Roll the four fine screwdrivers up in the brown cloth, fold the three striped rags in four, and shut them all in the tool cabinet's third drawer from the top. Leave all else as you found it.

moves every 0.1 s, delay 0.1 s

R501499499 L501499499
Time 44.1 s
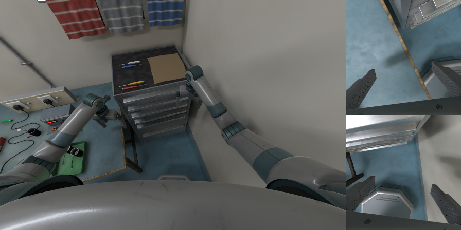C557 R530668375500600500600500499128e576629309 L408687347500600500600500499128e376625268 E501558

E503490
E509464
E517430
E525401
E528387
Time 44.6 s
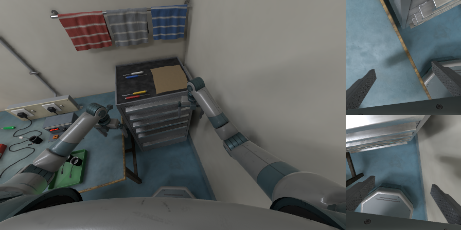C548 R536671372500600500600500495128e579632304 L413690348500600500600500495128e377628271 E503548

E527394
E520421
hold
hold
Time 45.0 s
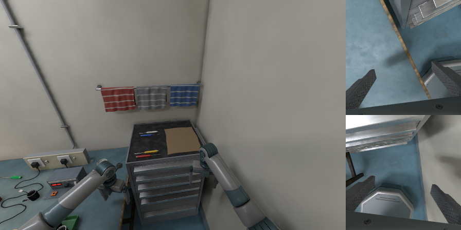C524 R551679364500600500599500484128e586640292 L426698353500600500599500484128e382636280 E509524

hold
hold
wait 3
R501497499 L500496499
R501491499e499491501 L500490499e501492502
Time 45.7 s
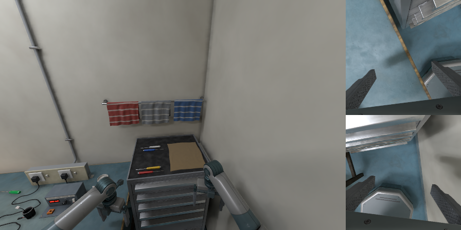C522 R552680363500600500599500483128e587641290 L427699354500600500599500483128e383636281 E510522

R501482499e499482501 L500481499e501483502
R500473499e499474502 L501472499e501475502
R500467498e500471503 L501467499e501472503
R500467498e500471503 L501467499e501473503
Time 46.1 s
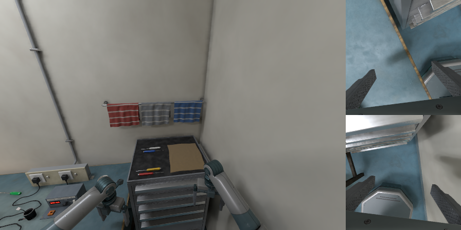C522 R552679363500600500599500483128e586639291 L427698354500600500599500483128e382635281 E510522

R501470499e500472502 L501470499e501474502
R501474499e499473501 L501473499e502474501
R501475499e499473500 L501475499e502474501
R501480499e499474499 L501480499e503475500
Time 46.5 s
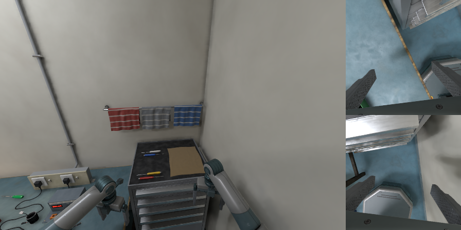C522 R552678363500600500599500483128e587639291 L427697354500600500599500483128e382635282 E510522

R501487499 L501487498
hold
hold
L500498500
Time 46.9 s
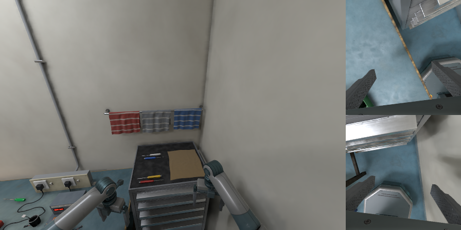C522 R552680363500600500599500483128e586641291 L427699354500600500599500483128e383637281 E510522

L500498500
hold
hold
R503495496503500500495e507499498 L508492497500505500497
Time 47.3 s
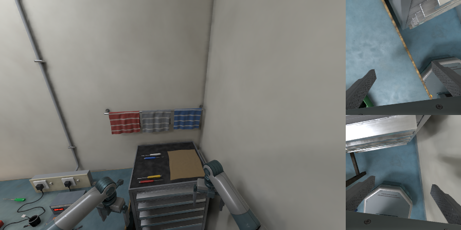C522 R552680363500600500599500483128e586641290 L427699354500600500599500483128e383636281 E510522

R506491495505499500490e514499495 L515486496500511500494
R508487493507499499500e520499493 L521480496500515500500
R509486492507499499494e521499494 L523479495500517500496
R508486492507499499500e521498494 L523478496500517500500
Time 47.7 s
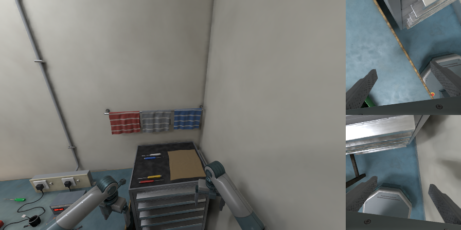C522 R554678362501600505599500484112e591641289 L432694353500600500595500469118e384635284 E510522

R501499500500500500500 L496505500500496500500
L488512501
hold
hold
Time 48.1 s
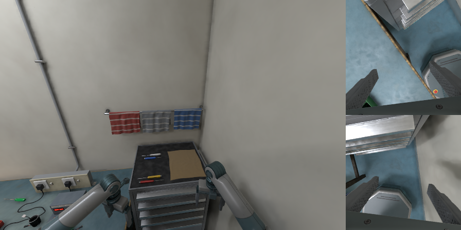C522 R553677362501600505599500484112e591641289 L431695353500600500596499472118e383636284 E510522

hold
R501499498 B500500504
B500500516
B500500533
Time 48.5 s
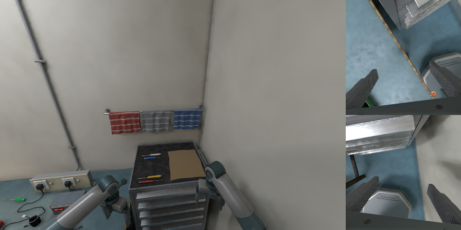C522 R553678362500600505599500484112e590641289 L431695353500600500596500473118e383636283 E510522

B500500550
B500500561
B500500566
B500500564
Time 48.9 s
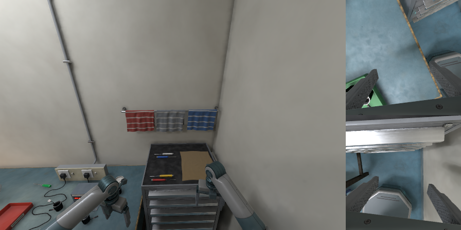C522 R553678362501600505599500484112e588641291 L431695353500600500596500473118e381636280 E510522

B500500556
B500500542
B500500525
hold
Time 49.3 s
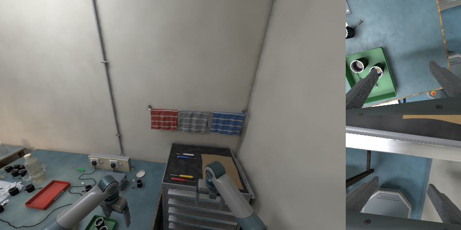C522 R554677362501600504599500484112e590641289 L431695353501600500596499473118e383636283 E510522

hold
hold
hold
hold
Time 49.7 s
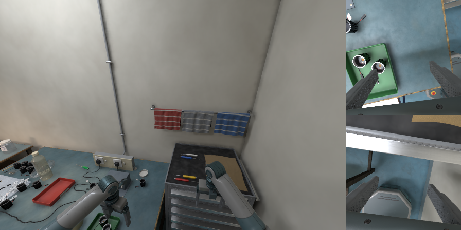C522 R553678362501600504599500484112e590641289 L431695353500600500596500473118e383636283 E510522

E499503
E491519
E478548
E464578
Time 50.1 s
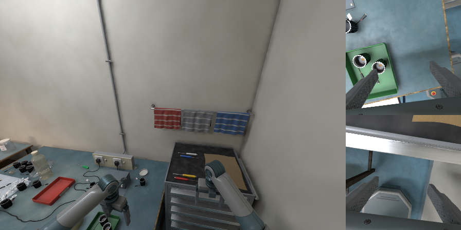C524 R551677363501600505599500485112e589640290 L429694352500600500597500474118e382635281 E509524

E456596
E457592
E469567
hold
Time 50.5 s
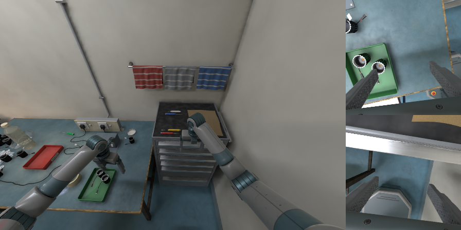C545 R528670372500600505600500502112e578633307 L409687341500600500600500491118e375628263 E499545

hold
hold
hold
hold
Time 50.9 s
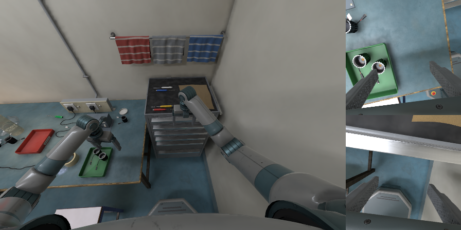C550 R522668374500600505600500506112e575632311 L405686338500600500600500495118e374626259 E497550

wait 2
R503499500501500500500
R507497504504500500500
R514494509509500501500
R521488515515500501500e529501494
R527482519521500502500e541500490
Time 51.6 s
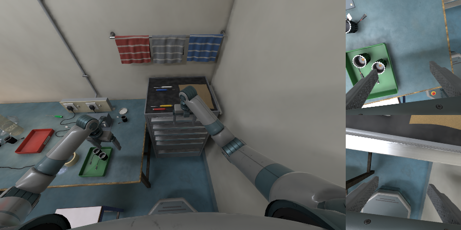C550 R525667376499599510600500507112e579632309 L405686338500600500600500495118e374626259 E497550

R531474520525499502500e550498487
R532468518527497503500e555497483
R530461514528495503500e556495481
R525458507527493503500e555493480 L501499499
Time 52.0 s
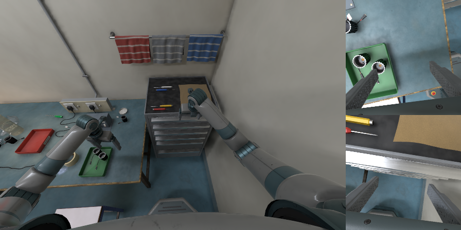C550 R535657383496591541600501509112e596631305 L405686338500600500600500495118e374626259 E497550

R519458501525493503500e550491480
R501498501501500501500
hold
hold
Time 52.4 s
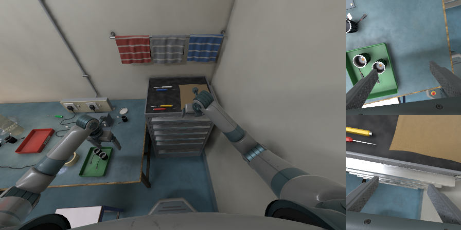C550 R535656384495590543600501510112e598631304 L405686338500600500600500495118e374626259 E497550

R502499498500500500500
R502500498
L504496500501502500497
L511491502502507499500
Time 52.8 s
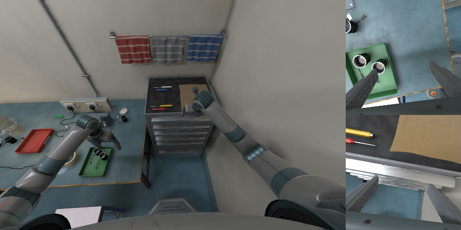C550 R536656384495590544600501510112e598632304 L405686338500600500600500495115e374626259 E497550

R502500499 L518486504503512498500
L523483505503515497500
L524482505503516497496
L525482505503516497500
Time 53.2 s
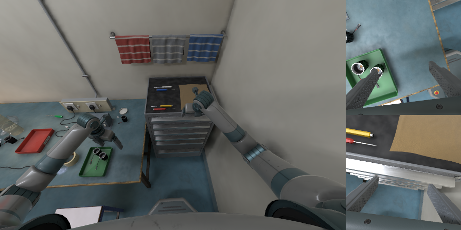C550 R536656384495590544600501510112e598632304 L411681340503600503598497480111e374625261 E497550

L524481506504516497500
L524482506504516497500
L525482505503516497495
L524482506503516497500
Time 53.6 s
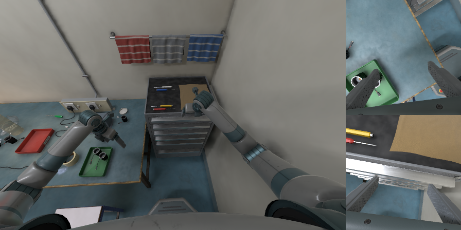C550 R536656384495590544600501510112e598632304 L420675342508599506591495459106e374624264 E497550

L525481506503516497500
L524481505504516497500
L524482505504516497496
L524482505504516497500
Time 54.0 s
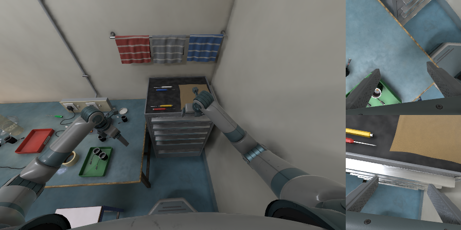C550 R536656384495590544600501510112e598632304 L426670344512599508583494445102e375623268 E497550

L525481506503516497497
L525481505503516497500
L525482505503516497500
L524482505504516497500
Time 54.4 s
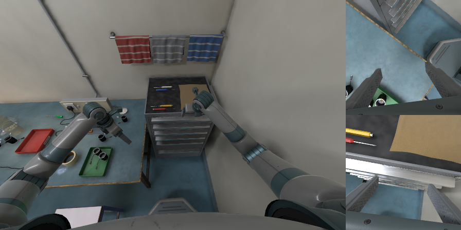C550 R536656384495590544600501510112e598632304 L434664346517598509571494430099e376622273 E497550

L525482505504516496495
L524482505504516497500
L525482504503516497500
L524481505503516497500
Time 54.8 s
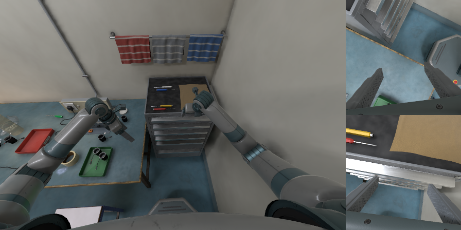C550 R536656384495590544600501510112e598632304 L443658349523597510555495416094e378621278 E497550

L525481505503516497496
L524481505504516497500
L525482504504516497497
L524482504504516497500
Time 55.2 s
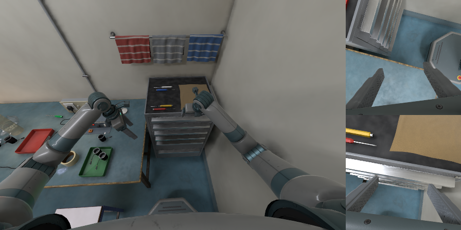C550 R535656384495590544600501510112e598632304 L449653350528596509540497409087e381619284 E497550

L525482505503516497500e507492519
L525481505503516497500
L522484504503514497500
L515489501
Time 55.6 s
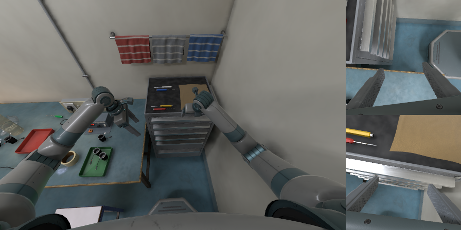C550 R535656384495590544600501510112e598632304 L457647352532594507523499403087e383617290 E497550

L508494500501504499497
L504498499500501500497
L502499499500500500497
hold
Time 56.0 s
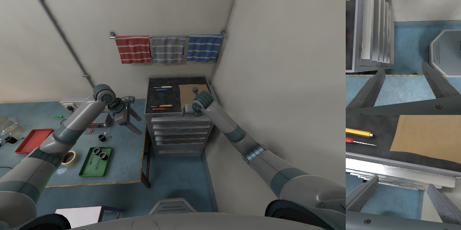C550 R535656384495590544600501510112e598632304 L458646352534594506519500402084e384617291 E497550

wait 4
L503498499
L503498498
hold
hold
hold
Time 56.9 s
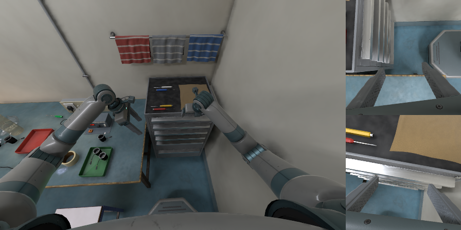C550 R535656384495590544600501510112e598632304 L459646352534594506520500402084e384617291 E497550

hold
Re490506497
Re477515491
Re465522486
Re458524483
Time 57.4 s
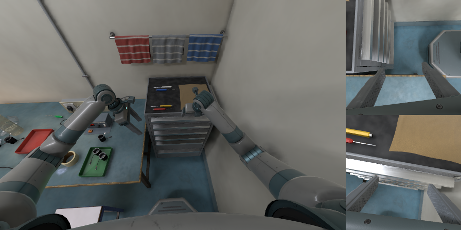C550 R535656383494590543600501510112e592635301 L458646352533594506519500402084e383617291 E497550

Re455522483
Re453520483
Re452517484
Re451514485
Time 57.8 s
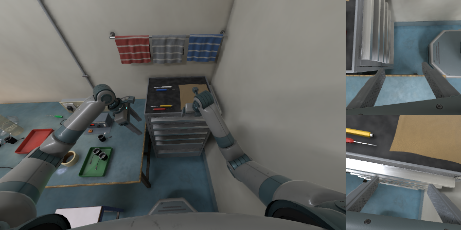C550 R535656384494590543599502510112e577643295 L459646352534594506519500402084e383617291 E497550

Re455510487
hold
hold
hold
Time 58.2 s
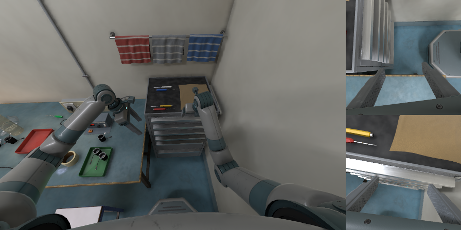C550 R535656384495590543600501510112e566646291 L459646352534594506519500402084e383617291 E497550

hold
R501495503505500500491
R501491506510499500482
R500488508515498501500
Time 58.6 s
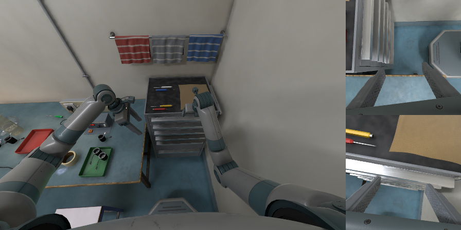C550 R535655384495588547600501510094e567646290 L459646352534594506519500402084e383617291 E497550

R500487507516498501491
R501487505517498501500
R502488504516499501500
R501491502511499501500
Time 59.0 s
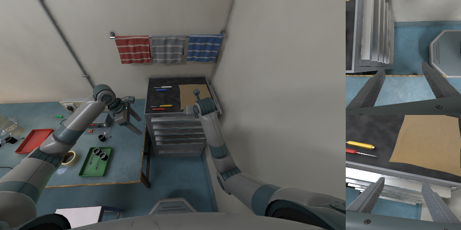C550 R535651387493578562599500512085e570649283 L459646352534594506519500402084e383617291 E497550

hold
hold
R501499499501500500500
hold
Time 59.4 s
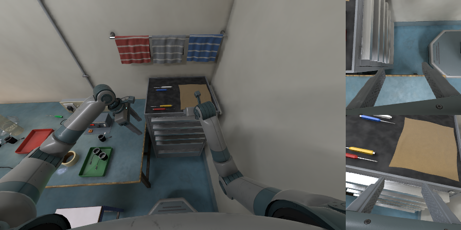C550 R535650387492575566599500512085e571650281 L459646352534594506519500402084e383617291 E497550

hold
R499497492503499501491
R498495486505498501482
R497494481507497501500
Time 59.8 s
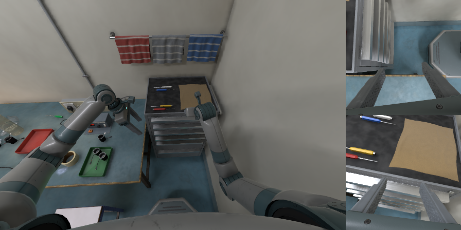C550 R535650386491573568599500513067e572651278 L459646352534594506519500402084e383617291 E497550

R497493479507497501492
R497492479507497501500
R496492479507497501491
R496492480508497501500
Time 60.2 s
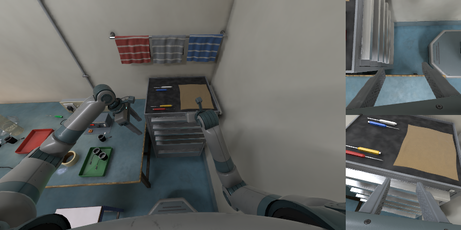C550 R534647379488567573599500517050e575654270 L458646352534594506519500402084e383617291 E497550

R496493481507497501500
R498495486505498501500
hold
hold
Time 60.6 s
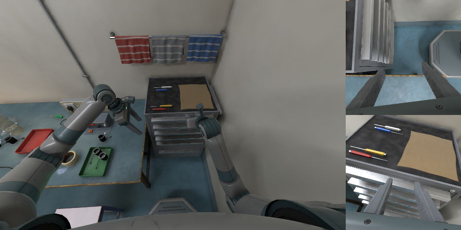C550 R532646374485562577598499519050e576655264 L458646352534594506519500402084e383617291 E497550

hold
hold
R501499498
B502500499
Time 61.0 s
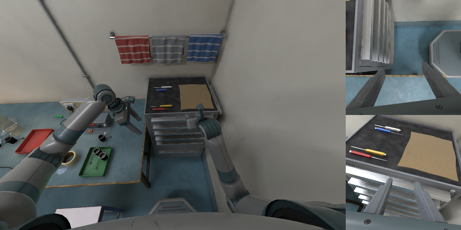C550 R532646374485562577598500519050e577655263 L459646352534594506519500402084e383617291 E497550

B509500497
B520499494
L501500502 B531499490
B540498487
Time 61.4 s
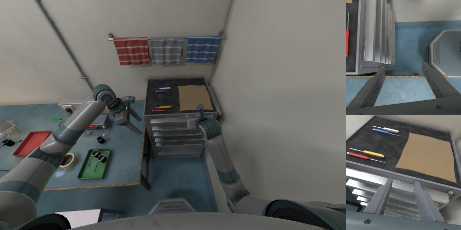C549 R533645375485562577598499519050e577655266 L458645354534594507520500402084e383617294 E497550

B547498485
B552497483
B555497482
B556497481
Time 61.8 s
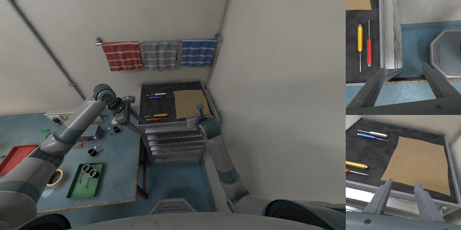C550 R533646374485562577598499519050e577655263 L459646353534594506520500402084e383617291 E497550

B554498482
B551498483
B546498485
B539498487
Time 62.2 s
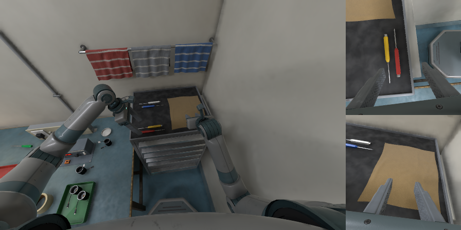C550 R533646374485562577598500519050e577655262 L459646352534594506520500402084e383617290 E497550

B530499490
B520499493
B510499496
R500498497
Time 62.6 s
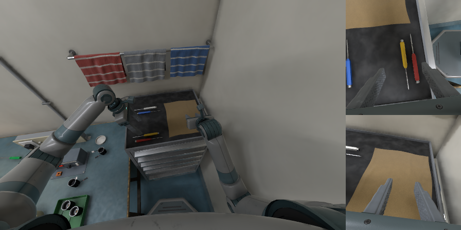C550 R533646373485562577598500519050e577655262 L459646351534594506519500402084e383617290 E497550

hold
hold
hold
hold
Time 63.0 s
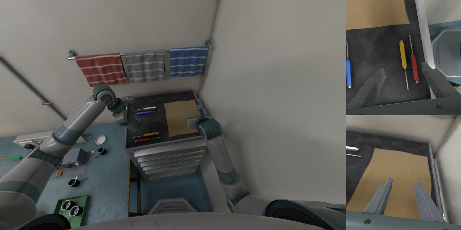C550 R532646374485562577598499519050e577655264 L459645353534594507519500402084e383617292 E497550

hold
hold
hold
hold
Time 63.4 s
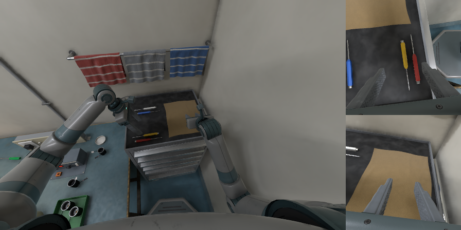C550 R532646374485562577598500519050e577655263 L459646352534594506519500402084e383617291 E497550

hold
hold
L504507498500500501496
L507515496500500502492
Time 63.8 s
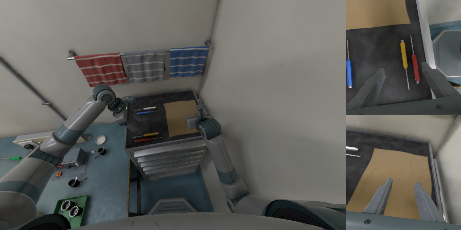C550 R532646374485562577598500519050e577655263 L459646352533594507520500402081e383617291 E497550

L509523494499500503500
L509525494499500504495
L509525494500500504500
L509524495500500504495
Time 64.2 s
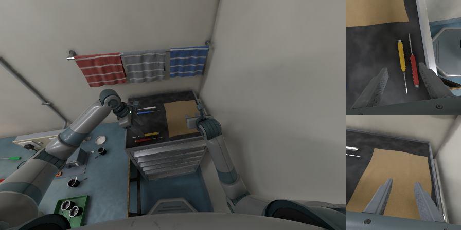C550 R532646374485562577598500519050e577655263 L461654351530595505519500402071e386620290 E497550

L510524494500500504500
L509523494499500504500
L507516496
hold
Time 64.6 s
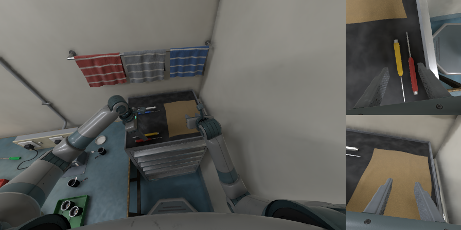C550 R532646374485562577598500519050e576655263 L464662349525597505519500402066e389623290 E497550

L501501499
hold
hold
hold
hold
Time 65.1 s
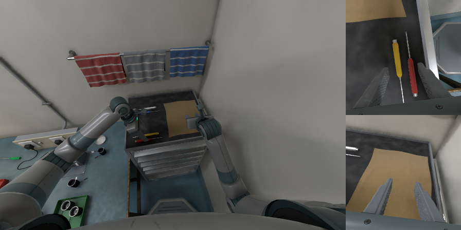C550 R532646374485562577598500519050e576655263 L464663349525597505519500402066e389623290 E497550

L500499499
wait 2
L500500499500500500497
L501503498500500500497
L502505498
L503506498
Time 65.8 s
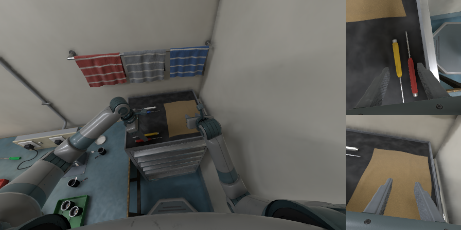C550 R532646374485562577598500519050e577655263 L464664349525597505519500402063e389623289 E497550

L503506498
L503506498
L503506498501500500497
L503506498
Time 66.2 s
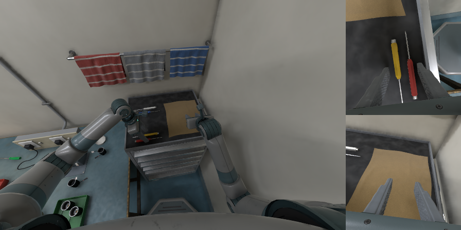C550 R532646374485562577598500519050e576655263 L465666349525597505520500402060e390624289 E497550

L502506498
L502506498
L501506499
L501506499
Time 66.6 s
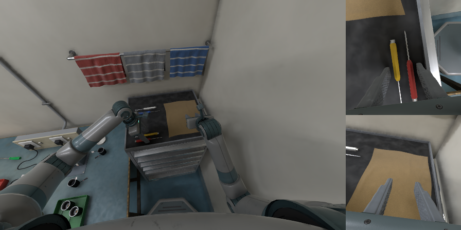C550 R532646374485562577598500519050e577655263 L466668349525597505519500402060e390625288 E497550

L501505499
L501504499
L500503499
L500503499
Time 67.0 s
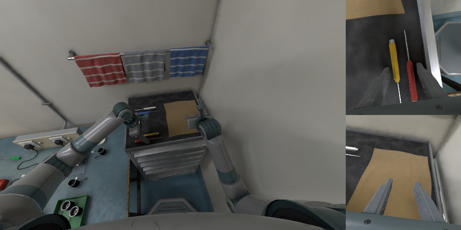C550 R532646374485562577598500519050e577655264 L466670349526597505519500402060e390626287 E497550

L500499499
hold
hold
hold
hold
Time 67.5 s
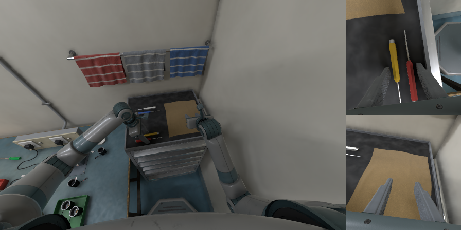C550 R532646374485562577598500519050e576655263 L466670348525597505520500402060e390626287 E497550

hold
L500499500500500500495
L500498500
L500498500500501500495
L501498499500501500495
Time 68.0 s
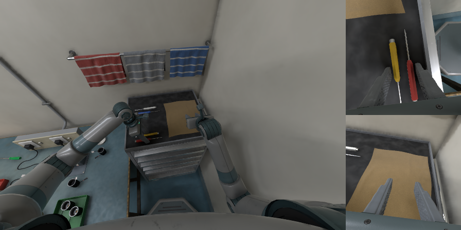C550 R532646374485562577598500519050e577655263 L465669349526597505519500402050e390625287 E497550

L501499499500500500495
L501499499500500500495
hold
L501499499500500500495
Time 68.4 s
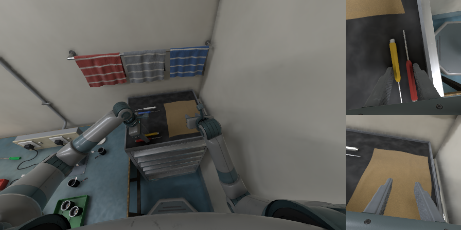C550 R532646374485562577598500519050e576655263 L466669349526597505519500402040e390625288 E497550

hold
L501499499500500501495
hold
L500499499500500500495
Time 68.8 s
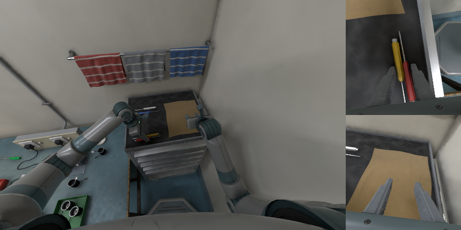C550 R532646374485562577598500519050e577655263 L466669349525597505519500402035e390625288 E497550

hold
L500499499500500500495
hold
L501499499500500500495
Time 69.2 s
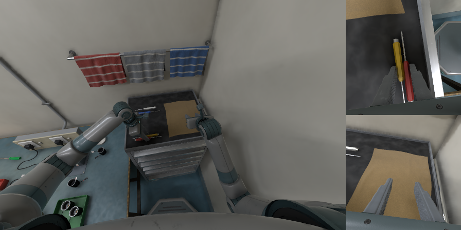C550 R532646374485562577598500519050e577655263 L466669349525597505519500402030e390625288 E497550

hold
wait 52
L501491500
L502482502
L503475503
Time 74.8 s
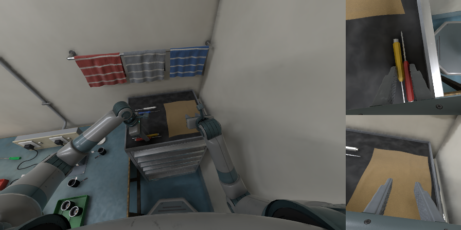C550 R532646374485562577598500519050e577655263 L466666349525597505519500402029e390625289 E497550

L504474503
L503481502
hold
hold
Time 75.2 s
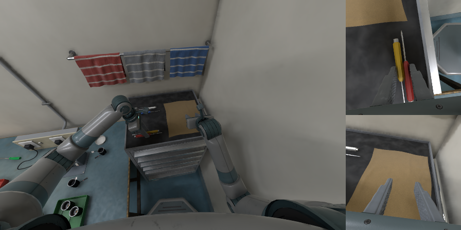C550 R532646374485562577598500519050e576655263 L467661350525597505519500402029e391622292 E497550

hold
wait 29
L515497512
L529495526
L541494537
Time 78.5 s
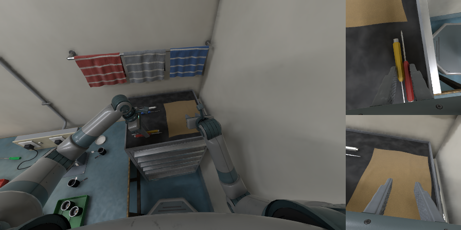C550 R533646374485562577598499519050e577655264 L469661352526597504519500402029e395622296 E497550

L544495540
L544496538
L543496536
L543496535
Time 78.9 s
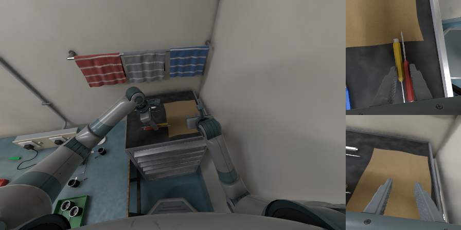C550 R532646374485562577598500519050e576655263 L484659367525597504519499402029e409620307 E497550

L543497534
L545499535
L547501536
L550503536
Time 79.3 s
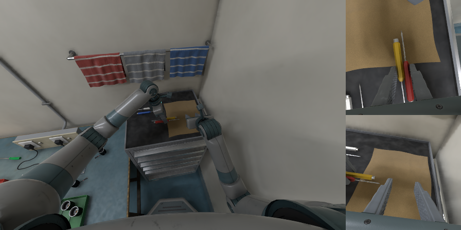C550 R532646374485562577598500519050e576655263 L497659377525597504519499402029e425615317 E497550

L552505535
L550506534
L547507531
L538508525
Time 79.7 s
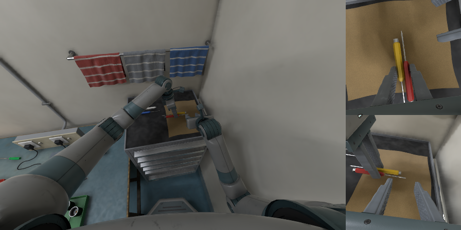C550 R532646374485562577598500519050e576655263 L514661389525597503519499402029e444608324 E497550

L529509518
L518510511
L511512506
L505513503
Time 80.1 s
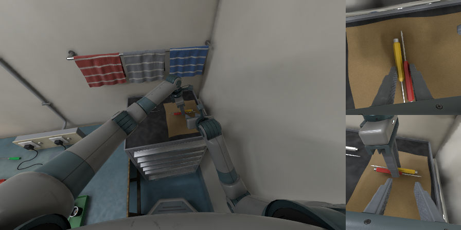C550 R532646374485562577598500519050e576655263 L523665396525597504519499402029e454605326 E497550

L503513501
L500509500
L500504499
hold
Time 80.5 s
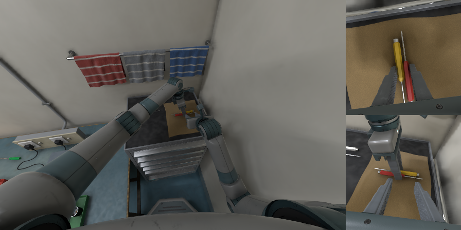C550 R532646374485562577598500519050e576655263 L525669397525597505519500402029e456605326 E497550

hold
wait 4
L498499498
hold
hold
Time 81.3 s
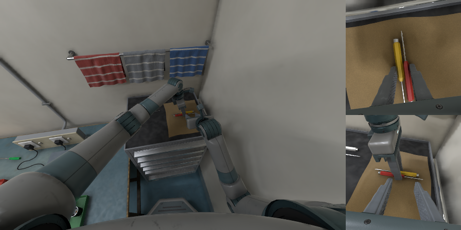C550 R532646374485562577598500519050e576655263 L524669397525597505519500402029e456605326 E497550

hold
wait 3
L499498499500500500511
hold
hold
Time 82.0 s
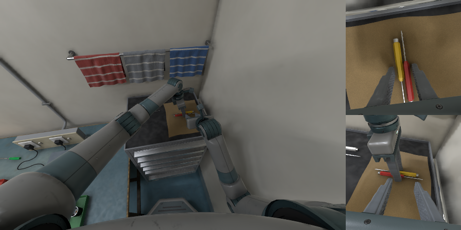C550 R532646374485562577598500519050e576655263 L524669397525597504519500402040e456605326 E497550

hold
hold
hold
L499498499
L498494498
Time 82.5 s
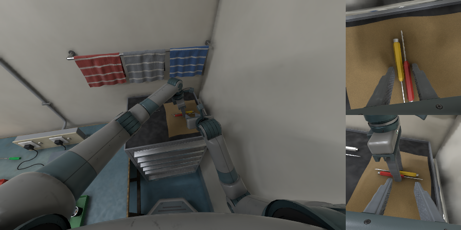C550 R532646374485562577598500519050e576655263 L524669397525597504519500402040e456605326 E497550

L496488498
L494479498
L493475498
L494480498
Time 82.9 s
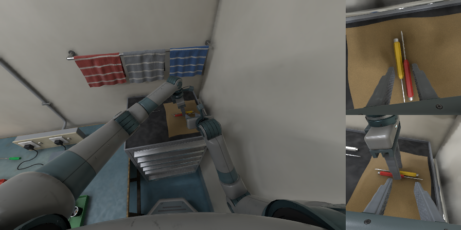C550 R532646374485562577598500519050e576655263 L523664397525597505519500402040e453604326 E497550

hold
hold
hold
hold
L482495501500500500505
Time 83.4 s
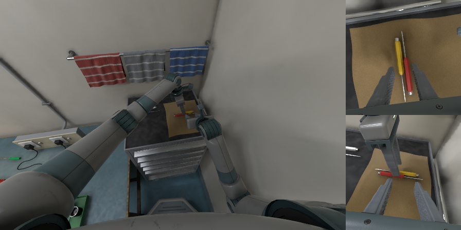C550 R532646374485562577598500519050e576655263 L522661396525597504519500402040e452604327 E497550

L465492504500500500510
L449490507
L446491507500500500505
L445493506
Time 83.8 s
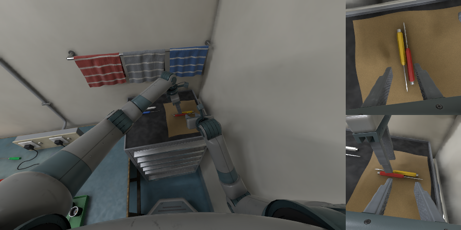C550 R532646374485562577598500519050e576655263 L511659398525597505519500402056e442604327 E497550

L447494505500500500505
L448496505
L449497505
L449498505
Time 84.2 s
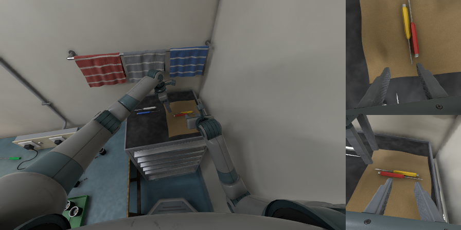C550 R532646374485562577598500519050e576655263 L492658401525597505519500402060e430605325 E497550

L450500504500500500504
L450502504
L451504503
L451506503
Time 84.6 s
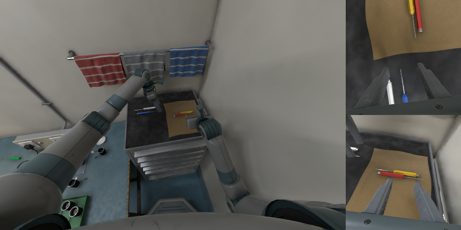C550 R532646374485562577598500519050e576655263 L477658402525597505519500402064e420604323 E497550

L452508502500500500504
L453509502
L456509501
L468507500
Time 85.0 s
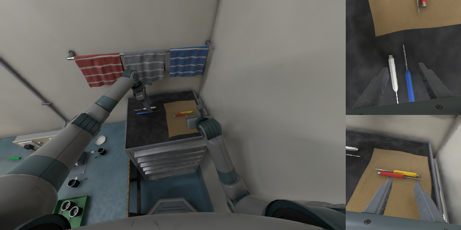C550 R532646374485562577598500519050e576655263 L461661403526597504519499402068e412604321 E497550

hold
hold
hold
hold
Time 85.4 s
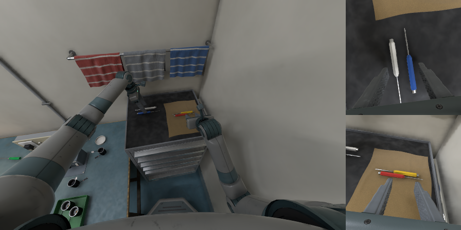C550 R532646374485562577598500519050e577655263 L455663403526597504519499402068e410604320 E497550

hold
hold
L502499499
hold
hold
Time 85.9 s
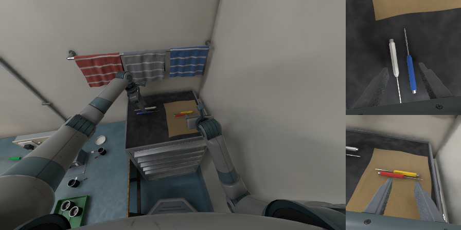C550 R532646374485562577598500519050e577655263 L455663403525597504519499402068e410604320 E497550

hold
hold
L501503499
L502507500
L504511500
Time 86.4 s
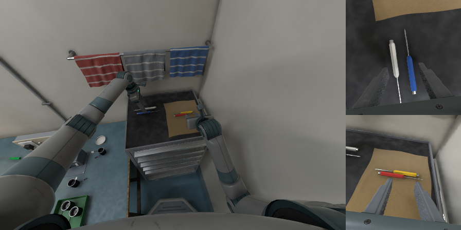C550 R532646374485562577598500519050e576655263 L456663403525597504519500402068e411605320 E497550

L504512500500500500497
L504512499
L503511499
L503507499
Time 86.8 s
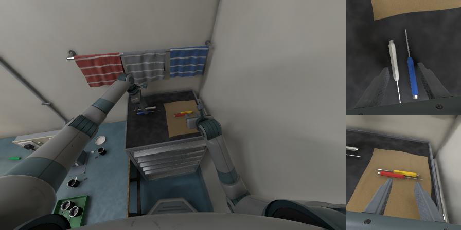C550 R532646374485562577598500519050e576655263 L457668404525597504519499402065e413606320 E497550

L502503499
hold
hold
hold
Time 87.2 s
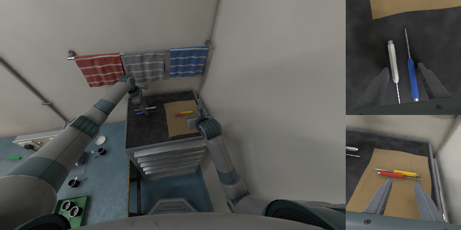C550 R532646374485562577598500519050e576655263 L457669404525597504519499402065e413606320 E497550

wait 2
L500499499501500500495
hold
L500499499500500500495
hold
L501498499500500500495
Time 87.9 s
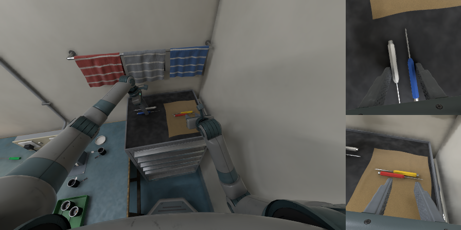C550 R532646374485562577598500519050e576655263 L457669404525597505519500402057e413606320 E497550

hold
L501499498500500500495
L500499498
L500499498500500500495
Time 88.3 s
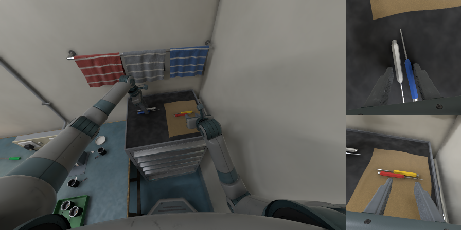C550 R532646374485562577598500519050e576655263 L457669404525597504519500402047e413606320 E497550

hold
L500499499500500500495
hold
L501499499500500500495
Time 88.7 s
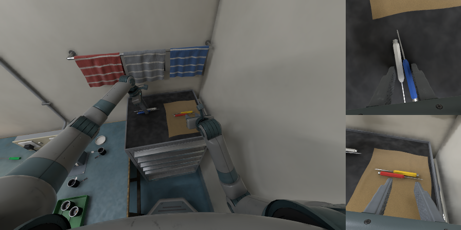C550 R532646374485562577598500519050e576655263 L457669404525597504519500402037e413606320 E497550

hold
L501498499501500500495
hold
L500499498500500500495
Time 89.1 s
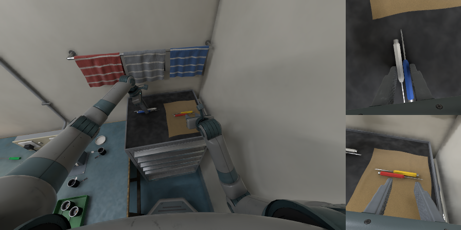C550 R532646374485562577598500519050e576655263 L457669404525597505519500402030e413606319 E497550

hold
L500499499
hold
hold
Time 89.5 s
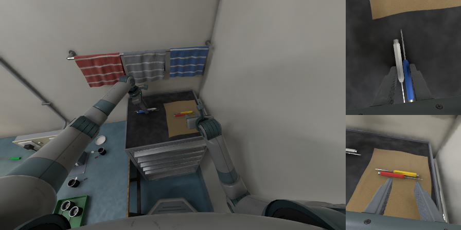C550 R532646374485562577598500519050e576655263 L457669404525597504519500402030e413606320 E497550

hold
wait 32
L503490498
L505482497
L506474497
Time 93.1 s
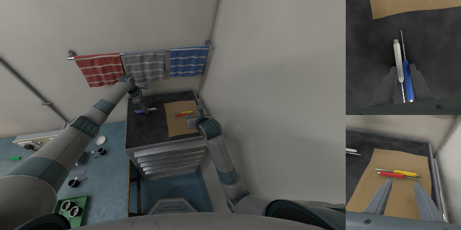C550 R532646374485562577598500519050e576655263 L458668404525597504519500402030e413606320 E497550

L506474497
L505480497
L503489498
hold
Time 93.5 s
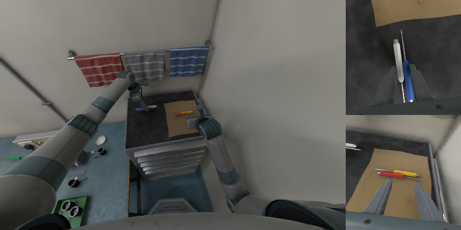C550 R532646374485562577598500519050e576655263 L459661403525597505519500402030e412604321 E497550

hold
L500499499
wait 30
L517496499
L534494500
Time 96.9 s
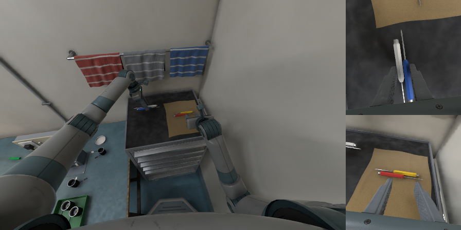C550 R532646374485562577598500519050e576655263 L459661403525597504519500402030e413604321 E497550

L549493500
L553494500
L554495500
L554496501
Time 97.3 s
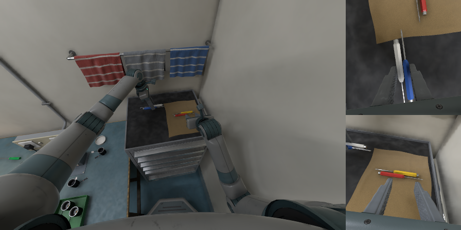C550 R532646374485562577598500519050e576655263 L474659404525597504519499402030e423604324 E497550

L553497501
L553498502
L556500502
L560501502
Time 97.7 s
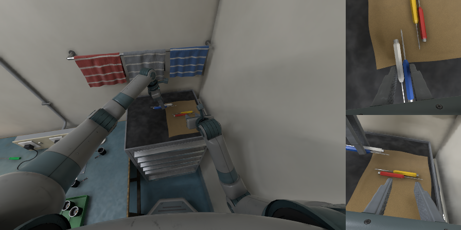C550 R532646374485562577598500519050e576655263 L492659405525597504519499402030e436602328 E497550

L563504503
L562506503
L554509502
L542509502
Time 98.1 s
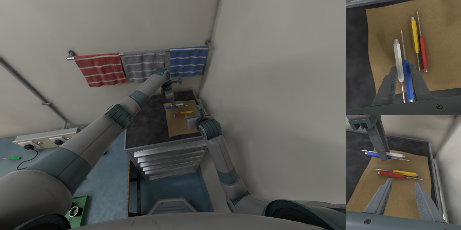C550 R532646374485562577598500519050e576655263 L513661406525597504519499402030e455597330 E497550

L525509501
L513509500
L505510499
L503510499
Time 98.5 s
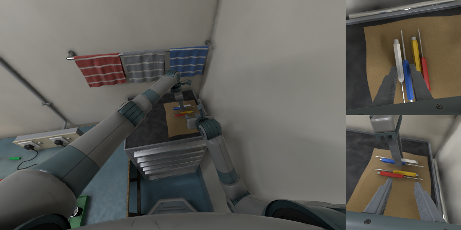C550 R532646374485562577598500519050e576655263 L522664407525597504519499402030e462595330 E497550

L502511499
L501510499
L499507498
L499503498
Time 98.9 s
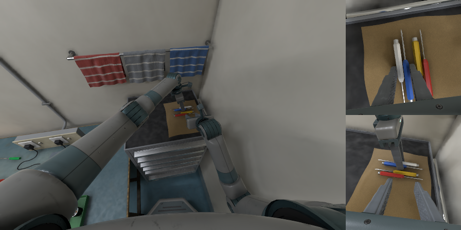C550 R532646374485562577598500519050e576655263 L523668408525597504519499402030e465595330 E497550

hold
hold
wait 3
L498498497
hold
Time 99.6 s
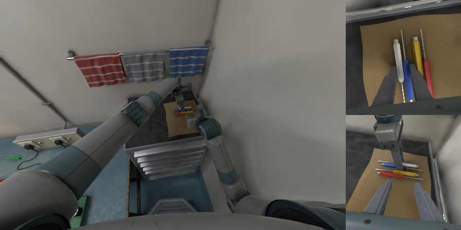C550 R532646374485562577598500519050e576655263 L523669408525597504519500402030e465595329 E497550

hold
L498498498
hold
hold
hold
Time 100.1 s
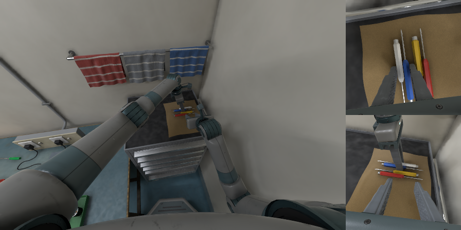C550 R532646374485562577598500519050e576655263 L522669407525597504519500402030e465595329 E497550

hold
L499499498500500500510
L499499498500500500508
L499498498
L498496498
L498493498
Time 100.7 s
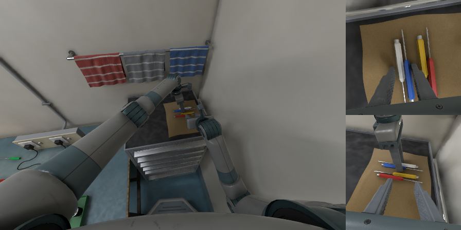C550 R532646374485562577598500519050e576655263 L522669407525597504519499402038e465595330 E497550

L496489497
L495484497
L493478497
L492474497e486494505
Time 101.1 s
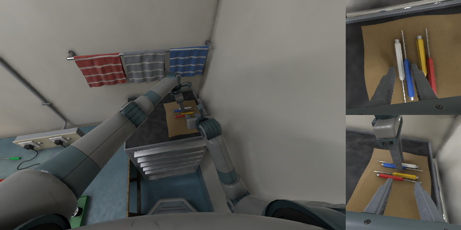C550 R532646374485562577598500519050e576655263 L521665407525597504519500402038e462596330 E497550

L494478497
hold
L498494498500500500500
hold
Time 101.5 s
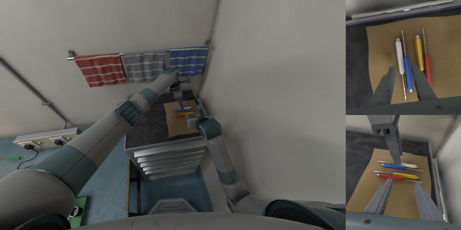C550 R532646374485562577598500519050e576655263 L520659407525597505519500402038e458595331 E497550

L499498498
hold
hold
R499499501 L488497499501494501500
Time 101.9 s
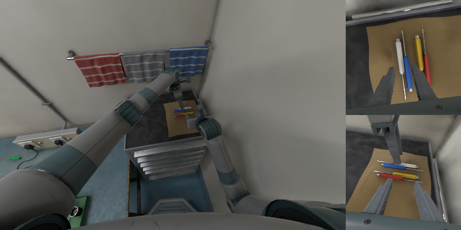C550 R532646374485562577598500519050e576655263 L520659407525597505519500402038e458595331 E497550

R499499503499500500497 L477495500502488502500
R499499506 L467494501503483503500
R498499508 L465494501503481503500
R499500511499500500500 L465495501503481503500
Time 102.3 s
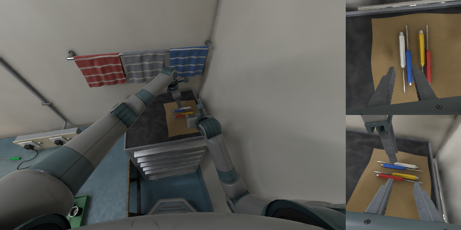C550 R532646375485562577598500519047e576655265 L513658407522597510532503405038e449599329 E497550

R500500513498500500500 L467495501503481503500
R501501514 L470496501503481503500
R501501516498500500497 L473497503503481504500
R500501518497500499497 L476498503503481504500
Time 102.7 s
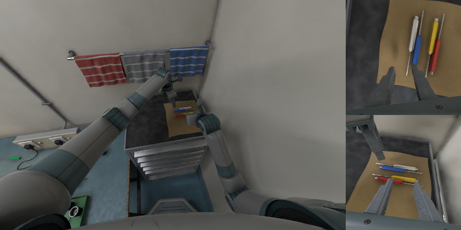C550 R532646380485564575598500519046e575654270 L502657408515597518552507415038e442603327 E497550

R500502521495500499500 L479498503503482504503
R500503525494500499500 L483498504503482503500
R501504529494500499500 L487498506504482503500
R501506533493500499500 L492499507504483500500
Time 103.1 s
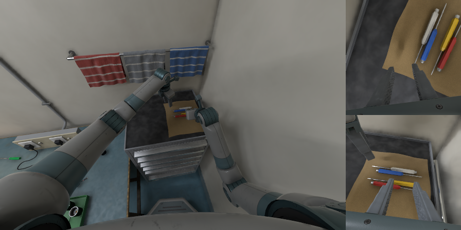C550 R533648388486568572598500519044e574651279 L495656410507597524569513428041e440605326 E497550

R502505534494500499500 L496500506504485498500
R502503525496500499500 L498500504503490497500
R501501513498500499500
L499498500501498499500
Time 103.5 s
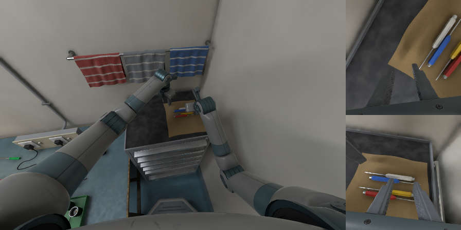C550 R533650398487573567598500519044e572647288 L494657412504596528579514441041e440606325 E497550

hold
hold
L500499499
hold
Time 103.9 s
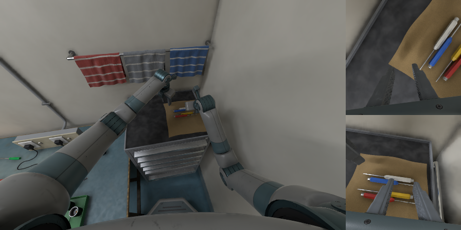C550 R533650399487573567598500519044e572647289 L494656412504596529580514442041e440606325 E497550

hold
R499498498 L500500499
L500500499
hold
hold
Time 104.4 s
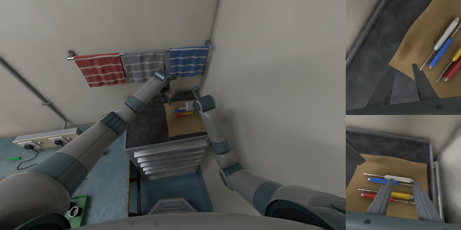C550 R533649398487573567598500519044e572647288 L494657412504596529580514442041e441606325 E497550

R500499499 L500499499
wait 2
R501502513498500500500 L499500502502495498500
R502505526496500499500 L499501505504491496500
R504507537494500499500 L498504507505487494500
R504509539493500499500 L498505508505487494500
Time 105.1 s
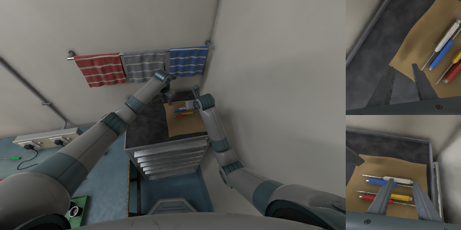C550 R533651404487575565598500519044e571643295 L494657414505595531584513447041e440608325 E497550

R505509537493500499500 L498506509506486493500
R505510534493500499500 L498506508506486493500
R507511530494500498500 L498507508506486493500
R508512527494500498496 L498507508506486494500
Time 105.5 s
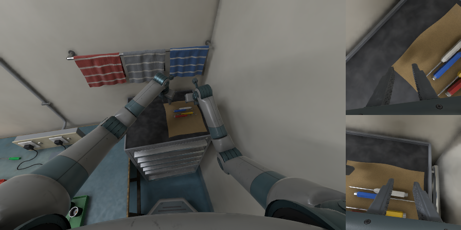C550 R535654416488580558598500519044e570636306 L493659416507592538592509462041e440612321 E497550

R509515526494500499500 L498509508506486494500
R510518525495500499500 L498510509506486494500
R511520524495500499500 L498511509506486494500
R510520521495500499500 L498511509505487494500
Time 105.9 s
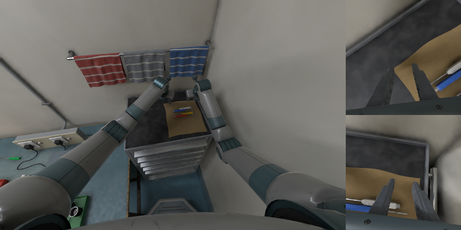C550 R538660426490584553598500519040e569629313 L493663420506589545597504478041e442616319 E497550

R507514514 L499507506504491495500
R504507506498500500497
R501501500500500500497
hold
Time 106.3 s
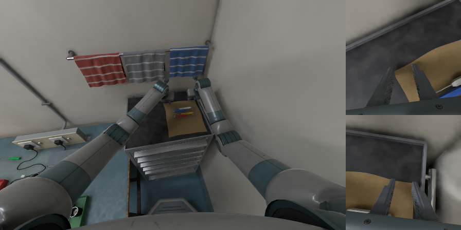C550 R540665430490587549598500519037e568626316 L492666422506587549599500488041e442618317 E497550

hold
hold
hold
hold
hold
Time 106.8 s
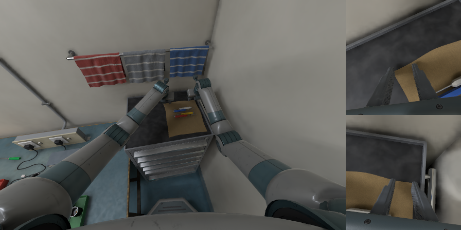C550 R541665430490586549598500519037e568626316 L492666422506587549599500488041e442618317 E497550

hold
hold
L499498498
R499498499
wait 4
Re491498502
Re484500501
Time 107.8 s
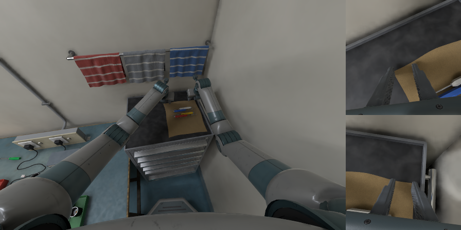C550 R540665430490586549598500519037e568626316 L492666422506587549599500488041e442618317 E497550

Re478501500
hold
hold
L500498499
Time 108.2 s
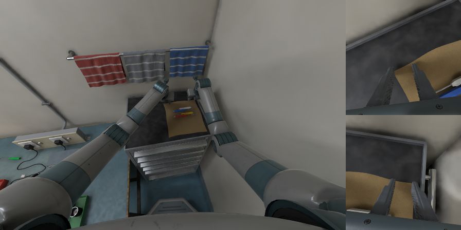C550 R540665430490587549598501519037e563627316 L492666422506587549599500488041e442618317 E497550

hold
hold
R500502499 L502502499
R501505499 L503505499
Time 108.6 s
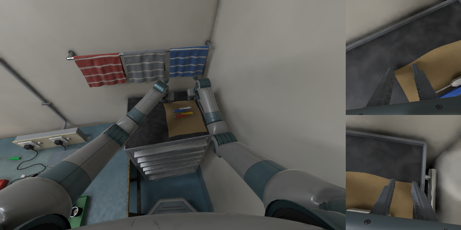C550 R540665430490586549598500519037e563627316 L492665422506587549599500488041e442618317 E497550

R502508500 L505507499
R502508500 L505507499
R501506500 L504505499
hold
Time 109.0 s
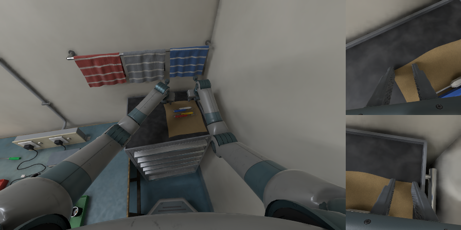C550 R541668431490587549598500519037e563628315 L494668422506587549599500488041e444618317 E497550

hold
hold
hold
R500500498 L499500498
R500501498 L499502498
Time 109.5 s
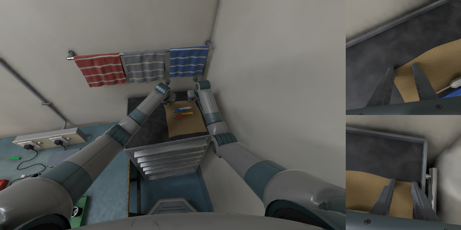C550 R541668431490586549598500519037e563628315 L494669422506587549599500488041e444618317 E497550

R500502499 L499503498
R500503499500500500495 L499504498500500500494
R499503499 L500504498
R498503498500500500492 L501504499499500500490
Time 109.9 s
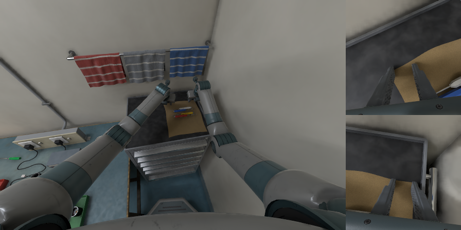C550 R541669431490586550598500519032e563628316 L494669423506586550599500488041e444619317 E497550

R497503498 L502503499499500500490
R496503498499500500494 L503504498499500500490
R496504498 L504503498
R496504498499500500494 L503503498500500500490
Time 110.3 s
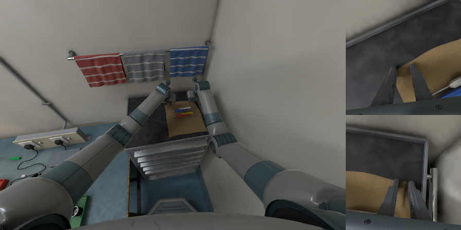C550 R540669431490586550598500519022e563628316 L495669423506587550599500488031e445618318 E497550

R496503498 L503503498500500500490
R496503498499500500495 L503503498500500500490
R497503498 L503503498499500500490
R497503498499500500496 L503503498499500500490
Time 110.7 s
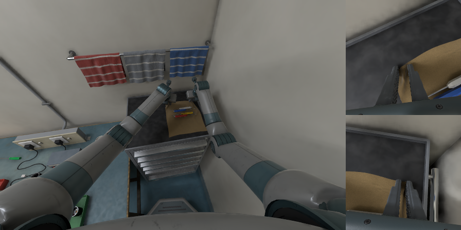C550 R539669431490586549598500519007e562628316 L496669422506586550599500488011e446618317 E497550

R496503498 L503503498499500500492
R496503498 L503503498499500500495
R496503498 L504503498
R497503498
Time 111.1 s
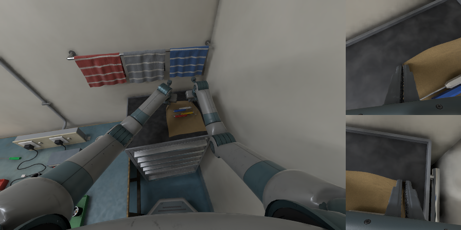C550 R538669431490586549598500519007e561628316 L497669422506587550599501488003e447618318 E497550

hold
R498503498
R499503498 L501502499
hold
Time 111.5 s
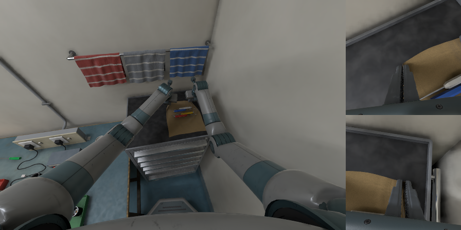C550 R538669431490586549598500519007e561628316 L498669422506587550599501488003e447618318 E497550

hold
hold
hold
hold
R500502498 L500502499500500499500
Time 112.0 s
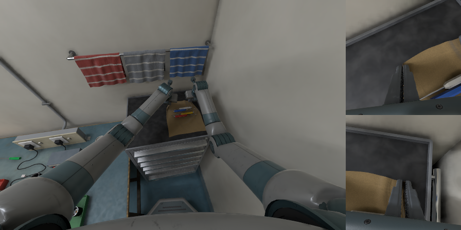C550 R538669431490586549598500519007e561628316 L498669422506587549599501488003e447618318 E497550

R500501498 L500501499
R500500498 L500499498
R501495497500500500500 L500494497501499499500
R501489494501500500500 L500488495502499499495
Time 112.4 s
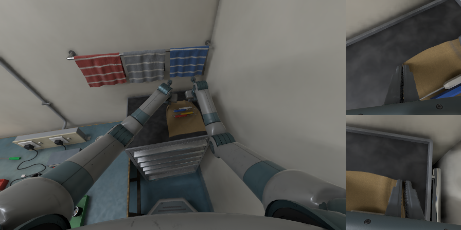C550 R538669430490587549598500519007e561628315 L498669422506587549599500488003e447618317 E497550

R502481491503500501500 L499481492503500499500
R503476488503500501500 L500476489503500500500
R504474484504500501500 L501475485504500500500
R503476482504500501500 L502477483504500500500
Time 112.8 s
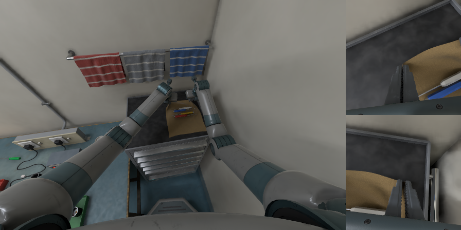C550 R539663428490585552598500519007e563630312 L498663419507585552599500488002e444620315 E497550

R503480478504500501500 L503480479504500499500
R504482477504500501500 L504482477504500499500
R504486475504500500500 L504486474504500499500
R505489474504500500500 L504489474505500500500
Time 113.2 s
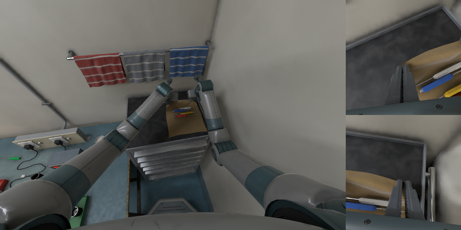C550 R540656421489582556598500519007e565636306 L499656413507582556599499488002e441624311 E497550

R505493473504500501500 L504493473504500500500
R505495474504500501500 L504495474504500500500
R503497482 L503497481
R501498490
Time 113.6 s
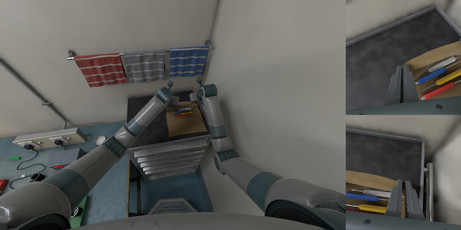C550 R542654412488579560598500519007e567641299 L501654404508579561599500488002e439629307 E497550

L500500496
hold
L500500499
hold
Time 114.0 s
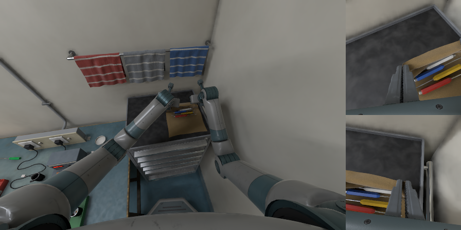C550 R542654411488579560598500519007e567641298 L501654403507579561599500488002e439630306 E497550

hold
R502501487503500500500 L502500488504500499500
R504503477506500501500 L503503477506500499500e491514482
R505506470508500502500 L504505470509500499500e489520475
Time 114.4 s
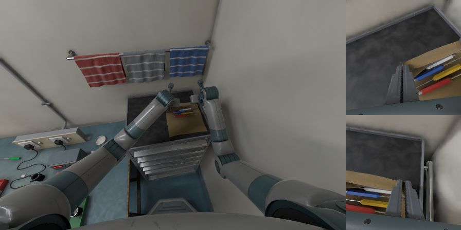C550 R542654410488578561598500519007e568644294 L501654401508578562599500488002e437632303 E497550

R505505470509500502500 L505505470509500499500e490519475
R504506474508500501500 L505506473508500499500
R504508477507500501500 L504508477507500499500
R504509481507500501500 L503510481506500499500
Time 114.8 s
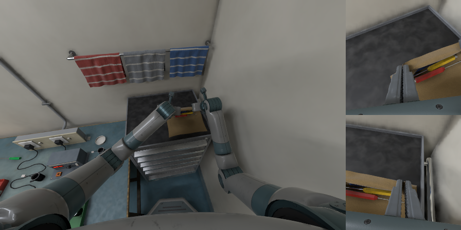C550 R544657401486572568598500519007e571650282 L503656393509572569599500488002e434638295 E497550

R503510482506500501500 L503510483506500499500
R502510484506500501500 L503510485506500499500
R502509487506500501500 L502510486506500499500
R501507491
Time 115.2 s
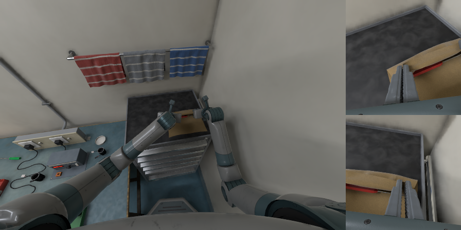C550 R545660395486567573598500519007e573654271 L504660387509566574599500488002e433643288 E497550

L500503495
hold
hold
hold
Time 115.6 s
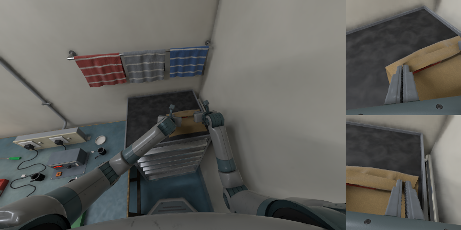C550 R545662394485565575598500519007e573654268 L504661386510564576599499488002e432644287 E497550

hold
R501501493502500501500 L501501493502500500500
R502503487504500501500 L502504487504500500500
R503506485506500501500 L502507485506500499500
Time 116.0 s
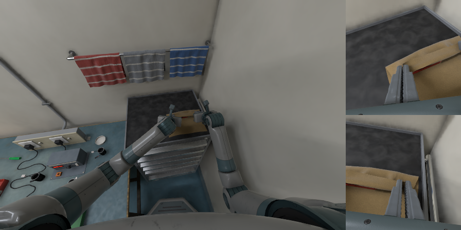C550 R545662393485564575598500519007e574655266 L504662385510564576599500488002e432644285 E497550

R502507486506500501500 L502507487506500499500
R501508491505500501500 L501508490505500499500
R500509495 L501509494
R500510497502500500500 L500510497502500500500
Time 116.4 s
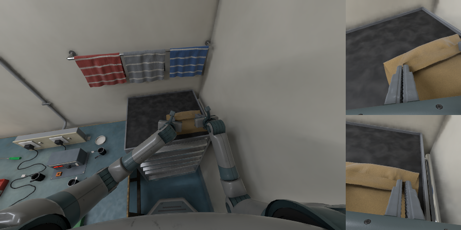C550 R546665389484559579598500519007e575656259 L505664381510559580599499488002e431647280 E497550

R500509498502500500500 L500510498502500500500
R500507498 L499507498
hold
hold
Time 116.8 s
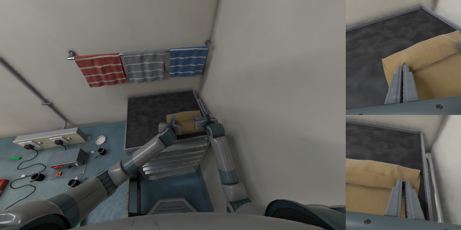C550 R546668389484557580598500519007e575657256 L505668381510557581599500488002e431648277 E497550

hold
hold
hold
hold
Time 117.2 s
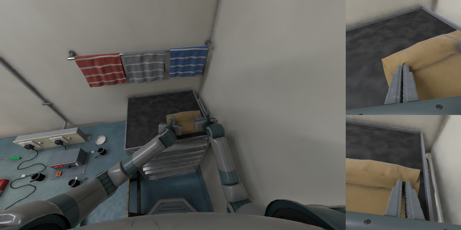C550 R546668389484557581598500519007e575657256 L505668381510557582599500488002e431648278 E497550

hold
R500501499499500500505 L499500500499500500510
L499500500499500500509
hold
hold
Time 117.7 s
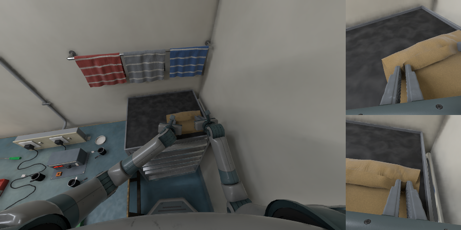C550 R546668389484557580598500519012e575657257 L505668381510557581599499488011e431648278 E497550

L500500499
Le499498503
hold
hold
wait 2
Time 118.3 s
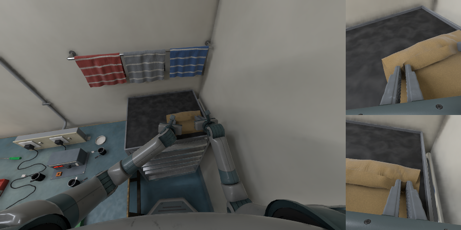C550 R546668389484557580598500519012e575657257 L505668381510558581599499488011e431648278 E497550

hold
hold
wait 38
R499500499500500500512 L500500499500500500511
hold
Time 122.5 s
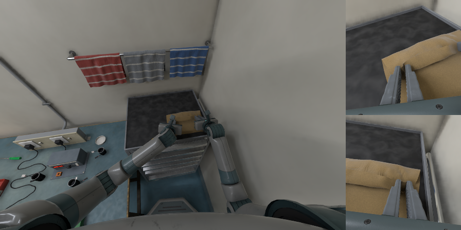C550 R546668389484557580598500519024e575657256 L505668381510558581599499488015e431648278 E497550

L500499499
hold
R500499499
R500495496 L500495496
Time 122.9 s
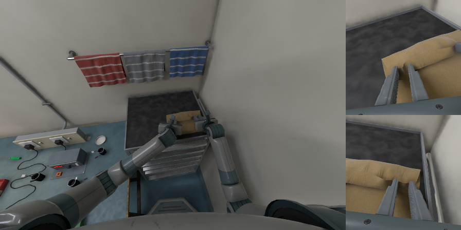C550 R546668389484557580598500519024e575657256 L505668381510558581599499488022e431648278 E497550

R501490492500500500503 L500490492
R502484489 L499484489500500500503
R502481487 L498481487500500500503
R501484490 L498484490
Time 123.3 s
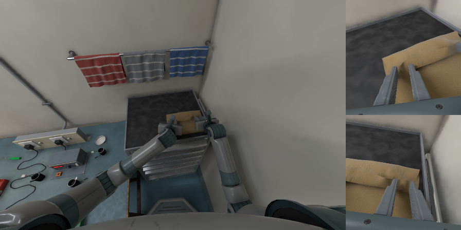C550 R547663386484557580598500519027e575657255 L505663377510558581599499488025e430648277 E497550

R500490494 L499490494
hold
hold
hold
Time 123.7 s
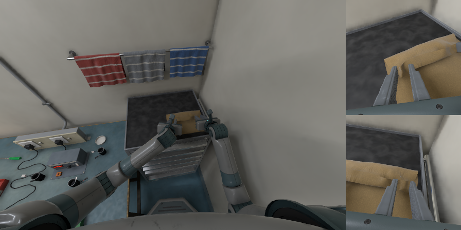C550 R547662385484557580598500519027e576657255 L505661377510558581599499488025e430648277 E497550

hold
hold
hold
R497497502495504503504 L490496498499505502505
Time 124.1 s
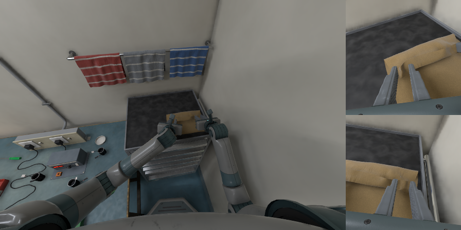C550 R547662385484557580598500519027e576657255 L505661377510558581599499488025e430648277 E497550

R495496504491508506510 L479493497497511504511
R492494507488512509500 L470490497495515506500e448480517
R491495506487513509506 L468489497494517506506
R490494506487513509500 L470490496494517506500
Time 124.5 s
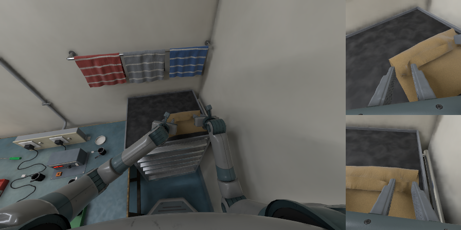C550 R545660387487565575599510508043e567656262 L497659376518562576596504474042e417643281 E497550

R491494505487513509506 L472490496494517506506
R492495504487513510500 L474492496494517506500
R492496503486513510505 L475493497494517506506
R491497503486513510500 L476494497494517506500
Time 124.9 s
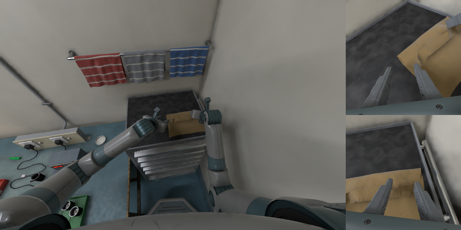C550 R542659389490575566597521491054e556653272 L488656375528569567589508455054e401634286 E497550

R491497503486513510506 L477495497494517506506
R490498503487513509500e481486530 L479497497494517506500
R491499502487513509503e490487529 L481498498495517506505
R491500502488515507500e490487527 L483499499496516504500
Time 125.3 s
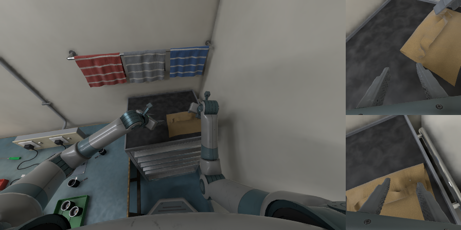C550 R539659390490583555592529472063e548649281 L481656374535575556578511438065e389623289 E497550

R493501502488517506504e484485525 L486499500497515501505
R493500502488519504500e484485525 L486500500497514499500
R492501501488520504503e489485525 L486500500497514499505
R492501500488520504500e490485525 L486501500498514499500
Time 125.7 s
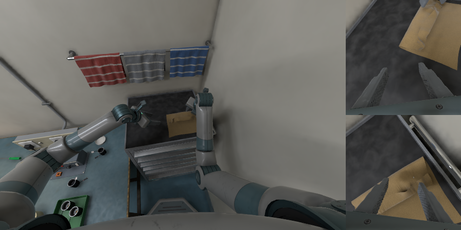C550 R536659391496590544582529450070e544644289 L476656374543577547566509425075e381616290 E497550

R493502500489519503500e492485523 L488501501498513499500
R496501500492513502500e494488517 L492501500499509499500
R498500500496507501500e498493510
R500499499
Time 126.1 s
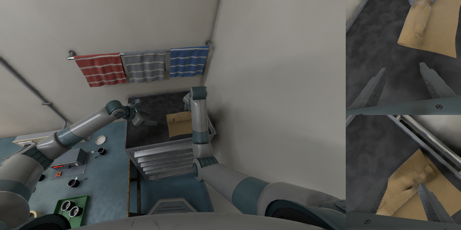C550 R534660391500594535571524434070e542640295 L472656375549577540557507418075e377611290 E497550

hold
hold
hold
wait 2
R503500500 L502500500
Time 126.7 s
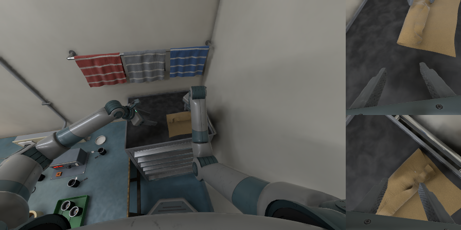C550 R534660391500594535571525434070e542640295 L472656375549577540557507418075e377611290 E497550

hold
hold
hold
hold
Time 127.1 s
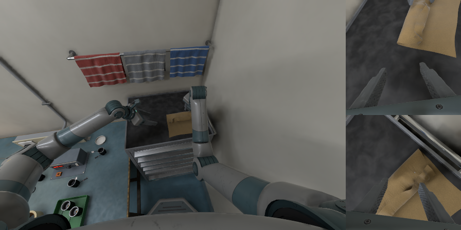C550 R534660391500594535571525434070e542640295 L473657375549577540557507418075e377611290 E497550

R498500499496506501504 L497500499499505500505
R495502500492513503507e492488516 L493502500499509499510
R491503500489518504500e488483521 L490503501498513499500
R491503500488520504504e492482523 L490505502498514498505
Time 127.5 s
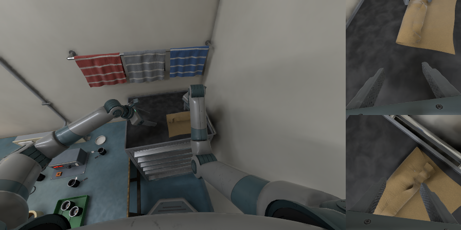C550 R533661392501596528562521425077e539638299 L471657375553577535550505413085e376609290 E497550

R491503499488520503500e490481522 L490504503498514498500
R491503499488520503503e493481522 L491506502498514498505
R490504498488520504500e490480521 L493505502498514499500
R490505498489520504504e490480520 L494507502498514499505
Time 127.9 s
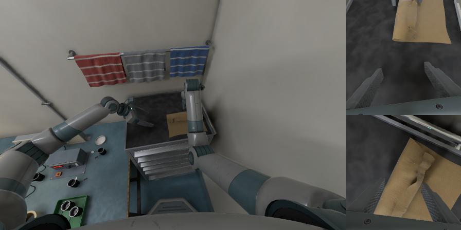C550 R529663391502599512539510408088e537631305 L467660376560577522533502406100e375606292 E497550

R490506498489520504500e493480519 L496509503498514499500
R490506498489519503500e498482519 L496509503499513499500
R493504498492513502500e501487515 L499506502499509499500
hold
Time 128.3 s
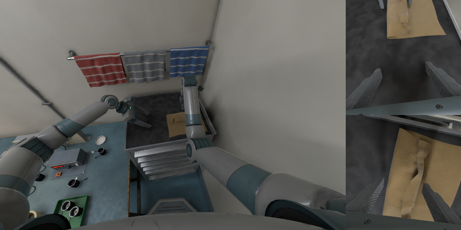C550 R526665391501600501521500402088e535626311 L466663377563576513520500402100e378606296 E497550

R500499498499502501500
R501498498
hold
hold
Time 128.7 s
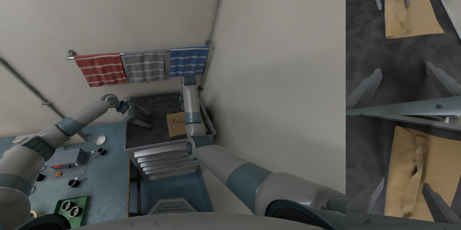C550 R526664391500600500519500402088e535626311 L466663377564576512519500402100e379606296 E497550

R501504500
R501509500
R501513499 L501499499
R501514498501500500500
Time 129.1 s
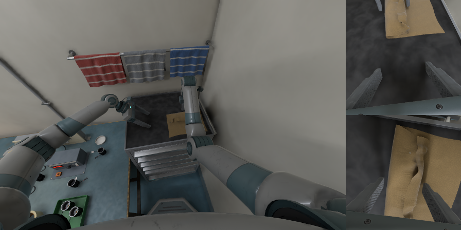C550 R526667391500600499519499402088e535626311 L466663377564576512519500402100e379606296 E497550

hold
R501505499
hold
hold
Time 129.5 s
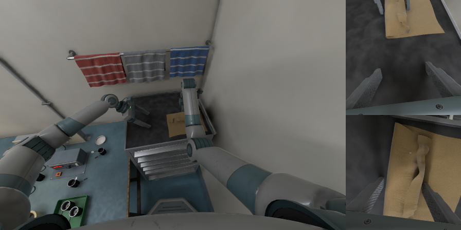C550 R526670391500600500519500402088e535627310 L466663377564576512519500402100e379606296 E497550

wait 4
R501498498
hold
hold
hold
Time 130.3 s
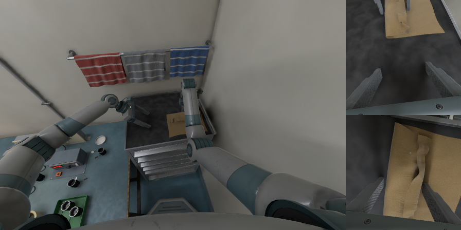C550 R526670391500600500519500402088e535627309 L466663377564576512519500402100e379606296 E497550

R501499499500500500492
hold
hold
hold
R501499499500500500491
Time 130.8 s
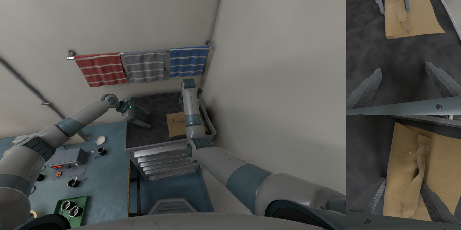C550 R526670391500600500519500402080e535627310 L466663377564576512519500402100e379606296 E497550

hold
hold
hold
R501499498500500501492
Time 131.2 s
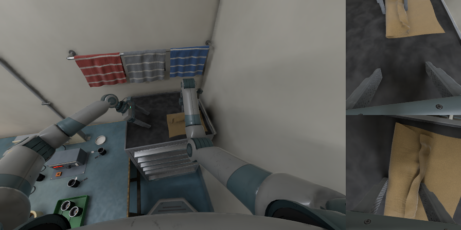C550 R526670391500600500519500402071e535627310 L466663377564576512519500402100e379606296 E497550

hold
R501499499500500500492
R501500499500500500500
hold
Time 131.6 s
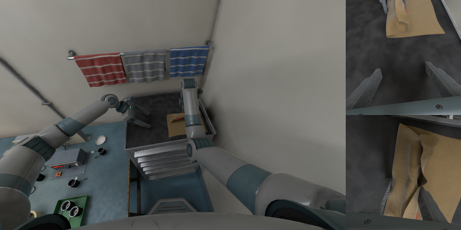C550 R526670391500600500519500402055e535627310 L466663377564576512519500402100e379606296 E497550

hold
hold
R501499499500500500491
hold
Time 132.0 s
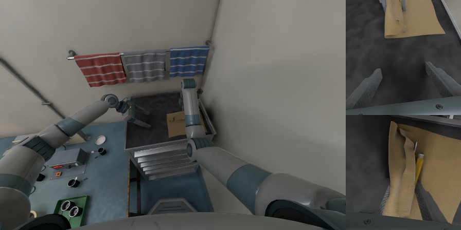C550 R526670391500600500519500402047e535627310 L466663377564576512519500402100e379606296 E497550

hold
hold
R501499499500500500492
hold
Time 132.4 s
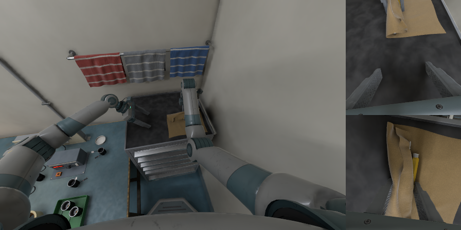C550 R526670391500600500519500402045e535627310 L466663377564576512519500402100e379606296 E497550

hold
R501499498500500500504
R501499498500500500490
hold
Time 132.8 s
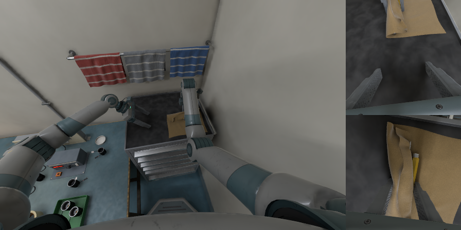C550 R525670391500600500519500402045e535627310 L466663377564576512519500402100e379606296 E497550

hold
hold
hold
R502499498500500501490
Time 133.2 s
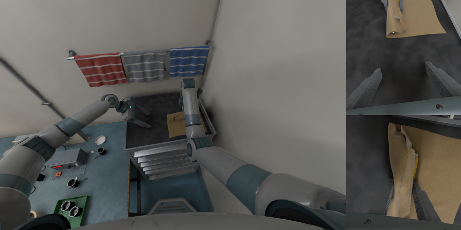C550 R525670391500600500519500402035e535627309 L466663377564576512519500402100e379606296 E497550

R502499499500500501490
R502499499500500500490
R501499499500500500490
R501499499500500500491
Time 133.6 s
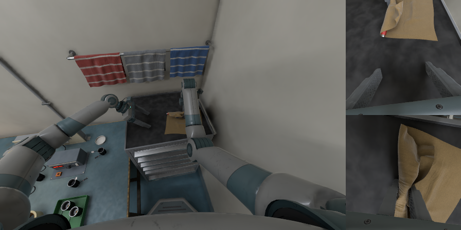C550 R526670391500600500519500402017e535627310 L465663377564576512519500402100e379606296 E497550

R501499499501500500491
R501499499501500500491
hold
hold
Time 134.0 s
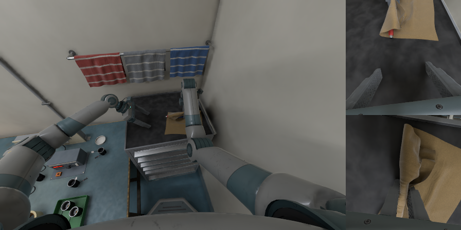C550 R526670391500600500519500402017e535627309 L466663377564576512519500402100e379606296 E497550

hold
hold
hold
hold
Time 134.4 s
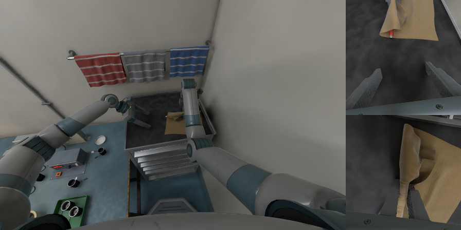C550 R526670391500600500519500402017e535627309 L466663377564576512519500402100e379606296 E497550

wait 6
R501499499500500500510
R501499499500500500514
hold
R501499499500500500510
hold
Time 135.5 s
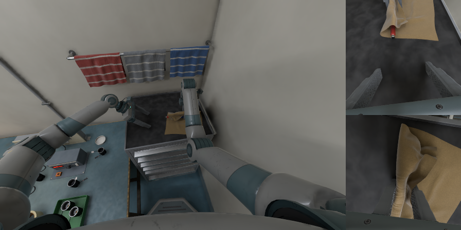C550 R526670391500600500519500402041e535627309 L466663377564576512519500402100e379606296 E497550

R501499499500500500510
hold
R501499499500500500509
hold
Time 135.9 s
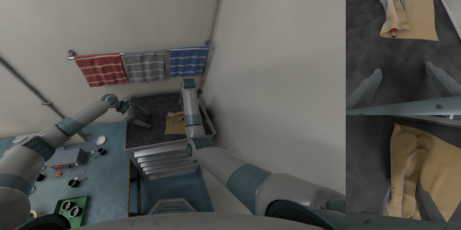C550 R526670391500600500519500402060e535627310 L466663377564576512519500402100e379606296 E497550

R501499498500500500510
hold
R501498499500500500505
R501493499502500501500
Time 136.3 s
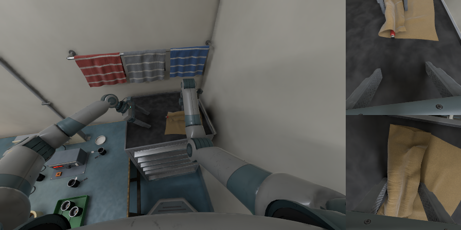C550 R526670391500600500519500402075e535627309 L466663377564576512519500402100e379606296 E497550

R501488500504500501505
R501481500505500501500
R501476501506500501507
R500473503508500502500
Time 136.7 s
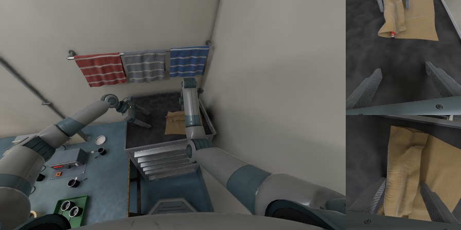C550 R526666391499600504519504402087e535628308 L466663377564576512519500402100e379606296 E497550

R500473505510500502508
R499474508511500502500
R499476510511500502500
R500483508
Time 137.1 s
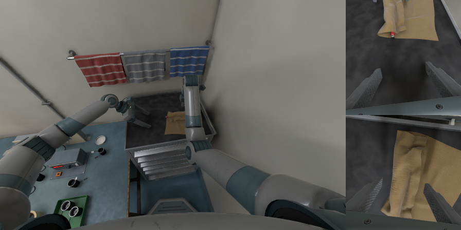C550 R525657393497599515519516403095e534629307 L465663377564576512519500402100e379606296 E497550

R501491504504500501500
hold
R501498499
hold
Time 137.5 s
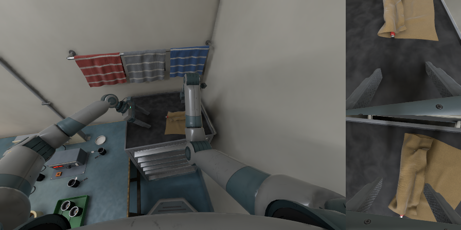C550 R525654395496598520519521404095e533629307 L466663377564576512519500402100e379606296 E497550

hold
R510503501497500499492
R519507504494500499483
R526511505491500498500
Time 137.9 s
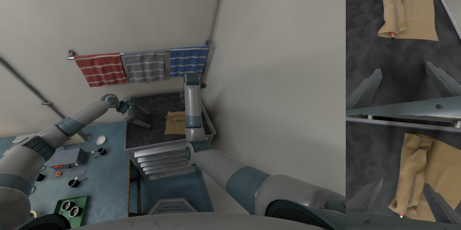C550 R527655396497598517519518403078e535628309 L466663377564576512519500402100e379606296 E497550

R525512505491500499492
R520514503491500498500
R516515501491500498500
R510517499493500498500
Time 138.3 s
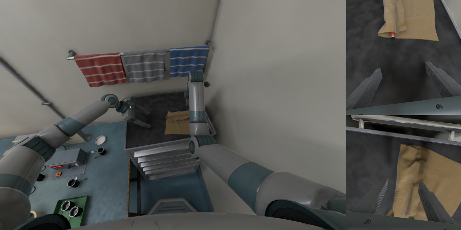C550 R533659397498600508519508402070e539625314 L465663377564576512519500402100e378606296 E497550

R508519498495500499496
R506522498497500500500
R505522498497500500500
R503516499
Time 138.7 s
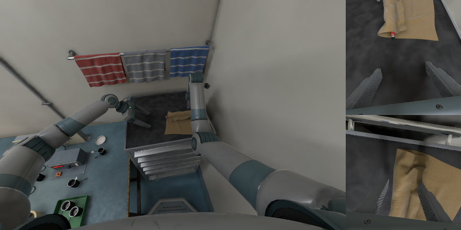C550 R536667397500600501519501402066e541624315 L465663377564576512519500402100e379606296 E497550

R501508499
hold
hold
hold
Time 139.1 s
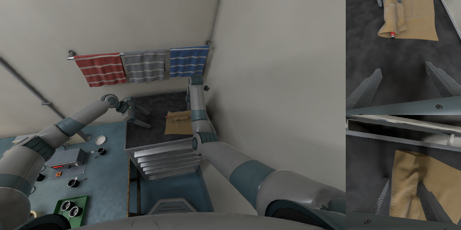C550 R536669397500600500519500402066e541624315 L465663377564576512519500402100e379606296 E497550

hold
R501499499500500500497
R501499499500500500496
hold
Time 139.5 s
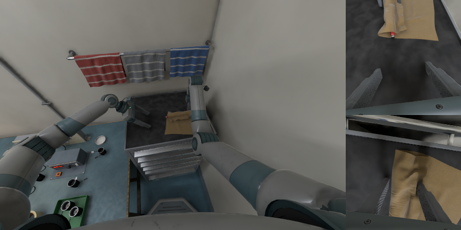C550 R536669397500600500519500402062e541624315 L465663377564576512519500402100e379606296 E497550

R501499499500500500497
hold
R501499499500500500497
hold
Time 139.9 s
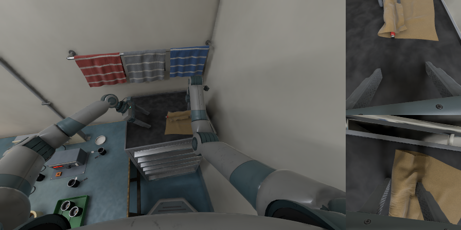C550 R536669397500600500519500402056e541624315 L465663377564576512519500402100e379606296 E497550

R501499499500500500497
hold
hold
R501499499500500500497
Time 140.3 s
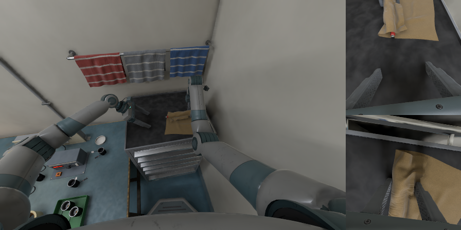C550 R536669397500600500519500402053e541624315 L465663377564576512519500402100e379606296 E497550

hold
R502499499500500500497
hold
R502499498501500500497
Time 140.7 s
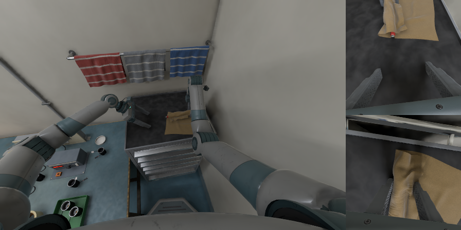C550 R536669397500600500519500402047e541624315 L465663377564576512519500402100e379606296 E497550

R501499498
hold
hold
hold
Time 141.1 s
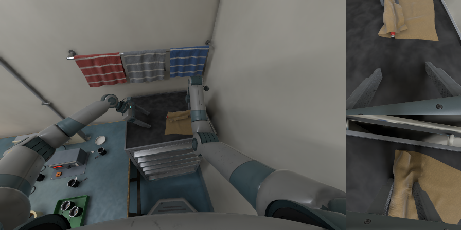C550 R536669397500600500519500402044e541625314 L465663377564576512519500402100e379606296 E497550

R501499499500500501497
R501499499500500501509
R501499499500500500497
hold
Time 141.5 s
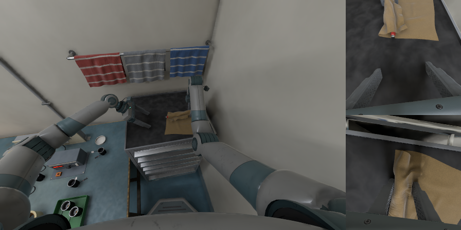C550 R536669397500600500519500402039e541625315 L465663377564576512519500402100e379606296 E497550

R501499499
hold
R501499499500500500497
R501499499500500501496
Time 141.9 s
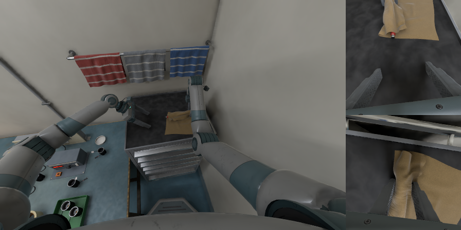C550 R536669397500600500519500402036e541624315 L465663377564576512519500402100e379606296 E497550

hold
R501499499500500500497
hold
hold
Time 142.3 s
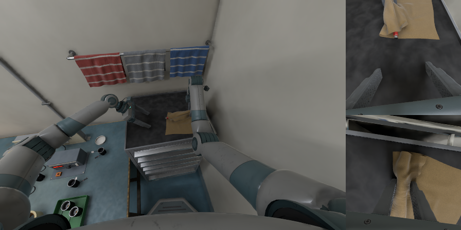C550 R536669397500600500519500402032e541624315 L465663377564576512519500402100e379606296 E497550

hold
hold
hold
hold
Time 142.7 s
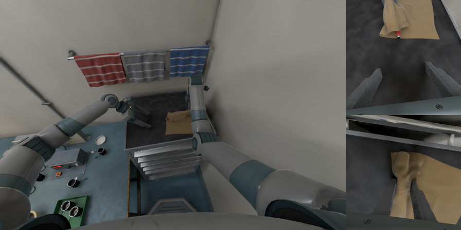C550 R536669397500600500519500402032e541624315 L465663377564576512519500402100e379606296 E497550

hold
hold
hold
hold
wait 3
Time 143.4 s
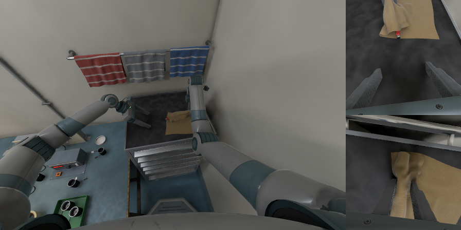C550 R536669397500600500519500402032e541624315 L465663377564576512519500402100e379606296 E497550

hold
hold
hold
hold
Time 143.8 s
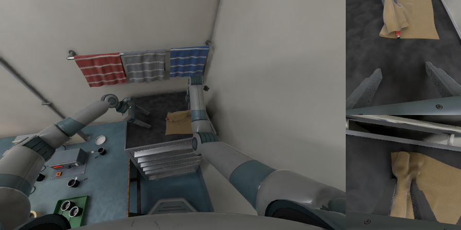C550 R536669397500600500519500402032e541624315 L465663377564576512519500402100e379606296 E497550

hold
hold
hold
hold
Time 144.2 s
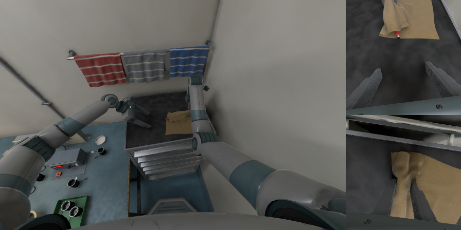C550 R536669397500600500519500402032e541624315 L465663377564576512519500402100e379606296 E497550

hold
hold
hold
hold
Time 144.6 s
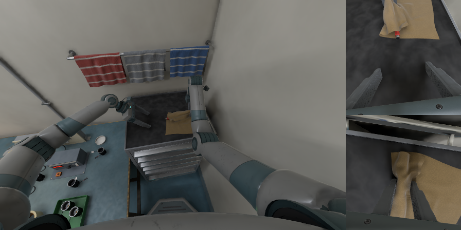C550 R536669397500600500519500402032e541624315 L465663377564576512519500402100e379606296 E497550

hold
hold
hold
hold
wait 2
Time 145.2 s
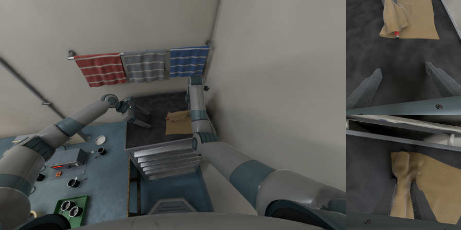C550 R536669397500600500519500402032e541624315 L465663377564576512519500402100e379606296 E497550

hold
hold
hold
hold
hold
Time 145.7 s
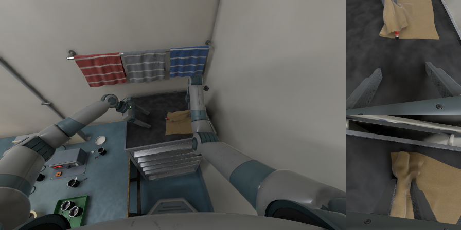C550 R536669397500600500519500402032e541624315 L465663377564576512519500402100e379606296 E497550

hold
hold
hold
hold
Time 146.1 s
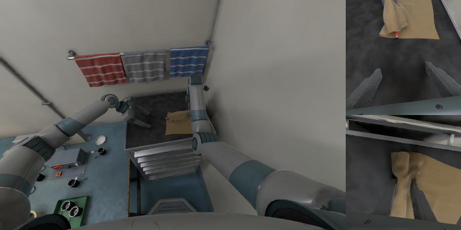C550 R536669397500600500519500402032e541624315 L465663377564576512519500402100e379606296 E497550

hold
hold
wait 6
R501499498500500501497
R501499498500500501509
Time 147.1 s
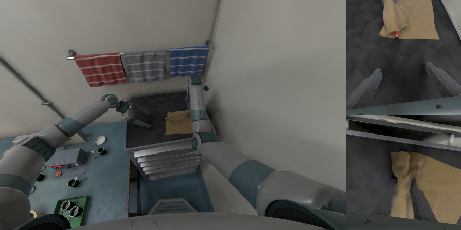C550 R536669397500600500519500402029e541624315 L465663377564576512519500402100e379606296 E497550

R501499499500500500497
hold
hold
hold
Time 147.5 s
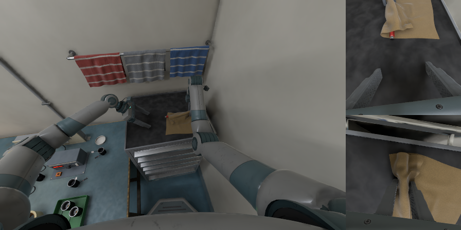C550 R536669397500600500519500402026e541624315 L465663377564576512519500402100e379606296 E497550

R501499498500500500497
hold
hold
hold
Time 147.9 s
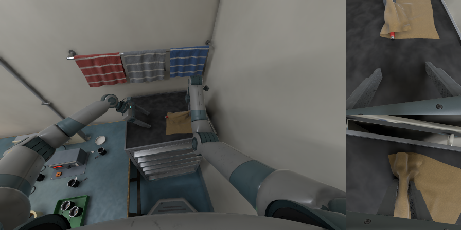C550 R536669397500600500519500402023e541624315 L465663377564576512519500402100e379606296 E497550

hold
hold
hold
L507496498501494502493
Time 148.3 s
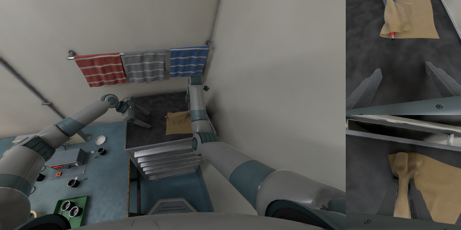C550 R536669397500600500519500402023e541624315 L465663377564576512519500402100e379606296 E497550

L513493498502489503487
L518491498502484504500
L519490498502483504493
L519491498502482504500
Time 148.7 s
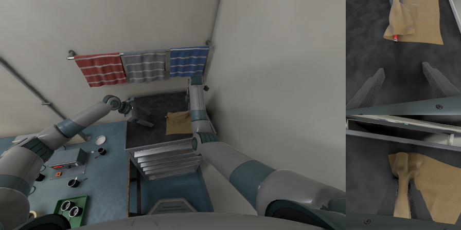C550 R536669397500600500519500402023e541624315 L470661377558578523534502406080e378607295 E497550

L519491499502482504493
L519493499502482504500
L520493500503483504494
L520495500503483504500
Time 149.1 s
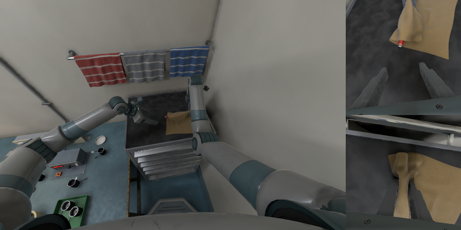C550 R536669397501600500519500402023e541624315 L476659377548580536552507415067e381609296 E497550

L519495500503483504493
L519496501502482504500
L518497501502482503496
L519498502501482501500e530515510
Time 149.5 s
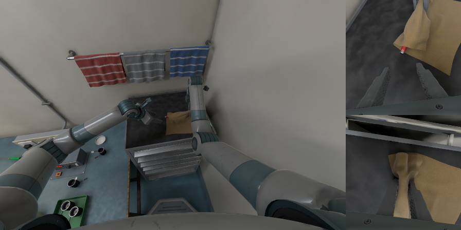C550 R536669397501600500519500402023e541624315 L482658378536581546568511427056e389615298 E497550

L519499502500482499495
R501499499 L519500502499481498500
L519501501498481497496
L519502501498482497500
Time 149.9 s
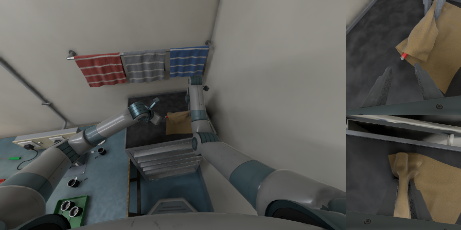C550 R536669397500600500519500402023e541624315 L488658379527581552582509444047e399621300 E497550

L520502502499482497496
L520504502499482497500
L520504502499482497495
L520505502498482497500
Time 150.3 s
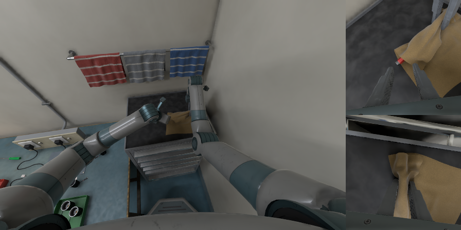C550 R536669397500600500519500402023e541624315 L495659380518581556593505464038e410626301 E497550

L519506502498482497496
L520508502498481497500
L518508502499482498500
L514505501500487498500
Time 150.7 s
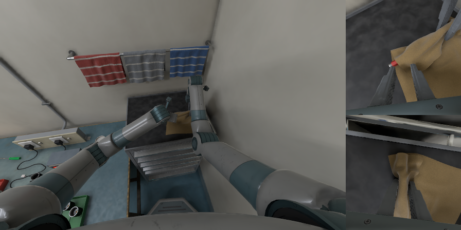C550 R536669397500600500519500402023e541624315 L500662381509582557598501482034e424631302 E497550

hold
L502500499500498500500
hold
hold
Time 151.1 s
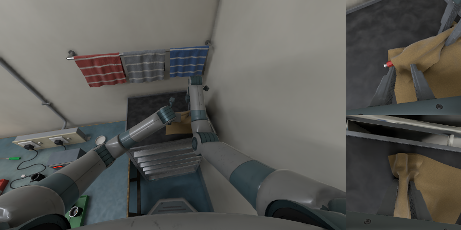C550 R536669397500600500519500402023e541624315 L502663381506582557599501488034e427632302 E497550

hold
hold
L503504497
L506509495500500499503
L508513494
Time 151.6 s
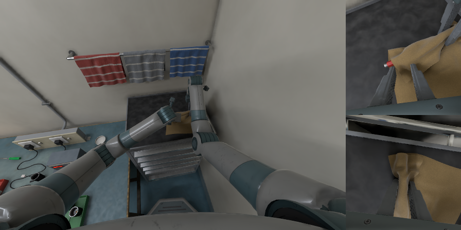C550 R536669397500600500519500402023e541624315 L502663381506582557599501488034e428632301 E497550

L509513494
L506509495e502501499
hold
hold
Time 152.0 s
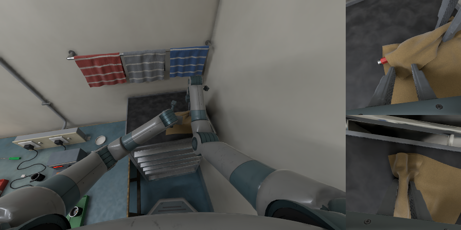C550 R536669397500600500519500402023e541624315 L505668379507582557599500488037e429633300 E497550

L500499499
L500499499500501500497
L501499499500501500509
hold
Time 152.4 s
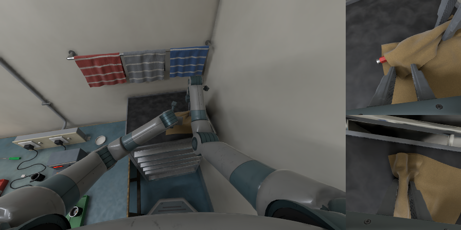C550 R536669397500600500519500402023e541624315 L505668379507582557599500488034e428633300 E497550

hold
hold
L500499499500499500493
L500499499500499500490
L500499499500499500493
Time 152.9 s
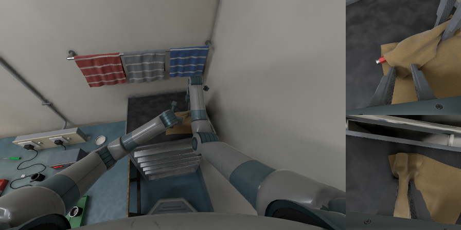C550 R536669397500600500519500402023e541624315 L505668379507582557599500488026e429633300 E497550

L500499499501500500490
hold
L499499499500500500492
hold
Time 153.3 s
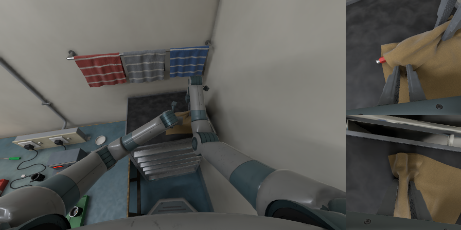C550 R536669397500600500519500402023e541624315 L505668379507582557599500488006e429633300 E497550

L500499499500500500495
hold
hold
hold
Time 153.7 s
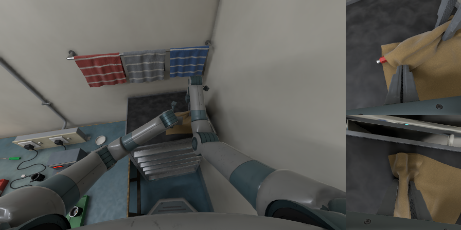C550 R536669397500600500519500402023e541624315 L505668379507582557599500488002e429633300 E497550

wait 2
L500492500
L500485502
L500479504
L500479506
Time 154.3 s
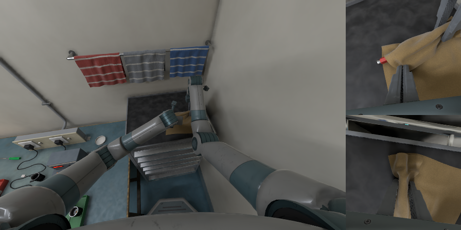C550 R536669397500600500519500402023e541624315 L505665380507582557599500488002e429632302 E497550

L500480507502500500500
L500481509504500500500
L500481511506500500500
L500482512507500499500
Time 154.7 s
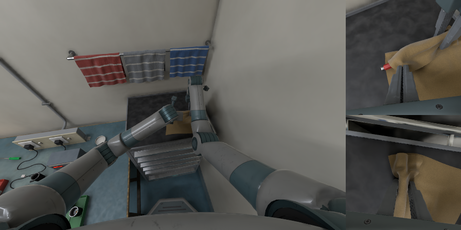C550 R536669397500600500519500402023e541624315 L505658383507580560599500488002e429630304 E497550

L500483514507500499500
L500485514507500499500
L500489510
L500494505
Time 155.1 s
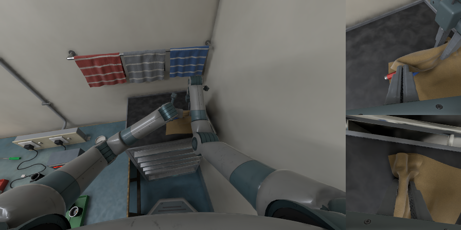C550 R536669397500600500519500402023e541624315 L505654388508575565599500488002e429629305 E497550

hold
hold
hold
R500499499500500501520
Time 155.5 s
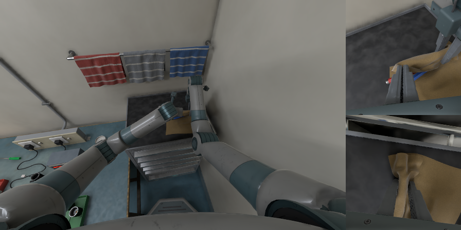C550 R536669397500600500519500402023e541624315 L505653389508575566599500488002e429629305 E497550

R500497499501500501523
R501489500503500501500e504501500
R501480500506500501503
R501472501508500502500
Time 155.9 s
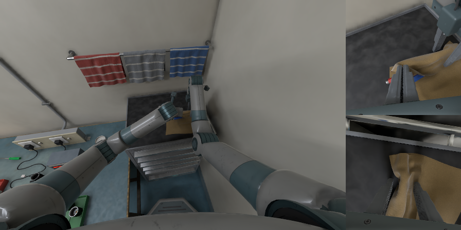C550 R536667397499600503519503402049e541625314 L505653389508575566599500488002e429629305 E497550

R501469501509499502500
R502474501509495500500
R503482500508490499500
R504489499508486497500
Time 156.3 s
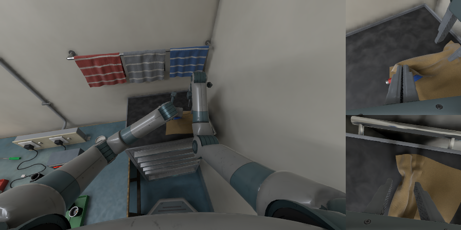C550 R536658398498599513524513404049e542627312 L505653389508575566599500488002e429629305 E497550

R505491498508484497496 L501499499501500500500
R506492496509483497500
R507493494509483497500
R507493492508484497500
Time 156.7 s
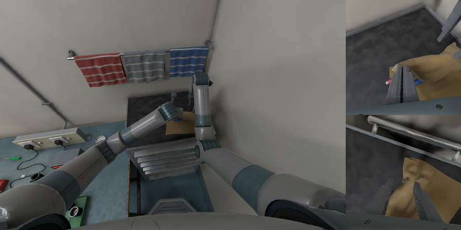C550 R538656397498597524544522413045e545632308 L505653389508574567599500488002e429629305 E497550

R508494491508484497497
R508495492508484497500
R507496492508483497500
R507496492509483497500
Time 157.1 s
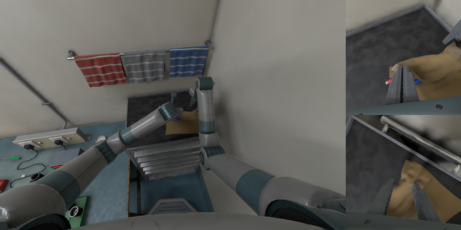C550 R541654395496595531559527424042e551637303 L505653389508574567599500488002e429629305 E497550

R506496492509483497497
R507497492509484497500
R505497494508485497500
R503498495505489498500
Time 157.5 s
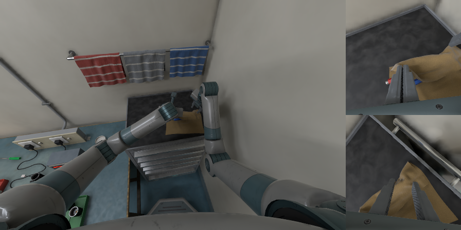C550 R543653393493591540573532439039e557641298 L505653389508574567599500488002e429629305 E497550

hold
R500499498
hold
hold
hold
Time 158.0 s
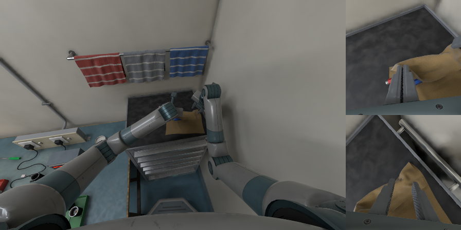C550 R543653392491591541576533444039e559642297 L505653389508574567599500488002e429629305 E497550

hold
R500499499
L499498498
R499499499
R499499499
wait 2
R501499498503494496500 L500499500
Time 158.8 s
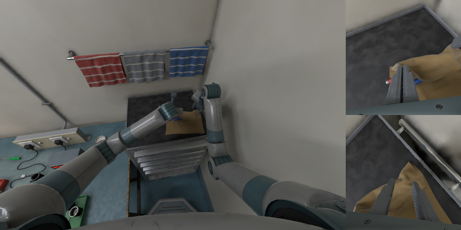C550 R543653393491591541576533444039e559642297 L505653389508574567599500488002e429629305 E497550

R502499497505488493500 L500500501499499500500
R504500495506483491500e525504494 L500499503
R504500495506482490500 L501498505
R505501495506481490500 L500497507499500500500
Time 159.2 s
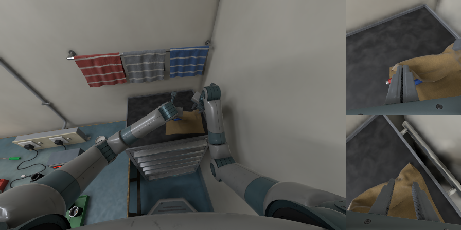C550 R544653392493589545587528459039e566644294 L505653390507575566599500489002e429629306 E497550

R504502495506481490500 L500496508
R503503496506481491500 L499496509
R504503496506482491497 L500496510
R503504496506482490500 L500496511499500500500e502491510
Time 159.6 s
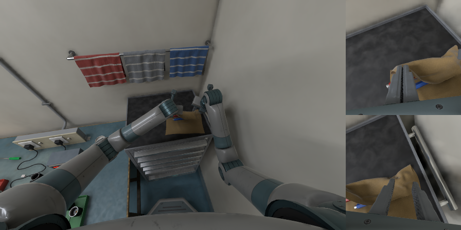C550 R545654391492587549595521478039e574645291 L505652392507575565599500489002e430627308 E497550

R503505496506482490500 L500496512
R503506496506481490500 L500495513
R503506497506481491500 L500495514
R502506496506481491500 L500495514499500500500
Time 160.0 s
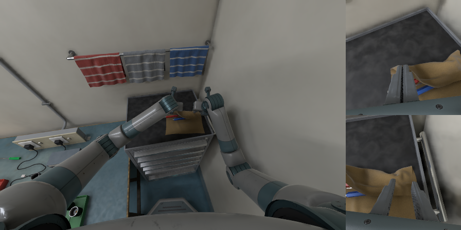C550 R546657390491584554600509503036e583645288 L505651398507576564599500489002e431624311 E497550

R502506496505483491500 L500495514
R501505497504488493500 L499496509
R510503498502494495500
R506497498500502502500 L507498495 B500499500
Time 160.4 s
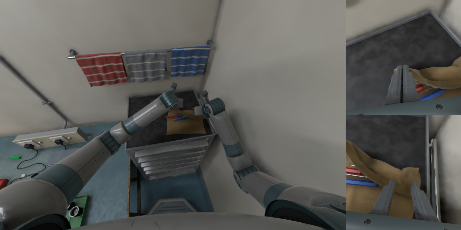C550 R547658388489582556598500518036e592645285 L506650401508577564599499489002e436622312 E497550

hold
hold
R505502498
hold
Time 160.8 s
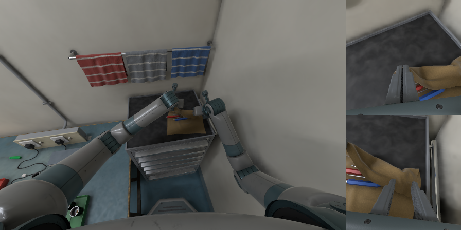C550 R546658389488582556599503516036e589646286 L507650401507576564599500489002e435623312 E497550

R502499499500500500500e494500502 L503499499
Re488502501
R502498500e484503500
Re483504499
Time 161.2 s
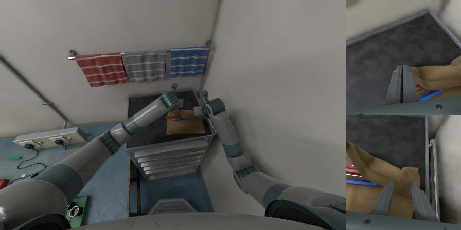C550 R545658389488582556599503516036e584646286 L506650401507577564599500489002e433623312 E497550

R497498499500500500500
hold
hold
hold
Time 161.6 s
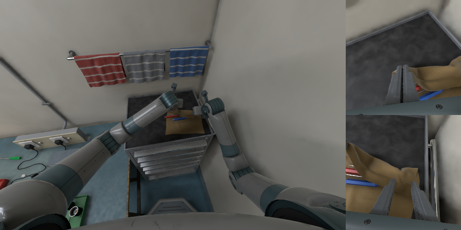C550 R544658389488582556599503516036e582647285 L505650401507577564599500489002e433623312 E497550

hold
R500499499
Re485503499
Re473506496
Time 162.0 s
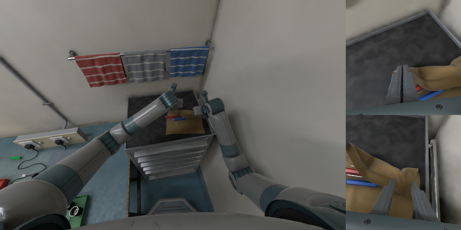C550 R544658389488582556599504516036e581647285 L505650401507577564599500489002e432623312 E497550

Re464507494
Re464506495
hold
hold
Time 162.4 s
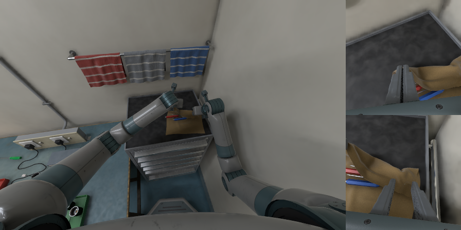C550 R544658389488582556599504516036e570650283 L505650401507577564599500489002e432623312 E497550

hold
hold
hold
hold
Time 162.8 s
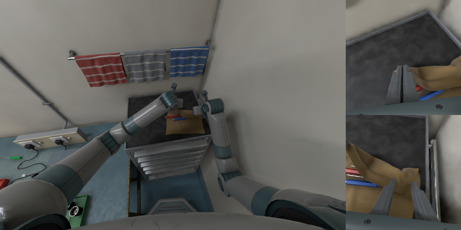C550 R544658389488582556599504516036e569650282 L505650401507577564599500489002e432623312 E497550

L500506512499500500500
L501513524497500500500
L502519531496501501500
L502520529496501501500
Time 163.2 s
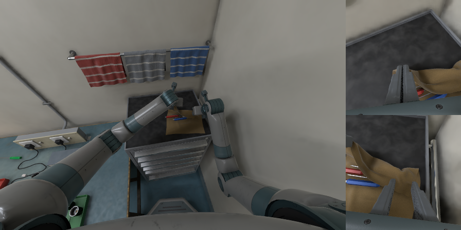C550 R544658389488582556599503516036e569650283 L505654407507578562599500489002e435621315 E497550

L501519523497501500500
L500518518498500500500
L500517514498500500500
L499517512
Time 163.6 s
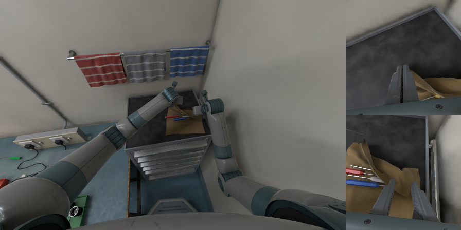C550 R544658389488582556599503516036e569650282 L506661415507581558599500488002e440619317 E497550

L499517509498500500500
L500516506
L500510502
hold
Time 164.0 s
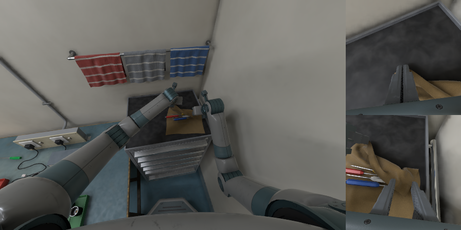C550 R544658389488582556599503516036e569650282 L506666417507582557599500488002e442618317 E497550

hold
hold
L499499499
hold
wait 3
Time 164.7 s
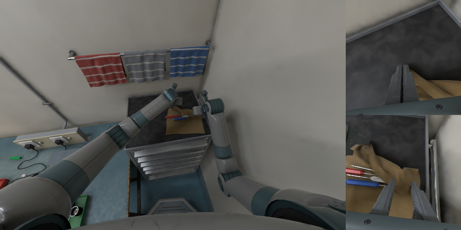C550 R544658389488582556599503516036e569650282 L506667417507582557599500488002e442618317 E497550

L499498499500501500516
L499497499
L498490497
L498483495
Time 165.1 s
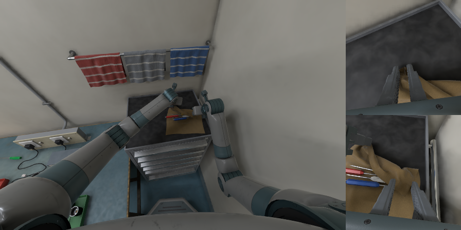C550 R544658389488582556599503516036e569650282 L505665417507582557599500487018e442618317 E497550

L496476491e492493505
L494475488499500500495
L488481481499497500500
L481489473499495500496
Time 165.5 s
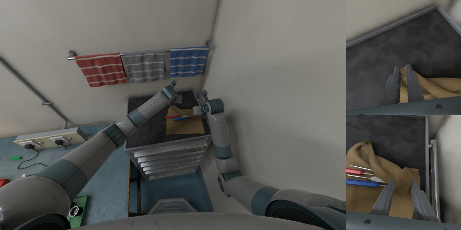C550 R544658389488582556599504516036e569650282 L504659414507582557599500488013e438617318 E497550

L472495464499493500500
L466497458499492500500
L464498458499492500500
L466500460499492500500
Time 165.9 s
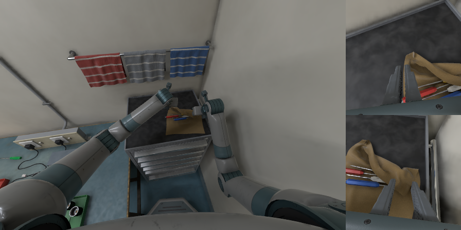C550 R544658389488582556599504516036e570650282 L493658400502583556600500497007e428623311 E497550

L473504467498492500500
L480509473498493500503
L487515480498493501503e493509489
L491520484498494501496
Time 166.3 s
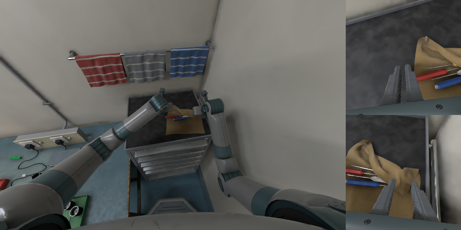C550 R544658389488582556599503516036e570650282 L486661391497584555600500506002e423628305 E497550

L495516490
hold
hold
hold
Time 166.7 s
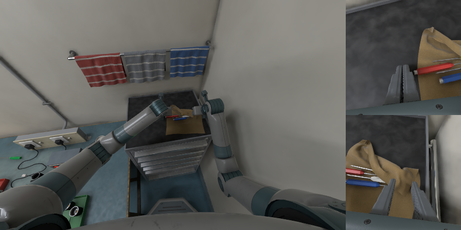C550 R544658389488582556599503516036e569650283 L485664389495584554600500508003e423629303 E497550

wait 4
L501502499
L503505498501500499500
L504508498
L505509498
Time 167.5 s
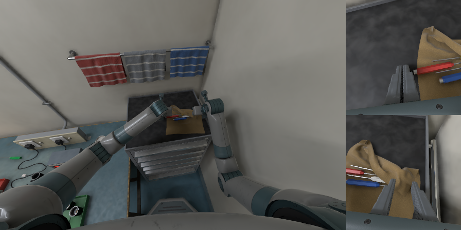C550 R544658389488582556599503516036e569650282 L486666389496584554600500508003e423630303 E497550

L507506499
L509503500
L512500500
L512499501
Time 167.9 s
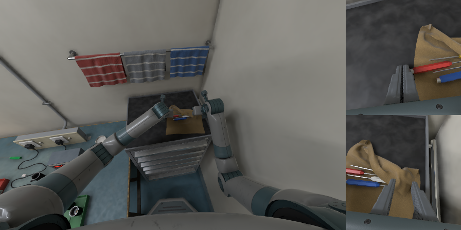C550 R544658389488582556599503516036e570650283 L488668390496584554600500508003e425631303 E497550

L512499501
L511498501
L512498500
L512498500
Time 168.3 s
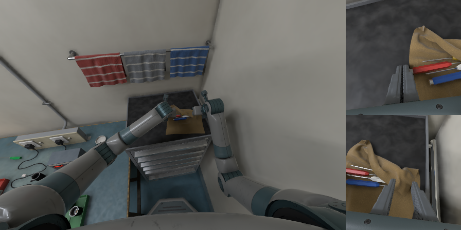C550 R544658389488582556599503516036e569650282 L492668390496584554600499508003e429631304 E497550

L512499501
L510497501
L505489500
L499481498
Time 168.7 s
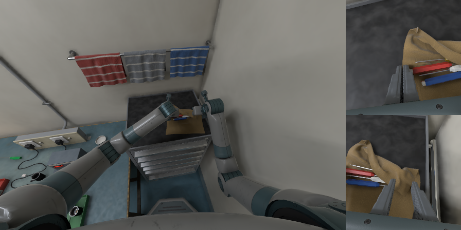C550 R544658389488582556599503516036e569650282 L496666391496584554600500508003e432630305 E497550

L496482498
L496489498
L498496499500499500500
hold
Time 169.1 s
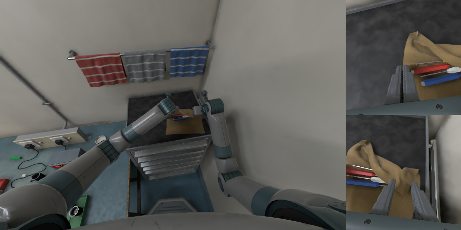C550 R544658389488582556599503516036e570650283 L495663390496584554600499508003e431629306 E497550

hold
hold
hold
L505492510500504500512
L510487521500508500523e503483518
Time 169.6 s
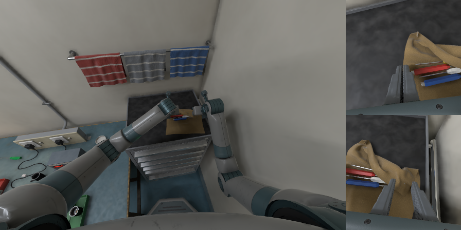C550 R544658389488582556599503516036e569650283 L495662391496584554600500508006e432629306 E497550

L513484530500511500500
L514487531500512500511
L513491529500512500500
L513494527500512500500
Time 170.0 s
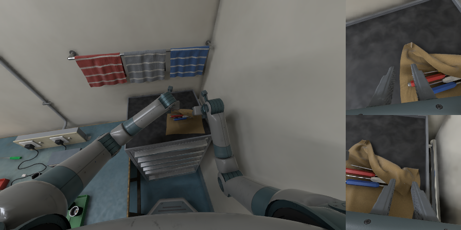C550 R544658389488582556599503516036e569650282 L499659400502584554600500497037e433622313 E497550

L511499524
L510503522501505500503
L509510520
L507514518
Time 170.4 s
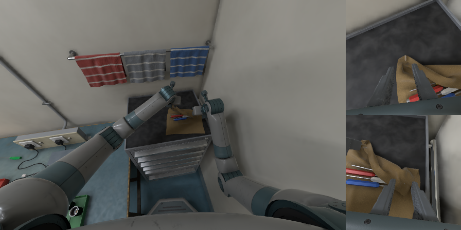C550 R544658389488582556599503516036e569650282 L503659409507584554599500488040e437618317 E497550

L505512512
hold
hold
hold
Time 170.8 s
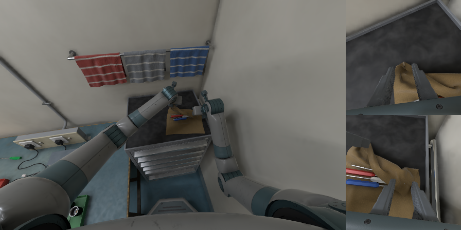C550 R544658389488582556599503516036e569650282 L505663413507584554599500487040e439618317 E497550

hold
L500504501
L500509503
L500514505
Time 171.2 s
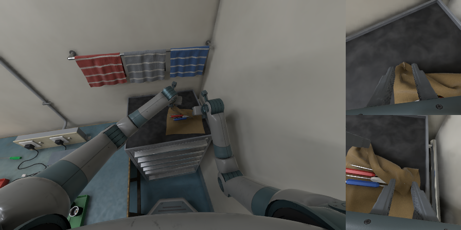C550 R544658389488582556599503516036e569650282 L505664414507584554599500487040e440618317 E497550

L500514505500499500500
L500510503
L500505501500500500497
L499501499500500500509
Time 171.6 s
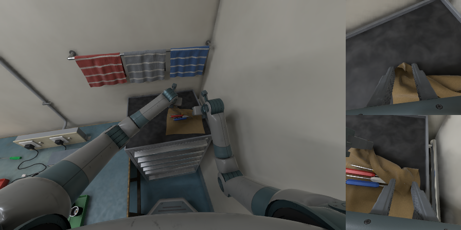C550 R544658389488582556599503516036e569650282 L505668415506584554599500488040e442619317 E497550

hold
hold
hold
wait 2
L499498499500500500490
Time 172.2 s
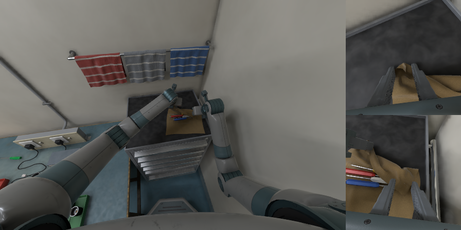C550 R544658389488582556599503516036e569650282 L505668415506584554599500488039e442619317 E497550

L499498499500500500490
L499498500500500500490
L500499500500500500490
L500499499500500500491
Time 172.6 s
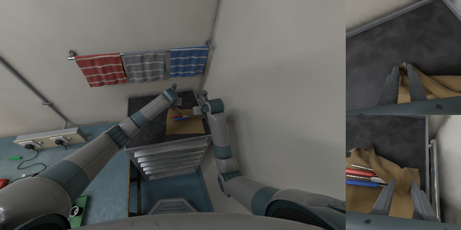C550 R544658389488582556599503516036e569650282 L505668415506584554599500488019e442618317 E497550

hold
hold
L499499499500500500495
hold
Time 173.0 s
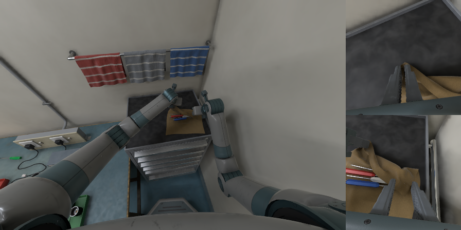C550 R544658389488582556599503516036e569650282 L505668415506584554599500488002e442618317 E497550

hold
hold
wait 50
L498489497
L497479495
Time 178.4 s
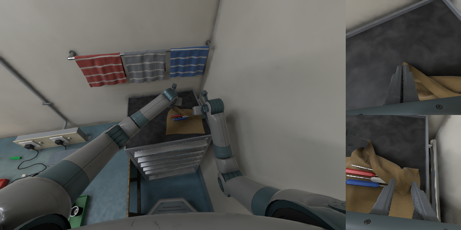C550 R544658389488582556599503516036e569650282 L505667415506584554599500488002e442618317 E497550

L496472492e489493505
L496473490500501499500
L495476487502501499500
L495478484503500499500
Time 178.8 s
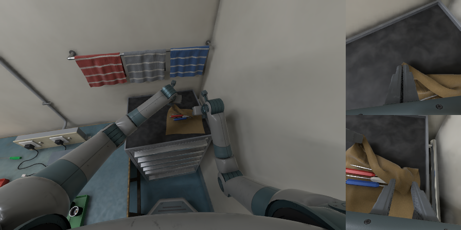C550 R544658389488582556599504516036e569650282 L503659413507584554599500487002e437617318 E497550

L495480479504500499500
L495482475504500500500
L494486473505500500500
L495489472505500499500
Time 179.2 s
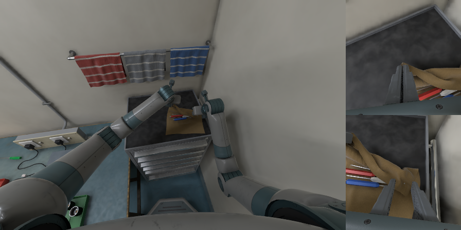C550 R544658389488582556599504516036e569650282 L502653405508581559599500487002e432620315 E497550

L494495471507500499500
L494499470508500499500
L493504468509500499500
L493507468510500499500
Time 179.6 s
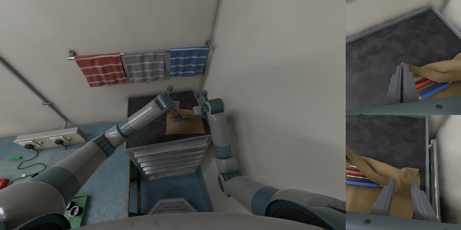C550 R544658389488582556599504516036e569650283 L500653394509574566599500487002e426626308 E497550

L493510469510500499500e480520471
L495512471510500499500e482518471
L496513474509500499500e485516473
L498514477508500499500
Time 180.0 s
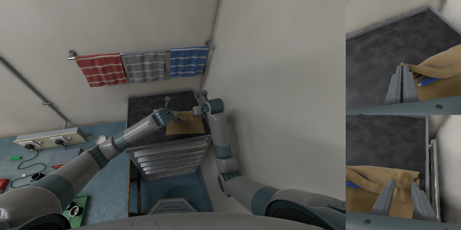C550 R544658389488582556599503516036e570650283 L498657385510566574599500487002e420633298 E497550

L498516480507500499500
L499517482507500499500
L499520483507500499500
L499520486507500499500
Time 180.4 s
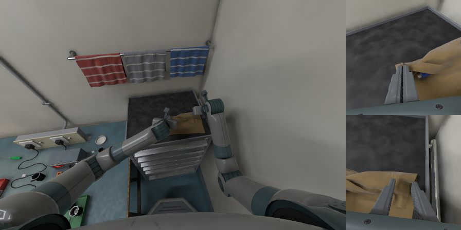C550 R544658389488582556599503516036e569650283 L498662380510561579599500487002e417638289 E497550

L499514490
hold
L500501498
hold
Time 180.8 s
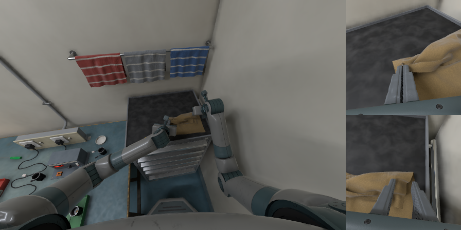C550 R544658389488582556599503516036e570650283 L498666378511558581599500487002e416641285 E497550

hold
hold
hold
R500499494502500500500 L500499499500500500511
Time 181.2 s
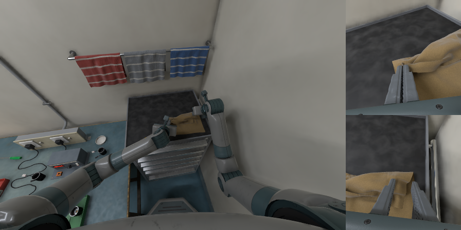C550 R544658389488582556599503516036e569650283 L498666378510558581599500487002e416641285 E497550

R500500489504499500500 L500499499500500500524
R501500485506499500500
R501499485507499500500 L500498498
R501499485507500500500 L499493496
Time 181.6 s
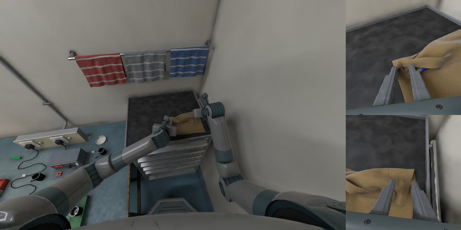C550 R544658385488579560599503517036e571652276 L498666378511558581599500487026e416641285 E497550

R500499485507500501500 L498488494500500500504
R500500485507499501500 L498482491
R500500484506499501500 L498480487500500500503e496497503
R500499484506499500500 L500484484499500500500e497498503
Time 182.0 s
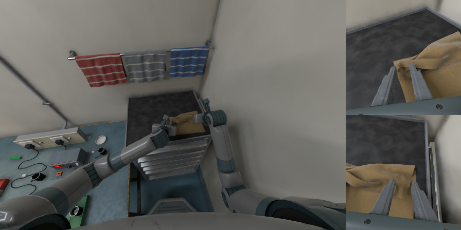C550 R545658381487574566598502518036e573655267 L497662376511558581599500487033e415640285 E497550

R500499484507499500500 L501489482498500500500
R500500484507499500500 L502493479496499501500
R501500485507499500500 L502495476495499501505
R501499485507500500500e500504472 L504497473495500501500
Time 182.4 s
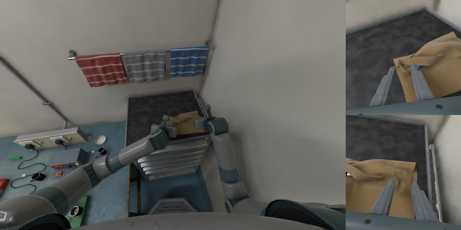C550 R545658376486569571598501519036e574656258 L498658369510561579599500488038e416641285 E497550

R501499485506500500500 L504498472496500501500
R500499489 L504499479497500500500
hold
R500499498501500500500
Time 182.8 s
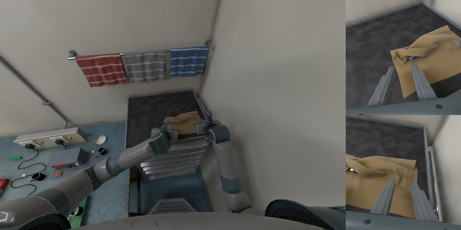C550 R545658373486565575598500519036e574657252 L499658362510564576599500488038e417642283 E497550

hold
hold
hold
R507505486500501500500 L503505492499497501500
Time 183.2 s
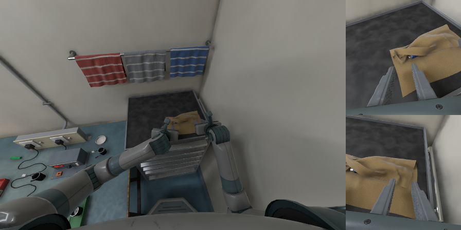C550 R545658372486565575598500519036e574657251 L499658362510564576599499488038e417642283 E497550

R514512475499503500500 L505512485498494501500
R517517470498504500500 L507518483497492501500
R515518475498504500500 L505518485498492501500e519509491
R509518485498503500500 L502518491498494501500e511506493
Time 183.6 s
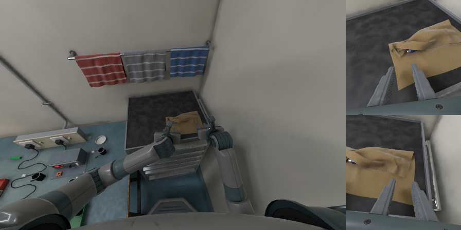C550 R550664364489566574599500515036e576658242 L501664358502566575600500496038e423646280 E497550

R503517493 L500517496e504503495
R500512498 L499512499
hold
hold
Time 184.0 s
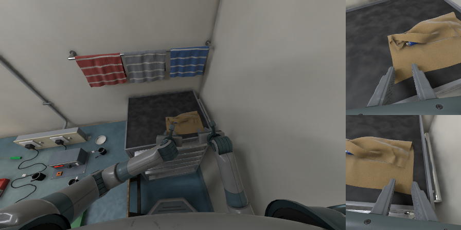C550 R550668363489567574599500514036e576658238 L501668357501567574600501498038e424646278 E497550

hold
hold
R500501499 L500501499
R500502499 L500502499
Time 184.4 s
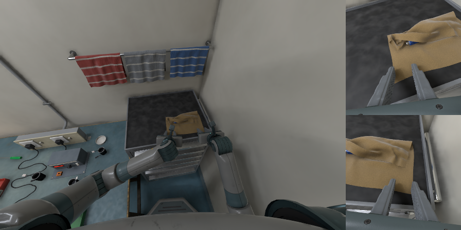C550 R550668363489567574599500514036e576658238 L501668357501567574600501498038e424646278 E497550

R500503499 L500504499
R499503499500500500495 L500504499500500500494
L501505499
R498503499499500500494 L501504499500500500494
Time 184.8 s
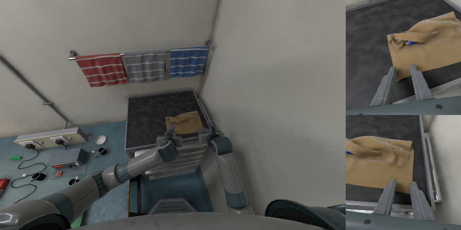C550 R550668364489566574599500514032e576658238 L501668358501566575600500498032e424647278 E497550

R497503499 L502504499499500500500
R496503499499500500493 L502503499499500500493
R495503499 L503503499
R496503499499500500494 L503503499499500500494
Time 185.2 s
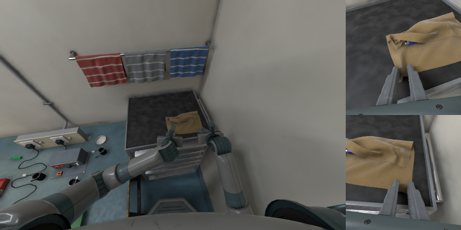C550 R549668364490566574599500514019e575658238 L502668358501566575600500498019e425647278 E497550

R496503498 L504503499
R496503498499500500495 L503503499499500501495
R496502498 L504503499
R496502498499500500495 L503503499499500500495
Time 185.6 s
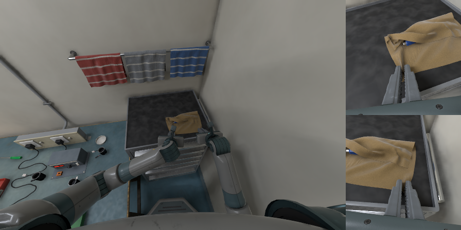C550 R548668363490566574599500514005e574658238 L503668358501566575600501498002e426647279 E497550

R496503499 L504502499499500500500
R496503499
R497502499 L503503499
hold
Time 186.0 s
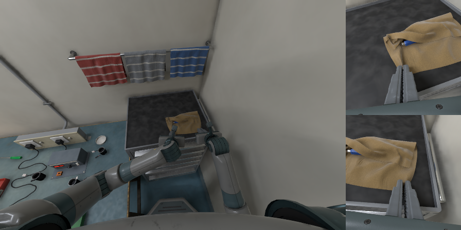C550 R547668363490566574599500514005e573658238 L504668358501566575600500498002e427647279 E497550

hold
hold
R499500499 L500500499
R499497500498500500500 L500497500498500499500
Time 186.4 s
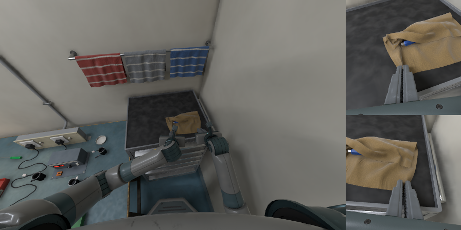C550 R547668363490566574599500514005e573658238 L504668358501566575600500498002e427647279 E497550

R499490502 L500492502497501499500
R499482505498499500500 L500485504
R499474507498499500500 L499479506498502500500
R498469510498499499500 L499475507
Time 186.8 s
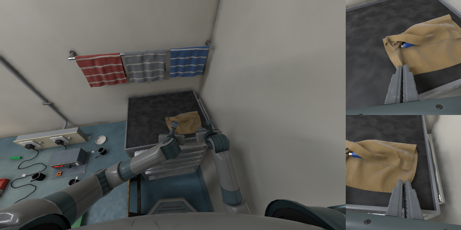C550 R547664364489568572599500514005e573658243 L504665358503568573600500497002e428646281 E497550

R498467512498499499500 L498474509498502501500
R497468515498499499500 L499475511498502500500
R497471518497499500500 L497479514497502500500e500488522
R497474521497498500500 L497481517497502500500
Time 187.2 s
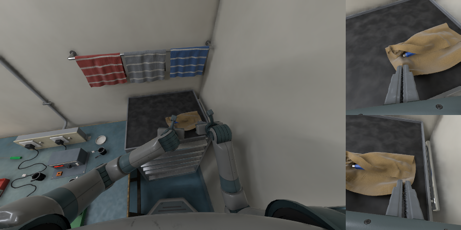C550 R546653369489570571599500516005e571657256 L504657362504570571600500495002e429643286 E497550

R496477525496498500500 L496483521496503500500
R495480529496498499500 L496485524496503500500
R495484531496498499500 L496488525496503500500
R494488531496498499500 L496492525496503500500
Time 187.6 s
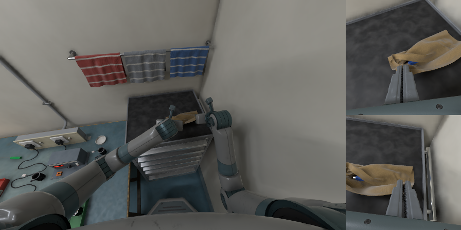C550 R544647378488573567598500518005e570653272 L502652370506574567600500492002e428638294 E497550

R495493529495499499500 L496495525495503501500
R495497528494499499500 L496499523493503501500
R496502527492500499500 L496502522492503501500
R496505527492500499500 L496505521492503501500
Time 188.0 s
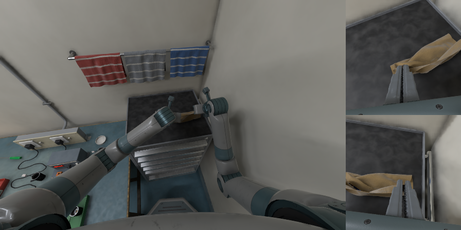C550 R543646388488578561598500519005e568649285 L501651378507578562599500488002e429634300 E497550

R496509526491500498500 L496508521492503501500
R495510524492500498500 L497509520492503501500e501486517
R497508516 L498507514494502500500
R498504508
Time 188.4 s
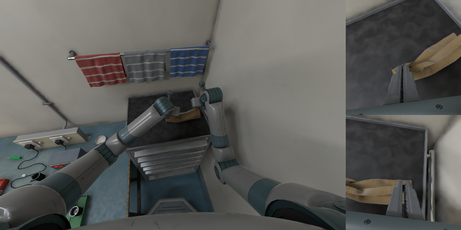C550 R541649397490584554598500519005e566643295 L500654385508584554599500485002e429630304 E497550

R500501501499500500500
hold
R500498498
hold
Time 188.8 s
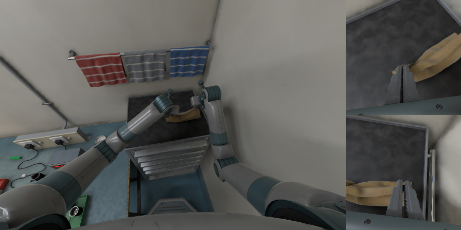C550 R541649397489584553598500519005e566643296 L500654386509584553599499485002e429629305 E497550

hold
hold
L500499499
L500499499
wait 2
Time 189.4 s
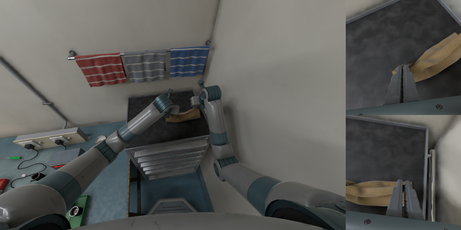C550 R541649397490584553598500519005e566643296 L500655386509584553599499485002e429629305 E497550

R498506511495500499500 L498505508495503502500
R497513523490500498500 L497510517490506503500
R495519530486500497500 L495514523486507504500
R496522530485500497500 L495515523485508503500
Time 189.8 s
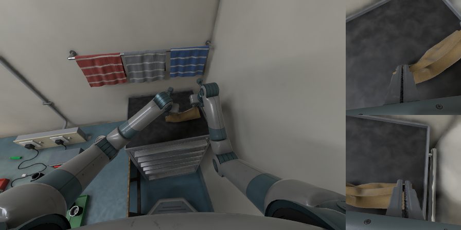C550 R541653404491589545598500519005e564638304 L499657390509589545598501480002e431626310 E497550

R496523526486500497500 L496515518486507503500
R496523521486500497500 L496515514488506503500
R497523515486500497500 L498514509489505503500
R498521510487500497500 L498514507489504503500
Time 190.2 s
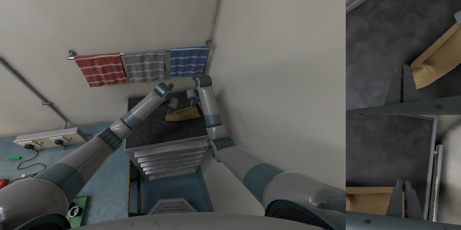C550 R539661411494596529598500519005e561628314 L498663396508595530596500473002e435619315 E497550

R500518505489500498500 L498513504491503503500
R500515501492500498500 L499511501
R500511498493500499500 L500509498497500502500
R500507497495500499500 L499506497498500501500
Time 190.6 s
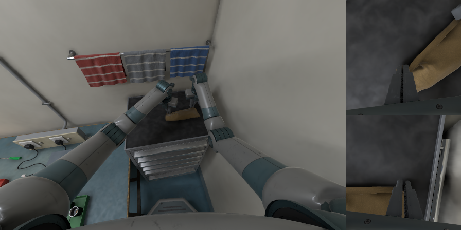C550 R539668412497599516598500519005e559623320 L498668397506598521596500470002e439616318 E497550

R500503497496500499500 L499503497498500501500
hold
hold
hold
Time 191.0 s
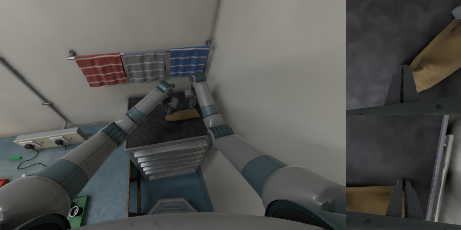C550 R539669412497599514598500519005e558621321 L498668397506598520595500470002e440616318 E497550

hold
R500499499 L500500498
hold
R500499499500500500510 L499500498500500500510
R500499499500500500506 L499500499500500500508
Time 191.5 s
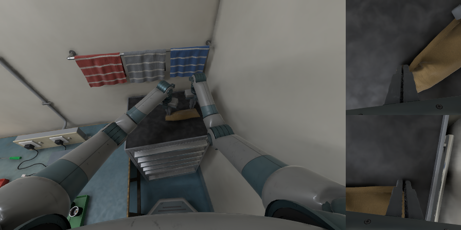C550 R539669412497599514598500519008e558621322 L498669396506598520595500470013e440616318 E497550

R500499499500500500513 L498499499500500500507
L498498499
R499496502501500500509 L497495502
R498491508 L495491508
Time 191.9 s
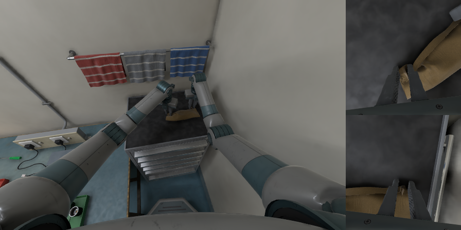C550 R539669413497599514598500519024e558621322 L497668396506598520595500470020e439616318 E497550

R497485512503500500503 L493486511502500499507
R497480510507500501500 L492480508504500498500
R498474505511500502503 L491475502507500498503
R500469500514500503500 L490469497508500497500
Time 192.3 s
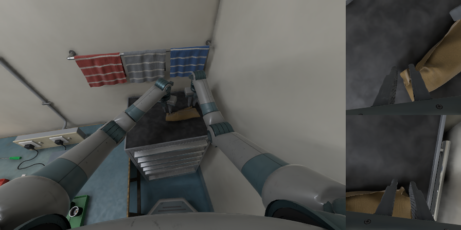C550 R538664416497598518598500519030e558620322 L495664399507597522595500470030e437615319 E497550

R500470498512500502500 L492471495507500498500
R500481498508500501500 L495481496
hold
L499498500
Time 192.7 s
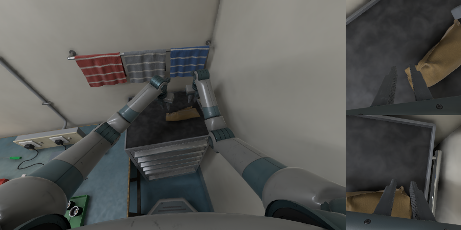C550 R538656417495595530598500519030e560624319 L493656399509595529595500470030e432615319 E497550

R501499500
hold
hold
hold
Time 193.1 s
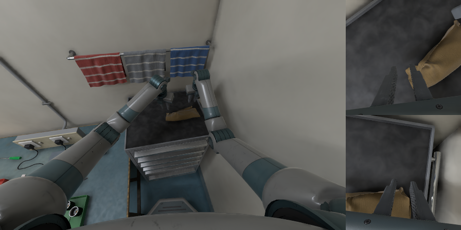C550 R538656416495595531598499519030e560624318 L493656399509595529596500470030e432615318 E497550

R500498498 L500498498
R500498498 L500498498
hold
hold
L500499498
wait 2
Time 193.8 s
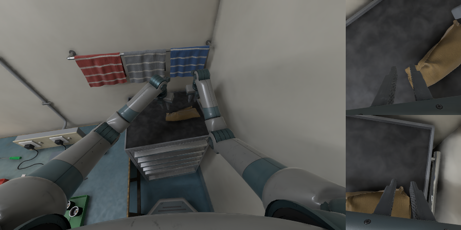C550 R539656416495595531598499519030e560624318 L493656398509595529596500470030e432615318 E497550

L496498479503504499503
L493497460505509499505
L490497444506513499500e458523470
L490497440506515499500
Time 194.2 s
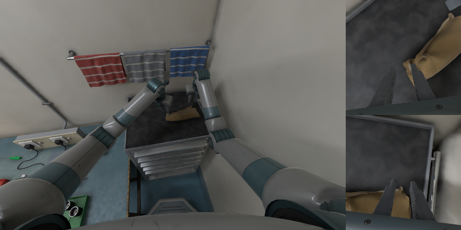C550 R538656416495595531598500519030e560624318 L491655389512594533593501463035e424620312 E497550

L491498440506515499500
L493499442506515499504
L494499445506515499500
L495499447505515499500
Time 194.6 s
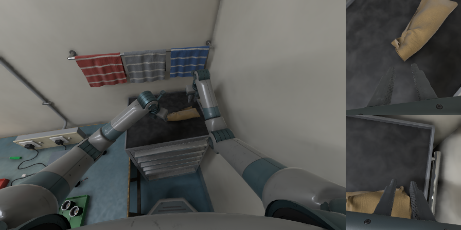C550 R539656416495595531598499519030e560624319 L489655370519591537585504448039e411627301 E497550

L496499450505515499500
L497499452506514500503
L498500454508513504500
L498502455511512510500
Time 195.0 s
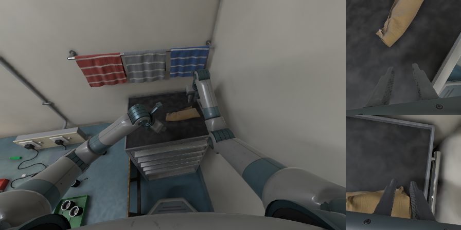C550 R539656416495595531598499519030e560624319 L487655354525588541576509435042e402630292 E497550

L498505456512511514500
L498508456513511516503
L498510457514511516500
L499513457514511516500
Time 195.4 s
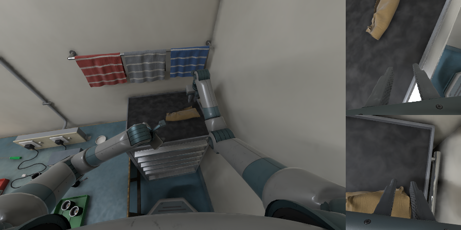C550 R539656416495595531598499519030e560624319 L487657340516585551564531429045e400632287 E497550

L499516458514510515500
L499518460514510515503
L499520463513510516500e502511483
L500521467514510516500e502509486
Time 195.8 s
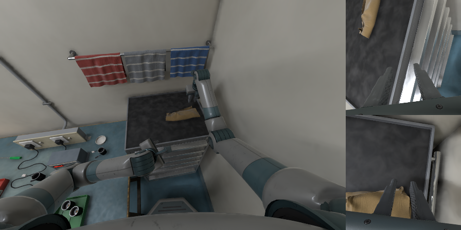C550 R539656417495595531598499519030e560624319 L486663327508577563548552429048e400637280 E497550

L500522472514510516500e502508487
L500523477514510516500
L499523483514511516500
L499524489513510515504
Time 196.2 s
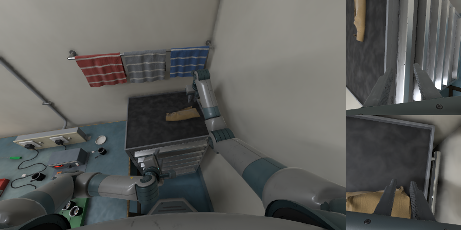C550 R539656417495595531598499519030e560624319 L486672318502566575525573436048e401639275 E497550

L498525495513506512500
L497527498513501509500
L498529500513498507500e509509489
L497532500513497506500e512510489
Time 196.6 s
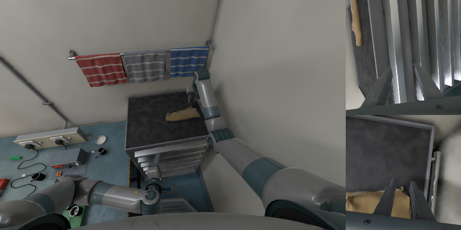C550 R539656417495595531598499519030e560624319 L485680318498555583516583446052e403642271 E497550

L498535501513497505500e514510489
L497539500513497505503e516512487
L498542500513497505500e520513487
L497545500513497505500e524514486
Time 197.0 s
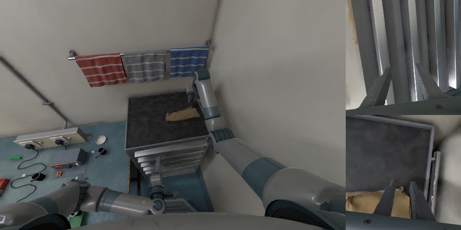C550 R539656417495595531598499519030e560624319 L484693319491541591512591460055e408646267 E497550

L498548500513497505500e529515486
L498550500513497505500e534516485
L499552500512497505500e541516483
L498553500512497505504e547516482
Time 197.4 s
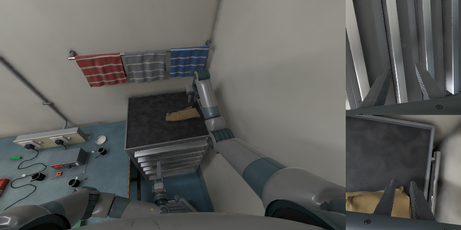C550 R539656417495595531598499519030e560624319 L484709319486525596508597476055e420651262 E497550

L498550499511497504500e551514481
L498546499510497504500
L499539499508497504500
L499526499
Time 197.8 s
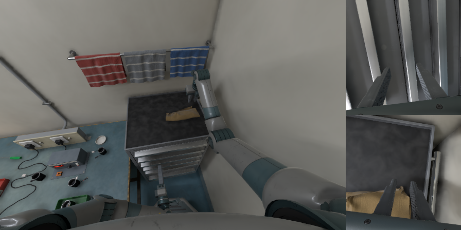C550 R538656417495595531598499519030e560624319 L483727319481510598503599490059e438656255 E497550

hold
hold
L498501500
hold
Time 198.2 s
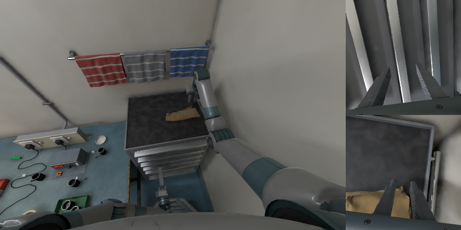C550 R538656417495595531598499519030e560624319 L483729319481510598502600490059e443656253 E497550

L499499500500500500497
L499499505
L497499513502500500497
L495499522
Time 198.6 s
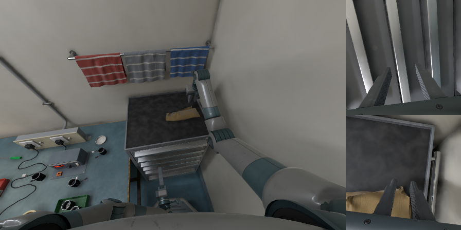C550 R538656417495595531598499519030e560624319 L482729321481510598502600491053e443656254 E497550

L495499526503501501500
L494498527
L494499526503501501500
L495499521
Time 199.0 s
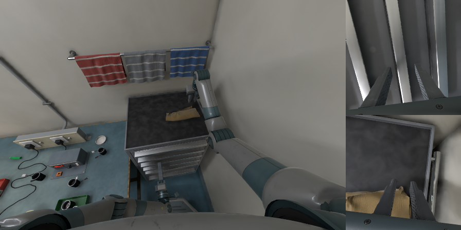C550 R538656417495595531598499519030e560624319 L481729330482506598501600494053e444656258 E497550

L497499512501500500497
hold
L500499500
hold
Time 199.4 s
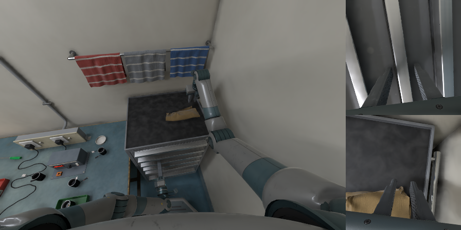C550 R538656417495595531598499519030e560624319 L480729333481506598501600494050e445655259 E497550

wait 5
L500500500
hold
hold
hold
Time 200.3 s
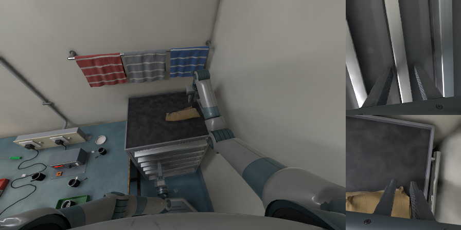C550 R538656417495595531598499519030e560624319 L480729333482506598501600494050e445655259 E497550

L500499498501500500460
L500498498501499500460
L500498498501499500464
hold
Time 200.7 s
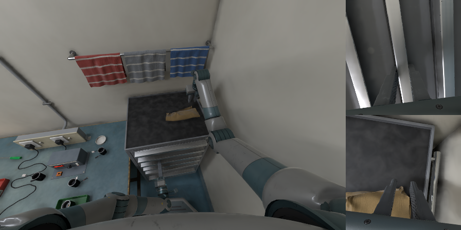C550 R538656417495595531598499519030e560624319 L480728333481504598501600496025e446655259 E497550

hold
L501500498499500500500
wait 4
L501500497
L501500494498500500500
L502500492
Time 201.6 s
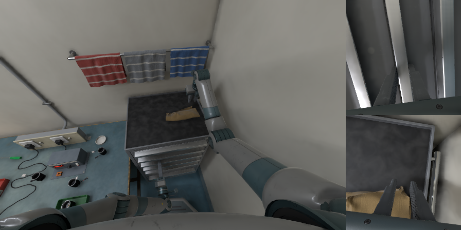C550 R539656417495595531598499519030e560624319 L480728333481504598501600496025e447655259 E497550

L502500490497500500500
L503500487
L504500482
L505500477498500500500
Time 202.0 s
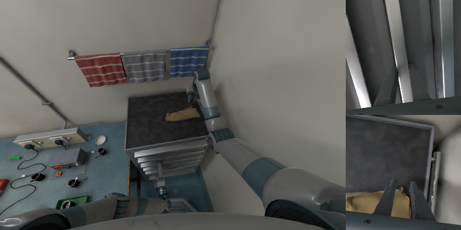C550 R539656416495595531598499519030e560624318 L480728331481504598501600496025e446655257 E497550

L505500473
L506500471499500500500
L506499473
L504499481
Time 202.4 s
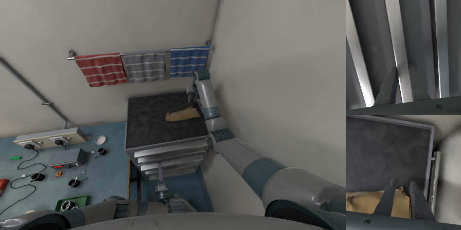C550 R539656416495595531598499519030e560624319 L482728324481504598501600496025e446656255 E497550

R500500500
hold
hold
hold
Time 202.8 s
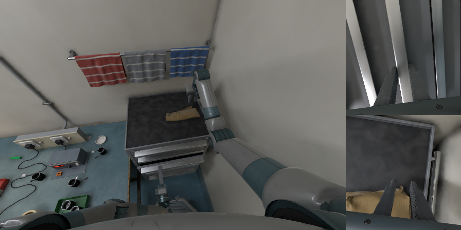C550 R539656417495595531598499519030e560624319 L482728322481504598501600496025e446656253 E497550

hold
L501499497
L502499489
L504499480
L506499471
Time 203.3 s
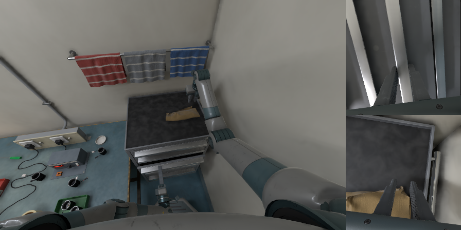C550 R539656416495595531598499519030e560624319 L482728321481504598501600496025e446657252 E497550

L506499467
L506499467
L506499468
L506499468
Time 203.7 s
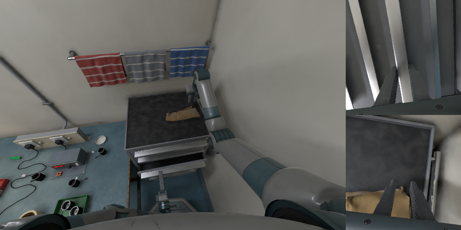C550 R539656416495595531598499519030e560624319 L484728312481504598501600496025e447657246 E497550

L506499468
L506498468
L506498468
L506498468
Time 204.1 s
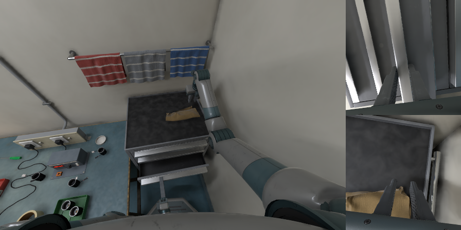C550 R539656416495595531598499519030e560624319 L486728301481504598501600496025e449658241 E497550

L506498469
L504498477
hold
L501498494
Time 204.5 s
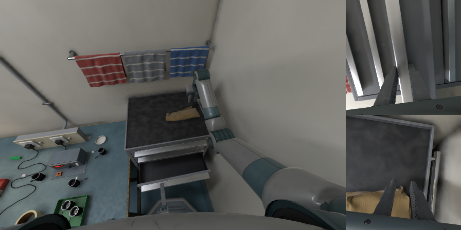C550 R539656417495595531598499519030e560624319 L487728294481504598501600496025e450658236 E497550

hold
hold
hold
L500499499500500500500
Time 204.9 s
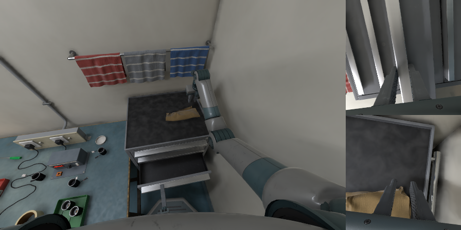C550 R539656417495595531598499519030e560624319 L488728294481504598501600496025e450658236 E497550

hold
hold
hold
L500499499500500500500
hold
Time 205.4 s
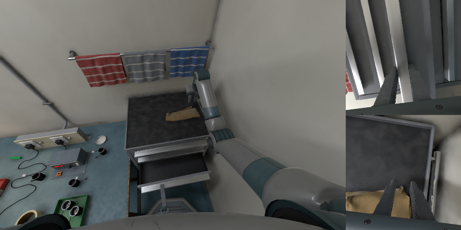C550 R539656417495595531598499519030e560624319 L488728294481503598501600497025e451658236 E497550

hold
hold
L500499499499500500527
hold
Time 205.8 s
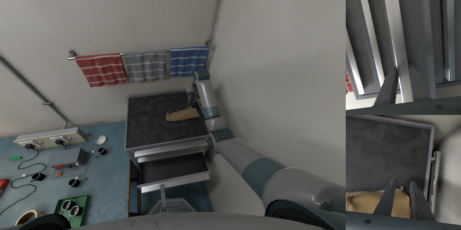C550 R539656417495595531598499519030e560624319 L488728294481503598501600497042e451658236 E497550

hold
L499500500500500500500
L500500499
L501499494500500500500
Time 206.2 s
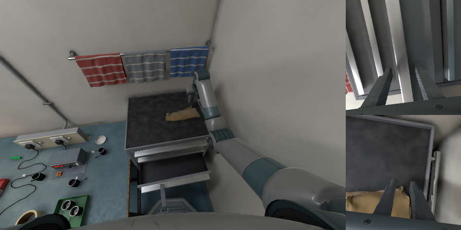C550 R539656417495595531598499519030e560624319 L488728294481504598501600496052e451658236 E497550

L503498487499500499500
L504497478
L504497474
L503497479
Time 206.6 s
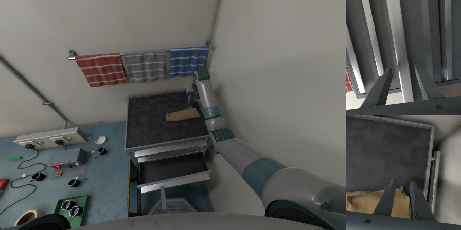C550 R539656417495595531598499519030e560624319 L489728288481505598501600495052e450658233 E497550

L502498488
L501499496
hold
hold
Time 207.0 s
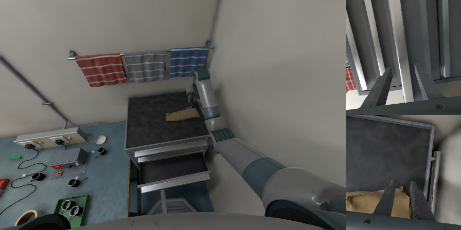C550 R539656417495595531598499519030e560624320 L489728286481505598501600495052e451658232 E497550

hold
hold
hold
L499499499
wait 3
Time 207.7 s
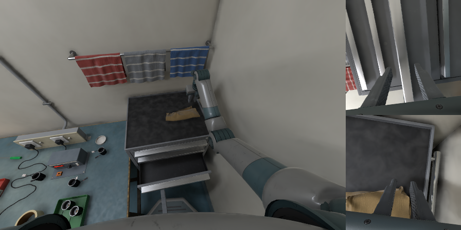C550 R539656417495595531598499519030e560624319 L489728286481505598501600495052e451658232 E497550

L500498499499500500489
L500489499497500500500e478500502
L500477499494500499500e460500500
L499468499492500499489e450498496
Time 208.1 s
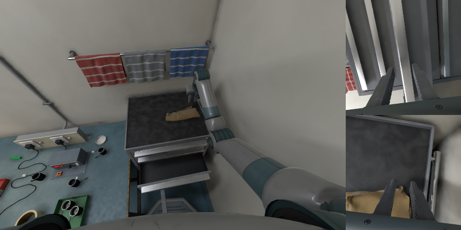C550 R538656417495595531598500519030e560624319 L489725286481508598502600492041e445658232 E497550

L499466500491500499500e451497491
L499469501489500498495e457496491
L499475504486500497500
L498481507483500497495
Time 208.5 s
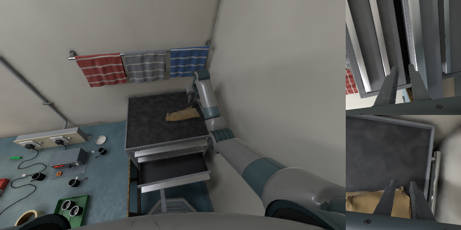C550 R539656417495595531598499519030e560624320 L489715286481522596504598478025e430657229 E497550

L497486512482501497500
L497488516481501496494
L496490519481500496500
L497491521480500496496
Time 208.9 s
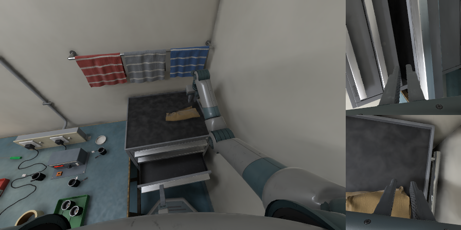C550 R539656417495595531598499519030e560624319 L488710292483546587509589454009e419655232 E497550

L497494522480500496500
L496496521480500496497e483494523
L497498519480500496500e486495525
L497500517481500496500
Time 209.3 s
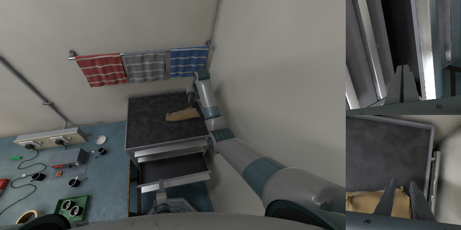C550 R539656417495595531598499519030e560624319 L487709298485564575512577437003e414653239 E497550

L497502515481500496500
L498504514482500497500
L497506514482500497500
L498508514483500497500
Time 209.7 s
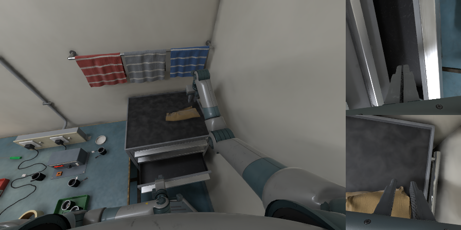C550 R539656417495595531598499519030e560624319 L486711303488579560515561422003e411652246 E497550

L497510514483500496500
L498511512483500496500
L498512510482500497500
L499513506482500497500
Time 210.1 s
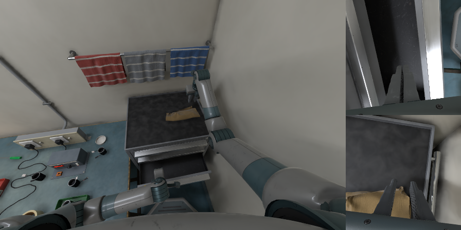C550 R539656417495595531598499519030e560624319 L485714308492590543517543412003e410650253 E497550

L500514503482500497500
L500517500485500497500
L500521499
L500528498e503500503
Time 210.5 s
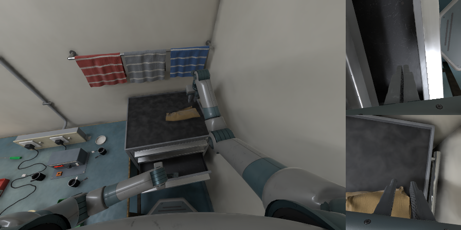C550 R539656417495595531598499519030e560624319 L485720309495596526518527405003e411650257 E497550

L500536496e505502499
L500533497
L501521497
L501508498
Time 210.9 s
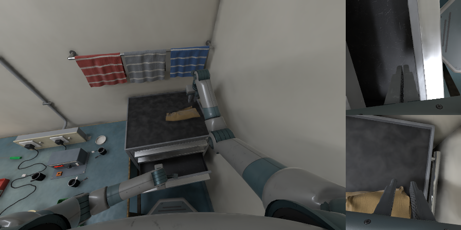C550 R539656417495595531598499519030e560624319 L485731308495597525518526405003e412650257 E497550

hold
hold
hold
L501499496
L501499492
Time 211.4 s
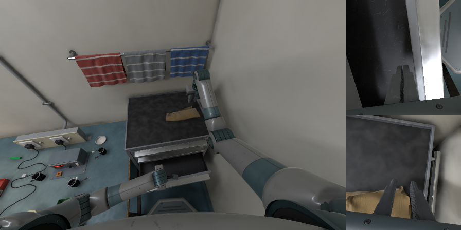C550 R539656417495595531598499519030e560624319 L485731308495597525518526405003e412650256 E497550

L502499488
L503499485
L504499481
L505500475
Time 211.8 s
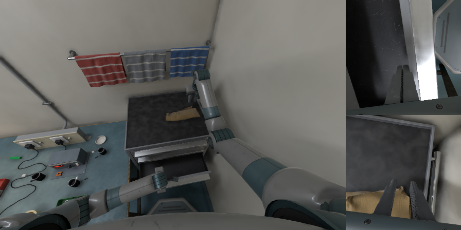C550 R539656417495595531598499519030e560624319 L486731304495596526518526405002e412651254 E497550

L506500468
L507500465
L507500464
L507500464
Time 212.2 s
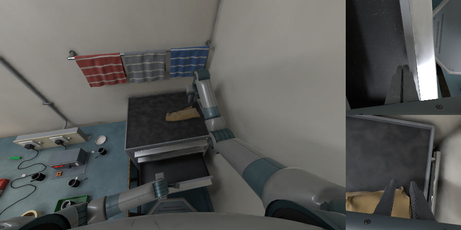C550 R539656416495595531598499519030e560624319 L487731294495597526518526405002e413652248 E497550

L507500465
L507500464
L507500464
L507500464
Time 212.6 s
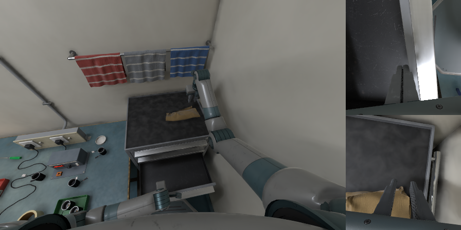C550 R539656417495595531598499519030e560624319 L490731282495596526518526405002e413653241 E497550

L507500464
L507500464
L507500464e502500483
L506500466e502500484
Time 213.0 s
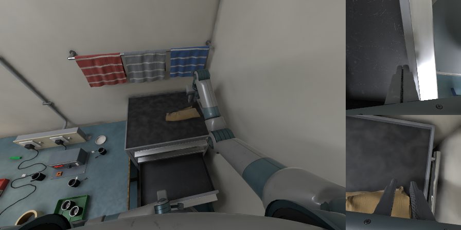C550 R539656417495595531598499519030e560624319 L492731273495596526518526405002e414654234 E497550

L505500474e501500489
hold
hold
hold
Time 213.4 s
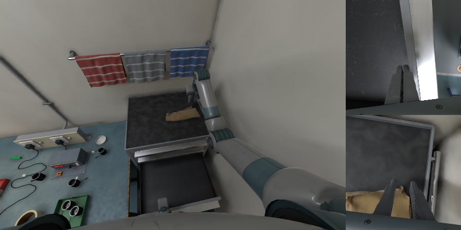C550 R539656417495595531598499519030e560624319 L493731267495597526518526405002e415654232 E497550

hold
R501499497500504502505 L500488501502500500506
R502498495499508503510 L499476504505500500508
R502499493498511504500 L498465508507500501500
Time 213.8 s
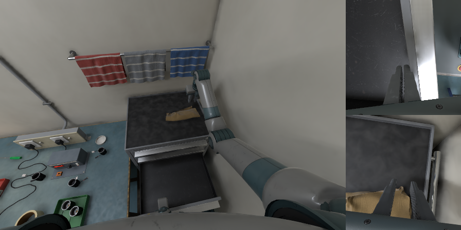C550 R539656416494595531599501515040e560625319 L493728268495596527518528406010e414653231 E497550

R501499493498512503505 L497462513508500501507
R500499493498513503500 L497461519509500501500
R500499494498512503500 L497463522510500500500
R501499495499509502500 L498473516508499500500
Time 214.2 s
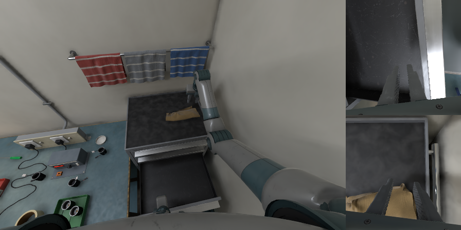C550 R539656415495596529600505501045e557625318 L492716273494593536518537409017e413653232 E497550

hold
hold
L500498500501500500500
L500499500
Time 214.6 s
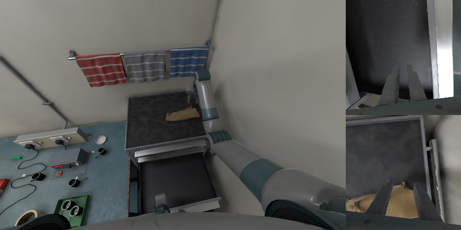C550 R539656414495596529600506497045e557626318 L491712276494591540519541411017e412653232 E497550

hold
hold
R500499499
R499500500
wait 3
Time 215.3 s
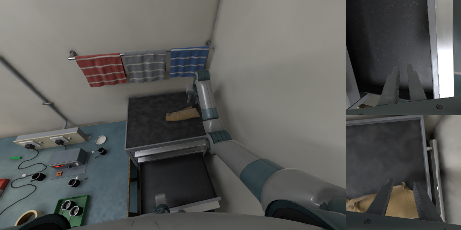C550 R539656414495596529600506497045e556625318 L491712276494591540519541411017e412653232 E497550

hold
R501498496499505502505 L499486513504500499506e496499510
R501498494499509503510 L497473526509500499513e494498515
R501498493498512503500 L494461540512499499500e493497521
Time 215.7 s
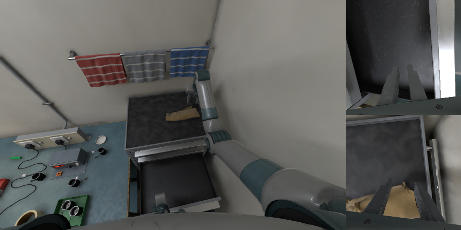C550 R539656413495596528599508491055e556626318 L491707281495589546519546413030e411653234 E497550

R500499493498513503505 L493459544513499499507e493497522
R501499493498513503500 L493457549513499498500
R501499493498513504505 L493457550513499498506
R501499493498513504500 L493456552513499499500
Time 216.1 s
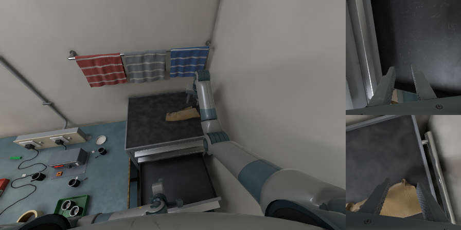C550 R539656411496596527597511477065e553626317 L489695295496583556521556420043e409652242 E497550

R501499493498513504505 L493457551513499499507
R501499493498513503500 L493457551514499499500e494494530
R501499493498513503505 L493456550513499498507
R500499493498513503500 L496455548509500497500
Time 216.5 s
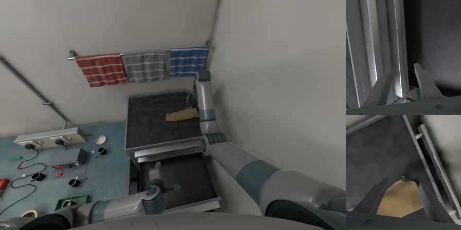C550 R539656410495597525592514463075e551627316 L486681312496573568523567429057e407650251 E497550

R501500493499513503505 L499454546504500497506
R501500493499513503500 L504453545500500496500
R501500493498513503504 L507454545499500496507e514491548
R502499493498513503500 L510460545498500496500
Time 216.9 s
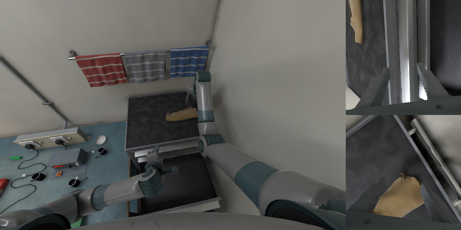C550 R540656408496597524584517449084e548627314 L486665328500572570526567431070e410648264 E497550

R501500493498513503503 L511467545498501496504
R501500493498513503500 L512478544494502495500
R501500493498512502500 L512486540492502495500
R501499495499508502500 L509492527493502496500
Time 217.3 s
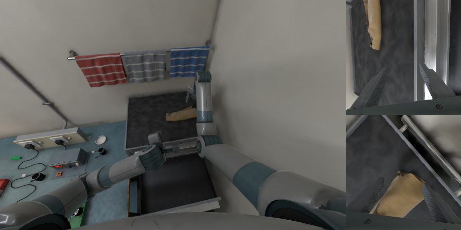C550 R540657405496597522575518437087e545627313 L490657343504576565528562427074e414644278 E497550

L506496514496501498500
R500499498500502500500
L501499499
hold
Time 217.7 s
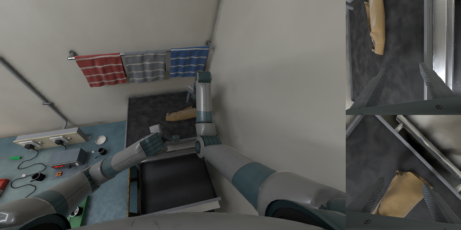C550 R540657405496597522572518433087e544628313 L491656347506578563528559424074e416642281 E497550

hold
hold
R501500497500503501504 L505499513496501499504
R501501495499507502508 L510497526492502497508
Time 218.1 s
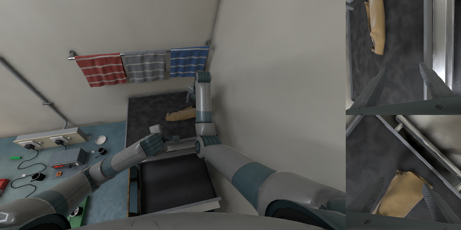C550 R540657405496597522571518432095e544628313 L492656349507579561528557423082e416642282 E497550

R501502494498511502500 L515495537488503496500
R501502494498513502504 L517496539487503495504
R502502494498513502500 L516496539487504495500
R501502493498513502504 L515497537487504495504
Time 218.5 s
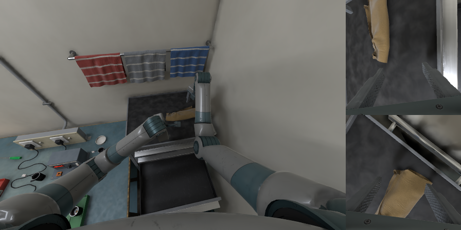C550 R540658403497598521562518423099e542628312 L496655360512586550528545415086e421637292 E497550

R501502492498513503500 L513497533487504495500
R500502492498513503503 L511498531487503495500
R501502493498513502500 L508499528488503495500
R501503493498513502504 L507501527488503495500
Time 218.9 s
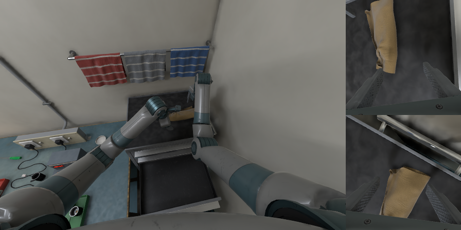C550 R540659401496598519549518415106e539628311 L500655371519592535526530408090e427631302 E497550

R501503493498513502500 L505503525488504495500
R500503493498513502504 L505505523488504496500
R501503493498514502500 L503507522488504496500
R500503493498514502504 L503509520489504496503
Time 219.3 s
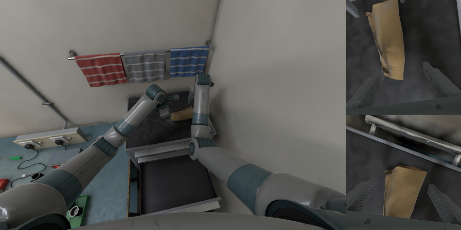C550 R541660399497599517535517408114e537628310 L502657380525595520523515404090e431626309 E497550

R500503493498513502500 L502511518488504496500
R500503493499512502500e500501499 L501511516489503496500
R501502495499509502500e504501500 L500508510492502497500
hold
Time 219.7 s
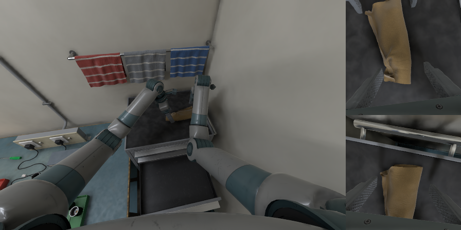C550 R541662397497599515521516403118e536628308 L502661386530595506519500402093e435621314 E497550

hold
hold
hold
hold
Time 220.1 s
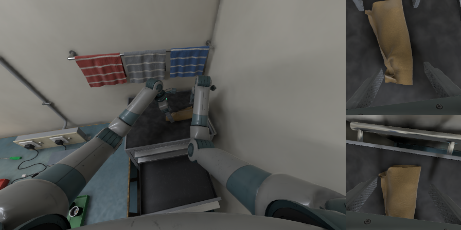C550 R541662397496599515519516403118e536629308 L502661386531595506519500402093e435620315 E497550

hold
R500499499
hold
L500499499
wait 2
R500503499499500499500 L501503500
R500507498497500499500 L502506501
R500510498496500499500 L503510501
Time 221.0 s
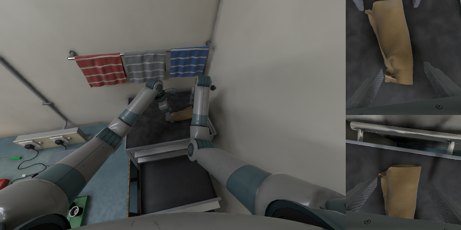C550 R541662397497599515519515403118e536628309 L502662386531595506519500402093e435620314 E497550

R500511498495500499503 L503511501501500501500
R500512499495500499500 L503511501
R500512498495500499500 L503510501
R500511498495500499500 L503510500
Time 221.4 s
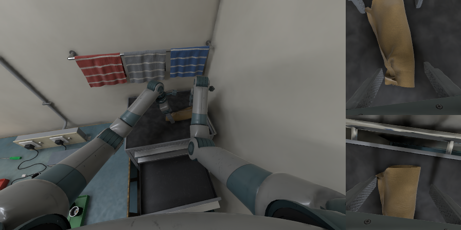C550 R540666397498600509519509402121e537627310 L503666387530595506519501402093e436621314 E497550

R500510498495500499500 L503510500
R501507499 L502507500
hold
hold
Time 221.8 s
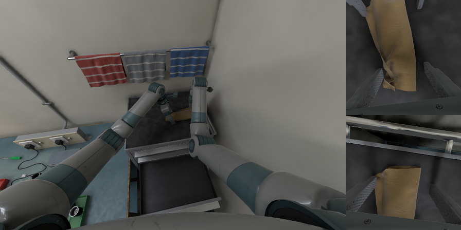C550 R540670397499600504519504402121e537626312 L504669388530595506519501402093e437622314 E497550

hold
hold
hold
hold
R500499499500500500497 L500499499500501500497
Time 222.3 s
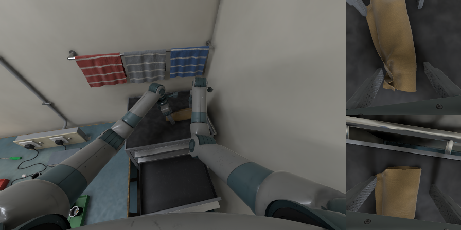C550 R541670397499600504519504402121e537626312 L504669388530595506519501402093e437622314 E497550

hold
R500498499500500500497 L500499499500500500497
hold
R500499498500500500497 L500499499500500500497
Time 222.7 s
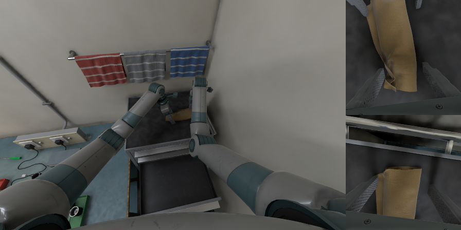C550 R541670397499600503519503402115e537626312 L504669388530595506519501402087e437622314 E497550

hold
R500499498500500500497 L500498498500500500497
R500499499
R500499499500500500497
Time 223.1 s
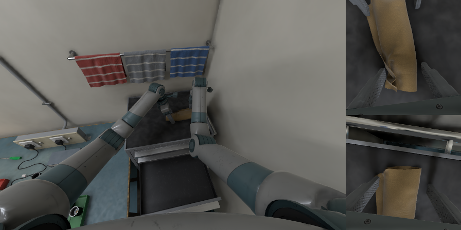C550 R541670396499600503519503402109e537626312 L504669388530595506519500402081e437622314 E497550

L500499499
R500499499500500500497
L500499499500500500497
R500498499500500500497
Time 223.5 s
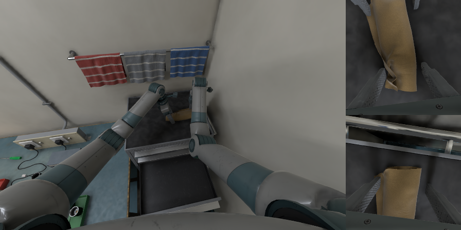C550 R540670397499600503519503402103e537626312 L504669388530595506519500402078e437622314 E497550

L500499499500500500497
R500499499501500500497
hold
R500499498500500500497
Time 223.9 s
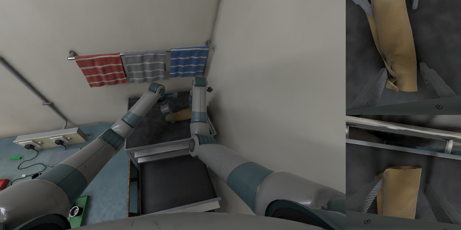C550 R540670397499600504519504402097e537626312 L503669388530595506519500402075e437621314 E497550

hold
R501499499500500500497 L500499499500500500497
R501499499
R501499499500500500497 L500499499500500500497
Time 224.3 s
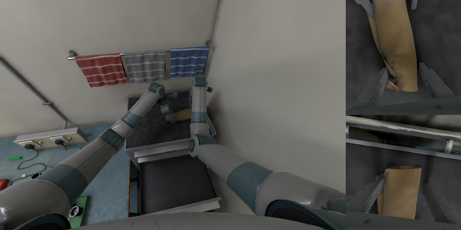C550 R540670397499600503519504402091e537626312 L503669388530595506519500402072e437621314 E497550

hold
R500499499500500500497
hold
R500499499500500500497 L500499498500500500497
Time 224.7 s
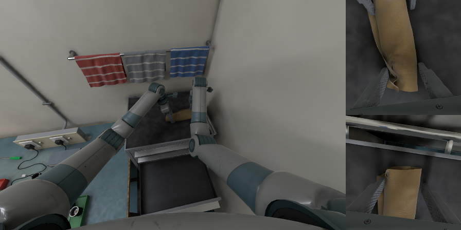C550 R541670397499600503519503402085e537626312 L503669388530595506519500402069e437621314 E497550

hold
R500499498500500500497 L500499498500500500497
hold
R500499499500500500497 L500499499500500500497
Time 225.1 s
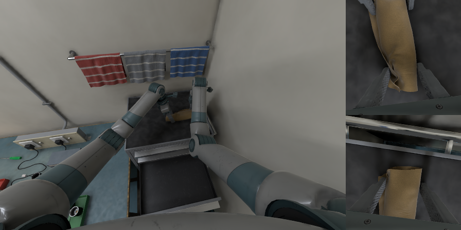C550 R541670397499600503519503402079e537626312 L503669388530595506519500402063e437622314 E497550

hold
hold
hold
R500499499501500500497 L501499499501500500497
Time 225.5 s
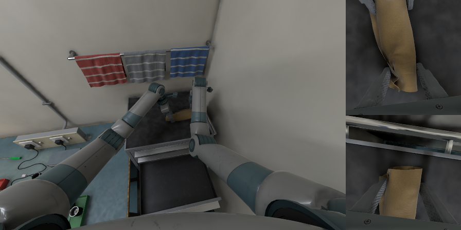C550 R540670397499600503519503402076e537626312 L503669388530595506519500402060e437621314 E497550

hold
R500499498500500500497 L500499498500500500497
hold
R500499498500500500497
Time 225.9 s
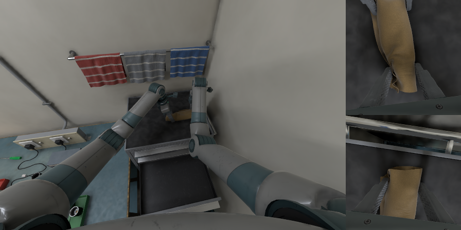C550 R540670397499600504519504402070e537626312 L504669388530595506519500402054e437622314 E497550

hold
R500499499500500500497
hold
hold
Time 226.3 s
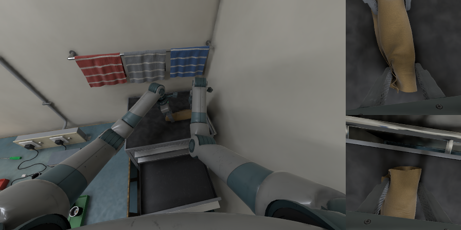C550 R540670397499600503519504402064e537626312 L503669387530595506519500402054e437622314 E497550

hold
hold
hold
hold
hold
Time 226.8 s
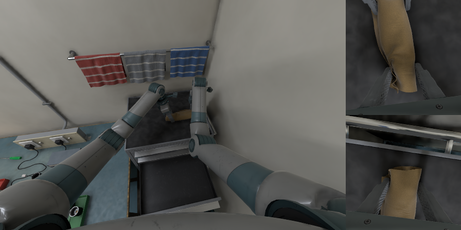C550 R540670397499600503519503402064e537626312 L503669388530595506519500402054e437622314 E497550

hold
hold
hold
hold
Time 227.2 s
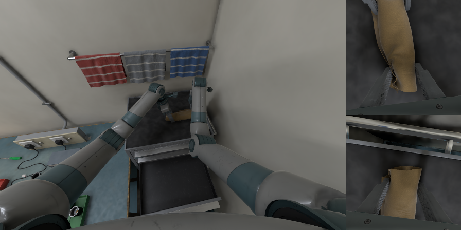C550 R540670397499600503519503402064e537626312 L504669387530595506519500402054e437622314 E497550

hold
hold
hold
hold
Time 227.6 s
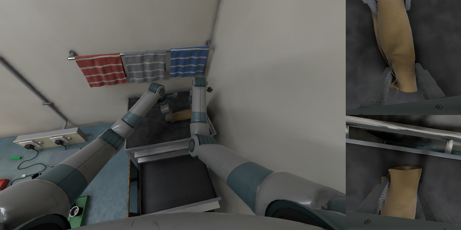C550 R540670397499600503519503402064e537626312 L504669387530595506519500402054e437622314 E497550

hold
hold
hold
hold
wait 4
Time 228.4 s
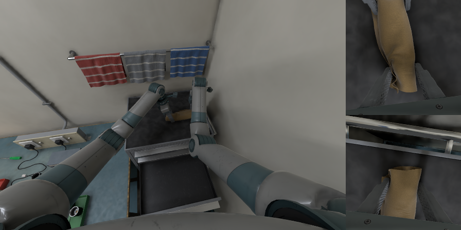C550 R540670397499600503519503402064e537626312 L504669387530595506519500402054e437622314 E497550

hold
hold
hold
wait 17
R501499499500500500497 L500499499500500500497
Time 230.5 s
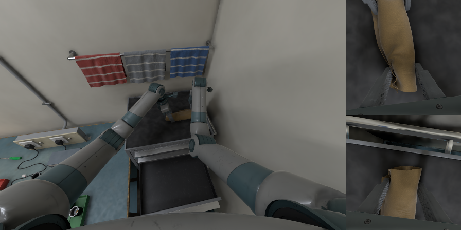C550 R540670397499600503519503402063e537626312 L504669387530595506519500402053e437622314 E497550

hold
R501499499500500500497 L500499499500500500497
hold
R500499498500500500497 L500499499501500500497
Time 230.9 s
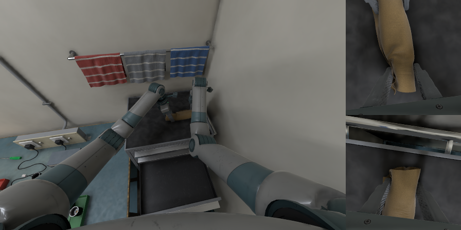C550 R541670397499600503519503402055e537626312 L503669388530595506519500402046e437621314 E497550

hold
R500499498500500500497 L500499499500500500497
L500499499500500500500
R500499499501500500497 L500499499500500500497
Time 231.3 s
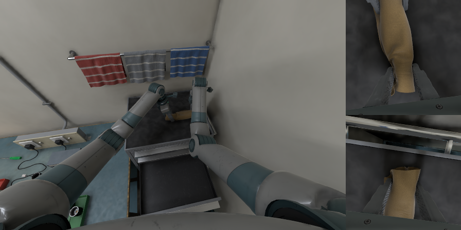C550 R541670397499600503519503402050e537626312 L503669388530595506519500402040e437622314 E497550

hold
R500499499500500500497 L500499499
hold
R500499499500500500497
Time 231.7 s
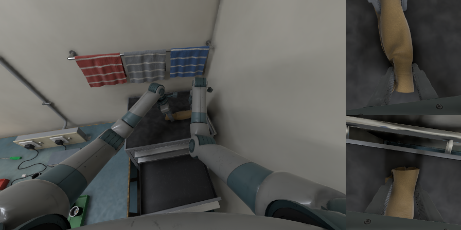C550 R540670397499600504519504402047e537626312 L503669388530595506519500402041e437622314 E497550

hold
R500499499500500500497 L500499499500500500497
hold
R500499498500500500497 L501499499500500500497
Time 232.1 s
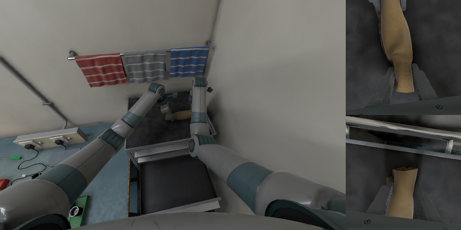C550 R540670397499600504519504402043e537626312 L503669388530595506518500402039e437622314 E497550

hold
R500500498500500500497 L500500499500500500497
hold
R500499499500500500497
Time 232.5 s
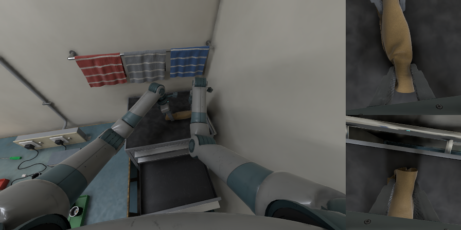C550 R540670396499600504519504402039e537626312 L503669388530595506518500402035e437621314 E497550

L500499498
hold
hold
hold
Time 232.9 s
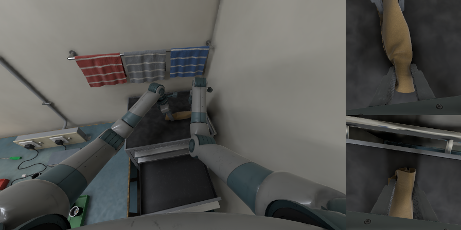C550 R540670397499600504519504402036e537626312 L504669388530595506518500402035e437622314 E497550

hold
R500499499500500500497 L500499499500500500497
hold
R500499499500500500497
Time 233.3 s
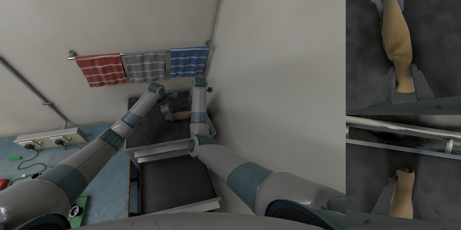C550 R540670397499600504519504402034e537626312 L503669388530595506518500402033e437622314 E497550

L500499499500500500497
R500499498500500500497
hold
hold
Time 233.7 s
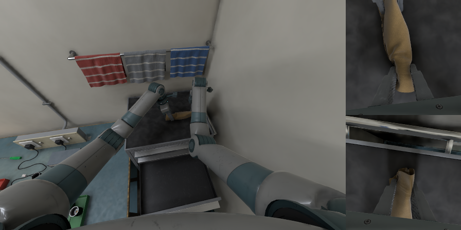C550 R540670397499600504519504402030e537626312 L503669388530595506518500402032e437621314 E497550

hold
R500500499500500500497
hold
hold
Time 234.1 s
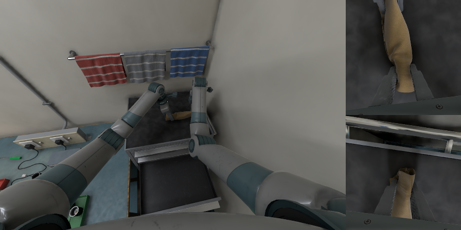C550 R540670397499600504519504402029e537626312 L503669388530595506518500402032e437621314 E497550

hold
hold
hold
hold
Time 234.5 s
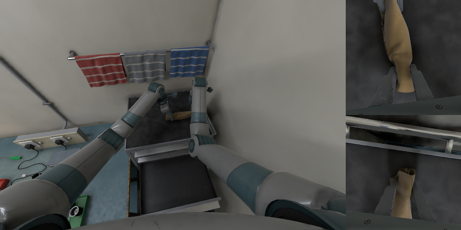C550 R540670397499600504519504402029e537626312 L503669388530595506518500402032e437621314 E497550

hold
hold
hold
hold
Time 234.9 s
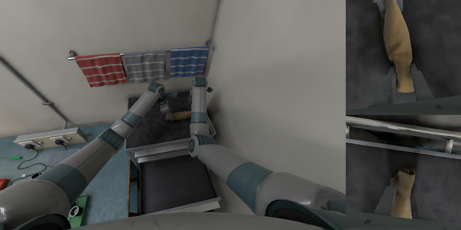C550 R540670397499600504519504402029e537626312 L503669388530595506518500402032e437621314 E497550

hold
R501499499
R500494499502500500500 L500496498502500501500
R500488498504500501500 L500490498505500501500
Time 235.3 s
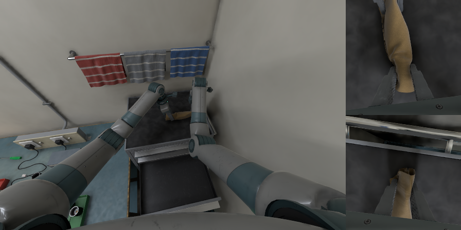C550 R540669397499600504519504402029e537626312 L503668388530595506518501402032e437621314 E497550

R499484497506500501497 L500486496507500501500
R499482496508500502500 L499483495508500501497
R499481494510500502497e502512487 L499482493509500502500
R499482492511500502500e507517483 L499482492511500502497
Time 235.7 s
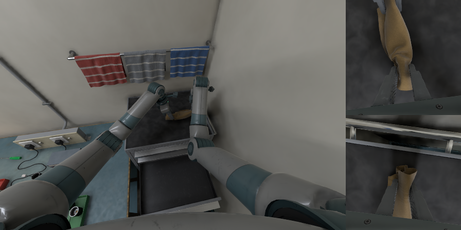C550 R540664396497599513519513403023e536629308 L503664387529595515518510402027e433623312 E497550

R500484489512500502497e509520479 L500484489512500503500
R499487488512500502500e509520477 L500487487512500502497
R500491490509500502497e507515483 L500492490509500502500
L500496494505500501497
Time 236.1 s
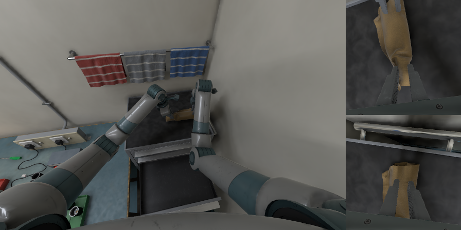C550 R540660393495596526518527405017e538636300 L503659383526593527518523404021e429627308 E497550

R500498498502500501497
R500500499500500500500 L500499499500500500497
R500500499500500500497
L500499499500500500497
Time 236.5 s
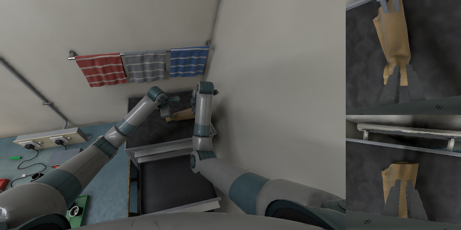C550 R540659392495596528518528406011e539637299 L503659383526592529518525405015e429627307 E497550

R500498498500500500497 L500499498
L500499498500500500497
R501499499500500500497
L500499499500500500497
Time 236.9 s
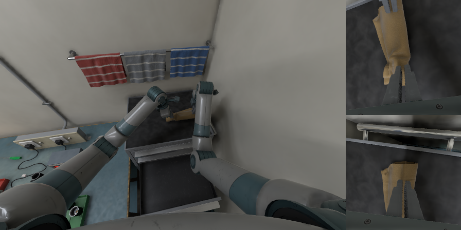C550 R540659392495596527518528406000e539637300 L503659383526592529518524405007e429627308 E497550

hold
R501499500500500500540 L500499500499500501540
R505499502498500499540 L497499502497499503540
R508500505495500499540 L495500504494499505540
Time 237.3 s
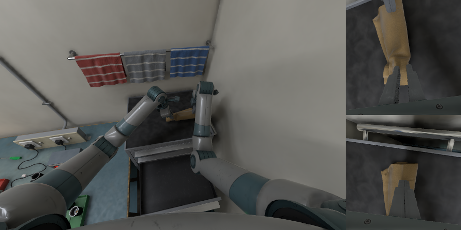C550 R541659393495596526518527405040e539636300 L502659384524593527518523404054e430626308 E497550

R511501507494500499540 L494501505493498507540
R511501507493500499540 L494502505492498508540
R511501505493500499537 L494502504492498508540
R509500504493500499500 L493501503492498508527
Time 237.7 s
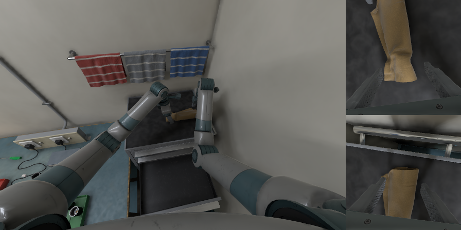C550 R544660395496598519518520404106e542633306 L500660385516597520518516403122e434622313 E497550

R507500503494500499500 L494501502491498508500
R505501502494500499500 L494501502492498508500
R503503501494500499500 L496503501493498507500
R502505501494500499500 L497505500495499505500
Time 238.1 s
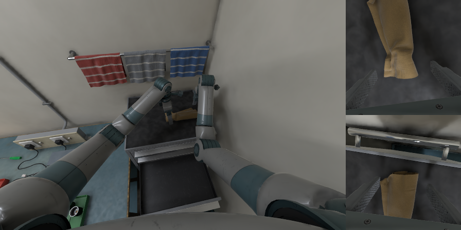C550 R546661396497599512519512402106e543629310 L499661386507599510519509402122e439616318 E497550

R502508501495500499500 L497508500496500504500
R501510500495500499500 L497510500496500503500
R501512500496500499500 L497512500496500503500
R501515500495500499500 L498515499496500503500
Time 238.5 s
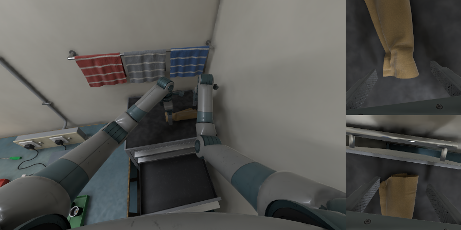C550 R546664397498600506519506402106e544627313 L498664387503600505519504402122e441615320 E497550

R501517499495500499500 L498517499496500503500
R501516499496500499500 L499516498496500503500
R500510498 L499511499
R500504499499500499500
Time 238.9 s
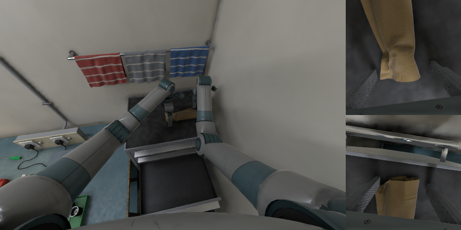C550 R546670397500600500519500402106e545626314 L497670386500600500519500402122e444614320 E497550

hold
hold
hold
hold
R500500499 L500500498
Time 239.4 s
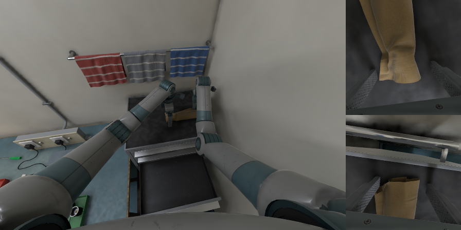C550 R546670397500600500519500402106e545626314 L497670387500600500519500402122e444614320 E497550

hold
R500502498 L500501498
L500501499
L500502499
L500502499
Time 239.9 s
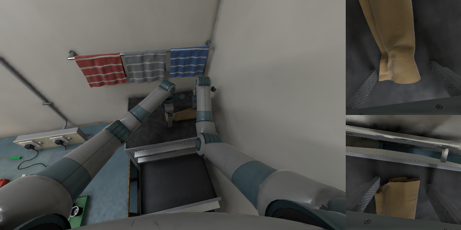C550 R546671397500600501519501402106e545626314 L497671387500600500519500402122e445614320 E497550

hold
R499502499499500500494 L500502499500500500494
L500501499
R500501498499500500497 L500501499500500500495
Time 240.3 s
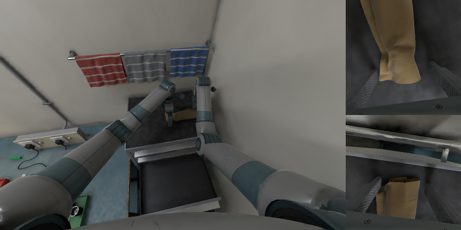C550 R546671397500600501519501402099e545626315 L497671387500600500519500402116e445614321 E497550

hold
R500502498499500500494 L500501499500500500494
R500501498
R500501498499500500496 L500501498500500500496
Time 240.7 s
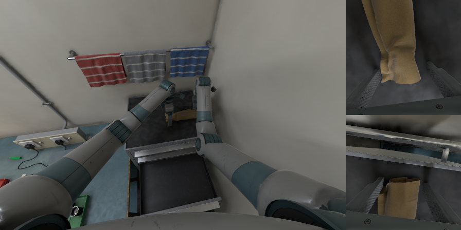C550 R546671397500600501519501402090e545626315 L497671387500600500519500402104e445614321 E497550

hold
R500501498499500500494 L500501499500501500494
hold
R500502498499500499497 L499501499500500500495
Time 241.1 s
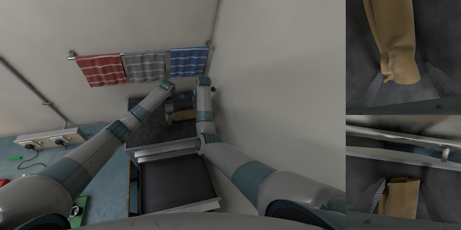C550 R546671397499600501519501402080e545626315 L497671387500600500519500402094e445614321 E497550

R500501498
R500501498499500499494 L499500499500500500494
hold
R500502498499500500496 L500500498500500500495
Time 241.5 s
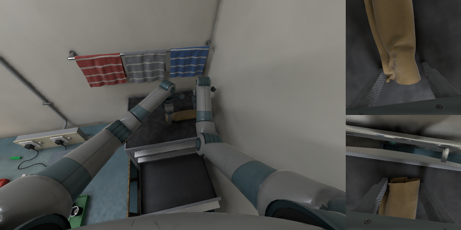C550 R546671397500600501519501402071e545626315 L497671387500600500519500402083e445614320 E497550

L500501498
R500501497499500500494 L500501499500500500494
hold
R500501498499500500496 L500500499500500500495
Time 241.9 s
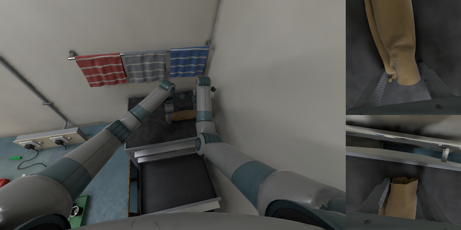C550 R546671397500600501519501402062e545626315 L497671387500600500519500402072e445614321 E497550

hold
R500501498500499500494 L500501499500500500494
hold
R500501498500500500497 L500501499500500500495
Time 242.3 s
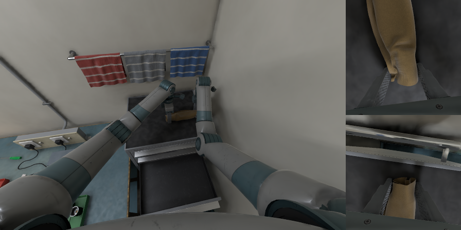C550 R546671397499600501519501402052e545626314 L497671387500600500519500402061e445614320 E497550

hold
R500502498499500499497
hold
R500501498499500499494 L500500499500500500494
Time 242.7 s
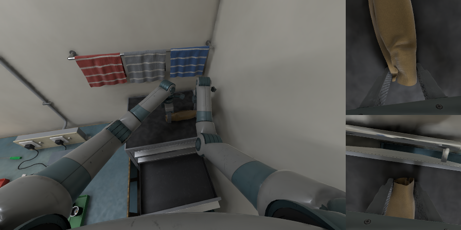C550 R546671397500600501519501402046e545626314 L497671387500600500519500402055e445614321 E497550

R500501498499500500500
R500502498499500500497 L499501499500500500496
hold
R501501498
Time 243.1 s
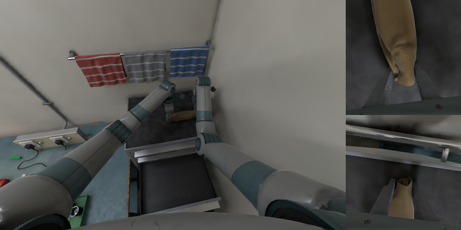C550 R546670397500600501519501402037e545626315 L497671387500600500519500402045e445614320 E497550

L500500499500500500497
hold
L500501499
R500501498500500500494 L500501499500500500494
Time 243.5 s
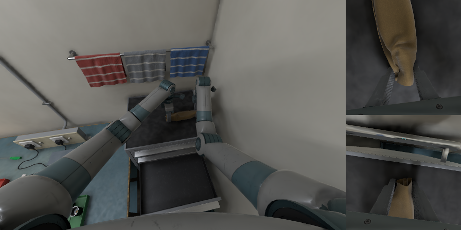C550 R546670397500600500519500402037e545626315 L497671387500600500519500402042e445614320 E497550

hold
R500502498500500500497 L500501498500500500497
hold
R500501498499500500494 L500500499500500500494
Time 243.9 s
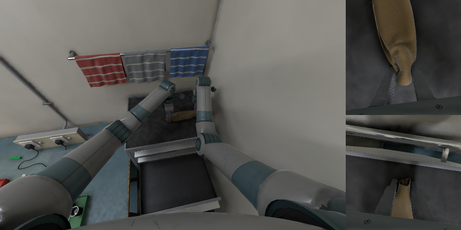C550 R546671397499600501519501402023e545626314 L497671387500600500519500402027e445614320 E497550

hold
R500502498499500499497 L499501499500500500496
hold
R500501498500500499497 L499501499500500500497
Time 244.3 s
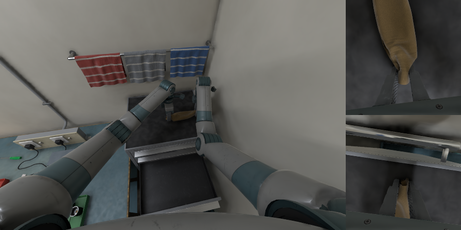C550 R546670397500600500519500402018e545626315 L497671387500600500519500402021e445614320 E497550

hold
R500502498500500500494 L500501499500500500494
hold
R500501498499500500497
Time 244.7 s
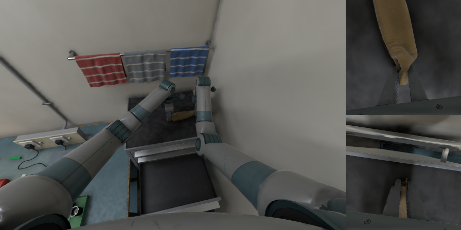C550 R546670397500600501519501402010e545626314 L497671387500600500519500402019e445614321 E497550

hold
R500502498499500500497 L500500499500500500494
hold
R500502499500500500497
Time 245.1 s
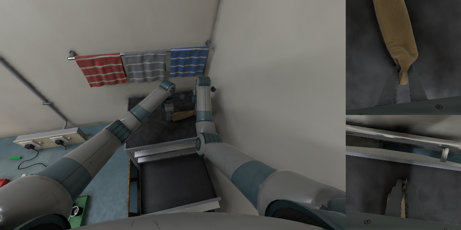C550 R546670397500600500519500402007e545626315 L497671387500600500519500402019e445614320 E497550

R500501499 L500501499
hold
hold
hold
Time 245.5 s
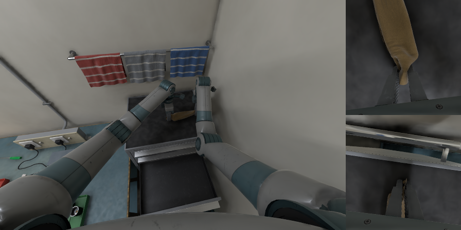C550 R546670397500600500519501402006e545626315 L497671387500600500519500402019e445614321 E497550

hold
R501502498
hold
hold
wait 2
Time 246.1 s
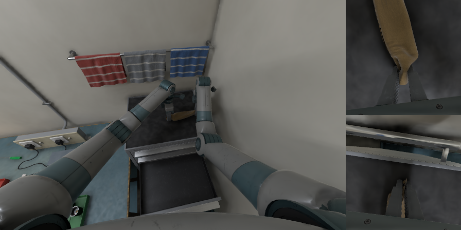C550 R546670397500600501519501402006e545626315 L497671387500600500519500402019e445614321 E497550

hold
hold
R500501499 L500500499
R500496499502500500500 L499495499503500500500
R500490498505500501500 L499489499506500501500
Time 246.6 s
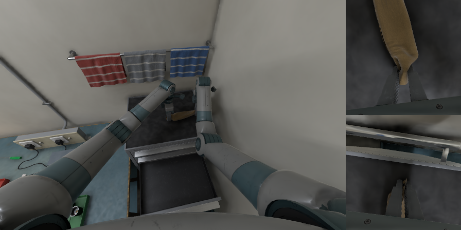C550 R546670397499600501519501402006e545626314 L497671387500600500519500402019e444614320 E497550

R500485497508500501500 L499484498508500502500
R499482495509500501500 L499481495509500502500
R499481493510500501504 L499481493510500502500
R498481492512500502500 L498481492512500502500
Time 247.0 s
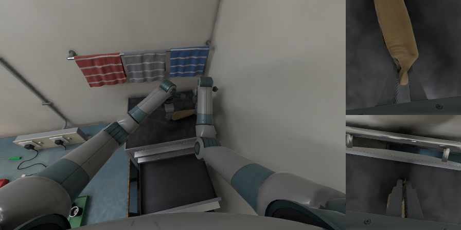C550 R546665396498599511519511402006e543630309 L497665386498599511519511402019e441616318 E497550

R498483490513500502500 L498483490513500502500
R498486488512500502500 L498486488512500502500
R499490490508500502500 L498491490509500501500
hold
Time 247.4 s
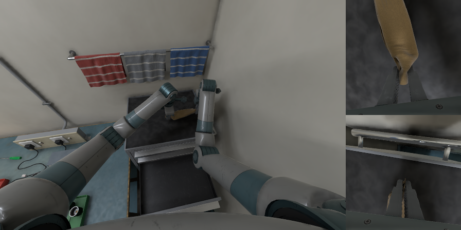C550 R545660393496597524518525405005e541636302 L496661383496597525519525405019e436620315 E497550

L500498497
hold
hold
hold
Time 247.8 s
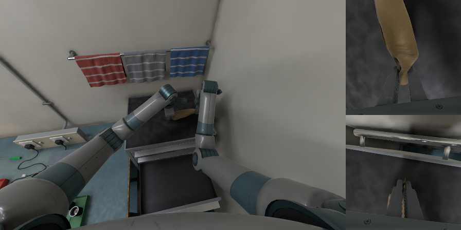C550 R545660393495597525518525405005e541636301 L496660382496597526519526405019e435620314 E497550

hold
R500498491505499500500 L500498492504500502500
R500497485510499501500 L500497485507501503500
R501496477513500502500e506525463 L501497477511501503500
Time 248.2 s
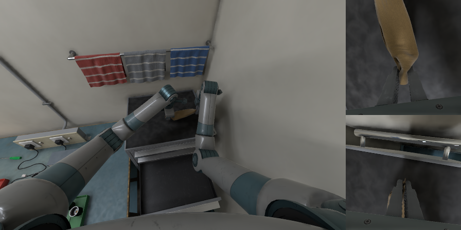C550 R545660390494595531518532407005e541638297 L496660379494595530518531407019e435621313 E497550

R502496472513500502500e513527459 L501496472512500502500
R503496467512500502500e520527456 L502497468512500502500
R503498465512500503500e524527453 L502497466512500502500
R503498463512500503500e521525449 L503498464512500503500
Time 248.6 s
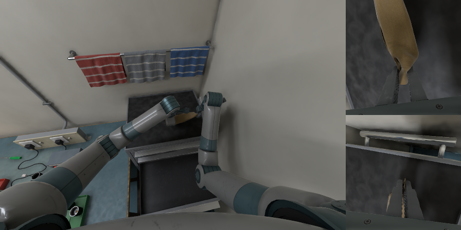C550 R546659381492590543517544412005e546648283 L497659371492590542517543411019e431627308 E497550

R504498462512500503500 L504498462512500503500
R504498460512499502500 L504498460512500503500
R504498459512499502500 L504497459512500502500
R504498458512500502500 L504497458512500502500
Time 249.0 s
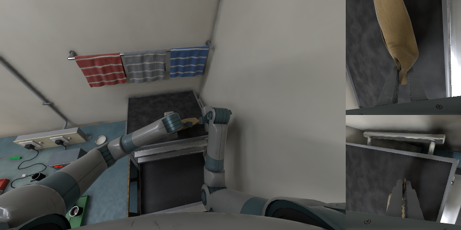C550 R548659369489583555516556419005e550655264 L498659359489583555515556418019e429633301 E497550

R504498459512500503500 L504498459511500502500
R505500460510500502500 L505500461509500502500e505518477
R505502462508500502500 L505502462507500501500e513531458
R505505462506500501500 L505505461506500501500e518537444
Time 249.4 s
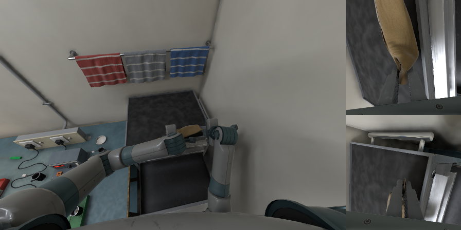C550 R550659354487574566514567427005e550657243 L500659344488576564514565426019e430639293 E497550

R505510460505500501500 L505510459506500501500e518538435
R506515458505500501500 L505514458e515533434
R507522457 L506521458503500501500e513529432
R507527460 L506527459e511525431
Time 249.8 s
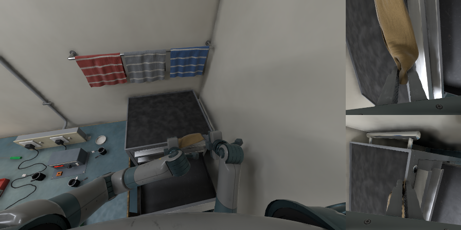C550 R552664341486571569514570430005e552656222 L502664331487573568513569429019e436651272 E497550

R507532463 L506532462e509520429
R507536466498500499500 L506535465499500500500e509516429
R506538468495500499500 L505537467497500499500e509511434
R506538469493500498500 L504538469494500499500e506507449
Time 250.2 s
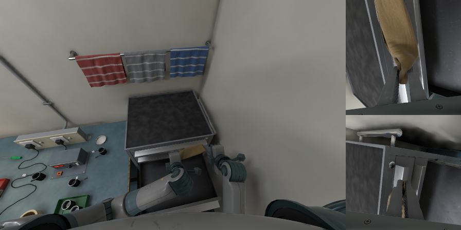C550 R554675331487572568514569429005e555651205 L504675321487573567513568428019e439657249 E497550

R505539471492500498500 L504539471492500499500
R505539473491500498500e506492481 L504538473491500498500
R505539474491500498500e506494485 L504538473491500498500
R505531479493500499500e505495489 L503530478493500498500
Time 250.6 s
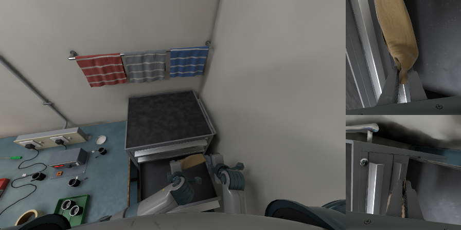C550 R555688322488579561515562423005e556649198 L506688312488580560514561422019e440658238 E497550

R503518486495500499500e502498494 L502519485495500499500
R501507493
hold
hold
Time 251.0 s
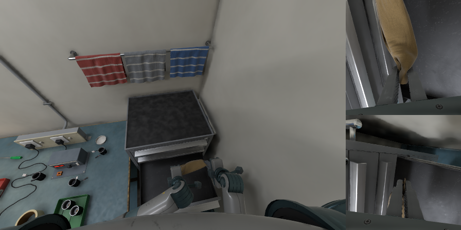C550 R556693319489581557516558420005e557648197 L506693309489582556515557419018e439658236 E497550

hold
hold
R501509490496500499500 L502511490496499499500
R502520480491501499500 L504523480491499498500
R504529471487501498500 L506532471488499497500
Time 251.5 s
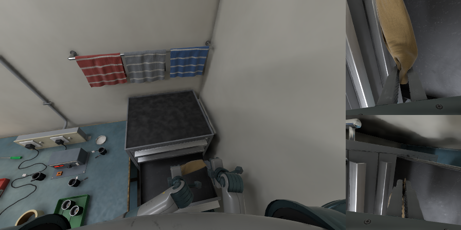C550 R556694318489583555516556419005e556648196 L507694307489583554516555418018e440658235 E497550

R505532467485500498500 L506533468486500497500
R505532467485500497500 L506532467486500497500
R505531467485500497500 L506531467485500497500
R505531469485500497500 L506530469485500497500
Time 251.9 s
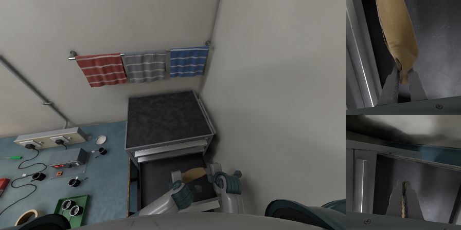C550 R558706306492592539517540410005e556647195 L509707296492592538518539410018e441658230 E497550

R505530471485500497500 L505530471485500497500
R504530476485500497500 L504529475485500497500
R504527480485500497500 L504527480486500497500
R502519487489500498500 L502518487490500497500
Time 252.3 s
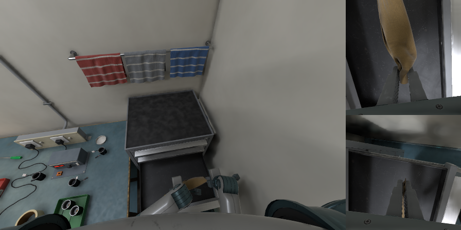C550 R560716298495597525518526405005e555648198 L510716288495597524519524405018e442658228 E497550

L501509494
L500502497498500499500
L500500499
hold
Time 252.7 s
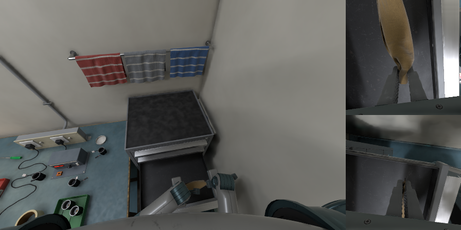C550 R560719296496598518518518403005e555649200 L511720285497598517519517403018e442658227 E497550

hold
hold
hold
R500500500
L500500500
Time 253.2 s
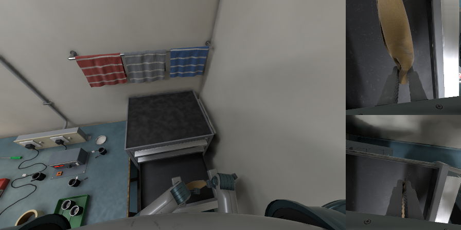C550 R560719296496598518518518403005e555649200 L511720286497598517519517403018e443658228 E497550

hold
hold
hold
hold
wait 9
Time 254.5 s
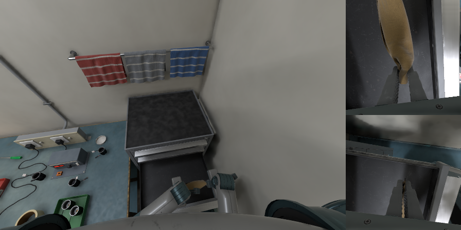C550 R560719296496598518518518403005e555649200 L511720286497598517519517403018e443658228 E497550

hold
hold
hold
hold
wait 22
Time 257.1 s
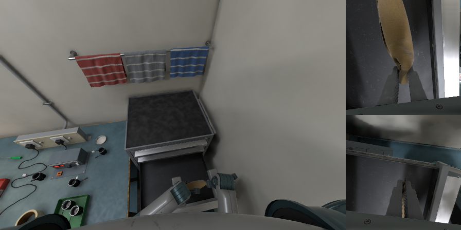C550 R560719296496598518518518403005e555649200 L511720286497598517519517403018e443658228 E497550

R499509496495500499500e502504509 L499507496495500499500
R498517492489500498500e501508519 L498516492489500498500
R497524490484500497500e500511528 L498523490484500497500
R497524491482500497500e498511533 L498524490482500497500
R497523492482500497500 L498523491482500497500
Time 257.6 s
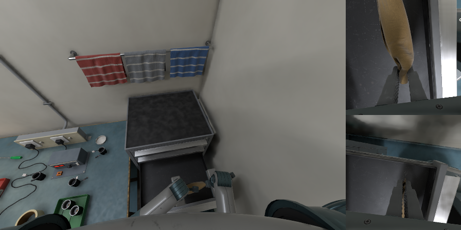C550 R560725294499600506519506402005e555652207 L511725284499600505519505402018e444658231 E497550

R498522493482500497500 L497522492483500497500
R498520494484500497500 L498520495484500497500
R498519496486500498500 L498519497486500497500
R498518499487500498500 L498517499487500497500
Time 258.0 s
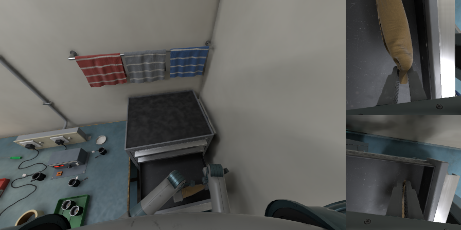C550 R559733292502599486518486403005e554655218 L510733281502599485519485403018e446658236 E497550

R497517501488500498500 L497517501489500497500
R498516503488500498500 L497516503489500498500
R497515504488500498500 L498515504489500498500
R498514505489500498500 L499513506489500498500
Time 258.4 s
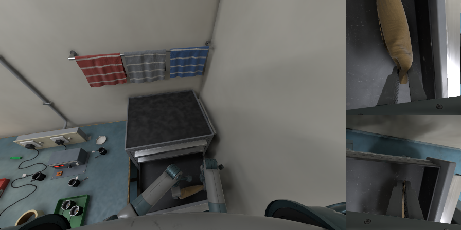C550 R558740292505595470518470406005e553657230 L509740282505595470518469407018e448658242 E497550

R498511506489500498500 L499511506489500498500
R499507504 L499507504492500498500
R499503502496500499500
R500500500
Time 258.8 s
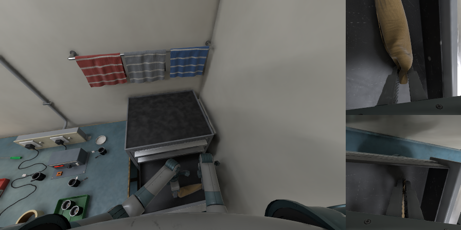C550 R558743294507592461517460410005e553658238 L509742283507591460518459410018e451657248 E497550

hold
hold
hold
hold
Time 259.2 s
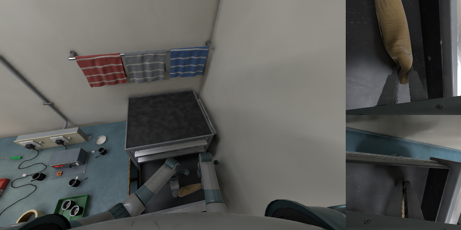C550 R558743294507592461517460410005e553658239 L509742284508591460517459410018e451657249 E497550

hold
R500501499 L500502500
R500503499 L500504500
R500504499 L500506500501500500500
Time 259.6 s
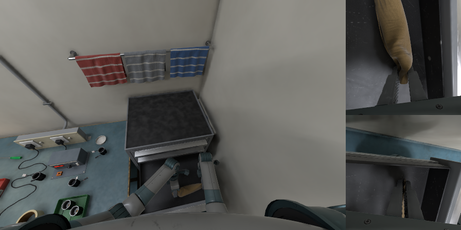C550 R558743294507592460517460410005e553658239 L509742284508591460517459411018e451657249 E497550

R500499500 L500499500
hold
hold
hold
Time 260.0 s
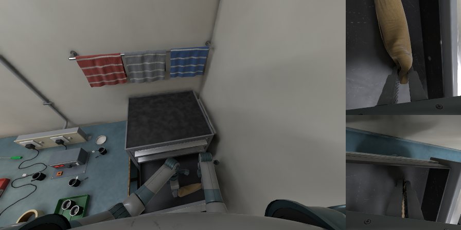C550 R558743294507592460517460410005e553658239 L509742284508591460517459410018e451657249 E497550

hold
L500499498500500500500
hold
hold
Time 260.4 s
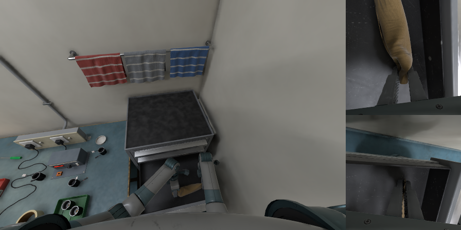C550 R558743294507592461517460410005e553658239 L509742284508591460518460410018e451657249 E497550

hold
hold
hold
hold
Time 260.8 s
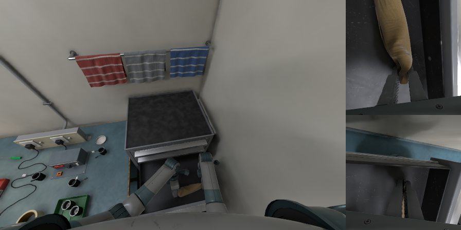C550 R558743294507592461517460410005e553658239 L509742283507591460518459410018e451657249 E497550

hold
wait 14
R500499499500500500512 L499500499500500500510
L499499499500500500508
hold
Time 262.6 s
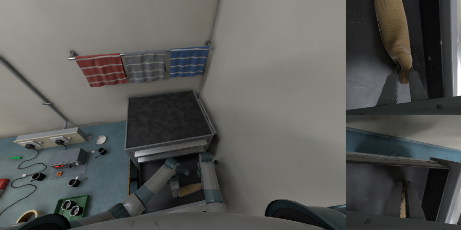C550 R558743294507592460517460410017e553658239 L509742284508591460517459410028e451657249 E497550

R500500499 L500500500
R500500499500499500513 L500500500500500500511
R500499499 L500499500
R499500501501500500514 L500499500501500500517
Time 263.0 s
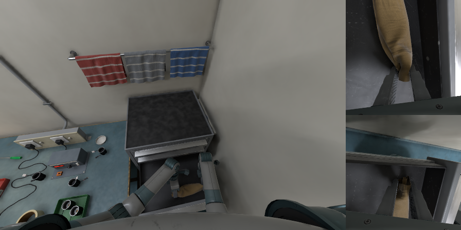C550 R558742295507592461517460410029e553658240 L509742284508591460517459410036e451657249 E497550

R500498499500500500500 L500499500
R500499499500500500513 L500499499500500500511
R500496499 L500497499
R500496500 L500497499500500500500
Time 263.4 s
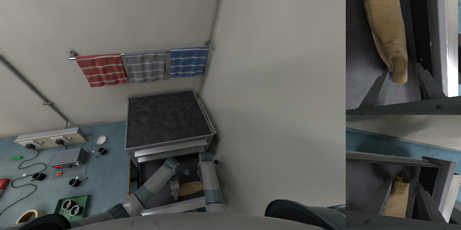C550 R558741294507592461517461410055e553658239 L509741284508592461518460410058e450657249 E497550

R499492502502500501503 L500493501502500501500
R499488504505500501504 L499488504505500501500
R498484506507500501500 L498484507507500501500
R498481508508499501500 L497481509508500501504
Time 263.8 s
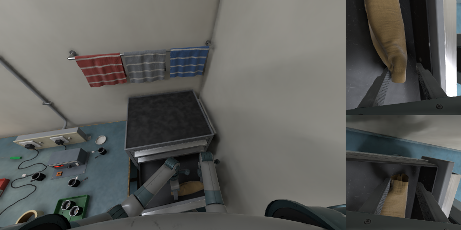C550 R558738295507593464517463409060e552657235 L509738284507593464518463409058e449658246 E497550

R497478509508499501500 L498478509508500501500
R498477508508499501500 L498477509508500502500
R498476507510500502500 L499476506510500502500
R499476504513500502503 L498476504513500503500
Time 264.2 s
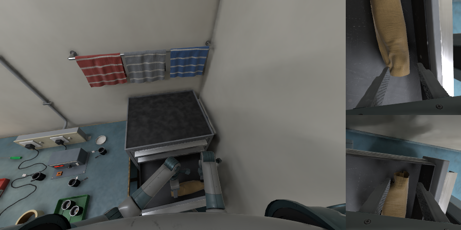C550 R557731298506596473519472406060e552657231 L508731288505596473519472406062e446658244 E497550

R498475503515500503500 L498475503515500503500
R498474502515500503500 L497474502515500503500
R497472502515500503500 L497472502515500503500
R497473502514500503500e501494470 L497473501514500503500
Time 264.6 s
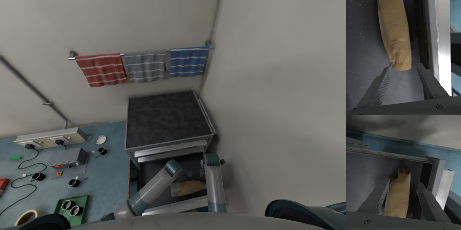C550 R556723300502599489519489403063e551655221 L507723289502599489519489402062e443658240 E497550

R498481501510500502500 L498481501510500502500
R499490500
R499497500502500500500
hold
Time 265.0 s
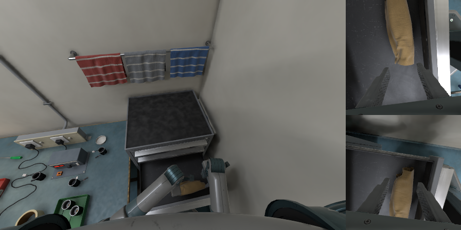C550 R556717300500600500520500402063e551654216 L507717290500600500519500402062e441658237 E497550

hold
hold
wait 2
R500500498
hold
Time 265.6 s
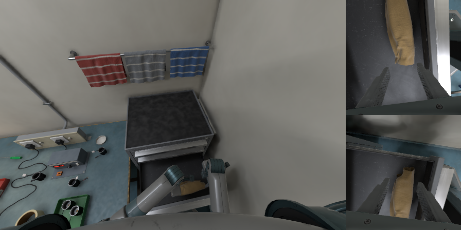C550 R556717300500600500520500402063e551654215 L507717290500600500519500402062e441658237 E497550

hold
hold
R497487508507500501500 L496487508508501501500
R494474517514500503500e500496486 L493474517515502502500
R491463524520500504500e512496480 L490464524521503503500
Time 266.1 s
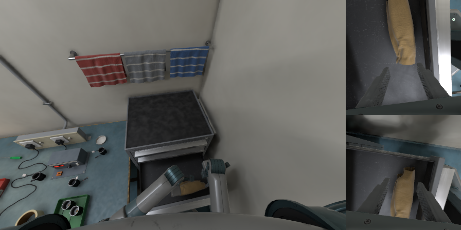C550 R555714302499600506520506402063e551654213 L506714292499600507518507402062e439658237 E497550

R490461525522500504500e517496478 L489461527522503503500
R489460526522500504500e514495479 L488461528522503503500
R488460527522500505500e505494480 L488461528522503504500
R488460528522501505500e500493481 L487461527522503504500
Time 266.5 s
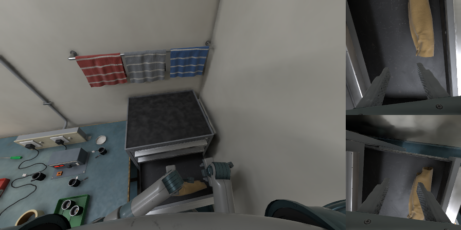C550 R551699312493594534518534408063e555652207 L502699303495594535514535407062e434658239 E497550

R488460527522500505500e498494482 L486460526522503503500
R488460526521500504500e499495486 L485459526521503503500
R487459526519499504500 L485459524519503502500
R487458526518498504500 L484459523518503502500
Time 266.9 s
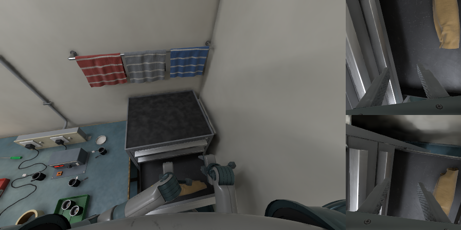C550 R547688320489585552516553417063e555650203 L497687310494584554509554416062e428657242 E497550

R487458526517497504500 L483459522517502501500
R486458526517497504500 L481458522517502501500
R486458526517498503500 L480458522517502501500
R485459526517498503500 L479459521517502502500
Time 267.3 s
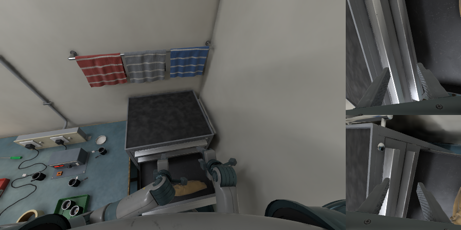C550 R542674329484572567516569429063e554651203 L491674318495572569507569428062e420655244 E497550

R484460526517498504500 L479461522517502502500
R484463528517497504500 L479463524517502502500
R484465529517497504500e504504510 L478465525517502501500
R483468531516497504500e506505514 L478467527517502501500
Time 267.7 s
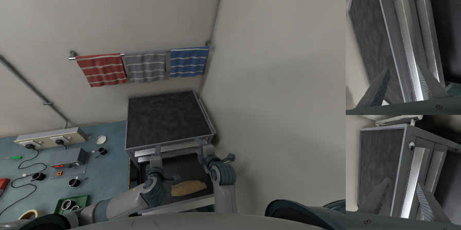C550 R537661339479558579514582444063e554651206 L484661326495558582503582442062e412652247 E497550

R482469532516497505500e506506517 L478469529517501501500
R481471533516497505500e506507520 L477471533517500501500
R480472535516496505500e506508523 L475472535517500501500
R479473536516496505500e506508527 L474473537517500501500
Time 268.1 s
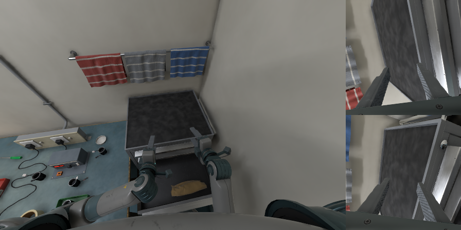C550 R531652350474541587511591460063e556654212 L476651337495541591502591459062e402648251 E497550

R480475536515496505500 L475474536515500501500
R485482525510497504500 L483482526511500500500
hold
R498495503 L498496503
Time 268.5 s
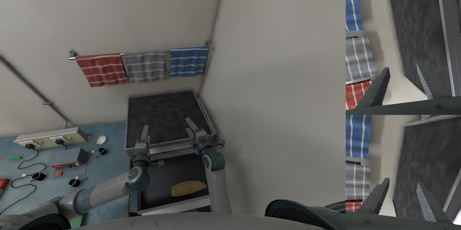C550 R525645359469528591508596473063e557656219 L470645346495528596502596472062e395643253 E497550

R501498499501500500500
hold
hold
hold
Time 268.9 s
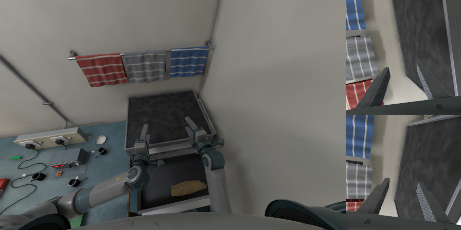C550 R525645360469528591508596474063e557656220 L469645346495527596502596473062e394643254 E497550

hold
hold
L502499499
R502499499
hold
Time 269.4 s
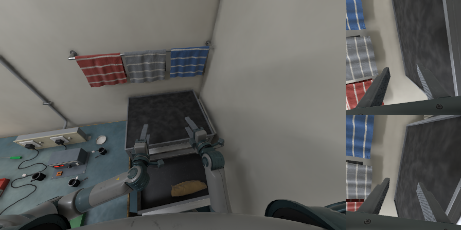C550 R525645360469528591508596474063e557656220 L469645346495527596502596473062e395643254 E497550

hold
hold
hold
R492492512505499502500 L491492513505500501500
R485485526510497504500 L482485528510500501500e482486512
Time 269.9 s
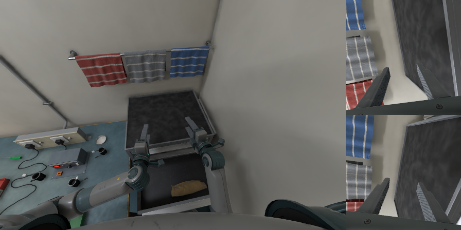C550 R525645360469528591508596474063e557656220 L469645347495527596502596473062e394643254 E497550

R479479538514496505500 L475479541514500501500e477482516
R478478543515496505500 L475478545516500501500e479482517
R479478543515496505500 L476479545516500501500
R480479542515496505500 L478479543516500501500
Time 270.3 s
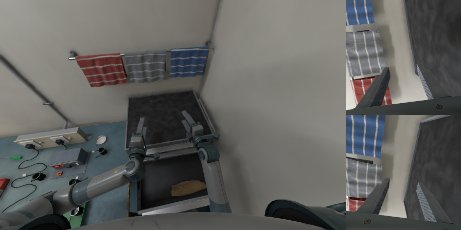C550 R518638374464510593503600491063e560658233 L461638361495510599500600490062e388638259 E497550

R482480541514496505500 L479480542515500501500
R482482542513497506500 L480481543513500501500
R483483543512497505500 L480483545512501501500e494489521
R483484545511498505500 L480483546512501501500e496489523
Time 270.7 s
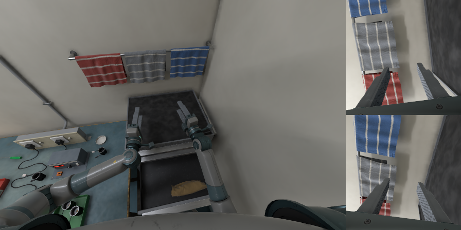C550 R512633387460495592497600505063e564658249 L454632374495495600499600505062e385634264 E497550

R484484546511498505500 L481484547512500501500e500490524
R484484546511498505500 L482485547512500500500e505492524
R484485546511497505500 L483485548512500500500e508493526
R484486547511497505500 L483486549512500501500
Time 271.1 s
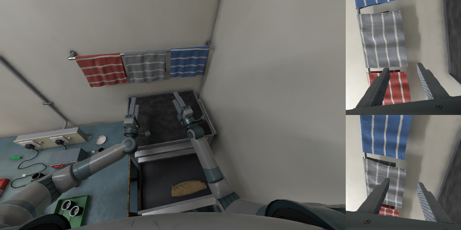C550 R505627404459479588491598519063e567655268 L447627393495479598499598521062e386631272 E497550

R485488549510497505500 L483487550512500501500
R486489547510498505500 L485489548511500501500
R491492533 L489492534
R496495516 L495495517
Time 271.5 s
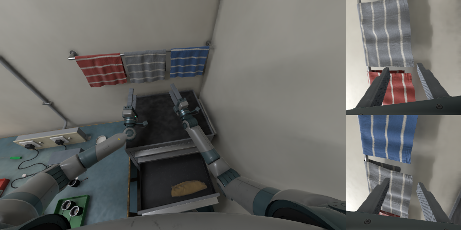C550 R500624419458467585485594529063e569647288 L442624407495467594498595533062e390630281 E497550

L499497503501500500500
hold
hold
R501499500
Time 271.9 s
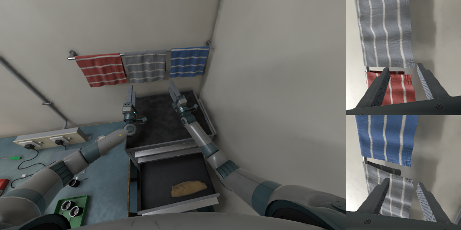C550 R499623421458466584484594531063e569647289 L441623410495466594498594534062e391630282 E497550

hold
hold
R501498500 L501498499
L501498499
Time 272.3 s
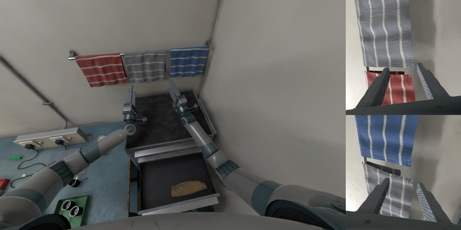C550 R499623421458466584484594530063e568647289 L441623410495466594498594534062e391630282 E497550

hold
hold
hold
hold
hold
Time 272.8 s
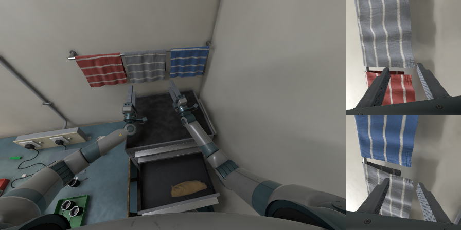C550 R500623421458466584484594530063e568646289 L441623410495466594498594534062e391630282 E497550

R492498509501499500500 L498498510
R483498520 L496498522501500500500
R477497528502500501500 L494497531
R476498529 L494498533502500500500
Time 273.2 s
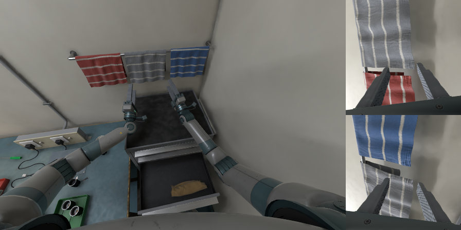C550 R495623427457465583484594531063e565643296 L439623416495465594498594535062e393629286 E497550

R479496526501500501500 L494497529e512491524
R481494523501500500500 L496496525
R486494520501500500500 L497495522501500500500
R488494518501500500500 L498495520501500500500
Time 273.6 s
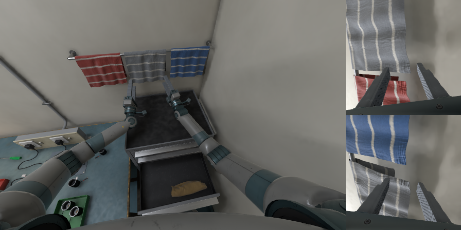C550 R488622435458463583483593533063e558636305 L437622425495463593498593537062e397626292 E497550

R490494516 L498495518
R491492515 L499493516
R494491513 L499491513
R496490510500500500500 L500490511
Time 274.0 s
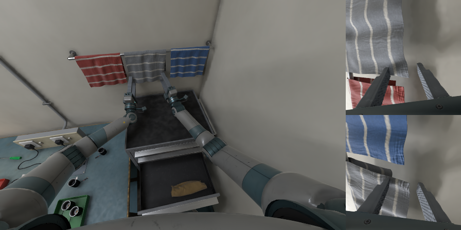C550 R485620441458462582483593534063e554631311 L437621431495463593498593537062e399624296 E497550

R498492505 L501492506
hold
hold
L501498499
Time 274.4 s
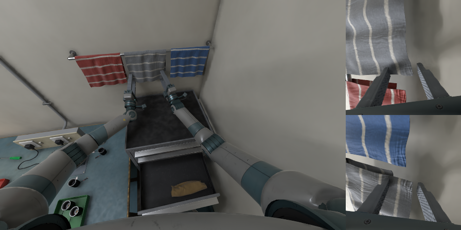C550 R484618443458462582483593534063e553629313 L437619433495463593498593537062e400623298 E497550

hold
hold
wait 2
R501498497 L502497498
L502497497
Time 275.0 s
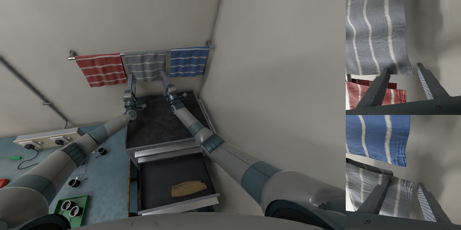C550 R484618443458462582483593534063e553629313 L436619433495463593498593537062e400623298 E497550

R502498497
hold
hold
R501499498
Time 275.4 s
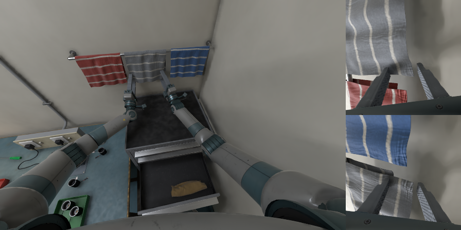C550 R484618442458462582483593534063e553630312 L437619433495463593498593537062e400623298 E497550

hold
hold
R501498498500500500487 L501498499500500500487
hold
hold
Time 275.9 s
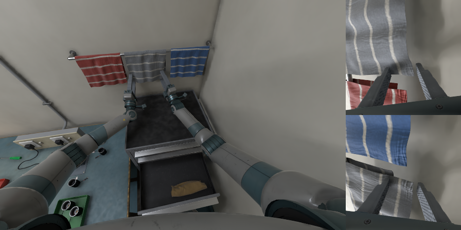C550 R484618442458462582483593534050e553630312 L437619433495463593498593537049e400623298 E497550

hold
hold
hold
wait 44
R501498499500500500490 L501498498501500500490
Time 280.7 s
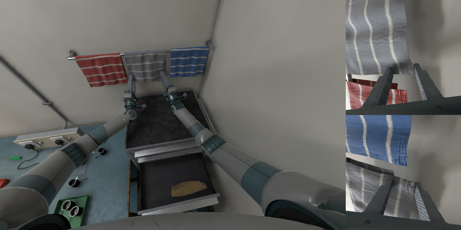C550 R484618442458463583483593533050e553630312 L437619433495463593498593537049e399623298 E497550

R501498499500500500490 L501498498501500500490
R501497499500500500497 L501498498500500500490
L501498499500500500497
hold
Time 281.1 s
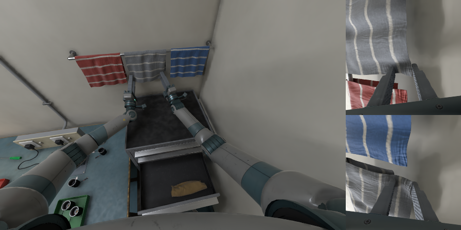C550 R484618442458463583483593533036e553630312 L437619433495463593498593537036e399623298 E497550

hold
hold
R502499498501500500490 L502499499500500500490
R501499498501500500490
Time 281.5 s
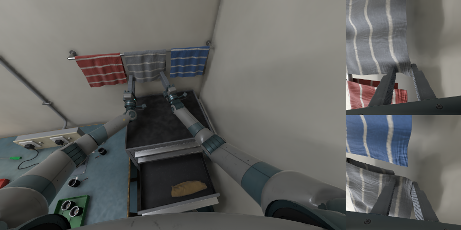C550 R484618442458462583483593534027e553630312 L436619433495462593498593538026e400623298 E497550

R501498498500500500497 L501498498
L501497498500500500497
hold
hold
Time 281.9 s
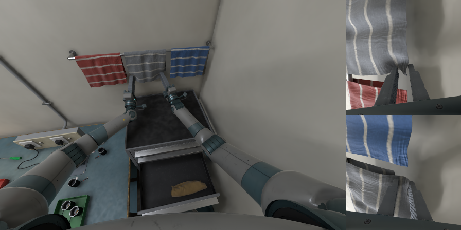C550 R484618442458463583483593534024e553630312 L437618433495462593498593537023e399623298 E497550

L501499499
R502498499500500501490 L501499499500500500489
hold
hold
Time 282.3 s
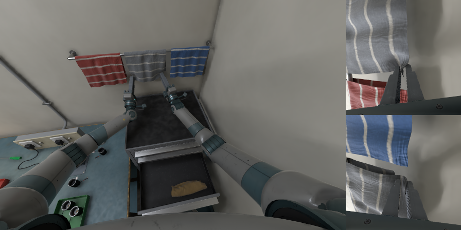C550 R484618442458462583483593533014e553630312 L436618433495463593499593537012e400623298 E497550

R501498498
R501498498501500500486 L501498498500500501488
hold
L501497499
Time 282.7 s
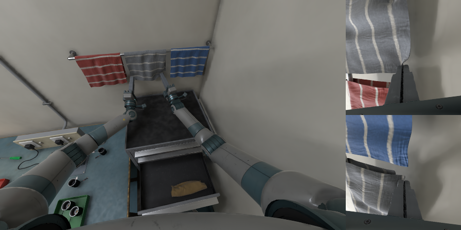C550 R484618442458462582483592534002e553630312 L436618433495463593498593537002e399623298 E497550

hold
hold
hold
hold
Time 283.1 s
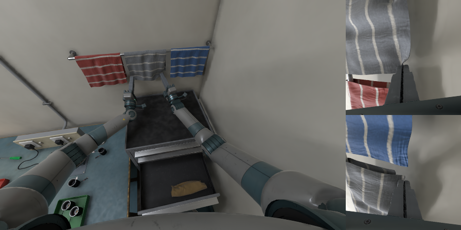C550 R484618442458462582483592534002e553630312 L436618433495463593498593537002e399623298 E497550

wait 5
Re494500500
hold
R501497496e492503496 L502498496
R504492487e498510487 L504492487
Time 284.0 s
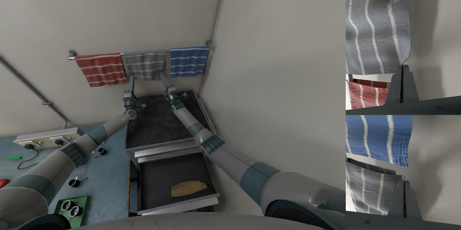C550 R484617442458462582483592534002e552630311 L437618433495463593498593537002e399623298 E497550

R507486477499501500500 L506485477500501500500
R510480468 L507479469
R511477463500501500500 L508476465501501500500
R511477462 L509476464501501500500e483501484
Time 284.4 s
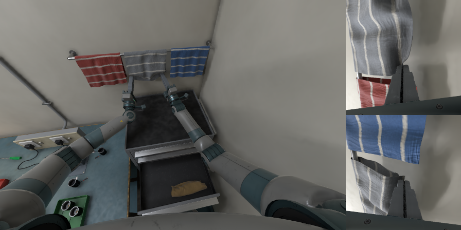C550 R486612434458463583483593533002e553638301 L438613425496463593498593537002e394624292 E497550

R511477463501501500500 L509476465501501500500e483499485
R511476464500502500500 L509476466501502500500e482498485
R511475463 L509475465e483498485
R511473461501502500500 L509473464501502500500
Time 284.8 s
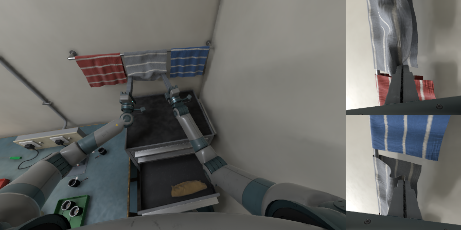C550 R489605422460464584484593533002e553646289 L441605413497463593499593537002e387624286 E497550

R512472460501502501500 L510472463501502500500
R513472460501503501500 L510472463501502500500
R513473461 L511473464501503500500
R512475462501503500500 L510475465
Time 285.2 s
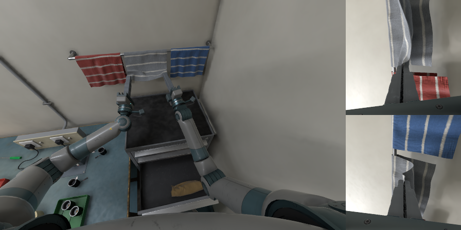C550 R494595408462463585485593534002e550650278 L444595400500462593500593538002e382623281 E497550

R511477464 L510478468500502500500e488494492
R508484474 L507484478
L505491488
R503497495
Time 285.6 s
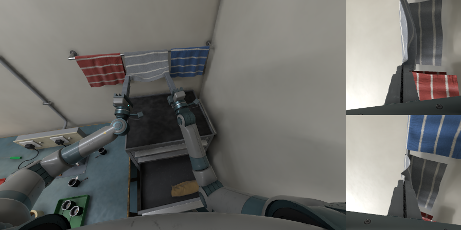C550 R496590400463463585486593534002e548653271 L446591394501463593501593537002e379622279 E497550

hold
hold
hold
hold
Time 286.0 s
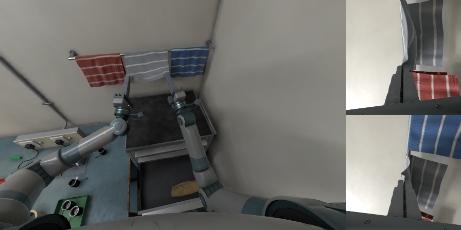C550 R496591400463463585486593534002e548653270 L446591393501463593501593537002e379622279 E497550

hold
hold
hold
hold
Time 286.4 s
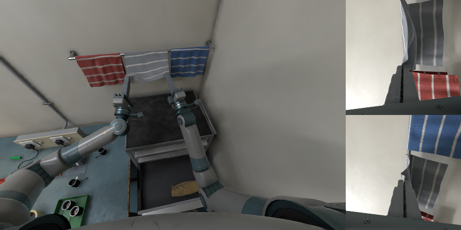C550 R496590400463463585486593534002e548653270 L446591394501463593501593537002e379622279 E497550

hold
hold
hold
hold
hold
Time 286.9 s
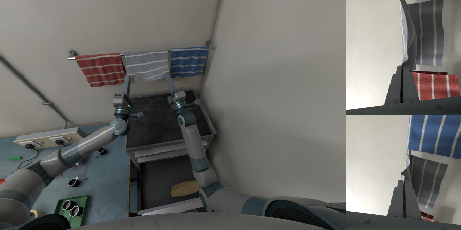C550 R496590400463463585486593534002e548653270 L446591394501463593501593537002e379622279 E497550

hold
R504495490500501500500 L504495491501501500500
R507492481501502501500 L506492483501502500500
R510489473501503501500 L508489476502503500500
R510487470502503501500e498505479 L508487474
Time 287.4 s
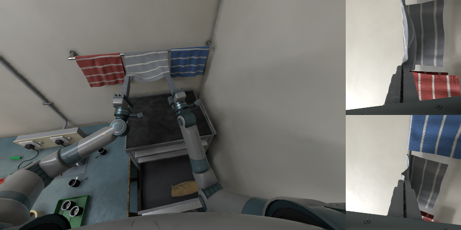C550 R497589396464463586486593535002e546653265 L447590390502462593501593538002e378621277 E497550

R510487470 L509487474502503500500
R510488471502502501500 L509487475502502500500
R511488472502502501500e501504480 L509488476502502500500
R510489472502503501500e501504480 L508488475502502500500
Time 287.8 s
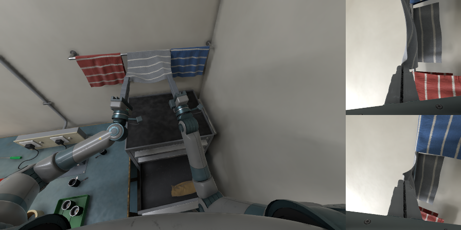C550 R501585386467461586486592537002e546655259 L450585382505460592503592540002e376622274 E497550

R510488471e502503480 L508488475502503500500
R510488470502502501500e501503479 L508487474502503500500
R510487471502502501500e501502480 L509487475502503500500
R510488471502503500500e501502480 L509488475502502500500
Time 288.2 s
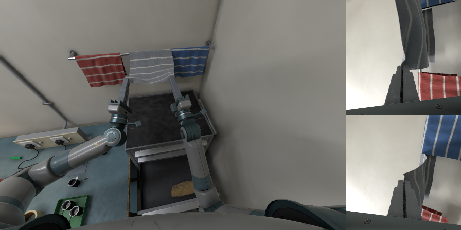C550 R503582378470459586486591538002e547656251 L452582375508459591504591541002e374621272 E497550

R510488471502503500500e501502480 L509488475502502500500
R510488471e501502480 L508488475502502500500
R510488471502502501500e502501480 L508488475502503500500
R510488473502502501500e501501481 L508488476
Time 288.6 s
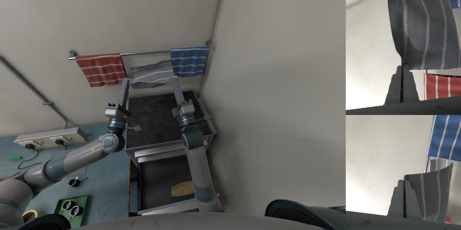C550 R506578368472458586487591540002e547657244 L455578367510457590505590542002e373621269 E497550

R508492480e501500486 L507491483502502500500
R505495489e500500493
Re500500498
L501499499
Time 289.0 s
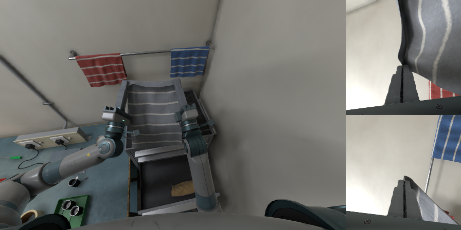C550 R508576363474457586487590541002e548657241 L456576362512456589506590544002e372621269 E497550

hold
hold
hold
hold
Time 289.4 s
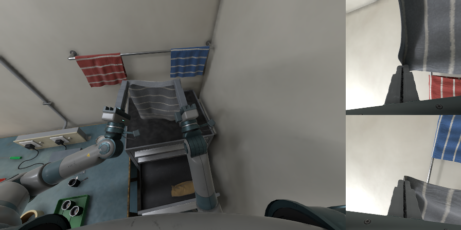C550 R508576363474457586487590541002e548657241 L456576362512456589506590544002e372621268 E497550

L502499499
hold
hold
hold
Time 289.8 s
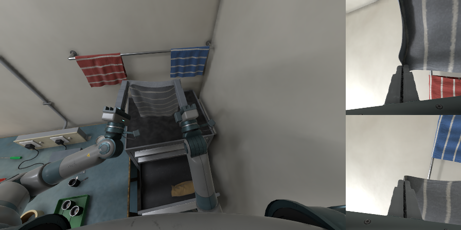C550 R508576363474457586487590541002e548657241 L456576362512456589506590544002e372621268 E497550

hold
hold
hold
hold
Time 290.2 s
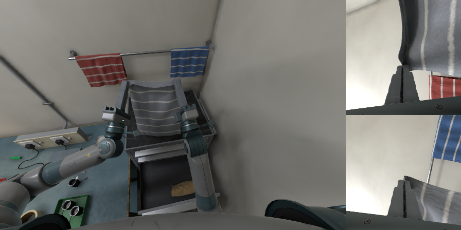C550 R508576363474457586487590541002e548657241 L456576362512456589506590544002e372621268 E497550

hold
hold
hold
hold
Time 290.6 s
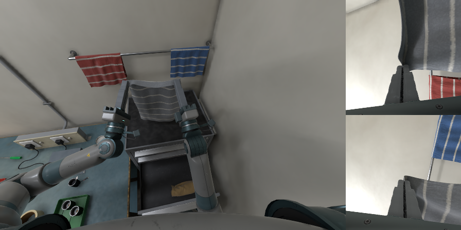C550 R508576363474457586487590541002e548657241 L456576362512456589506590544002e372621268 E497550

hold
hold
hold
hold
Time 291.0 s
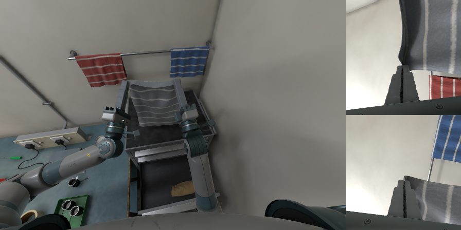C550 R508576363474457586487590541002e548657241 L456576362512456589506590544002e372621268 E497550

hold
hold
hold
hold
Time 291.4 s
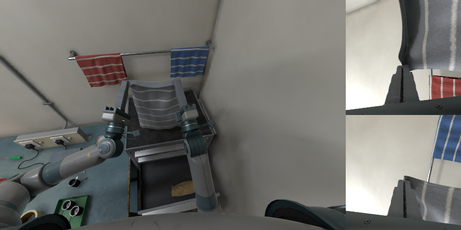C550 R508576363474457586487590541002e548657241 L456576362512456589506590544002e372621268 E497550

hold
hold
hold
hold
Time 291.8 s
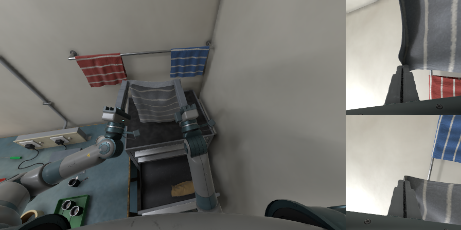C550 R508576363474457586487590541002e548657241 L456576362512456589506590544002e372621268 E497550

hold
hold
hold
hold
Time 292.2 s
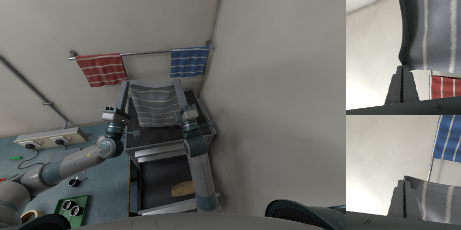C550 R508576363474457586487590541002e548657241 L456576362512456589506590544002e372621268 E497550

hold
hold
hold
hold
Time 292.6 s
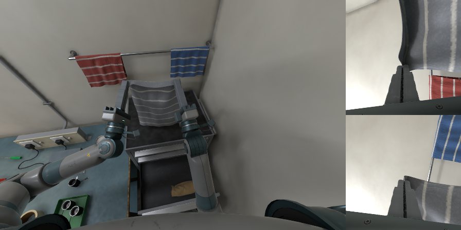C550 R508576363474457586487590541002e548657241 L456576362512456589506590544002e372621268 E497550

hold
hold
hold
hold
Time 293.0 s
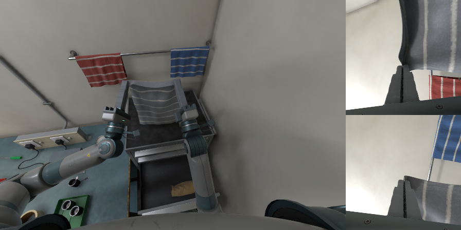C550 R508576363474457586487590541002e548657241 L456576362512456589506590544002e372621268 E497550

hold
hold
hold
hold
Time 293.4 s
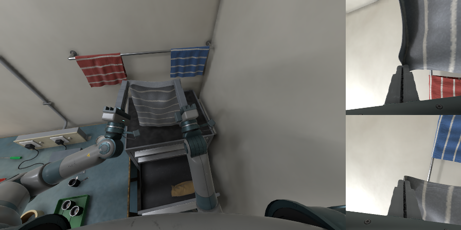C550 R508576363474457586487590541002e548657241 L456576362512456589506590544002e372621268 E497550

hold
hold
hold
hold
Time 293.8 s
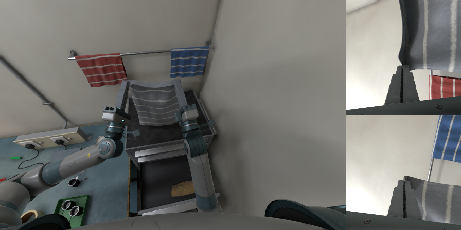C550 R508576363474457586487590541002e548657241 L456576362512456589506590544002e372621268 E497550

hold
hold
hold
hold
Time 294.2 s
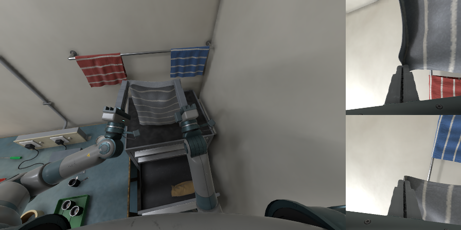C550 R508576363474457586487590541002e548657241 L456576362512456589506590544002e372621268 E497550

hold
hold
hold
hold
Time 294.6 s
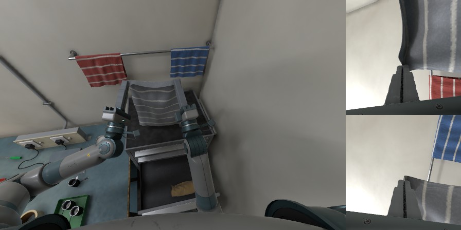C550 R508576363474457586487590541002e548657241 L456576362512456589506590544002e372621268 E497550

hold
hold
hold
hold
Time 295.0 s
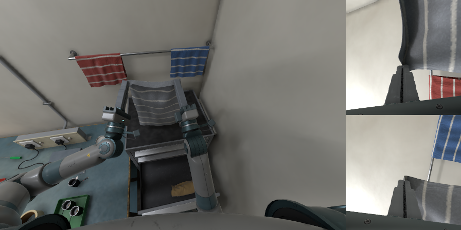C550 R508576363474457586487590541002e548657241 L456576362512456589506590544002e372621268 E497550

hold
hold
Re506501504
Re513502507
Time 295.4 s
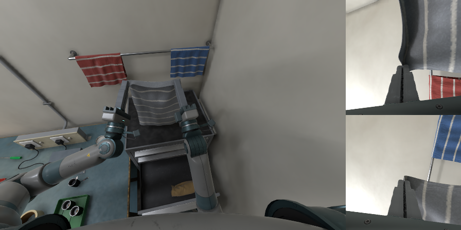C550 R508576363474457586487590541002e548657241 L456576362512456589506590544002e373621268 E497550

Re520503511
Re523503513
Re525503515
Re526502516
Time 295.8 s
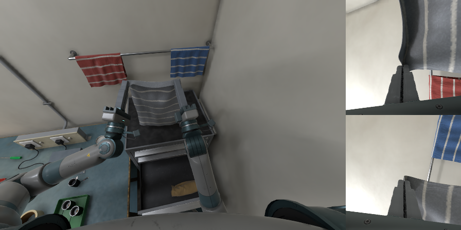C550 R508576363474457586487590541002e555658245 L456576362512456589506590544002e372621268 E497550

Re528501518
Re531500520
R504499497500502500500e523499514 L505499502500502501500
R509499493499506500500e506500500 L512498509499505501500
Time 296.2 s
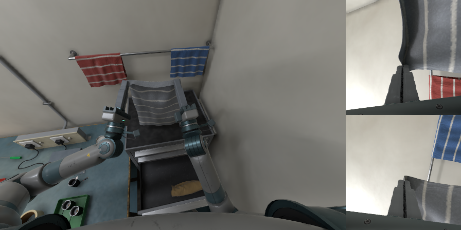C550 R509576362475457587488590541002e564658250 L457576362513456589506590544002e372621268 E497550

R514499491499510500500e487500487 L517498515498509501500
R516498490498512500500e475500480 L520498518497511501500
R516499492498512500500e470500479 L520498519497512501500
R515499494498512500500e468498481 L519499518497512501500
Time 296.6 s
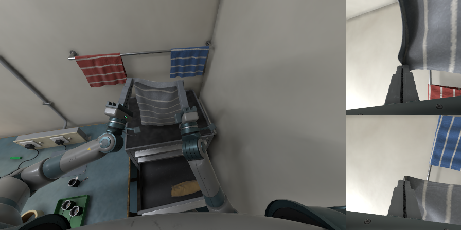C550 R513576360484459590492591541002e559658245 L462576368522458588510591541002e372618273 E497550

R515500496498512500500 L518499517497512501500
R515499498498512500500e470496487 L517499516498512501500
R515499499498512500500e477497494 L516499516498512501500
R514500499498513500500e484498501 L514499515498512501500
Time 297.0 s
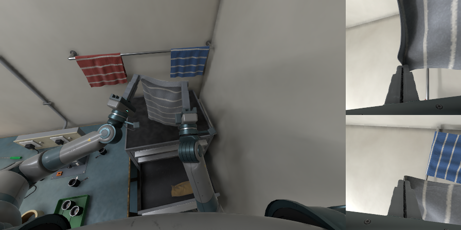C550 R517576360497461592498592539002e550657240 L467576374534461585514592537002e371614277 E497550

R513502501497511500500e492499506 L512502514496510501500
R511505504495507500500e498500509 L510505513495506502500
R509510507493503500500 L508511513493503503500
R507516510492500500500 L507516512493501504500
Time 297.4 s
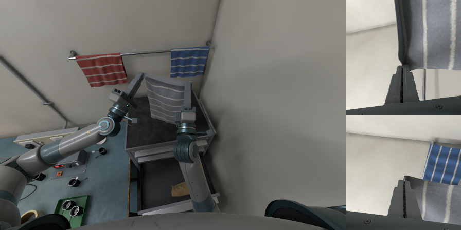C550 R521577361506466594502594534002e548657242 L471577379542466584516594531002e370611280 E497550

R506520513492500500500 L507520512493500504500
R505522515492500501500 L506522512493500504500
R506523516492500501500 L506522513492500504500e501492511
R506522516491500501500 L506521514492500504500e500488514
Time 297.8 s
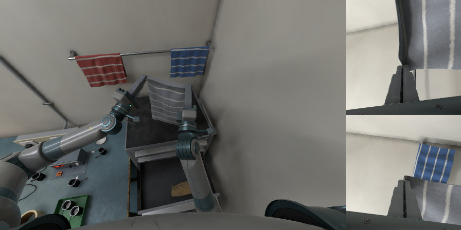C550 R522585367506475597501597525002e549657244 L472585384544476586511597522002e370609283 E497550

R507521516490500500500 L506520515491500505500e501487516
R507520516490500500500 L507520516491500505500e502487516
R508520516490500501500 L508520516491500505500e503488516
R507520516490500501500 L507520516491500505500e503487517
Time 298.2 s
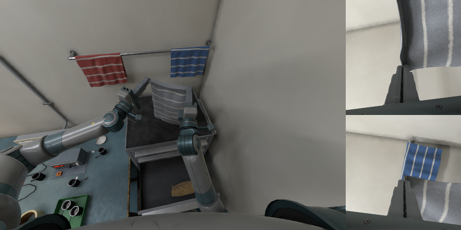C550 R524593372506486599501599513002e551657249 L474593390545487588506599512002e370605288 E497550

R507520516490500501500 L507520516491500505500e504487517
R507520516490500501500 L507520516491500505500e504486518
R508520517490500501500 L507520517491500504500
R508521517490500501500 L508520517491500505500
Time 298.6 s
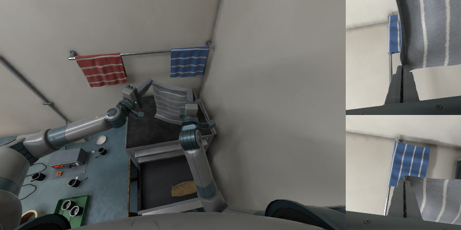C550 R526599378506496600500600504002e553657254 L476599395545497589501600503002e372601293 E497550

R508520518490500501500e508498522 L508520518491500505500
R508520518490500501500e509497522 L508519518491500505500
R509520519490500500500e508497523 L508520518491500505500
R509520519490500500500 L508520519491500505500
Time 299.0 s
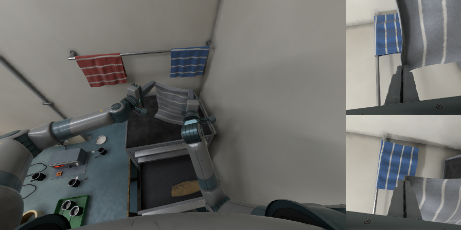C550 R528606384506508600499600492002e555656260 L478606401545508589496600493002e374597299 E497550

R509520519490500501500 L509520519491500505500
R509520519490500501500 L508520520491500505500
R509520520490500501500 L508519520491500505500
R509520520490500501500e507494524 L509520520491500505500
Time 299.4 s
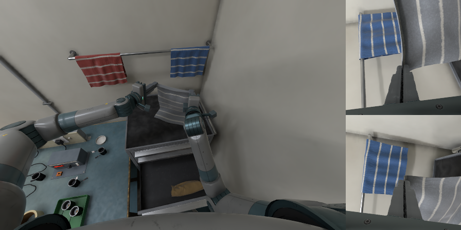C550 R531613391506519598499598481002e556655266 L481613409545519587491598483002e378592306 E497550

R509520521490500501500e508493525 L509520520490500505500
R509520521489500501500e507493525 L509520521491500505500
R509520522490499501500 L509519522491500505500
R509520522490499501500 L509520522491500505500
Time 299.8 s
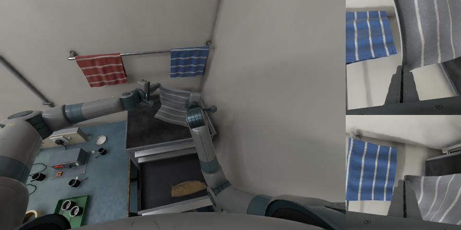C550 R534621399505532595498595469002e558653274 L484621417543532584485595472002e383587313 E497550

R508516518492500500500 L508516518492499504500
R506510510494500500500 L506510510
hold
R501500499
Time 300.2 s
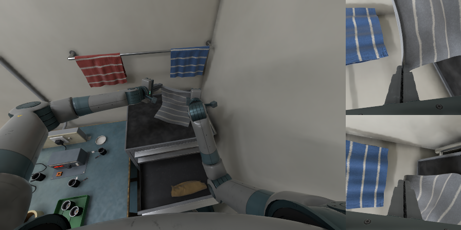C550 R535625403505538592498593462002e558651278 L485625421542538583483593466002e387583318 E497550

L500498498
hold
hold
hold
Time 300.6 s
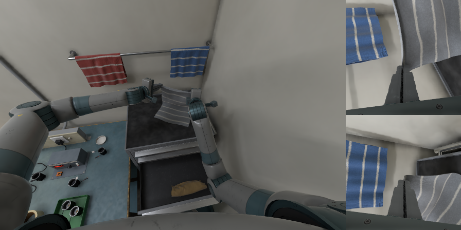C550 R535625403505538592498593462002e558651279 L485625421542538583483593466002e388583318 E497550

hold
R501499500 L501499499
hold
hold
hold
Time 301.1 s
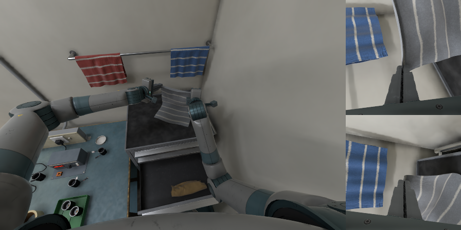C550 R535625404505538592498593462002e558651279 L485625421542538583483593466002e388583318 E497550

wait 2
R501508497498500500500 L500507498498500501500
R501516496495500501500 L500515497495500503500
R501522495492500501500 L500521496493501504500
R501523495491500501500e500500503 L500522495492500504500
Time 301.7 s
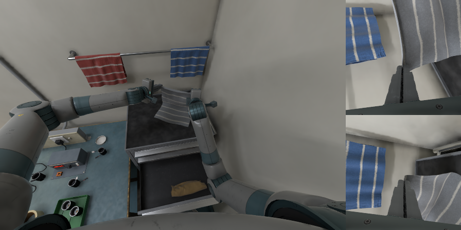C550 R535628403505540591498591460002e558651278 L485628421541541581481591464002e389582319 E497550

R501524493490500500500e501500503 L500524494492500504500
R501524492491500500500e501500502 L500523492492500504500
R501523491491500501500 L500523491492500505500
R501523490491500501500 L500522490492500505500
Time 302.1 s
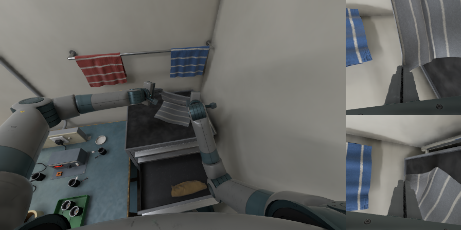C550 R535637401505551586497586449002e558651278 L484637419539551577477586455002e390580321 E497550

R500522488492500501500 L499522489492500504500
R499522487493500500500 L498521488493500503500e504495504
R498522485494500500500 L497521486494500503500e502497502
R497521483494500500500 L496522483495500503500e501502500
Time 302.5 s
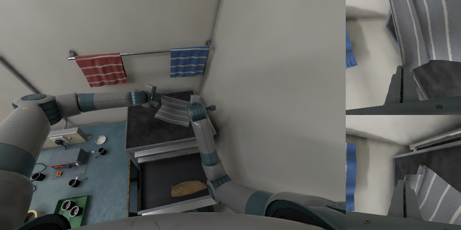C550 R535644398505557582497582443002e557652276 L484643416537558573474582449002e391578322 E497550

R495521480495500501500 L495521480495500503500e498502498
R494521479495500501500 L494521478495500502500e497504497
R494521478495500501500 L494520478495500502500e495502496
R494520479494500500500 L494520478496500502500e497504497
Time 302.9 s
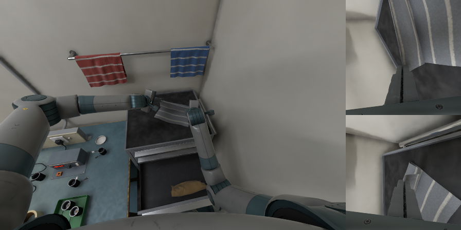C550 R533651392504562578496578438002e556654270 L482651409536563569472578444002e390579321 E497550

R494519479495500500500 L495519479496500503500e498505497
R494519480495500500500 L494519479496500503500e497506496
R494519479496500500500 L494519479496500502500e496506495
R494518479496500500500 L493518479496500502500
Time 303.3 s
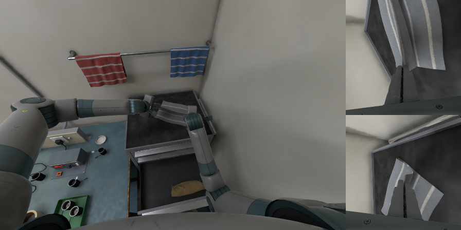C550 R531658385504567574496575433002e555655265 L480658403534567566469574441002e388581319 E497550

R494517480496500500500 L494517480496500502500
R494515482496500501500e499502489 L495515482497500502500
R495513484496500501500 L496513484497500502500
R496512486 L497512486
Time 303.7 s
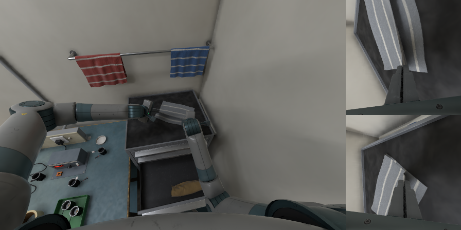C550 R529664379504570571496572430002e554656260 L478664397532570563468571438002e387583318 E497550

R498510488498500500500 L497510488498500501500
R498508490 L497508489
R499505493499500500500 L498505493
hold
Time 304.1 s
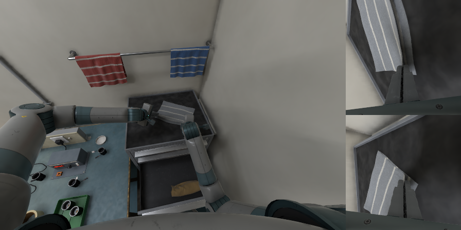C550 R528667375504571570496570429002e554656257 L477667393532572562467570436002e386585316 E497550

hold
hold
hold
hold
R501497501500500500510 L502496501500500500510
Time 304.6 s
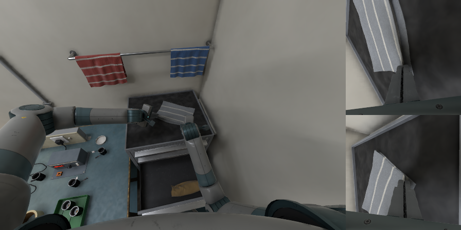C550 R527668375504572570496570428002e554656257 L476668393532572562467570436002e386585316 E497550

R501495503500500500520 L503494503500500500520
R501495503 L503493503
R501496502 L502495501
R501495497 L500494497
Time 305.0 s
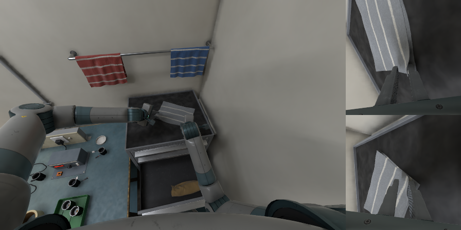C550 R528667376504572570496570428022e553656259 L477666394532572562467570436022e386584317 E497550

R500494491500500500504 L497494491500500500504
R500494484 L494494486
R500494480500500500506 L492494483500500500506
R500491481e501502490 L493491482
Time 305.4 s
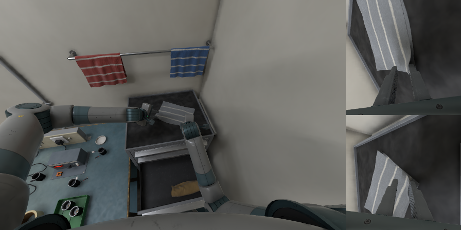C550 R527665373504572569496569428032e553656256 L475665391532572562468570436033e383583315 E497550

R500487483500500500506e500501494 L493487484500500500506
R500482485e499500498 L494481486
R500479486e496500501 L496478488
R500483490 L497482491
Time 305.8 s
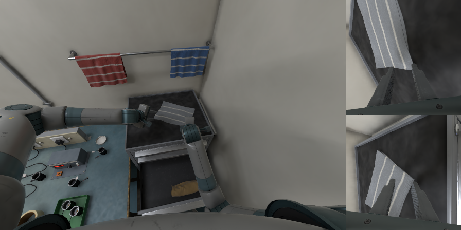C550 R527661368504572570496570428038e553657254 L473660386532572562468570436038e379580312 E497550

hold
hold
hold
hold
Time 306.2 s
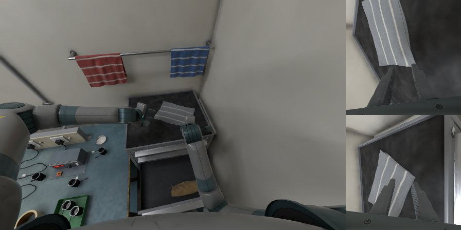C550 R527657366504572569496569428038e552656255 L472657385532572562468570436038e378579312 E497550

R500498509498496497500 L506499496498495497500
R498497519496492494500 L511498493496489494500
R497496527494489492500 L515498491493485491500
R496496529493488492500 L516498492493483490500
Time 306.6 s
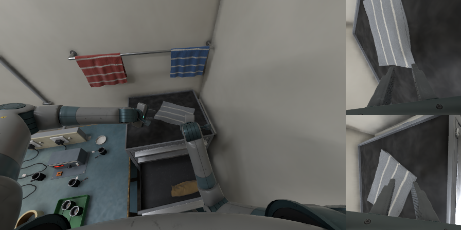C550 R526657370503574568503568426038e553655262 L474657384531572562475569432038e379582313 E497550

R496497528492487492500e507488549 L515498493493483490500
R496497527492487491500e508486548 L515498492493482490500e514514505
R496497526492487491500e508485546 L514498492493482490500
R496497525493487491500e506484544 L515498492493483490500
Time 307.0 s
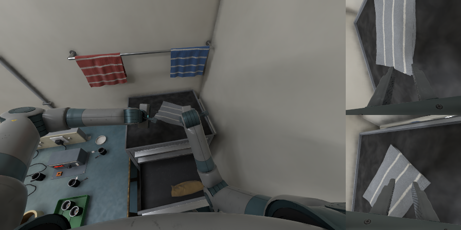C550 R525656379502579561520560422038e554651277 L479657381527574561498564423038e384586314 E497550

R497497525493487492500e505483542 L514499493493483490500
R497497524493487492500e504482540 L514499494493483490500
R497498524493488492500e503480538 L513499494493482490500
R496498523493488491500 L513499495493483490500
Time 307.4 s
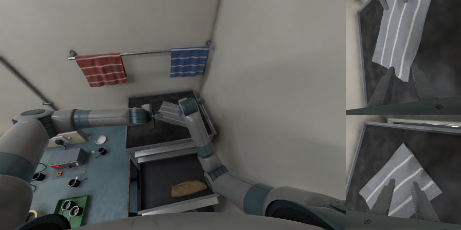C550 R523656388501584554538550422038e556645291 L483656379523576560521557420038e388591315 E497550

R497499522493488491500 L513499495493483490500
R497498521493487491500 L512499496493483490500
R497499520492487492500 L512500496492482490500
R497499519492487492500 L512499496493482490500
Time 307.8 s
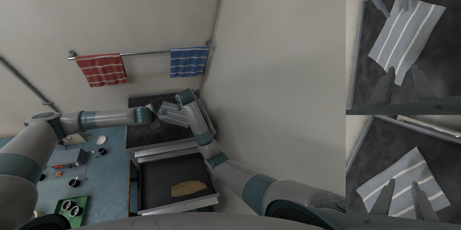C550 R522656396504588548553539425038e556639302 L487657378521579558543546422038e393596315 E497550

R497499519493487492500 L512500496493483490500
R498499518493488491500 L512500497493483490500
R498498518493488491500 L511500498493483490500
R498498517493488491500 L512500498493483490500
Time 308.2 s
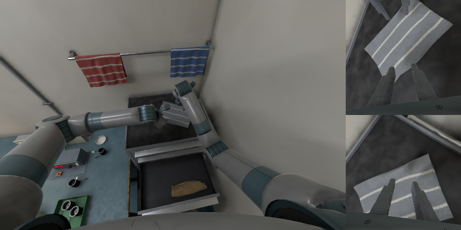C550 R520656403506591540567526431038e555631311 L491657377519581555563533430038e398601315 E497550

R498499516493487492500 L511499499493483490500e515509503
R498500516493487492500 L511500499493483490500
R497501515493487494500 L510501499493484491500
R496504514493487496500 L510504500494486493500
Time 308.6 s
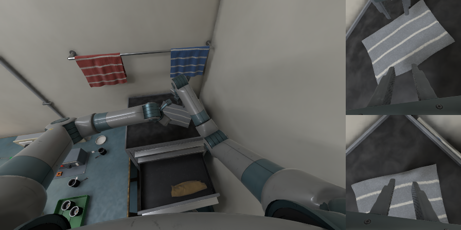C550 R519656408510594533579513440038e554623319 L494657377518584552579519442038e402604316 E497550

R494508513494487498500 L510508501494488494500
R493513512494487499500 L510513501495488495500
R492517511494487499500 L509516501495488495500
R492520510493487499500 L509519501495488495500
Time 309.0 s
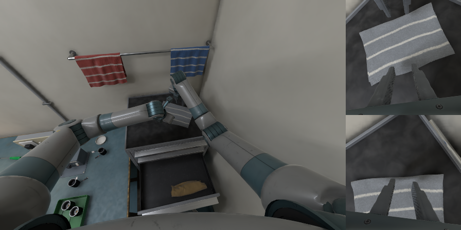C550 R517660414508596526588505453038e552617324 L498661378516586548589509455038e408608316 E497550

R491521509493487499500 L508520502494489495500
R492521508494488499500 L507520503495489495500
R494514505496491499500 L505514502
R497507502 L503507500498496498500
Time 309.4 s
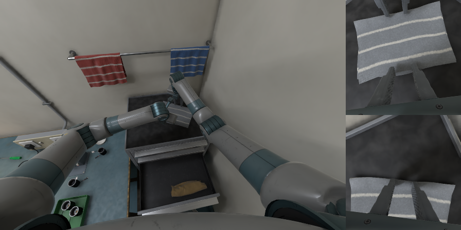C550 R514668417507598520594500466038e549611327 L500668379515588545594501466038e412613314 E497550

hold
hold
hold
hold
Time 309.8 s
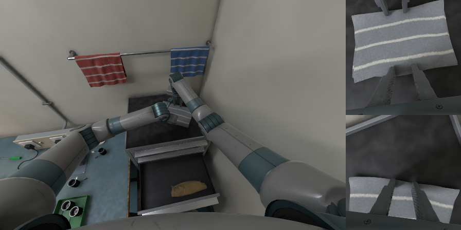C550 R514668417507598520595500467038e548610328 L500668379515588544594500467038e413613314 E497550

hold
hold
R500499498
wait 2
R501500498 L500501499
R501503498 L501504499
R501506498 L501505499
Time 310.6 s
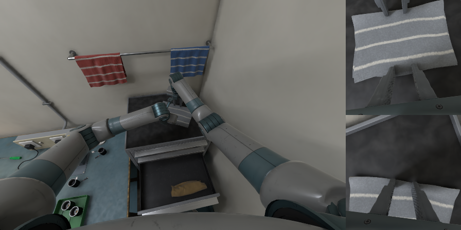C550 R514668417507598520595500467038e548611328 L500668379515588544594500467038e413613314 E497550

R500506498 L501505499
R500505498 L500505499
R500504498 L500504499
L500503499
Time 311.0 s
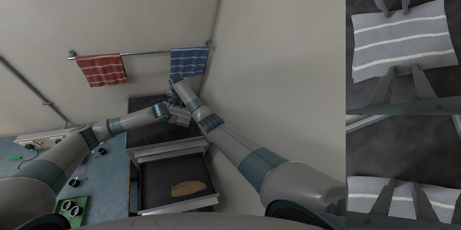C550 R514670417507598520594500467038e548611328 L500669380515588545594500467038e413614315 E497550

hold
R500503498500500500497 L501503499500500500497
hold
hold
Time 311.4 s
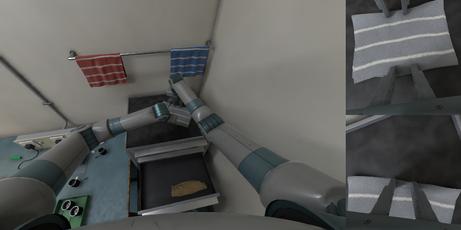C550 R514670417507598520595500467035e548611328 L500669380515588545594501467035e413614315 E497550

R501502498 L500503499499500500500
R501502498500500500495 L500502499499500500495
hold
R501503499500500500497
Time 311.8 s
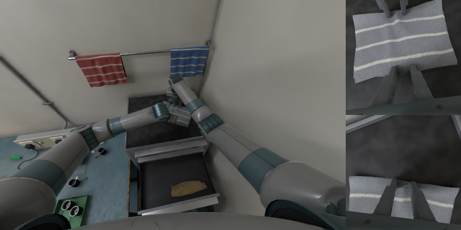C550 R513670417507598521595500467028e548611328 L500669380515588545594501467031e413614315 E497550

L501503499
R501502499
hold
L500502499499500500497
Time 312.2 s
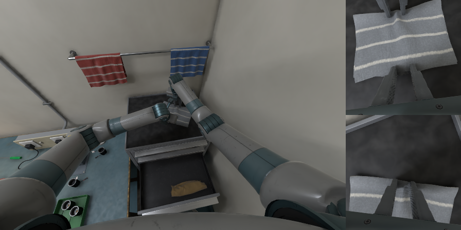C550 R514670417507598521595500467028e548611328 L501669380515588545594501467031e413614315 E497550

L500503499499500500496
R501502499499500501503
L501503499500500500503
R501502499500500500497 L501502499500500500497
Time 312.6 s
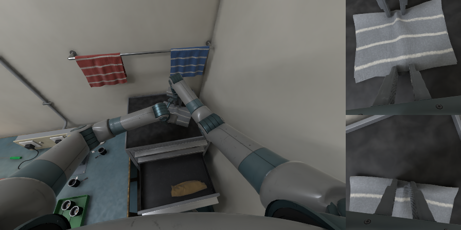C550 R514670417506598520595500467028e548611328 L500669380515588545594501467030e413614315 E497550

hold
L500503499
hold
R501503498500500500495 L500503499500500500496
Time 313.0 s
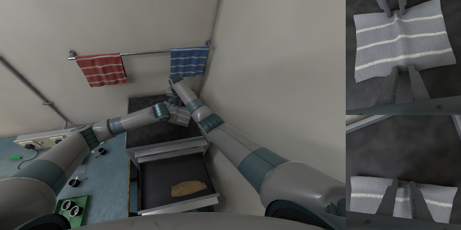C550 R514670417507598520595500467025e548611328 L501669380515588545594501467024e413614315 E497550

hold
hold
R501502499
R501502499500500500494 L500503499499500500495
hold
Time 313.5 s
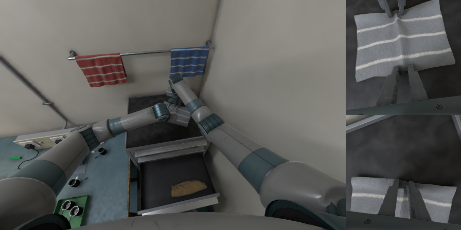C550 R514670417507598520595500467015e548611328 L500669380515588545594501467015e413614315 E497550

hold
hold
R501503498
hold
R501502498
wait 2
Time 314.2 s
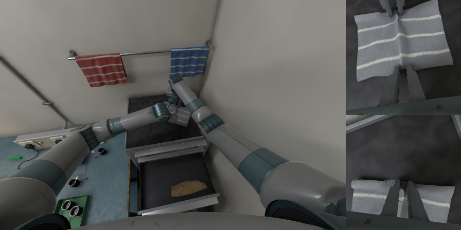C550 R514670417507598521595500468016e548611328 L500669380515588545594501467015e413614315 E497550

hold
R501503499
hold
hold
R501502499
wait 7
R501503498
hold
R501502498
hold
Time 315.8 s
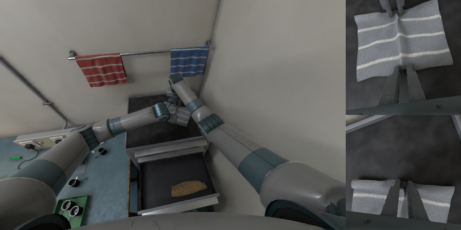C550 R513670417507598521595500468016e548611328 L500669380515588545594501467015e413614315 E497550

hold
hold
R501503499
hold
hold
R501502499
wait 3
R501503498
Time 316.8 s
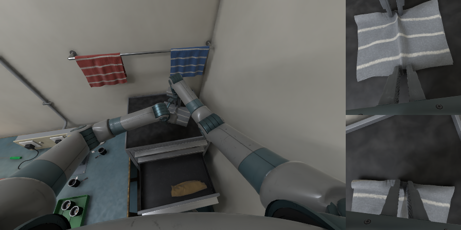C550 R513670417507598521595500468016e548611328 L500669380515588545594501467015e413614315 E497550

hold
R501502498
hold
hold
R501503499
hold
hold
R501502499
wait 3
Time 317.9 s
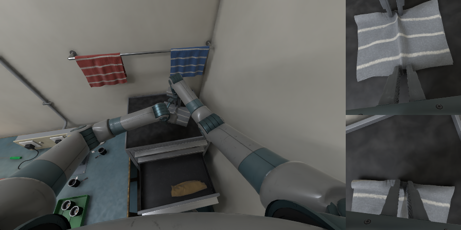C550 R513670417507598521595500468016e548611328 L500669380515588545594501467015e413614315 E497550

hold
R501503498
hold
R501502498
R501502499499500500495 L500503498500500500495
hold
R501503499
hold
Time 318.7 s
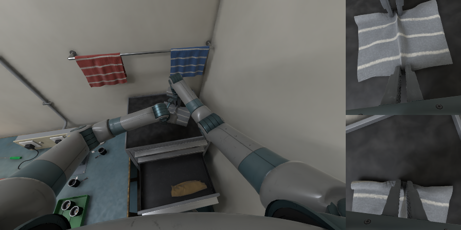C550 R514670417507598520595500468013e548611328 L500669380515588545594501467011e413614314 E497550

R501502498500500501497
hold
hold
R501503499
hold
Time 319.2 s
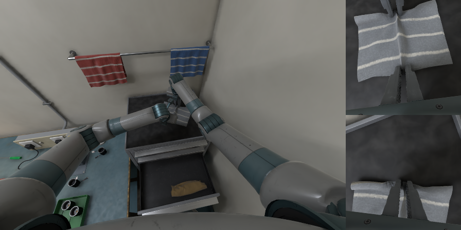C550 R513670417506598520595501468013e548611328 L500669380515588545594501467011e413614314 E497550

hold
L501503499
R501502499
hold
L500503499499499500497
R501502498500500500495
hold
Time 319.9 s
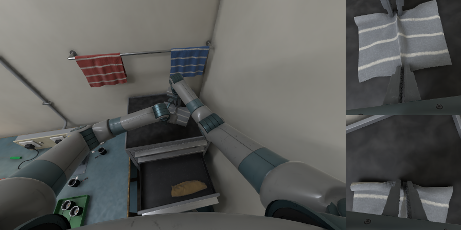C550 R513670417506598520595501468011e548611328 L500669380515588545594501467006e413614315 E497550

hold
R501503499
R501503499500500500495 L501503498499500500495
hold
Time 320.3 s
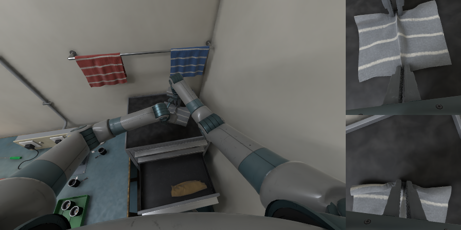C550 R514670417506598520595501468009e548611328 L501669380515588545595501467004e413614315 E497550

R501502499500500500495 L500503499
R501502499500500500495 L500503499
hold
R501503499
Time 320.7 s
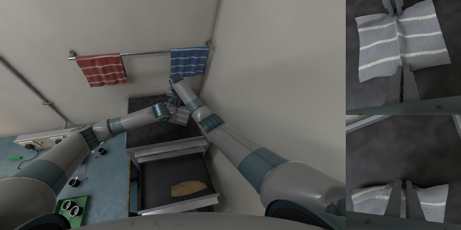C550 R514670417506598520595500468008e548611328 L501669380515588545594501467004e413614315 E497550

L500503499500500500500
hold
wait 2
R501493498 L500493499
R501483498 L500482499
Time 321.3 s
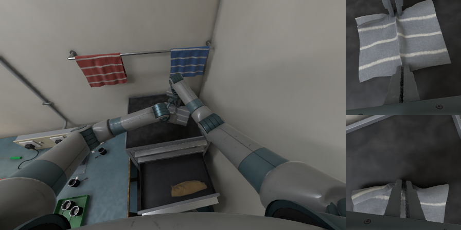C550 R513669417506598520595500468008e548611328 L501669380515588545594501467003e413614315 E497550

R501474499 L500472499
R501469499 L500468498
R501468498 L501469498
R500468498500501500500 L501471499500501500500
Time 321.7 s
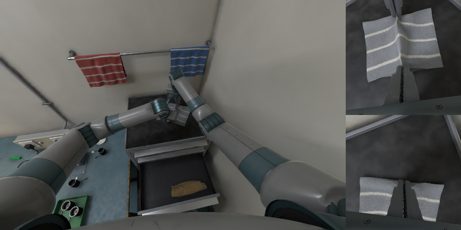C550 R514661417506598520595501468003e549610328 L500660379515588545594501467003e413610316 E497550

R501469498502502500500 L500472499502502500500
R502468498504504501500 L499473499504504501500
R504468496506505501500 L498474498506505501500e491487505
R505468494507506502500 L498474498507506502500
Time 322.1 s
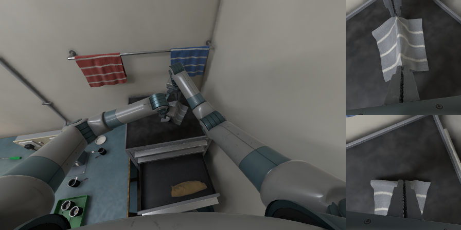C550 R514650416506597524593503464003e550609329 L500651379516587547593502464003e411607318 E497550

R506470493507506502500 L498478497507506502500
R507473492507507502500 L497483497507506502500
R508475491509508502500 L497487497509507503500
R508477490510509504500 L497491497511509504500
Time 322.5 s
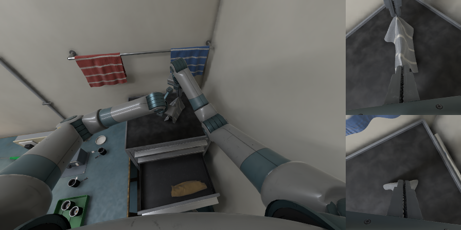C550 R516640414506594533590509457003e553613327 L499644378518582554590509457003e407604319 E497550

R509479488512509505500 L497493496513510505500
R510480486513510505500 L497494496513510505500
R511482484513510505500 L498494495513510505500
R512483483513510505500 L499495494513510505500
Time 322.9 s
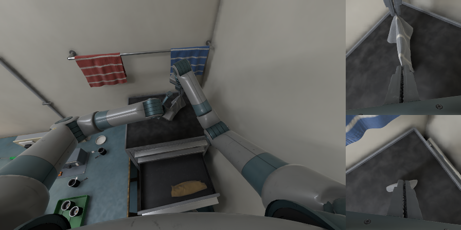C550 R520633410505589546583522449003e556620322 L498642378520574564583522449003e403604317 E497550

R513486482513510505500e513523480 L499496494514510506500
R512490482513510505500e513522479 L500496494513510505500
R509494486509507504500 L500497496509507504500
R506497492505504502500 L501498497505504502500
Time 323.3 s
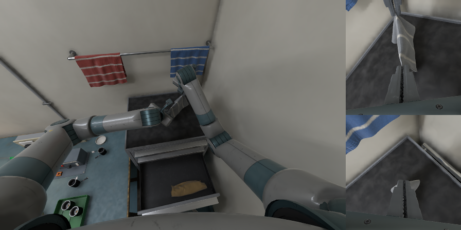C550 R523631405505582556577533445003e560628315 L497641376522567571577533445003e399604314 E497550

R502498497 L501499498
hold
hold
hold
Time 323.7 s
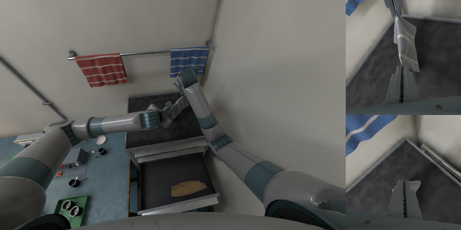C550 R523631405506582557576534445003e561629314 L498641376523566572576534445003e399605314 E497550

hold
hold
hold
L500499498
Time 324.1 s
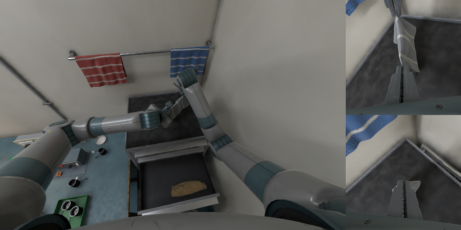C550 R523630405506582557576534445003e560629314 L498641376523566572576534445003e399605314 E497550

hold
hold
hold
hold
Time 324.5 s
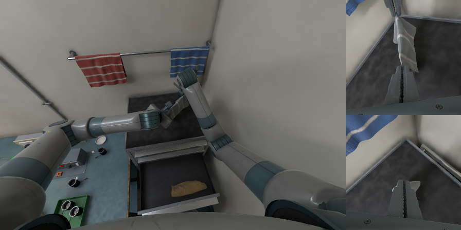C550 R523630405506582557576534445003e561629314 L497641376523566572576534445003e399605314 E497550

L501499499
hold
hold
hold
hold
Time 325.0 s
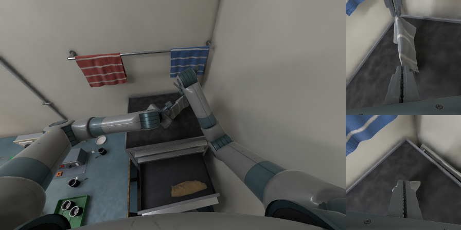C550 R523630405506582557576534445003e560629314 L498641376523566572576534445003e399605314 E497550

R505497492504503504500 L502497497504503504500
R510495486508506507500 L503495495509507508500
R515496480512509510500 L504494494512510510500
R517497478513510511500 L505495493513510511500
R519499477513511511500 L505496493513510511500
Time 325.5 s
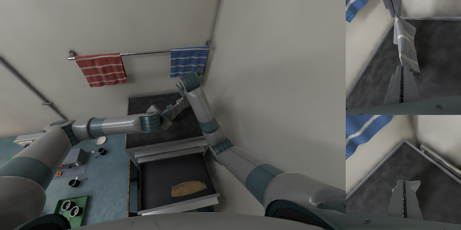C550 R526630400503577564569544443003e563636306 L498640375523561576569545443003e399604314 E497550

R519499476512511511500 L506498492513510511500e499497502
R519500475512511510500 L506498492512511511500
R518500474512511510500 L506498491512511510500
R518501474513511510500 L507498490512511510500
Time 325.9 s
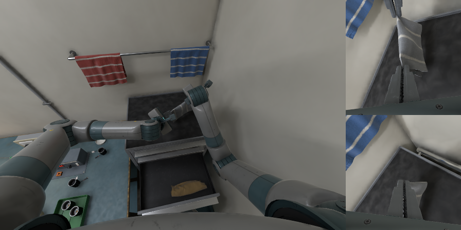C550 R533630392503566575554562443003e566645292 L500639373526552582553563443003e398603315 E497550

R518501473513510511500e509522453 L507498488513510510500
R516501472513509511500e511521450 L507497487513509511500
R515502471512507511500 L507497485512507512500
R514504471512506512500 L508496483512506512500
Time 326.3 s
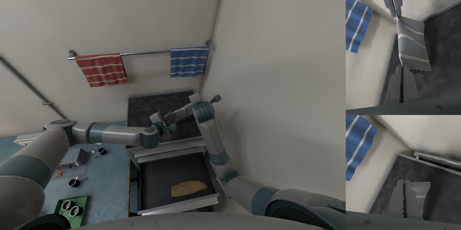C550 R538630384504556583540575447003e570652276 L502639369529544585540575447003e399604314 E497550

R514505470512505512500 L509495481512505512500
R514506469513505512500 L509495479513505512500
R513507468513506512500e510510433 L509495478513505512500e515506504
R513507468513506512500e508506431 L509495476513505512500e516505504
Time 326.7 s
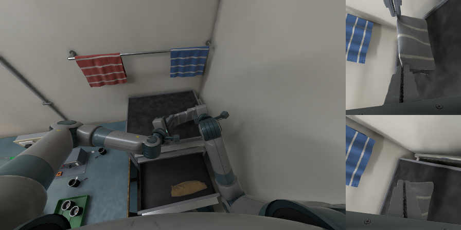C550 R543632375502545589526586456003e573657254 L505638363529536589526586457003e403607315 E497550

R513508468513505512500 L510495475512505512500
R513508467513505511500 L511495473512505512500
R513508468512505511500 L511496474511504512500
R509504477 L508497481509503508500
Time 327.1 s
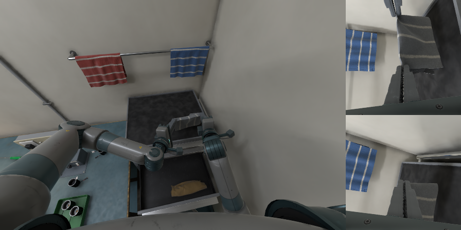C550 R547635364502532595511594468003e574657230 L508636355530527591511594468003e408609316 E497550

R505501487505502504500
hold
hold
hold
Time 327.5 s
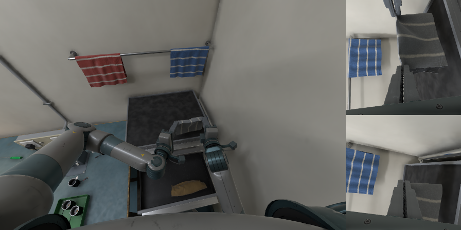C550 R549636360503526596505596474003e573657224 L510636352530523592505596474003e410610316 E497550

hold
hold
hold
hold
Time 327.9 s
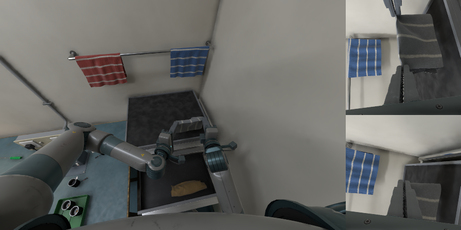C550 R549636360503526596506596474003e573657224 L510636352530523592505596474003e410610316 E497550

R505502488502500501500 L504500487502500501500
R509505475505500501500e510492463 L508501476504500502500e516514496
R514507462507500502500 L513503463506500502500e523526489
R516506457508500502500 L516503458508500502500e522538476
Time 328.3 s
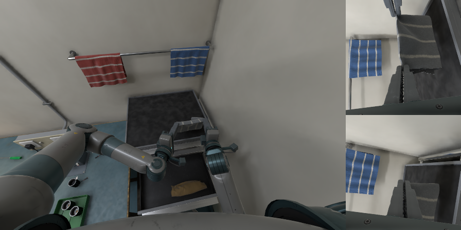C550 R551637356503524597505597476003e576654213 L511636348530522593504597476003e414614314 E497550

R516506458507500502500 L516507457508500501500e516549462
R514507462507500501500 L514509460508500501500e511551453
R511509469508500501500 L510512467508500501500e506544454
R507511476 L508513475507500501500e505531464
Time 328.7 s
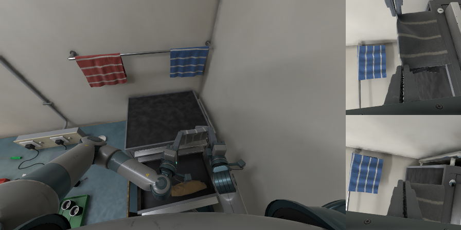C550 R556640342502514599503599486003e576647195 L517639334530513595502599485003e418630302 E497550

R504517483500500500500 L505517482500500500500e503519477
R503522488493500498500 L503522488493500499500e501510486
R502529492488501497500 L502529492487500498500e498507490
R502535493485501497500 L502535493485500497500e496505490
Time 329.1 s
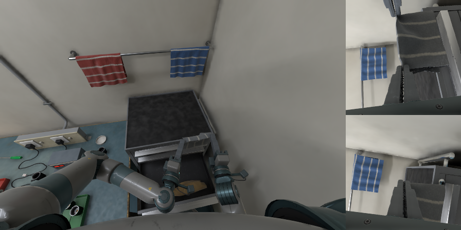C550 R558647337502518598504598482003e576644189 L518647329530517594503598482003e419636295 E497550

R501540494484500497500 L501540493484500497500e494505490
R501542494484500497500 L500542493484500497500e493504491
R500546494484500497500 L500545494484500497500e493504491
R500547494484500498500 L500548494484500497500e492504492
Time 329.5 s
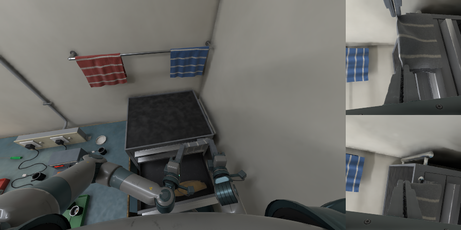C550 R558659336504533594507594466003e581645192 L519659327530530590506594466003e417638292 E497550

R500549494484500497500 L500549495484500497500e492503492
R501549495484500497500 L500549495484500497500e493502493
R500548495484500497500 L500547495484500497500e493501495
R500546496484500498500 L500546495484500498500
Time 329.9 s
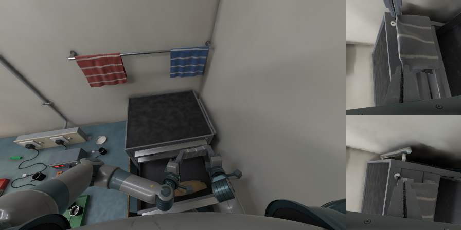C550 R558676334505550587510586450003e583647197 L519675326532545584510586450003e415639289 E497550

R500543497486500498500 L499543497486500498500
R500541499488500498500 L499541499488500498500
R499541502490500498500e501507519 L498540502490500498500e496499500
R499540505491500498500e500508522 L498540504491501498500
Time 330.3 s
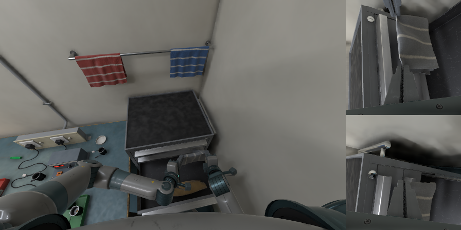C550 R558690334507562578512577437003e583649202 L519690325533556576512577437003e414639287 E497550

R498540507491500498500 L498540507491501498500
R498540509491500499500 L498540509491500499500
R497540510491500499500 L497540511490500499500
R498537511491500499500 L497537511491500499500
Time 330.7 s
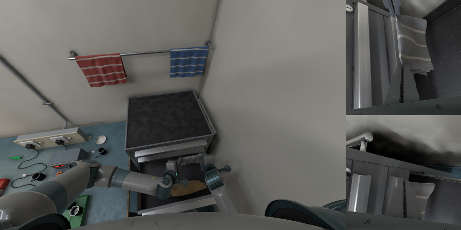C550 R557704336508570571513570430003e581652210 L518704328534563570513570430003e414639288 E497550

R498526508e499507522 L498526508494500499500e501497505
Re502504513 L498513504497500499500
hold
hold
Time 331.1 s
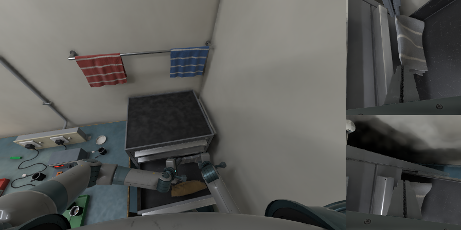C550 R557713339509574566514565425003e581654215 L518712331535567565514565425003e414638289 E497550

hold
L500499499
hold
hold
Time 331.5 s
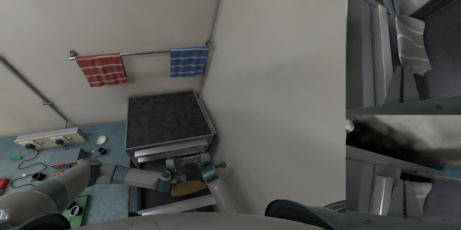C550 R557713339509574566514565425003e581654215 L518712331535567565514565425003e414638289 E497550

R500499500 L500500500
R499499500
hold
hold
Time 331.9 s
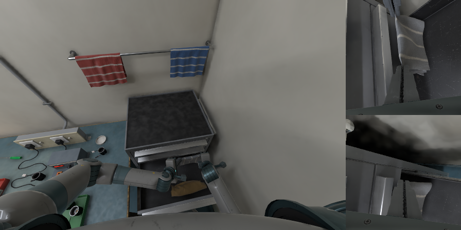C550 R557713339509574566514565425003e581654216 L518712331535567565514565425003e414638289 E497550

hold
hold
hold
hold
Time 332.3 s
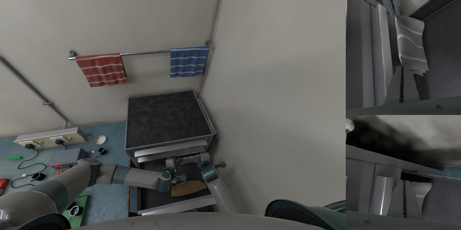C550 R557713339509574566514565425003e581654216 L518712331535567565514565425003e414638289 E497550

hold
hold
hold
hold
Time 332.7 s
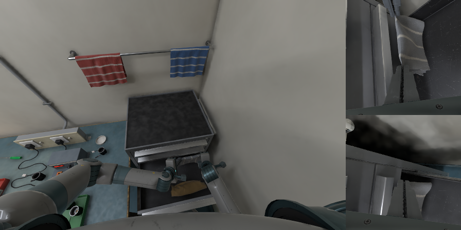C550 R557713339509574566514565425003e581654216 L518712331535567565514565425003e414638289 E497550

hold
hold
hold
hold
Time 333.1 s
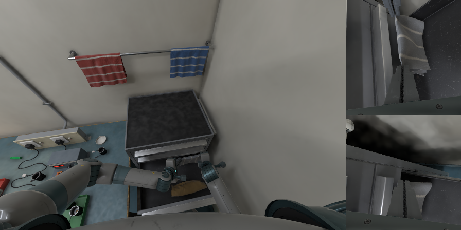C550 R557713339509574566514565425003e581654216 L518712331535567565514565425003e414638289 E497550

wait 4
R497501496499499499500 L497501496499500500500
R494504492497499498500 L494503493498500499500
R494507487496499498500 L493506488496500499500
R496510484496500499500 L495509485496500499500
R499513482496500499500 L499512482496500499500
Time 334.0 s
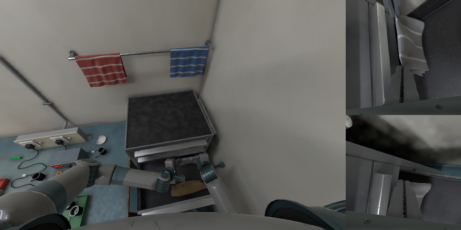C550 R555715336509577564516562423003e580654214 L516714328536569563515562423003e412638288 E497550

R501516480495500499500 L501516480495500499500
R503518479494500499500 L503518478494500499500
R504519478493500499500 L503520478493500499500
R504521478493500499500 L504521478492500499500e504504495
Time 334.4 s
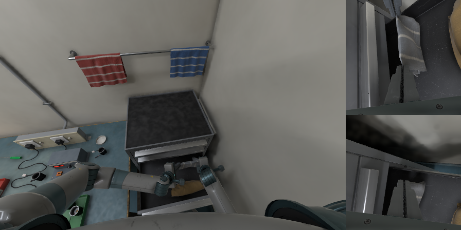C550 R555720331510580559516558420003e579653212 L516719322536572559515558420003e413640284 E497550

R504522478492500498500 L504522478492500498500e505504496
R504522478492500498500 L504521478492500498500
R504521478492500498500e504499500 L503521479492500498500
R504520480492500499500 L503520480492501499500
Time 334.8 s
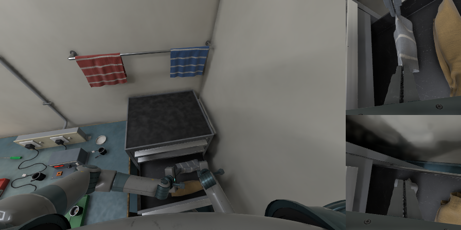C550 R557727323512584552517550415003e579653211 L518727315538576553517550415003e415642282 E497550

R504519481493500499500 L503519482493501499500
R503518483493500499500 L503518483493500499500
R503517484493500499500 L502517484493500499500
R502515486493500499500 L502515485493500499500
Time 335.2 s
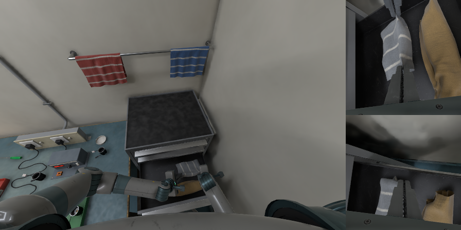C550 R558734317513588545518543411003e580653211 L519733310539580546517543411003e416643281 E497550

R502514487493500499500 L502514487493500499500
R502513490494500499500 L502513490494500499500
R502512492495500499500 L502512492495500499500
R502511494 L501510494
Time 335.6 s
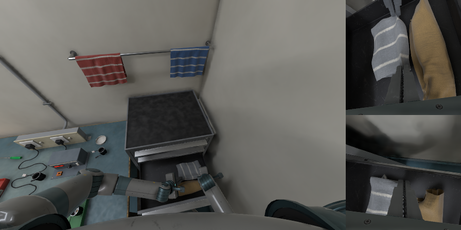C550 R559739313514592538519535408003e580653212 L520739305540583539517535408003e417644280 E497550

R501509494497500499500 L501509494497500499500
R501507495
R500505497498500499490 L500503498
hold
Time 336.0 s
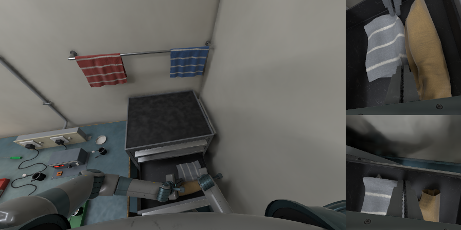C550 R559741313515592536519533408004e579653213 L520741304541583537518533407003e418644280 E497550

hold
hold
hold
hold
R501502498499500501510 L500498499500500500510
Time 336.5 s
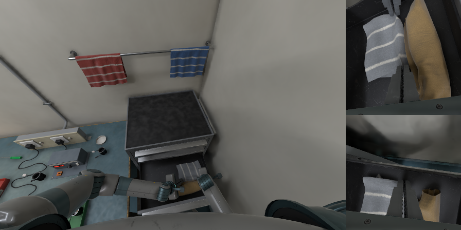C550 R559741313515592536519533408004e579653213 L520741304541583537518533407003e418644280 E497550

R501501498499500501514 L500497499500500500515
R501496500 L500494499e499497505
R500491499 L500492499
R500486497e504499498 L500487498
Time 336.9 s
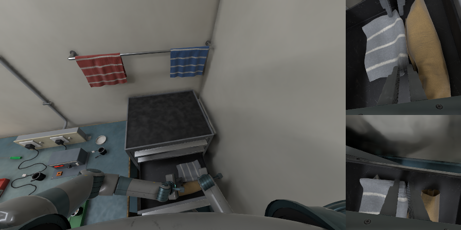C550 R559740312514592536519533407018e579653213 L520740304541583537518533407018e417644281 E497550

R500482496500500500504e505498496 L500482497500500500504
R500475496e505497494 L501475496
R501471496500500500509e504497493 L501470495500500500509
R501467497e503497493 L501467496
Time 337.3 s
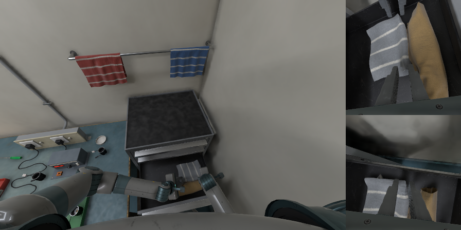C550 R559734311514592536519533407031e581652210 L520733303541583537518533407031e415642282 E497550

R501466498500501499509e503498495 L500466498500500500509
R500463500 L500464500
R499464501 L500464501
R500473502500500500500 L500473501
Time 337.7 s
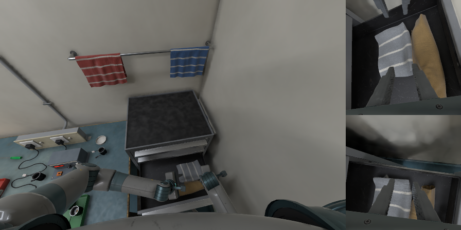C550 R559721311515592535518533407040e582652209 L520720303541583537518532407040e412639285 E497550

hold
R500495500
hold
hold
hold
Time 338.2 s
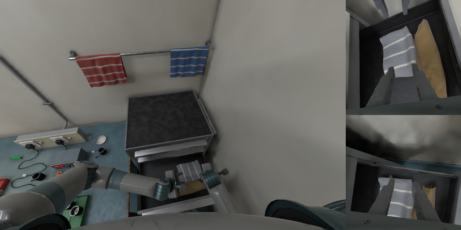C550 R559718311515592535518532407040e582652209 L520718303541583537518533407040e411638286 E497550

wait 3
R498484503504500503505 L494485502504502507506
R495468507507501506511e506497493 L488470506507503513511e507491519
R493456510509502509500e508496492 L484457510510505517500e512488526
R492454512510502510516e507497493 L483454513511505519506e515487528
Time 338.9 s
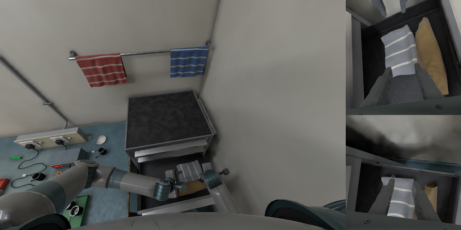C550 R559712313511591539517537409040e583651207 L518712304535585540513538408051e413636291 E497550

R493455514510502510500e506497495 L483454514511505520500e519487528
R493455516511502509522e505498497 L484455515511505520505e523487527
R493456517511502509500 L485456516511505520500e525487527
R493457518511502509500 L486457517512504518500e526487526
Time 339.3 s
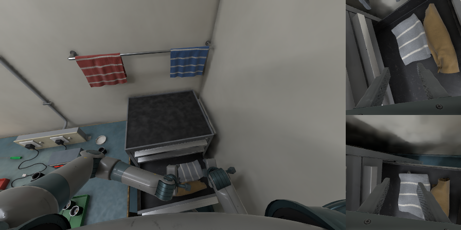C550 R556696318501586551509550414062e585650206 L511696310517585550495551414062e419632300 E497550

R494458520512500507500 L489458518513503513500
R495458522514499505500 L491458520514501506500
R496458524515498502500 L492458522515500501500
R495458525516498502500 L492459522516499498500
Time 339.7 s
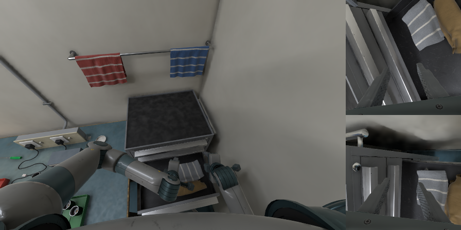C550 R554683325496579561505561421062e586650206 L508683315510579560487561422062e423628306 E497550

R495459527516498501500e505501507 L492459523516500498500
R495460528516497501500e506501509 L493461524516500497500
R496462530516497501500e506502512 L494461526516500498500
R496463531516497501500e504503513 L494463527516500497500
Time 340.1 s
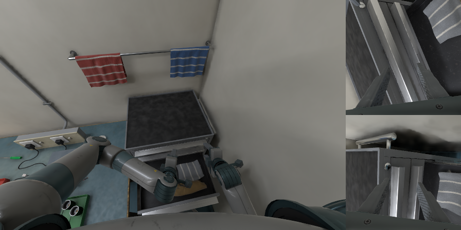C550 R553670334493567574506574433062e587651209 L506670324512567574489575434062e421624310 E497550

R496465532516498501500e503504515 L494464528516500498500
R496467530515498501500 L494468527515500498500
R497477521511499501500 L496477519510500498500
hold
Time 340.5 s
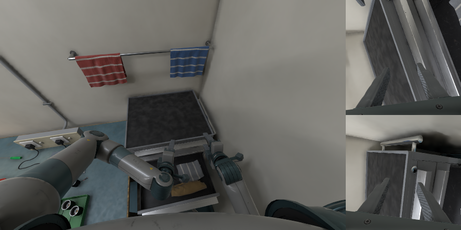C550 R551658345490552585506586449062e588652214 L504658334513551585491586449062e419619313 E497550

L499495502
L500498500501500500500
L500499499
hold
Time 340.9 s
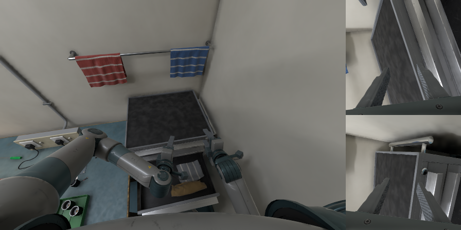C550 R551657346490550586506587451062e588652214 L504657334514550585492587451062e419618314 E497550

hold
R498490512505500501500 L498491511505500499500e493501497
R498480524510500501500 L496481523510500498500e487499496
R498473535514500501500 L495474534514500497500e480501492
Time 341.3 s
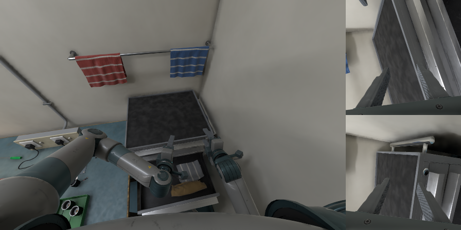C550 R551655350489546588505589454062e587653216 L503655338514546588492589455062e417618313 E497550

R499471539516500501500 L495471539516500497500e481497495
R501471541516500502500 L495472541516500497500
R502471541517500502500 L496472542517501497500
R503473542516500502500 L497473543517501497500
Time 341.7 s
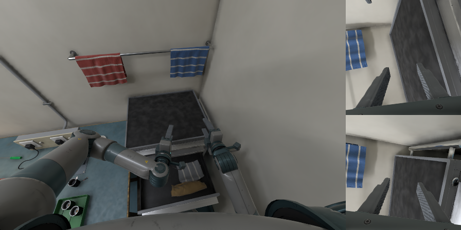C550 R551644365489527596503596473062e586655224 L502645353515527595496596474062e412616312 E497550

R503474543516501502500 L497474544516501498500e492481512
R503475544516501502500 L497475545516501497500e494481512
R503476545516501502500 L497475546516500497500e496481512
R503477545517500501500 L497477546516501497500e497484510
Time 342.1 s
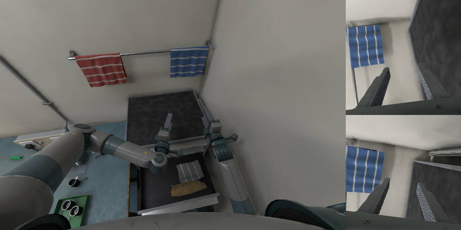C550 R552636380489509599501600491062e582657234 L501637368517508598499600492062e409610316 E497550

R503478545516500501500 L497478546515501498500e499486509
R503481544515500502500 L497480546514501498500e500487509
R502482545513501502500 L497481546512500498500e502487509
R502484546511501501500 L497482546511500498500e505488509
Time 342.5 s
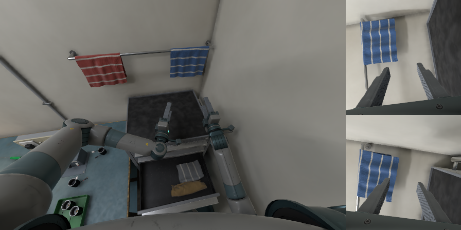C550 R553631394489493599499600507062e577657246 L500631382517493598501600506062e409606319 E497550

R502484547511501501500 L496482547511500498500e506488510
R502485547510501501500 L496484548511500498500e508490510
R501486548511501501500 L497484549511500498500e511491510
R501486549510501501500 L497484549510500498500e515492510
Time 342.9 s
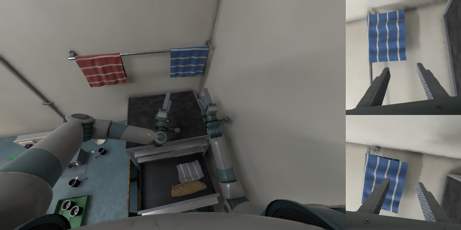C550 R553626410491481598498598519062e571656261 L499625399517480597503598520062e412602322 E497550

R501487550511500501500 L497485550510500498500e518493510
R502488550510500501500 L497486551510500498500e521495509
R502490548510500501500 L497488548510500499500e524497509
R501493534 L498491534507500499500
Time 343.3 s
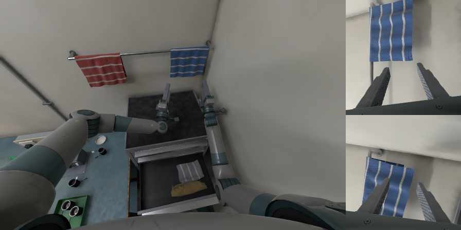C550 R554622427491468594497595531062e564651278 L498621416516468593505595531062e418600325 E497550

L499495517
R500498503501501500500
hold
hold
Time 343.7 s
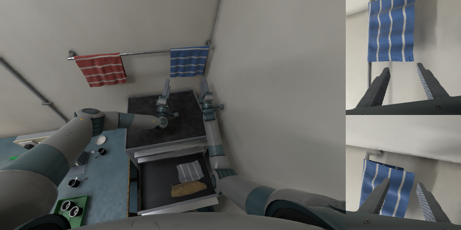C550 R554622431492465593497594534062e562649283 L497620420516465592506594534062e420600325 E497550

hold
R499499513 L503500512
R498498524501500500500 L506500523
R497496533 L509498531501500500500
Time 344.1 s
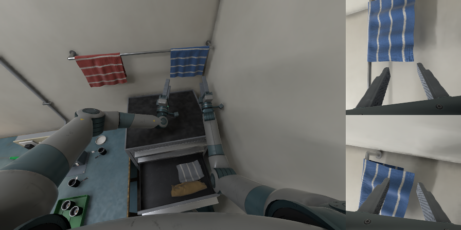C550 R553621435492465593497594535062e561648287 L498620424516465592506594534062e423600326 E497550

R497498533501500500500 L508498532
R497497530501500500500 L508497530501500500500e529497506
R497496527501500500500 L506496527501500500500e528497506
R497495524501500500500 L505495523e527497505
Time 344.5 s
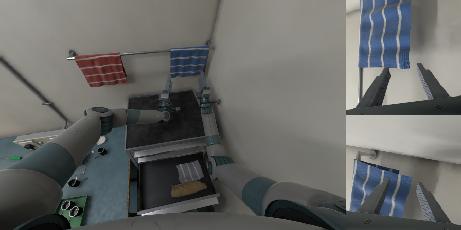C550 R552621446492463593497593536062e559642297 L501620434516464592506593536062e432600328 E497550

R498495521 L505495521501500500500
R498494518 L504494518
R498493516 L503493516
R498491513500500500500 L502491513
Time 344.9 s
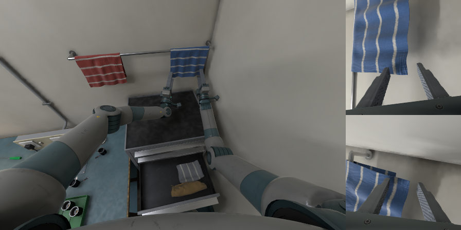C550 R552620453492463592497593537062e558636305 L502619441516463591506593537062e438599329 E497550

R499490511 L502490511
R499492506 L501492507
hold
hold
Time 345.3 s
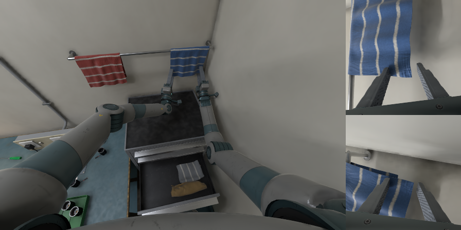C550 R551618456492463593497593537062e558634308 L503616445516463592506593536062e441598330 E497550

hold
hold
hold
hold
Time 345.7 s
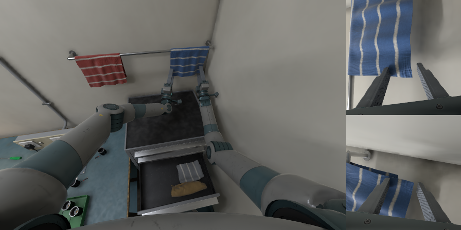C550 R551618456492463593497593537062e558634308 L503616445516463592506593536062e441598330 E497550

R500498497 L499498498
hold
hold
hold
hold
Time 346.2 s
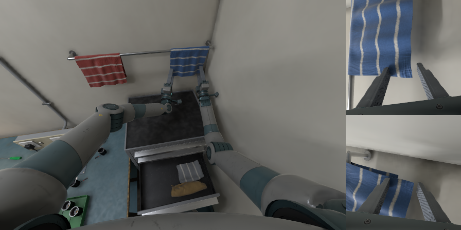C550 R551618456492463593497593537062e558634308 L503616445516463592506593536062e440598330 E497550

R499498499500500500484 L499498498500501499485
hold
L499498498500500500500
hold
R500498498500500500490 L500498498500500500484
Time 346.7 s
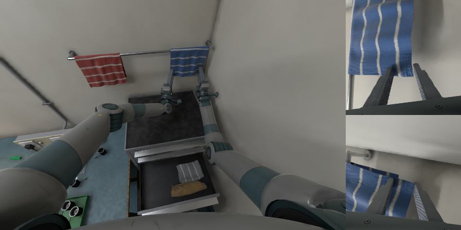C550 R551617456492463593497593537046e558634308 L503616445516463592507593536047e440598330 E497550

R500498498500500500490
R500498498500500500495
hold
hold
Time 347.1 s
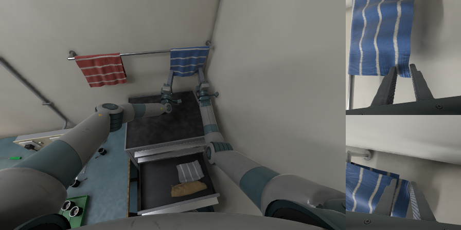C550 R551617456492463593497593537031e558634308 L503616445516463592507593536031e440598330 E497550

hold
hold
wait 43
R500499499501500500490 L499498498500500500490
R500499499501500500490 L499498498500500500490
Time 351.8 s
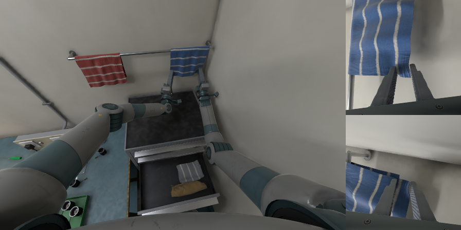C550 R551617456492463593497593537031e558634308 L503616445516463592507593536021e440598330 E497550

R500498499500500500490 L499498499500500500495
R499498498 L500498499
hold
R500499498500500500494 L500498498
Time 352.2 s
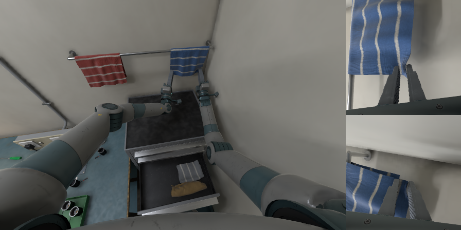C550 R551617456492463593497593537021e558634308 L503616445516463592507593536016e440597330 E497550

hold
hold
hold
R500498498500500500492 L499498498501500500484
R499498498500500500492
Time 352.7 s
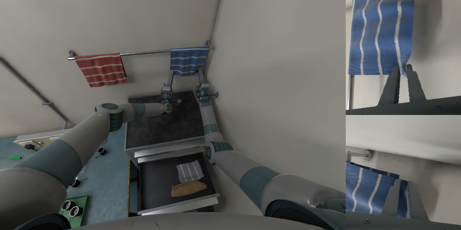C550 R551617456492463593497593537005e558634308 L503616445516463592507593536002e440597330 E497550

R499498498500500500495
hold
hold
hold
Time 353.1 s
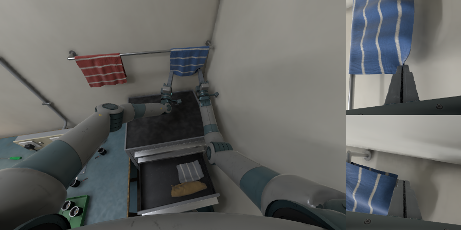C550 R551617456492463593497593537002e558634308 L503616445516463591507593537002e440598330 E497550

hold
hold
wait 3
Re495496505
Re491496505
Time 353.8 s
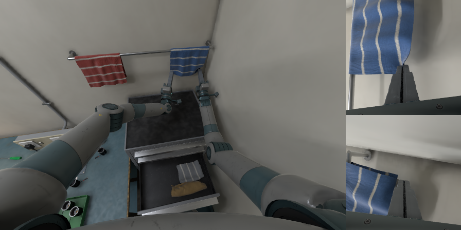C550 R551617456492463593497593537002e557634308 L503616445516463591507593537002e440598330 E497550

Re488495505
Re487495505
Re487494505
R501494492 L500495493
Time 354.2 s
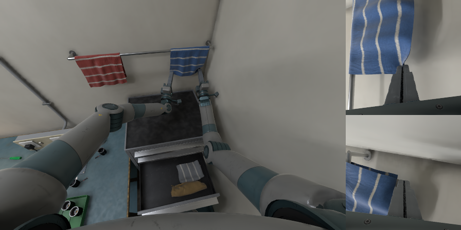C550 R551617456492463593497593537002e553633308 L503615445516463591507593537002e440598330 E497550

R503487481500501500500 L502489483
R504480470 L502483473
R504476462501501500500 L502479467500501500500e472490502
R503474460 L501477465e472489502
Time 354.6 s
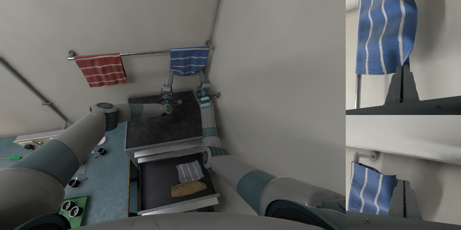C550 R552611447493463593497593536002e554639300 L503611437517463592507593536002e433596330 E497550

R503474460502501499500 L500477465e475489501
R502475461 L500477465501501500500e476491500
R501474460501502500500 L499476464e477491499
R501474459 L499474462501502500500
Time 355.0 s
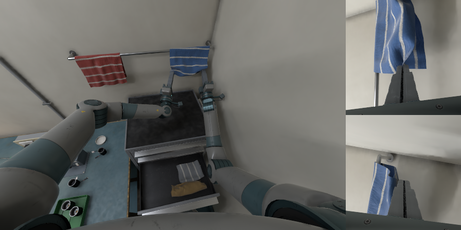C550 R553604436494463593498593537002e559646289 L504604427517463591507593536002e423592330 E497550

R499472457 L497473460
R499473457501501500500 L496473460501502500500
R498473457501501500500 L495473460e477490497
R497475459501502500500e511509478 L495474461501502500500e479490497
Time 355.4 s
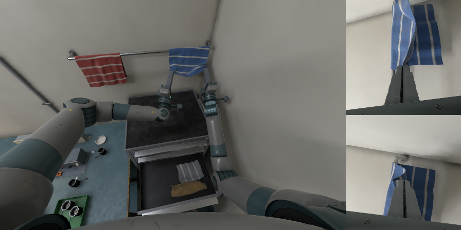C550 R553595420495463593498593537002e565651280 L502595412519463591508593536002e414589329 E497550

R496478461e510507479 L494476463e480490497
R496481463501502500500 L494480465e482493496
R496482464501502500500 L494482467501502500500e485495496
R496484465502502500500 L494484469502502499500e485496496
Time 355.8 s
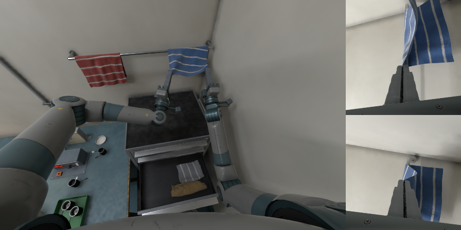C550 R552589409497462593499593538002e568653272 L501589402521463591508593536002e408586328 E497550

R496484466502502500500 L494484470502502499500
R496485467502502500500 L494485471502502499500
R496486468 L494485471502502500500
R495486468502502500500 L494486471502502500500
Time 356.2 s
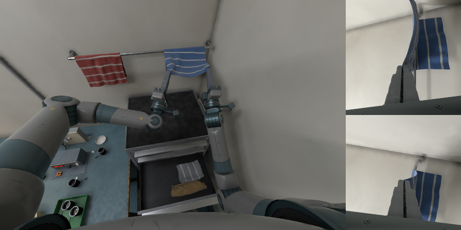C550 R551584399499461592500592539002e567655266 L499584393523462590510592537002e403585326 E497550

R494486468502502500500 L493486471502502500500e488496495
R494487469502502500500 L493487472502502499500e489495496
R494488470502502500500 L493487474502502499500
R494489471502502500500 L493489475502502499500
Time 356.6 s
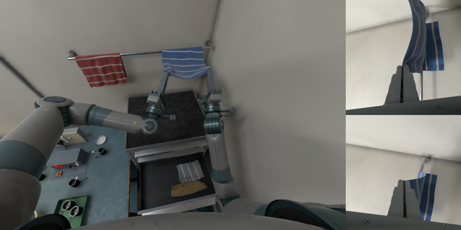C550 R549580387501459591501591541002e563657259 L496580383525460588511592538002e399583325 E497550

R494489472502502500500 L494489475502502500500
R493490472502502500500 L493490476502502500500
R493491473502502500500 L492491477502502500500
R493492474502502500500e485501482 L492492478502502499500e489498494
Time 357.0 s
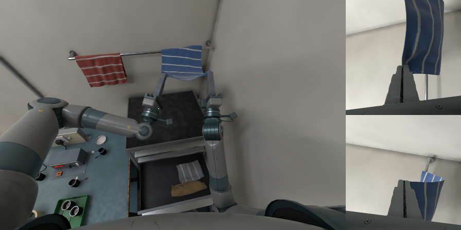C550 R546577380503458591502591542002e558657252 L494577376527459587512591540002e394583322 E497550

R493493475501502500500 L492493479502502499500
R492494476501502500500 L492494480
R492496478501502500500e483499482 L493496481501502500500
R493497482502502500500e485499485 L494497485501502500500
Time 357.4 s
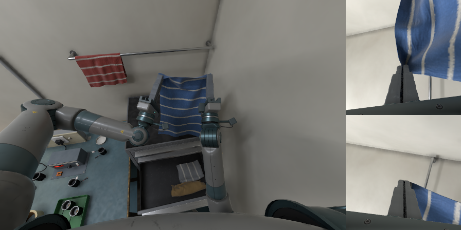C550 R544576372505457590503590543002e553657246 L491575370528457586513590541002e391583320 E497550

Re491499491 L496498490
R498499494
R501499498
hold
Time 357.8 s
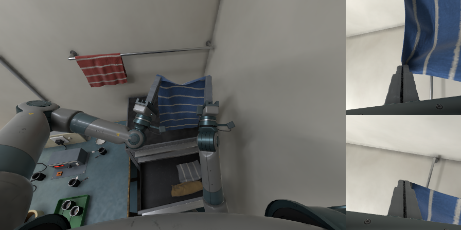C550 R543576369506456589503590544002e551657243 L490575368529457585514590541002e389583319 E497550

hold
hold
hold
hold
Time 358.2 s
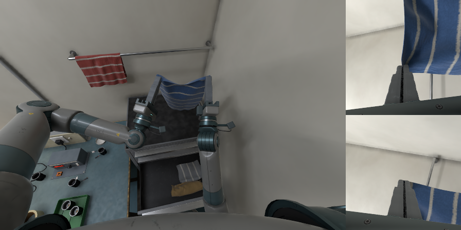C550 R543576369506456589503590544002e551657243 L490575368529457585514590541002e389583319 E497550

L502499499
hold
hold
hold
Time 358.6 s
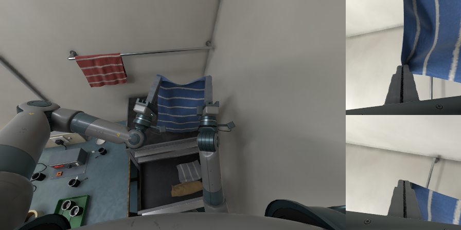C550 R543576369506456589503590544002e551657243 L490575368529457585514590541002e389583320 E497550

hold
hold
hold
hold
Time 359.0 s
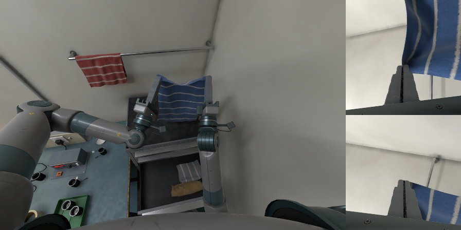C550 R543576369506456589503590544002e551657243 L490575368529457585514590541002e390583320 E497550

hold
hold
hold
hold
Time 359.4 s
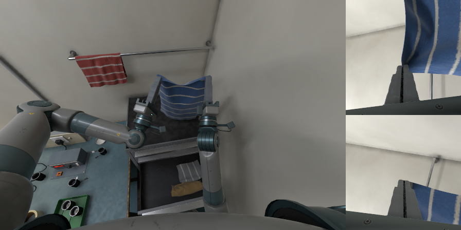C550 R543576369506456589503590544002e551657243 L490575368529457585514590541002e389583320 E497550

hold
hold
hold
hold
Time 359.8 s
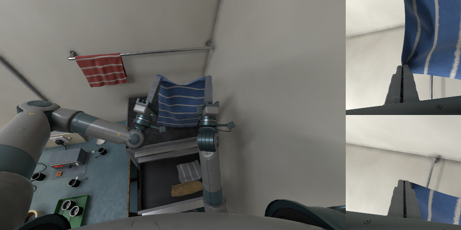C550 R543576369506456589503590544002e551657243 L490575368529457585514590541002e390583320 E497550

hold
hold
hold
hold
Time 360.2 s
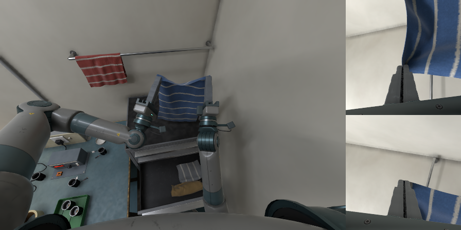C550 R543576369506456589503590544002e551657243 L490575368529457585514590541002e390583320 E497550

hold
hold
hold
hold
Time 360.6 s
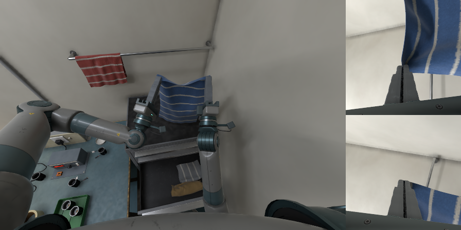C550 R543576369506456589503590544002e551657243 L490575368529457585514590541002e390583320 E497550

hold
hold
hold
hold
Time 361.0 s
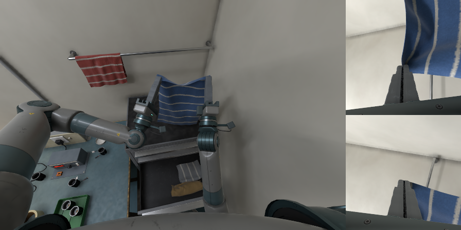C550 R543576369506456589503590544002e551657243 L490575368529457585514590541002e390583320 E497550

hold
hold
hold
hold
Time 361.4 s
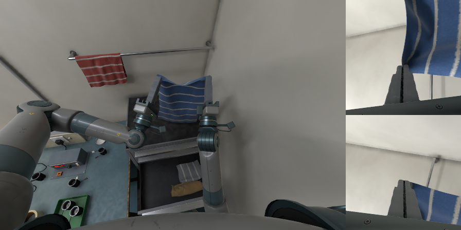C550 R543576369506456589503590544002e551657243 L490575368529457585514590541002e390583320 E497550

hold
hold
hold
hold
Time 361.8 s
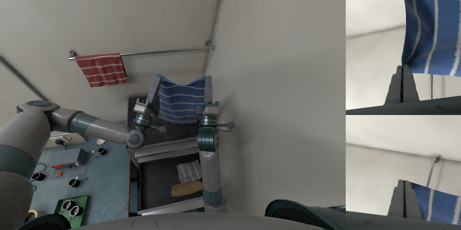C550 R543576369506456589503590544002e551657243 L490575368529457585514590541002e390583320 E497550

hold
hold
hold
hold
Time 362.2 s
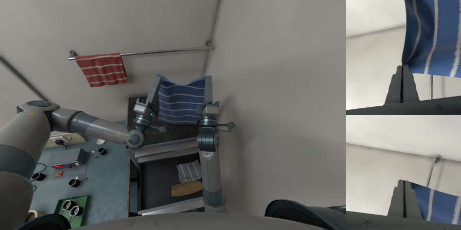C550 R543576369506456589503590544002e551657243 L490575368529457585514590541002e390583320 E497550

hold
hold
hold
hold
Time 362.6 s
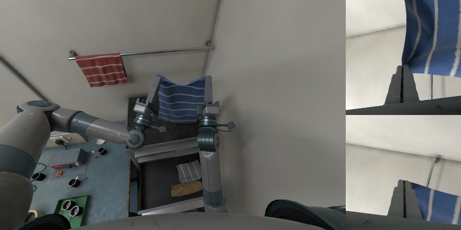C550 R543576369506456589503590544002e551657243 L490575368529457585514590541002e390583320 E497550

hold
hold
hold
hold
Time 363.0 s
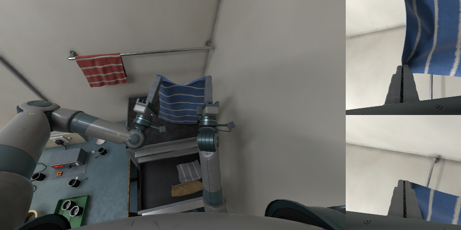C550 R543576369506456589503590544002e551657243 L490575368529457585514590541002e390583320 E497550

hold
hold
hold
Re513502506
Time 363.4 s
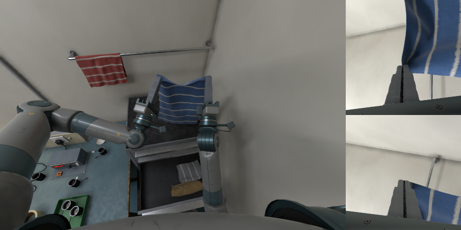C550 R543576369506456589503590544002e551657243 L490575368529457585514590541002e390583320 E497550

Re525503510
Re536503514
Re541501516
Re544500518
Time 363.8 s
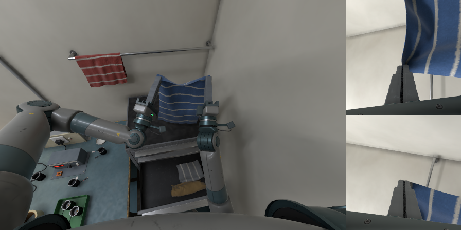C550 R543575369506456589503590544002e561658246 L490575368529457585514590541002e389583320 E497550

Re547498520
Re548496524
Re550493526
Re550490529
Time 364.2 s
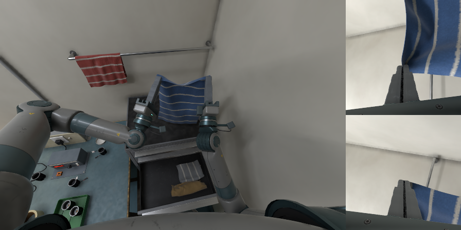C550 R543575369506456589503590544002e576657253 L490575368529457585514590541002e389583320 E497550

Re550487531
Re548484532
R494499494499502500500e525490525 L493499499500502500500
R483499488499504500500e492499514 L483499500500504500500
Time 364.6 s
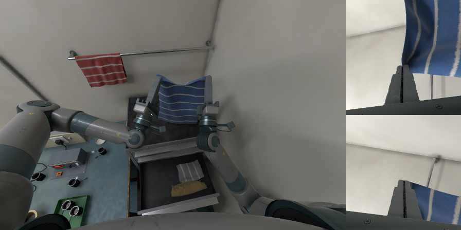C550 R542576369506456589503590544002e590653262 L490575368530457585514590541002e389583319 E497550

R502500500500500500500 L502499499500500500500
hold
hold
R503500499 L506499499
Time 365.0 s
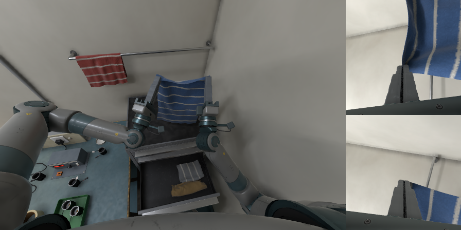C550 R542576369506456590502590544002e590653261 L490575368529457585514590541002e389584319 E497550

hold
hold
hold
hold
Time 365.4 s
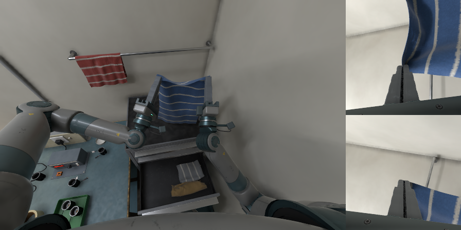C550 R543576369506456590503590544002e590653261 L490575368530457585514590541002e389584319 E497550

hold
hold
hold
hold
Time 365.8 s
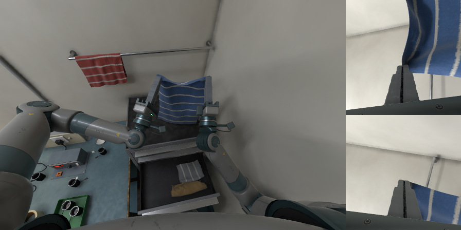C550 R543576369506456590503590544002e590653261 L490575368530457585514590541002e389584319 E497550

hold
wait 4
R492498492499502500500 L491499500500503501500
R483497485498503501500e474506499 L482499502499506501500e470481485
R475497481497503501500 L473498504498508501500e459473479
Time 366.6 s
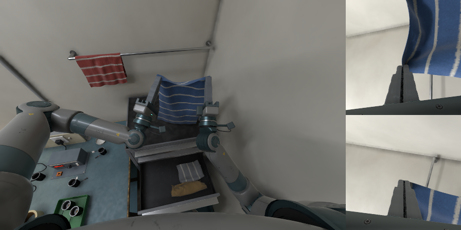C550 R541576368507456590503590543002e586654261 L489575368531457585514590540002e385582317 E497550

R472497482497504500500 L471498504497509501500
R475497485497504500500 L473499505497509502500
R478498488498504500500 L477499506498509502500
R483498490498503501500 L481500507498509502500
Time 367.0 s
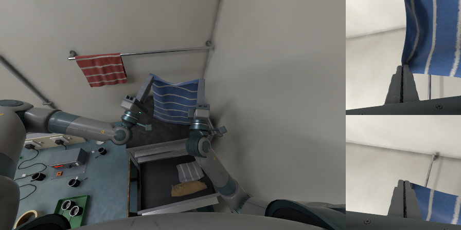C550 R533575363511460591504592540002e574656260 L480575370540460582517592536002e372573309 E497550

R486499492497503500500 L485500506498508501500
R491499494 L491499504498506501500
hold
hold
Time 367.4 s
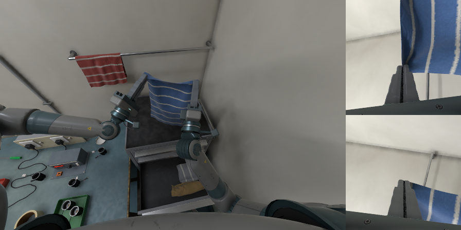C550 R528575361514463592506593537002e567657258 L475575372548463580519593532002e366569303 E497550

hold
L502499499
hold
hold
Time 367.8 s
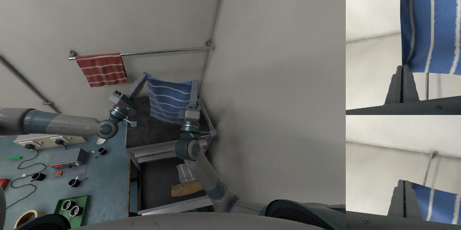C550 R528575361514463592506593537002e567657258 L475575372548463579519593532002e365568303 E497550

hold
hold
hold
hold
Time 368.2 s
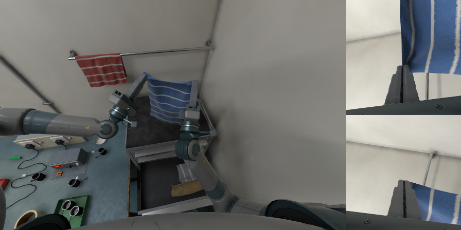C550 R528575361514463592506593537002e567657258 L475575372548463579519593532002e365568303 E497550

R499500499499501501500 L498499502500503500500
R496500498499502501500 L495499505499506500500e492489493
R495500498498503501500 L494499508498508501500
R496501498497503500500 L495500509497508502500
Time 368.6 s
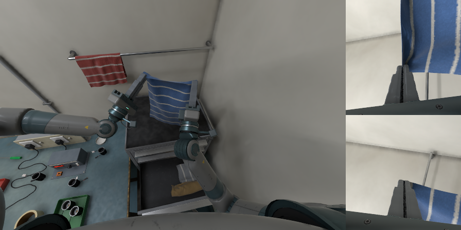C550 R527575361516464592505593536002e563657258 L473575373551463578520593531002e363566301 E497550

R499504501495503501500 L498504510496506503500
R502508504494502501500e492499504 L501508511495503504500
R505514508493501502500 L504513512494501504500
R507519512492500502500 L506518513493500504500
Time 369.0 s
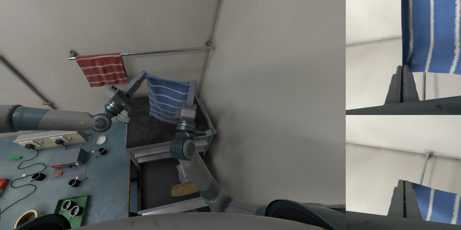C550 R526577362519469593506595531002e560657259 L473577377557468576519595525002e362563300 E497550

R508522515492500502500 L506522514493500505500
R507523516492500502500 L506523514493500505500e507497509
R507522516492500501500 L505522514493500506500e509495510
R506521516491500502500 L506520515493500506500
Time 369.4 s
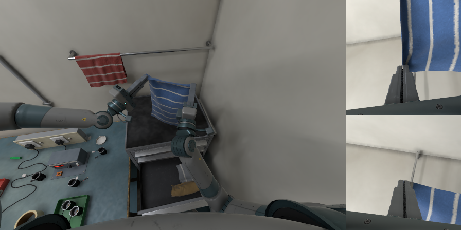C550 R528584367519478596504597522002e560657259 L474584382559477578514597518002e364562302 E497550

R507520516491500502500 L506520516493500506500
R507520516490500502500e499499512 L506519516493500506500
R507520516491500502500e500499513 L506520516492499506500
R507520516491500502500e500498514 L506519516492499506500
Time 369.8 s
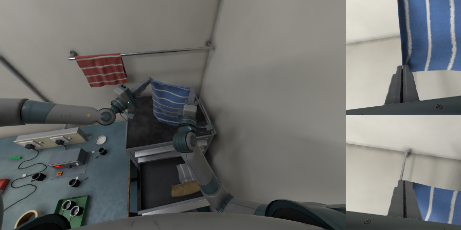C550 R529591373519488597502599512002e560656262 L476591388560488579507599510002e366560306 E497550

R507520516491500502500e499497512 L506519517492499506500
R507519517491500502500e499497513 L506520517493500506500
R507520517490500502500e499496514 L507520518493500506500
R507520518490500502500 L507520518492500506500
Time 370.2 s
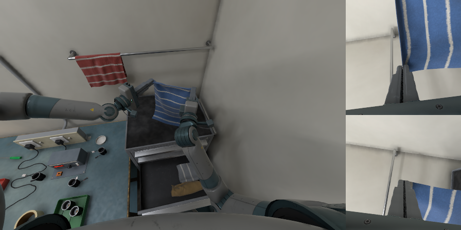C550 R531598379519498598500600502002e560655265 L478598394560498580501600501002e370558310 E497550

R507520518490500502500 L507519519492500506500
R507520519491500502500 L507520518492500506500e517489516
R507521519491500502500 L506520519493500506500
R508520519491500502500 L507520519493499506500
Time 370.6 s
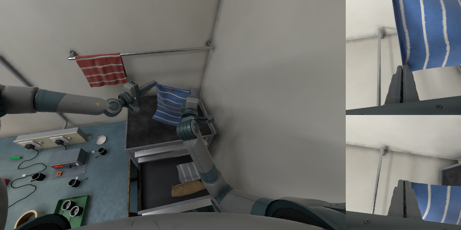C550 R533605385519510598498600491002e560654269 L480605400560509579494600492002e375555314 E497550

R508520519491500502500e502495518 L507519520492499506500
R508520520491500502500e502495520 L508520520492499506500
R508521521491500502500e502495520 L507519521492500506500
R508520521491500502500e501494520 L507520521493500506500
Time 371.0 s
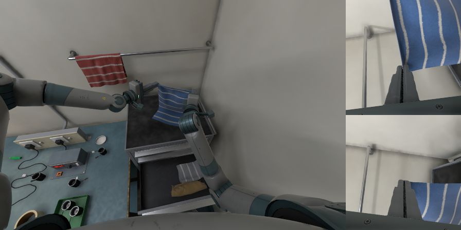C550 R535612392519520596496598481002e561653275 L482612407559520578488598484002e381552319 E497550

R508520521490500502500e501493520 L507520521493500506500
R508520521490500502500e501492520 L507520522493500506500
R509520522490500502500e501491521 L508519523492499506500
R508519521491500502500e502492520 L508518522493499506500
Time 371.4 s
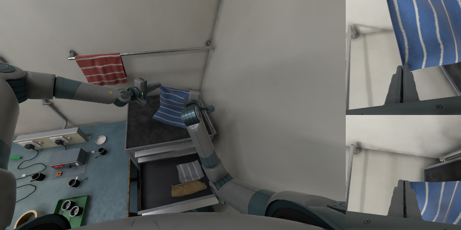C550 R537620400518531593494595470002e561650281 L484619415558530576482595476002e389550324 E497550

R506513515 L506513515495499504500
R504507507
L500501501499500501500
hold
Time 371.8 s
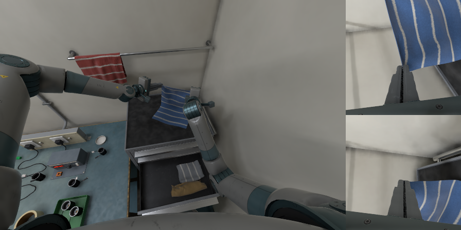C550 R538624405518537591492593464002e561649283 L485624420556537574478593471002e393549327 E497550

L500498498
hold
hold
hold
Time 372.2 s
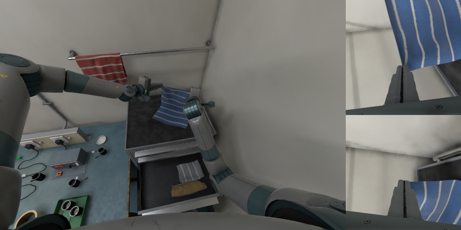C550 R539624405518537591493593464002e561649284 L485624420556537574478593471002e393549327 E497550

hold
hold
hold
hold
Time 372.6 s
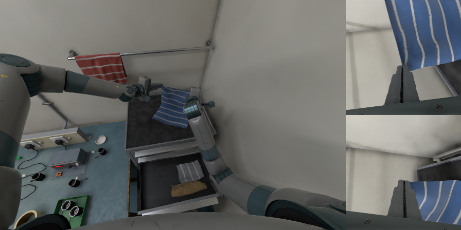C550 R539624405518537591493593464002e561649284 L485624420556537574478593471002e393549327 E497550

hold
R501507498497501501500 L500508498497500502500
R500515497494502502500 L500516498495501504500
R499522494492503502500 L500522497493502506500
R498523493491504502500 L500523497493502506500
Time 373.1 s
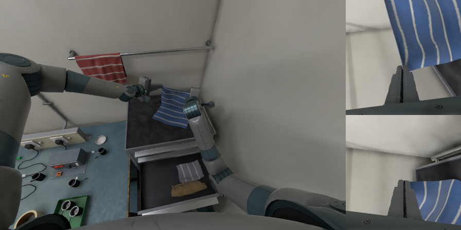C550 R538627404518541589491591460002e559649283 L485627420556540572476591468002e395548328 E497550

R498523491491504502500e489499500 L499523496493502506500
R498523490491504502500 L499523495493501506500
R497523488491503502500 L499523495493502507500
R496523488491503502500 L499523494493501507500
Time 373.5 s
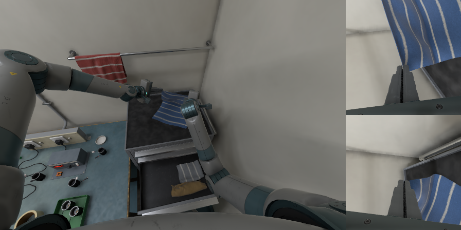C550 R538635402521550584487587452002e556649282 L485635419554550568469587461002e400547330 E497550

R496522486492502502500 L498523492493501506500
R495522485493501502500 L497522490494500505500
R494521482494500502500e496504490 L496521487495500504500
R493521479494500502500e497504488 L494521483496500504500
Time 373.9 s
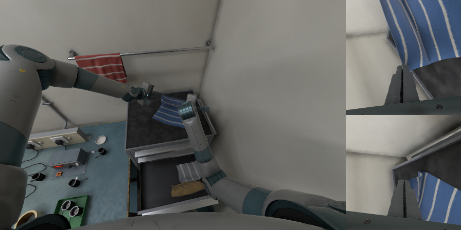C550 R536643397522558579484582444002e552650279 L484643417552558563463581455002e404545332 E497550

R492520477495500501500e497505486 L493520480496500504500
R492521476495500501500e495505484 L492520478496500504500
R491521475495500501500e495505483 L492520477496500504500
R491520475495500502500e495504484 L492520477496500504500e496507499
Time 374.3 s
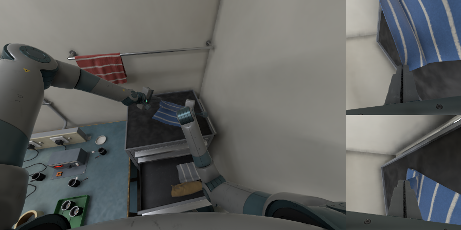C550 R533650390521563575483578440002e551652273 L482650411549563560460578452002e404545333 E497550

R491519475495500502500 L493519477496500503500
R492519475495500502500 L493520477496500503500
R491519475495500501500 L492519477496500502500e490513496
R491518475496500501500 L492519477497500503500e490514496
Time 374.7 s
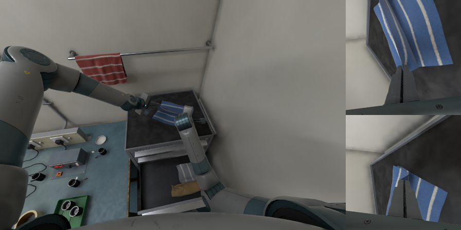C550 R530657382520567571482574435002e550654267 L479657403547567557457574448002e402548332 E497550

R492517476496500501500 L493517478497500503500e490514496
R493516478497500501500 L494515481497500503500e493512497
R494515481497500501500 L495514483e494512497
R496513484 L496513485498500501500e494512497
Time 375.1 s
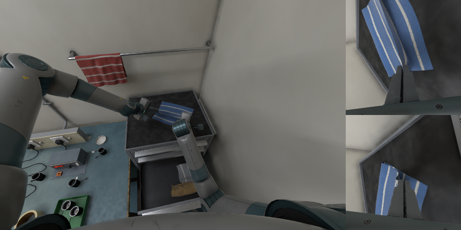C550 R527663375519570569481571432002e549655261 L476663397545571555455571446002e399551330 E497550

R496510487498500501500 L496510488499500501500e493510496
R497509489e499500493 L497508490499500501500e496509497
R498505492e499499497 L498505493499500501500
R500504495499500500500
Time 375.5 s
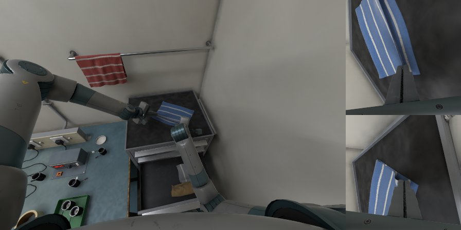C550 R525667371518572567481570431002e548656257 L475668393544572554454570445002e396555329 E497550

hold
R501499499
hold
hold
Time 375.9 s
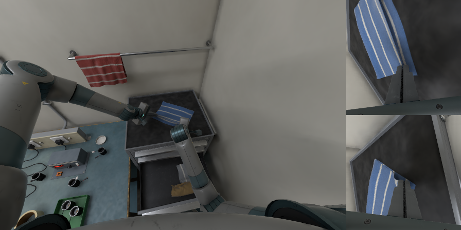C550 R525667370518572567481569430002e548656257 L475668392544572553454569444002e396555329 E497550

hold
R502497501500500500510 L503496501500500500510
R502495504500500500520 L504494502500500500520e502499501
R502493504 L504493503
R502495502 L503495501
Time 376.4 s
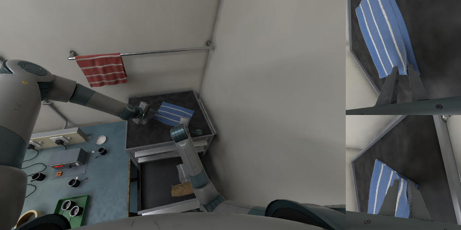C550 R525667371519572567481569431022e548655258 L475667393544572553454569444022e397554329 E497550

R500494497500499500500 L499494497
R499494491500497500504 L496494492500500500504e492501496
R498495485500496500500 L491495487e483503491
R499494482500496500506e508503490 L489494485501500500506e479506488
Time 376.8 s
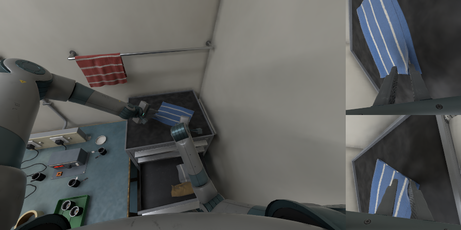C550 R525665370517572567482569430026e548656257 L475665392544572553454569444026e394553328 E497550

R500491483500495500500 L489491485e481501489
R501487485500494500506e508498495 L491487486500500500506e482497489
R503482486500493500500e511501498 L492482487e482492489
R503479488500493501500 L492478489e482490489
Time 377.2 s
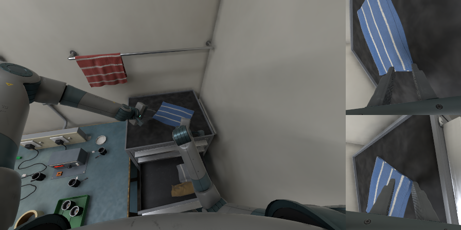C550 R525662365513572568486569429038e552657255 L471662388544572554454569444038e387553324 E497550

R503482491 L495482492
R502490495500497500500 L498489495
hold
hold
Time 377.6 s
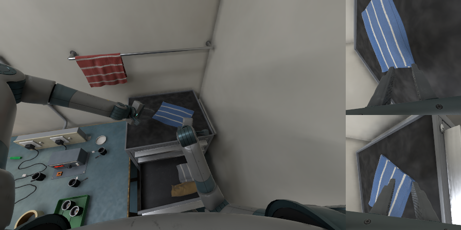C550 R525657362509572569490569428038e554657255 L469657386544572553454569444038e384550322 E497550

hold
hold
L501499499
R502499499
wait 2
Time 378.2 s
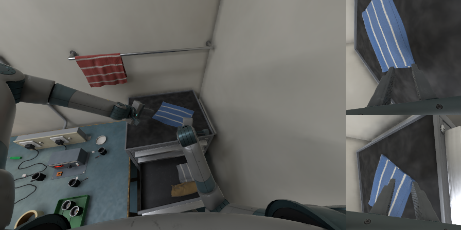C550 R526657362509572569491569428038e554657255 L469657386544572553454569444038e384550322 E497550

R500498509498496498500 L505498496498494498500
R499498518495492496500 L509498493495489495500e500510500
R498497526493489494500 L513498491493484493500e497517498
R497497527493489493500 L514498491492482492500
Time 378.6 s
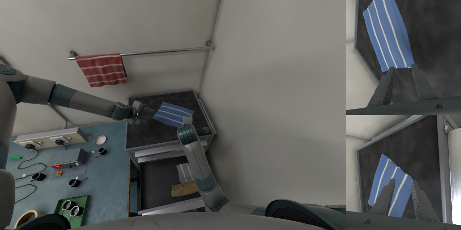C550 R525657366508574567496567426038e554656263 L471657385542573554461569439038e384553322 E497550

R497497527493488493500 L514498491492482491500
R497497525492488493500 L513497491492482491500
R497497524492488493500e506484541 L513498490492482491500
R497497523492488493500 L513498491492482492500
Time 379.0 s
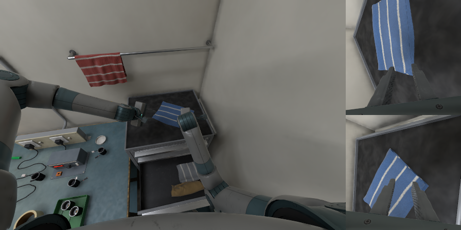C550 R524656376506580560514559420038e555652276 L475656381538574556485564425038e384558321 E497550

R498498523493488493500 L513499492492482492500
R498498523493488493500 L513499493492482492500
R497498523493488493500 L512499494492482492500
R497498522492488493500 L512498494492482492500
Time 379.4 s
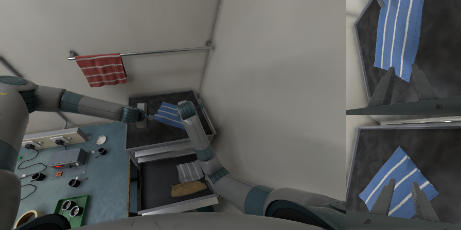C550 R523656383505584555528551419038e556647288 L479657379533576556504558419038e386563322 E497550

R497498521492488493500 L512499494492482492500
R497499520492488493500 L512499494492482492500
R498499519493488493500 L512499494492482492500e511511505
R498499519493488493500 L511499495492482492500e511511505
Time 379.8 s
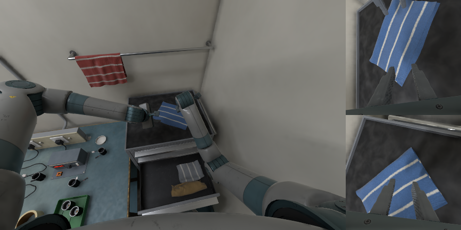C550 R521656391505588546545539420038e556641299 L483656377528578555530548417038e389567323 E497550

R498499519493488493500 L511499496492482492500e512511505
R498499518492488493500 L511500496492482492500e513512505
R498499518492488493500 L511500497492482491500e512512504
R498499517492488493500 L511500497493482491500e512511504
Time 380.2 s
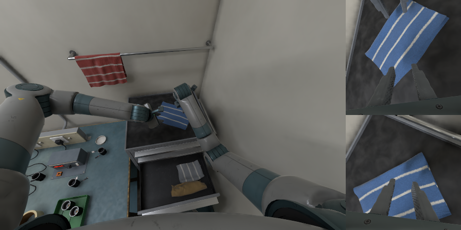C550 R520656397507591540557529424038e556634308 L486656377525581554548538421038e392571325 E497550

R498499517493488493500 L511500497493482492500e512511504
R498498516493488493503 L511499498492482492503
R498499515493488494500 L511499499492482492500
R498499515493488494500 L511500499492482492500
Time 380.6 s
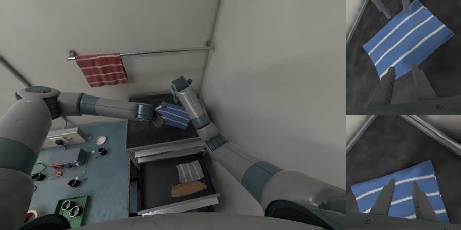C550 R519656403510594533570517430041e555626316 L489657376522583551567525430041e396574326 E497550

R497501514493488496500 L511502499493484493500
R496504514493487497500 L510504500493486494500
R494509513493487499500 L510509500493488495500
R493513512494487499500 L510512500493488496500
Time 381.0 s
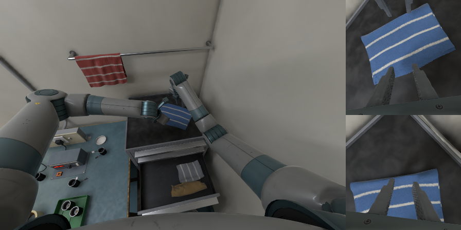C550 R518657408511596526580507440041e553619322 L493658376520586548581513443041e400578327 E497550

R492517511494487500500 L510516501494488496500
R492520510494487500500 L510519501494488496500
R492521510494487500500 L509521502494488496500e516515502
R492521509494487500500 L508520502494489496500
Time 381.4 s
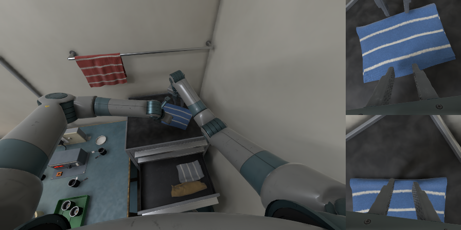C550 R515664413508598520588503453041e550613326 L496664377518588543589505454041e405584327 E497550

R494514506496491500500 L506514502496492497500
R497507502
R499501499500498500497
L501499498
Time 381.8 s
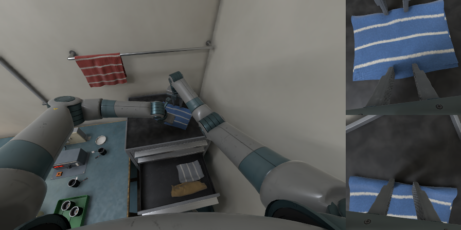C550 R513668415506599516592500461041e548610328 L497668378517590541592500462041e407586327 E497550

hold
hold
L501499499
hold
R501499499500501500503
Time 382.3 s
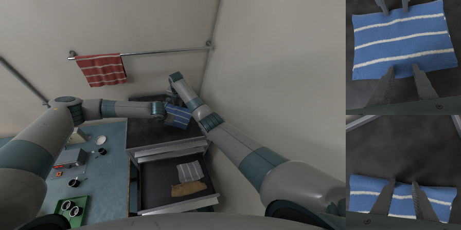C550 R513668415506598516592500462038e548610328 L498668378517590541592500462041e407586327 E497550

hold
hold
R501498498500500500497
hold
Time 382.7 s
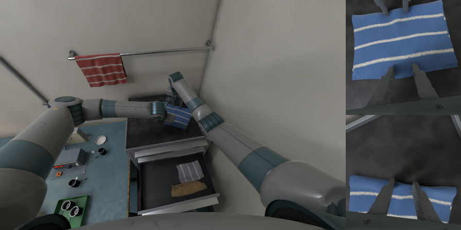C550 R513668415506599516592500461040e548610328 L498668378517590541592500462041e407586327 E497550

hold
hold
L500499500
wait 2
R500499499500500500503
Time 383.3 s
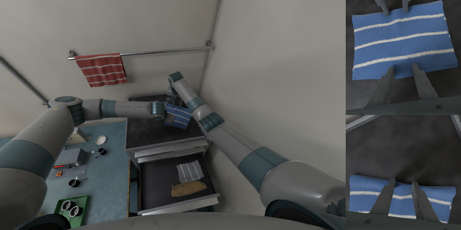C550 R513668415506599516592500461038e548610328 L497668378517590541592500462041e407586327 E497550

hold
R500499499500500500497
hold
hold
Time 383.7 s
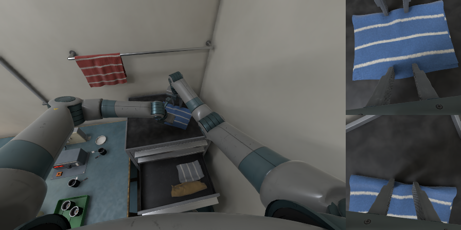C550 R513668415507599516592500461038e548610328 L497668378517590541592500462041e407586327 E497550

hold
R501499498
R501503498 L501502499
R501506498501500500503 L501504499
R501507498 L501505499
R501506498500500500497 L501504499
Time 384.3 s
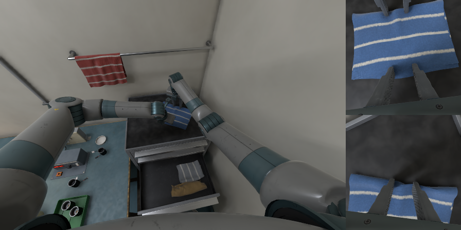C550 R513670415507598516592500461041e548610328 L498669378517590541592500462041e408587327 E497550

R501505498 L501505499500500500497
R501504498 L501504499
L500503499
R501503498500500500497 L500503499499500500497
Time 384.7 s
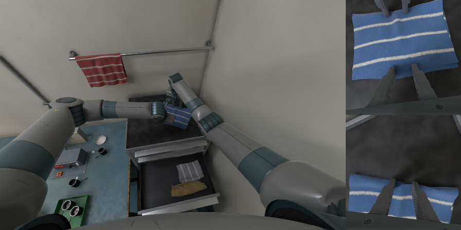C550 R513670416507598516592500461038e548610329 L498669379517589541592500461038e408587328 E497550

hold
R501503498500500500495 L500503499499500501495
hold
R501502499500500500497
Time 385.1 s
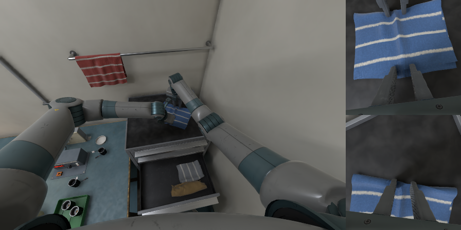C550 R513670415507598517592500461028e548610329 L498669379517590541592500461030e408587328 E497550

L500502499500500500500
hold
R501503498
L500503499
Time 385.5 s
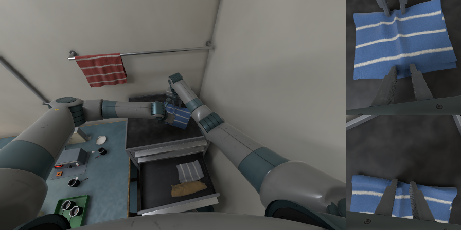C550 R513670415507598517592500461028e548610328 L498669379517590541592500461030e408587328 E497550

hold
R501502499
hold
R501503498 L500502499
hold
L500503499
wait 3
L500502499
hold
L500503499
hold
hold
R501502499
hold
R501503498
L500502499
hold
L500503499
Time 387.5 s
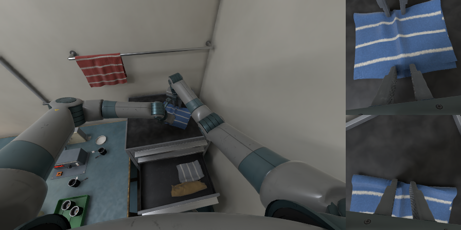C550 R513670415507598517592500461028e548610328 L498669379517590541592500461030e408587328 E497550

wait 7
L500502499
hold
L500503499
hold
hold
R501502499
hold
R501503498
hold
hold
L500502499
hold
L500503499
hold
hold
hold
R501503499499500501497 L500502499499500500495
hold
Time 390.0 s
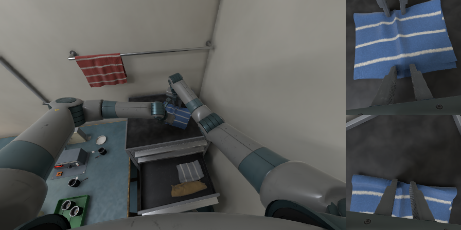C550 R513670415507598517592500461026e548610328 L498669379517590541592500461026e408587328 E497550

R501503499499500500497 L499503499
R501503498500500500500
hold
R501502498
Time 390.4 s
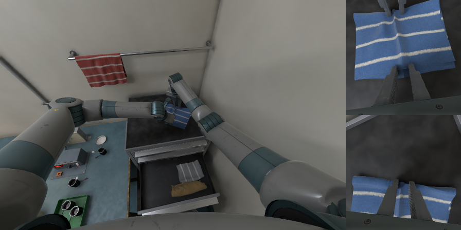C550 R513670415506598516592500462023e548610329 L498669379518590541592500461026e407587327 E497550

hold
R501503498
hold
hold
hold
hold
hold
hold
hold
hold
hold
hold
hold
hold
hold
hold
R501502499
hold
R501503498
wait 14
R501502499
hold
R501503498
hold
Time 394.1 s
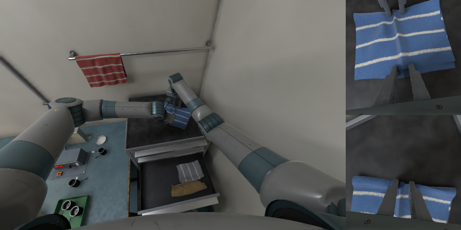C550 R513670415506598516592501462023e548610329 L498669379518590541592500461026e407587327 E497550

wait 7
R501503499500500500497 L499503499500500501495
hold
L500503499
hold
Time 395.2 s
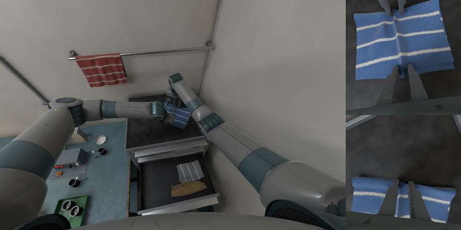C550 R513670415506598516592501462021e548610329 L498669379517590541592500461021e408587328 E497550

hold
R501502498
hold
R501503498500500500497
R501503499500500500496
hold
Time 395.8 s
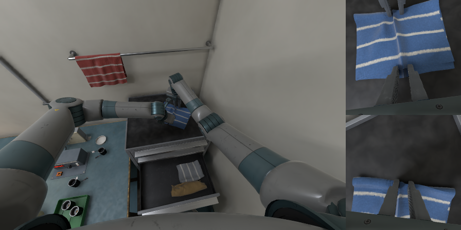C550 R513670415506598517592500462017e548610328 L498669379517590541592500461021e408587328 E497550

hold
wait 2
R501502498500500500503
hold
R501503499
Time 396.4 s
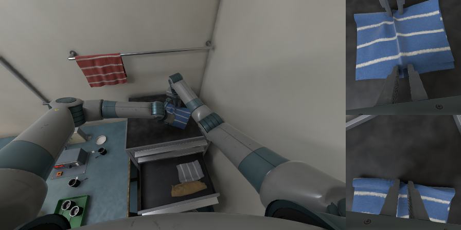C550 R513670415506598517592500462020e548610328 L498669379517590541592500461021e408587328 E497550

hold
hold
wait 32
R501502498500500500495 L500502499500499500495
hold
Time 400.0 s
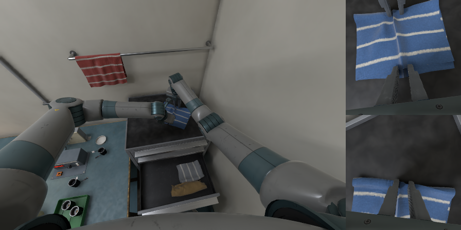C550 R513670415506598517592500462020e548610329 L498669379517590541592500461021e408587328 E497550

R501503498500500500497 L500503499
L500503499499500500497
hold
hold
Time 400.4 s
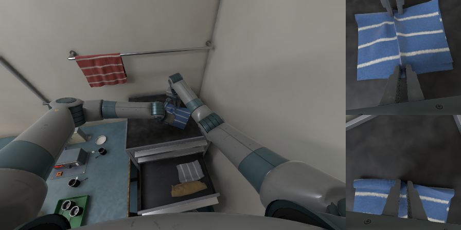C550 R513670415506598517592500462013e548611328 L498669379517590541592500461013e408587327 E497550

R501503498499500500497 L499503499500500501497
hold
R501503499499500500496 L499503499500500501497
hold
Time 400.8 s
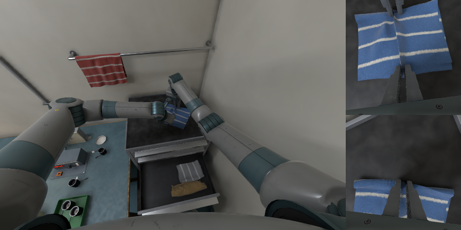C550 R513670415506598516592500462010e548610329 L498669379517590541592500461005e408587327 E497550

R502503498500500500495
R502503498500500500495
hold
hold
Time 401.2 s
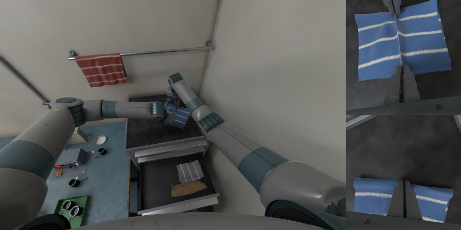C550 R513670415506598516592500462002e548610329 L498669379517590541592500461005e408587328 E497550

hold
hold
hold
hold
hold
hold
hold
hold
hold
hold
hold
hold
hold
L500503499
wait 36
R501493498 L500492499
R501483498 L500481499
R501474499 L500471499
R501468499 L500468498
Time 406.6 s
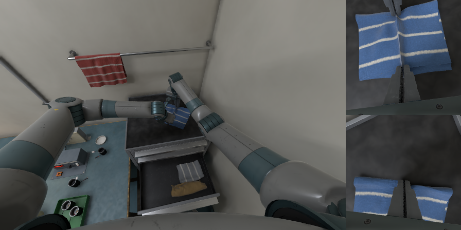C550 R513667415507599516592500462002e548610328 L498666378517590541592500461005e407585327 E497550

R501468498 L500469498
R501468498501501500500 L500471498
R502468498503503501500 L499473499502502501500e497483504
R503468498505505501500 L499473500505505501500e494482503
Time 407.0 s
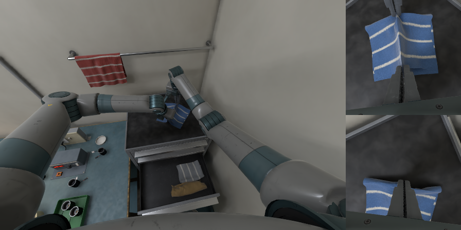C550 R513656415506598517592501461002e549608330 L498655378517590541592501461005e406579329 E497550

R505468496507507502500 L498474500507507502500
R506468494507508502500 L497475498507508502500
R508469491507508502500 L496479497507508502500
R509472490508508502500 L496482497508508502500
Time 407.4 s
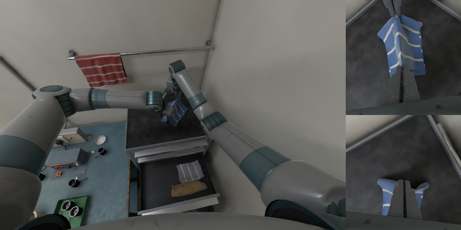C550 R515645413506597524588507453002e552611328 L496647378519586547588506453005e402574329 E497550

R509477490509510503500 L496486498510510503500
R509479489511511505500 L496489498511511505500
R511481487512512506500 L496491498512512506500
R512482485513513506500 L496492498513513507500
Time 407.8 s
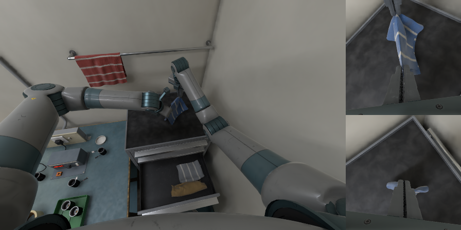C550 R518637410504594535582517445002e555617324 L495643378521581554582516444005e399572327 E497550

R513484483513513506500 L496493498513513507500
R512486482513513506500e510523480 L496493497514513507500
R510488480513513506500e509523478 L495494496513513507500
R508491481512512506500 L496495496512512506500
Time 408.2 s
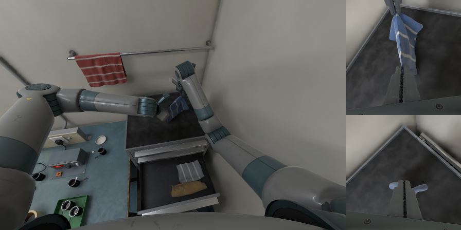C550 R521633405504588547572530438002e558626317 L493641378523575562572530437005e395572326 E497550

R506494486509509504500 L497497497509509504500
hold
R502499497
hold
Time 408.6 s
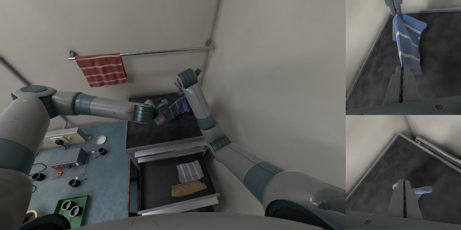C550 R523632401505584555564539434002e559630313 L492640377526570567564539434005e393572325 E497550

hold
L501499498
hold
L501499497
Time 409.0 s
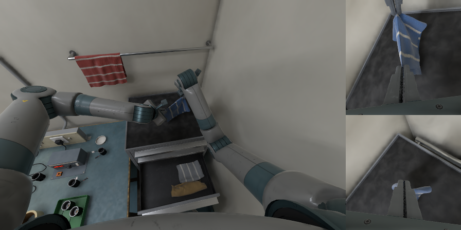C550 R523632401505584555564539434002e559630313 L492640377526570567564539434005e393572325 E497550

hold
hold
hold
hold
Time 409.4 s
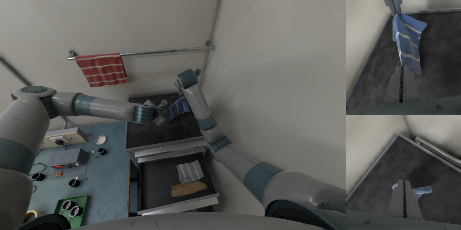C550 R523632401505584555564539434002e559630313 L493640377526570567564539434005e393572325 E497550

hold
R502498493504503503500 L499498497504502503500
R502498486508505506500 L497497495507505506500e500496501
R503499480510507508500 L496496492510507508500
R503498478511508508500 L496495491511508509500
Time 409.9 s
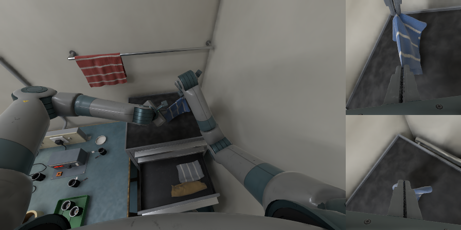C550 R523632399504581558561545434002e560634308 L492640376526568569561544434005e393572324 E497550

R503498477511508508500 L496495489512508509500
R503499476512508508500 L495496489512508509500
R502499476512508508500 L496497487512508508500
R502500475511508508500 L496497486511508508500
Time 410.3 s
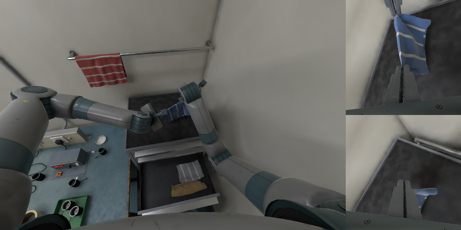C550 R524631392502573568550559436002e561642296 L490639373526561575549559436005e392573324 E497550

R502499474511508508500e503520464 L496497485511508508500
R502499473511508509500 L495497484511507509500
R502500473512507509500 L495497483512506509500
R501501472512505509500 L495497482512505510500e501508499
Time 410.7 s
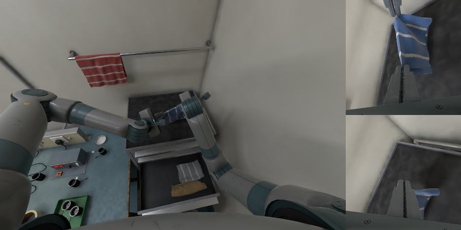C550 R524631383502564577537571440002e562649283 L489638369527553580537571440005e391575323 E497550

R500503470513504509500 L494497480513505510500e503509499
R499503469513504510500 L494496478513504510500e505510500
R497505467513505510500 L494497475513504510500e504513499
R496505466513505510500 L494497473513504510500
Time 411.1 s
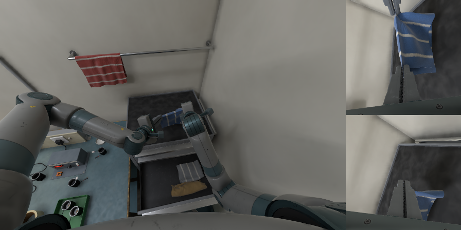C550 R524632374499552585526582450002e564655265 L486637362527544586525583450005e392579323 E497550

R496506465513504510500 L494497472513504510500e500524492
R496506465513504510500e509507436 L494496471513504510500e496529486
R496506464513504509500e508503436 L494497470513504510495e493535481
R495506466513504509500 L495497470512504509500e492534479
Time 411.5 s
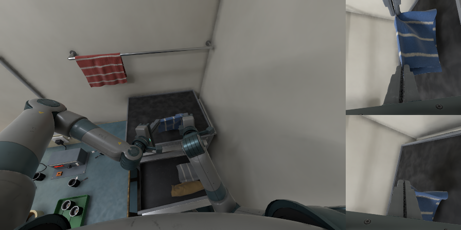C550 R523635363499539592513591461002e566658244 L484636353526534590513591461005e391588319 E497550

R497504475 L496497478509503506500e494525483
R498502487505501504500 L498498488505501503500
R500500496
hold
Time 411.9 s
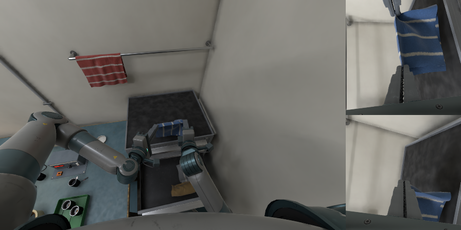C550 R522636356499530595506595470002e567658233 L483636347527528592505595470003e390594316 E497550

hold
hold
hold
hold
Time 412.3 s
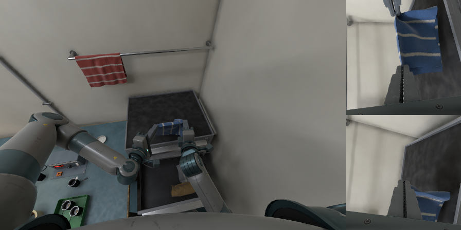C550 R521636355499530595505595470002e567658232 L483636347527528592505595470003e390594315 E497550

hold
hold
hold
hold
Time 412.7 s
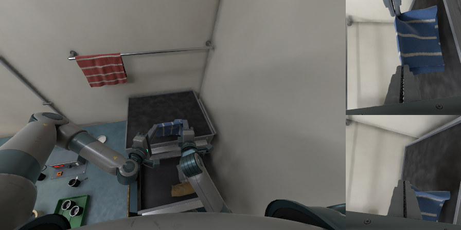C550 R521636355499530595505595470002e567658232 L483636347527528592505595470003e390594315 E497550

L500499500
hold
hold
hold
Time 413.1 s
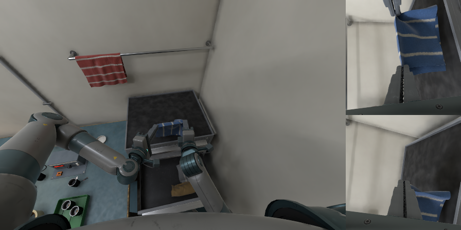C550 R521636355499530595505595470002e567658232 L483636347527528592505595470003e390594315 E497550

hold
hold
hold
hold
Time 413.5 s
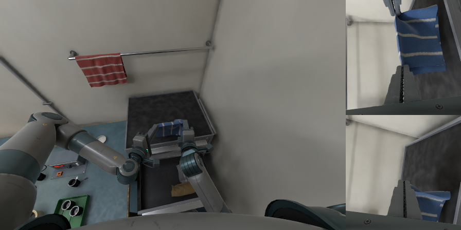C550 R521636355499530595505595470002e567658232 L483636347527528592505595470003e390594315 E497550

R501501486503501500500 L500500486503501501500e495516487
R500504472505501500500 L498501473505501502500e490534472
R498506458507501500500 L497504459507501502500e487549457
R496506453508500501500 L496504454508500501500e487553449
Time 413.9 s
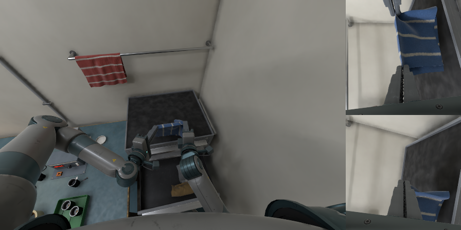C550 R521637350500527596505596473002e568657222 L483636342527526593504596472003e387603307 E497550

R495506454508500501500 L495507454508500501500e487551444
R495508458507500502500 L495510457508500501500e487546441
R495510466507500502500 L494512465508500502500e486536446
R493511473507500501500 L493513472507500502500e489524457
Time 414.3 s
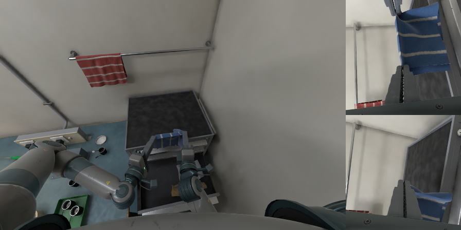C550 R520640335499518598503598482002e570651204 L481640327527517595502598482003e383619290 E497550

R491516481502500500500 L491517480502500501500e489511472
R489522486496500499500 L490522485496500499500e489502483
R489529490491500499500 L488529489492500498500e487497489
R488534491490500498500 L487534491490500498500e487495490
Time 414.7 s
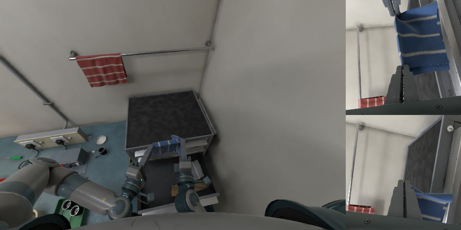C550 R517646330499518598504598482002e568649198 L478645322527517595502598482003e380621282 E497550

R487539492489500498500 L487539492489500498500e487494490
R487543491489500498500 L486543492489500498500e488494490
R488547492489500498500 L487546492489500498500e490495491
R489549492489500498500 L488548492489500499500e492497492
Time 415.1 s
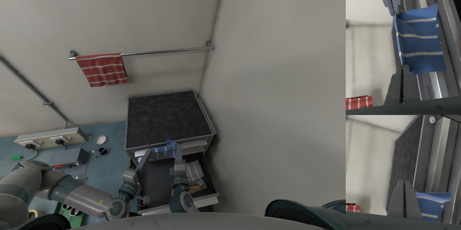C550 R512661327500531595506595469002e565649197 L473661319528528592505595469003e376619279 E497550

R490550494489500498500 L489549493488500499500e494498494
R492549494489500498500 L491549494488500499500e496499496
R494548495489500499500 L493548495488500498500e499500498
R497546496489500499500 L495546496489500498500e502501500
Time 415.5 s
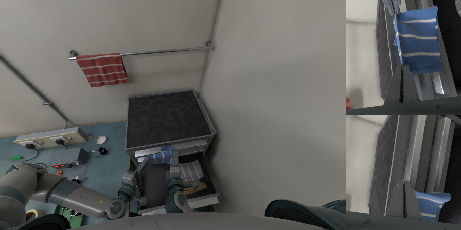C550 R508677325501542591509590458002e561649199 L469677317528539587507590457003e374619277 E497550

R499544497491500499500 L498543497491500499500e504503501
R500541500493500499500 L499541499493500499500e507506501
R500539502494500499500 L500539502494500500500e508507502
R500538505495500499500 L499539505495500500500e509507503
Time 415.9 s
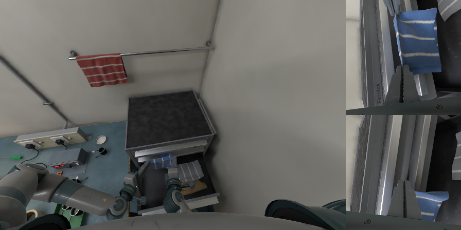C550 R508692325502550586510586450002e560650202 L469692317529546584509586449003e376621277 E497550

R500539507495500499500 L499538507495500500500e509506504
R500539508495500499500 L498538509495500499500e509506504
R499538510495500500500 L499537509495500499500e510506505
R499535509495500500500 L498535510495500500500
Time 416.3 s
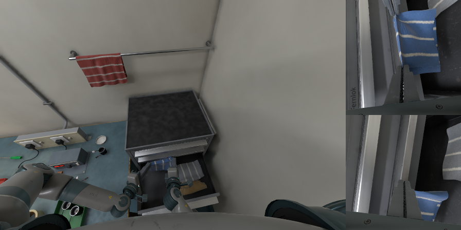C550 R507704328503555584511583446002e559652207 L468703320530550581509583446003e379623278 E497550

R500524507 L499524507
R501513503 L499513503
L500503500
hold
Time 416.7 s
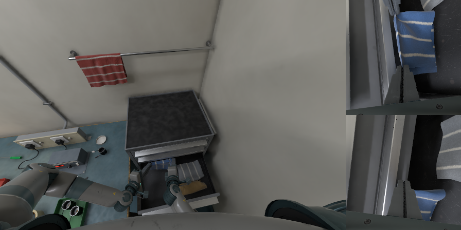C550 R507712330503557582511581443002e557653211 L468711322530553580509581443003e381624279 E497550

hold
hold
hold
hold
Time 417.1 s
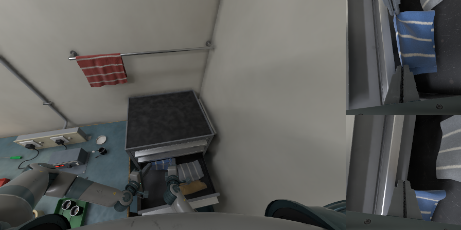C550 R507712330502558582511581443002e557653211 L468711322530553579509581442003e381624279 E497550

hold
hold
hold
hold
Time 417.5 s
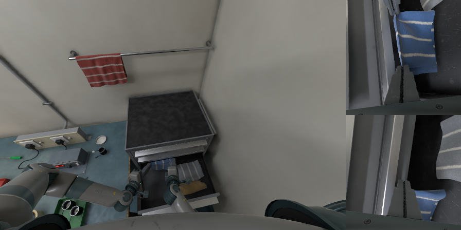C550 R507712330502558582511581443002e557653211 L467711322530553579509581442003e381624279 E497550

hold
hold
hold
hold
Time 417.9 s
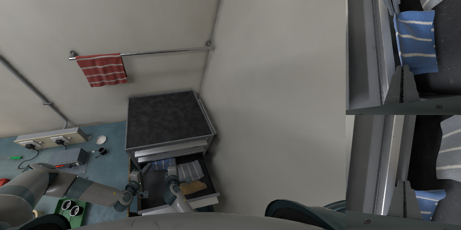C550 R507712330502558582511581443002e557653211 L467711322530553579509581442003e381624279 E497550

R500503501502500500500 L500503500501499500500
R498507502503500500500 L499507501503499500500
R496511504504499500500 L498511503504499500500
R495513505504499501500 L496513505505500500500
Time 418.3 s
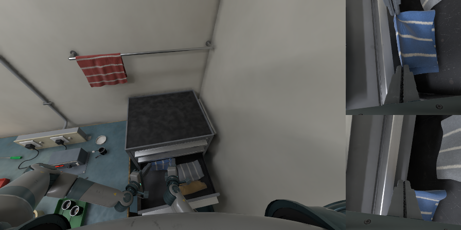C550 R506714331502555583511583445002e557654212 L467713323529551581510583445003e382626278 E497550

R493516506504499501500 L494516506504500500500
R492517506 L492517506503500501500
R493514500500500500500 L494514501500500500500e504503500
R496510492497500500500 L496510493497500500500
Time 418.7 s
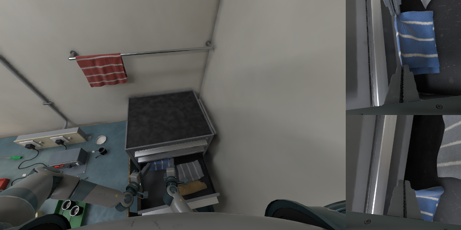C550 R503719333501552585511585448002e554654215 L465719325529548583510585448003e384628277 E497550

R500506483495500499500 L499506484495500499500
R502504479494500499500 L501503479494499499500
R503503478494500499500 L503503477493500499500
R503504479493500499500e502498490 L503503478493500499500
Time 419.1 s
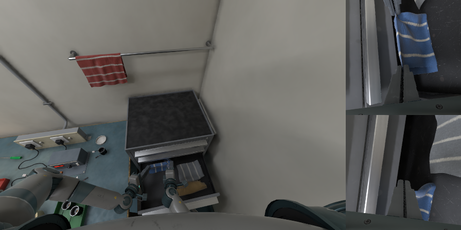C550 R503721327502558582512581443002e554653211 L465721319530553580511581443003e383628275 E497550

R503504480492500499500 L503504480492500499500
R503504481492500498500 L503504481492500499500e497497501
R504504481492500498500 L503504481492500499500e497497501
R504504481493500498500 L503503482493500499500e498497501
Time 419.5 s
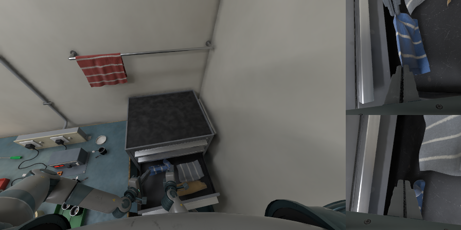C550 R504723321503565576513575435002e555652208 L465722313530559575512575435003e382627275 E497550

R503503487495500499500 L503502486495500499500
L502501492497500499500
hold
hold
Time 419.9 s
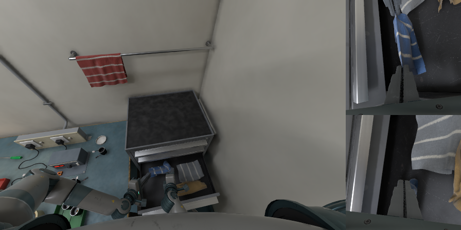C550 R505724318504568573514572432002e555652207 L466723309531562572513572432003e382627275 E497550

hold
R501499499
R500497497499500501500 L500496498499499501500
R499492495498499502500 L499492496498498502500
R498489492496498502500 L498489493497497503500
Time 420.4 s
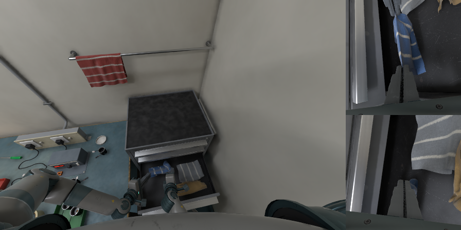C550 R505724317503569573514572432002e555652206 L466723309531563572513572432003e381627275 E497550

R497487490496497503500 L496488491496497503500
R496489488496497503500 L496489489496497503500
R496490487496497503500 L496490488495497503500
R496492486495497503500 L496492486495497503500
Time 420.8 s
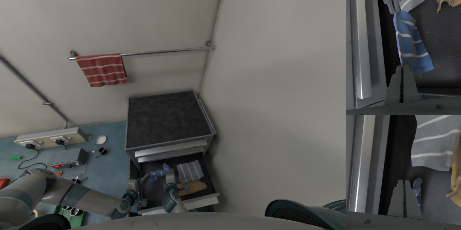C550 R503720314499572570514569429002e557651204 L464719306526567570513569429003e379625274 E497550

R496493485494497503500 L496493484494497503500
R496494483494496503500 L496494483494497503500
R496495481494496503500 L496495482494497503500e498499500
R496496480494497503500 L496496480494496503500e499500500
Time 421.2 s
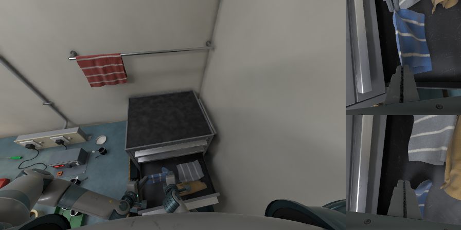C550 R502718309494576564514565425002e561651202 L463717301522572566513565425003e378625274 E497550

R496497479494497503500 L496497479494496503500
R497499479493497503500e511499497 L497498479493496503500
R497500479492497503500e512500499 L497501479492497504500
R498503479491497503500 L498503479491497504500
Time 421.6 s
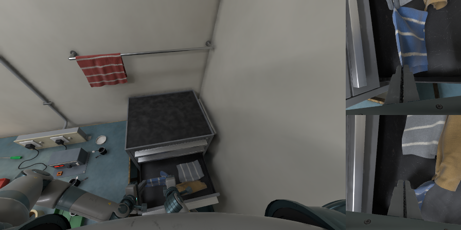C550 R500717302488581557515558420002e564650200 L461717294516578560515558420003e378625273 E497550

R499505479490497503500 L499505478490497504500
R500505482492497503500 L499505482492497503500
R500503488 L500503488
R500501494498499501500 L500501494497499501500
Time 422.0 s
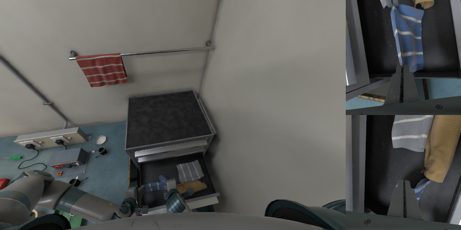C550 R499719296485586549516551416002e567650200 L461718288512584553515552416003e379626273 E497550

hold
hold
L500499500500500500500
hold
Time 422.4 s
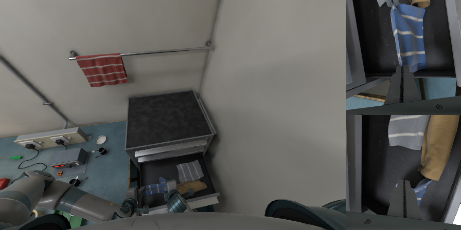C550 R499719295484586548516550415002e567650200 L461718288511585552516550415003e379626273 E497550

hold
hold
R504485506503501500500 L503486505503501500500
R506471513505502499500e500499498 L505472512506501499500e495493505
R509460518507502498500 L507460517508502498500e494490507
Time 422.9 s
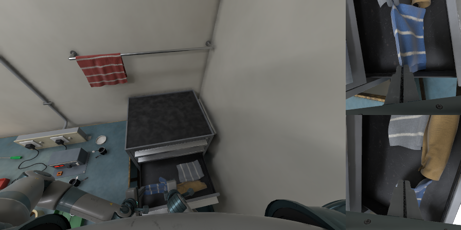C550 R500717296484585549516552416002e567650200 L461716288512584553515551416003e378625273 E497550

R509458519508502498500 L509457519509502498500e494490508
R510459520509502498500 L510458519509502498500e495492506
R510459520510502499500 L510458519510502499500e497494506
R511459520512503499500 L511459519512502499500e499497505
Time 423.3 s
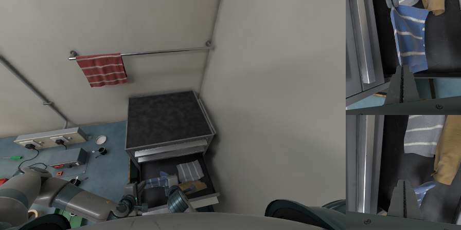C550 R502703303487581557515559420002e566650200 L464703295515578561515559421003e377622276 E497550

R512459520514503500500 L511459519514503500500e502500504
R513460520516503500500 L513460520516503501500e505503504
R514461520517503501500 L514461520517503501500e508505504
R515461520517503501500 L515461520518503501500e510506505
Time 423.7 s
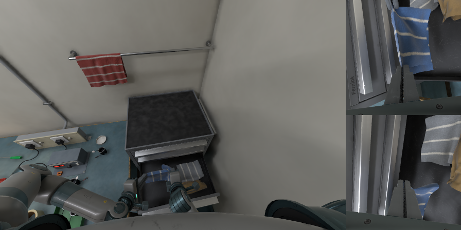C550 R506690310489571570513570430002e568649198 L467689302517568571512571430003e378622277 E497550

R516462520518503501500 L515462520518503501500e510506506
R516461520518503501500 L515462519518502501500e510506506
R515462519518503501500 L515461519517502501500e507507499
R514461519517503501500 L515461518517503501500e504508493
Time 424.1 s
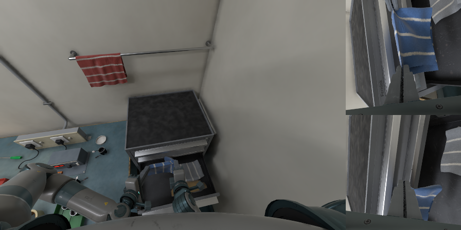C550 R511677317491556583510583445002e570648196 L472677309519553583509583445003e381624279 E497550

R513461518517503501500 L513460517517503501500e503506494
R513459517516502501500 L512459516516502501500e505504501
R512457515514501501500 L511458515515501501500e508502507
R511456514513501502500 L511457514513500502500e508504506
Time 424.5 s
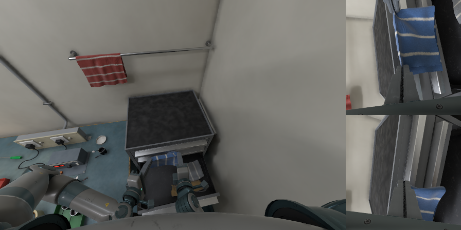C550 R515664323493539592507592461002e572647195 L476664315521537591507592461003e383626279 E497550

R511456514512501502500 L510456513513500502500e506506498
R510456514512500503500 L510456513512500502500e506506498
R509457514513500502500 L509458513513500502500e507504502
R509462514513500502500 L508462514513500502500e508501509
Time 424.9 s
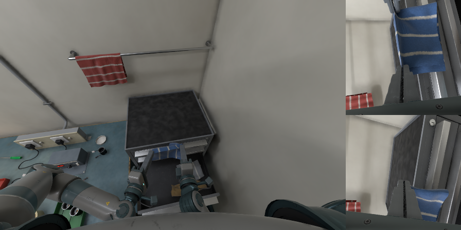C550 R518648329492525597505597476002e573648197 L479648320521523595504597476003e385627279 E497550

R508468514512500502500 L507468515512500502500
R506479511508500502500 L505479511509500502500
hold
L502496501
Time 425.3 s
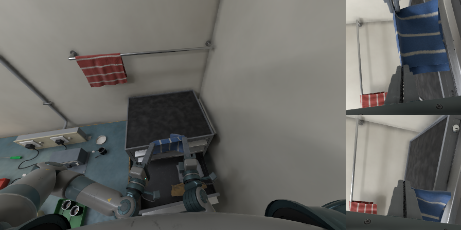C550 R520640333492515599503599486002e574649199 L481640324520513597502599486003e386627282 E497550

hold
R501499498
hold
hold
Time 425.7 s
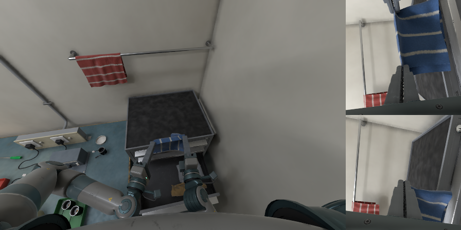C550 R520639333492514599502599486002e574649199 L481639325520512597502599487003e387627282 E497550

hold
hold
R503495508498501499500 L502496508497500499500
R504491517495501498500 L504492518494499499500
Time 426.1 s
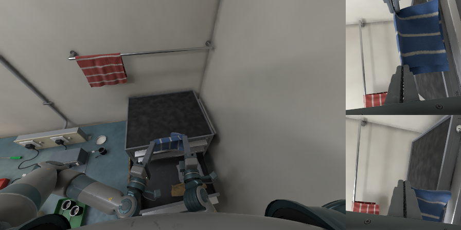C550 R520639334492514599503599486002e574649200 L481639325520513597502599487003e386627282 E497550

R505488528493500498500 L506489529492499498500e503486524
R505489534492500498500 L507489535491500498500e502482528
R505491538491500499500 L505490539491500498500e499477529
R504492539491500499500 L503491540491500499500e497475527
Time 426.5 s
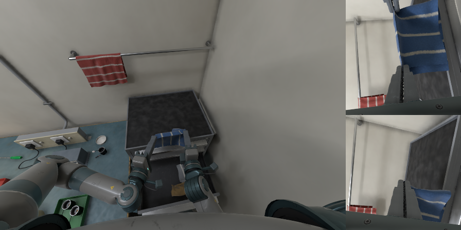C550 R521636342493522597505598479002e573655217 L483636334520521596504598478003e387621291 E497550

R501493540491500499500 L500493539491500498500e494472525
R498495540491500498500 L498495540491500498500
R496497542490500498500e484505569 L496497542490500498500
R493499545488500498500e481501572 L493499545488500498500
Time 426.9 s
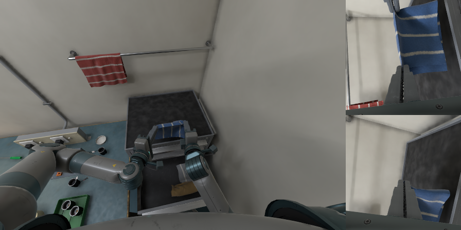C550 R521635356493532595506595469002e568658237 L482635348520530593506595468003e385612298 E497550

R492500549487500498500e479496576 L492500549487500498500
R491500552486500498500 L491500552487500498500
R491500551487500498500 L491500551487500497500
R492501546487500498500 L491500546487501497500
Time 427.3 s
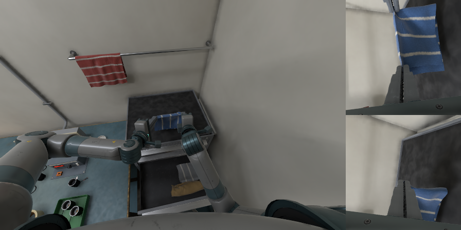C550 R519635373494546589509589455002e561656262 L480635365521543588508589455003e381600304 E497550

R494501536487500497500e481483557 L493501536486501497500e492467514
R497502524487500498500 L495501524487500498500e495473512
R500505509 L499505509e499486508
R502510496497500500500 L502509496497500500500
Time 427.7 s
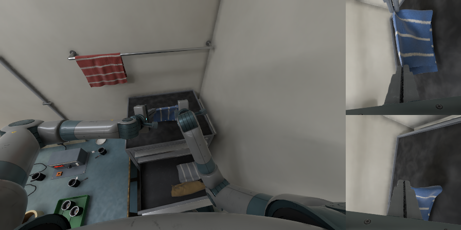C550 R516636385496558581511581442002e555651277 L477636377523555580511581442003e379591307 E497550

R504516485501500500500 L504515485501500500500
R505518478503500500500 L505518478503500500500
R505517476504500501500 L505518475504500501500
R505515476505500501500 L505515475505500501500
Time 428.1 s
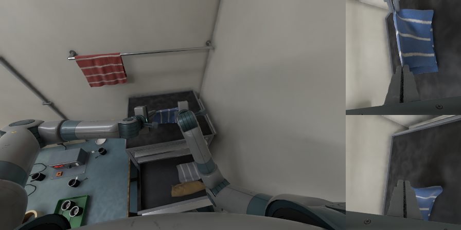C550 R517641381496558581511581442002e558654268 L478641373523555580511581442003e379597305 E497550

R505513476506500501500 L506512476506500501500
R506512475506500501500e518507463 L506511475506500501500
R506509472506500501500 L506510472506500501500
R506508471506500501500 L506508470506500501500e506520489
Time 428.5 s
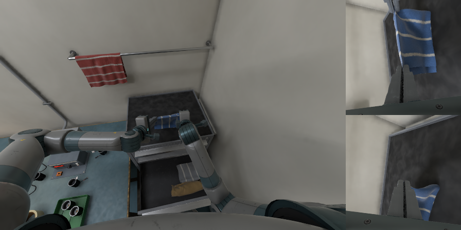C550 R519646373495553585510585448002e563657256 L480646365523550584510584447003e381605300 E497550

R507506469506500501500 L506506469506499501500
R506505470506500501500 L506505470506500501500
R505502478 L505503478504500501500
R503501487 L503501488
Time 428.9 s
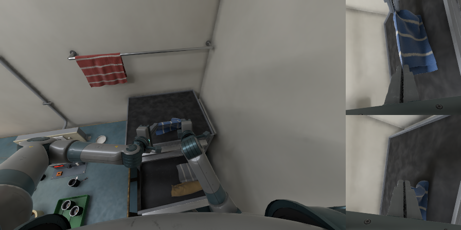C550 R520648362494547588509588454002e567658243 L481648354522544587509588453003e382611297 E497550

hold
hold
hold
hold
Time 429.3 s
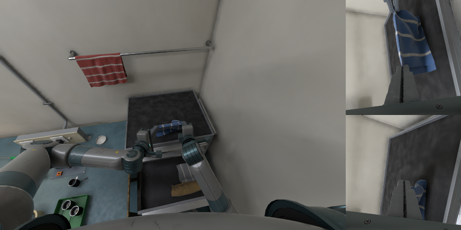C550 R521648361494546588509588454002e568658241 L482648353522543587509588454003e383612296 E497550

hold
hold
hold
hold
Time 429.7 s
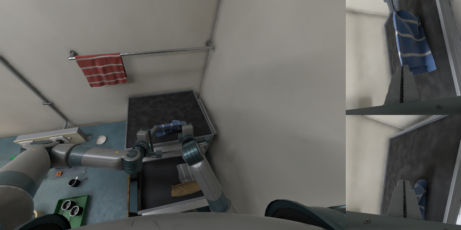C550 R521648361494546588509588454002e567658241 L482648353522543587509588454003e383612296 E497550

R502504492503500501500 L502504491502500501500
R503508484505499501500 L504508483505500501500
R505512477506499501500e518497463 L506511476507500502500
R505511474507499501500e517495462 L506511474507500502500
R505512475507500502500e515494462 L505511475507500502500
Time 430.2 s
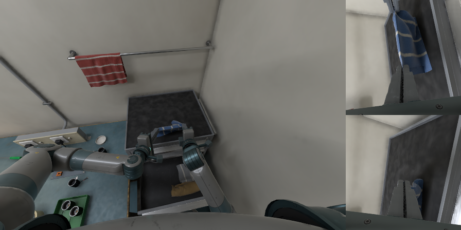C550 R522651357493542591508591459002e572657231 L483651348522539589507591458003e385618292 E497550

R504512476507500502500 L505512476507500501500
R504512477507500502500 L505512477507500501500e508518486
R505512477507500501500 L505512477507500501500e509517487
R505512477506500501500 L505511477506500502500
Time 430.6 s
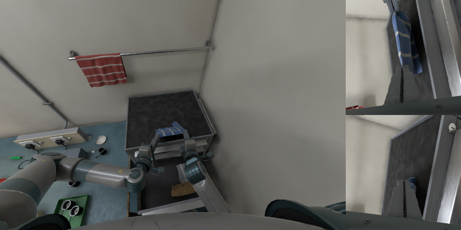C550 R523656348493534594506594467002e575655218 L485656340521532593506594466003e387624287 E497550

R505512478506500501500 L505511478506500501500
R505511478505500501500 L504511478505500501500
R504511479505500501500 L504512479506500501500
R504511479505500501500 L504511479506500501500
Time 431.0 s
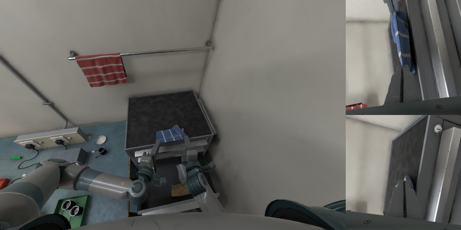C550 R524659342492528596505596472002e575652206 L486659334521527594505596472003e389629282 E497550

R504511480506500501500e492487468 L504511479505500501500e509513488
R505511480506500501500 L504511480505500501500
R504510481505500501500 L504510481505500501500
R503507486 L503507487
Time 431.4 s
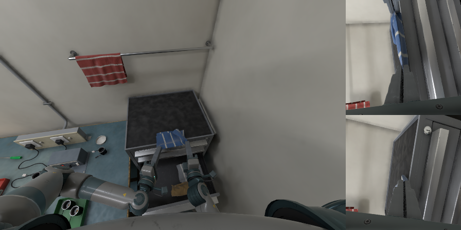C550 R526664335492521597504598479002e572647195 L487664327520520596503598479003e392633278 E497550

L502503492
hold
hold
hold
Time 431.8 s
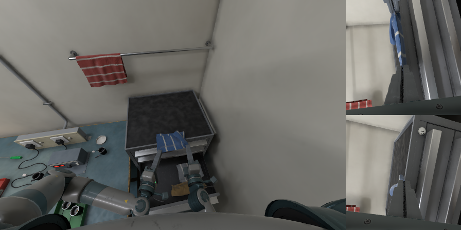C550 R526665333492520598504598480002e571646192 L487665325520519596503598480003e393634277 E497550

hold
hold
hold
R500497500500500500513
R500495502500500500528
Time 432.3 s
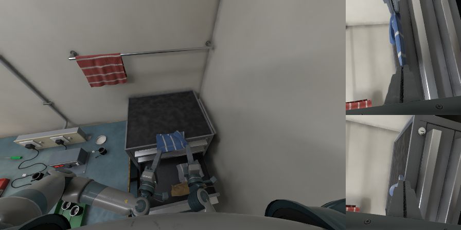C550 R526665333492520598504598480015e571646192 L487665325520519596503598480003e393634277 E497550

R500493503
R500493504500500500507
R499494504500498500500
R498495504500496500507
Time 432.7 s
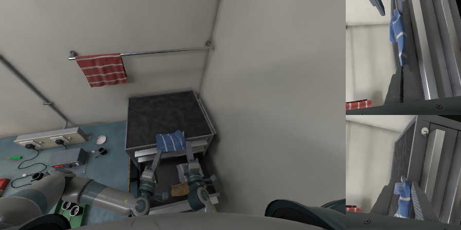C550 R526663335491521597504598480037e572647195 L487665325520519596503598480003e393634277 E497550

R498495504501494500500
R499495505501494500507
R498496506500494500500
R498496506500494500507
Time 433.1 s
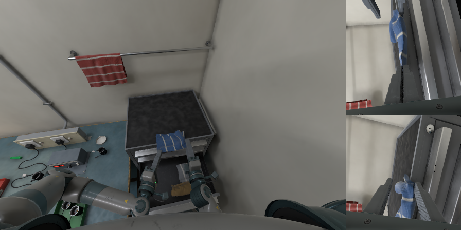C550 R525661337485520597505598481051e579648199 L487665325520519596503598480003e393634277 E497550

R498497507500494500500
R498497507500494500500
hold
hold
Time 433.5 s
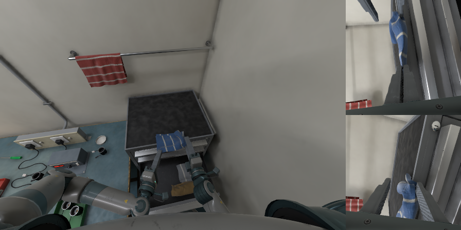C550 R524661339479520596507598481058e587650205 L487665325520519596503598480003e393634277 E497550

hold
hold
hold
hold
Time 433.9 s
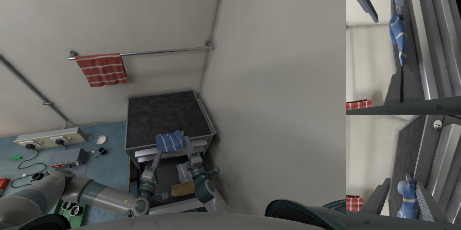C550 R524661339478520595507598481058e588650206 L487665325520519596503598480003e393634277 E497550

R499500500
hold
hold
R500499499
hold
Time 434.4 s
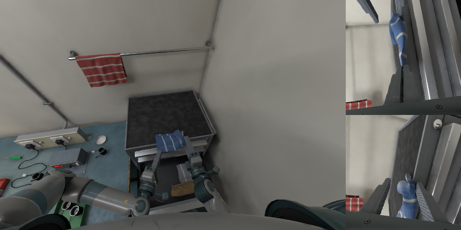C550 R524661340478520596507598481058e587650206 L487665325520519596503598480003e393634277 E497550

hold
R506499497500502501500
R511499494499505501500
R514499493499507501500e487496485
R514499493499508501497e484497485
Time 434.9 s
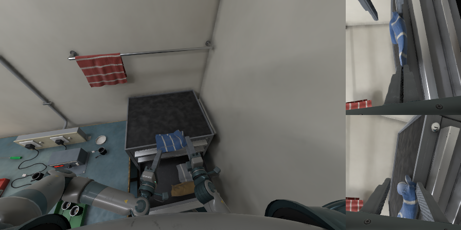C550 R526661338482521596505598480058e585649203 L487665325520519596503598480003e393634277 E497550

R512498496499508501497e482498488
R509497497498508501492e481500491
R505492499496506501500e493502503
R503486501493503500491e507505516
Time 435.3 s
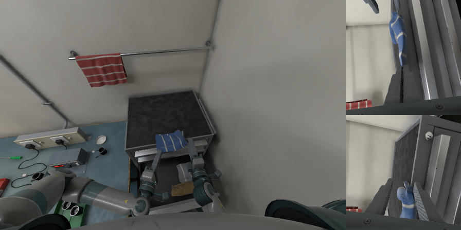C550 R530660338490523597502597477047e580649200 L487665325520519596503598480003e393634277 E497550

R501479503491500499500e515508528
R501475503489499499492e514510534
R499475504489499499500e508511537
R497479505489498499495e502511538
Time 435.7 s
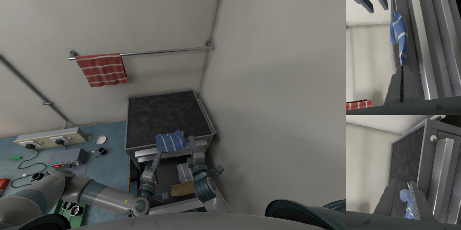C550 R529652339491536593503593465025e584652210 L487665325520519596503598480003e393634277 E497550

R494488506488497498500e497511540
R489496507487496498495e493511543
R481501508486495498500
R473503510486495498495
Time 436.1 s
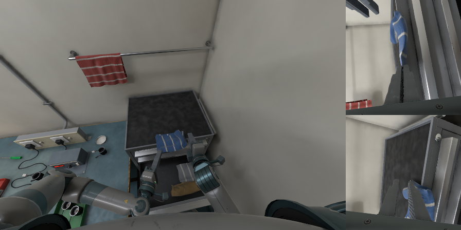C550 R526650341488548587507588453020e582655223 L487665325520519596503598480003e393634277 E497550

R466503511486494497500
R462503511486494497495e459508551
R461503510486494497500e458504551
R462504510485495498500e458501549
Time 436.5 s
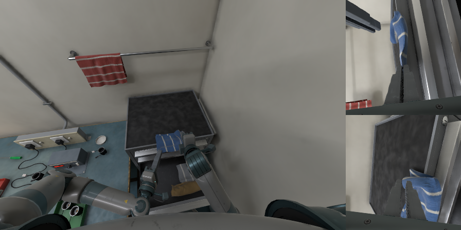C550 R513652346485563576514578439010e570658239 L487665325520519596503598480003e393634276 E497550

R467504508485495498500e461498545
R472504507486495498500
R478506505490496498500
R483509505494497499503
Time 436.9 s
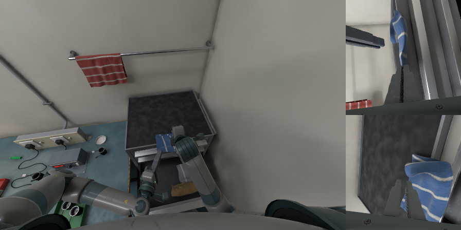C550 R504654348483574565519568429011e558657252 L487665325520519596503598480003e393634276 E497550

R487515504496498499500
R490519504498499500495 L501499499
R492524503498499500500e502501498
R494526503e506501496
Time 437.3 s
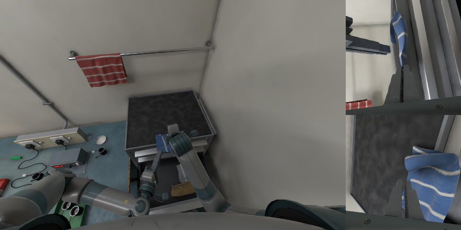C550 R500660350482576563520565427007e555657253 L487665325520519596503598480003e393634276 E497550

R497520501499499500500
R499510500
hold
hold
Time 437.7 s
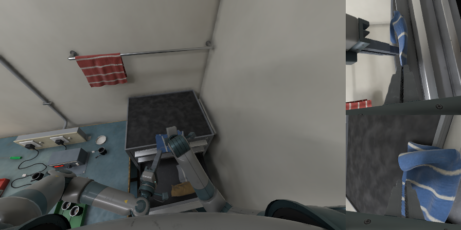C550 R499665350482576562521565427007e557657252 L487665325520519596503598480003e393634276 E497550

R506500500
R511500501499501500500
R516500502
R517499502
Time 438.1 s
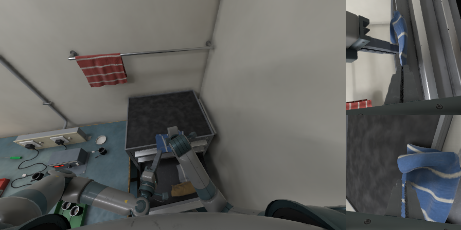C550 R501665351482577562521564426007e558657252 L487665325520519596503598480003e393634276 E497550

R517499502500501500500
R517499502
R516498502
R516498502501501500500
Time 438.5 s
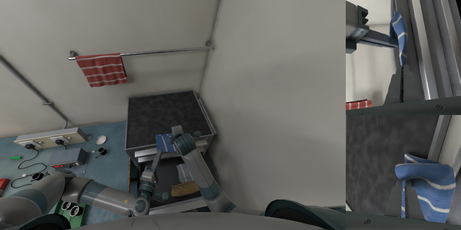C550 R507665352483577562520564426007e562658252 L487665325520519596503598480003e393634276 E497550

R516498502500501500497e511500503
R516497502500502500500e510500504
R516496503500502500500
R515495503500502500508
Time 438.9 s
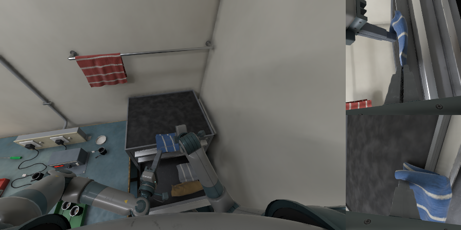C550 R512664353484577562519564425000e565658253 L487665325520519596503598480003e393634276 E497550

R515495503500502500500
R515496503500502500500
R515497503500502500500
R516498503
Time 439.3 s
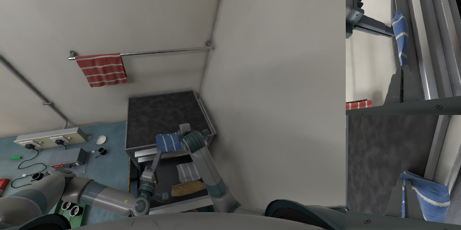C550 R517663354485577562517564425006e567658254 L487665325520519596503598480003e393634276 E497550

R516499503501502499500
R517500503
R516501503500502500500e511499501
R517501503500502500500
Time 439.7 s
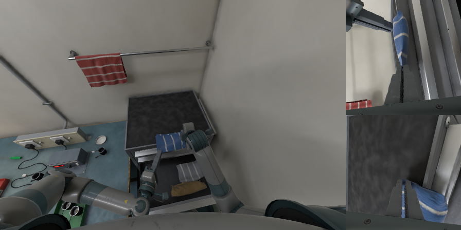C550 R522663356487577563516564425006e570657253 L487665325520519596503598480003e393634276 E497550

R518501504
R517502503
R512501502500501500500
hold
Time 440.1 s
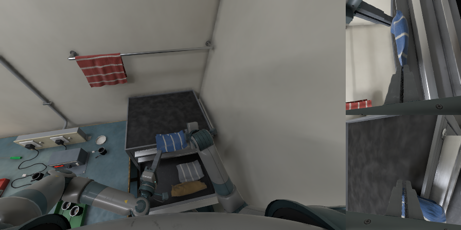C550 R527664357488577563515564425006e573657253 L487665325520519596503598480003e393634276 E497550

hold
hold
hold
R500489497503500501504
R500480495505500501508
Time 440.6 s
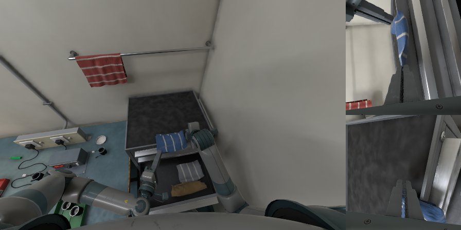C550 R528662357488576564514565425014e573657253 L487665325520519596503598480003e393634276 E497550

R499475491507500501500e502501493
R499477488508500501506e504501488
R498482484510500502500e507502476
R497486480512500503506e509501462
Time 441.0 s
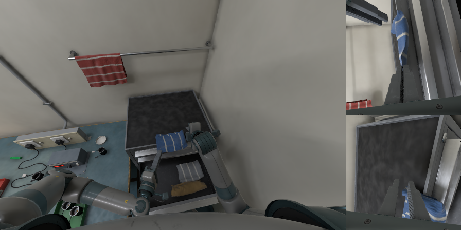C550 R527655353486569571513572432026e575658249 L487665325520519596503598480003e393634276 E497550

R496490475514500503500e511500450
R496491470515500503506e512497442
R495493467515500502500e513494437
R496494466515500503507e513490435
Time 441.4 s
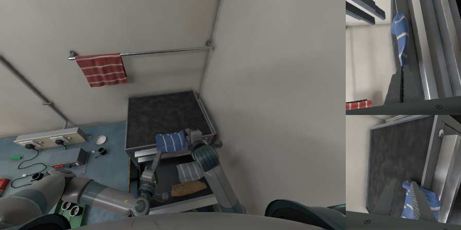C550 R525653344485556581511583445039e578657231 L487665325520519596503598480003e393634277 E497550

R496497466515500503500e515486434
R498502466514499503506e516482434
R498509466514498502500e516478434
R499514467513498502507e512475435
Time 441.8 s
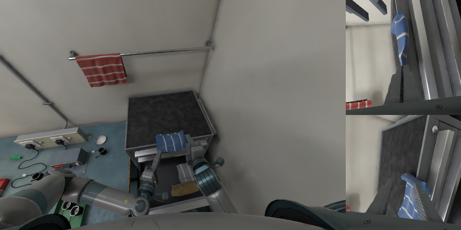C550 R525653334483544588508590457045e583652209 L487665325520519596503598480003e393634277 E497550

R499518471513498503500e505476441
R498519478512498503500
R498519486510497502500
R498519493507497502504
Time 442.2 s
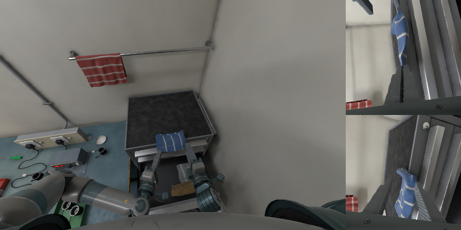C550 R524660327479530593507595470052e583644192 L487665325520519596503598480003e393634277 E497550

R498519497505496501500
R498520499504497501500
R499520500504497501500
R499519500504497501500
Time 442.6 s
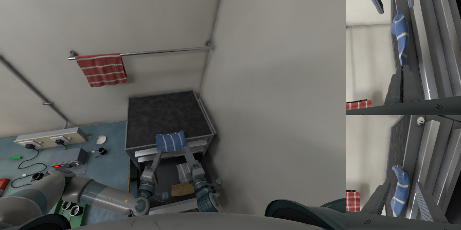C550 R523666326475525594506597476056e580643188 L487665325520519596503598480003e393634277 E497550

R500514500
R500507499501499500503
hold
R500500499500500500500
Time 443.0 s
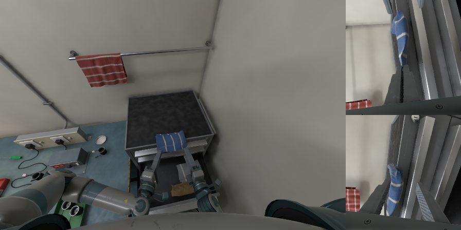C550 R523670326473523594506597478059e578643187 L487665325520519596503598480003e393634277 E497550

hold
hold
R501499499
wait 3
R499497509
R497495517e509511523
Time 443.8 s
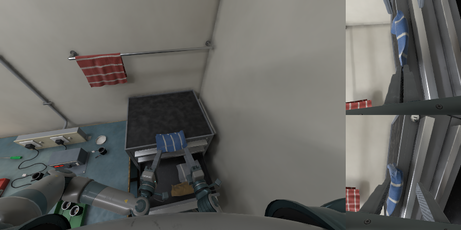C550 R523670327473523594506597478059e578643188 L487665325520519596503598480003e393634277 E497550

R495494524e511514531
R495495524500500500497e510513530
R496496523500500500497
R495496521500501500500
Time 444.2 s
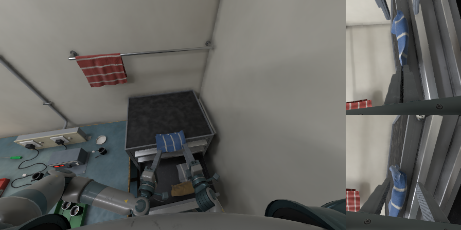C550 R522669334474522594506597479056e581648198 L487665325520519596503598480003e393634277 E497550

R496497518
R496497514500501501484
R498498509
R499498504500501500485
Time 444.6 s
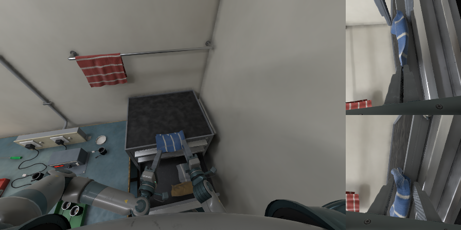C550 R520668340475522594505597478040e580650203 L487665325520519596503598480003e393634277 E497550

R500498501
R500498499500500500490
R501497499500500500490
R501497499500500500492
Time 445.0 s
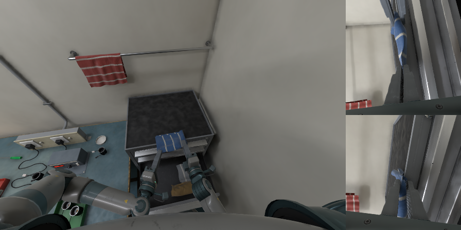C550 R520667341475523594506597478015e580650204 L487665325520519596503598480003e393634277 E497550

R501497499500500500492
R500497499
hold
R500497500
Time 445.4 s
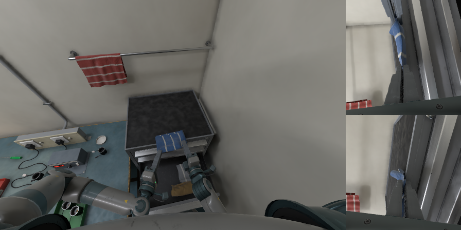C550 R520667341475523594506597478005e580650204 L487665325520519596503598480003e393634277 E497550

hold
hold
hold
L500501499500499502516
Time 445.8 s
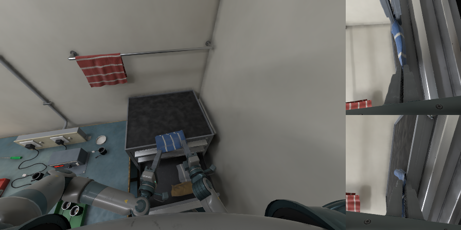C550 R520666341475523594506597478005e580651204 L487665325520519596503598480003e393634277 E497550

L499502499500498504535
L499502500500497506500
L499502501500496506504
L499501503500494505500
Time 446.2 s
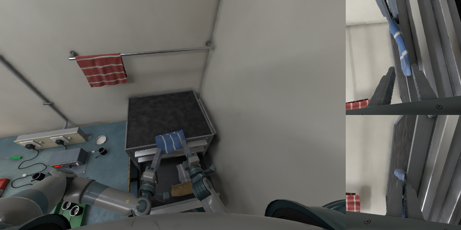C550 R520666341475523594506597478005e580651204 L487666325516520597498598480039e395636277 E497550

L498501505500492503500
L498501508500491501500
L497501509500490500500
L498501510500490500500
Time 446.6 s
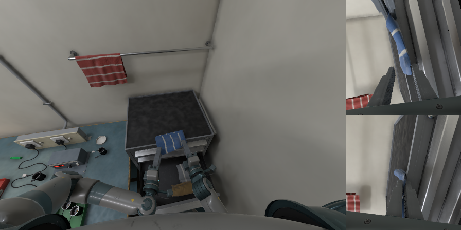C550 R520666341475523594506597478005e580651204 L486666328507520598498598480039e399639276 E497550

L498501508500491500500
L499500505500493500500
hold
hold
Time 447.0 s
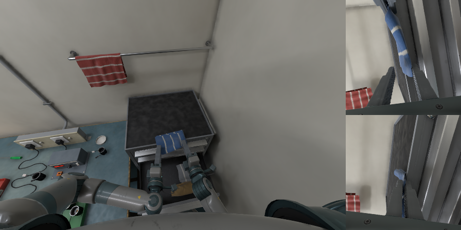C550 R520666341475523594506597478005e580651204 L485667330498521598500598479039e404641275 E497550

L499499499500500500488e499502496
Le498503493
hold
Le499502492
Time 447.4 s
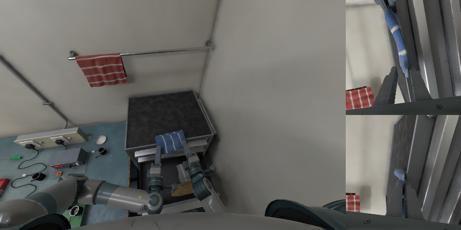C550 R520666341475523594506597478005e580650204 L485666330498521598500598479027e403642274 E497550

hold
hold
hold
L500499499
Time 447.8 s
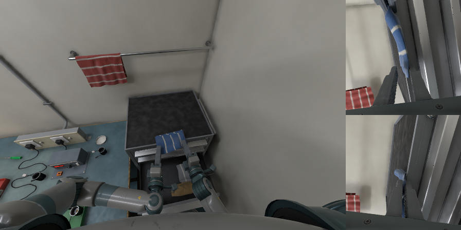C550 R520666341475523594506597478005e580651204 L485666330498521598500598479027e403642272 E497550

L500499499500500500487
hold
hold
L501498499
L501498499500500500486
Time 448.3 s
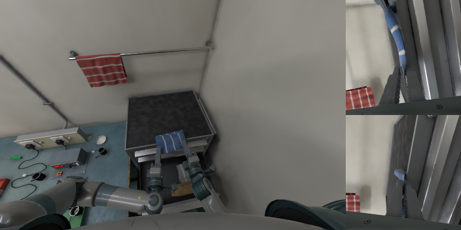C550 R520666341475523594506597478005e580651204 L485666330498521598500598479014e403642272 E497550

hold
L500498499
hold
hold
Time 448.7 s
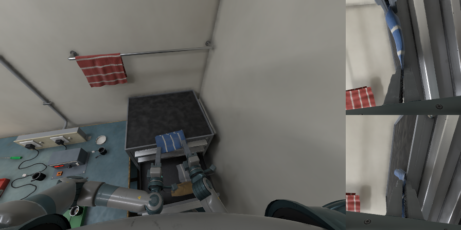C550 R520666341475523594506597478005e580651204 L485666330498521598500598479004e403642272 E497550

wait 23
L500498499
R500498499
L500497499
R500497499 L500497499
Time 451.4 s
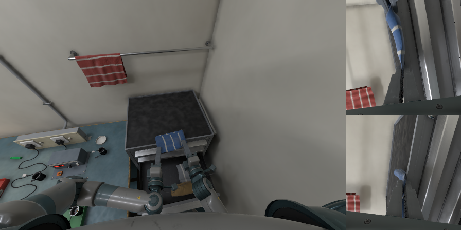C550 R520666341475523594506597478005e580651204 L485666330498521598500598479004e403642272 E497550

hold
R501498499
hold
hold
hold
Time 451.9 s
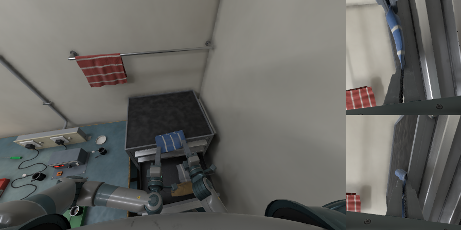C550 R520666341475523594506597478005e580651205 L485665330498521598500598479004e403642272 E497550

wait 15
R500496493 L501496494e500504490
R501493487 L502494488e500508480
R501492478 L502492478e500510474
R502492474500500500500 L502493473500500500500e500510472
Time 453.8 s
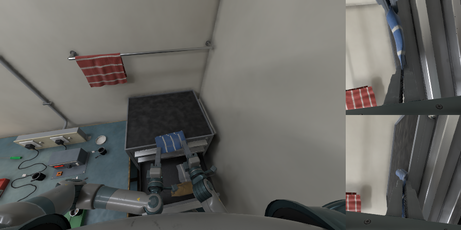C550 R520664338475523594506597478005e581649201 L486664327498521598500598479004e403644267 E497550

R501495479 L501494479e500507479
R501496488 L501497488
hold
hold
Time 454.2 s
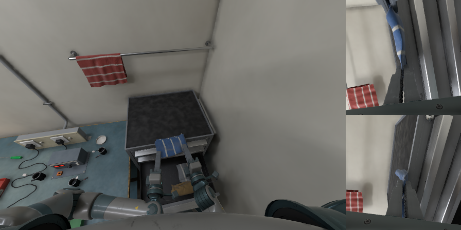C550 R521663333475523594506597478005e581647197 L486662322498521598500598479004e403646262 E497550

hold
hold
L500499499
R499500492498500499500 L499500492498500499500
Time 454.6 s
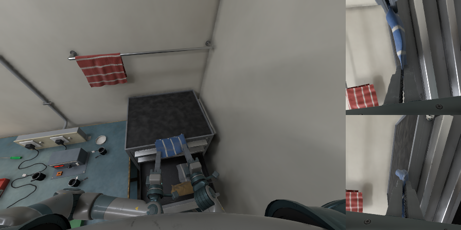C550 R521663333475523594506597478005e581647196 L486663322498521598500598479004e403646262 E497550

R497502481495500498500e509495493 L497502480495500498500
R494504470492499497500e510491487 L494503468492500497500e493505467
R490504463490499497500e507490483 L491504462490499497500e490504460
R487506464490499497500e502491484 L488506463490499497500
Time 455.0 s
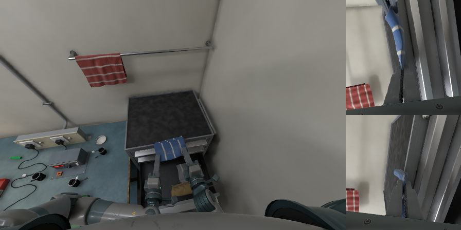C550 R518664323475532591509595469005e583645193 L484664312499531595504595469004e401647254 E497550

R485509469489499497500 L485509469490499497500
R483514475489499497500 L482513475490500497500
R481518479489499498500 L481518479489500497500
R480522481489498498500 L480522481489500497500
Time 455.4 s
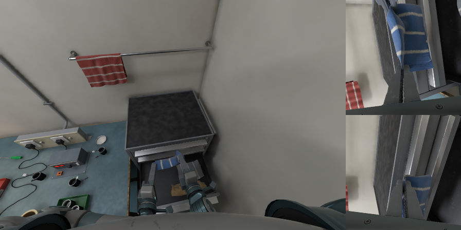C550 R514668316476543587512590459005e581643190 L479668305500540592507591460004e395645247 E497550

R479525482489498497500 L479526482489500497500
R479528484489498497500 L479528484489500497500e475486494
R480529487489499497500 L480529487489500497500e476485497
R482529490490499498500 L481529490489500497500e478485500
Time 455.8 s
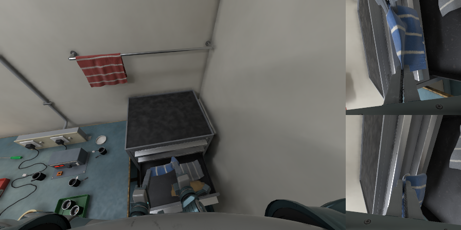C550 R506678310476555580516583447005e576644190 L472678299502552585510585448004e387640244 E497550

R483529493490499498500 L483529493490500497500e480486500
R485530494491499498500 L484530495491500497500e482487500
R485531495492499498500 L485531495492500498500e484488500
R486533495492499498500 L486532496492500498500e486489501
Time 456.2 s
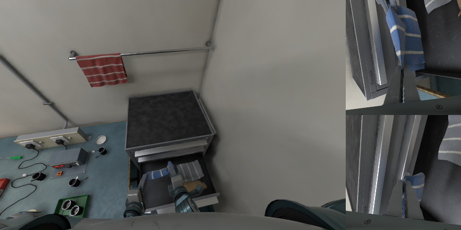C550 R500689308477563574519577439005e571646193 L466688297503560580513579440004e381636243 E497550

R487534496492500498500 L487534496492500498500e488490502
R488535497492500498500 L488535497492500497500e489491503
R488536497492500498500 L488537497492500497500e491492503
R489538498492499498500 L489538497492500498500e493493504
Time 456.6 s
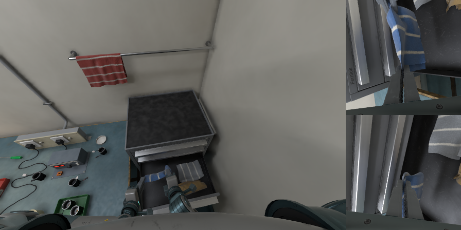C550 R497699307478570568520572434005e566648197 L462699296505566575515574434004e377633244 E497550

R490539498492499499500e491507517 L490539498492500498500e495495504
R493532499494499499500e494507516 L492533499494500498500e497497504
R496520499 L495520500496500499500
R499508499
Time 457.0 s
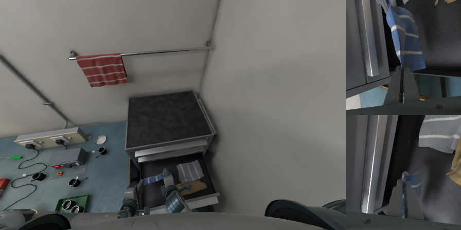C550 R493711307479575563522566429005e564650201 L459711296506571570517568429004e376632245 E497550

L500501499
hold
hold
hold
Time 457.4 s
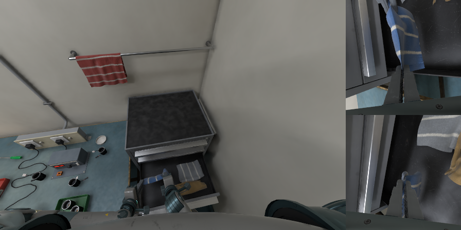C550 R493711307479575563522566428005e564650201 L459711296506572569517568428004e376632245 E497550

hold
R501499500
hold
hold
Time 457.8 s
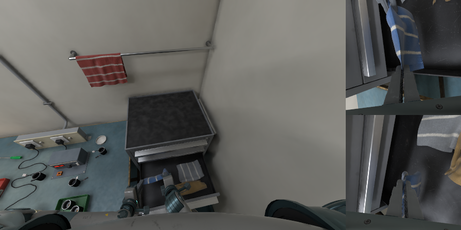C550 R493711307479575563522566428005e564650201 L459711296506572569517568428004e376632245 E497550

hold
hold
R500505512499500500500 L500504511499500499500
R498510523498500500500 L498509522498500499500
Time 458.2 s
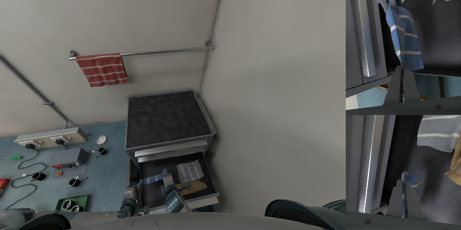C550 R493711308479575563522566428005e564651202 L459711296506572569517568428004e376632246 E497550

R496514530497501499500 L497513530
R496514529497501499500e490510533 L496514529497500499500
R496512524497501499500 L496513526497501499500
R498511520497501499500 L497511522497501499500
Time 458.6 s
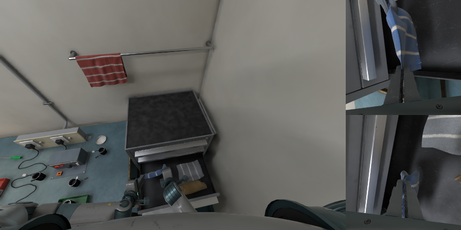C550 R492717318480578560522563426005e560654212 L457716307508574567518565426004e376631250 E497550

R498510515497501500500 L498510517497502499500
R499510510497501500500 L499510511497501499500
R501511499496501499500 L500511501496501499500
R502512489496500499500 L502512490496501499500e501500503
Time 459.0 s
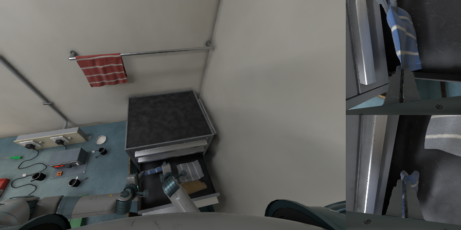C550 R491720321481580558522561424005e558655217 L456720311509576565517563424004e376630254 E497550

R504513478496500499500 L504513478495500499500
R506514471496500499500 L506513471495500499500
R507514468494500498500e504496485 L507514467494500499500
R507514466493500498500e504497486 L507514466493500498500
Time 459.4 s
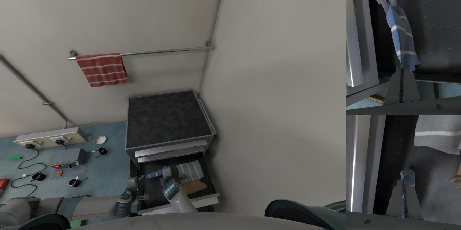C550 R493725312483583552523555420005e558654213 L458725302511580560518557420004e377631252 E497550

R507515467492500498500e504497489 L507515467492500498500
R507516467491500498500e502497488 L507516467491500497500
R507517468491500497500e501497490 L507517468491500498500
R506517470491500497500 L506517470491500497500
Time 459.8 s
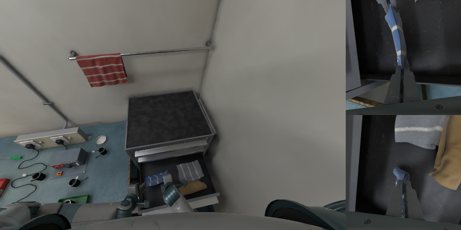C550 R495730302485588545524547415005e559653209 L460730292513584553520550416004e378632249 E497550

R505517472491500497500 L506517473491500497500
R505516476491500498500 L505517476491500497500
R504515480492500498500 L504515480492500498500
R504513484494500498500 L503514484494500499500
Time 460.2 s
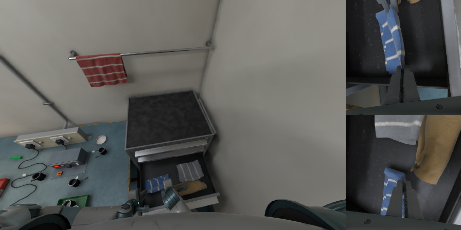C550 R496736294488592536526538411005e559653208 L462736284516588544521541411004e378633248 E497550

R503512487495500498500 L503512487495500499500
R503511488495500499500 L503511489495501499500
R502510491495500499500 L502510491495500499500
R502509494495500499500 L502508493495500498500
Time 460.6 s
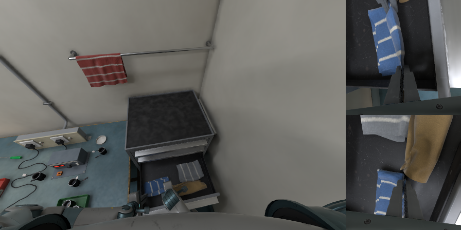C550 R497740290490595531526532409005e558653208 L462740280517590539521535409004e379634248 E497550

hold
R501503498 L501503498
hold
hold
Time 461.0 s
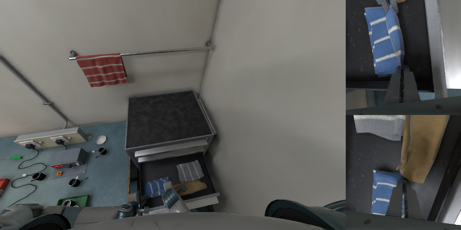C550 R497741290490596528527529408005e557653209 L463741279518591537522532408004e379634249 E497550

R501500499
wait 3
R501500499
hold
hold
R501500499500500500503 L500500499500500501510
L500500499500500501505e500499505
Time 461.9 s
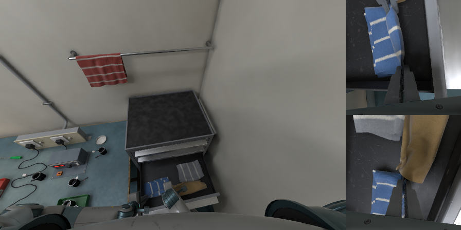C550 R497741289490596528526529408007e557653209 L463741279518591537522533408012e379634249 E497550

R501499499500500500509 L500499499500500501504e500499505
R501498499 L500497500e499498504
R501495498e503500500 L500495498e498498500
R501493497 L500493496
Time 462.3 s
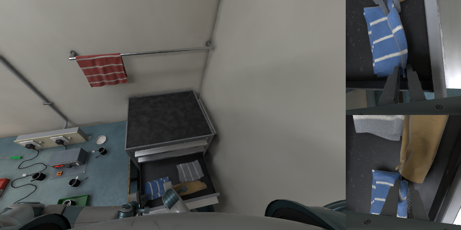C550 R497741289491596528526529408016e557653209 L462740279518591537522533408016e379634250 E497550

R502489496 L499490494
R502486494 L499487493
R503484493 L498485491500500500503
R503483491 L497484490
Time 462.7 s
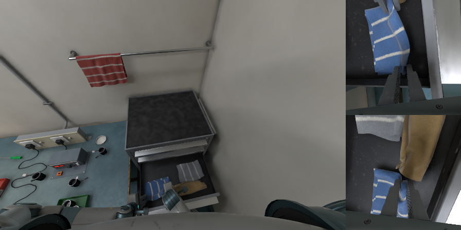C550 R498737287490596528527529408016e558652206 L462737277518591537522533408019e377632249 E497550

R503482492 L497482489
R503480491 L497480490
R502476493500500500506e503496490 L498476492500500500503
R501471496e502497492 L500472496
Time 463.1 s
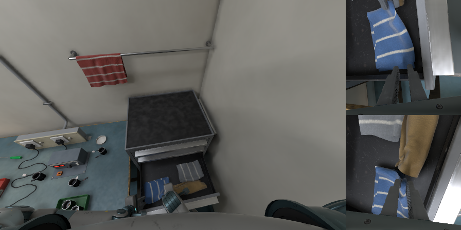C550 R499729285490596528527529408022e559651203 L461729274518591536522532408022e374630247 E497550

R501465499500500500503e500497493 L501466499500500500504
R501460501e496497493 L501460501
R501464501e495498495 L501463501
R500476501 L500476501
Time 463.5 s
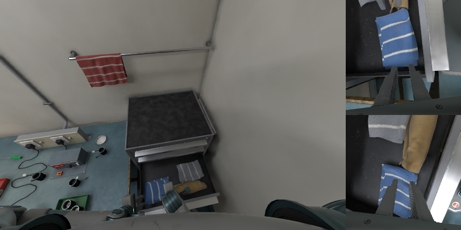C550 R499719285490596528526529408026e559650200 L461719274518591536522532408026e370626247 E497550

hold
L501497500
hold
hold
R502488502504499501500 L497490505506500503503
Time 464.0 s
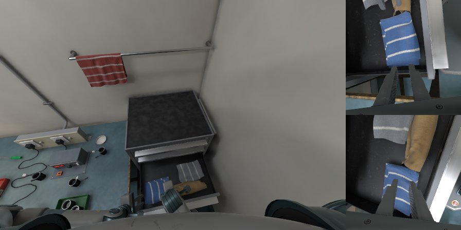C550 R499716285490596528527529408026e558650200 L461716274518591536522532408026e369625247 E497550

R503475505508499502503 L493480511511501505500
R503465507511498503500 L489472516516501508500
R502462509512498504500e515495488 L487469518517500508500
R501462510513498504500e515496491 L486469519518500509500
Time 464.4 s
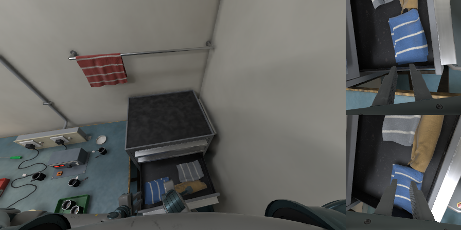C550 R499707287487592537527539412029e561648197 L457709278512586549518547413029e369625244 E497550

R501462512513498504503e514497493 L486468520518500509503e499499494
R500462513512498503500e511497494 L485468522518500509500
R499462514512498503500e509498496 L485468523518500508500
R498462515512498503500 L484468524518500508500
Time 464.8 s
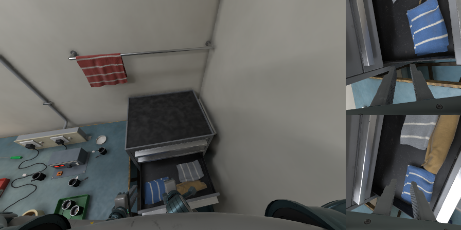C550 R499694292482585549527552419032e565647195 L452698286504575566513565425032e368625243 E497550

R498463515512498504503 L484468523518500509503
R497463516513498504500 L483467524518500509500
R498463516512498504500e508501501 L483467524518500508500
R497463518512497504500e509502505 L482467525517499506500
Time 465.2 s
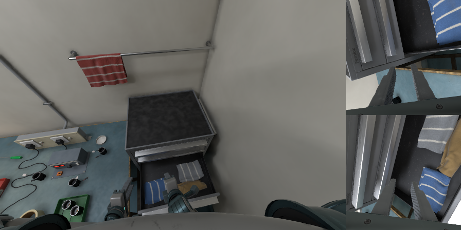C550 R498682297478577560527564428035e568647194 L446688294497561579505579439035e367623241 E497550

R495463519512496505504e510504509 L481467526515498504505
R493463521512496506500e509505511 L480467528514497503500
R492463522512496506500e508507514 L479467529513497502500
R491463524512496506500e506508518 L477467530513496502500
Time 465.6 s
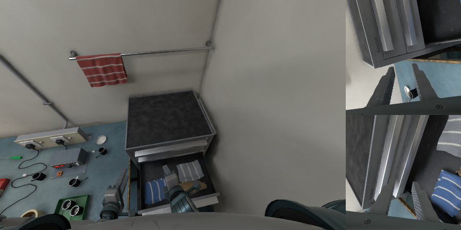C550 R495669304471567569525575438039e570648197 L439677303493547588503588454040e364620242 E497550

R490462525512496505505e504509521 L476467532513496502504
R488463527512496506500 L476467533513496502500
R487463528512496506500 L475467533513497502500
R487463529512496506500 L475467534513497501500
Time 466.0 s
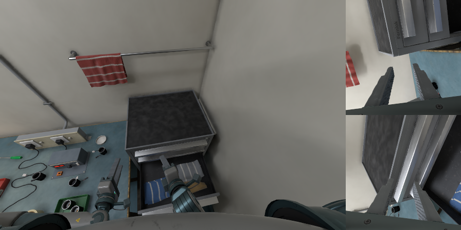C550 R491657312463555575523584450044e571652205 L431666314488533594503594467044e360614244 E497550

R487464530512496506504 L474467534513497501504e489482510
R486464531512495506500 L475467533513497501500
R486466531512495505500e501510538 L475466533514496502500
R485466531512495505500e501509539 L477467533513496502500
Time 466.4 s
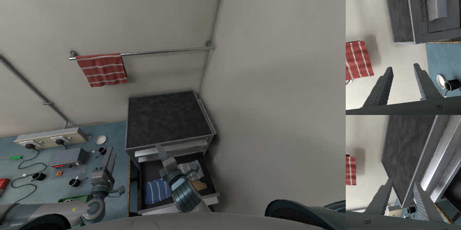C550 R486644324455540580519592465048e570655216 L421654326484516597502599484048e356609247 E497550

R486469529511496505500e500508537 L479469530512497502500
R490477520508497504500 L485477521509498501500
R496487510505499503503 L492487510505499501503
hold
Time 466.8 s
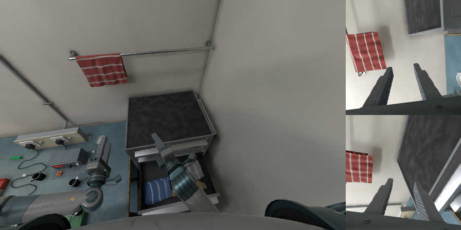C550 R482637330452531582516595474051e570657225 L416647333481507598501600493051e355605248 E497550

hold
R501499499500500500500
R501500499
hold
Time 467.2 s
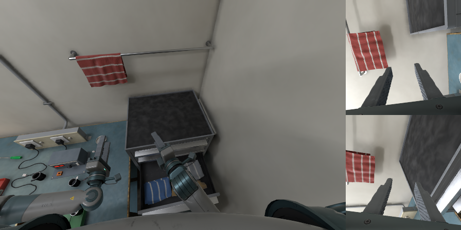C550 R482637331452531582516595474051e570657225 L416647333481507598501600493051e355605249 E497550

hold
hold
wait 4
R502498499
hold
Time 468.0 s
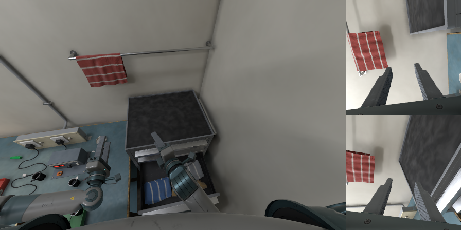C550 R482637331452531582516595474051e570657225 L416647333481507598501600493051e355605249 E497550

hold
R501499499
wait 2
R495491510503498502500 L494490509502499500500
R489482521505496505503 L487481519504499500503
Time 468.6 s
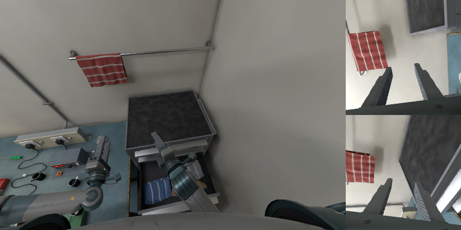C550 R482636331451530582516595474051e570657226 L415647334481507598501600494051e355605249 E497550

R484474531508495506500 L481473528506498501500
R483472535508494507500e500503549 L479471531507498501500
R482471535509494506500e499501550 L479470531507498501500
R482471535509495507503e499500550 L479470529507498502503
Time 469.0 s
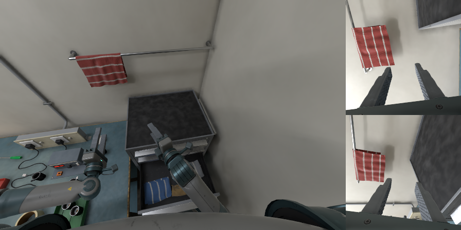C550 R476628342444519581510598484054e570658240 L408638344479499598500600501054e352600251 E497550

R481471535509495507500e496498548 L479469529507498502500
R480471536509495507500e495496548 L480470529507498502500
R480472537509495506500 L481470529507499501500
R480474538508495506503 L481471530507499501504
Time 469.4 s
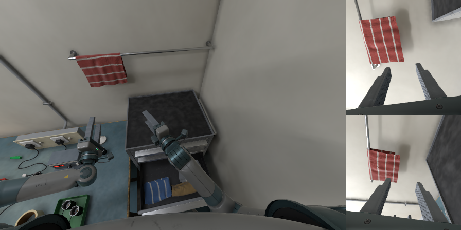C550 R469618355439506579503600494057e568657256 L401628354477491597498600509057e350595253 E497550

R480475538508495506500 L482472529506499502500
R481476538509494507500 L483472529507498502500
R481476537509494507500 L484473529506498502500e500492513
R482478537509495507500 L485473529507498501500
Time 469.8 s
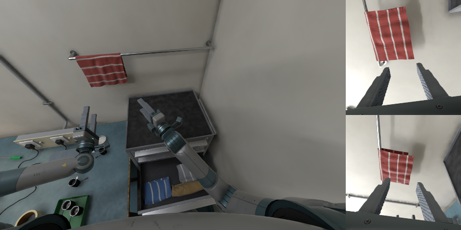C550 R462611368434494575496600504060e566654270 L395619364476483596496599516061e350592256 E497550

R483479537507495506500 L486474529506498501500
R483480538506495505503 L487475529505499501500
R483480538505494505500 L487475529504499501500
R484481538504494505500 L488476529504499501500
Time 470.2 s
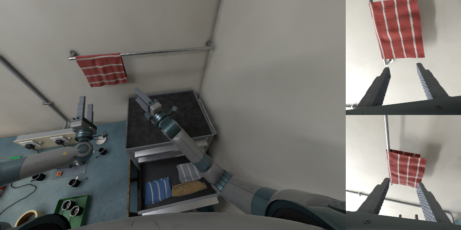C550 R454603382430483569487599512063e563649284 L389610375474476594494597523061e350590260 E497550

R484482539504494505500 L488476529504499501500
R484483539504495505500 L489477529504499501500
R484483539504495505500 L488476529504499502500
R484484539504495504500 L489478529503499502500e504496517
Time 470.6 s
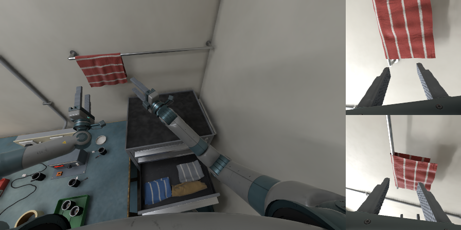C550 R449599394427476564482597515063e560641298 L385604384474472592493596527061e351590263 E497550

R485484540505495504500 L490477529504499501500
R485485541505495504500 L491478529504499501500
R486486541504494505500 L491479529504499501500
R487487538504495505500 L492480527503499501500
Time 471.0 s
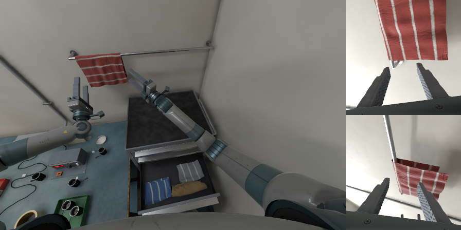C550 R443594408425469558475595519063e557630312 L381597394473468591491595531061e352589269 E497550

R491490527502496503500 L495486518
hold
hold
R502498498 L502497498
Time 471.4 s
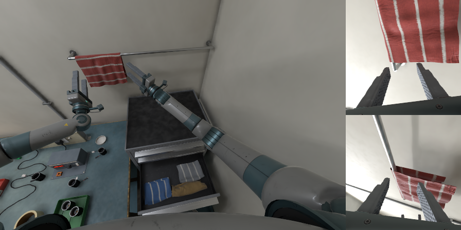C550 R441592415424466555472594520063e554623319 L380594399472466590491594532061e353589271 E497550

hold
hold
hold
hold
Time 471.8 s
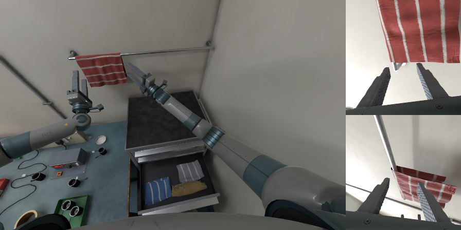C550 R441592415424466555472594520063e554623319 L380594399473466590491594532061e353589271 E497550

R500499499
L502498499
hold
hold
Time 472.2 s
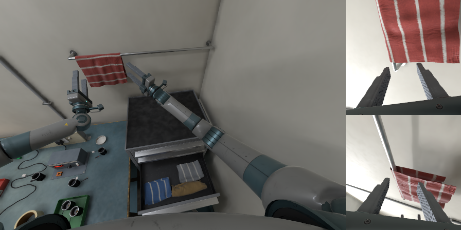C550 R441592415424466555472594520063e554623319 L380594399473466590491594532061e353589271 E497550

hold
R502501499e495502499 L501500499
R502506499e495508499 L501506499e501508503
R501515498e495516499 L501514498e501516503
R501523499e496522501 L501523498e502524503
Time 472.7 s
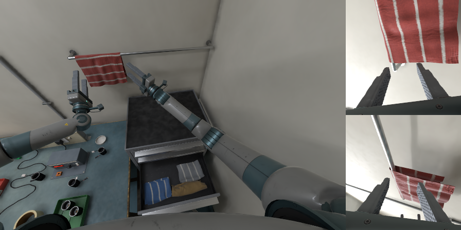C550 R441592415424466555472594520063e553624319 L380594399472466590491594532061e353589272 E497550

R501531499e496526500 L501530499e503530503
R502531499e497526500 L501532499e503532503
R502528498e497525501 L502529499e503530503
R502524498e498524501 L502525498e502528502
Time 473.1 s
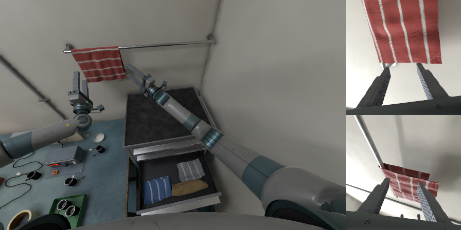C550 R441594415424466555472594520063e553623318 L380596399472466590491594532061e354589272 E497550

R502523498e498523502 L502522498e501526502
R501523499e498523502 L502522498e501526502
R501524499e498524502 L501523499e501527503
R501523499e498524502 L501523499e501527503
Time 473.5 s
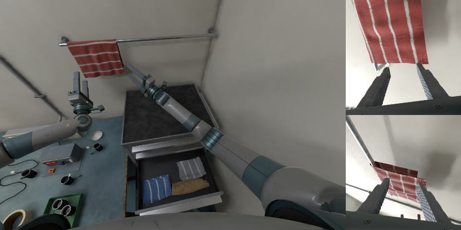C550 R441594415424466555472594520063e553623318 L380595399472466590491594532061e354588272 E497550

R501519499e499523503 L501519499e500525502
Re499515503 L501511499
hold
R502499498
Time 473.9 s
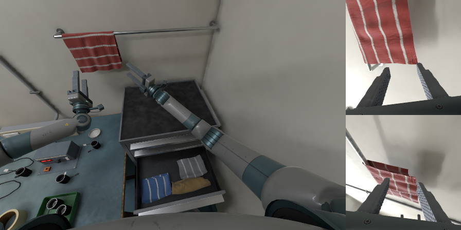C550 R440592415424466555472594520063e553623319 L380593399473466590491594532061e353589272 E497550

hold
hold
hold
hold
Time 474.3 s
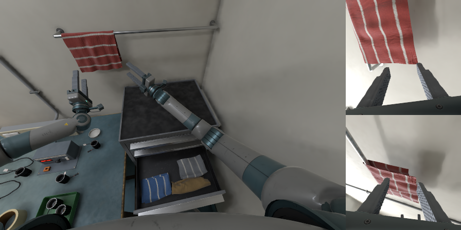C550 R441592415424466555472594520063e553624319 L380594399473466590491594532061e353589272 E497550

R490500507501500501500 L498501514501500501500
R479501514501499501500 L496502528502500501500
R471502519502498502500 L494503539503500501500
R471503520 L493503539
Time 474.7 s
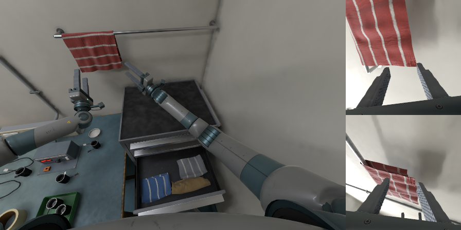C550 R435593419424464554471593521063e546619321 L378594407473464589490593534061e356591277 E497550

R474501518501499502500 L494501533502500501500e517506526
R478497514501499501500 L495498527
R480495511501499501500 L496495521501500501500
R483493510 L497493518
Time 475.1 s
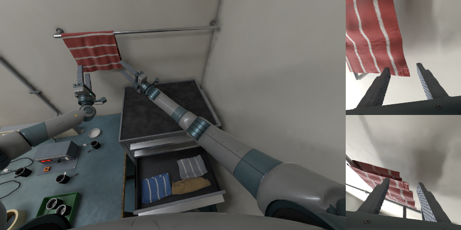C550 R427593425423462552469593522063e533610324 L376595417473462589489593536061e361593283 E497550

R485492509 L497491514
R489491507 L498491510
hold
hold
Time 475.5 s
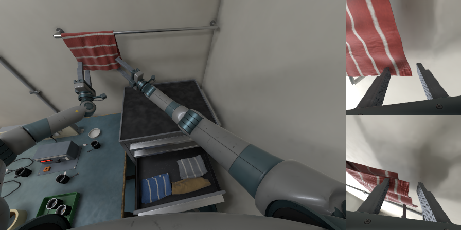C550 R422591428423462552469592522063e526601326 L375593421473462589489593536061e363592286 E497550

L502497499
R502497498500500500478 L502498499500500500481
L501498499
hold
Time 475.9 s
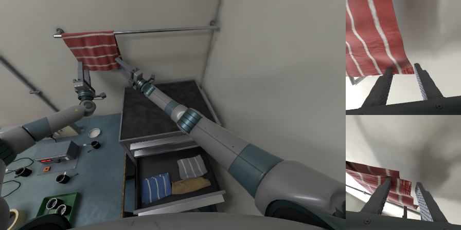C550 R422591428423462552469593522041e525601326 L375592422473462589489593536042e362592286 E497550

L501498499
hold
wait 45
R502498497500500500480 L501498499500500500490
L501498499500500500490
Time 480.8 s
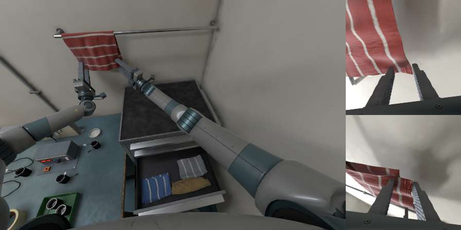C550 R422591428423462552469593522041e525601326 L375592422473462589489593536042e362592286 E497550

L501498499500500500490
L501498498500500500490
hold
L502498498501500500497
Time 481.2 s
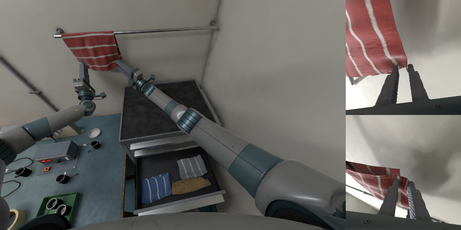C550 R422591428423462552469593521021e525601326 L375592422473463589489593536022e362592286 E497550

R502497498
hold
hold
hold
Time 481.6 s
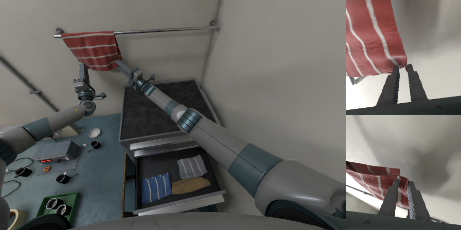C550 R422591428423462552469593521021e525601326 L375592422473462588489592537019e363592286 E497550

R502498497500500500479 L501498499500500500491
L501498499500500500491
L501498499500500500491
hold
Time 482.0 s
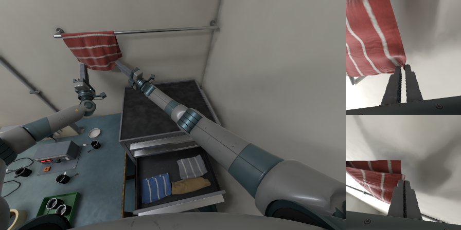C550 R422591428423462552469593521002e526601326 L375592422473462588489592537002e363592286 E497550

hold
hold
hold
hold
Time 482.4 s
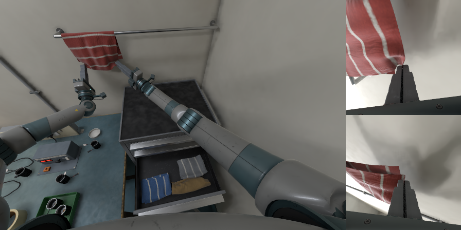C550 R422591428423462552469593521002e526601326 L375592422473462588489592537002e363592286 E497550

hold
R502498497 L502499498
hold
hold
L501498498
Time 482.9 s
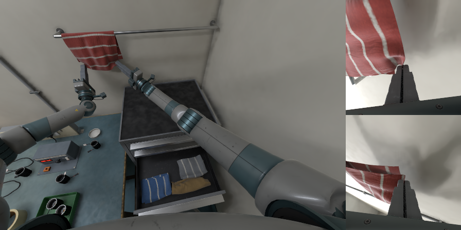C550 R422591428423462552469593521002e526601326 L375592422473462588489592537002e363592286 E497550

hold
hold
hold
hold
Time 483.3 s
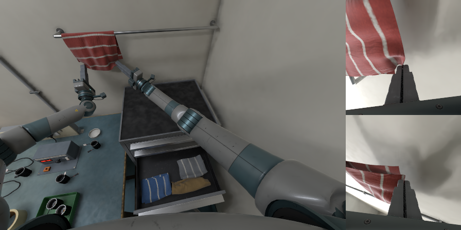C550 R422591428423462552469593521002e526601326 L375592421473462588489592537002e362592286 E497550

R503496496 L502497498
R503496495
hold
hold
hold
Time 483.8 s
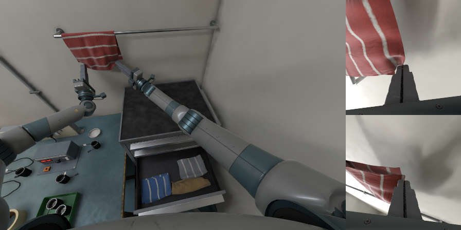C550 R422590427423462552469593521002e527603326 L375592421473462588489592537002e362592286 E497550

hold
R502498498
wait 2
R505495490 L503494489
R508492481500501500500 L505491480499500501500
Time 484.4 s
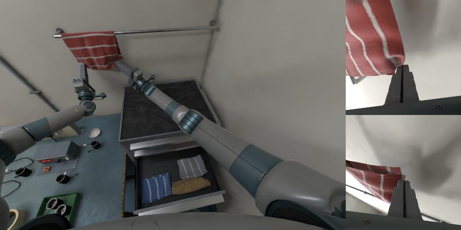C550 R422590427423462552469593521002e528604326 L375592421473462588489592537002e362592285 E497550

R512489473 L506488472
R513487470500501501500 L508487470
R514488470 L508488470e488492485
R513490471500501501500 L508489470e489491486
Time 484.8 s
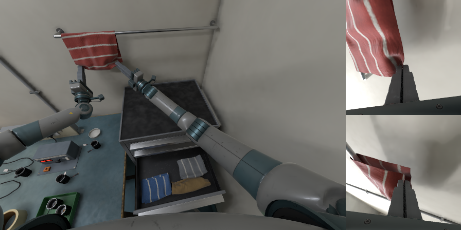C550 R426587418424463553469593521002e537615322 L377588412473463589489593535002e357590279 E497550

R514491472 L508489471
R515490471501501500500 L510488470
R516491471501502500500 L513488469
R517491470 L515488469500501500500
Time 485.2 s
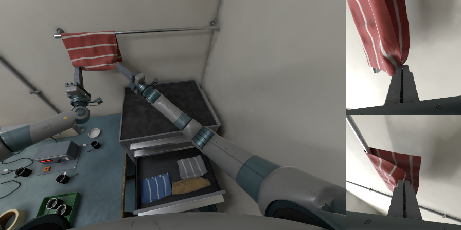C550 R430584409425463554470593522002e544624316 L380585402473463589489593535002e353586273 E497550

R517492470500502501500 L517490469
R517493471500502501500 L516491471
R512495479 L513493479
hold
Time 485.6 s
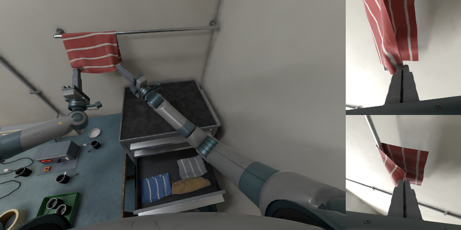C550 R435582400426463556470593522002e548631310 L385582393474463589489593535002e351585269 E497550

hold
R502499499
hold
hold
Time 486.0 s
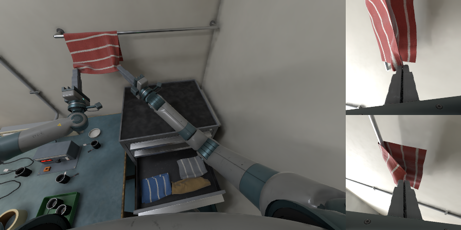C550 R436582400426463556470593522002e548632309 L385582392474463589489593535002e351585268 E497550

hold
hold
R501498499 L501498499
R501495499 L501495499e500495502
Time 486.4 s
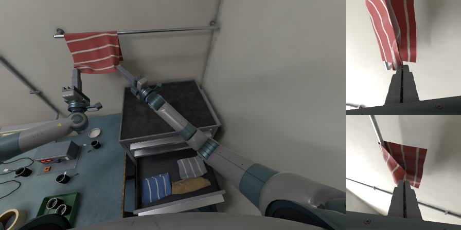C550 R436582400426462556470593522002e548632309 L385582392474463589489593535002e351585269 E497550

R501488499e499488502 L501488499e500488502
R501479498e499479502 L502479499e500480502
R501470498e499472503 L502470499e500474501
R502464498e499469504 L502463498e500470501
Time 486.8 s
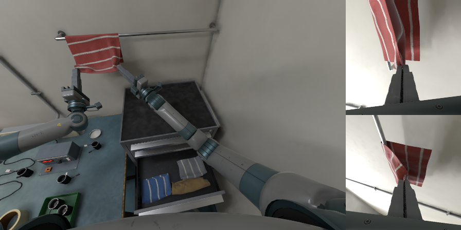C550 R436582399426462556470593522002e548632309 L385582392474463589489593535002e351584269 E497550

R502466499e499469504 L501465498e500471501
R502470499e499471502 L501469499e500473501
R501473499e499472502 L501472499e501474501
R501473499e499472501 L501473499e501475501
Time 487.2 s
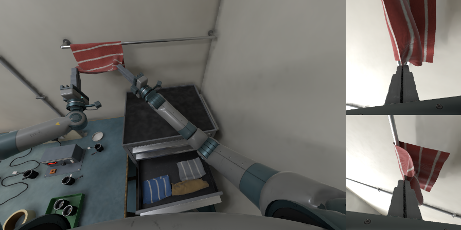C550 R436580400426462556470593522002e548632310 L385580392474463589489593535002e350585269 E497550

R501473499e499472501 L501473499e501474501
R501473498e499472501 L501473499e501474501
R502477498e499473499 L502477499e502476502
R502484499e499479499 L502484499e502482502
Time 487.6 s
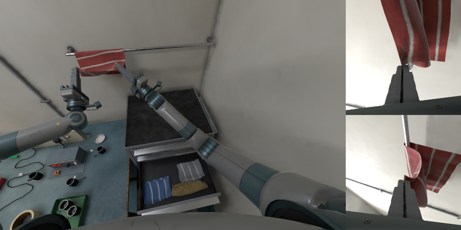C550 R436581399426463556470593522002e548632310 L385581392474463589489593535002e350585269 E497550

R502492499
hold
L501498499
hold
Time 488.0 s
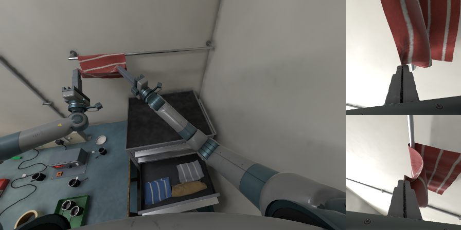C550 R436582400426463556470593522002e548632309 L385582392474463589489593535002e351585269 E497550

hold
hold
hold
hold
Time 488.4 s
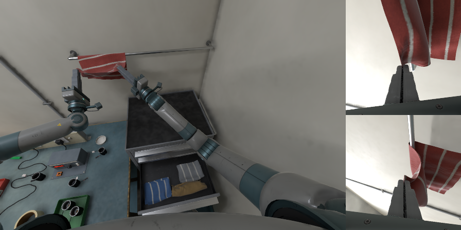C550 R436582400426462556470593522002e548632309 L385582392474463589489593535002e351584269 E497550

hold
hold
hold
hold
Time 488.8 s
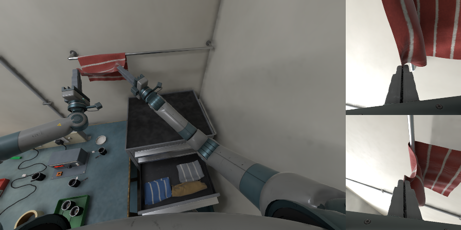C550 R436582400426462556470593522002e548632309 L385582392474463589489593535002e351584269 E497550

hold
hold
hold
hold
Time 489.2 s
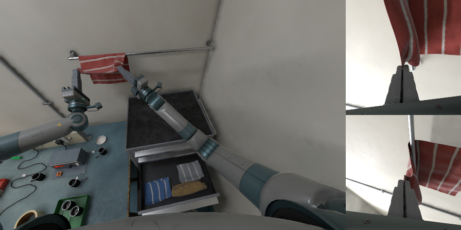C550 R436582400426462556470593522002e548632309 L385582392474463589489593535002e351584269 E497550

hold
hold
hold
hold
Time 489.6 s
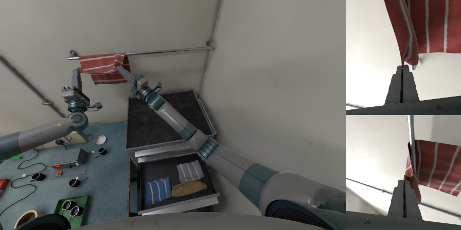C550 R436582400426462556470593522002e548632309 L385582392474463589489593535002e351584269 E497550

hold
hold
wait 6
R508495487501501500500 L507495485501501500500
R515492475 L513491472501503500500
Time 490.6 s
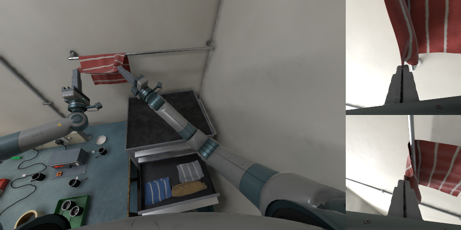C550 R436582399426462556470593523002e549632308 L386582391474463589489593536002e350584268 E497550

R521489465501502501500 L519489462502503500500
R523488461502502502500 L521487459502503501500
R523488462502502502500 L521488462503503501500
R523490465502502502500 L520490466502503501500
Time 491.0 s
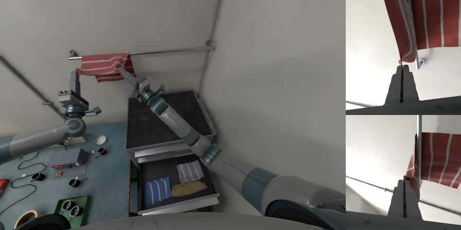C550 R443579388428461557470592524002e553639301 L392579379477461589490592537002e348582263 E497550

R523491467502502501500 L521491472502504500500
R524493467501502501500 L521493474502504500500
R526493467501504501500 L522493477502505500500
R527494466501505501500 L523493478501507501500
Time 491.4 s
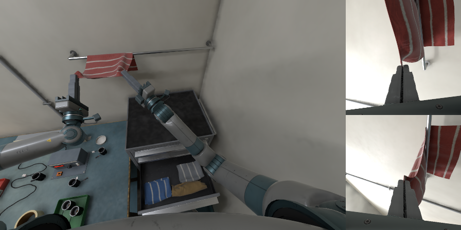C550 R450577377430460559470592526002e557645292 L398576370482460590492591540002e347582259 E497550

R527494466501507501500 L524494480501508500500e497494495
R528495466501507501500 L524495481500508500500
R528495467500507501500 L525496483500508500500
R529496469500507501500 L526496485500508500500
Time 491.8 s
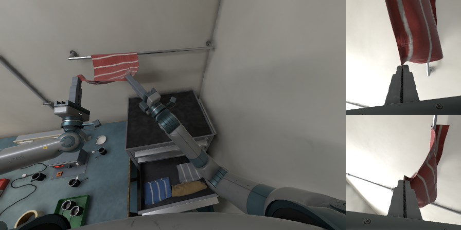C550 R459575366435459564471591529002e557651279 L406575364490459591496591540002e346580257 E497550

R530496471500508501500 L527496488500509500500
R530497474501508500500 L528497490500509500500
R530497479501508500500 L528497493500509501500
R529498484500507500500 L528498496500508500500
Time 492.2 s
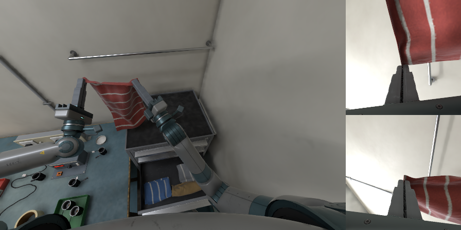C550 R467574358440459569474591531002e557655266 L414574361498459591499591540002e346580257 E497550

R529498490500508501500 L529498501500508500500
R530499494500508501500 L529499504500509500500
R530499497500509500500 L531499507500509500500
R530499497500509500500 L532499508499509500500e506506516
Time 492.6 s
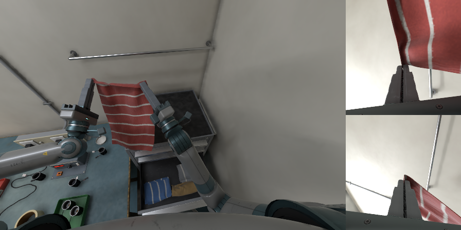C550 R478574355447460575477591533002e557657257 L424574362508460591504591540002e347583260 E497550

R531499498499509500500 L533499510499509500500e508507519
R532499499499509500500 L535500512499509501500e509508520
R533500500499508500500 L536500514499509501500e510509521
R533500500500509500500 L537500516499509501500e512510523
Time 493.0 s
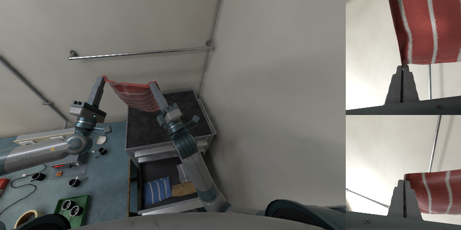C550 R486574355454461579480592534002e556657251 L434574365516460590507592539002e350586266 E497550

R534500501500509500500 L538500518499509500500e513509526
R534500501500509500500 L539501520499510500500
R535500502499509500500 L540501523499510500500
R536501503499509500500e503501490 L541501526499509500500
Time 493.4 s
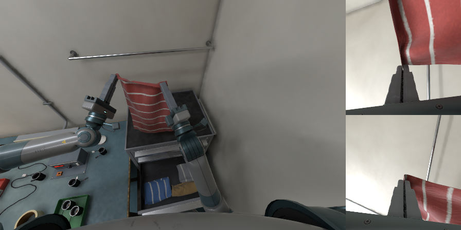C550 R497574356462461584484592535002e557658246 L446574372526461588511592538002e355590275 E497550

R536501504499509500500e504501492 L542500529499509501500
R535502504500509500500e504501493 L540501529499508501500
R526500502e501500494 L529500521499506501500
Re499500496 L516500511
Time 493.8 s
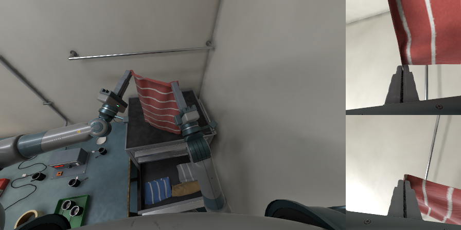C550 R509575358471462588488593536002e558658243 L460575381536462585514592535002e361593285 E497550

hold
hold
hold
hold
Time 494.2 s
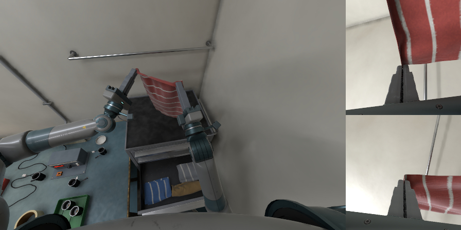C550 R510575358472462588489592536002e558658243 L462575382537462585514593535002e362593286 E497550

hold
hold
R502499498500500500500
hold
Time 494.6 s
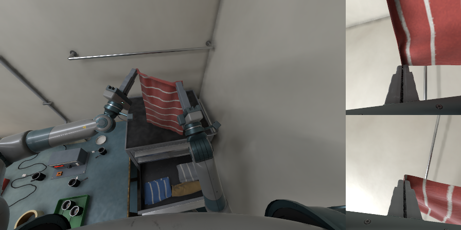C550 R510575358472462588488592536002e558658243 L462575382537462585514593535002e362593286 E497550

hold
hold
hold
hold
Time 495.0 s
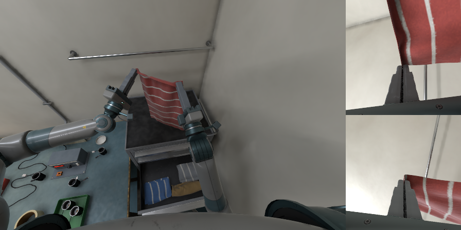C550 R510575358472462588489593536002e558658243 L462575382537462585514593535002e362593286 E497550

hold
hold
R501499498
hold
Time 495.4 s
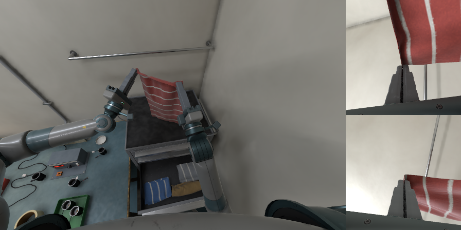C550 R510575358472462588489593536002e558658243 L462575382537462585514593535002e362593286 E497550

hold
hold
hold
hold
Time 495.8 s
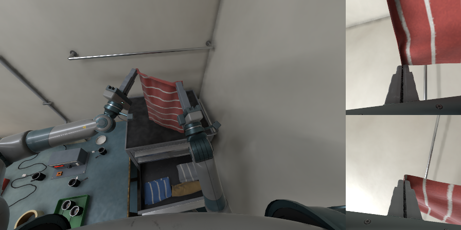C550 R510575358472462588489593536002e558658243 L462575382537462585514593535002e362593286 E497550

hold
hold
hold
hold
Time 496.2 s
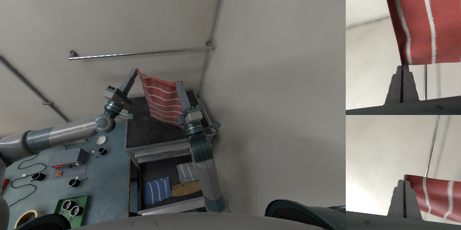C550 R510575358472462588489593536002e558658243 L462575382537462585514593535002e362593286 E497550

hold
R503506503498501500500 L502506505497500500500
R505513508495501499500 L504513510495499501500
R507518512493502498500 L507518514493499502500
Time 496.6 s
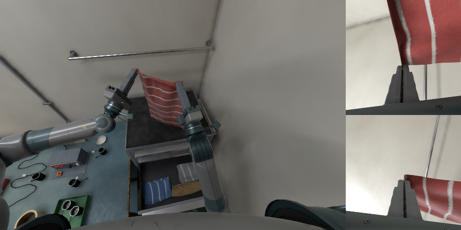C550 R510577359472464589489593534002e558658243 L462577384537464586514593533002e362593287 E497550

R508520514492502498500 L508520516492499503500
R508521515492502498500 L509521517492499503500
R508522515491502498500 L509521517492499503500
R508522515490502498500 L509522518491500504500e509495515
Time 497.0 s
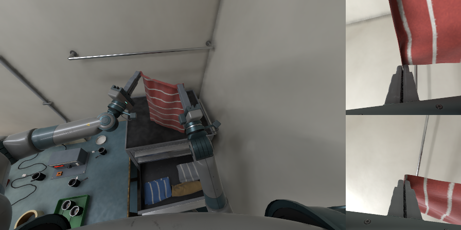C550 R512583364473472592492596527002e558658244 L465583388538472588511596526002e365594290 E497550

R509523516489503498500 L510522518490500504500e507491516
R510524518488503498500 L511523519489500505500
R510524518488503498500 L511524519488500505500
R511523519488503497500 L512524519488500505500
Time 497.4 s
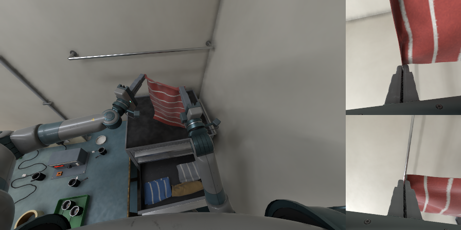C550 R515592371476486596495599513002e558658248 L468592395539485591506599513002e367591295 E497550

R512524519488503497500e504499521 L512523519488500505500
R512524520488503498500 L512523519489500505500
R512524520488503498500 L512523520489500505500
R512524520488503498500 L513524521489500505500
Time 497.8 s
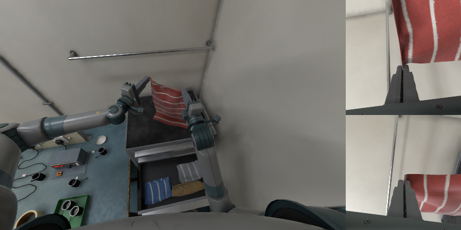C550 R518599377479498598498600502002e559657254 L471599401539498592502600502002e371588301 E497550

R513525521488503498500 L513525521488500505500
R513525521488503498500 L514525522488500505500
R514525522488504498500 L513524522489500505500e519483525
R515525523488504498500e502495526 L514525523489500506500
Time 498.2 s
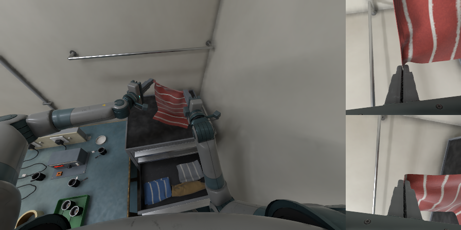C550 R522608384482512598501599488002e558656261 L475608409539512591496599489002e376584308 E497550

R515525523488504498500e504494527 L513525523489500506500
R515526524488503498500e505494528 L514525524488500505500
R516526524488503498500 L515525525488500505500
R516527525488503498500 L515526525489500505500
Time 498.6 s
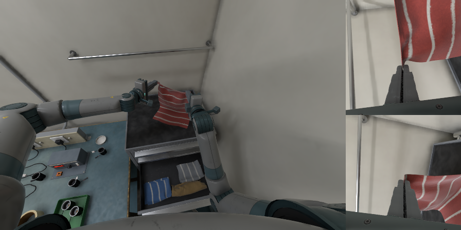C550 R527617393487525596502597475002e559654269 L479617417538525589491597476002e383579317 E497550

R515525524488503498500 L514524524489500505500
R512517517 L510517516
R506508508495501499500 L505508508
hold
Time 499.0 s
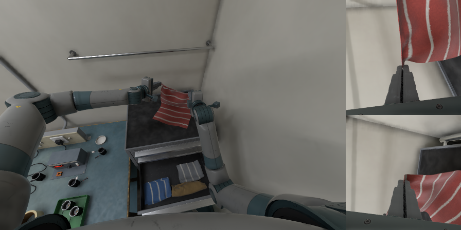C550 R531625400490537592503593463002e559652274 L483625425537537585486593466002e390575322 E497550

R501499498
hold
hold
hold
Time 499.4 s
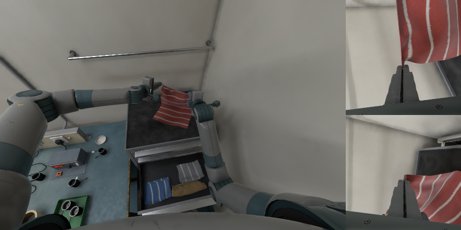C550 R531625400490538592504593462002e559652276 L483624425537537585486593466002e391575323 E497550

hold
R500500500 L501500499
R500500500 L501500499
hold
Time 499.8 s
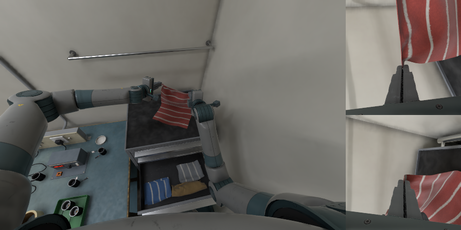C550 R531625401490538592504593462002e559652275 L483625425537537585486593466002e391575322 E497550

hold
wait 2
R501501499 L501501499499500501500
R502510500496499499500 L500510498496499502500
R504520501492499499500 L500519497492498504500
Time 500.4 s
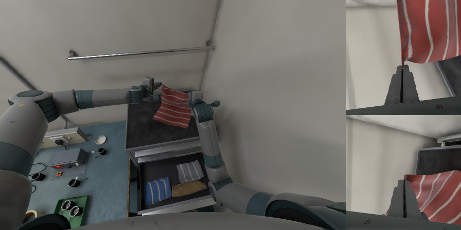C550 R531626401490539592504592462002e559652275 L483626425536538585485592465002e391575323 E497550

R505527501489499498500 L500527495490498505500
R504529500489499499500e506497509 L501529495489498505500
R503530499488499498500 L501530493489498505500
R501530497489499499500 L499530491489498505500
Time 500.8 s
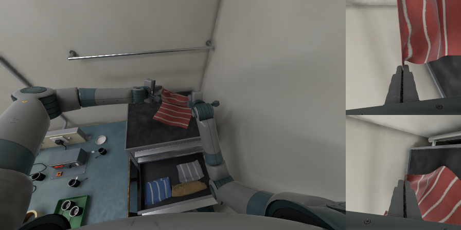C550 R532634401490548587506588452002e561652278 L483634424533548581482588455002e395572326 E497550

R499530494489499499500 L498530488490498505500
R498530490491500499500 L497530484491499504500e509498505
R496529485492500499500 L495530478492500503500e504501502
R495529480493500499500 L493529473493500503500e498503498
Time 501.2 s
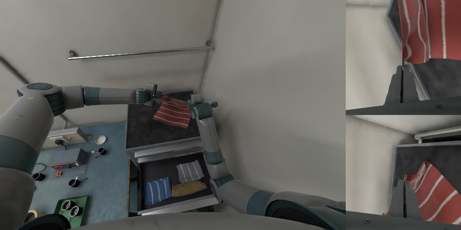C550 R531646399490559580507581441002e560652276 L482646420529559575479580445002e397571327 E497550

R494527477493500499500 L491527470493500503500e494504496
R494526476493500499500 L490526470493500503500e494505496
R494524477494500499500 L491524472494500502500e494504496
R494522479495500500500 L492522474495500502500e495505496
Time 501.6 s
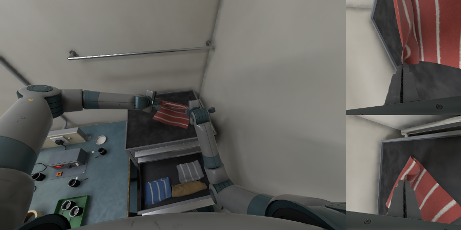C550 R529655392491565575508576435002e559654271 L479655410527566570476575439002e395573326 E497550

R494520480495500500500 L493520477496500502500
R495518481496500500500 L493518477496500502500
R495517480496500499500 L493517477496500502500
R495515480496500499500e499503488 L493514477496500501500
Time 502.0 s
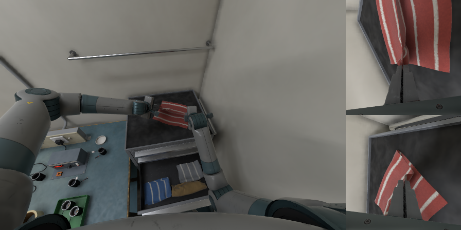C550 R528661386491569572509573432002e558655265 L477661404525569568475572436002e392575324 E497550

R494512480 L493511478497500501500
R494509480497500500500 L493509479
R494507480 L493507479
R494506480 L493506478499500500500
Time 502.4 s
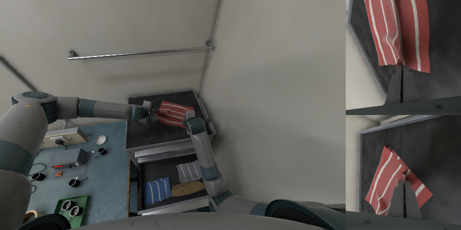C550 R526665380492571570509570429002e557656261 L474665397525571566474570433002e389577321 E497550

R493505480499500500500 L493504478
R493503481 L493503480499500501500
R495502485 L495501486
hold
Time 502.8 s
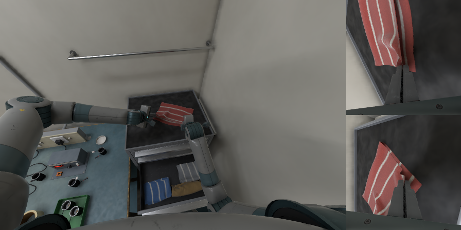C550 R523667374492572569509570429002e555657255 L472667390525572565474569433002e386578318 E497550

L500500497
hold
hold
hold
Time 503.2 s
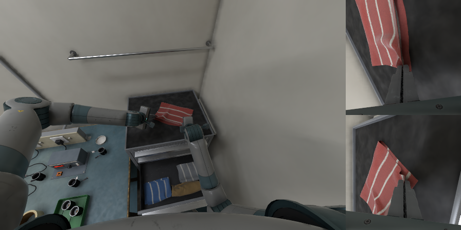C550 R523668373492572569509569429002e555657255 L471667389524572565474569433002e385578318 E497550

hold
hold
L500498498
R500499498
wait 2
R501499499
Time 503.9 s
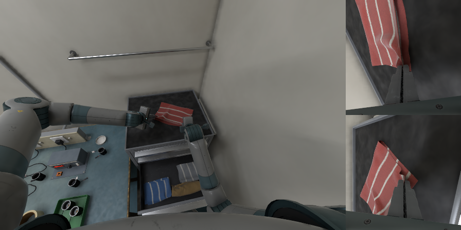C550 R523667372492572569509569429002e555657254 L471667389524572565474569433002e385578318 E497550

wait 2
R501499499 L500499500500495500500
R500499498 L499499500500490500500
R500499498500499500500 L499499500500487500500
L498499500500485500500e513509506
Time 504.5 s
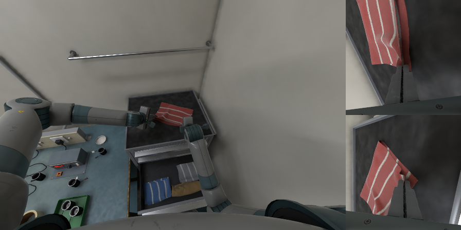C550 R522667372492572569509569429002e555657254 L471667389519572566480569431002e387580318 E497550

R500499498 L498499501500485500500
L498500501500485500500
R500499498 L497500501500485500500
R500500497500499500500 L498500500501486500500
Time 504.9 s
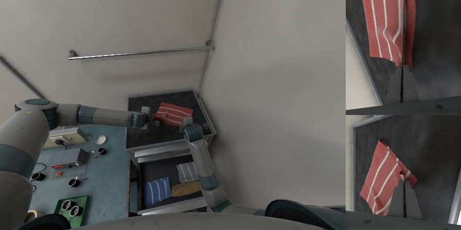C550 R522667372491572569510570429002e555657254 L470667390508572568492569428002e391583320 E497550

L498499500501489500500
hold
hold
hold
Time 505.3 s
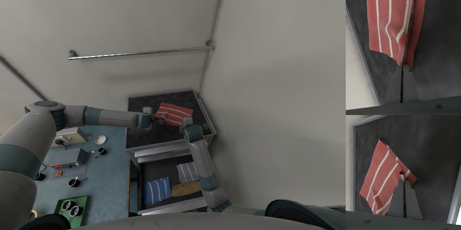C550 R522667372490572569510570429002e555657254 L469667390501572569499569428002e393586321 E497550

hold
R501497502500500500510 L500497502500500500510
R501494504500500500520e502498510 L500494504500500500520
R501493504 L501493504
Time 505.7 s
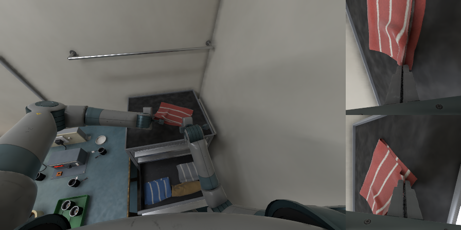C550 R522666372490571569510570429021e556657255 L469667390501572570499570428018e394585321 E497550

R501495502 L501495501
R501495496 L501494497
R501494490500500500504 L500494490500500500504
R502494484 L500494484
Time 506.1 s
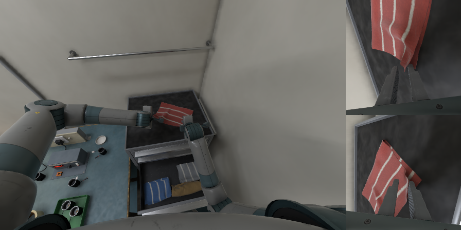C550 R522665372490572569510569429026e556657255 L469665390501572569499569428026e393584321 E497550

R503493481500500500506 L500493480500500500506
R503491481 L501491481
R503487483500500500506 L501487483500500500506e495492500
R503482485 L501482485e495489501
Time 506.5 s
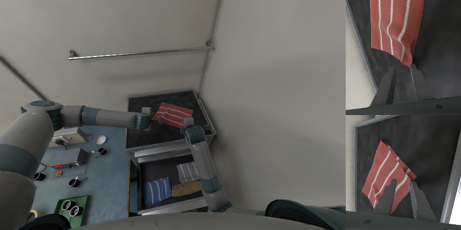C550 R523662366490572569510569429038e556657252 L469663384502572569499569428038e391584320 E497550

R503479486 L500478486
R502483490 L500482490
R501490494
hold
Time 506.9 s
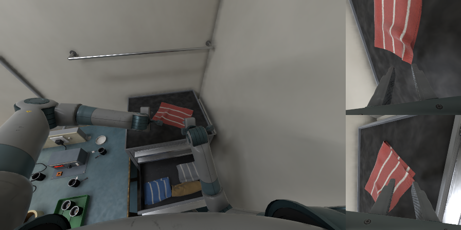C550 R523657363490572569510569429038e555657251 L469657381502572569499569428038e389581320 E497550

hold
L501499499
hold
R501497502499499498503 L501498498500498498503
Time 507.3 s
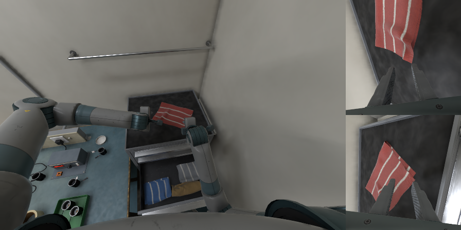C550 R523657363490572569510569429038e555657251 L469657381501572569499569428038e389580320 E497550

R503494509498496495500e506497524 L502496499499494494500
R504492516496494492503e508495538 L502494499498491490505
R504492520496492490500 L503494500497489487500
R504493521495491489503 L504495499497488486503
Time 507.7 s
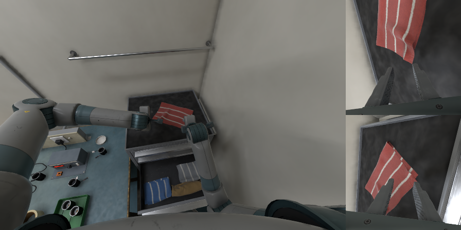C550 R524656366492574566518567428044e557656261 L469656381502573568509568427043e388582319 E497550

R503493522495491489500 L505495499497487486500
R502493523495491489503 L506495499497488486500
R500495524495492490500 L507496499497488487500
R499497524494491490505 L507498499497488487506
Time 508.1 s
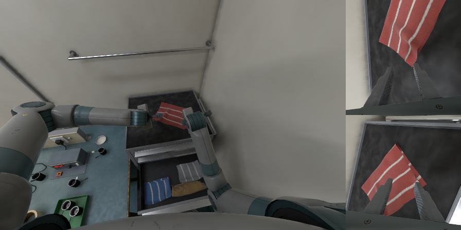C550 R524654374495579561534559427050e558652275 L471655381505575566530562428046e387585317 E497550

R498499525493489489500 L509499499496487486500
R497500527492488489504 L510500497495487486503
R496500529491487489500e503477549 L513501496495487486500
R496500530490487489504e502474549 L515500495495488486504
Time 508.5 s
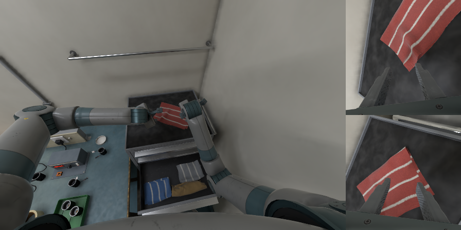C550 R523654383498584554550548427059e558647289 L474655381507577563550552431055e388588316 E497550

R496500530490487489500e500472548 L516502494495488486500
R497500529490487489505e498471545 L517501494495488486503
R496500528490487489500 L517502493495487486500
R496499526491487491500 L517502494495488486503e509511500
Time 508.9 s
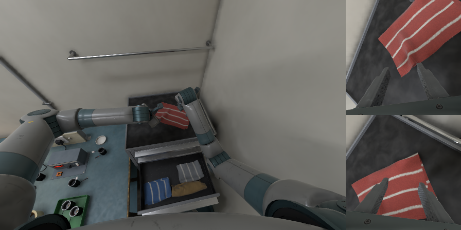C550 R522654394504590542567529432068e558637304 L479655379512580560569537438062e391593315 E497550

R495500524491487493500 L517503494495488488500
R494501522492487495505 L517503495495489490500
R493504521492487496500 L517505495495490491500
R492505520492487496500 L518506495494490491504
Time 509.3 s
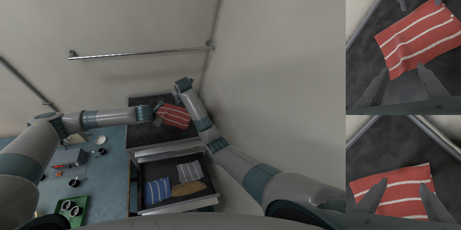C550 R520655402505594534578518440073e556628314 L484657377514581557580525445065e394597316 E497550

R491507519492487496500 L518507495494490491500
R489508517492487496505 L518507496494490491503
R489510516493487496500 L519508496495490491500
R488511515493487496500 L519509495495490491500
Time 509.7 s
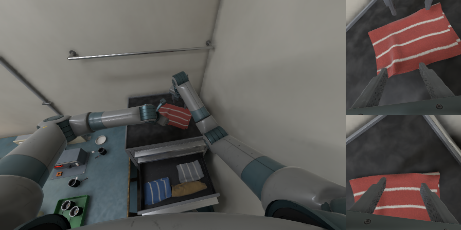C550 R516658408505596526587508451078e553620322 L490659376516583553588512454072e399601316 E497550

R487512513493487496500 L519509496495490492500
R490509510494489497500 L516508496495491493500
R494505505496493498500 L511505498
R498501501498497500503 L505502498499497498503
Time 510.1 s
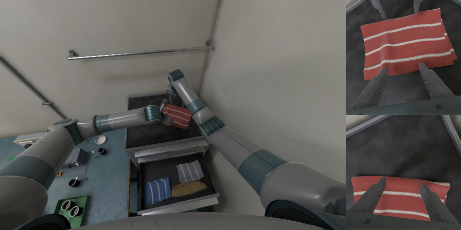C550 R512662413507598519593501463078e548612327 L496662375518585550593501464072e403606315 E497550

hold
R501498499
hold
hold
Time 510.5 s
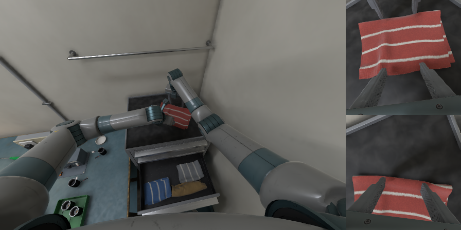C550 R512662413506598518593500464081e548611327 L496663375518585550594500465075e403606315 E497550

hold
hold
R500503498501500500495 L500502501500502500483
R500506497501500499491 L500506502500503500467
R499510497 L499508502500503500500
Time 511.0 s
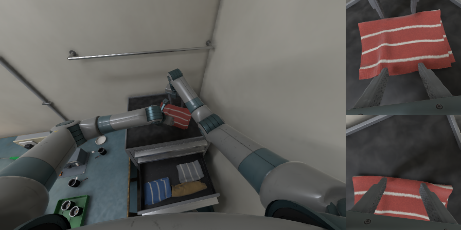C550 R512663413506598518593500464072e548612327 L496664376519585549593500464041e403606315 E497550

R499509498 L500508502500503500500
R499509498500499500500 L500507501500502500497
R500507498 L501506501500501500494
R501506498 L502505500
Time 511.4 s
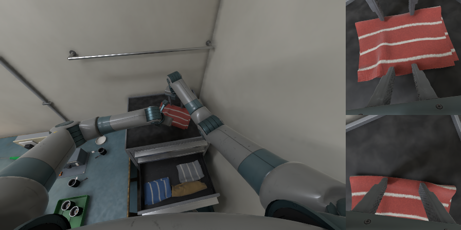C550 R511667413507598518594500465072e548613326 L496667376520585549592500461036e403607314 E497550

R501505498500500500497 L502503500
R501503498500500500497
hold
hold
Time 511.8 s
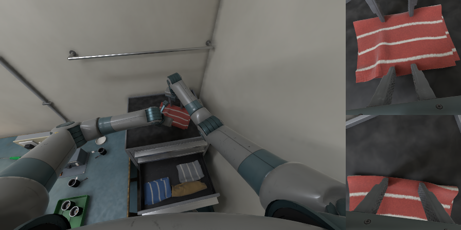C550 R511668413507598518594500465069e547613326 L496668377520585549592500461036e403608314 E497550

R501499499
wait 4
R501500499 L500501499
R501503500 L498503499
R501505501 L497505499
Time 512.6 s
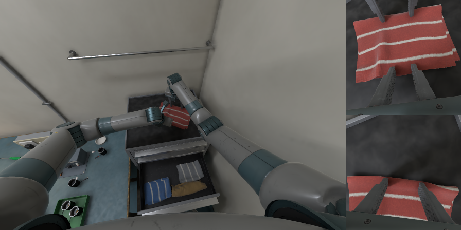C550 R512669413507598518594500465069e547613326 L496668377520585549592500461036e403608314 E497550

R501505500 L498505499
R501504499 L500504499
R501504498 L500505499
R501504498 L500504499
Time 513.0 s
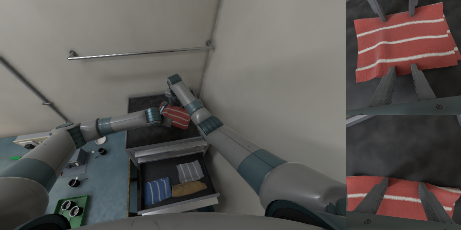C550 R511670414507598519594500465069e547613327 L495669377520585549592500461036e403608314 E497550

L500503499
R501504499500500500493 L500503499499500500496
hold
R501503499500500500497 L501503499
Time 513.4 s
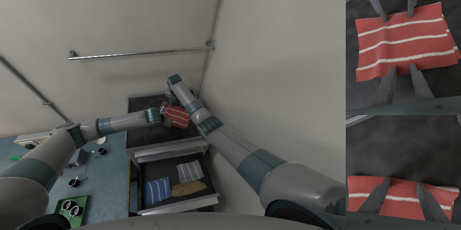C550 R511670414507598519594500465062e547613327 L495669378520585549592500461032e403608314 E497550

hold
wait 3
R501502498
R501502498499500500503 L501502499
hold
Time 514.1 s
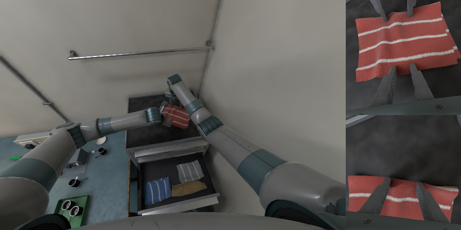C550 R511670414507598519594500465062e547613327 L495669378520585549592500461032e403608314 E497550

R501503499500500500490 L501502499499500500496
hold
L501503499500500500497
hold
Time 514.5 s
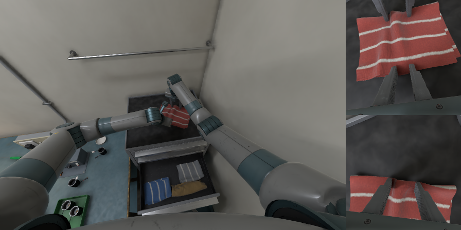C550 R511670414507598519594500465052e547613327 L495669378520585549592501461025e403608314 E497550

R502502498500500500492 L501502498500500500497
hold
R502503499 L501503499
hold
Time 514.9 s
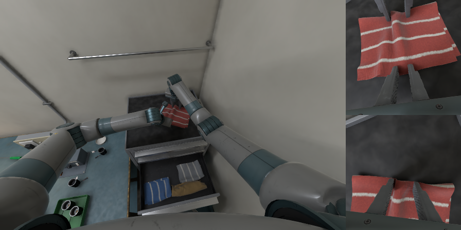C550 R511670414507598519594500465044e547613326 L495669378520585549592501461022e403608314 E497550

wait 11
L501502498
hold
L501503499
hold
hold
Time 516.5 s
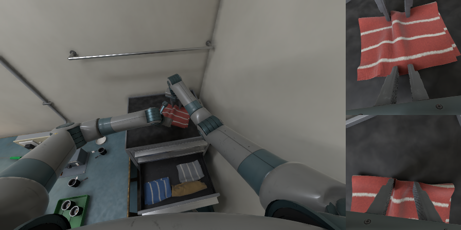C550 R511670414507598519594500465044e547613327 L495669378520585549592501461022e403608314 E497550

R501502499
hold
R501503499
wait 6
R502502499
hold
hold
R501503498
hold
hold
L501502498
L501503498
hold
hold
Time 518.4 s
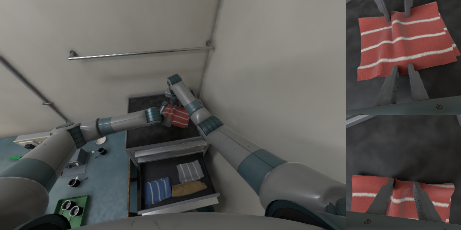C550 R511670414507598519594500465044e547613327 L495669378520584550592501461022e403608314 E497550

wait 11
R502502499499500500490 L501503499499500499496
hold
R501503499
hold
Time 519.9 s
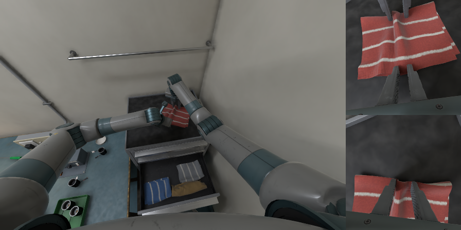C550 R512670414507598518594500465034e547612327 L495669378521584549592500461018e403608314 E497550

R501503499500500500492 L501503499499500500496
hold
L502503499499500500497
hold
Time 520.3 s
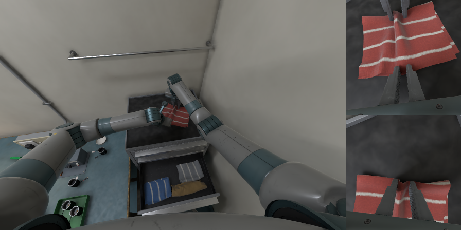C550 R511670414507598518594500465026e547612327 L495669378521585549592500461012e403608314 E497550

R502502499500500500490 L502503498500500500497
hold
R502503499 L501503498
hold
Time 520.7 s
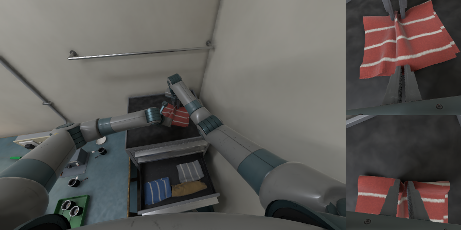C550 R512670414507598518594500465017e547612327 L496669378521584550592500461007e403608314 E497550

R502503498500500500492 L501503499499500501497
R502503499
L501503499499500500507
hold
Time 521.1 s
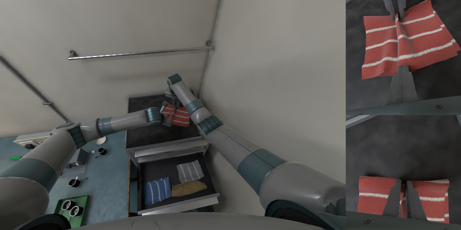C550 R512670414507598518594500465012e547612327 L496669378520585549592500461004e403608314 E497550

hold
hold
R502503498500500500494 L501503499499500501495
R502502499500500500494
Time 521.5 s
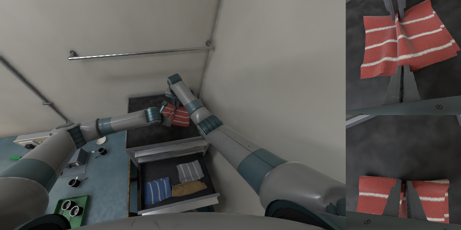C550 R512670414507598518594500465004e547612327 L496669378521585549592500461000e403608314 E497550

hold
R501503499
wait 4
R501502499
hold
hold
R501503498
hold
hold
R501502499
hold
R501503499
hold
hold
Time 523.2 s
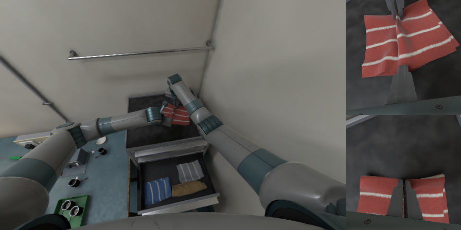C550 R512670414507598518594500465004e547612327 L496669378520585549592500461000e403608314 E497550

hold
hold
R501502499
hold
hold
R501503499
hold
hold
hold
hold
R501502499
hold
hold
R501503498
hold
hold
R501502499
hold
R501503499
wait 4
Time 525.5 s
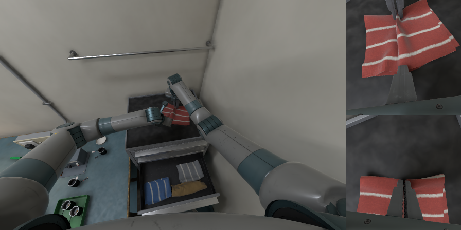C550 R512670414507598518594500465004e547612327 L496669378520585549592500461000e403608314 E497550

hold
R501502499
hold
hold
R501503499
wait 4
R501502499
hold
hold
L501499499500500500510
L501495499500500500516
L502493499499498500500
L503492500497495501512
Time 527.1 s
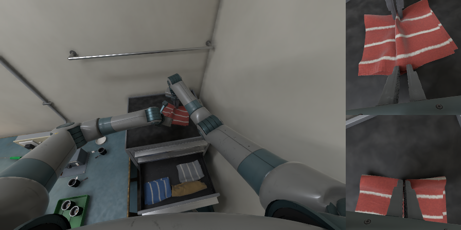C550 R511670414507598518594500465004e547612327 L496668378520585549592500461016e403608314 E497550

L505493500496493501500
L507494501496492502512
L508495501496492501500
L508497502497492501505
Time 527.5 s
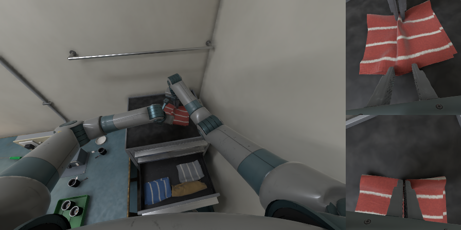C550 R512670414507598518594500465004e547612327 L497666378515587546595500470040e408608317 E497550

L507499502497492501500
L506501501498493501506
L506502500498494501500
L505504500498494501505
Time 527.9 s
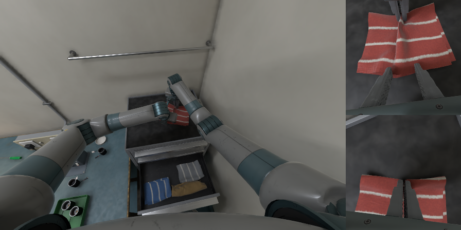C550 R511670414507598518594500465004e547612327 L499666379511589545597500477051e413608318 E497550

L505506500498494501500
L504507500498494501500
L504506500499496500500
hold
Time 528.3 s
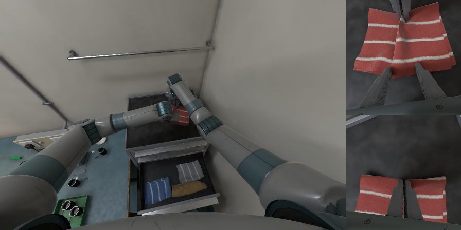C550 R511670414507598518594500465004e547612327 L501668379507590543599500484056e417610319 E497550

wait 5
L500500500
hold
hold
L499499501500499500500
L498497502500498501500
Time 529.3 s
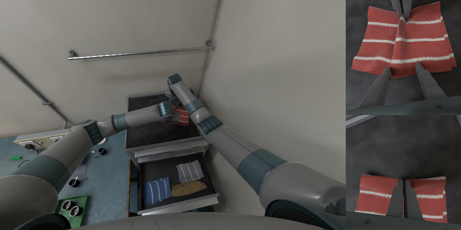C550 R511670414507598518594500465004e547612327 L501669379507590543599500485056e417610319 E497550

L497496502
L498496502500498501500
L498498502500498500500
L499499502501498500500
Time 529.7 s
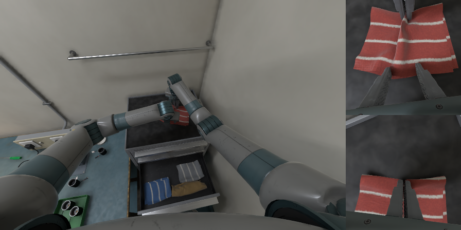C550 R511670414507598518594500465004e547612327 L500668380505590543599500487056e418609319 E497550

L499501502501498500500
L500502501
L500502500500499500500
hold
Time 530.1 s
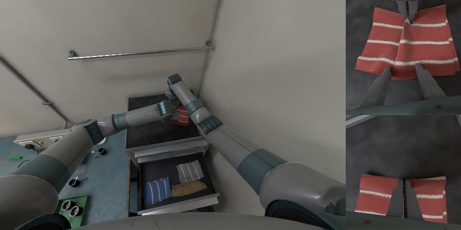C550 R511670414507598518594500465004e547612327 L499669381504590544599500489056e418610319 E497550

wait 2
L500502499
L500504499
L500505499
L500505499
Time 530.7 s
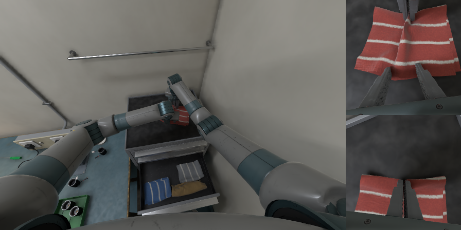C550 R511670414507598518594500465004e547612327 L499669381505590544599500489056e418610319 E497550

hold
L500504499
hold
L500503499499500501496
L501503499
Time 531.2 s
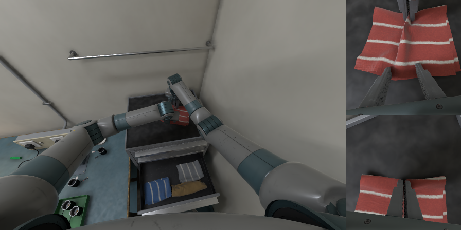C550 R512670414507598519594500465004e547612327 L499669381505590544599500489052e418610319 E497550

L502503499499500501496
L503503499
L503503499500500500495
L504503499
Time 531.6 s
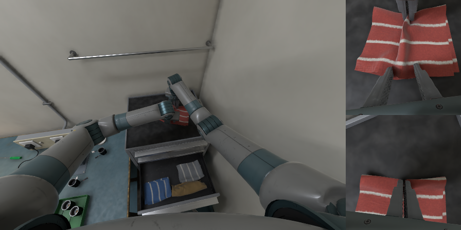C550 R512670414507598518594500465004e547612327 L500669381505590544599500489043e419610319 E497550

L504503499500500500496
L504503498
L504503498500500501496
L504503498
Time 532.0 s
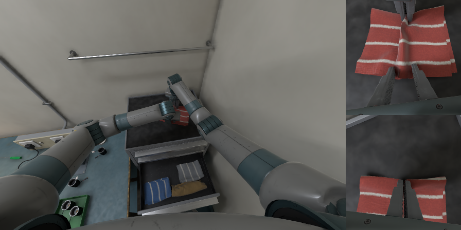C550 R512670414507598518594500465004e547612327 L501669381505590544599500489035e420611319 E497550

L504503498500500501495
L504503499
L503503499499500500496
L503503499
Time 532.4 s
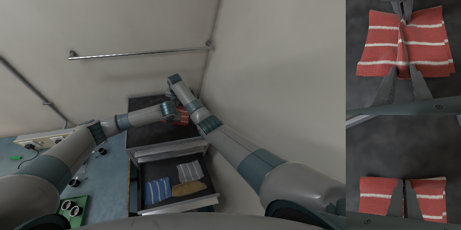C550 R511670414507598518594500465004e547612327 L503669381505590544599500489026e421611320 E497550

L503503499499500500496
L504503499
L504503498500500501496
L505503498
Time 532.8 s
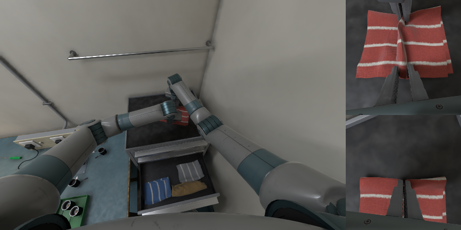C550 R512670414507598518594500465004e547612327 L504669381505590544599500489017e422611320 E497550

L504503498500500500495
L504503498
L504503498500500500496
L504503498
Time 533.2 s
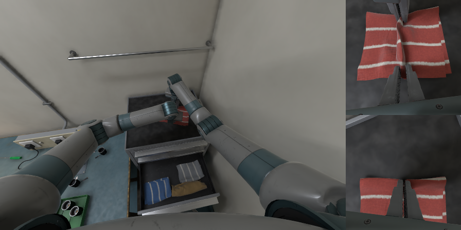C550 R512670414507598518594500465004e547612327 L505669381505590544599500489013e423611320 E497550

L504503498500500501495
L504503499
L504503499499500500495
L503503499499500500495
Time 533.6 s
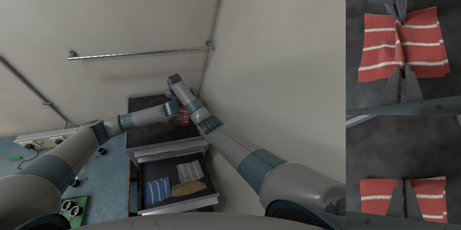C550 R511670414507598518594500465004e547612327 L506669381505590544599500489009e424611320 E497550

hold
hold
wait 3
Re505495504
Re510493507
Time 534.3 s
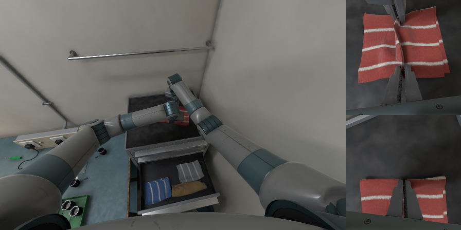C550 R511670414507598518594500465004e547612327 L506669381504590544599500489009e424611320 E497550

hold
hold
hold
hold
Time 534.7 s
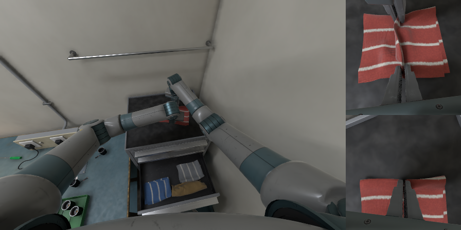C550 R511670414507598519594500465004e550611328 L506669381505590544599500489009e424611320 E497550

hold
R502492498500499500500 L500492499500501500500
R502482498e505493505 L499481499500502500500
R501473499500498500500 L498472499500504500500
R501468498500497500500 L496467499500504500500
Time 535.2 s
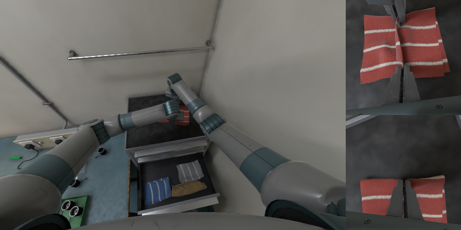C550 R512667414507598518594500466004e551610328 L506666380505590544599500488004e423609320 E497550

R500469497500497500500 L495467498500504500500
R500469496 L494469498500504500500
R501470497500501502500 L494470499500506501500
R502471497500506504500 L493471499501509503500
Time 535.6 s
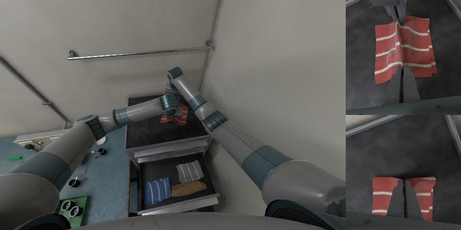C550 R512657413506598519595500469004e553608330 L504655380507590544599500483004e419604323 E497550

R503472496500509505500 L492471499501510505500
R503473494499511505500 L491472498502511505500e488477509
R503475492499511505500 L491474497502511505500
R504477492500511506500 L490478497502511505500
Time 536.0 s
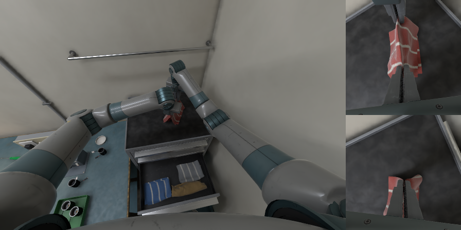C550 R512648412502598518591505459004e554607331 L501646380508589544596505472004e415597325 E497550

R504481491502512507500 L490482497503513506500
R505484490503514508500 L490484497504514508500
R506486489504515509500 L490486497505516509500
R507487488505516510500 L490486497506516509500
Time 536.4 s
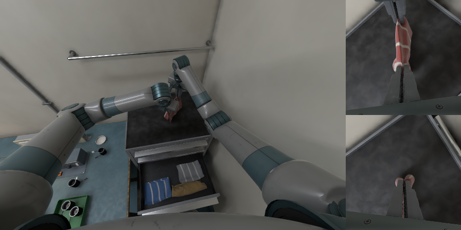C550 R514641410497598520584514447004e556611328 L498640379508588546590513458004e411592326 E497550

R507489486506516510500 L490489497506516509500
R506490484506516510500 L490490497507516509500
R505492483505516510500 L491492496507516509500
R505494483505515510500 L492494495506516509500
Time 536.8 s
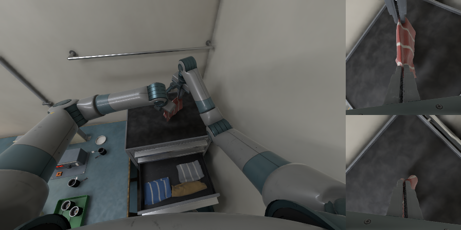C550 R516638405490596528570527434004e558620322 L494636379508586551578526444004e406588326 E497550

R504496487503511507500 L494496496504511506500
L497498497502506504500
L499499498501502501500
hold
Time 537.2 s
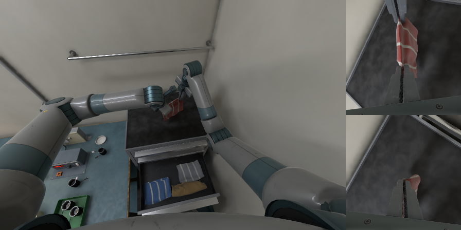C550 R517637402486594532560534427004e558624319 L493635378509584554569534436004e404586326 E497550

hold
hold
hold
hold
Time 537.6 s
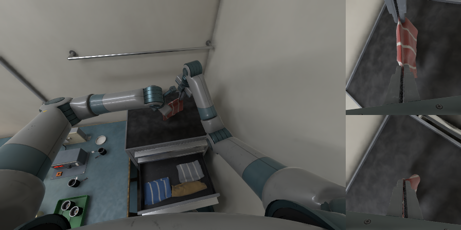C550 R517637402486594532560534427004e558624319 L492635378509584554569534436004e404586326 E497550

L501498498
R500499499
hold
hold
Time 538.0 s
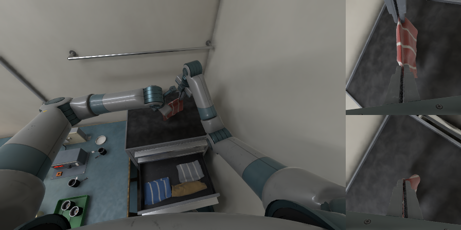C550 R517637402486594532560534427004e558624319 L493635378509584554569534436004e404586326 E497550

hold
R500498493504504503500 L497497497505504503500
R500496486508508506500e505520481 L494496495509509506500
R500497479511511509500 L492497492512512508500
R501497476512511510500 L492497490513513508500
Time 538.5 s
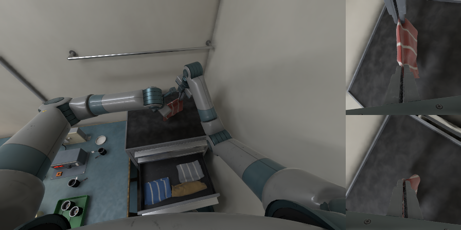C550 R517636399484591538554540426004e559629313 L491635377509581558564540434004e401585324 E497550

R502499475512511510500 L493499488513513508500
R502500474512511510500 L493500487513513508500
R502501473512512510500 L494501485512513508500e486500492
R501501472512512510500 L494501483512512508500e486500492
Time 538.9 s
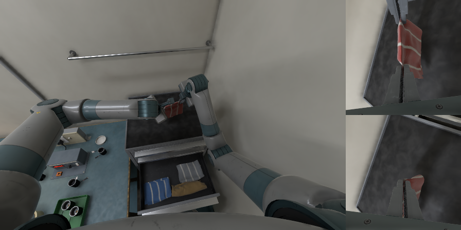C550 R517636392480583552539556427004e560640300 L489634374512572568549556433004e396586322 E497550

R502500471512511510500 L495501482513513508500e488500492
R502500471512511510500 L496501481513512508500e487504491
R502499471511508508500 L496501481513510507500
R501499472511506507500 L497500481512507506500
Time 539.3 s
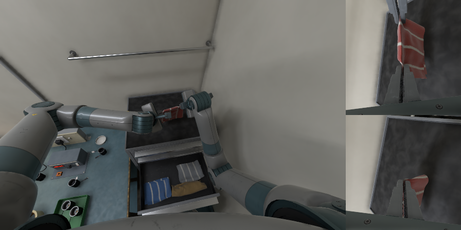C550 R518637381479571567521571432004e559649283 L487635367516562577532571437004e392587320 E497550

R501499472512503506500 L497500479512505505500
R501500472512503505500 L497499478512504504500
R501500470512502505500e510515448 L498499475512504504500
R499499469512502505500e510512447 L498499474512504504500
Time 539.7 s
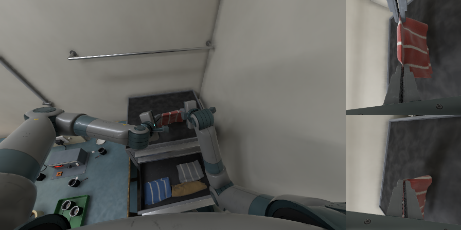C550 R518637373477561576514579440004e561655266 L486635362518553583526579444004e391592316 E497550

R499499469512502505500e510510444 L499500472512504504500
R499499469512502505500e508507441 L499501471512504504500
R499500468512502505500e507504439 L499501470512504504500
R498501467512502505500e507502437 L498501469512504504500
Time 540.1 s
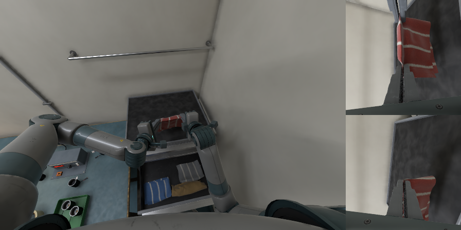C550 R518637364476549584508587451004e564658246 L485636353520542589519587455004e391599313 E497550

R498502464510502504500e506499437 L497502467510503503500
R497503461508501503500e506496438 L496504464508502502500e498527480
R497505457507501503500e505492437 L496506460507502502500e494537467
R495507455506500503500e506488434 L496508457506502502500e490545454
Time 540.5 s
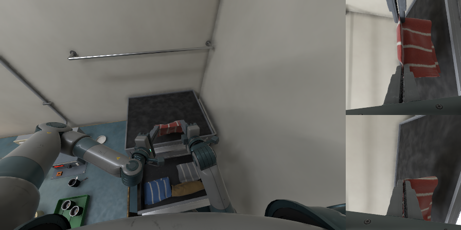C550 R517638352476538589503592461004e566657225 L484637342522532592515592464004e391608307 E497550

R495509455506500502500e505484433 L494509457506501501500e487546445
R494510457506500502500e503481436 L494510459506501501500e487539447
R494512463506500502500 L493512464507501501500e486530451
R493514471506500502500 L493514471506502501500e485521457
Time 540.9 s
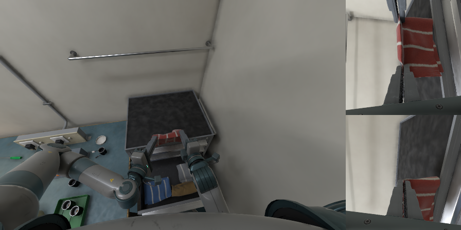C550 R515641338475532591501595467004e568651204 L482640328523527594513595470004e387622290 E497550

R492518479502500501500 L492518478502501501500e485512466
R491523484497499499500 L492523484497500500500e486506476
R491528487493499499500 L492528487493500499500e489501484
R492533489491499498500 L491533488492500498500e489498488
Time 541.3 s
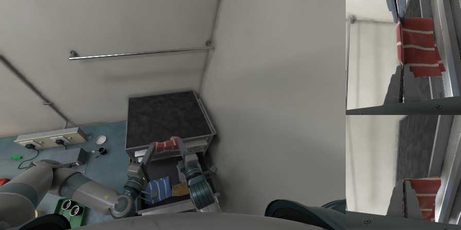C550 R512647331474530592500595469004e566648195 L480647321523525594512595471004e383625281 E497550

R492538490491499499500 L492537489491500498500e490498489
R492541490491499498500 L491540489491499498500e491498489
R492544490491499498500 L492543490491499498500e492499490
R492545491491499498500 L492545490491499498500e494499491
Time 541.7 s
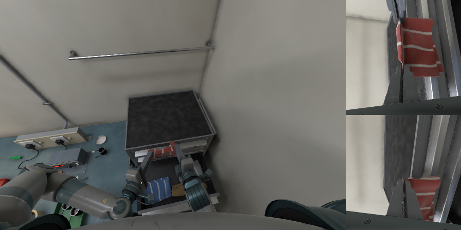C550 R509662327474541587503591458004e565647194 L476661318524535591515591461004e380624277 E497550

R493547492491499498500 L493546492491500498500e494499493
R494547493491499499500 L493546493491500498500e496500494
R495546494491499499500 L494545494491500498500e497500496
R495544495491499499500 L495544495491500498500e499501497
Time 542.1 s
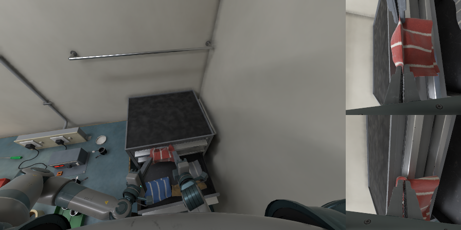C550 R506676325474549583505587450004e564648195 L474675316524542587517587453004e378624274 E497550

R495542497493499498500 L496541497492499499500e501502498
R496540499495499499500 L496540499e503504498
R497539501496499499500 L496538501496499500500e505505498
R497539503496499499500 L496539503497499500500e506506499
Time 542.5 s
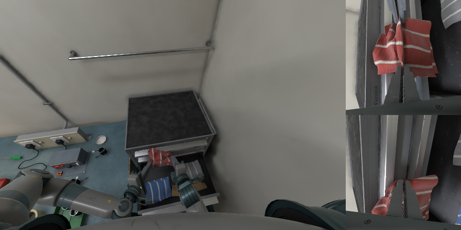C550 R505690325474556579507582444004e563649198 L472689315524549584519583447004e379626273 E497550

R497538506 L496538505496499499500e506505500
R496538508497499499500 L496538506e507506501
R497538509497499499500 L496538508497500499500e508506502
R497536510497499500500 L497536508497500500500e509507503
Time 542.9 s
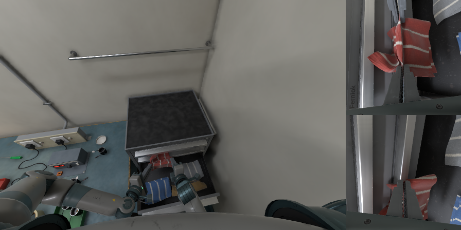C550 R503703327474559577508580441004e562651203 L471702317524551583521580444004e382628274 E497550

R499525506 L498525506e507504502
R500513503 Le504502501
R501504500499500500500 L501503499499500500500
R501500499 L501500498
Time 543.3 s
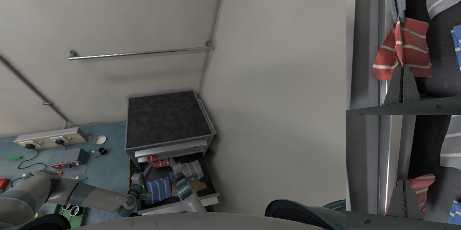C550 R502712329474561575509579439004e561652206 L470710319524553581521579442004e383629274 E497550

hold
hold
hold
L501499500
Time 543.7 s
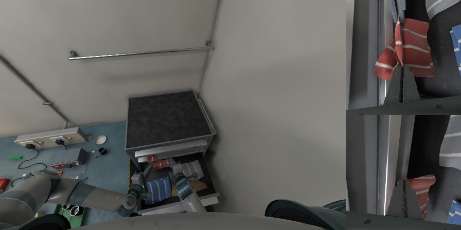C550 R502712329474561575509579439004e561652207 L470710319524553581521579442004e383629274 E497550

L501499500
R501499500
L501499500
hold
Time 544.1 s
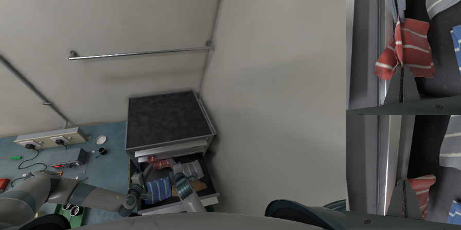C550 R502712329474561575509579439004e561652207 L470710319524553581521579442004e383629274 E497550

hold
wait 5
R503492490 L503492490500499500500
R505485481 L505486481
R506482473 L506483474
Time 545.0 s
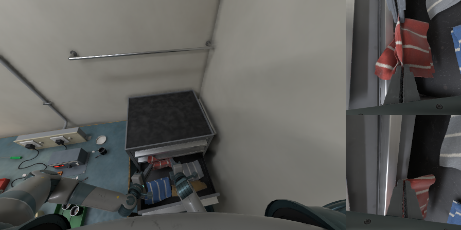C550 R503710327474561575509579439004e562652204 L470709317524553581521579442004e383629272 E497550

R507485472 L506485473e498503491
R506491474499500500500 L506491475499500500500e500504493
R506496476498500499500 L506496476498500499500e501504494
R505499478497500499500 L505499478497500499500
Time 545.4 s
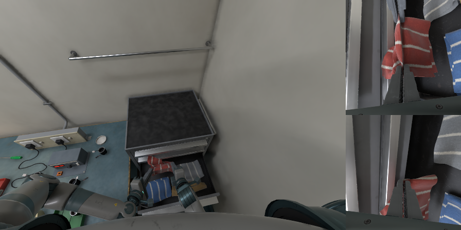C550 R505706319474562574509578438004e564648197 L472705309524554581521578441004e383630270 E497550

R505500477496500499500 L505500478496500499500
R504500479496500499500 L504500479496500499500
R504500480496500499500 L504500480496500499500
R503500486 L503500486
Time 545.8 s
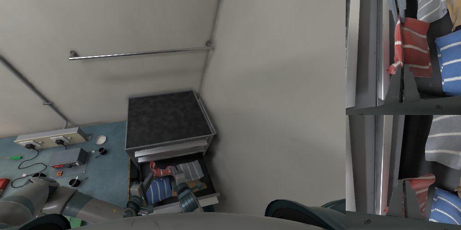C550 R506706312475565572510575435004e565646191 L473705303525557579522575438004e383631267 E497550

hold
hold
hold
hold
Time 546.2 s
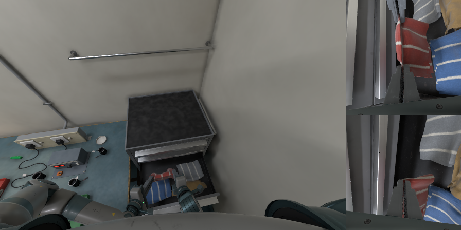C550 R506706310475566570511574434004e565645190 L474705300525558578523574437004e383632267 E497550

hold
hold
hold
hold
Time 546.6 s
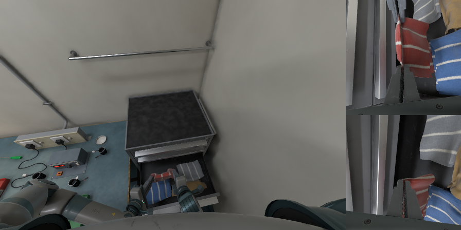C550 R506706310475566570511574434004e565645190 L474705300525558578523574437004e383632267 E497550

hold
hold
hold
hold
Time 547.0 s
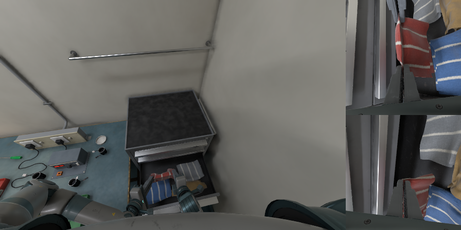C550 R506706310475566570510574434004e565645190 L474705300525558578523574437004e383632267 E497550

hold
hold
hold
hold
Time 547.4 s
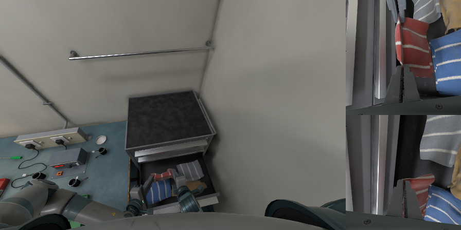C550 R506706310475566570510574434004e565645190 L474705300525558578523574437004e383632267 E497550

hold
hold
hold
hold
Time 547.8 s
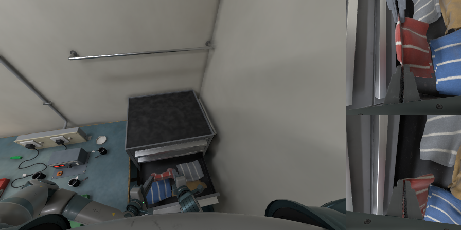C550 R506706310475566570510574434004e565645190 L474705300525558578523574437004e383632267 E497550

hold
hold
hold
hold
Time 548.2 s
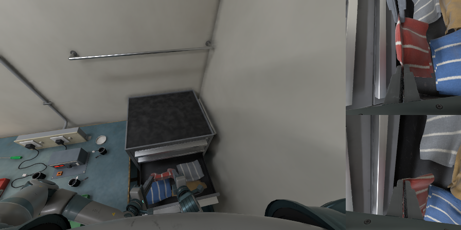C550 R506706310475566570510574434004e565645190 L474705300525558578523574437004e383632267 E497550

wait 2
R498509511503500501500e500505510 L499509510503500501500
R496517522506500502500 L496517521505500502500
R495522531508500503500 L495522530508500502500
R495520532508500503500 L495520532508500502500e511504509
R495515531507500502500 L495515530507500502500e510503511
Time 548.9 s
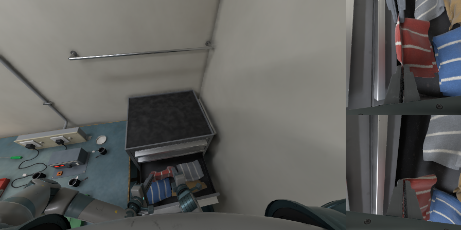C550 R505712317474561575509578439004e562648197 L472711307524554581521578442004e385633268 E497550

R495510529506500502500 L495510529506500502500
R496506528505500501500 L495507528505500502500
R496504526505500502500 L496505526505500501500
R497504522505500501500 L497504521505500501500
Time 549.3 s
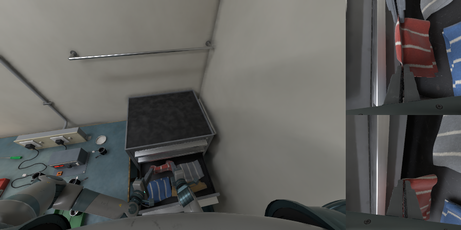C550 R503716328472555579507583445004e558651204 L470715318523548585520583448004e388633271 E497550

R498504515504500501500 L497503515504500501500
R499504505501500500500 L499504505501500501500
R501505495497500500500 L501504495497500500500
R503506486494500499500 L503505487494500499500e499499501
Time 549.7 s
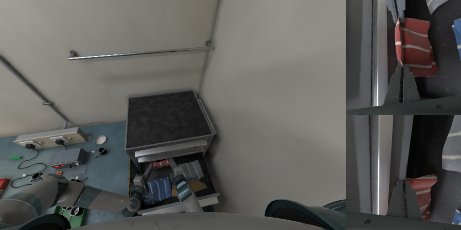C550 R502717332472552581506585447004e556652206 L470716321523545586519585450004e388634272 E497550

R505506480493500498500 L504506481493500498500e498499499
R505506477491500498500e514499494 L505506477491500498500e496498499
R506507475488500497500e516499496 L505507475488500497500e494497498
R506508473486500497500e516500498 L505507473486500497500e493496499
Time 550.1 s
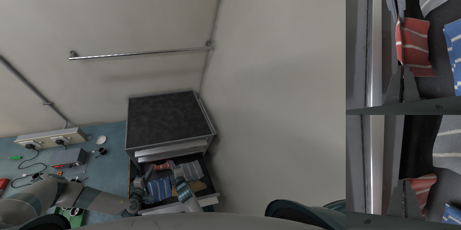C550 R503719326473560576508580440004e560651204 L471719316524552582521580443004e387633271 E497550

R506509472485500496500e512499497 L506508473485500496500e493495499
R505511472485500496500e509500499 L506510473485500496500e494496500
R505513472485500496500e506500501 L506512473485500496500e495496501
R505515473484500496500e504501503 L505514474484500496500
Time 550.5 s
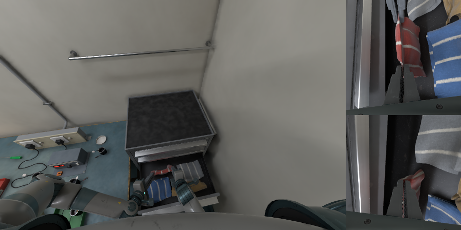C550 R505723317476573564511568427004e564651204 L473722307526564572524568431004e385632271 E497550

R505516475484499496500e501502505 L505516476484500496500
R505517478485499496500e499503507 L505517478485500496500
R504518481486500497500e497503509 L504518480486500496500
R504519483486500497500e496504511 L503518482486500497500
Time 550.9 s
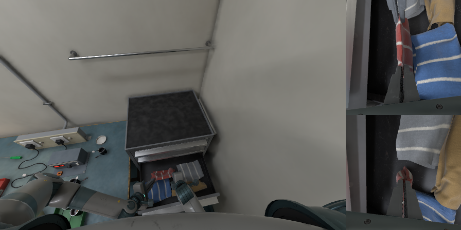C550 R507729308480585549515552416004e564652205 L474728298530576558528551419004e385631272 E497550

R503519484487500497500e495504512 L503518485487500497500
R503519486488500497500e495504512 L503518487488500497500
R502517488490500497500 L503517490490500497500
R502516491491500497500 L502516491491500498500
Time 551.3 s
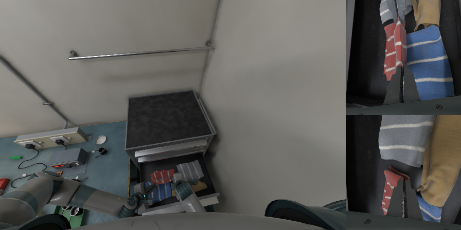C550 R507735304483591537516540410004e562653209 L475734294533581548529540413004e385630274 E497550

R502516492491500498500 L502515493491501498500
R502511495 L501511495
hold
L501501498499500500500
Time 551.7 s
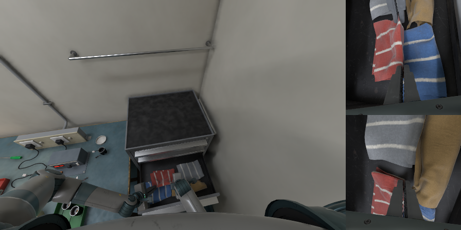C550 R508740302485595529517531407004e561654212 L475739292535584540530531410004e386630275 E497550

R501500499
hold
hold
hold
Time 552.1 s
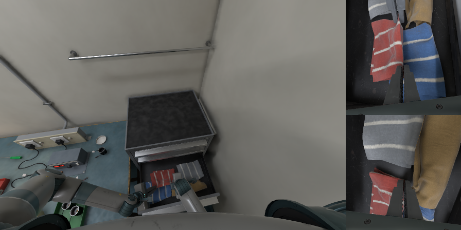C550 R508740302485595529517531407004e561654212 L475739292535585540530531410004e386630275 E497550

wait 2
R501499499500500500505 L501500500500500500505
L500499500
R501499499500500500507 L500499499500500500508
R501498499 L500497499
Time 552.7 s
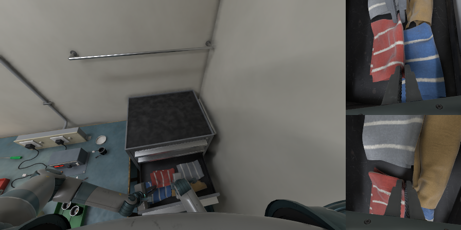C550 R508740302485595529517531407016e561654212 L475739292535585540530531410017e386630275 E497550

R501496499 L500497498
R501494497 L499494497
R502491496 L498492495
R503488494 L496488493
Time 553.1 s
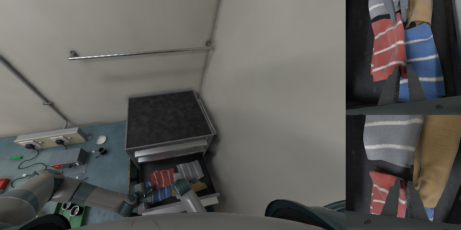C550 R508739301485595529517531407016e561654211 L475737291535585540530531410017e385629275 E497550

R503485493500500500503 L495486491
R504483492 L494485489
R504482491500500500497e505497491 L494484488e490493497
R505481491e506497491 L494483488e489492498
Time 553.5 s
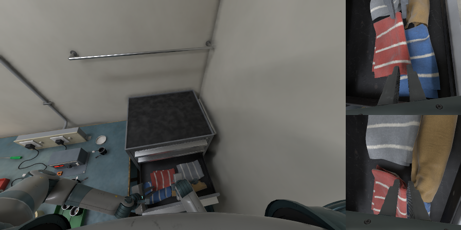C550 R509733299485595529517531406016e562653208 L473733288535585540530531410017e381627273 E497550

R504478493500500500506e504497491 L495480491500500500506
R503473495e501497492 L497475494
R501468497500500500504e499498494 L499469497500500500504
R500462500e497498496 L500462500
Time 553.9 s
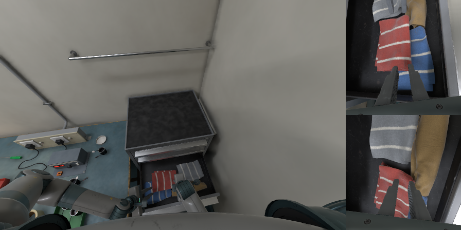C550 R510725297485595529517531406026e563652205 L471725286535585540530531410026e377624274 E497550

R500461501e495499497 L501460501
R500471501e496499499 L500470501
R501484500 L501484499
hold
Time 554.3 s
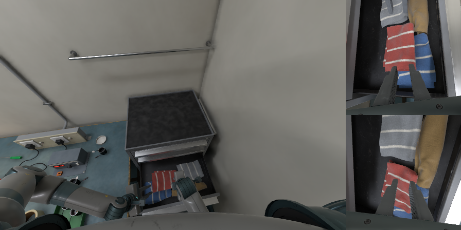C550 R510715297485595529517531406026e562652204 L471714286535585540530530410026e374620275 E497550

hold
hold
R503495486500498498494 L499497499500500500506
R506491472500497496489 L498494499500500500512
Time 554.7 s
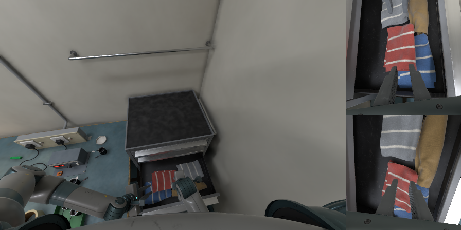C550 R510714297486595529518531407026e562651204 L471714286535585540530530410033e374619275 E497550

R508489461499496495500 L497491499
R510490457499495495495e511487469 L497490498500500500507
R510493458499495495500e514486470 L496490498
R510495458499495495500e515485470 L496491499500500500506
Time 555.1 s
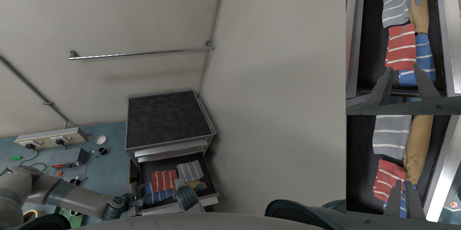C550 R513711284490596527525529407010e565647194 L470711286535585540530530409045e372617275 E497550

R510498456499497496500e514483469 L495490499
R510501453498498497496e515480467 L495490498501500500507
R511504451497499499500e517478466 L495489498
R511505452497499499495e517477469 L495490499501500500507
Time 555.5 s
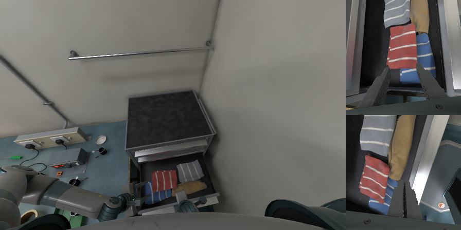C550 R516711269493597525529526408002e571641183 L468708286535584540530531410058e369615274 E497550

R510507459497499499500e515481475 L495490500
R508509467497499499500 L495491500500500501505
R506513478 L496493500
R504517488 L497494500500500500505
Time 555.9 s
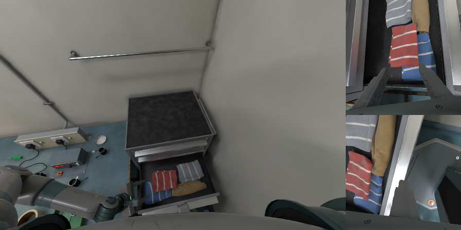C550 R519714257493597522530523407000e575635176 L466706286535585541530531410070e367613274 E497550

R503523494 L497495500
R502529497 L497495500500500500505
R502534498e504507509 L497495501
R502536499
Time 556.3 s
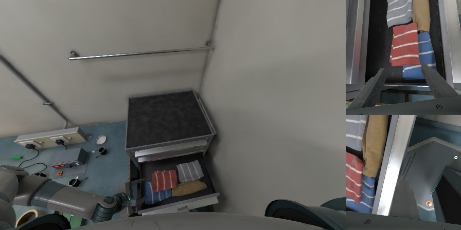C550 R519725255494597522530522407000e575636177 L464704286535585541530531410080e366611273 E497550

R502527499
hold
R501504499
L501499499
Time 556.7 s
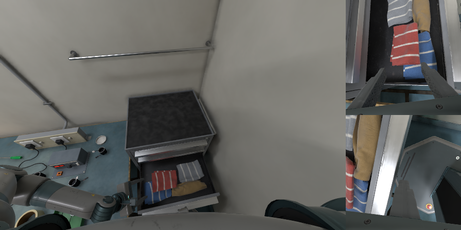C550 R520730255493597521530522407000e576637179 L464703286535585540530531410080e365611273 E497550

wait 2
R501499500
R501499501
R501499503
R500500504
R499500506
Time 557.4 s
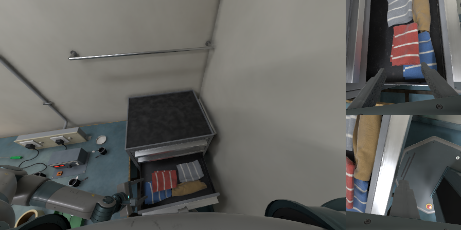C550 R520730256493597521530522407000e576638180 L464703286535585540530531410080e365611273 E497550

R499500507501499501500
R499500509
R499500511
R499500513
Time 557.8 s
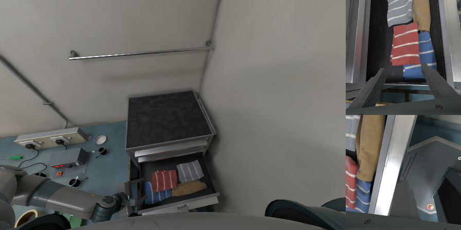C550 R519730258493597522530523408000e576639181 L464703286535585540530531410080e365611273 E497550

R498500517501501500500
R497500519502501500500
R497500520e498508512
R497500521503500501500
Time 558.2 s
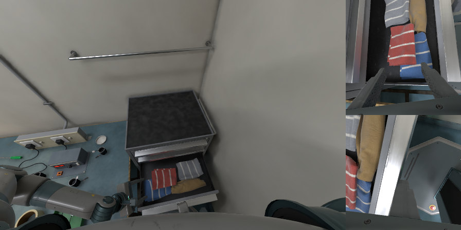C550 R518730263493597522530524407000e574641184 L464703286535585541530531410080e365611273 E497550

R497500522504500502500
R497500523504500502500 L501499500
R496500524504501502500
R496499526504501501500
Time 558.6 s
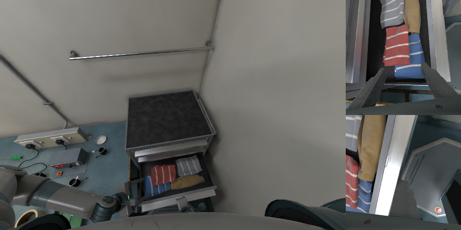C550 R517730269491596526530527408000e573644188 L464703286535585541530531410080e365611273 E497550

R496499527505501501500
R496499528505500501500
R496499528505500502500e499509515
R496499528505500502500e499509516
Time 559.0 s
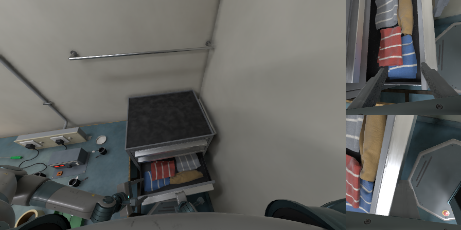C550 R515730279490595530528532410000e572646193 L464703286535585541530531410080e365611273 E497550

R496499529506500502500e499508516
R495499530506501502500e497507516
R495499530506501501500
R495499530505501501500
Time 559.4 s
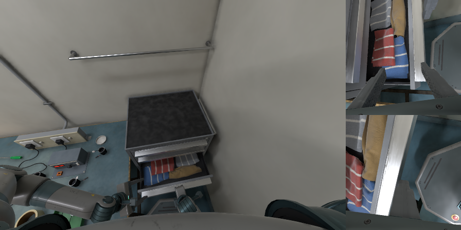C550 R513730286489593535528537411000e571649198 L464703286535585541530531410080e365611273 E497550

R496499529505500501500
R496499529506500502500
R496499529506500502500
R496499529506501502500e498506515
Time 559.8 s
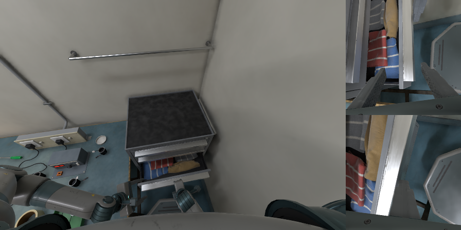C550 R512731296488591540527542413000e569651202 L464703286535585540530531410080e365611273 E497550

R496498528506501502500
R496498527506501502500
R496498527507500502500
R496498526507500502500
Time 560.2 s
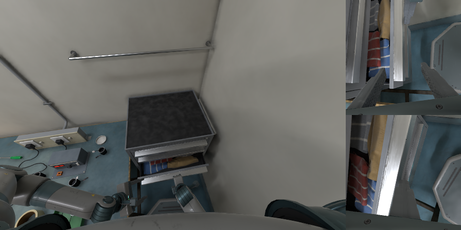C550 R510731305486588546525548416000e568653207 L464703286535585540530531410080e365611273 E497550

R497498525506500501500
R497498524506501501500e497504513
R497498523505501501500e497504513
R497498522505501502500
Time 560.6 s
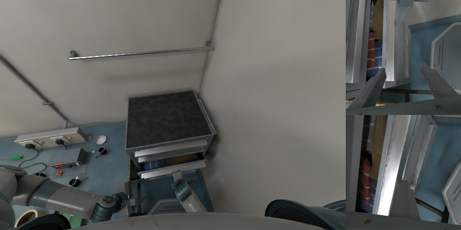C550 R508731313485584551524554419000e567654211 L464703286535585540530531410080e366611273 E497550

R497498520505500502500
R498498518505500501500
R498498517505500501500
R498498516
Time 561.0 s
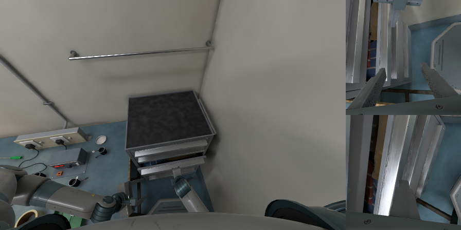C550 R507731318484582555523557421000e566655214 L464703286535585540530531410080e365611273 E497550

R498498515503500501500
R499498513503500501500
R499498511
R499498509
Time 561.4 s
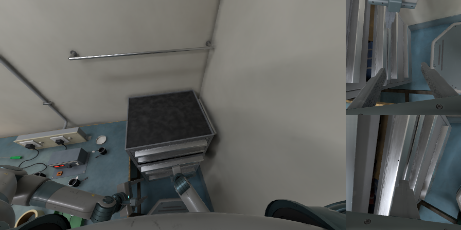C550 R506731323483580557522560423000e565655217 L464703286535585540530531410080e365611273 E497550

R500498507
R500498505
R500498504
hold
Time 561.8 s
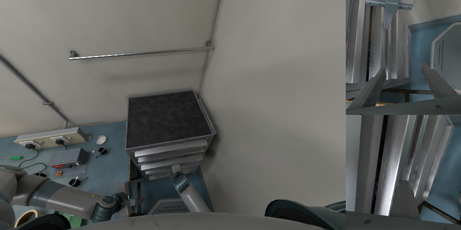C550 R506731325483580558522560423000e564656218 L464703286535585540530531410080e365611273 E497550

hold
hold
hold
R501497502502501500500
R501496504503501500500
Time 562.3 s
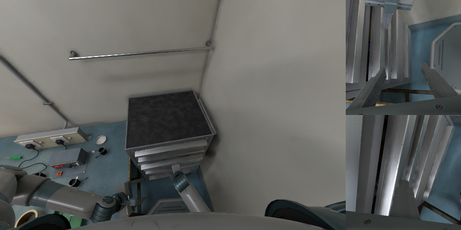C550 R506731325483580558522560423000e564656219 L464703286535585540530531410080e365611273 E497550

R501496505
R501496505
R501498504
R500499503e501501504
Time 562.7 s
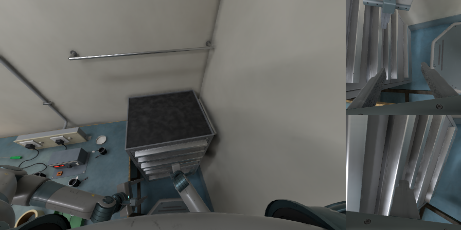C550 R506730327483578560522562425000e563656219 L464703286535585540530531410080e366611273 E497550

R500500503e501501505
R500500503e501501505
R500500503e500501505
R500499504
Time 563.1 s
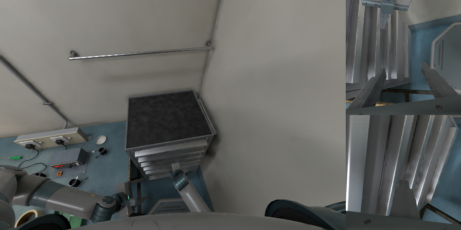C550 R505730329483578560521562425000e563656220 L464703286535585540530531410080e365611273 E497550

R500499504
R500499504
R500499504
R500499504
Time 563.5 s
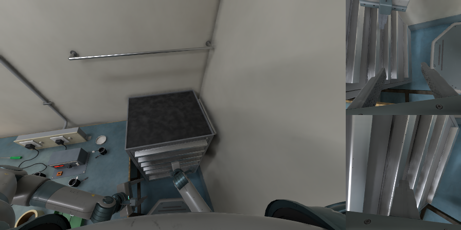C550 R505730330483578560522562425000e563656222 L464703286535585540530531410080e365611273 E497550

R500499503
R500499504
R500499506
R499499507
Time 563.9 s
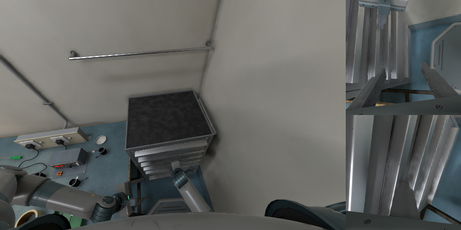C550 R505730331483579559522562424000e563657223 L464703286535585541530531410080e365611273 E497550

R499499508
hold
R501500500500500500500
R501499500501500500500
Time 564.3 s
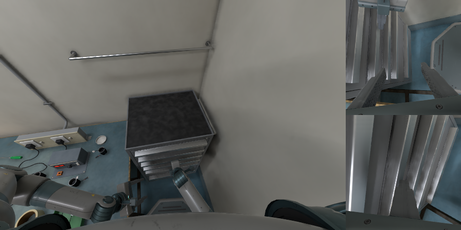C550 R505730331484579559521561424000e562657223 L464703286535585541530531410080e365611273 E497550

hold
hold
hold
hold
R502498494
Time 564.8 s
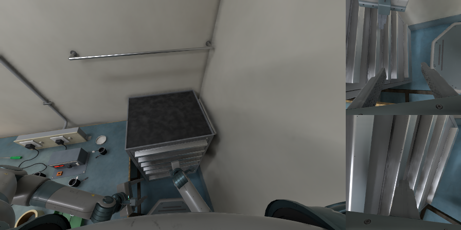C550 R505730331484579559521561424000e562656222 L464703286535585540530531410080e365611273 E497550

R503496486
R505493476500499501500
R507490470499499500520
R509484463497499500500e515493472
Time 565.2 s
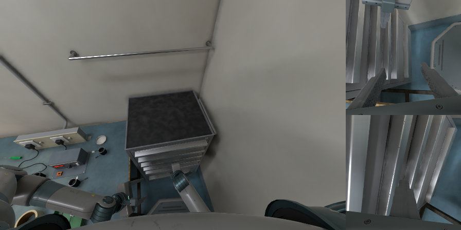C550 R507727323483579559522561424014e564655216 L464703286535585540530531410080e366611273 E497550

R510479458495499499540e516491470
R512473454494499498500e517490468
R511471453493498498513
R511471457494499498500
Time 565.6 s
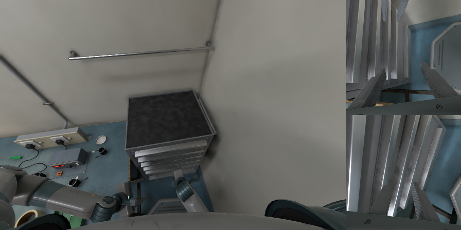C550 R510720310484583554524556421053e570652205 L464703286535585540530531410080e365611273 E497550

R510474463494499499514
R509477469495500499500
R508479473495500498513
R507481476495500498500e502493486
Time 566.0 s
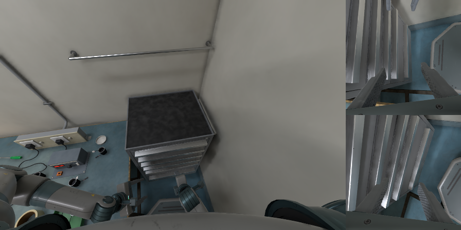C550 R513712299485586548525550417080e572648197 L464703286535585540530531410080e365611273 E497550

R506483481495500498500
R505488487
hold
hold
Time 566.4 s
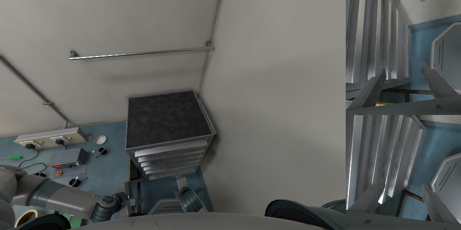C550 R514708294486589544526546415080e572647194 L464703286535585540530531410080e365611273 E497550

hold
hold
hold
hold
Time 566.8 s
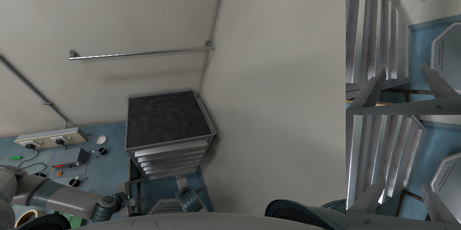C550 R514708294486589544526546415080e572647194 L464703286535585540530531410080e365611273 E497550

hold
hold
hold
hold
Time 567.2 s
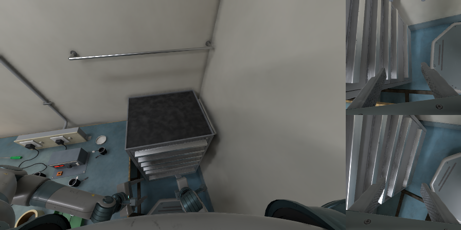C550 R514708294486589544526546415080e572647194 L464703286535585540530531410080e365611273 E497550

done
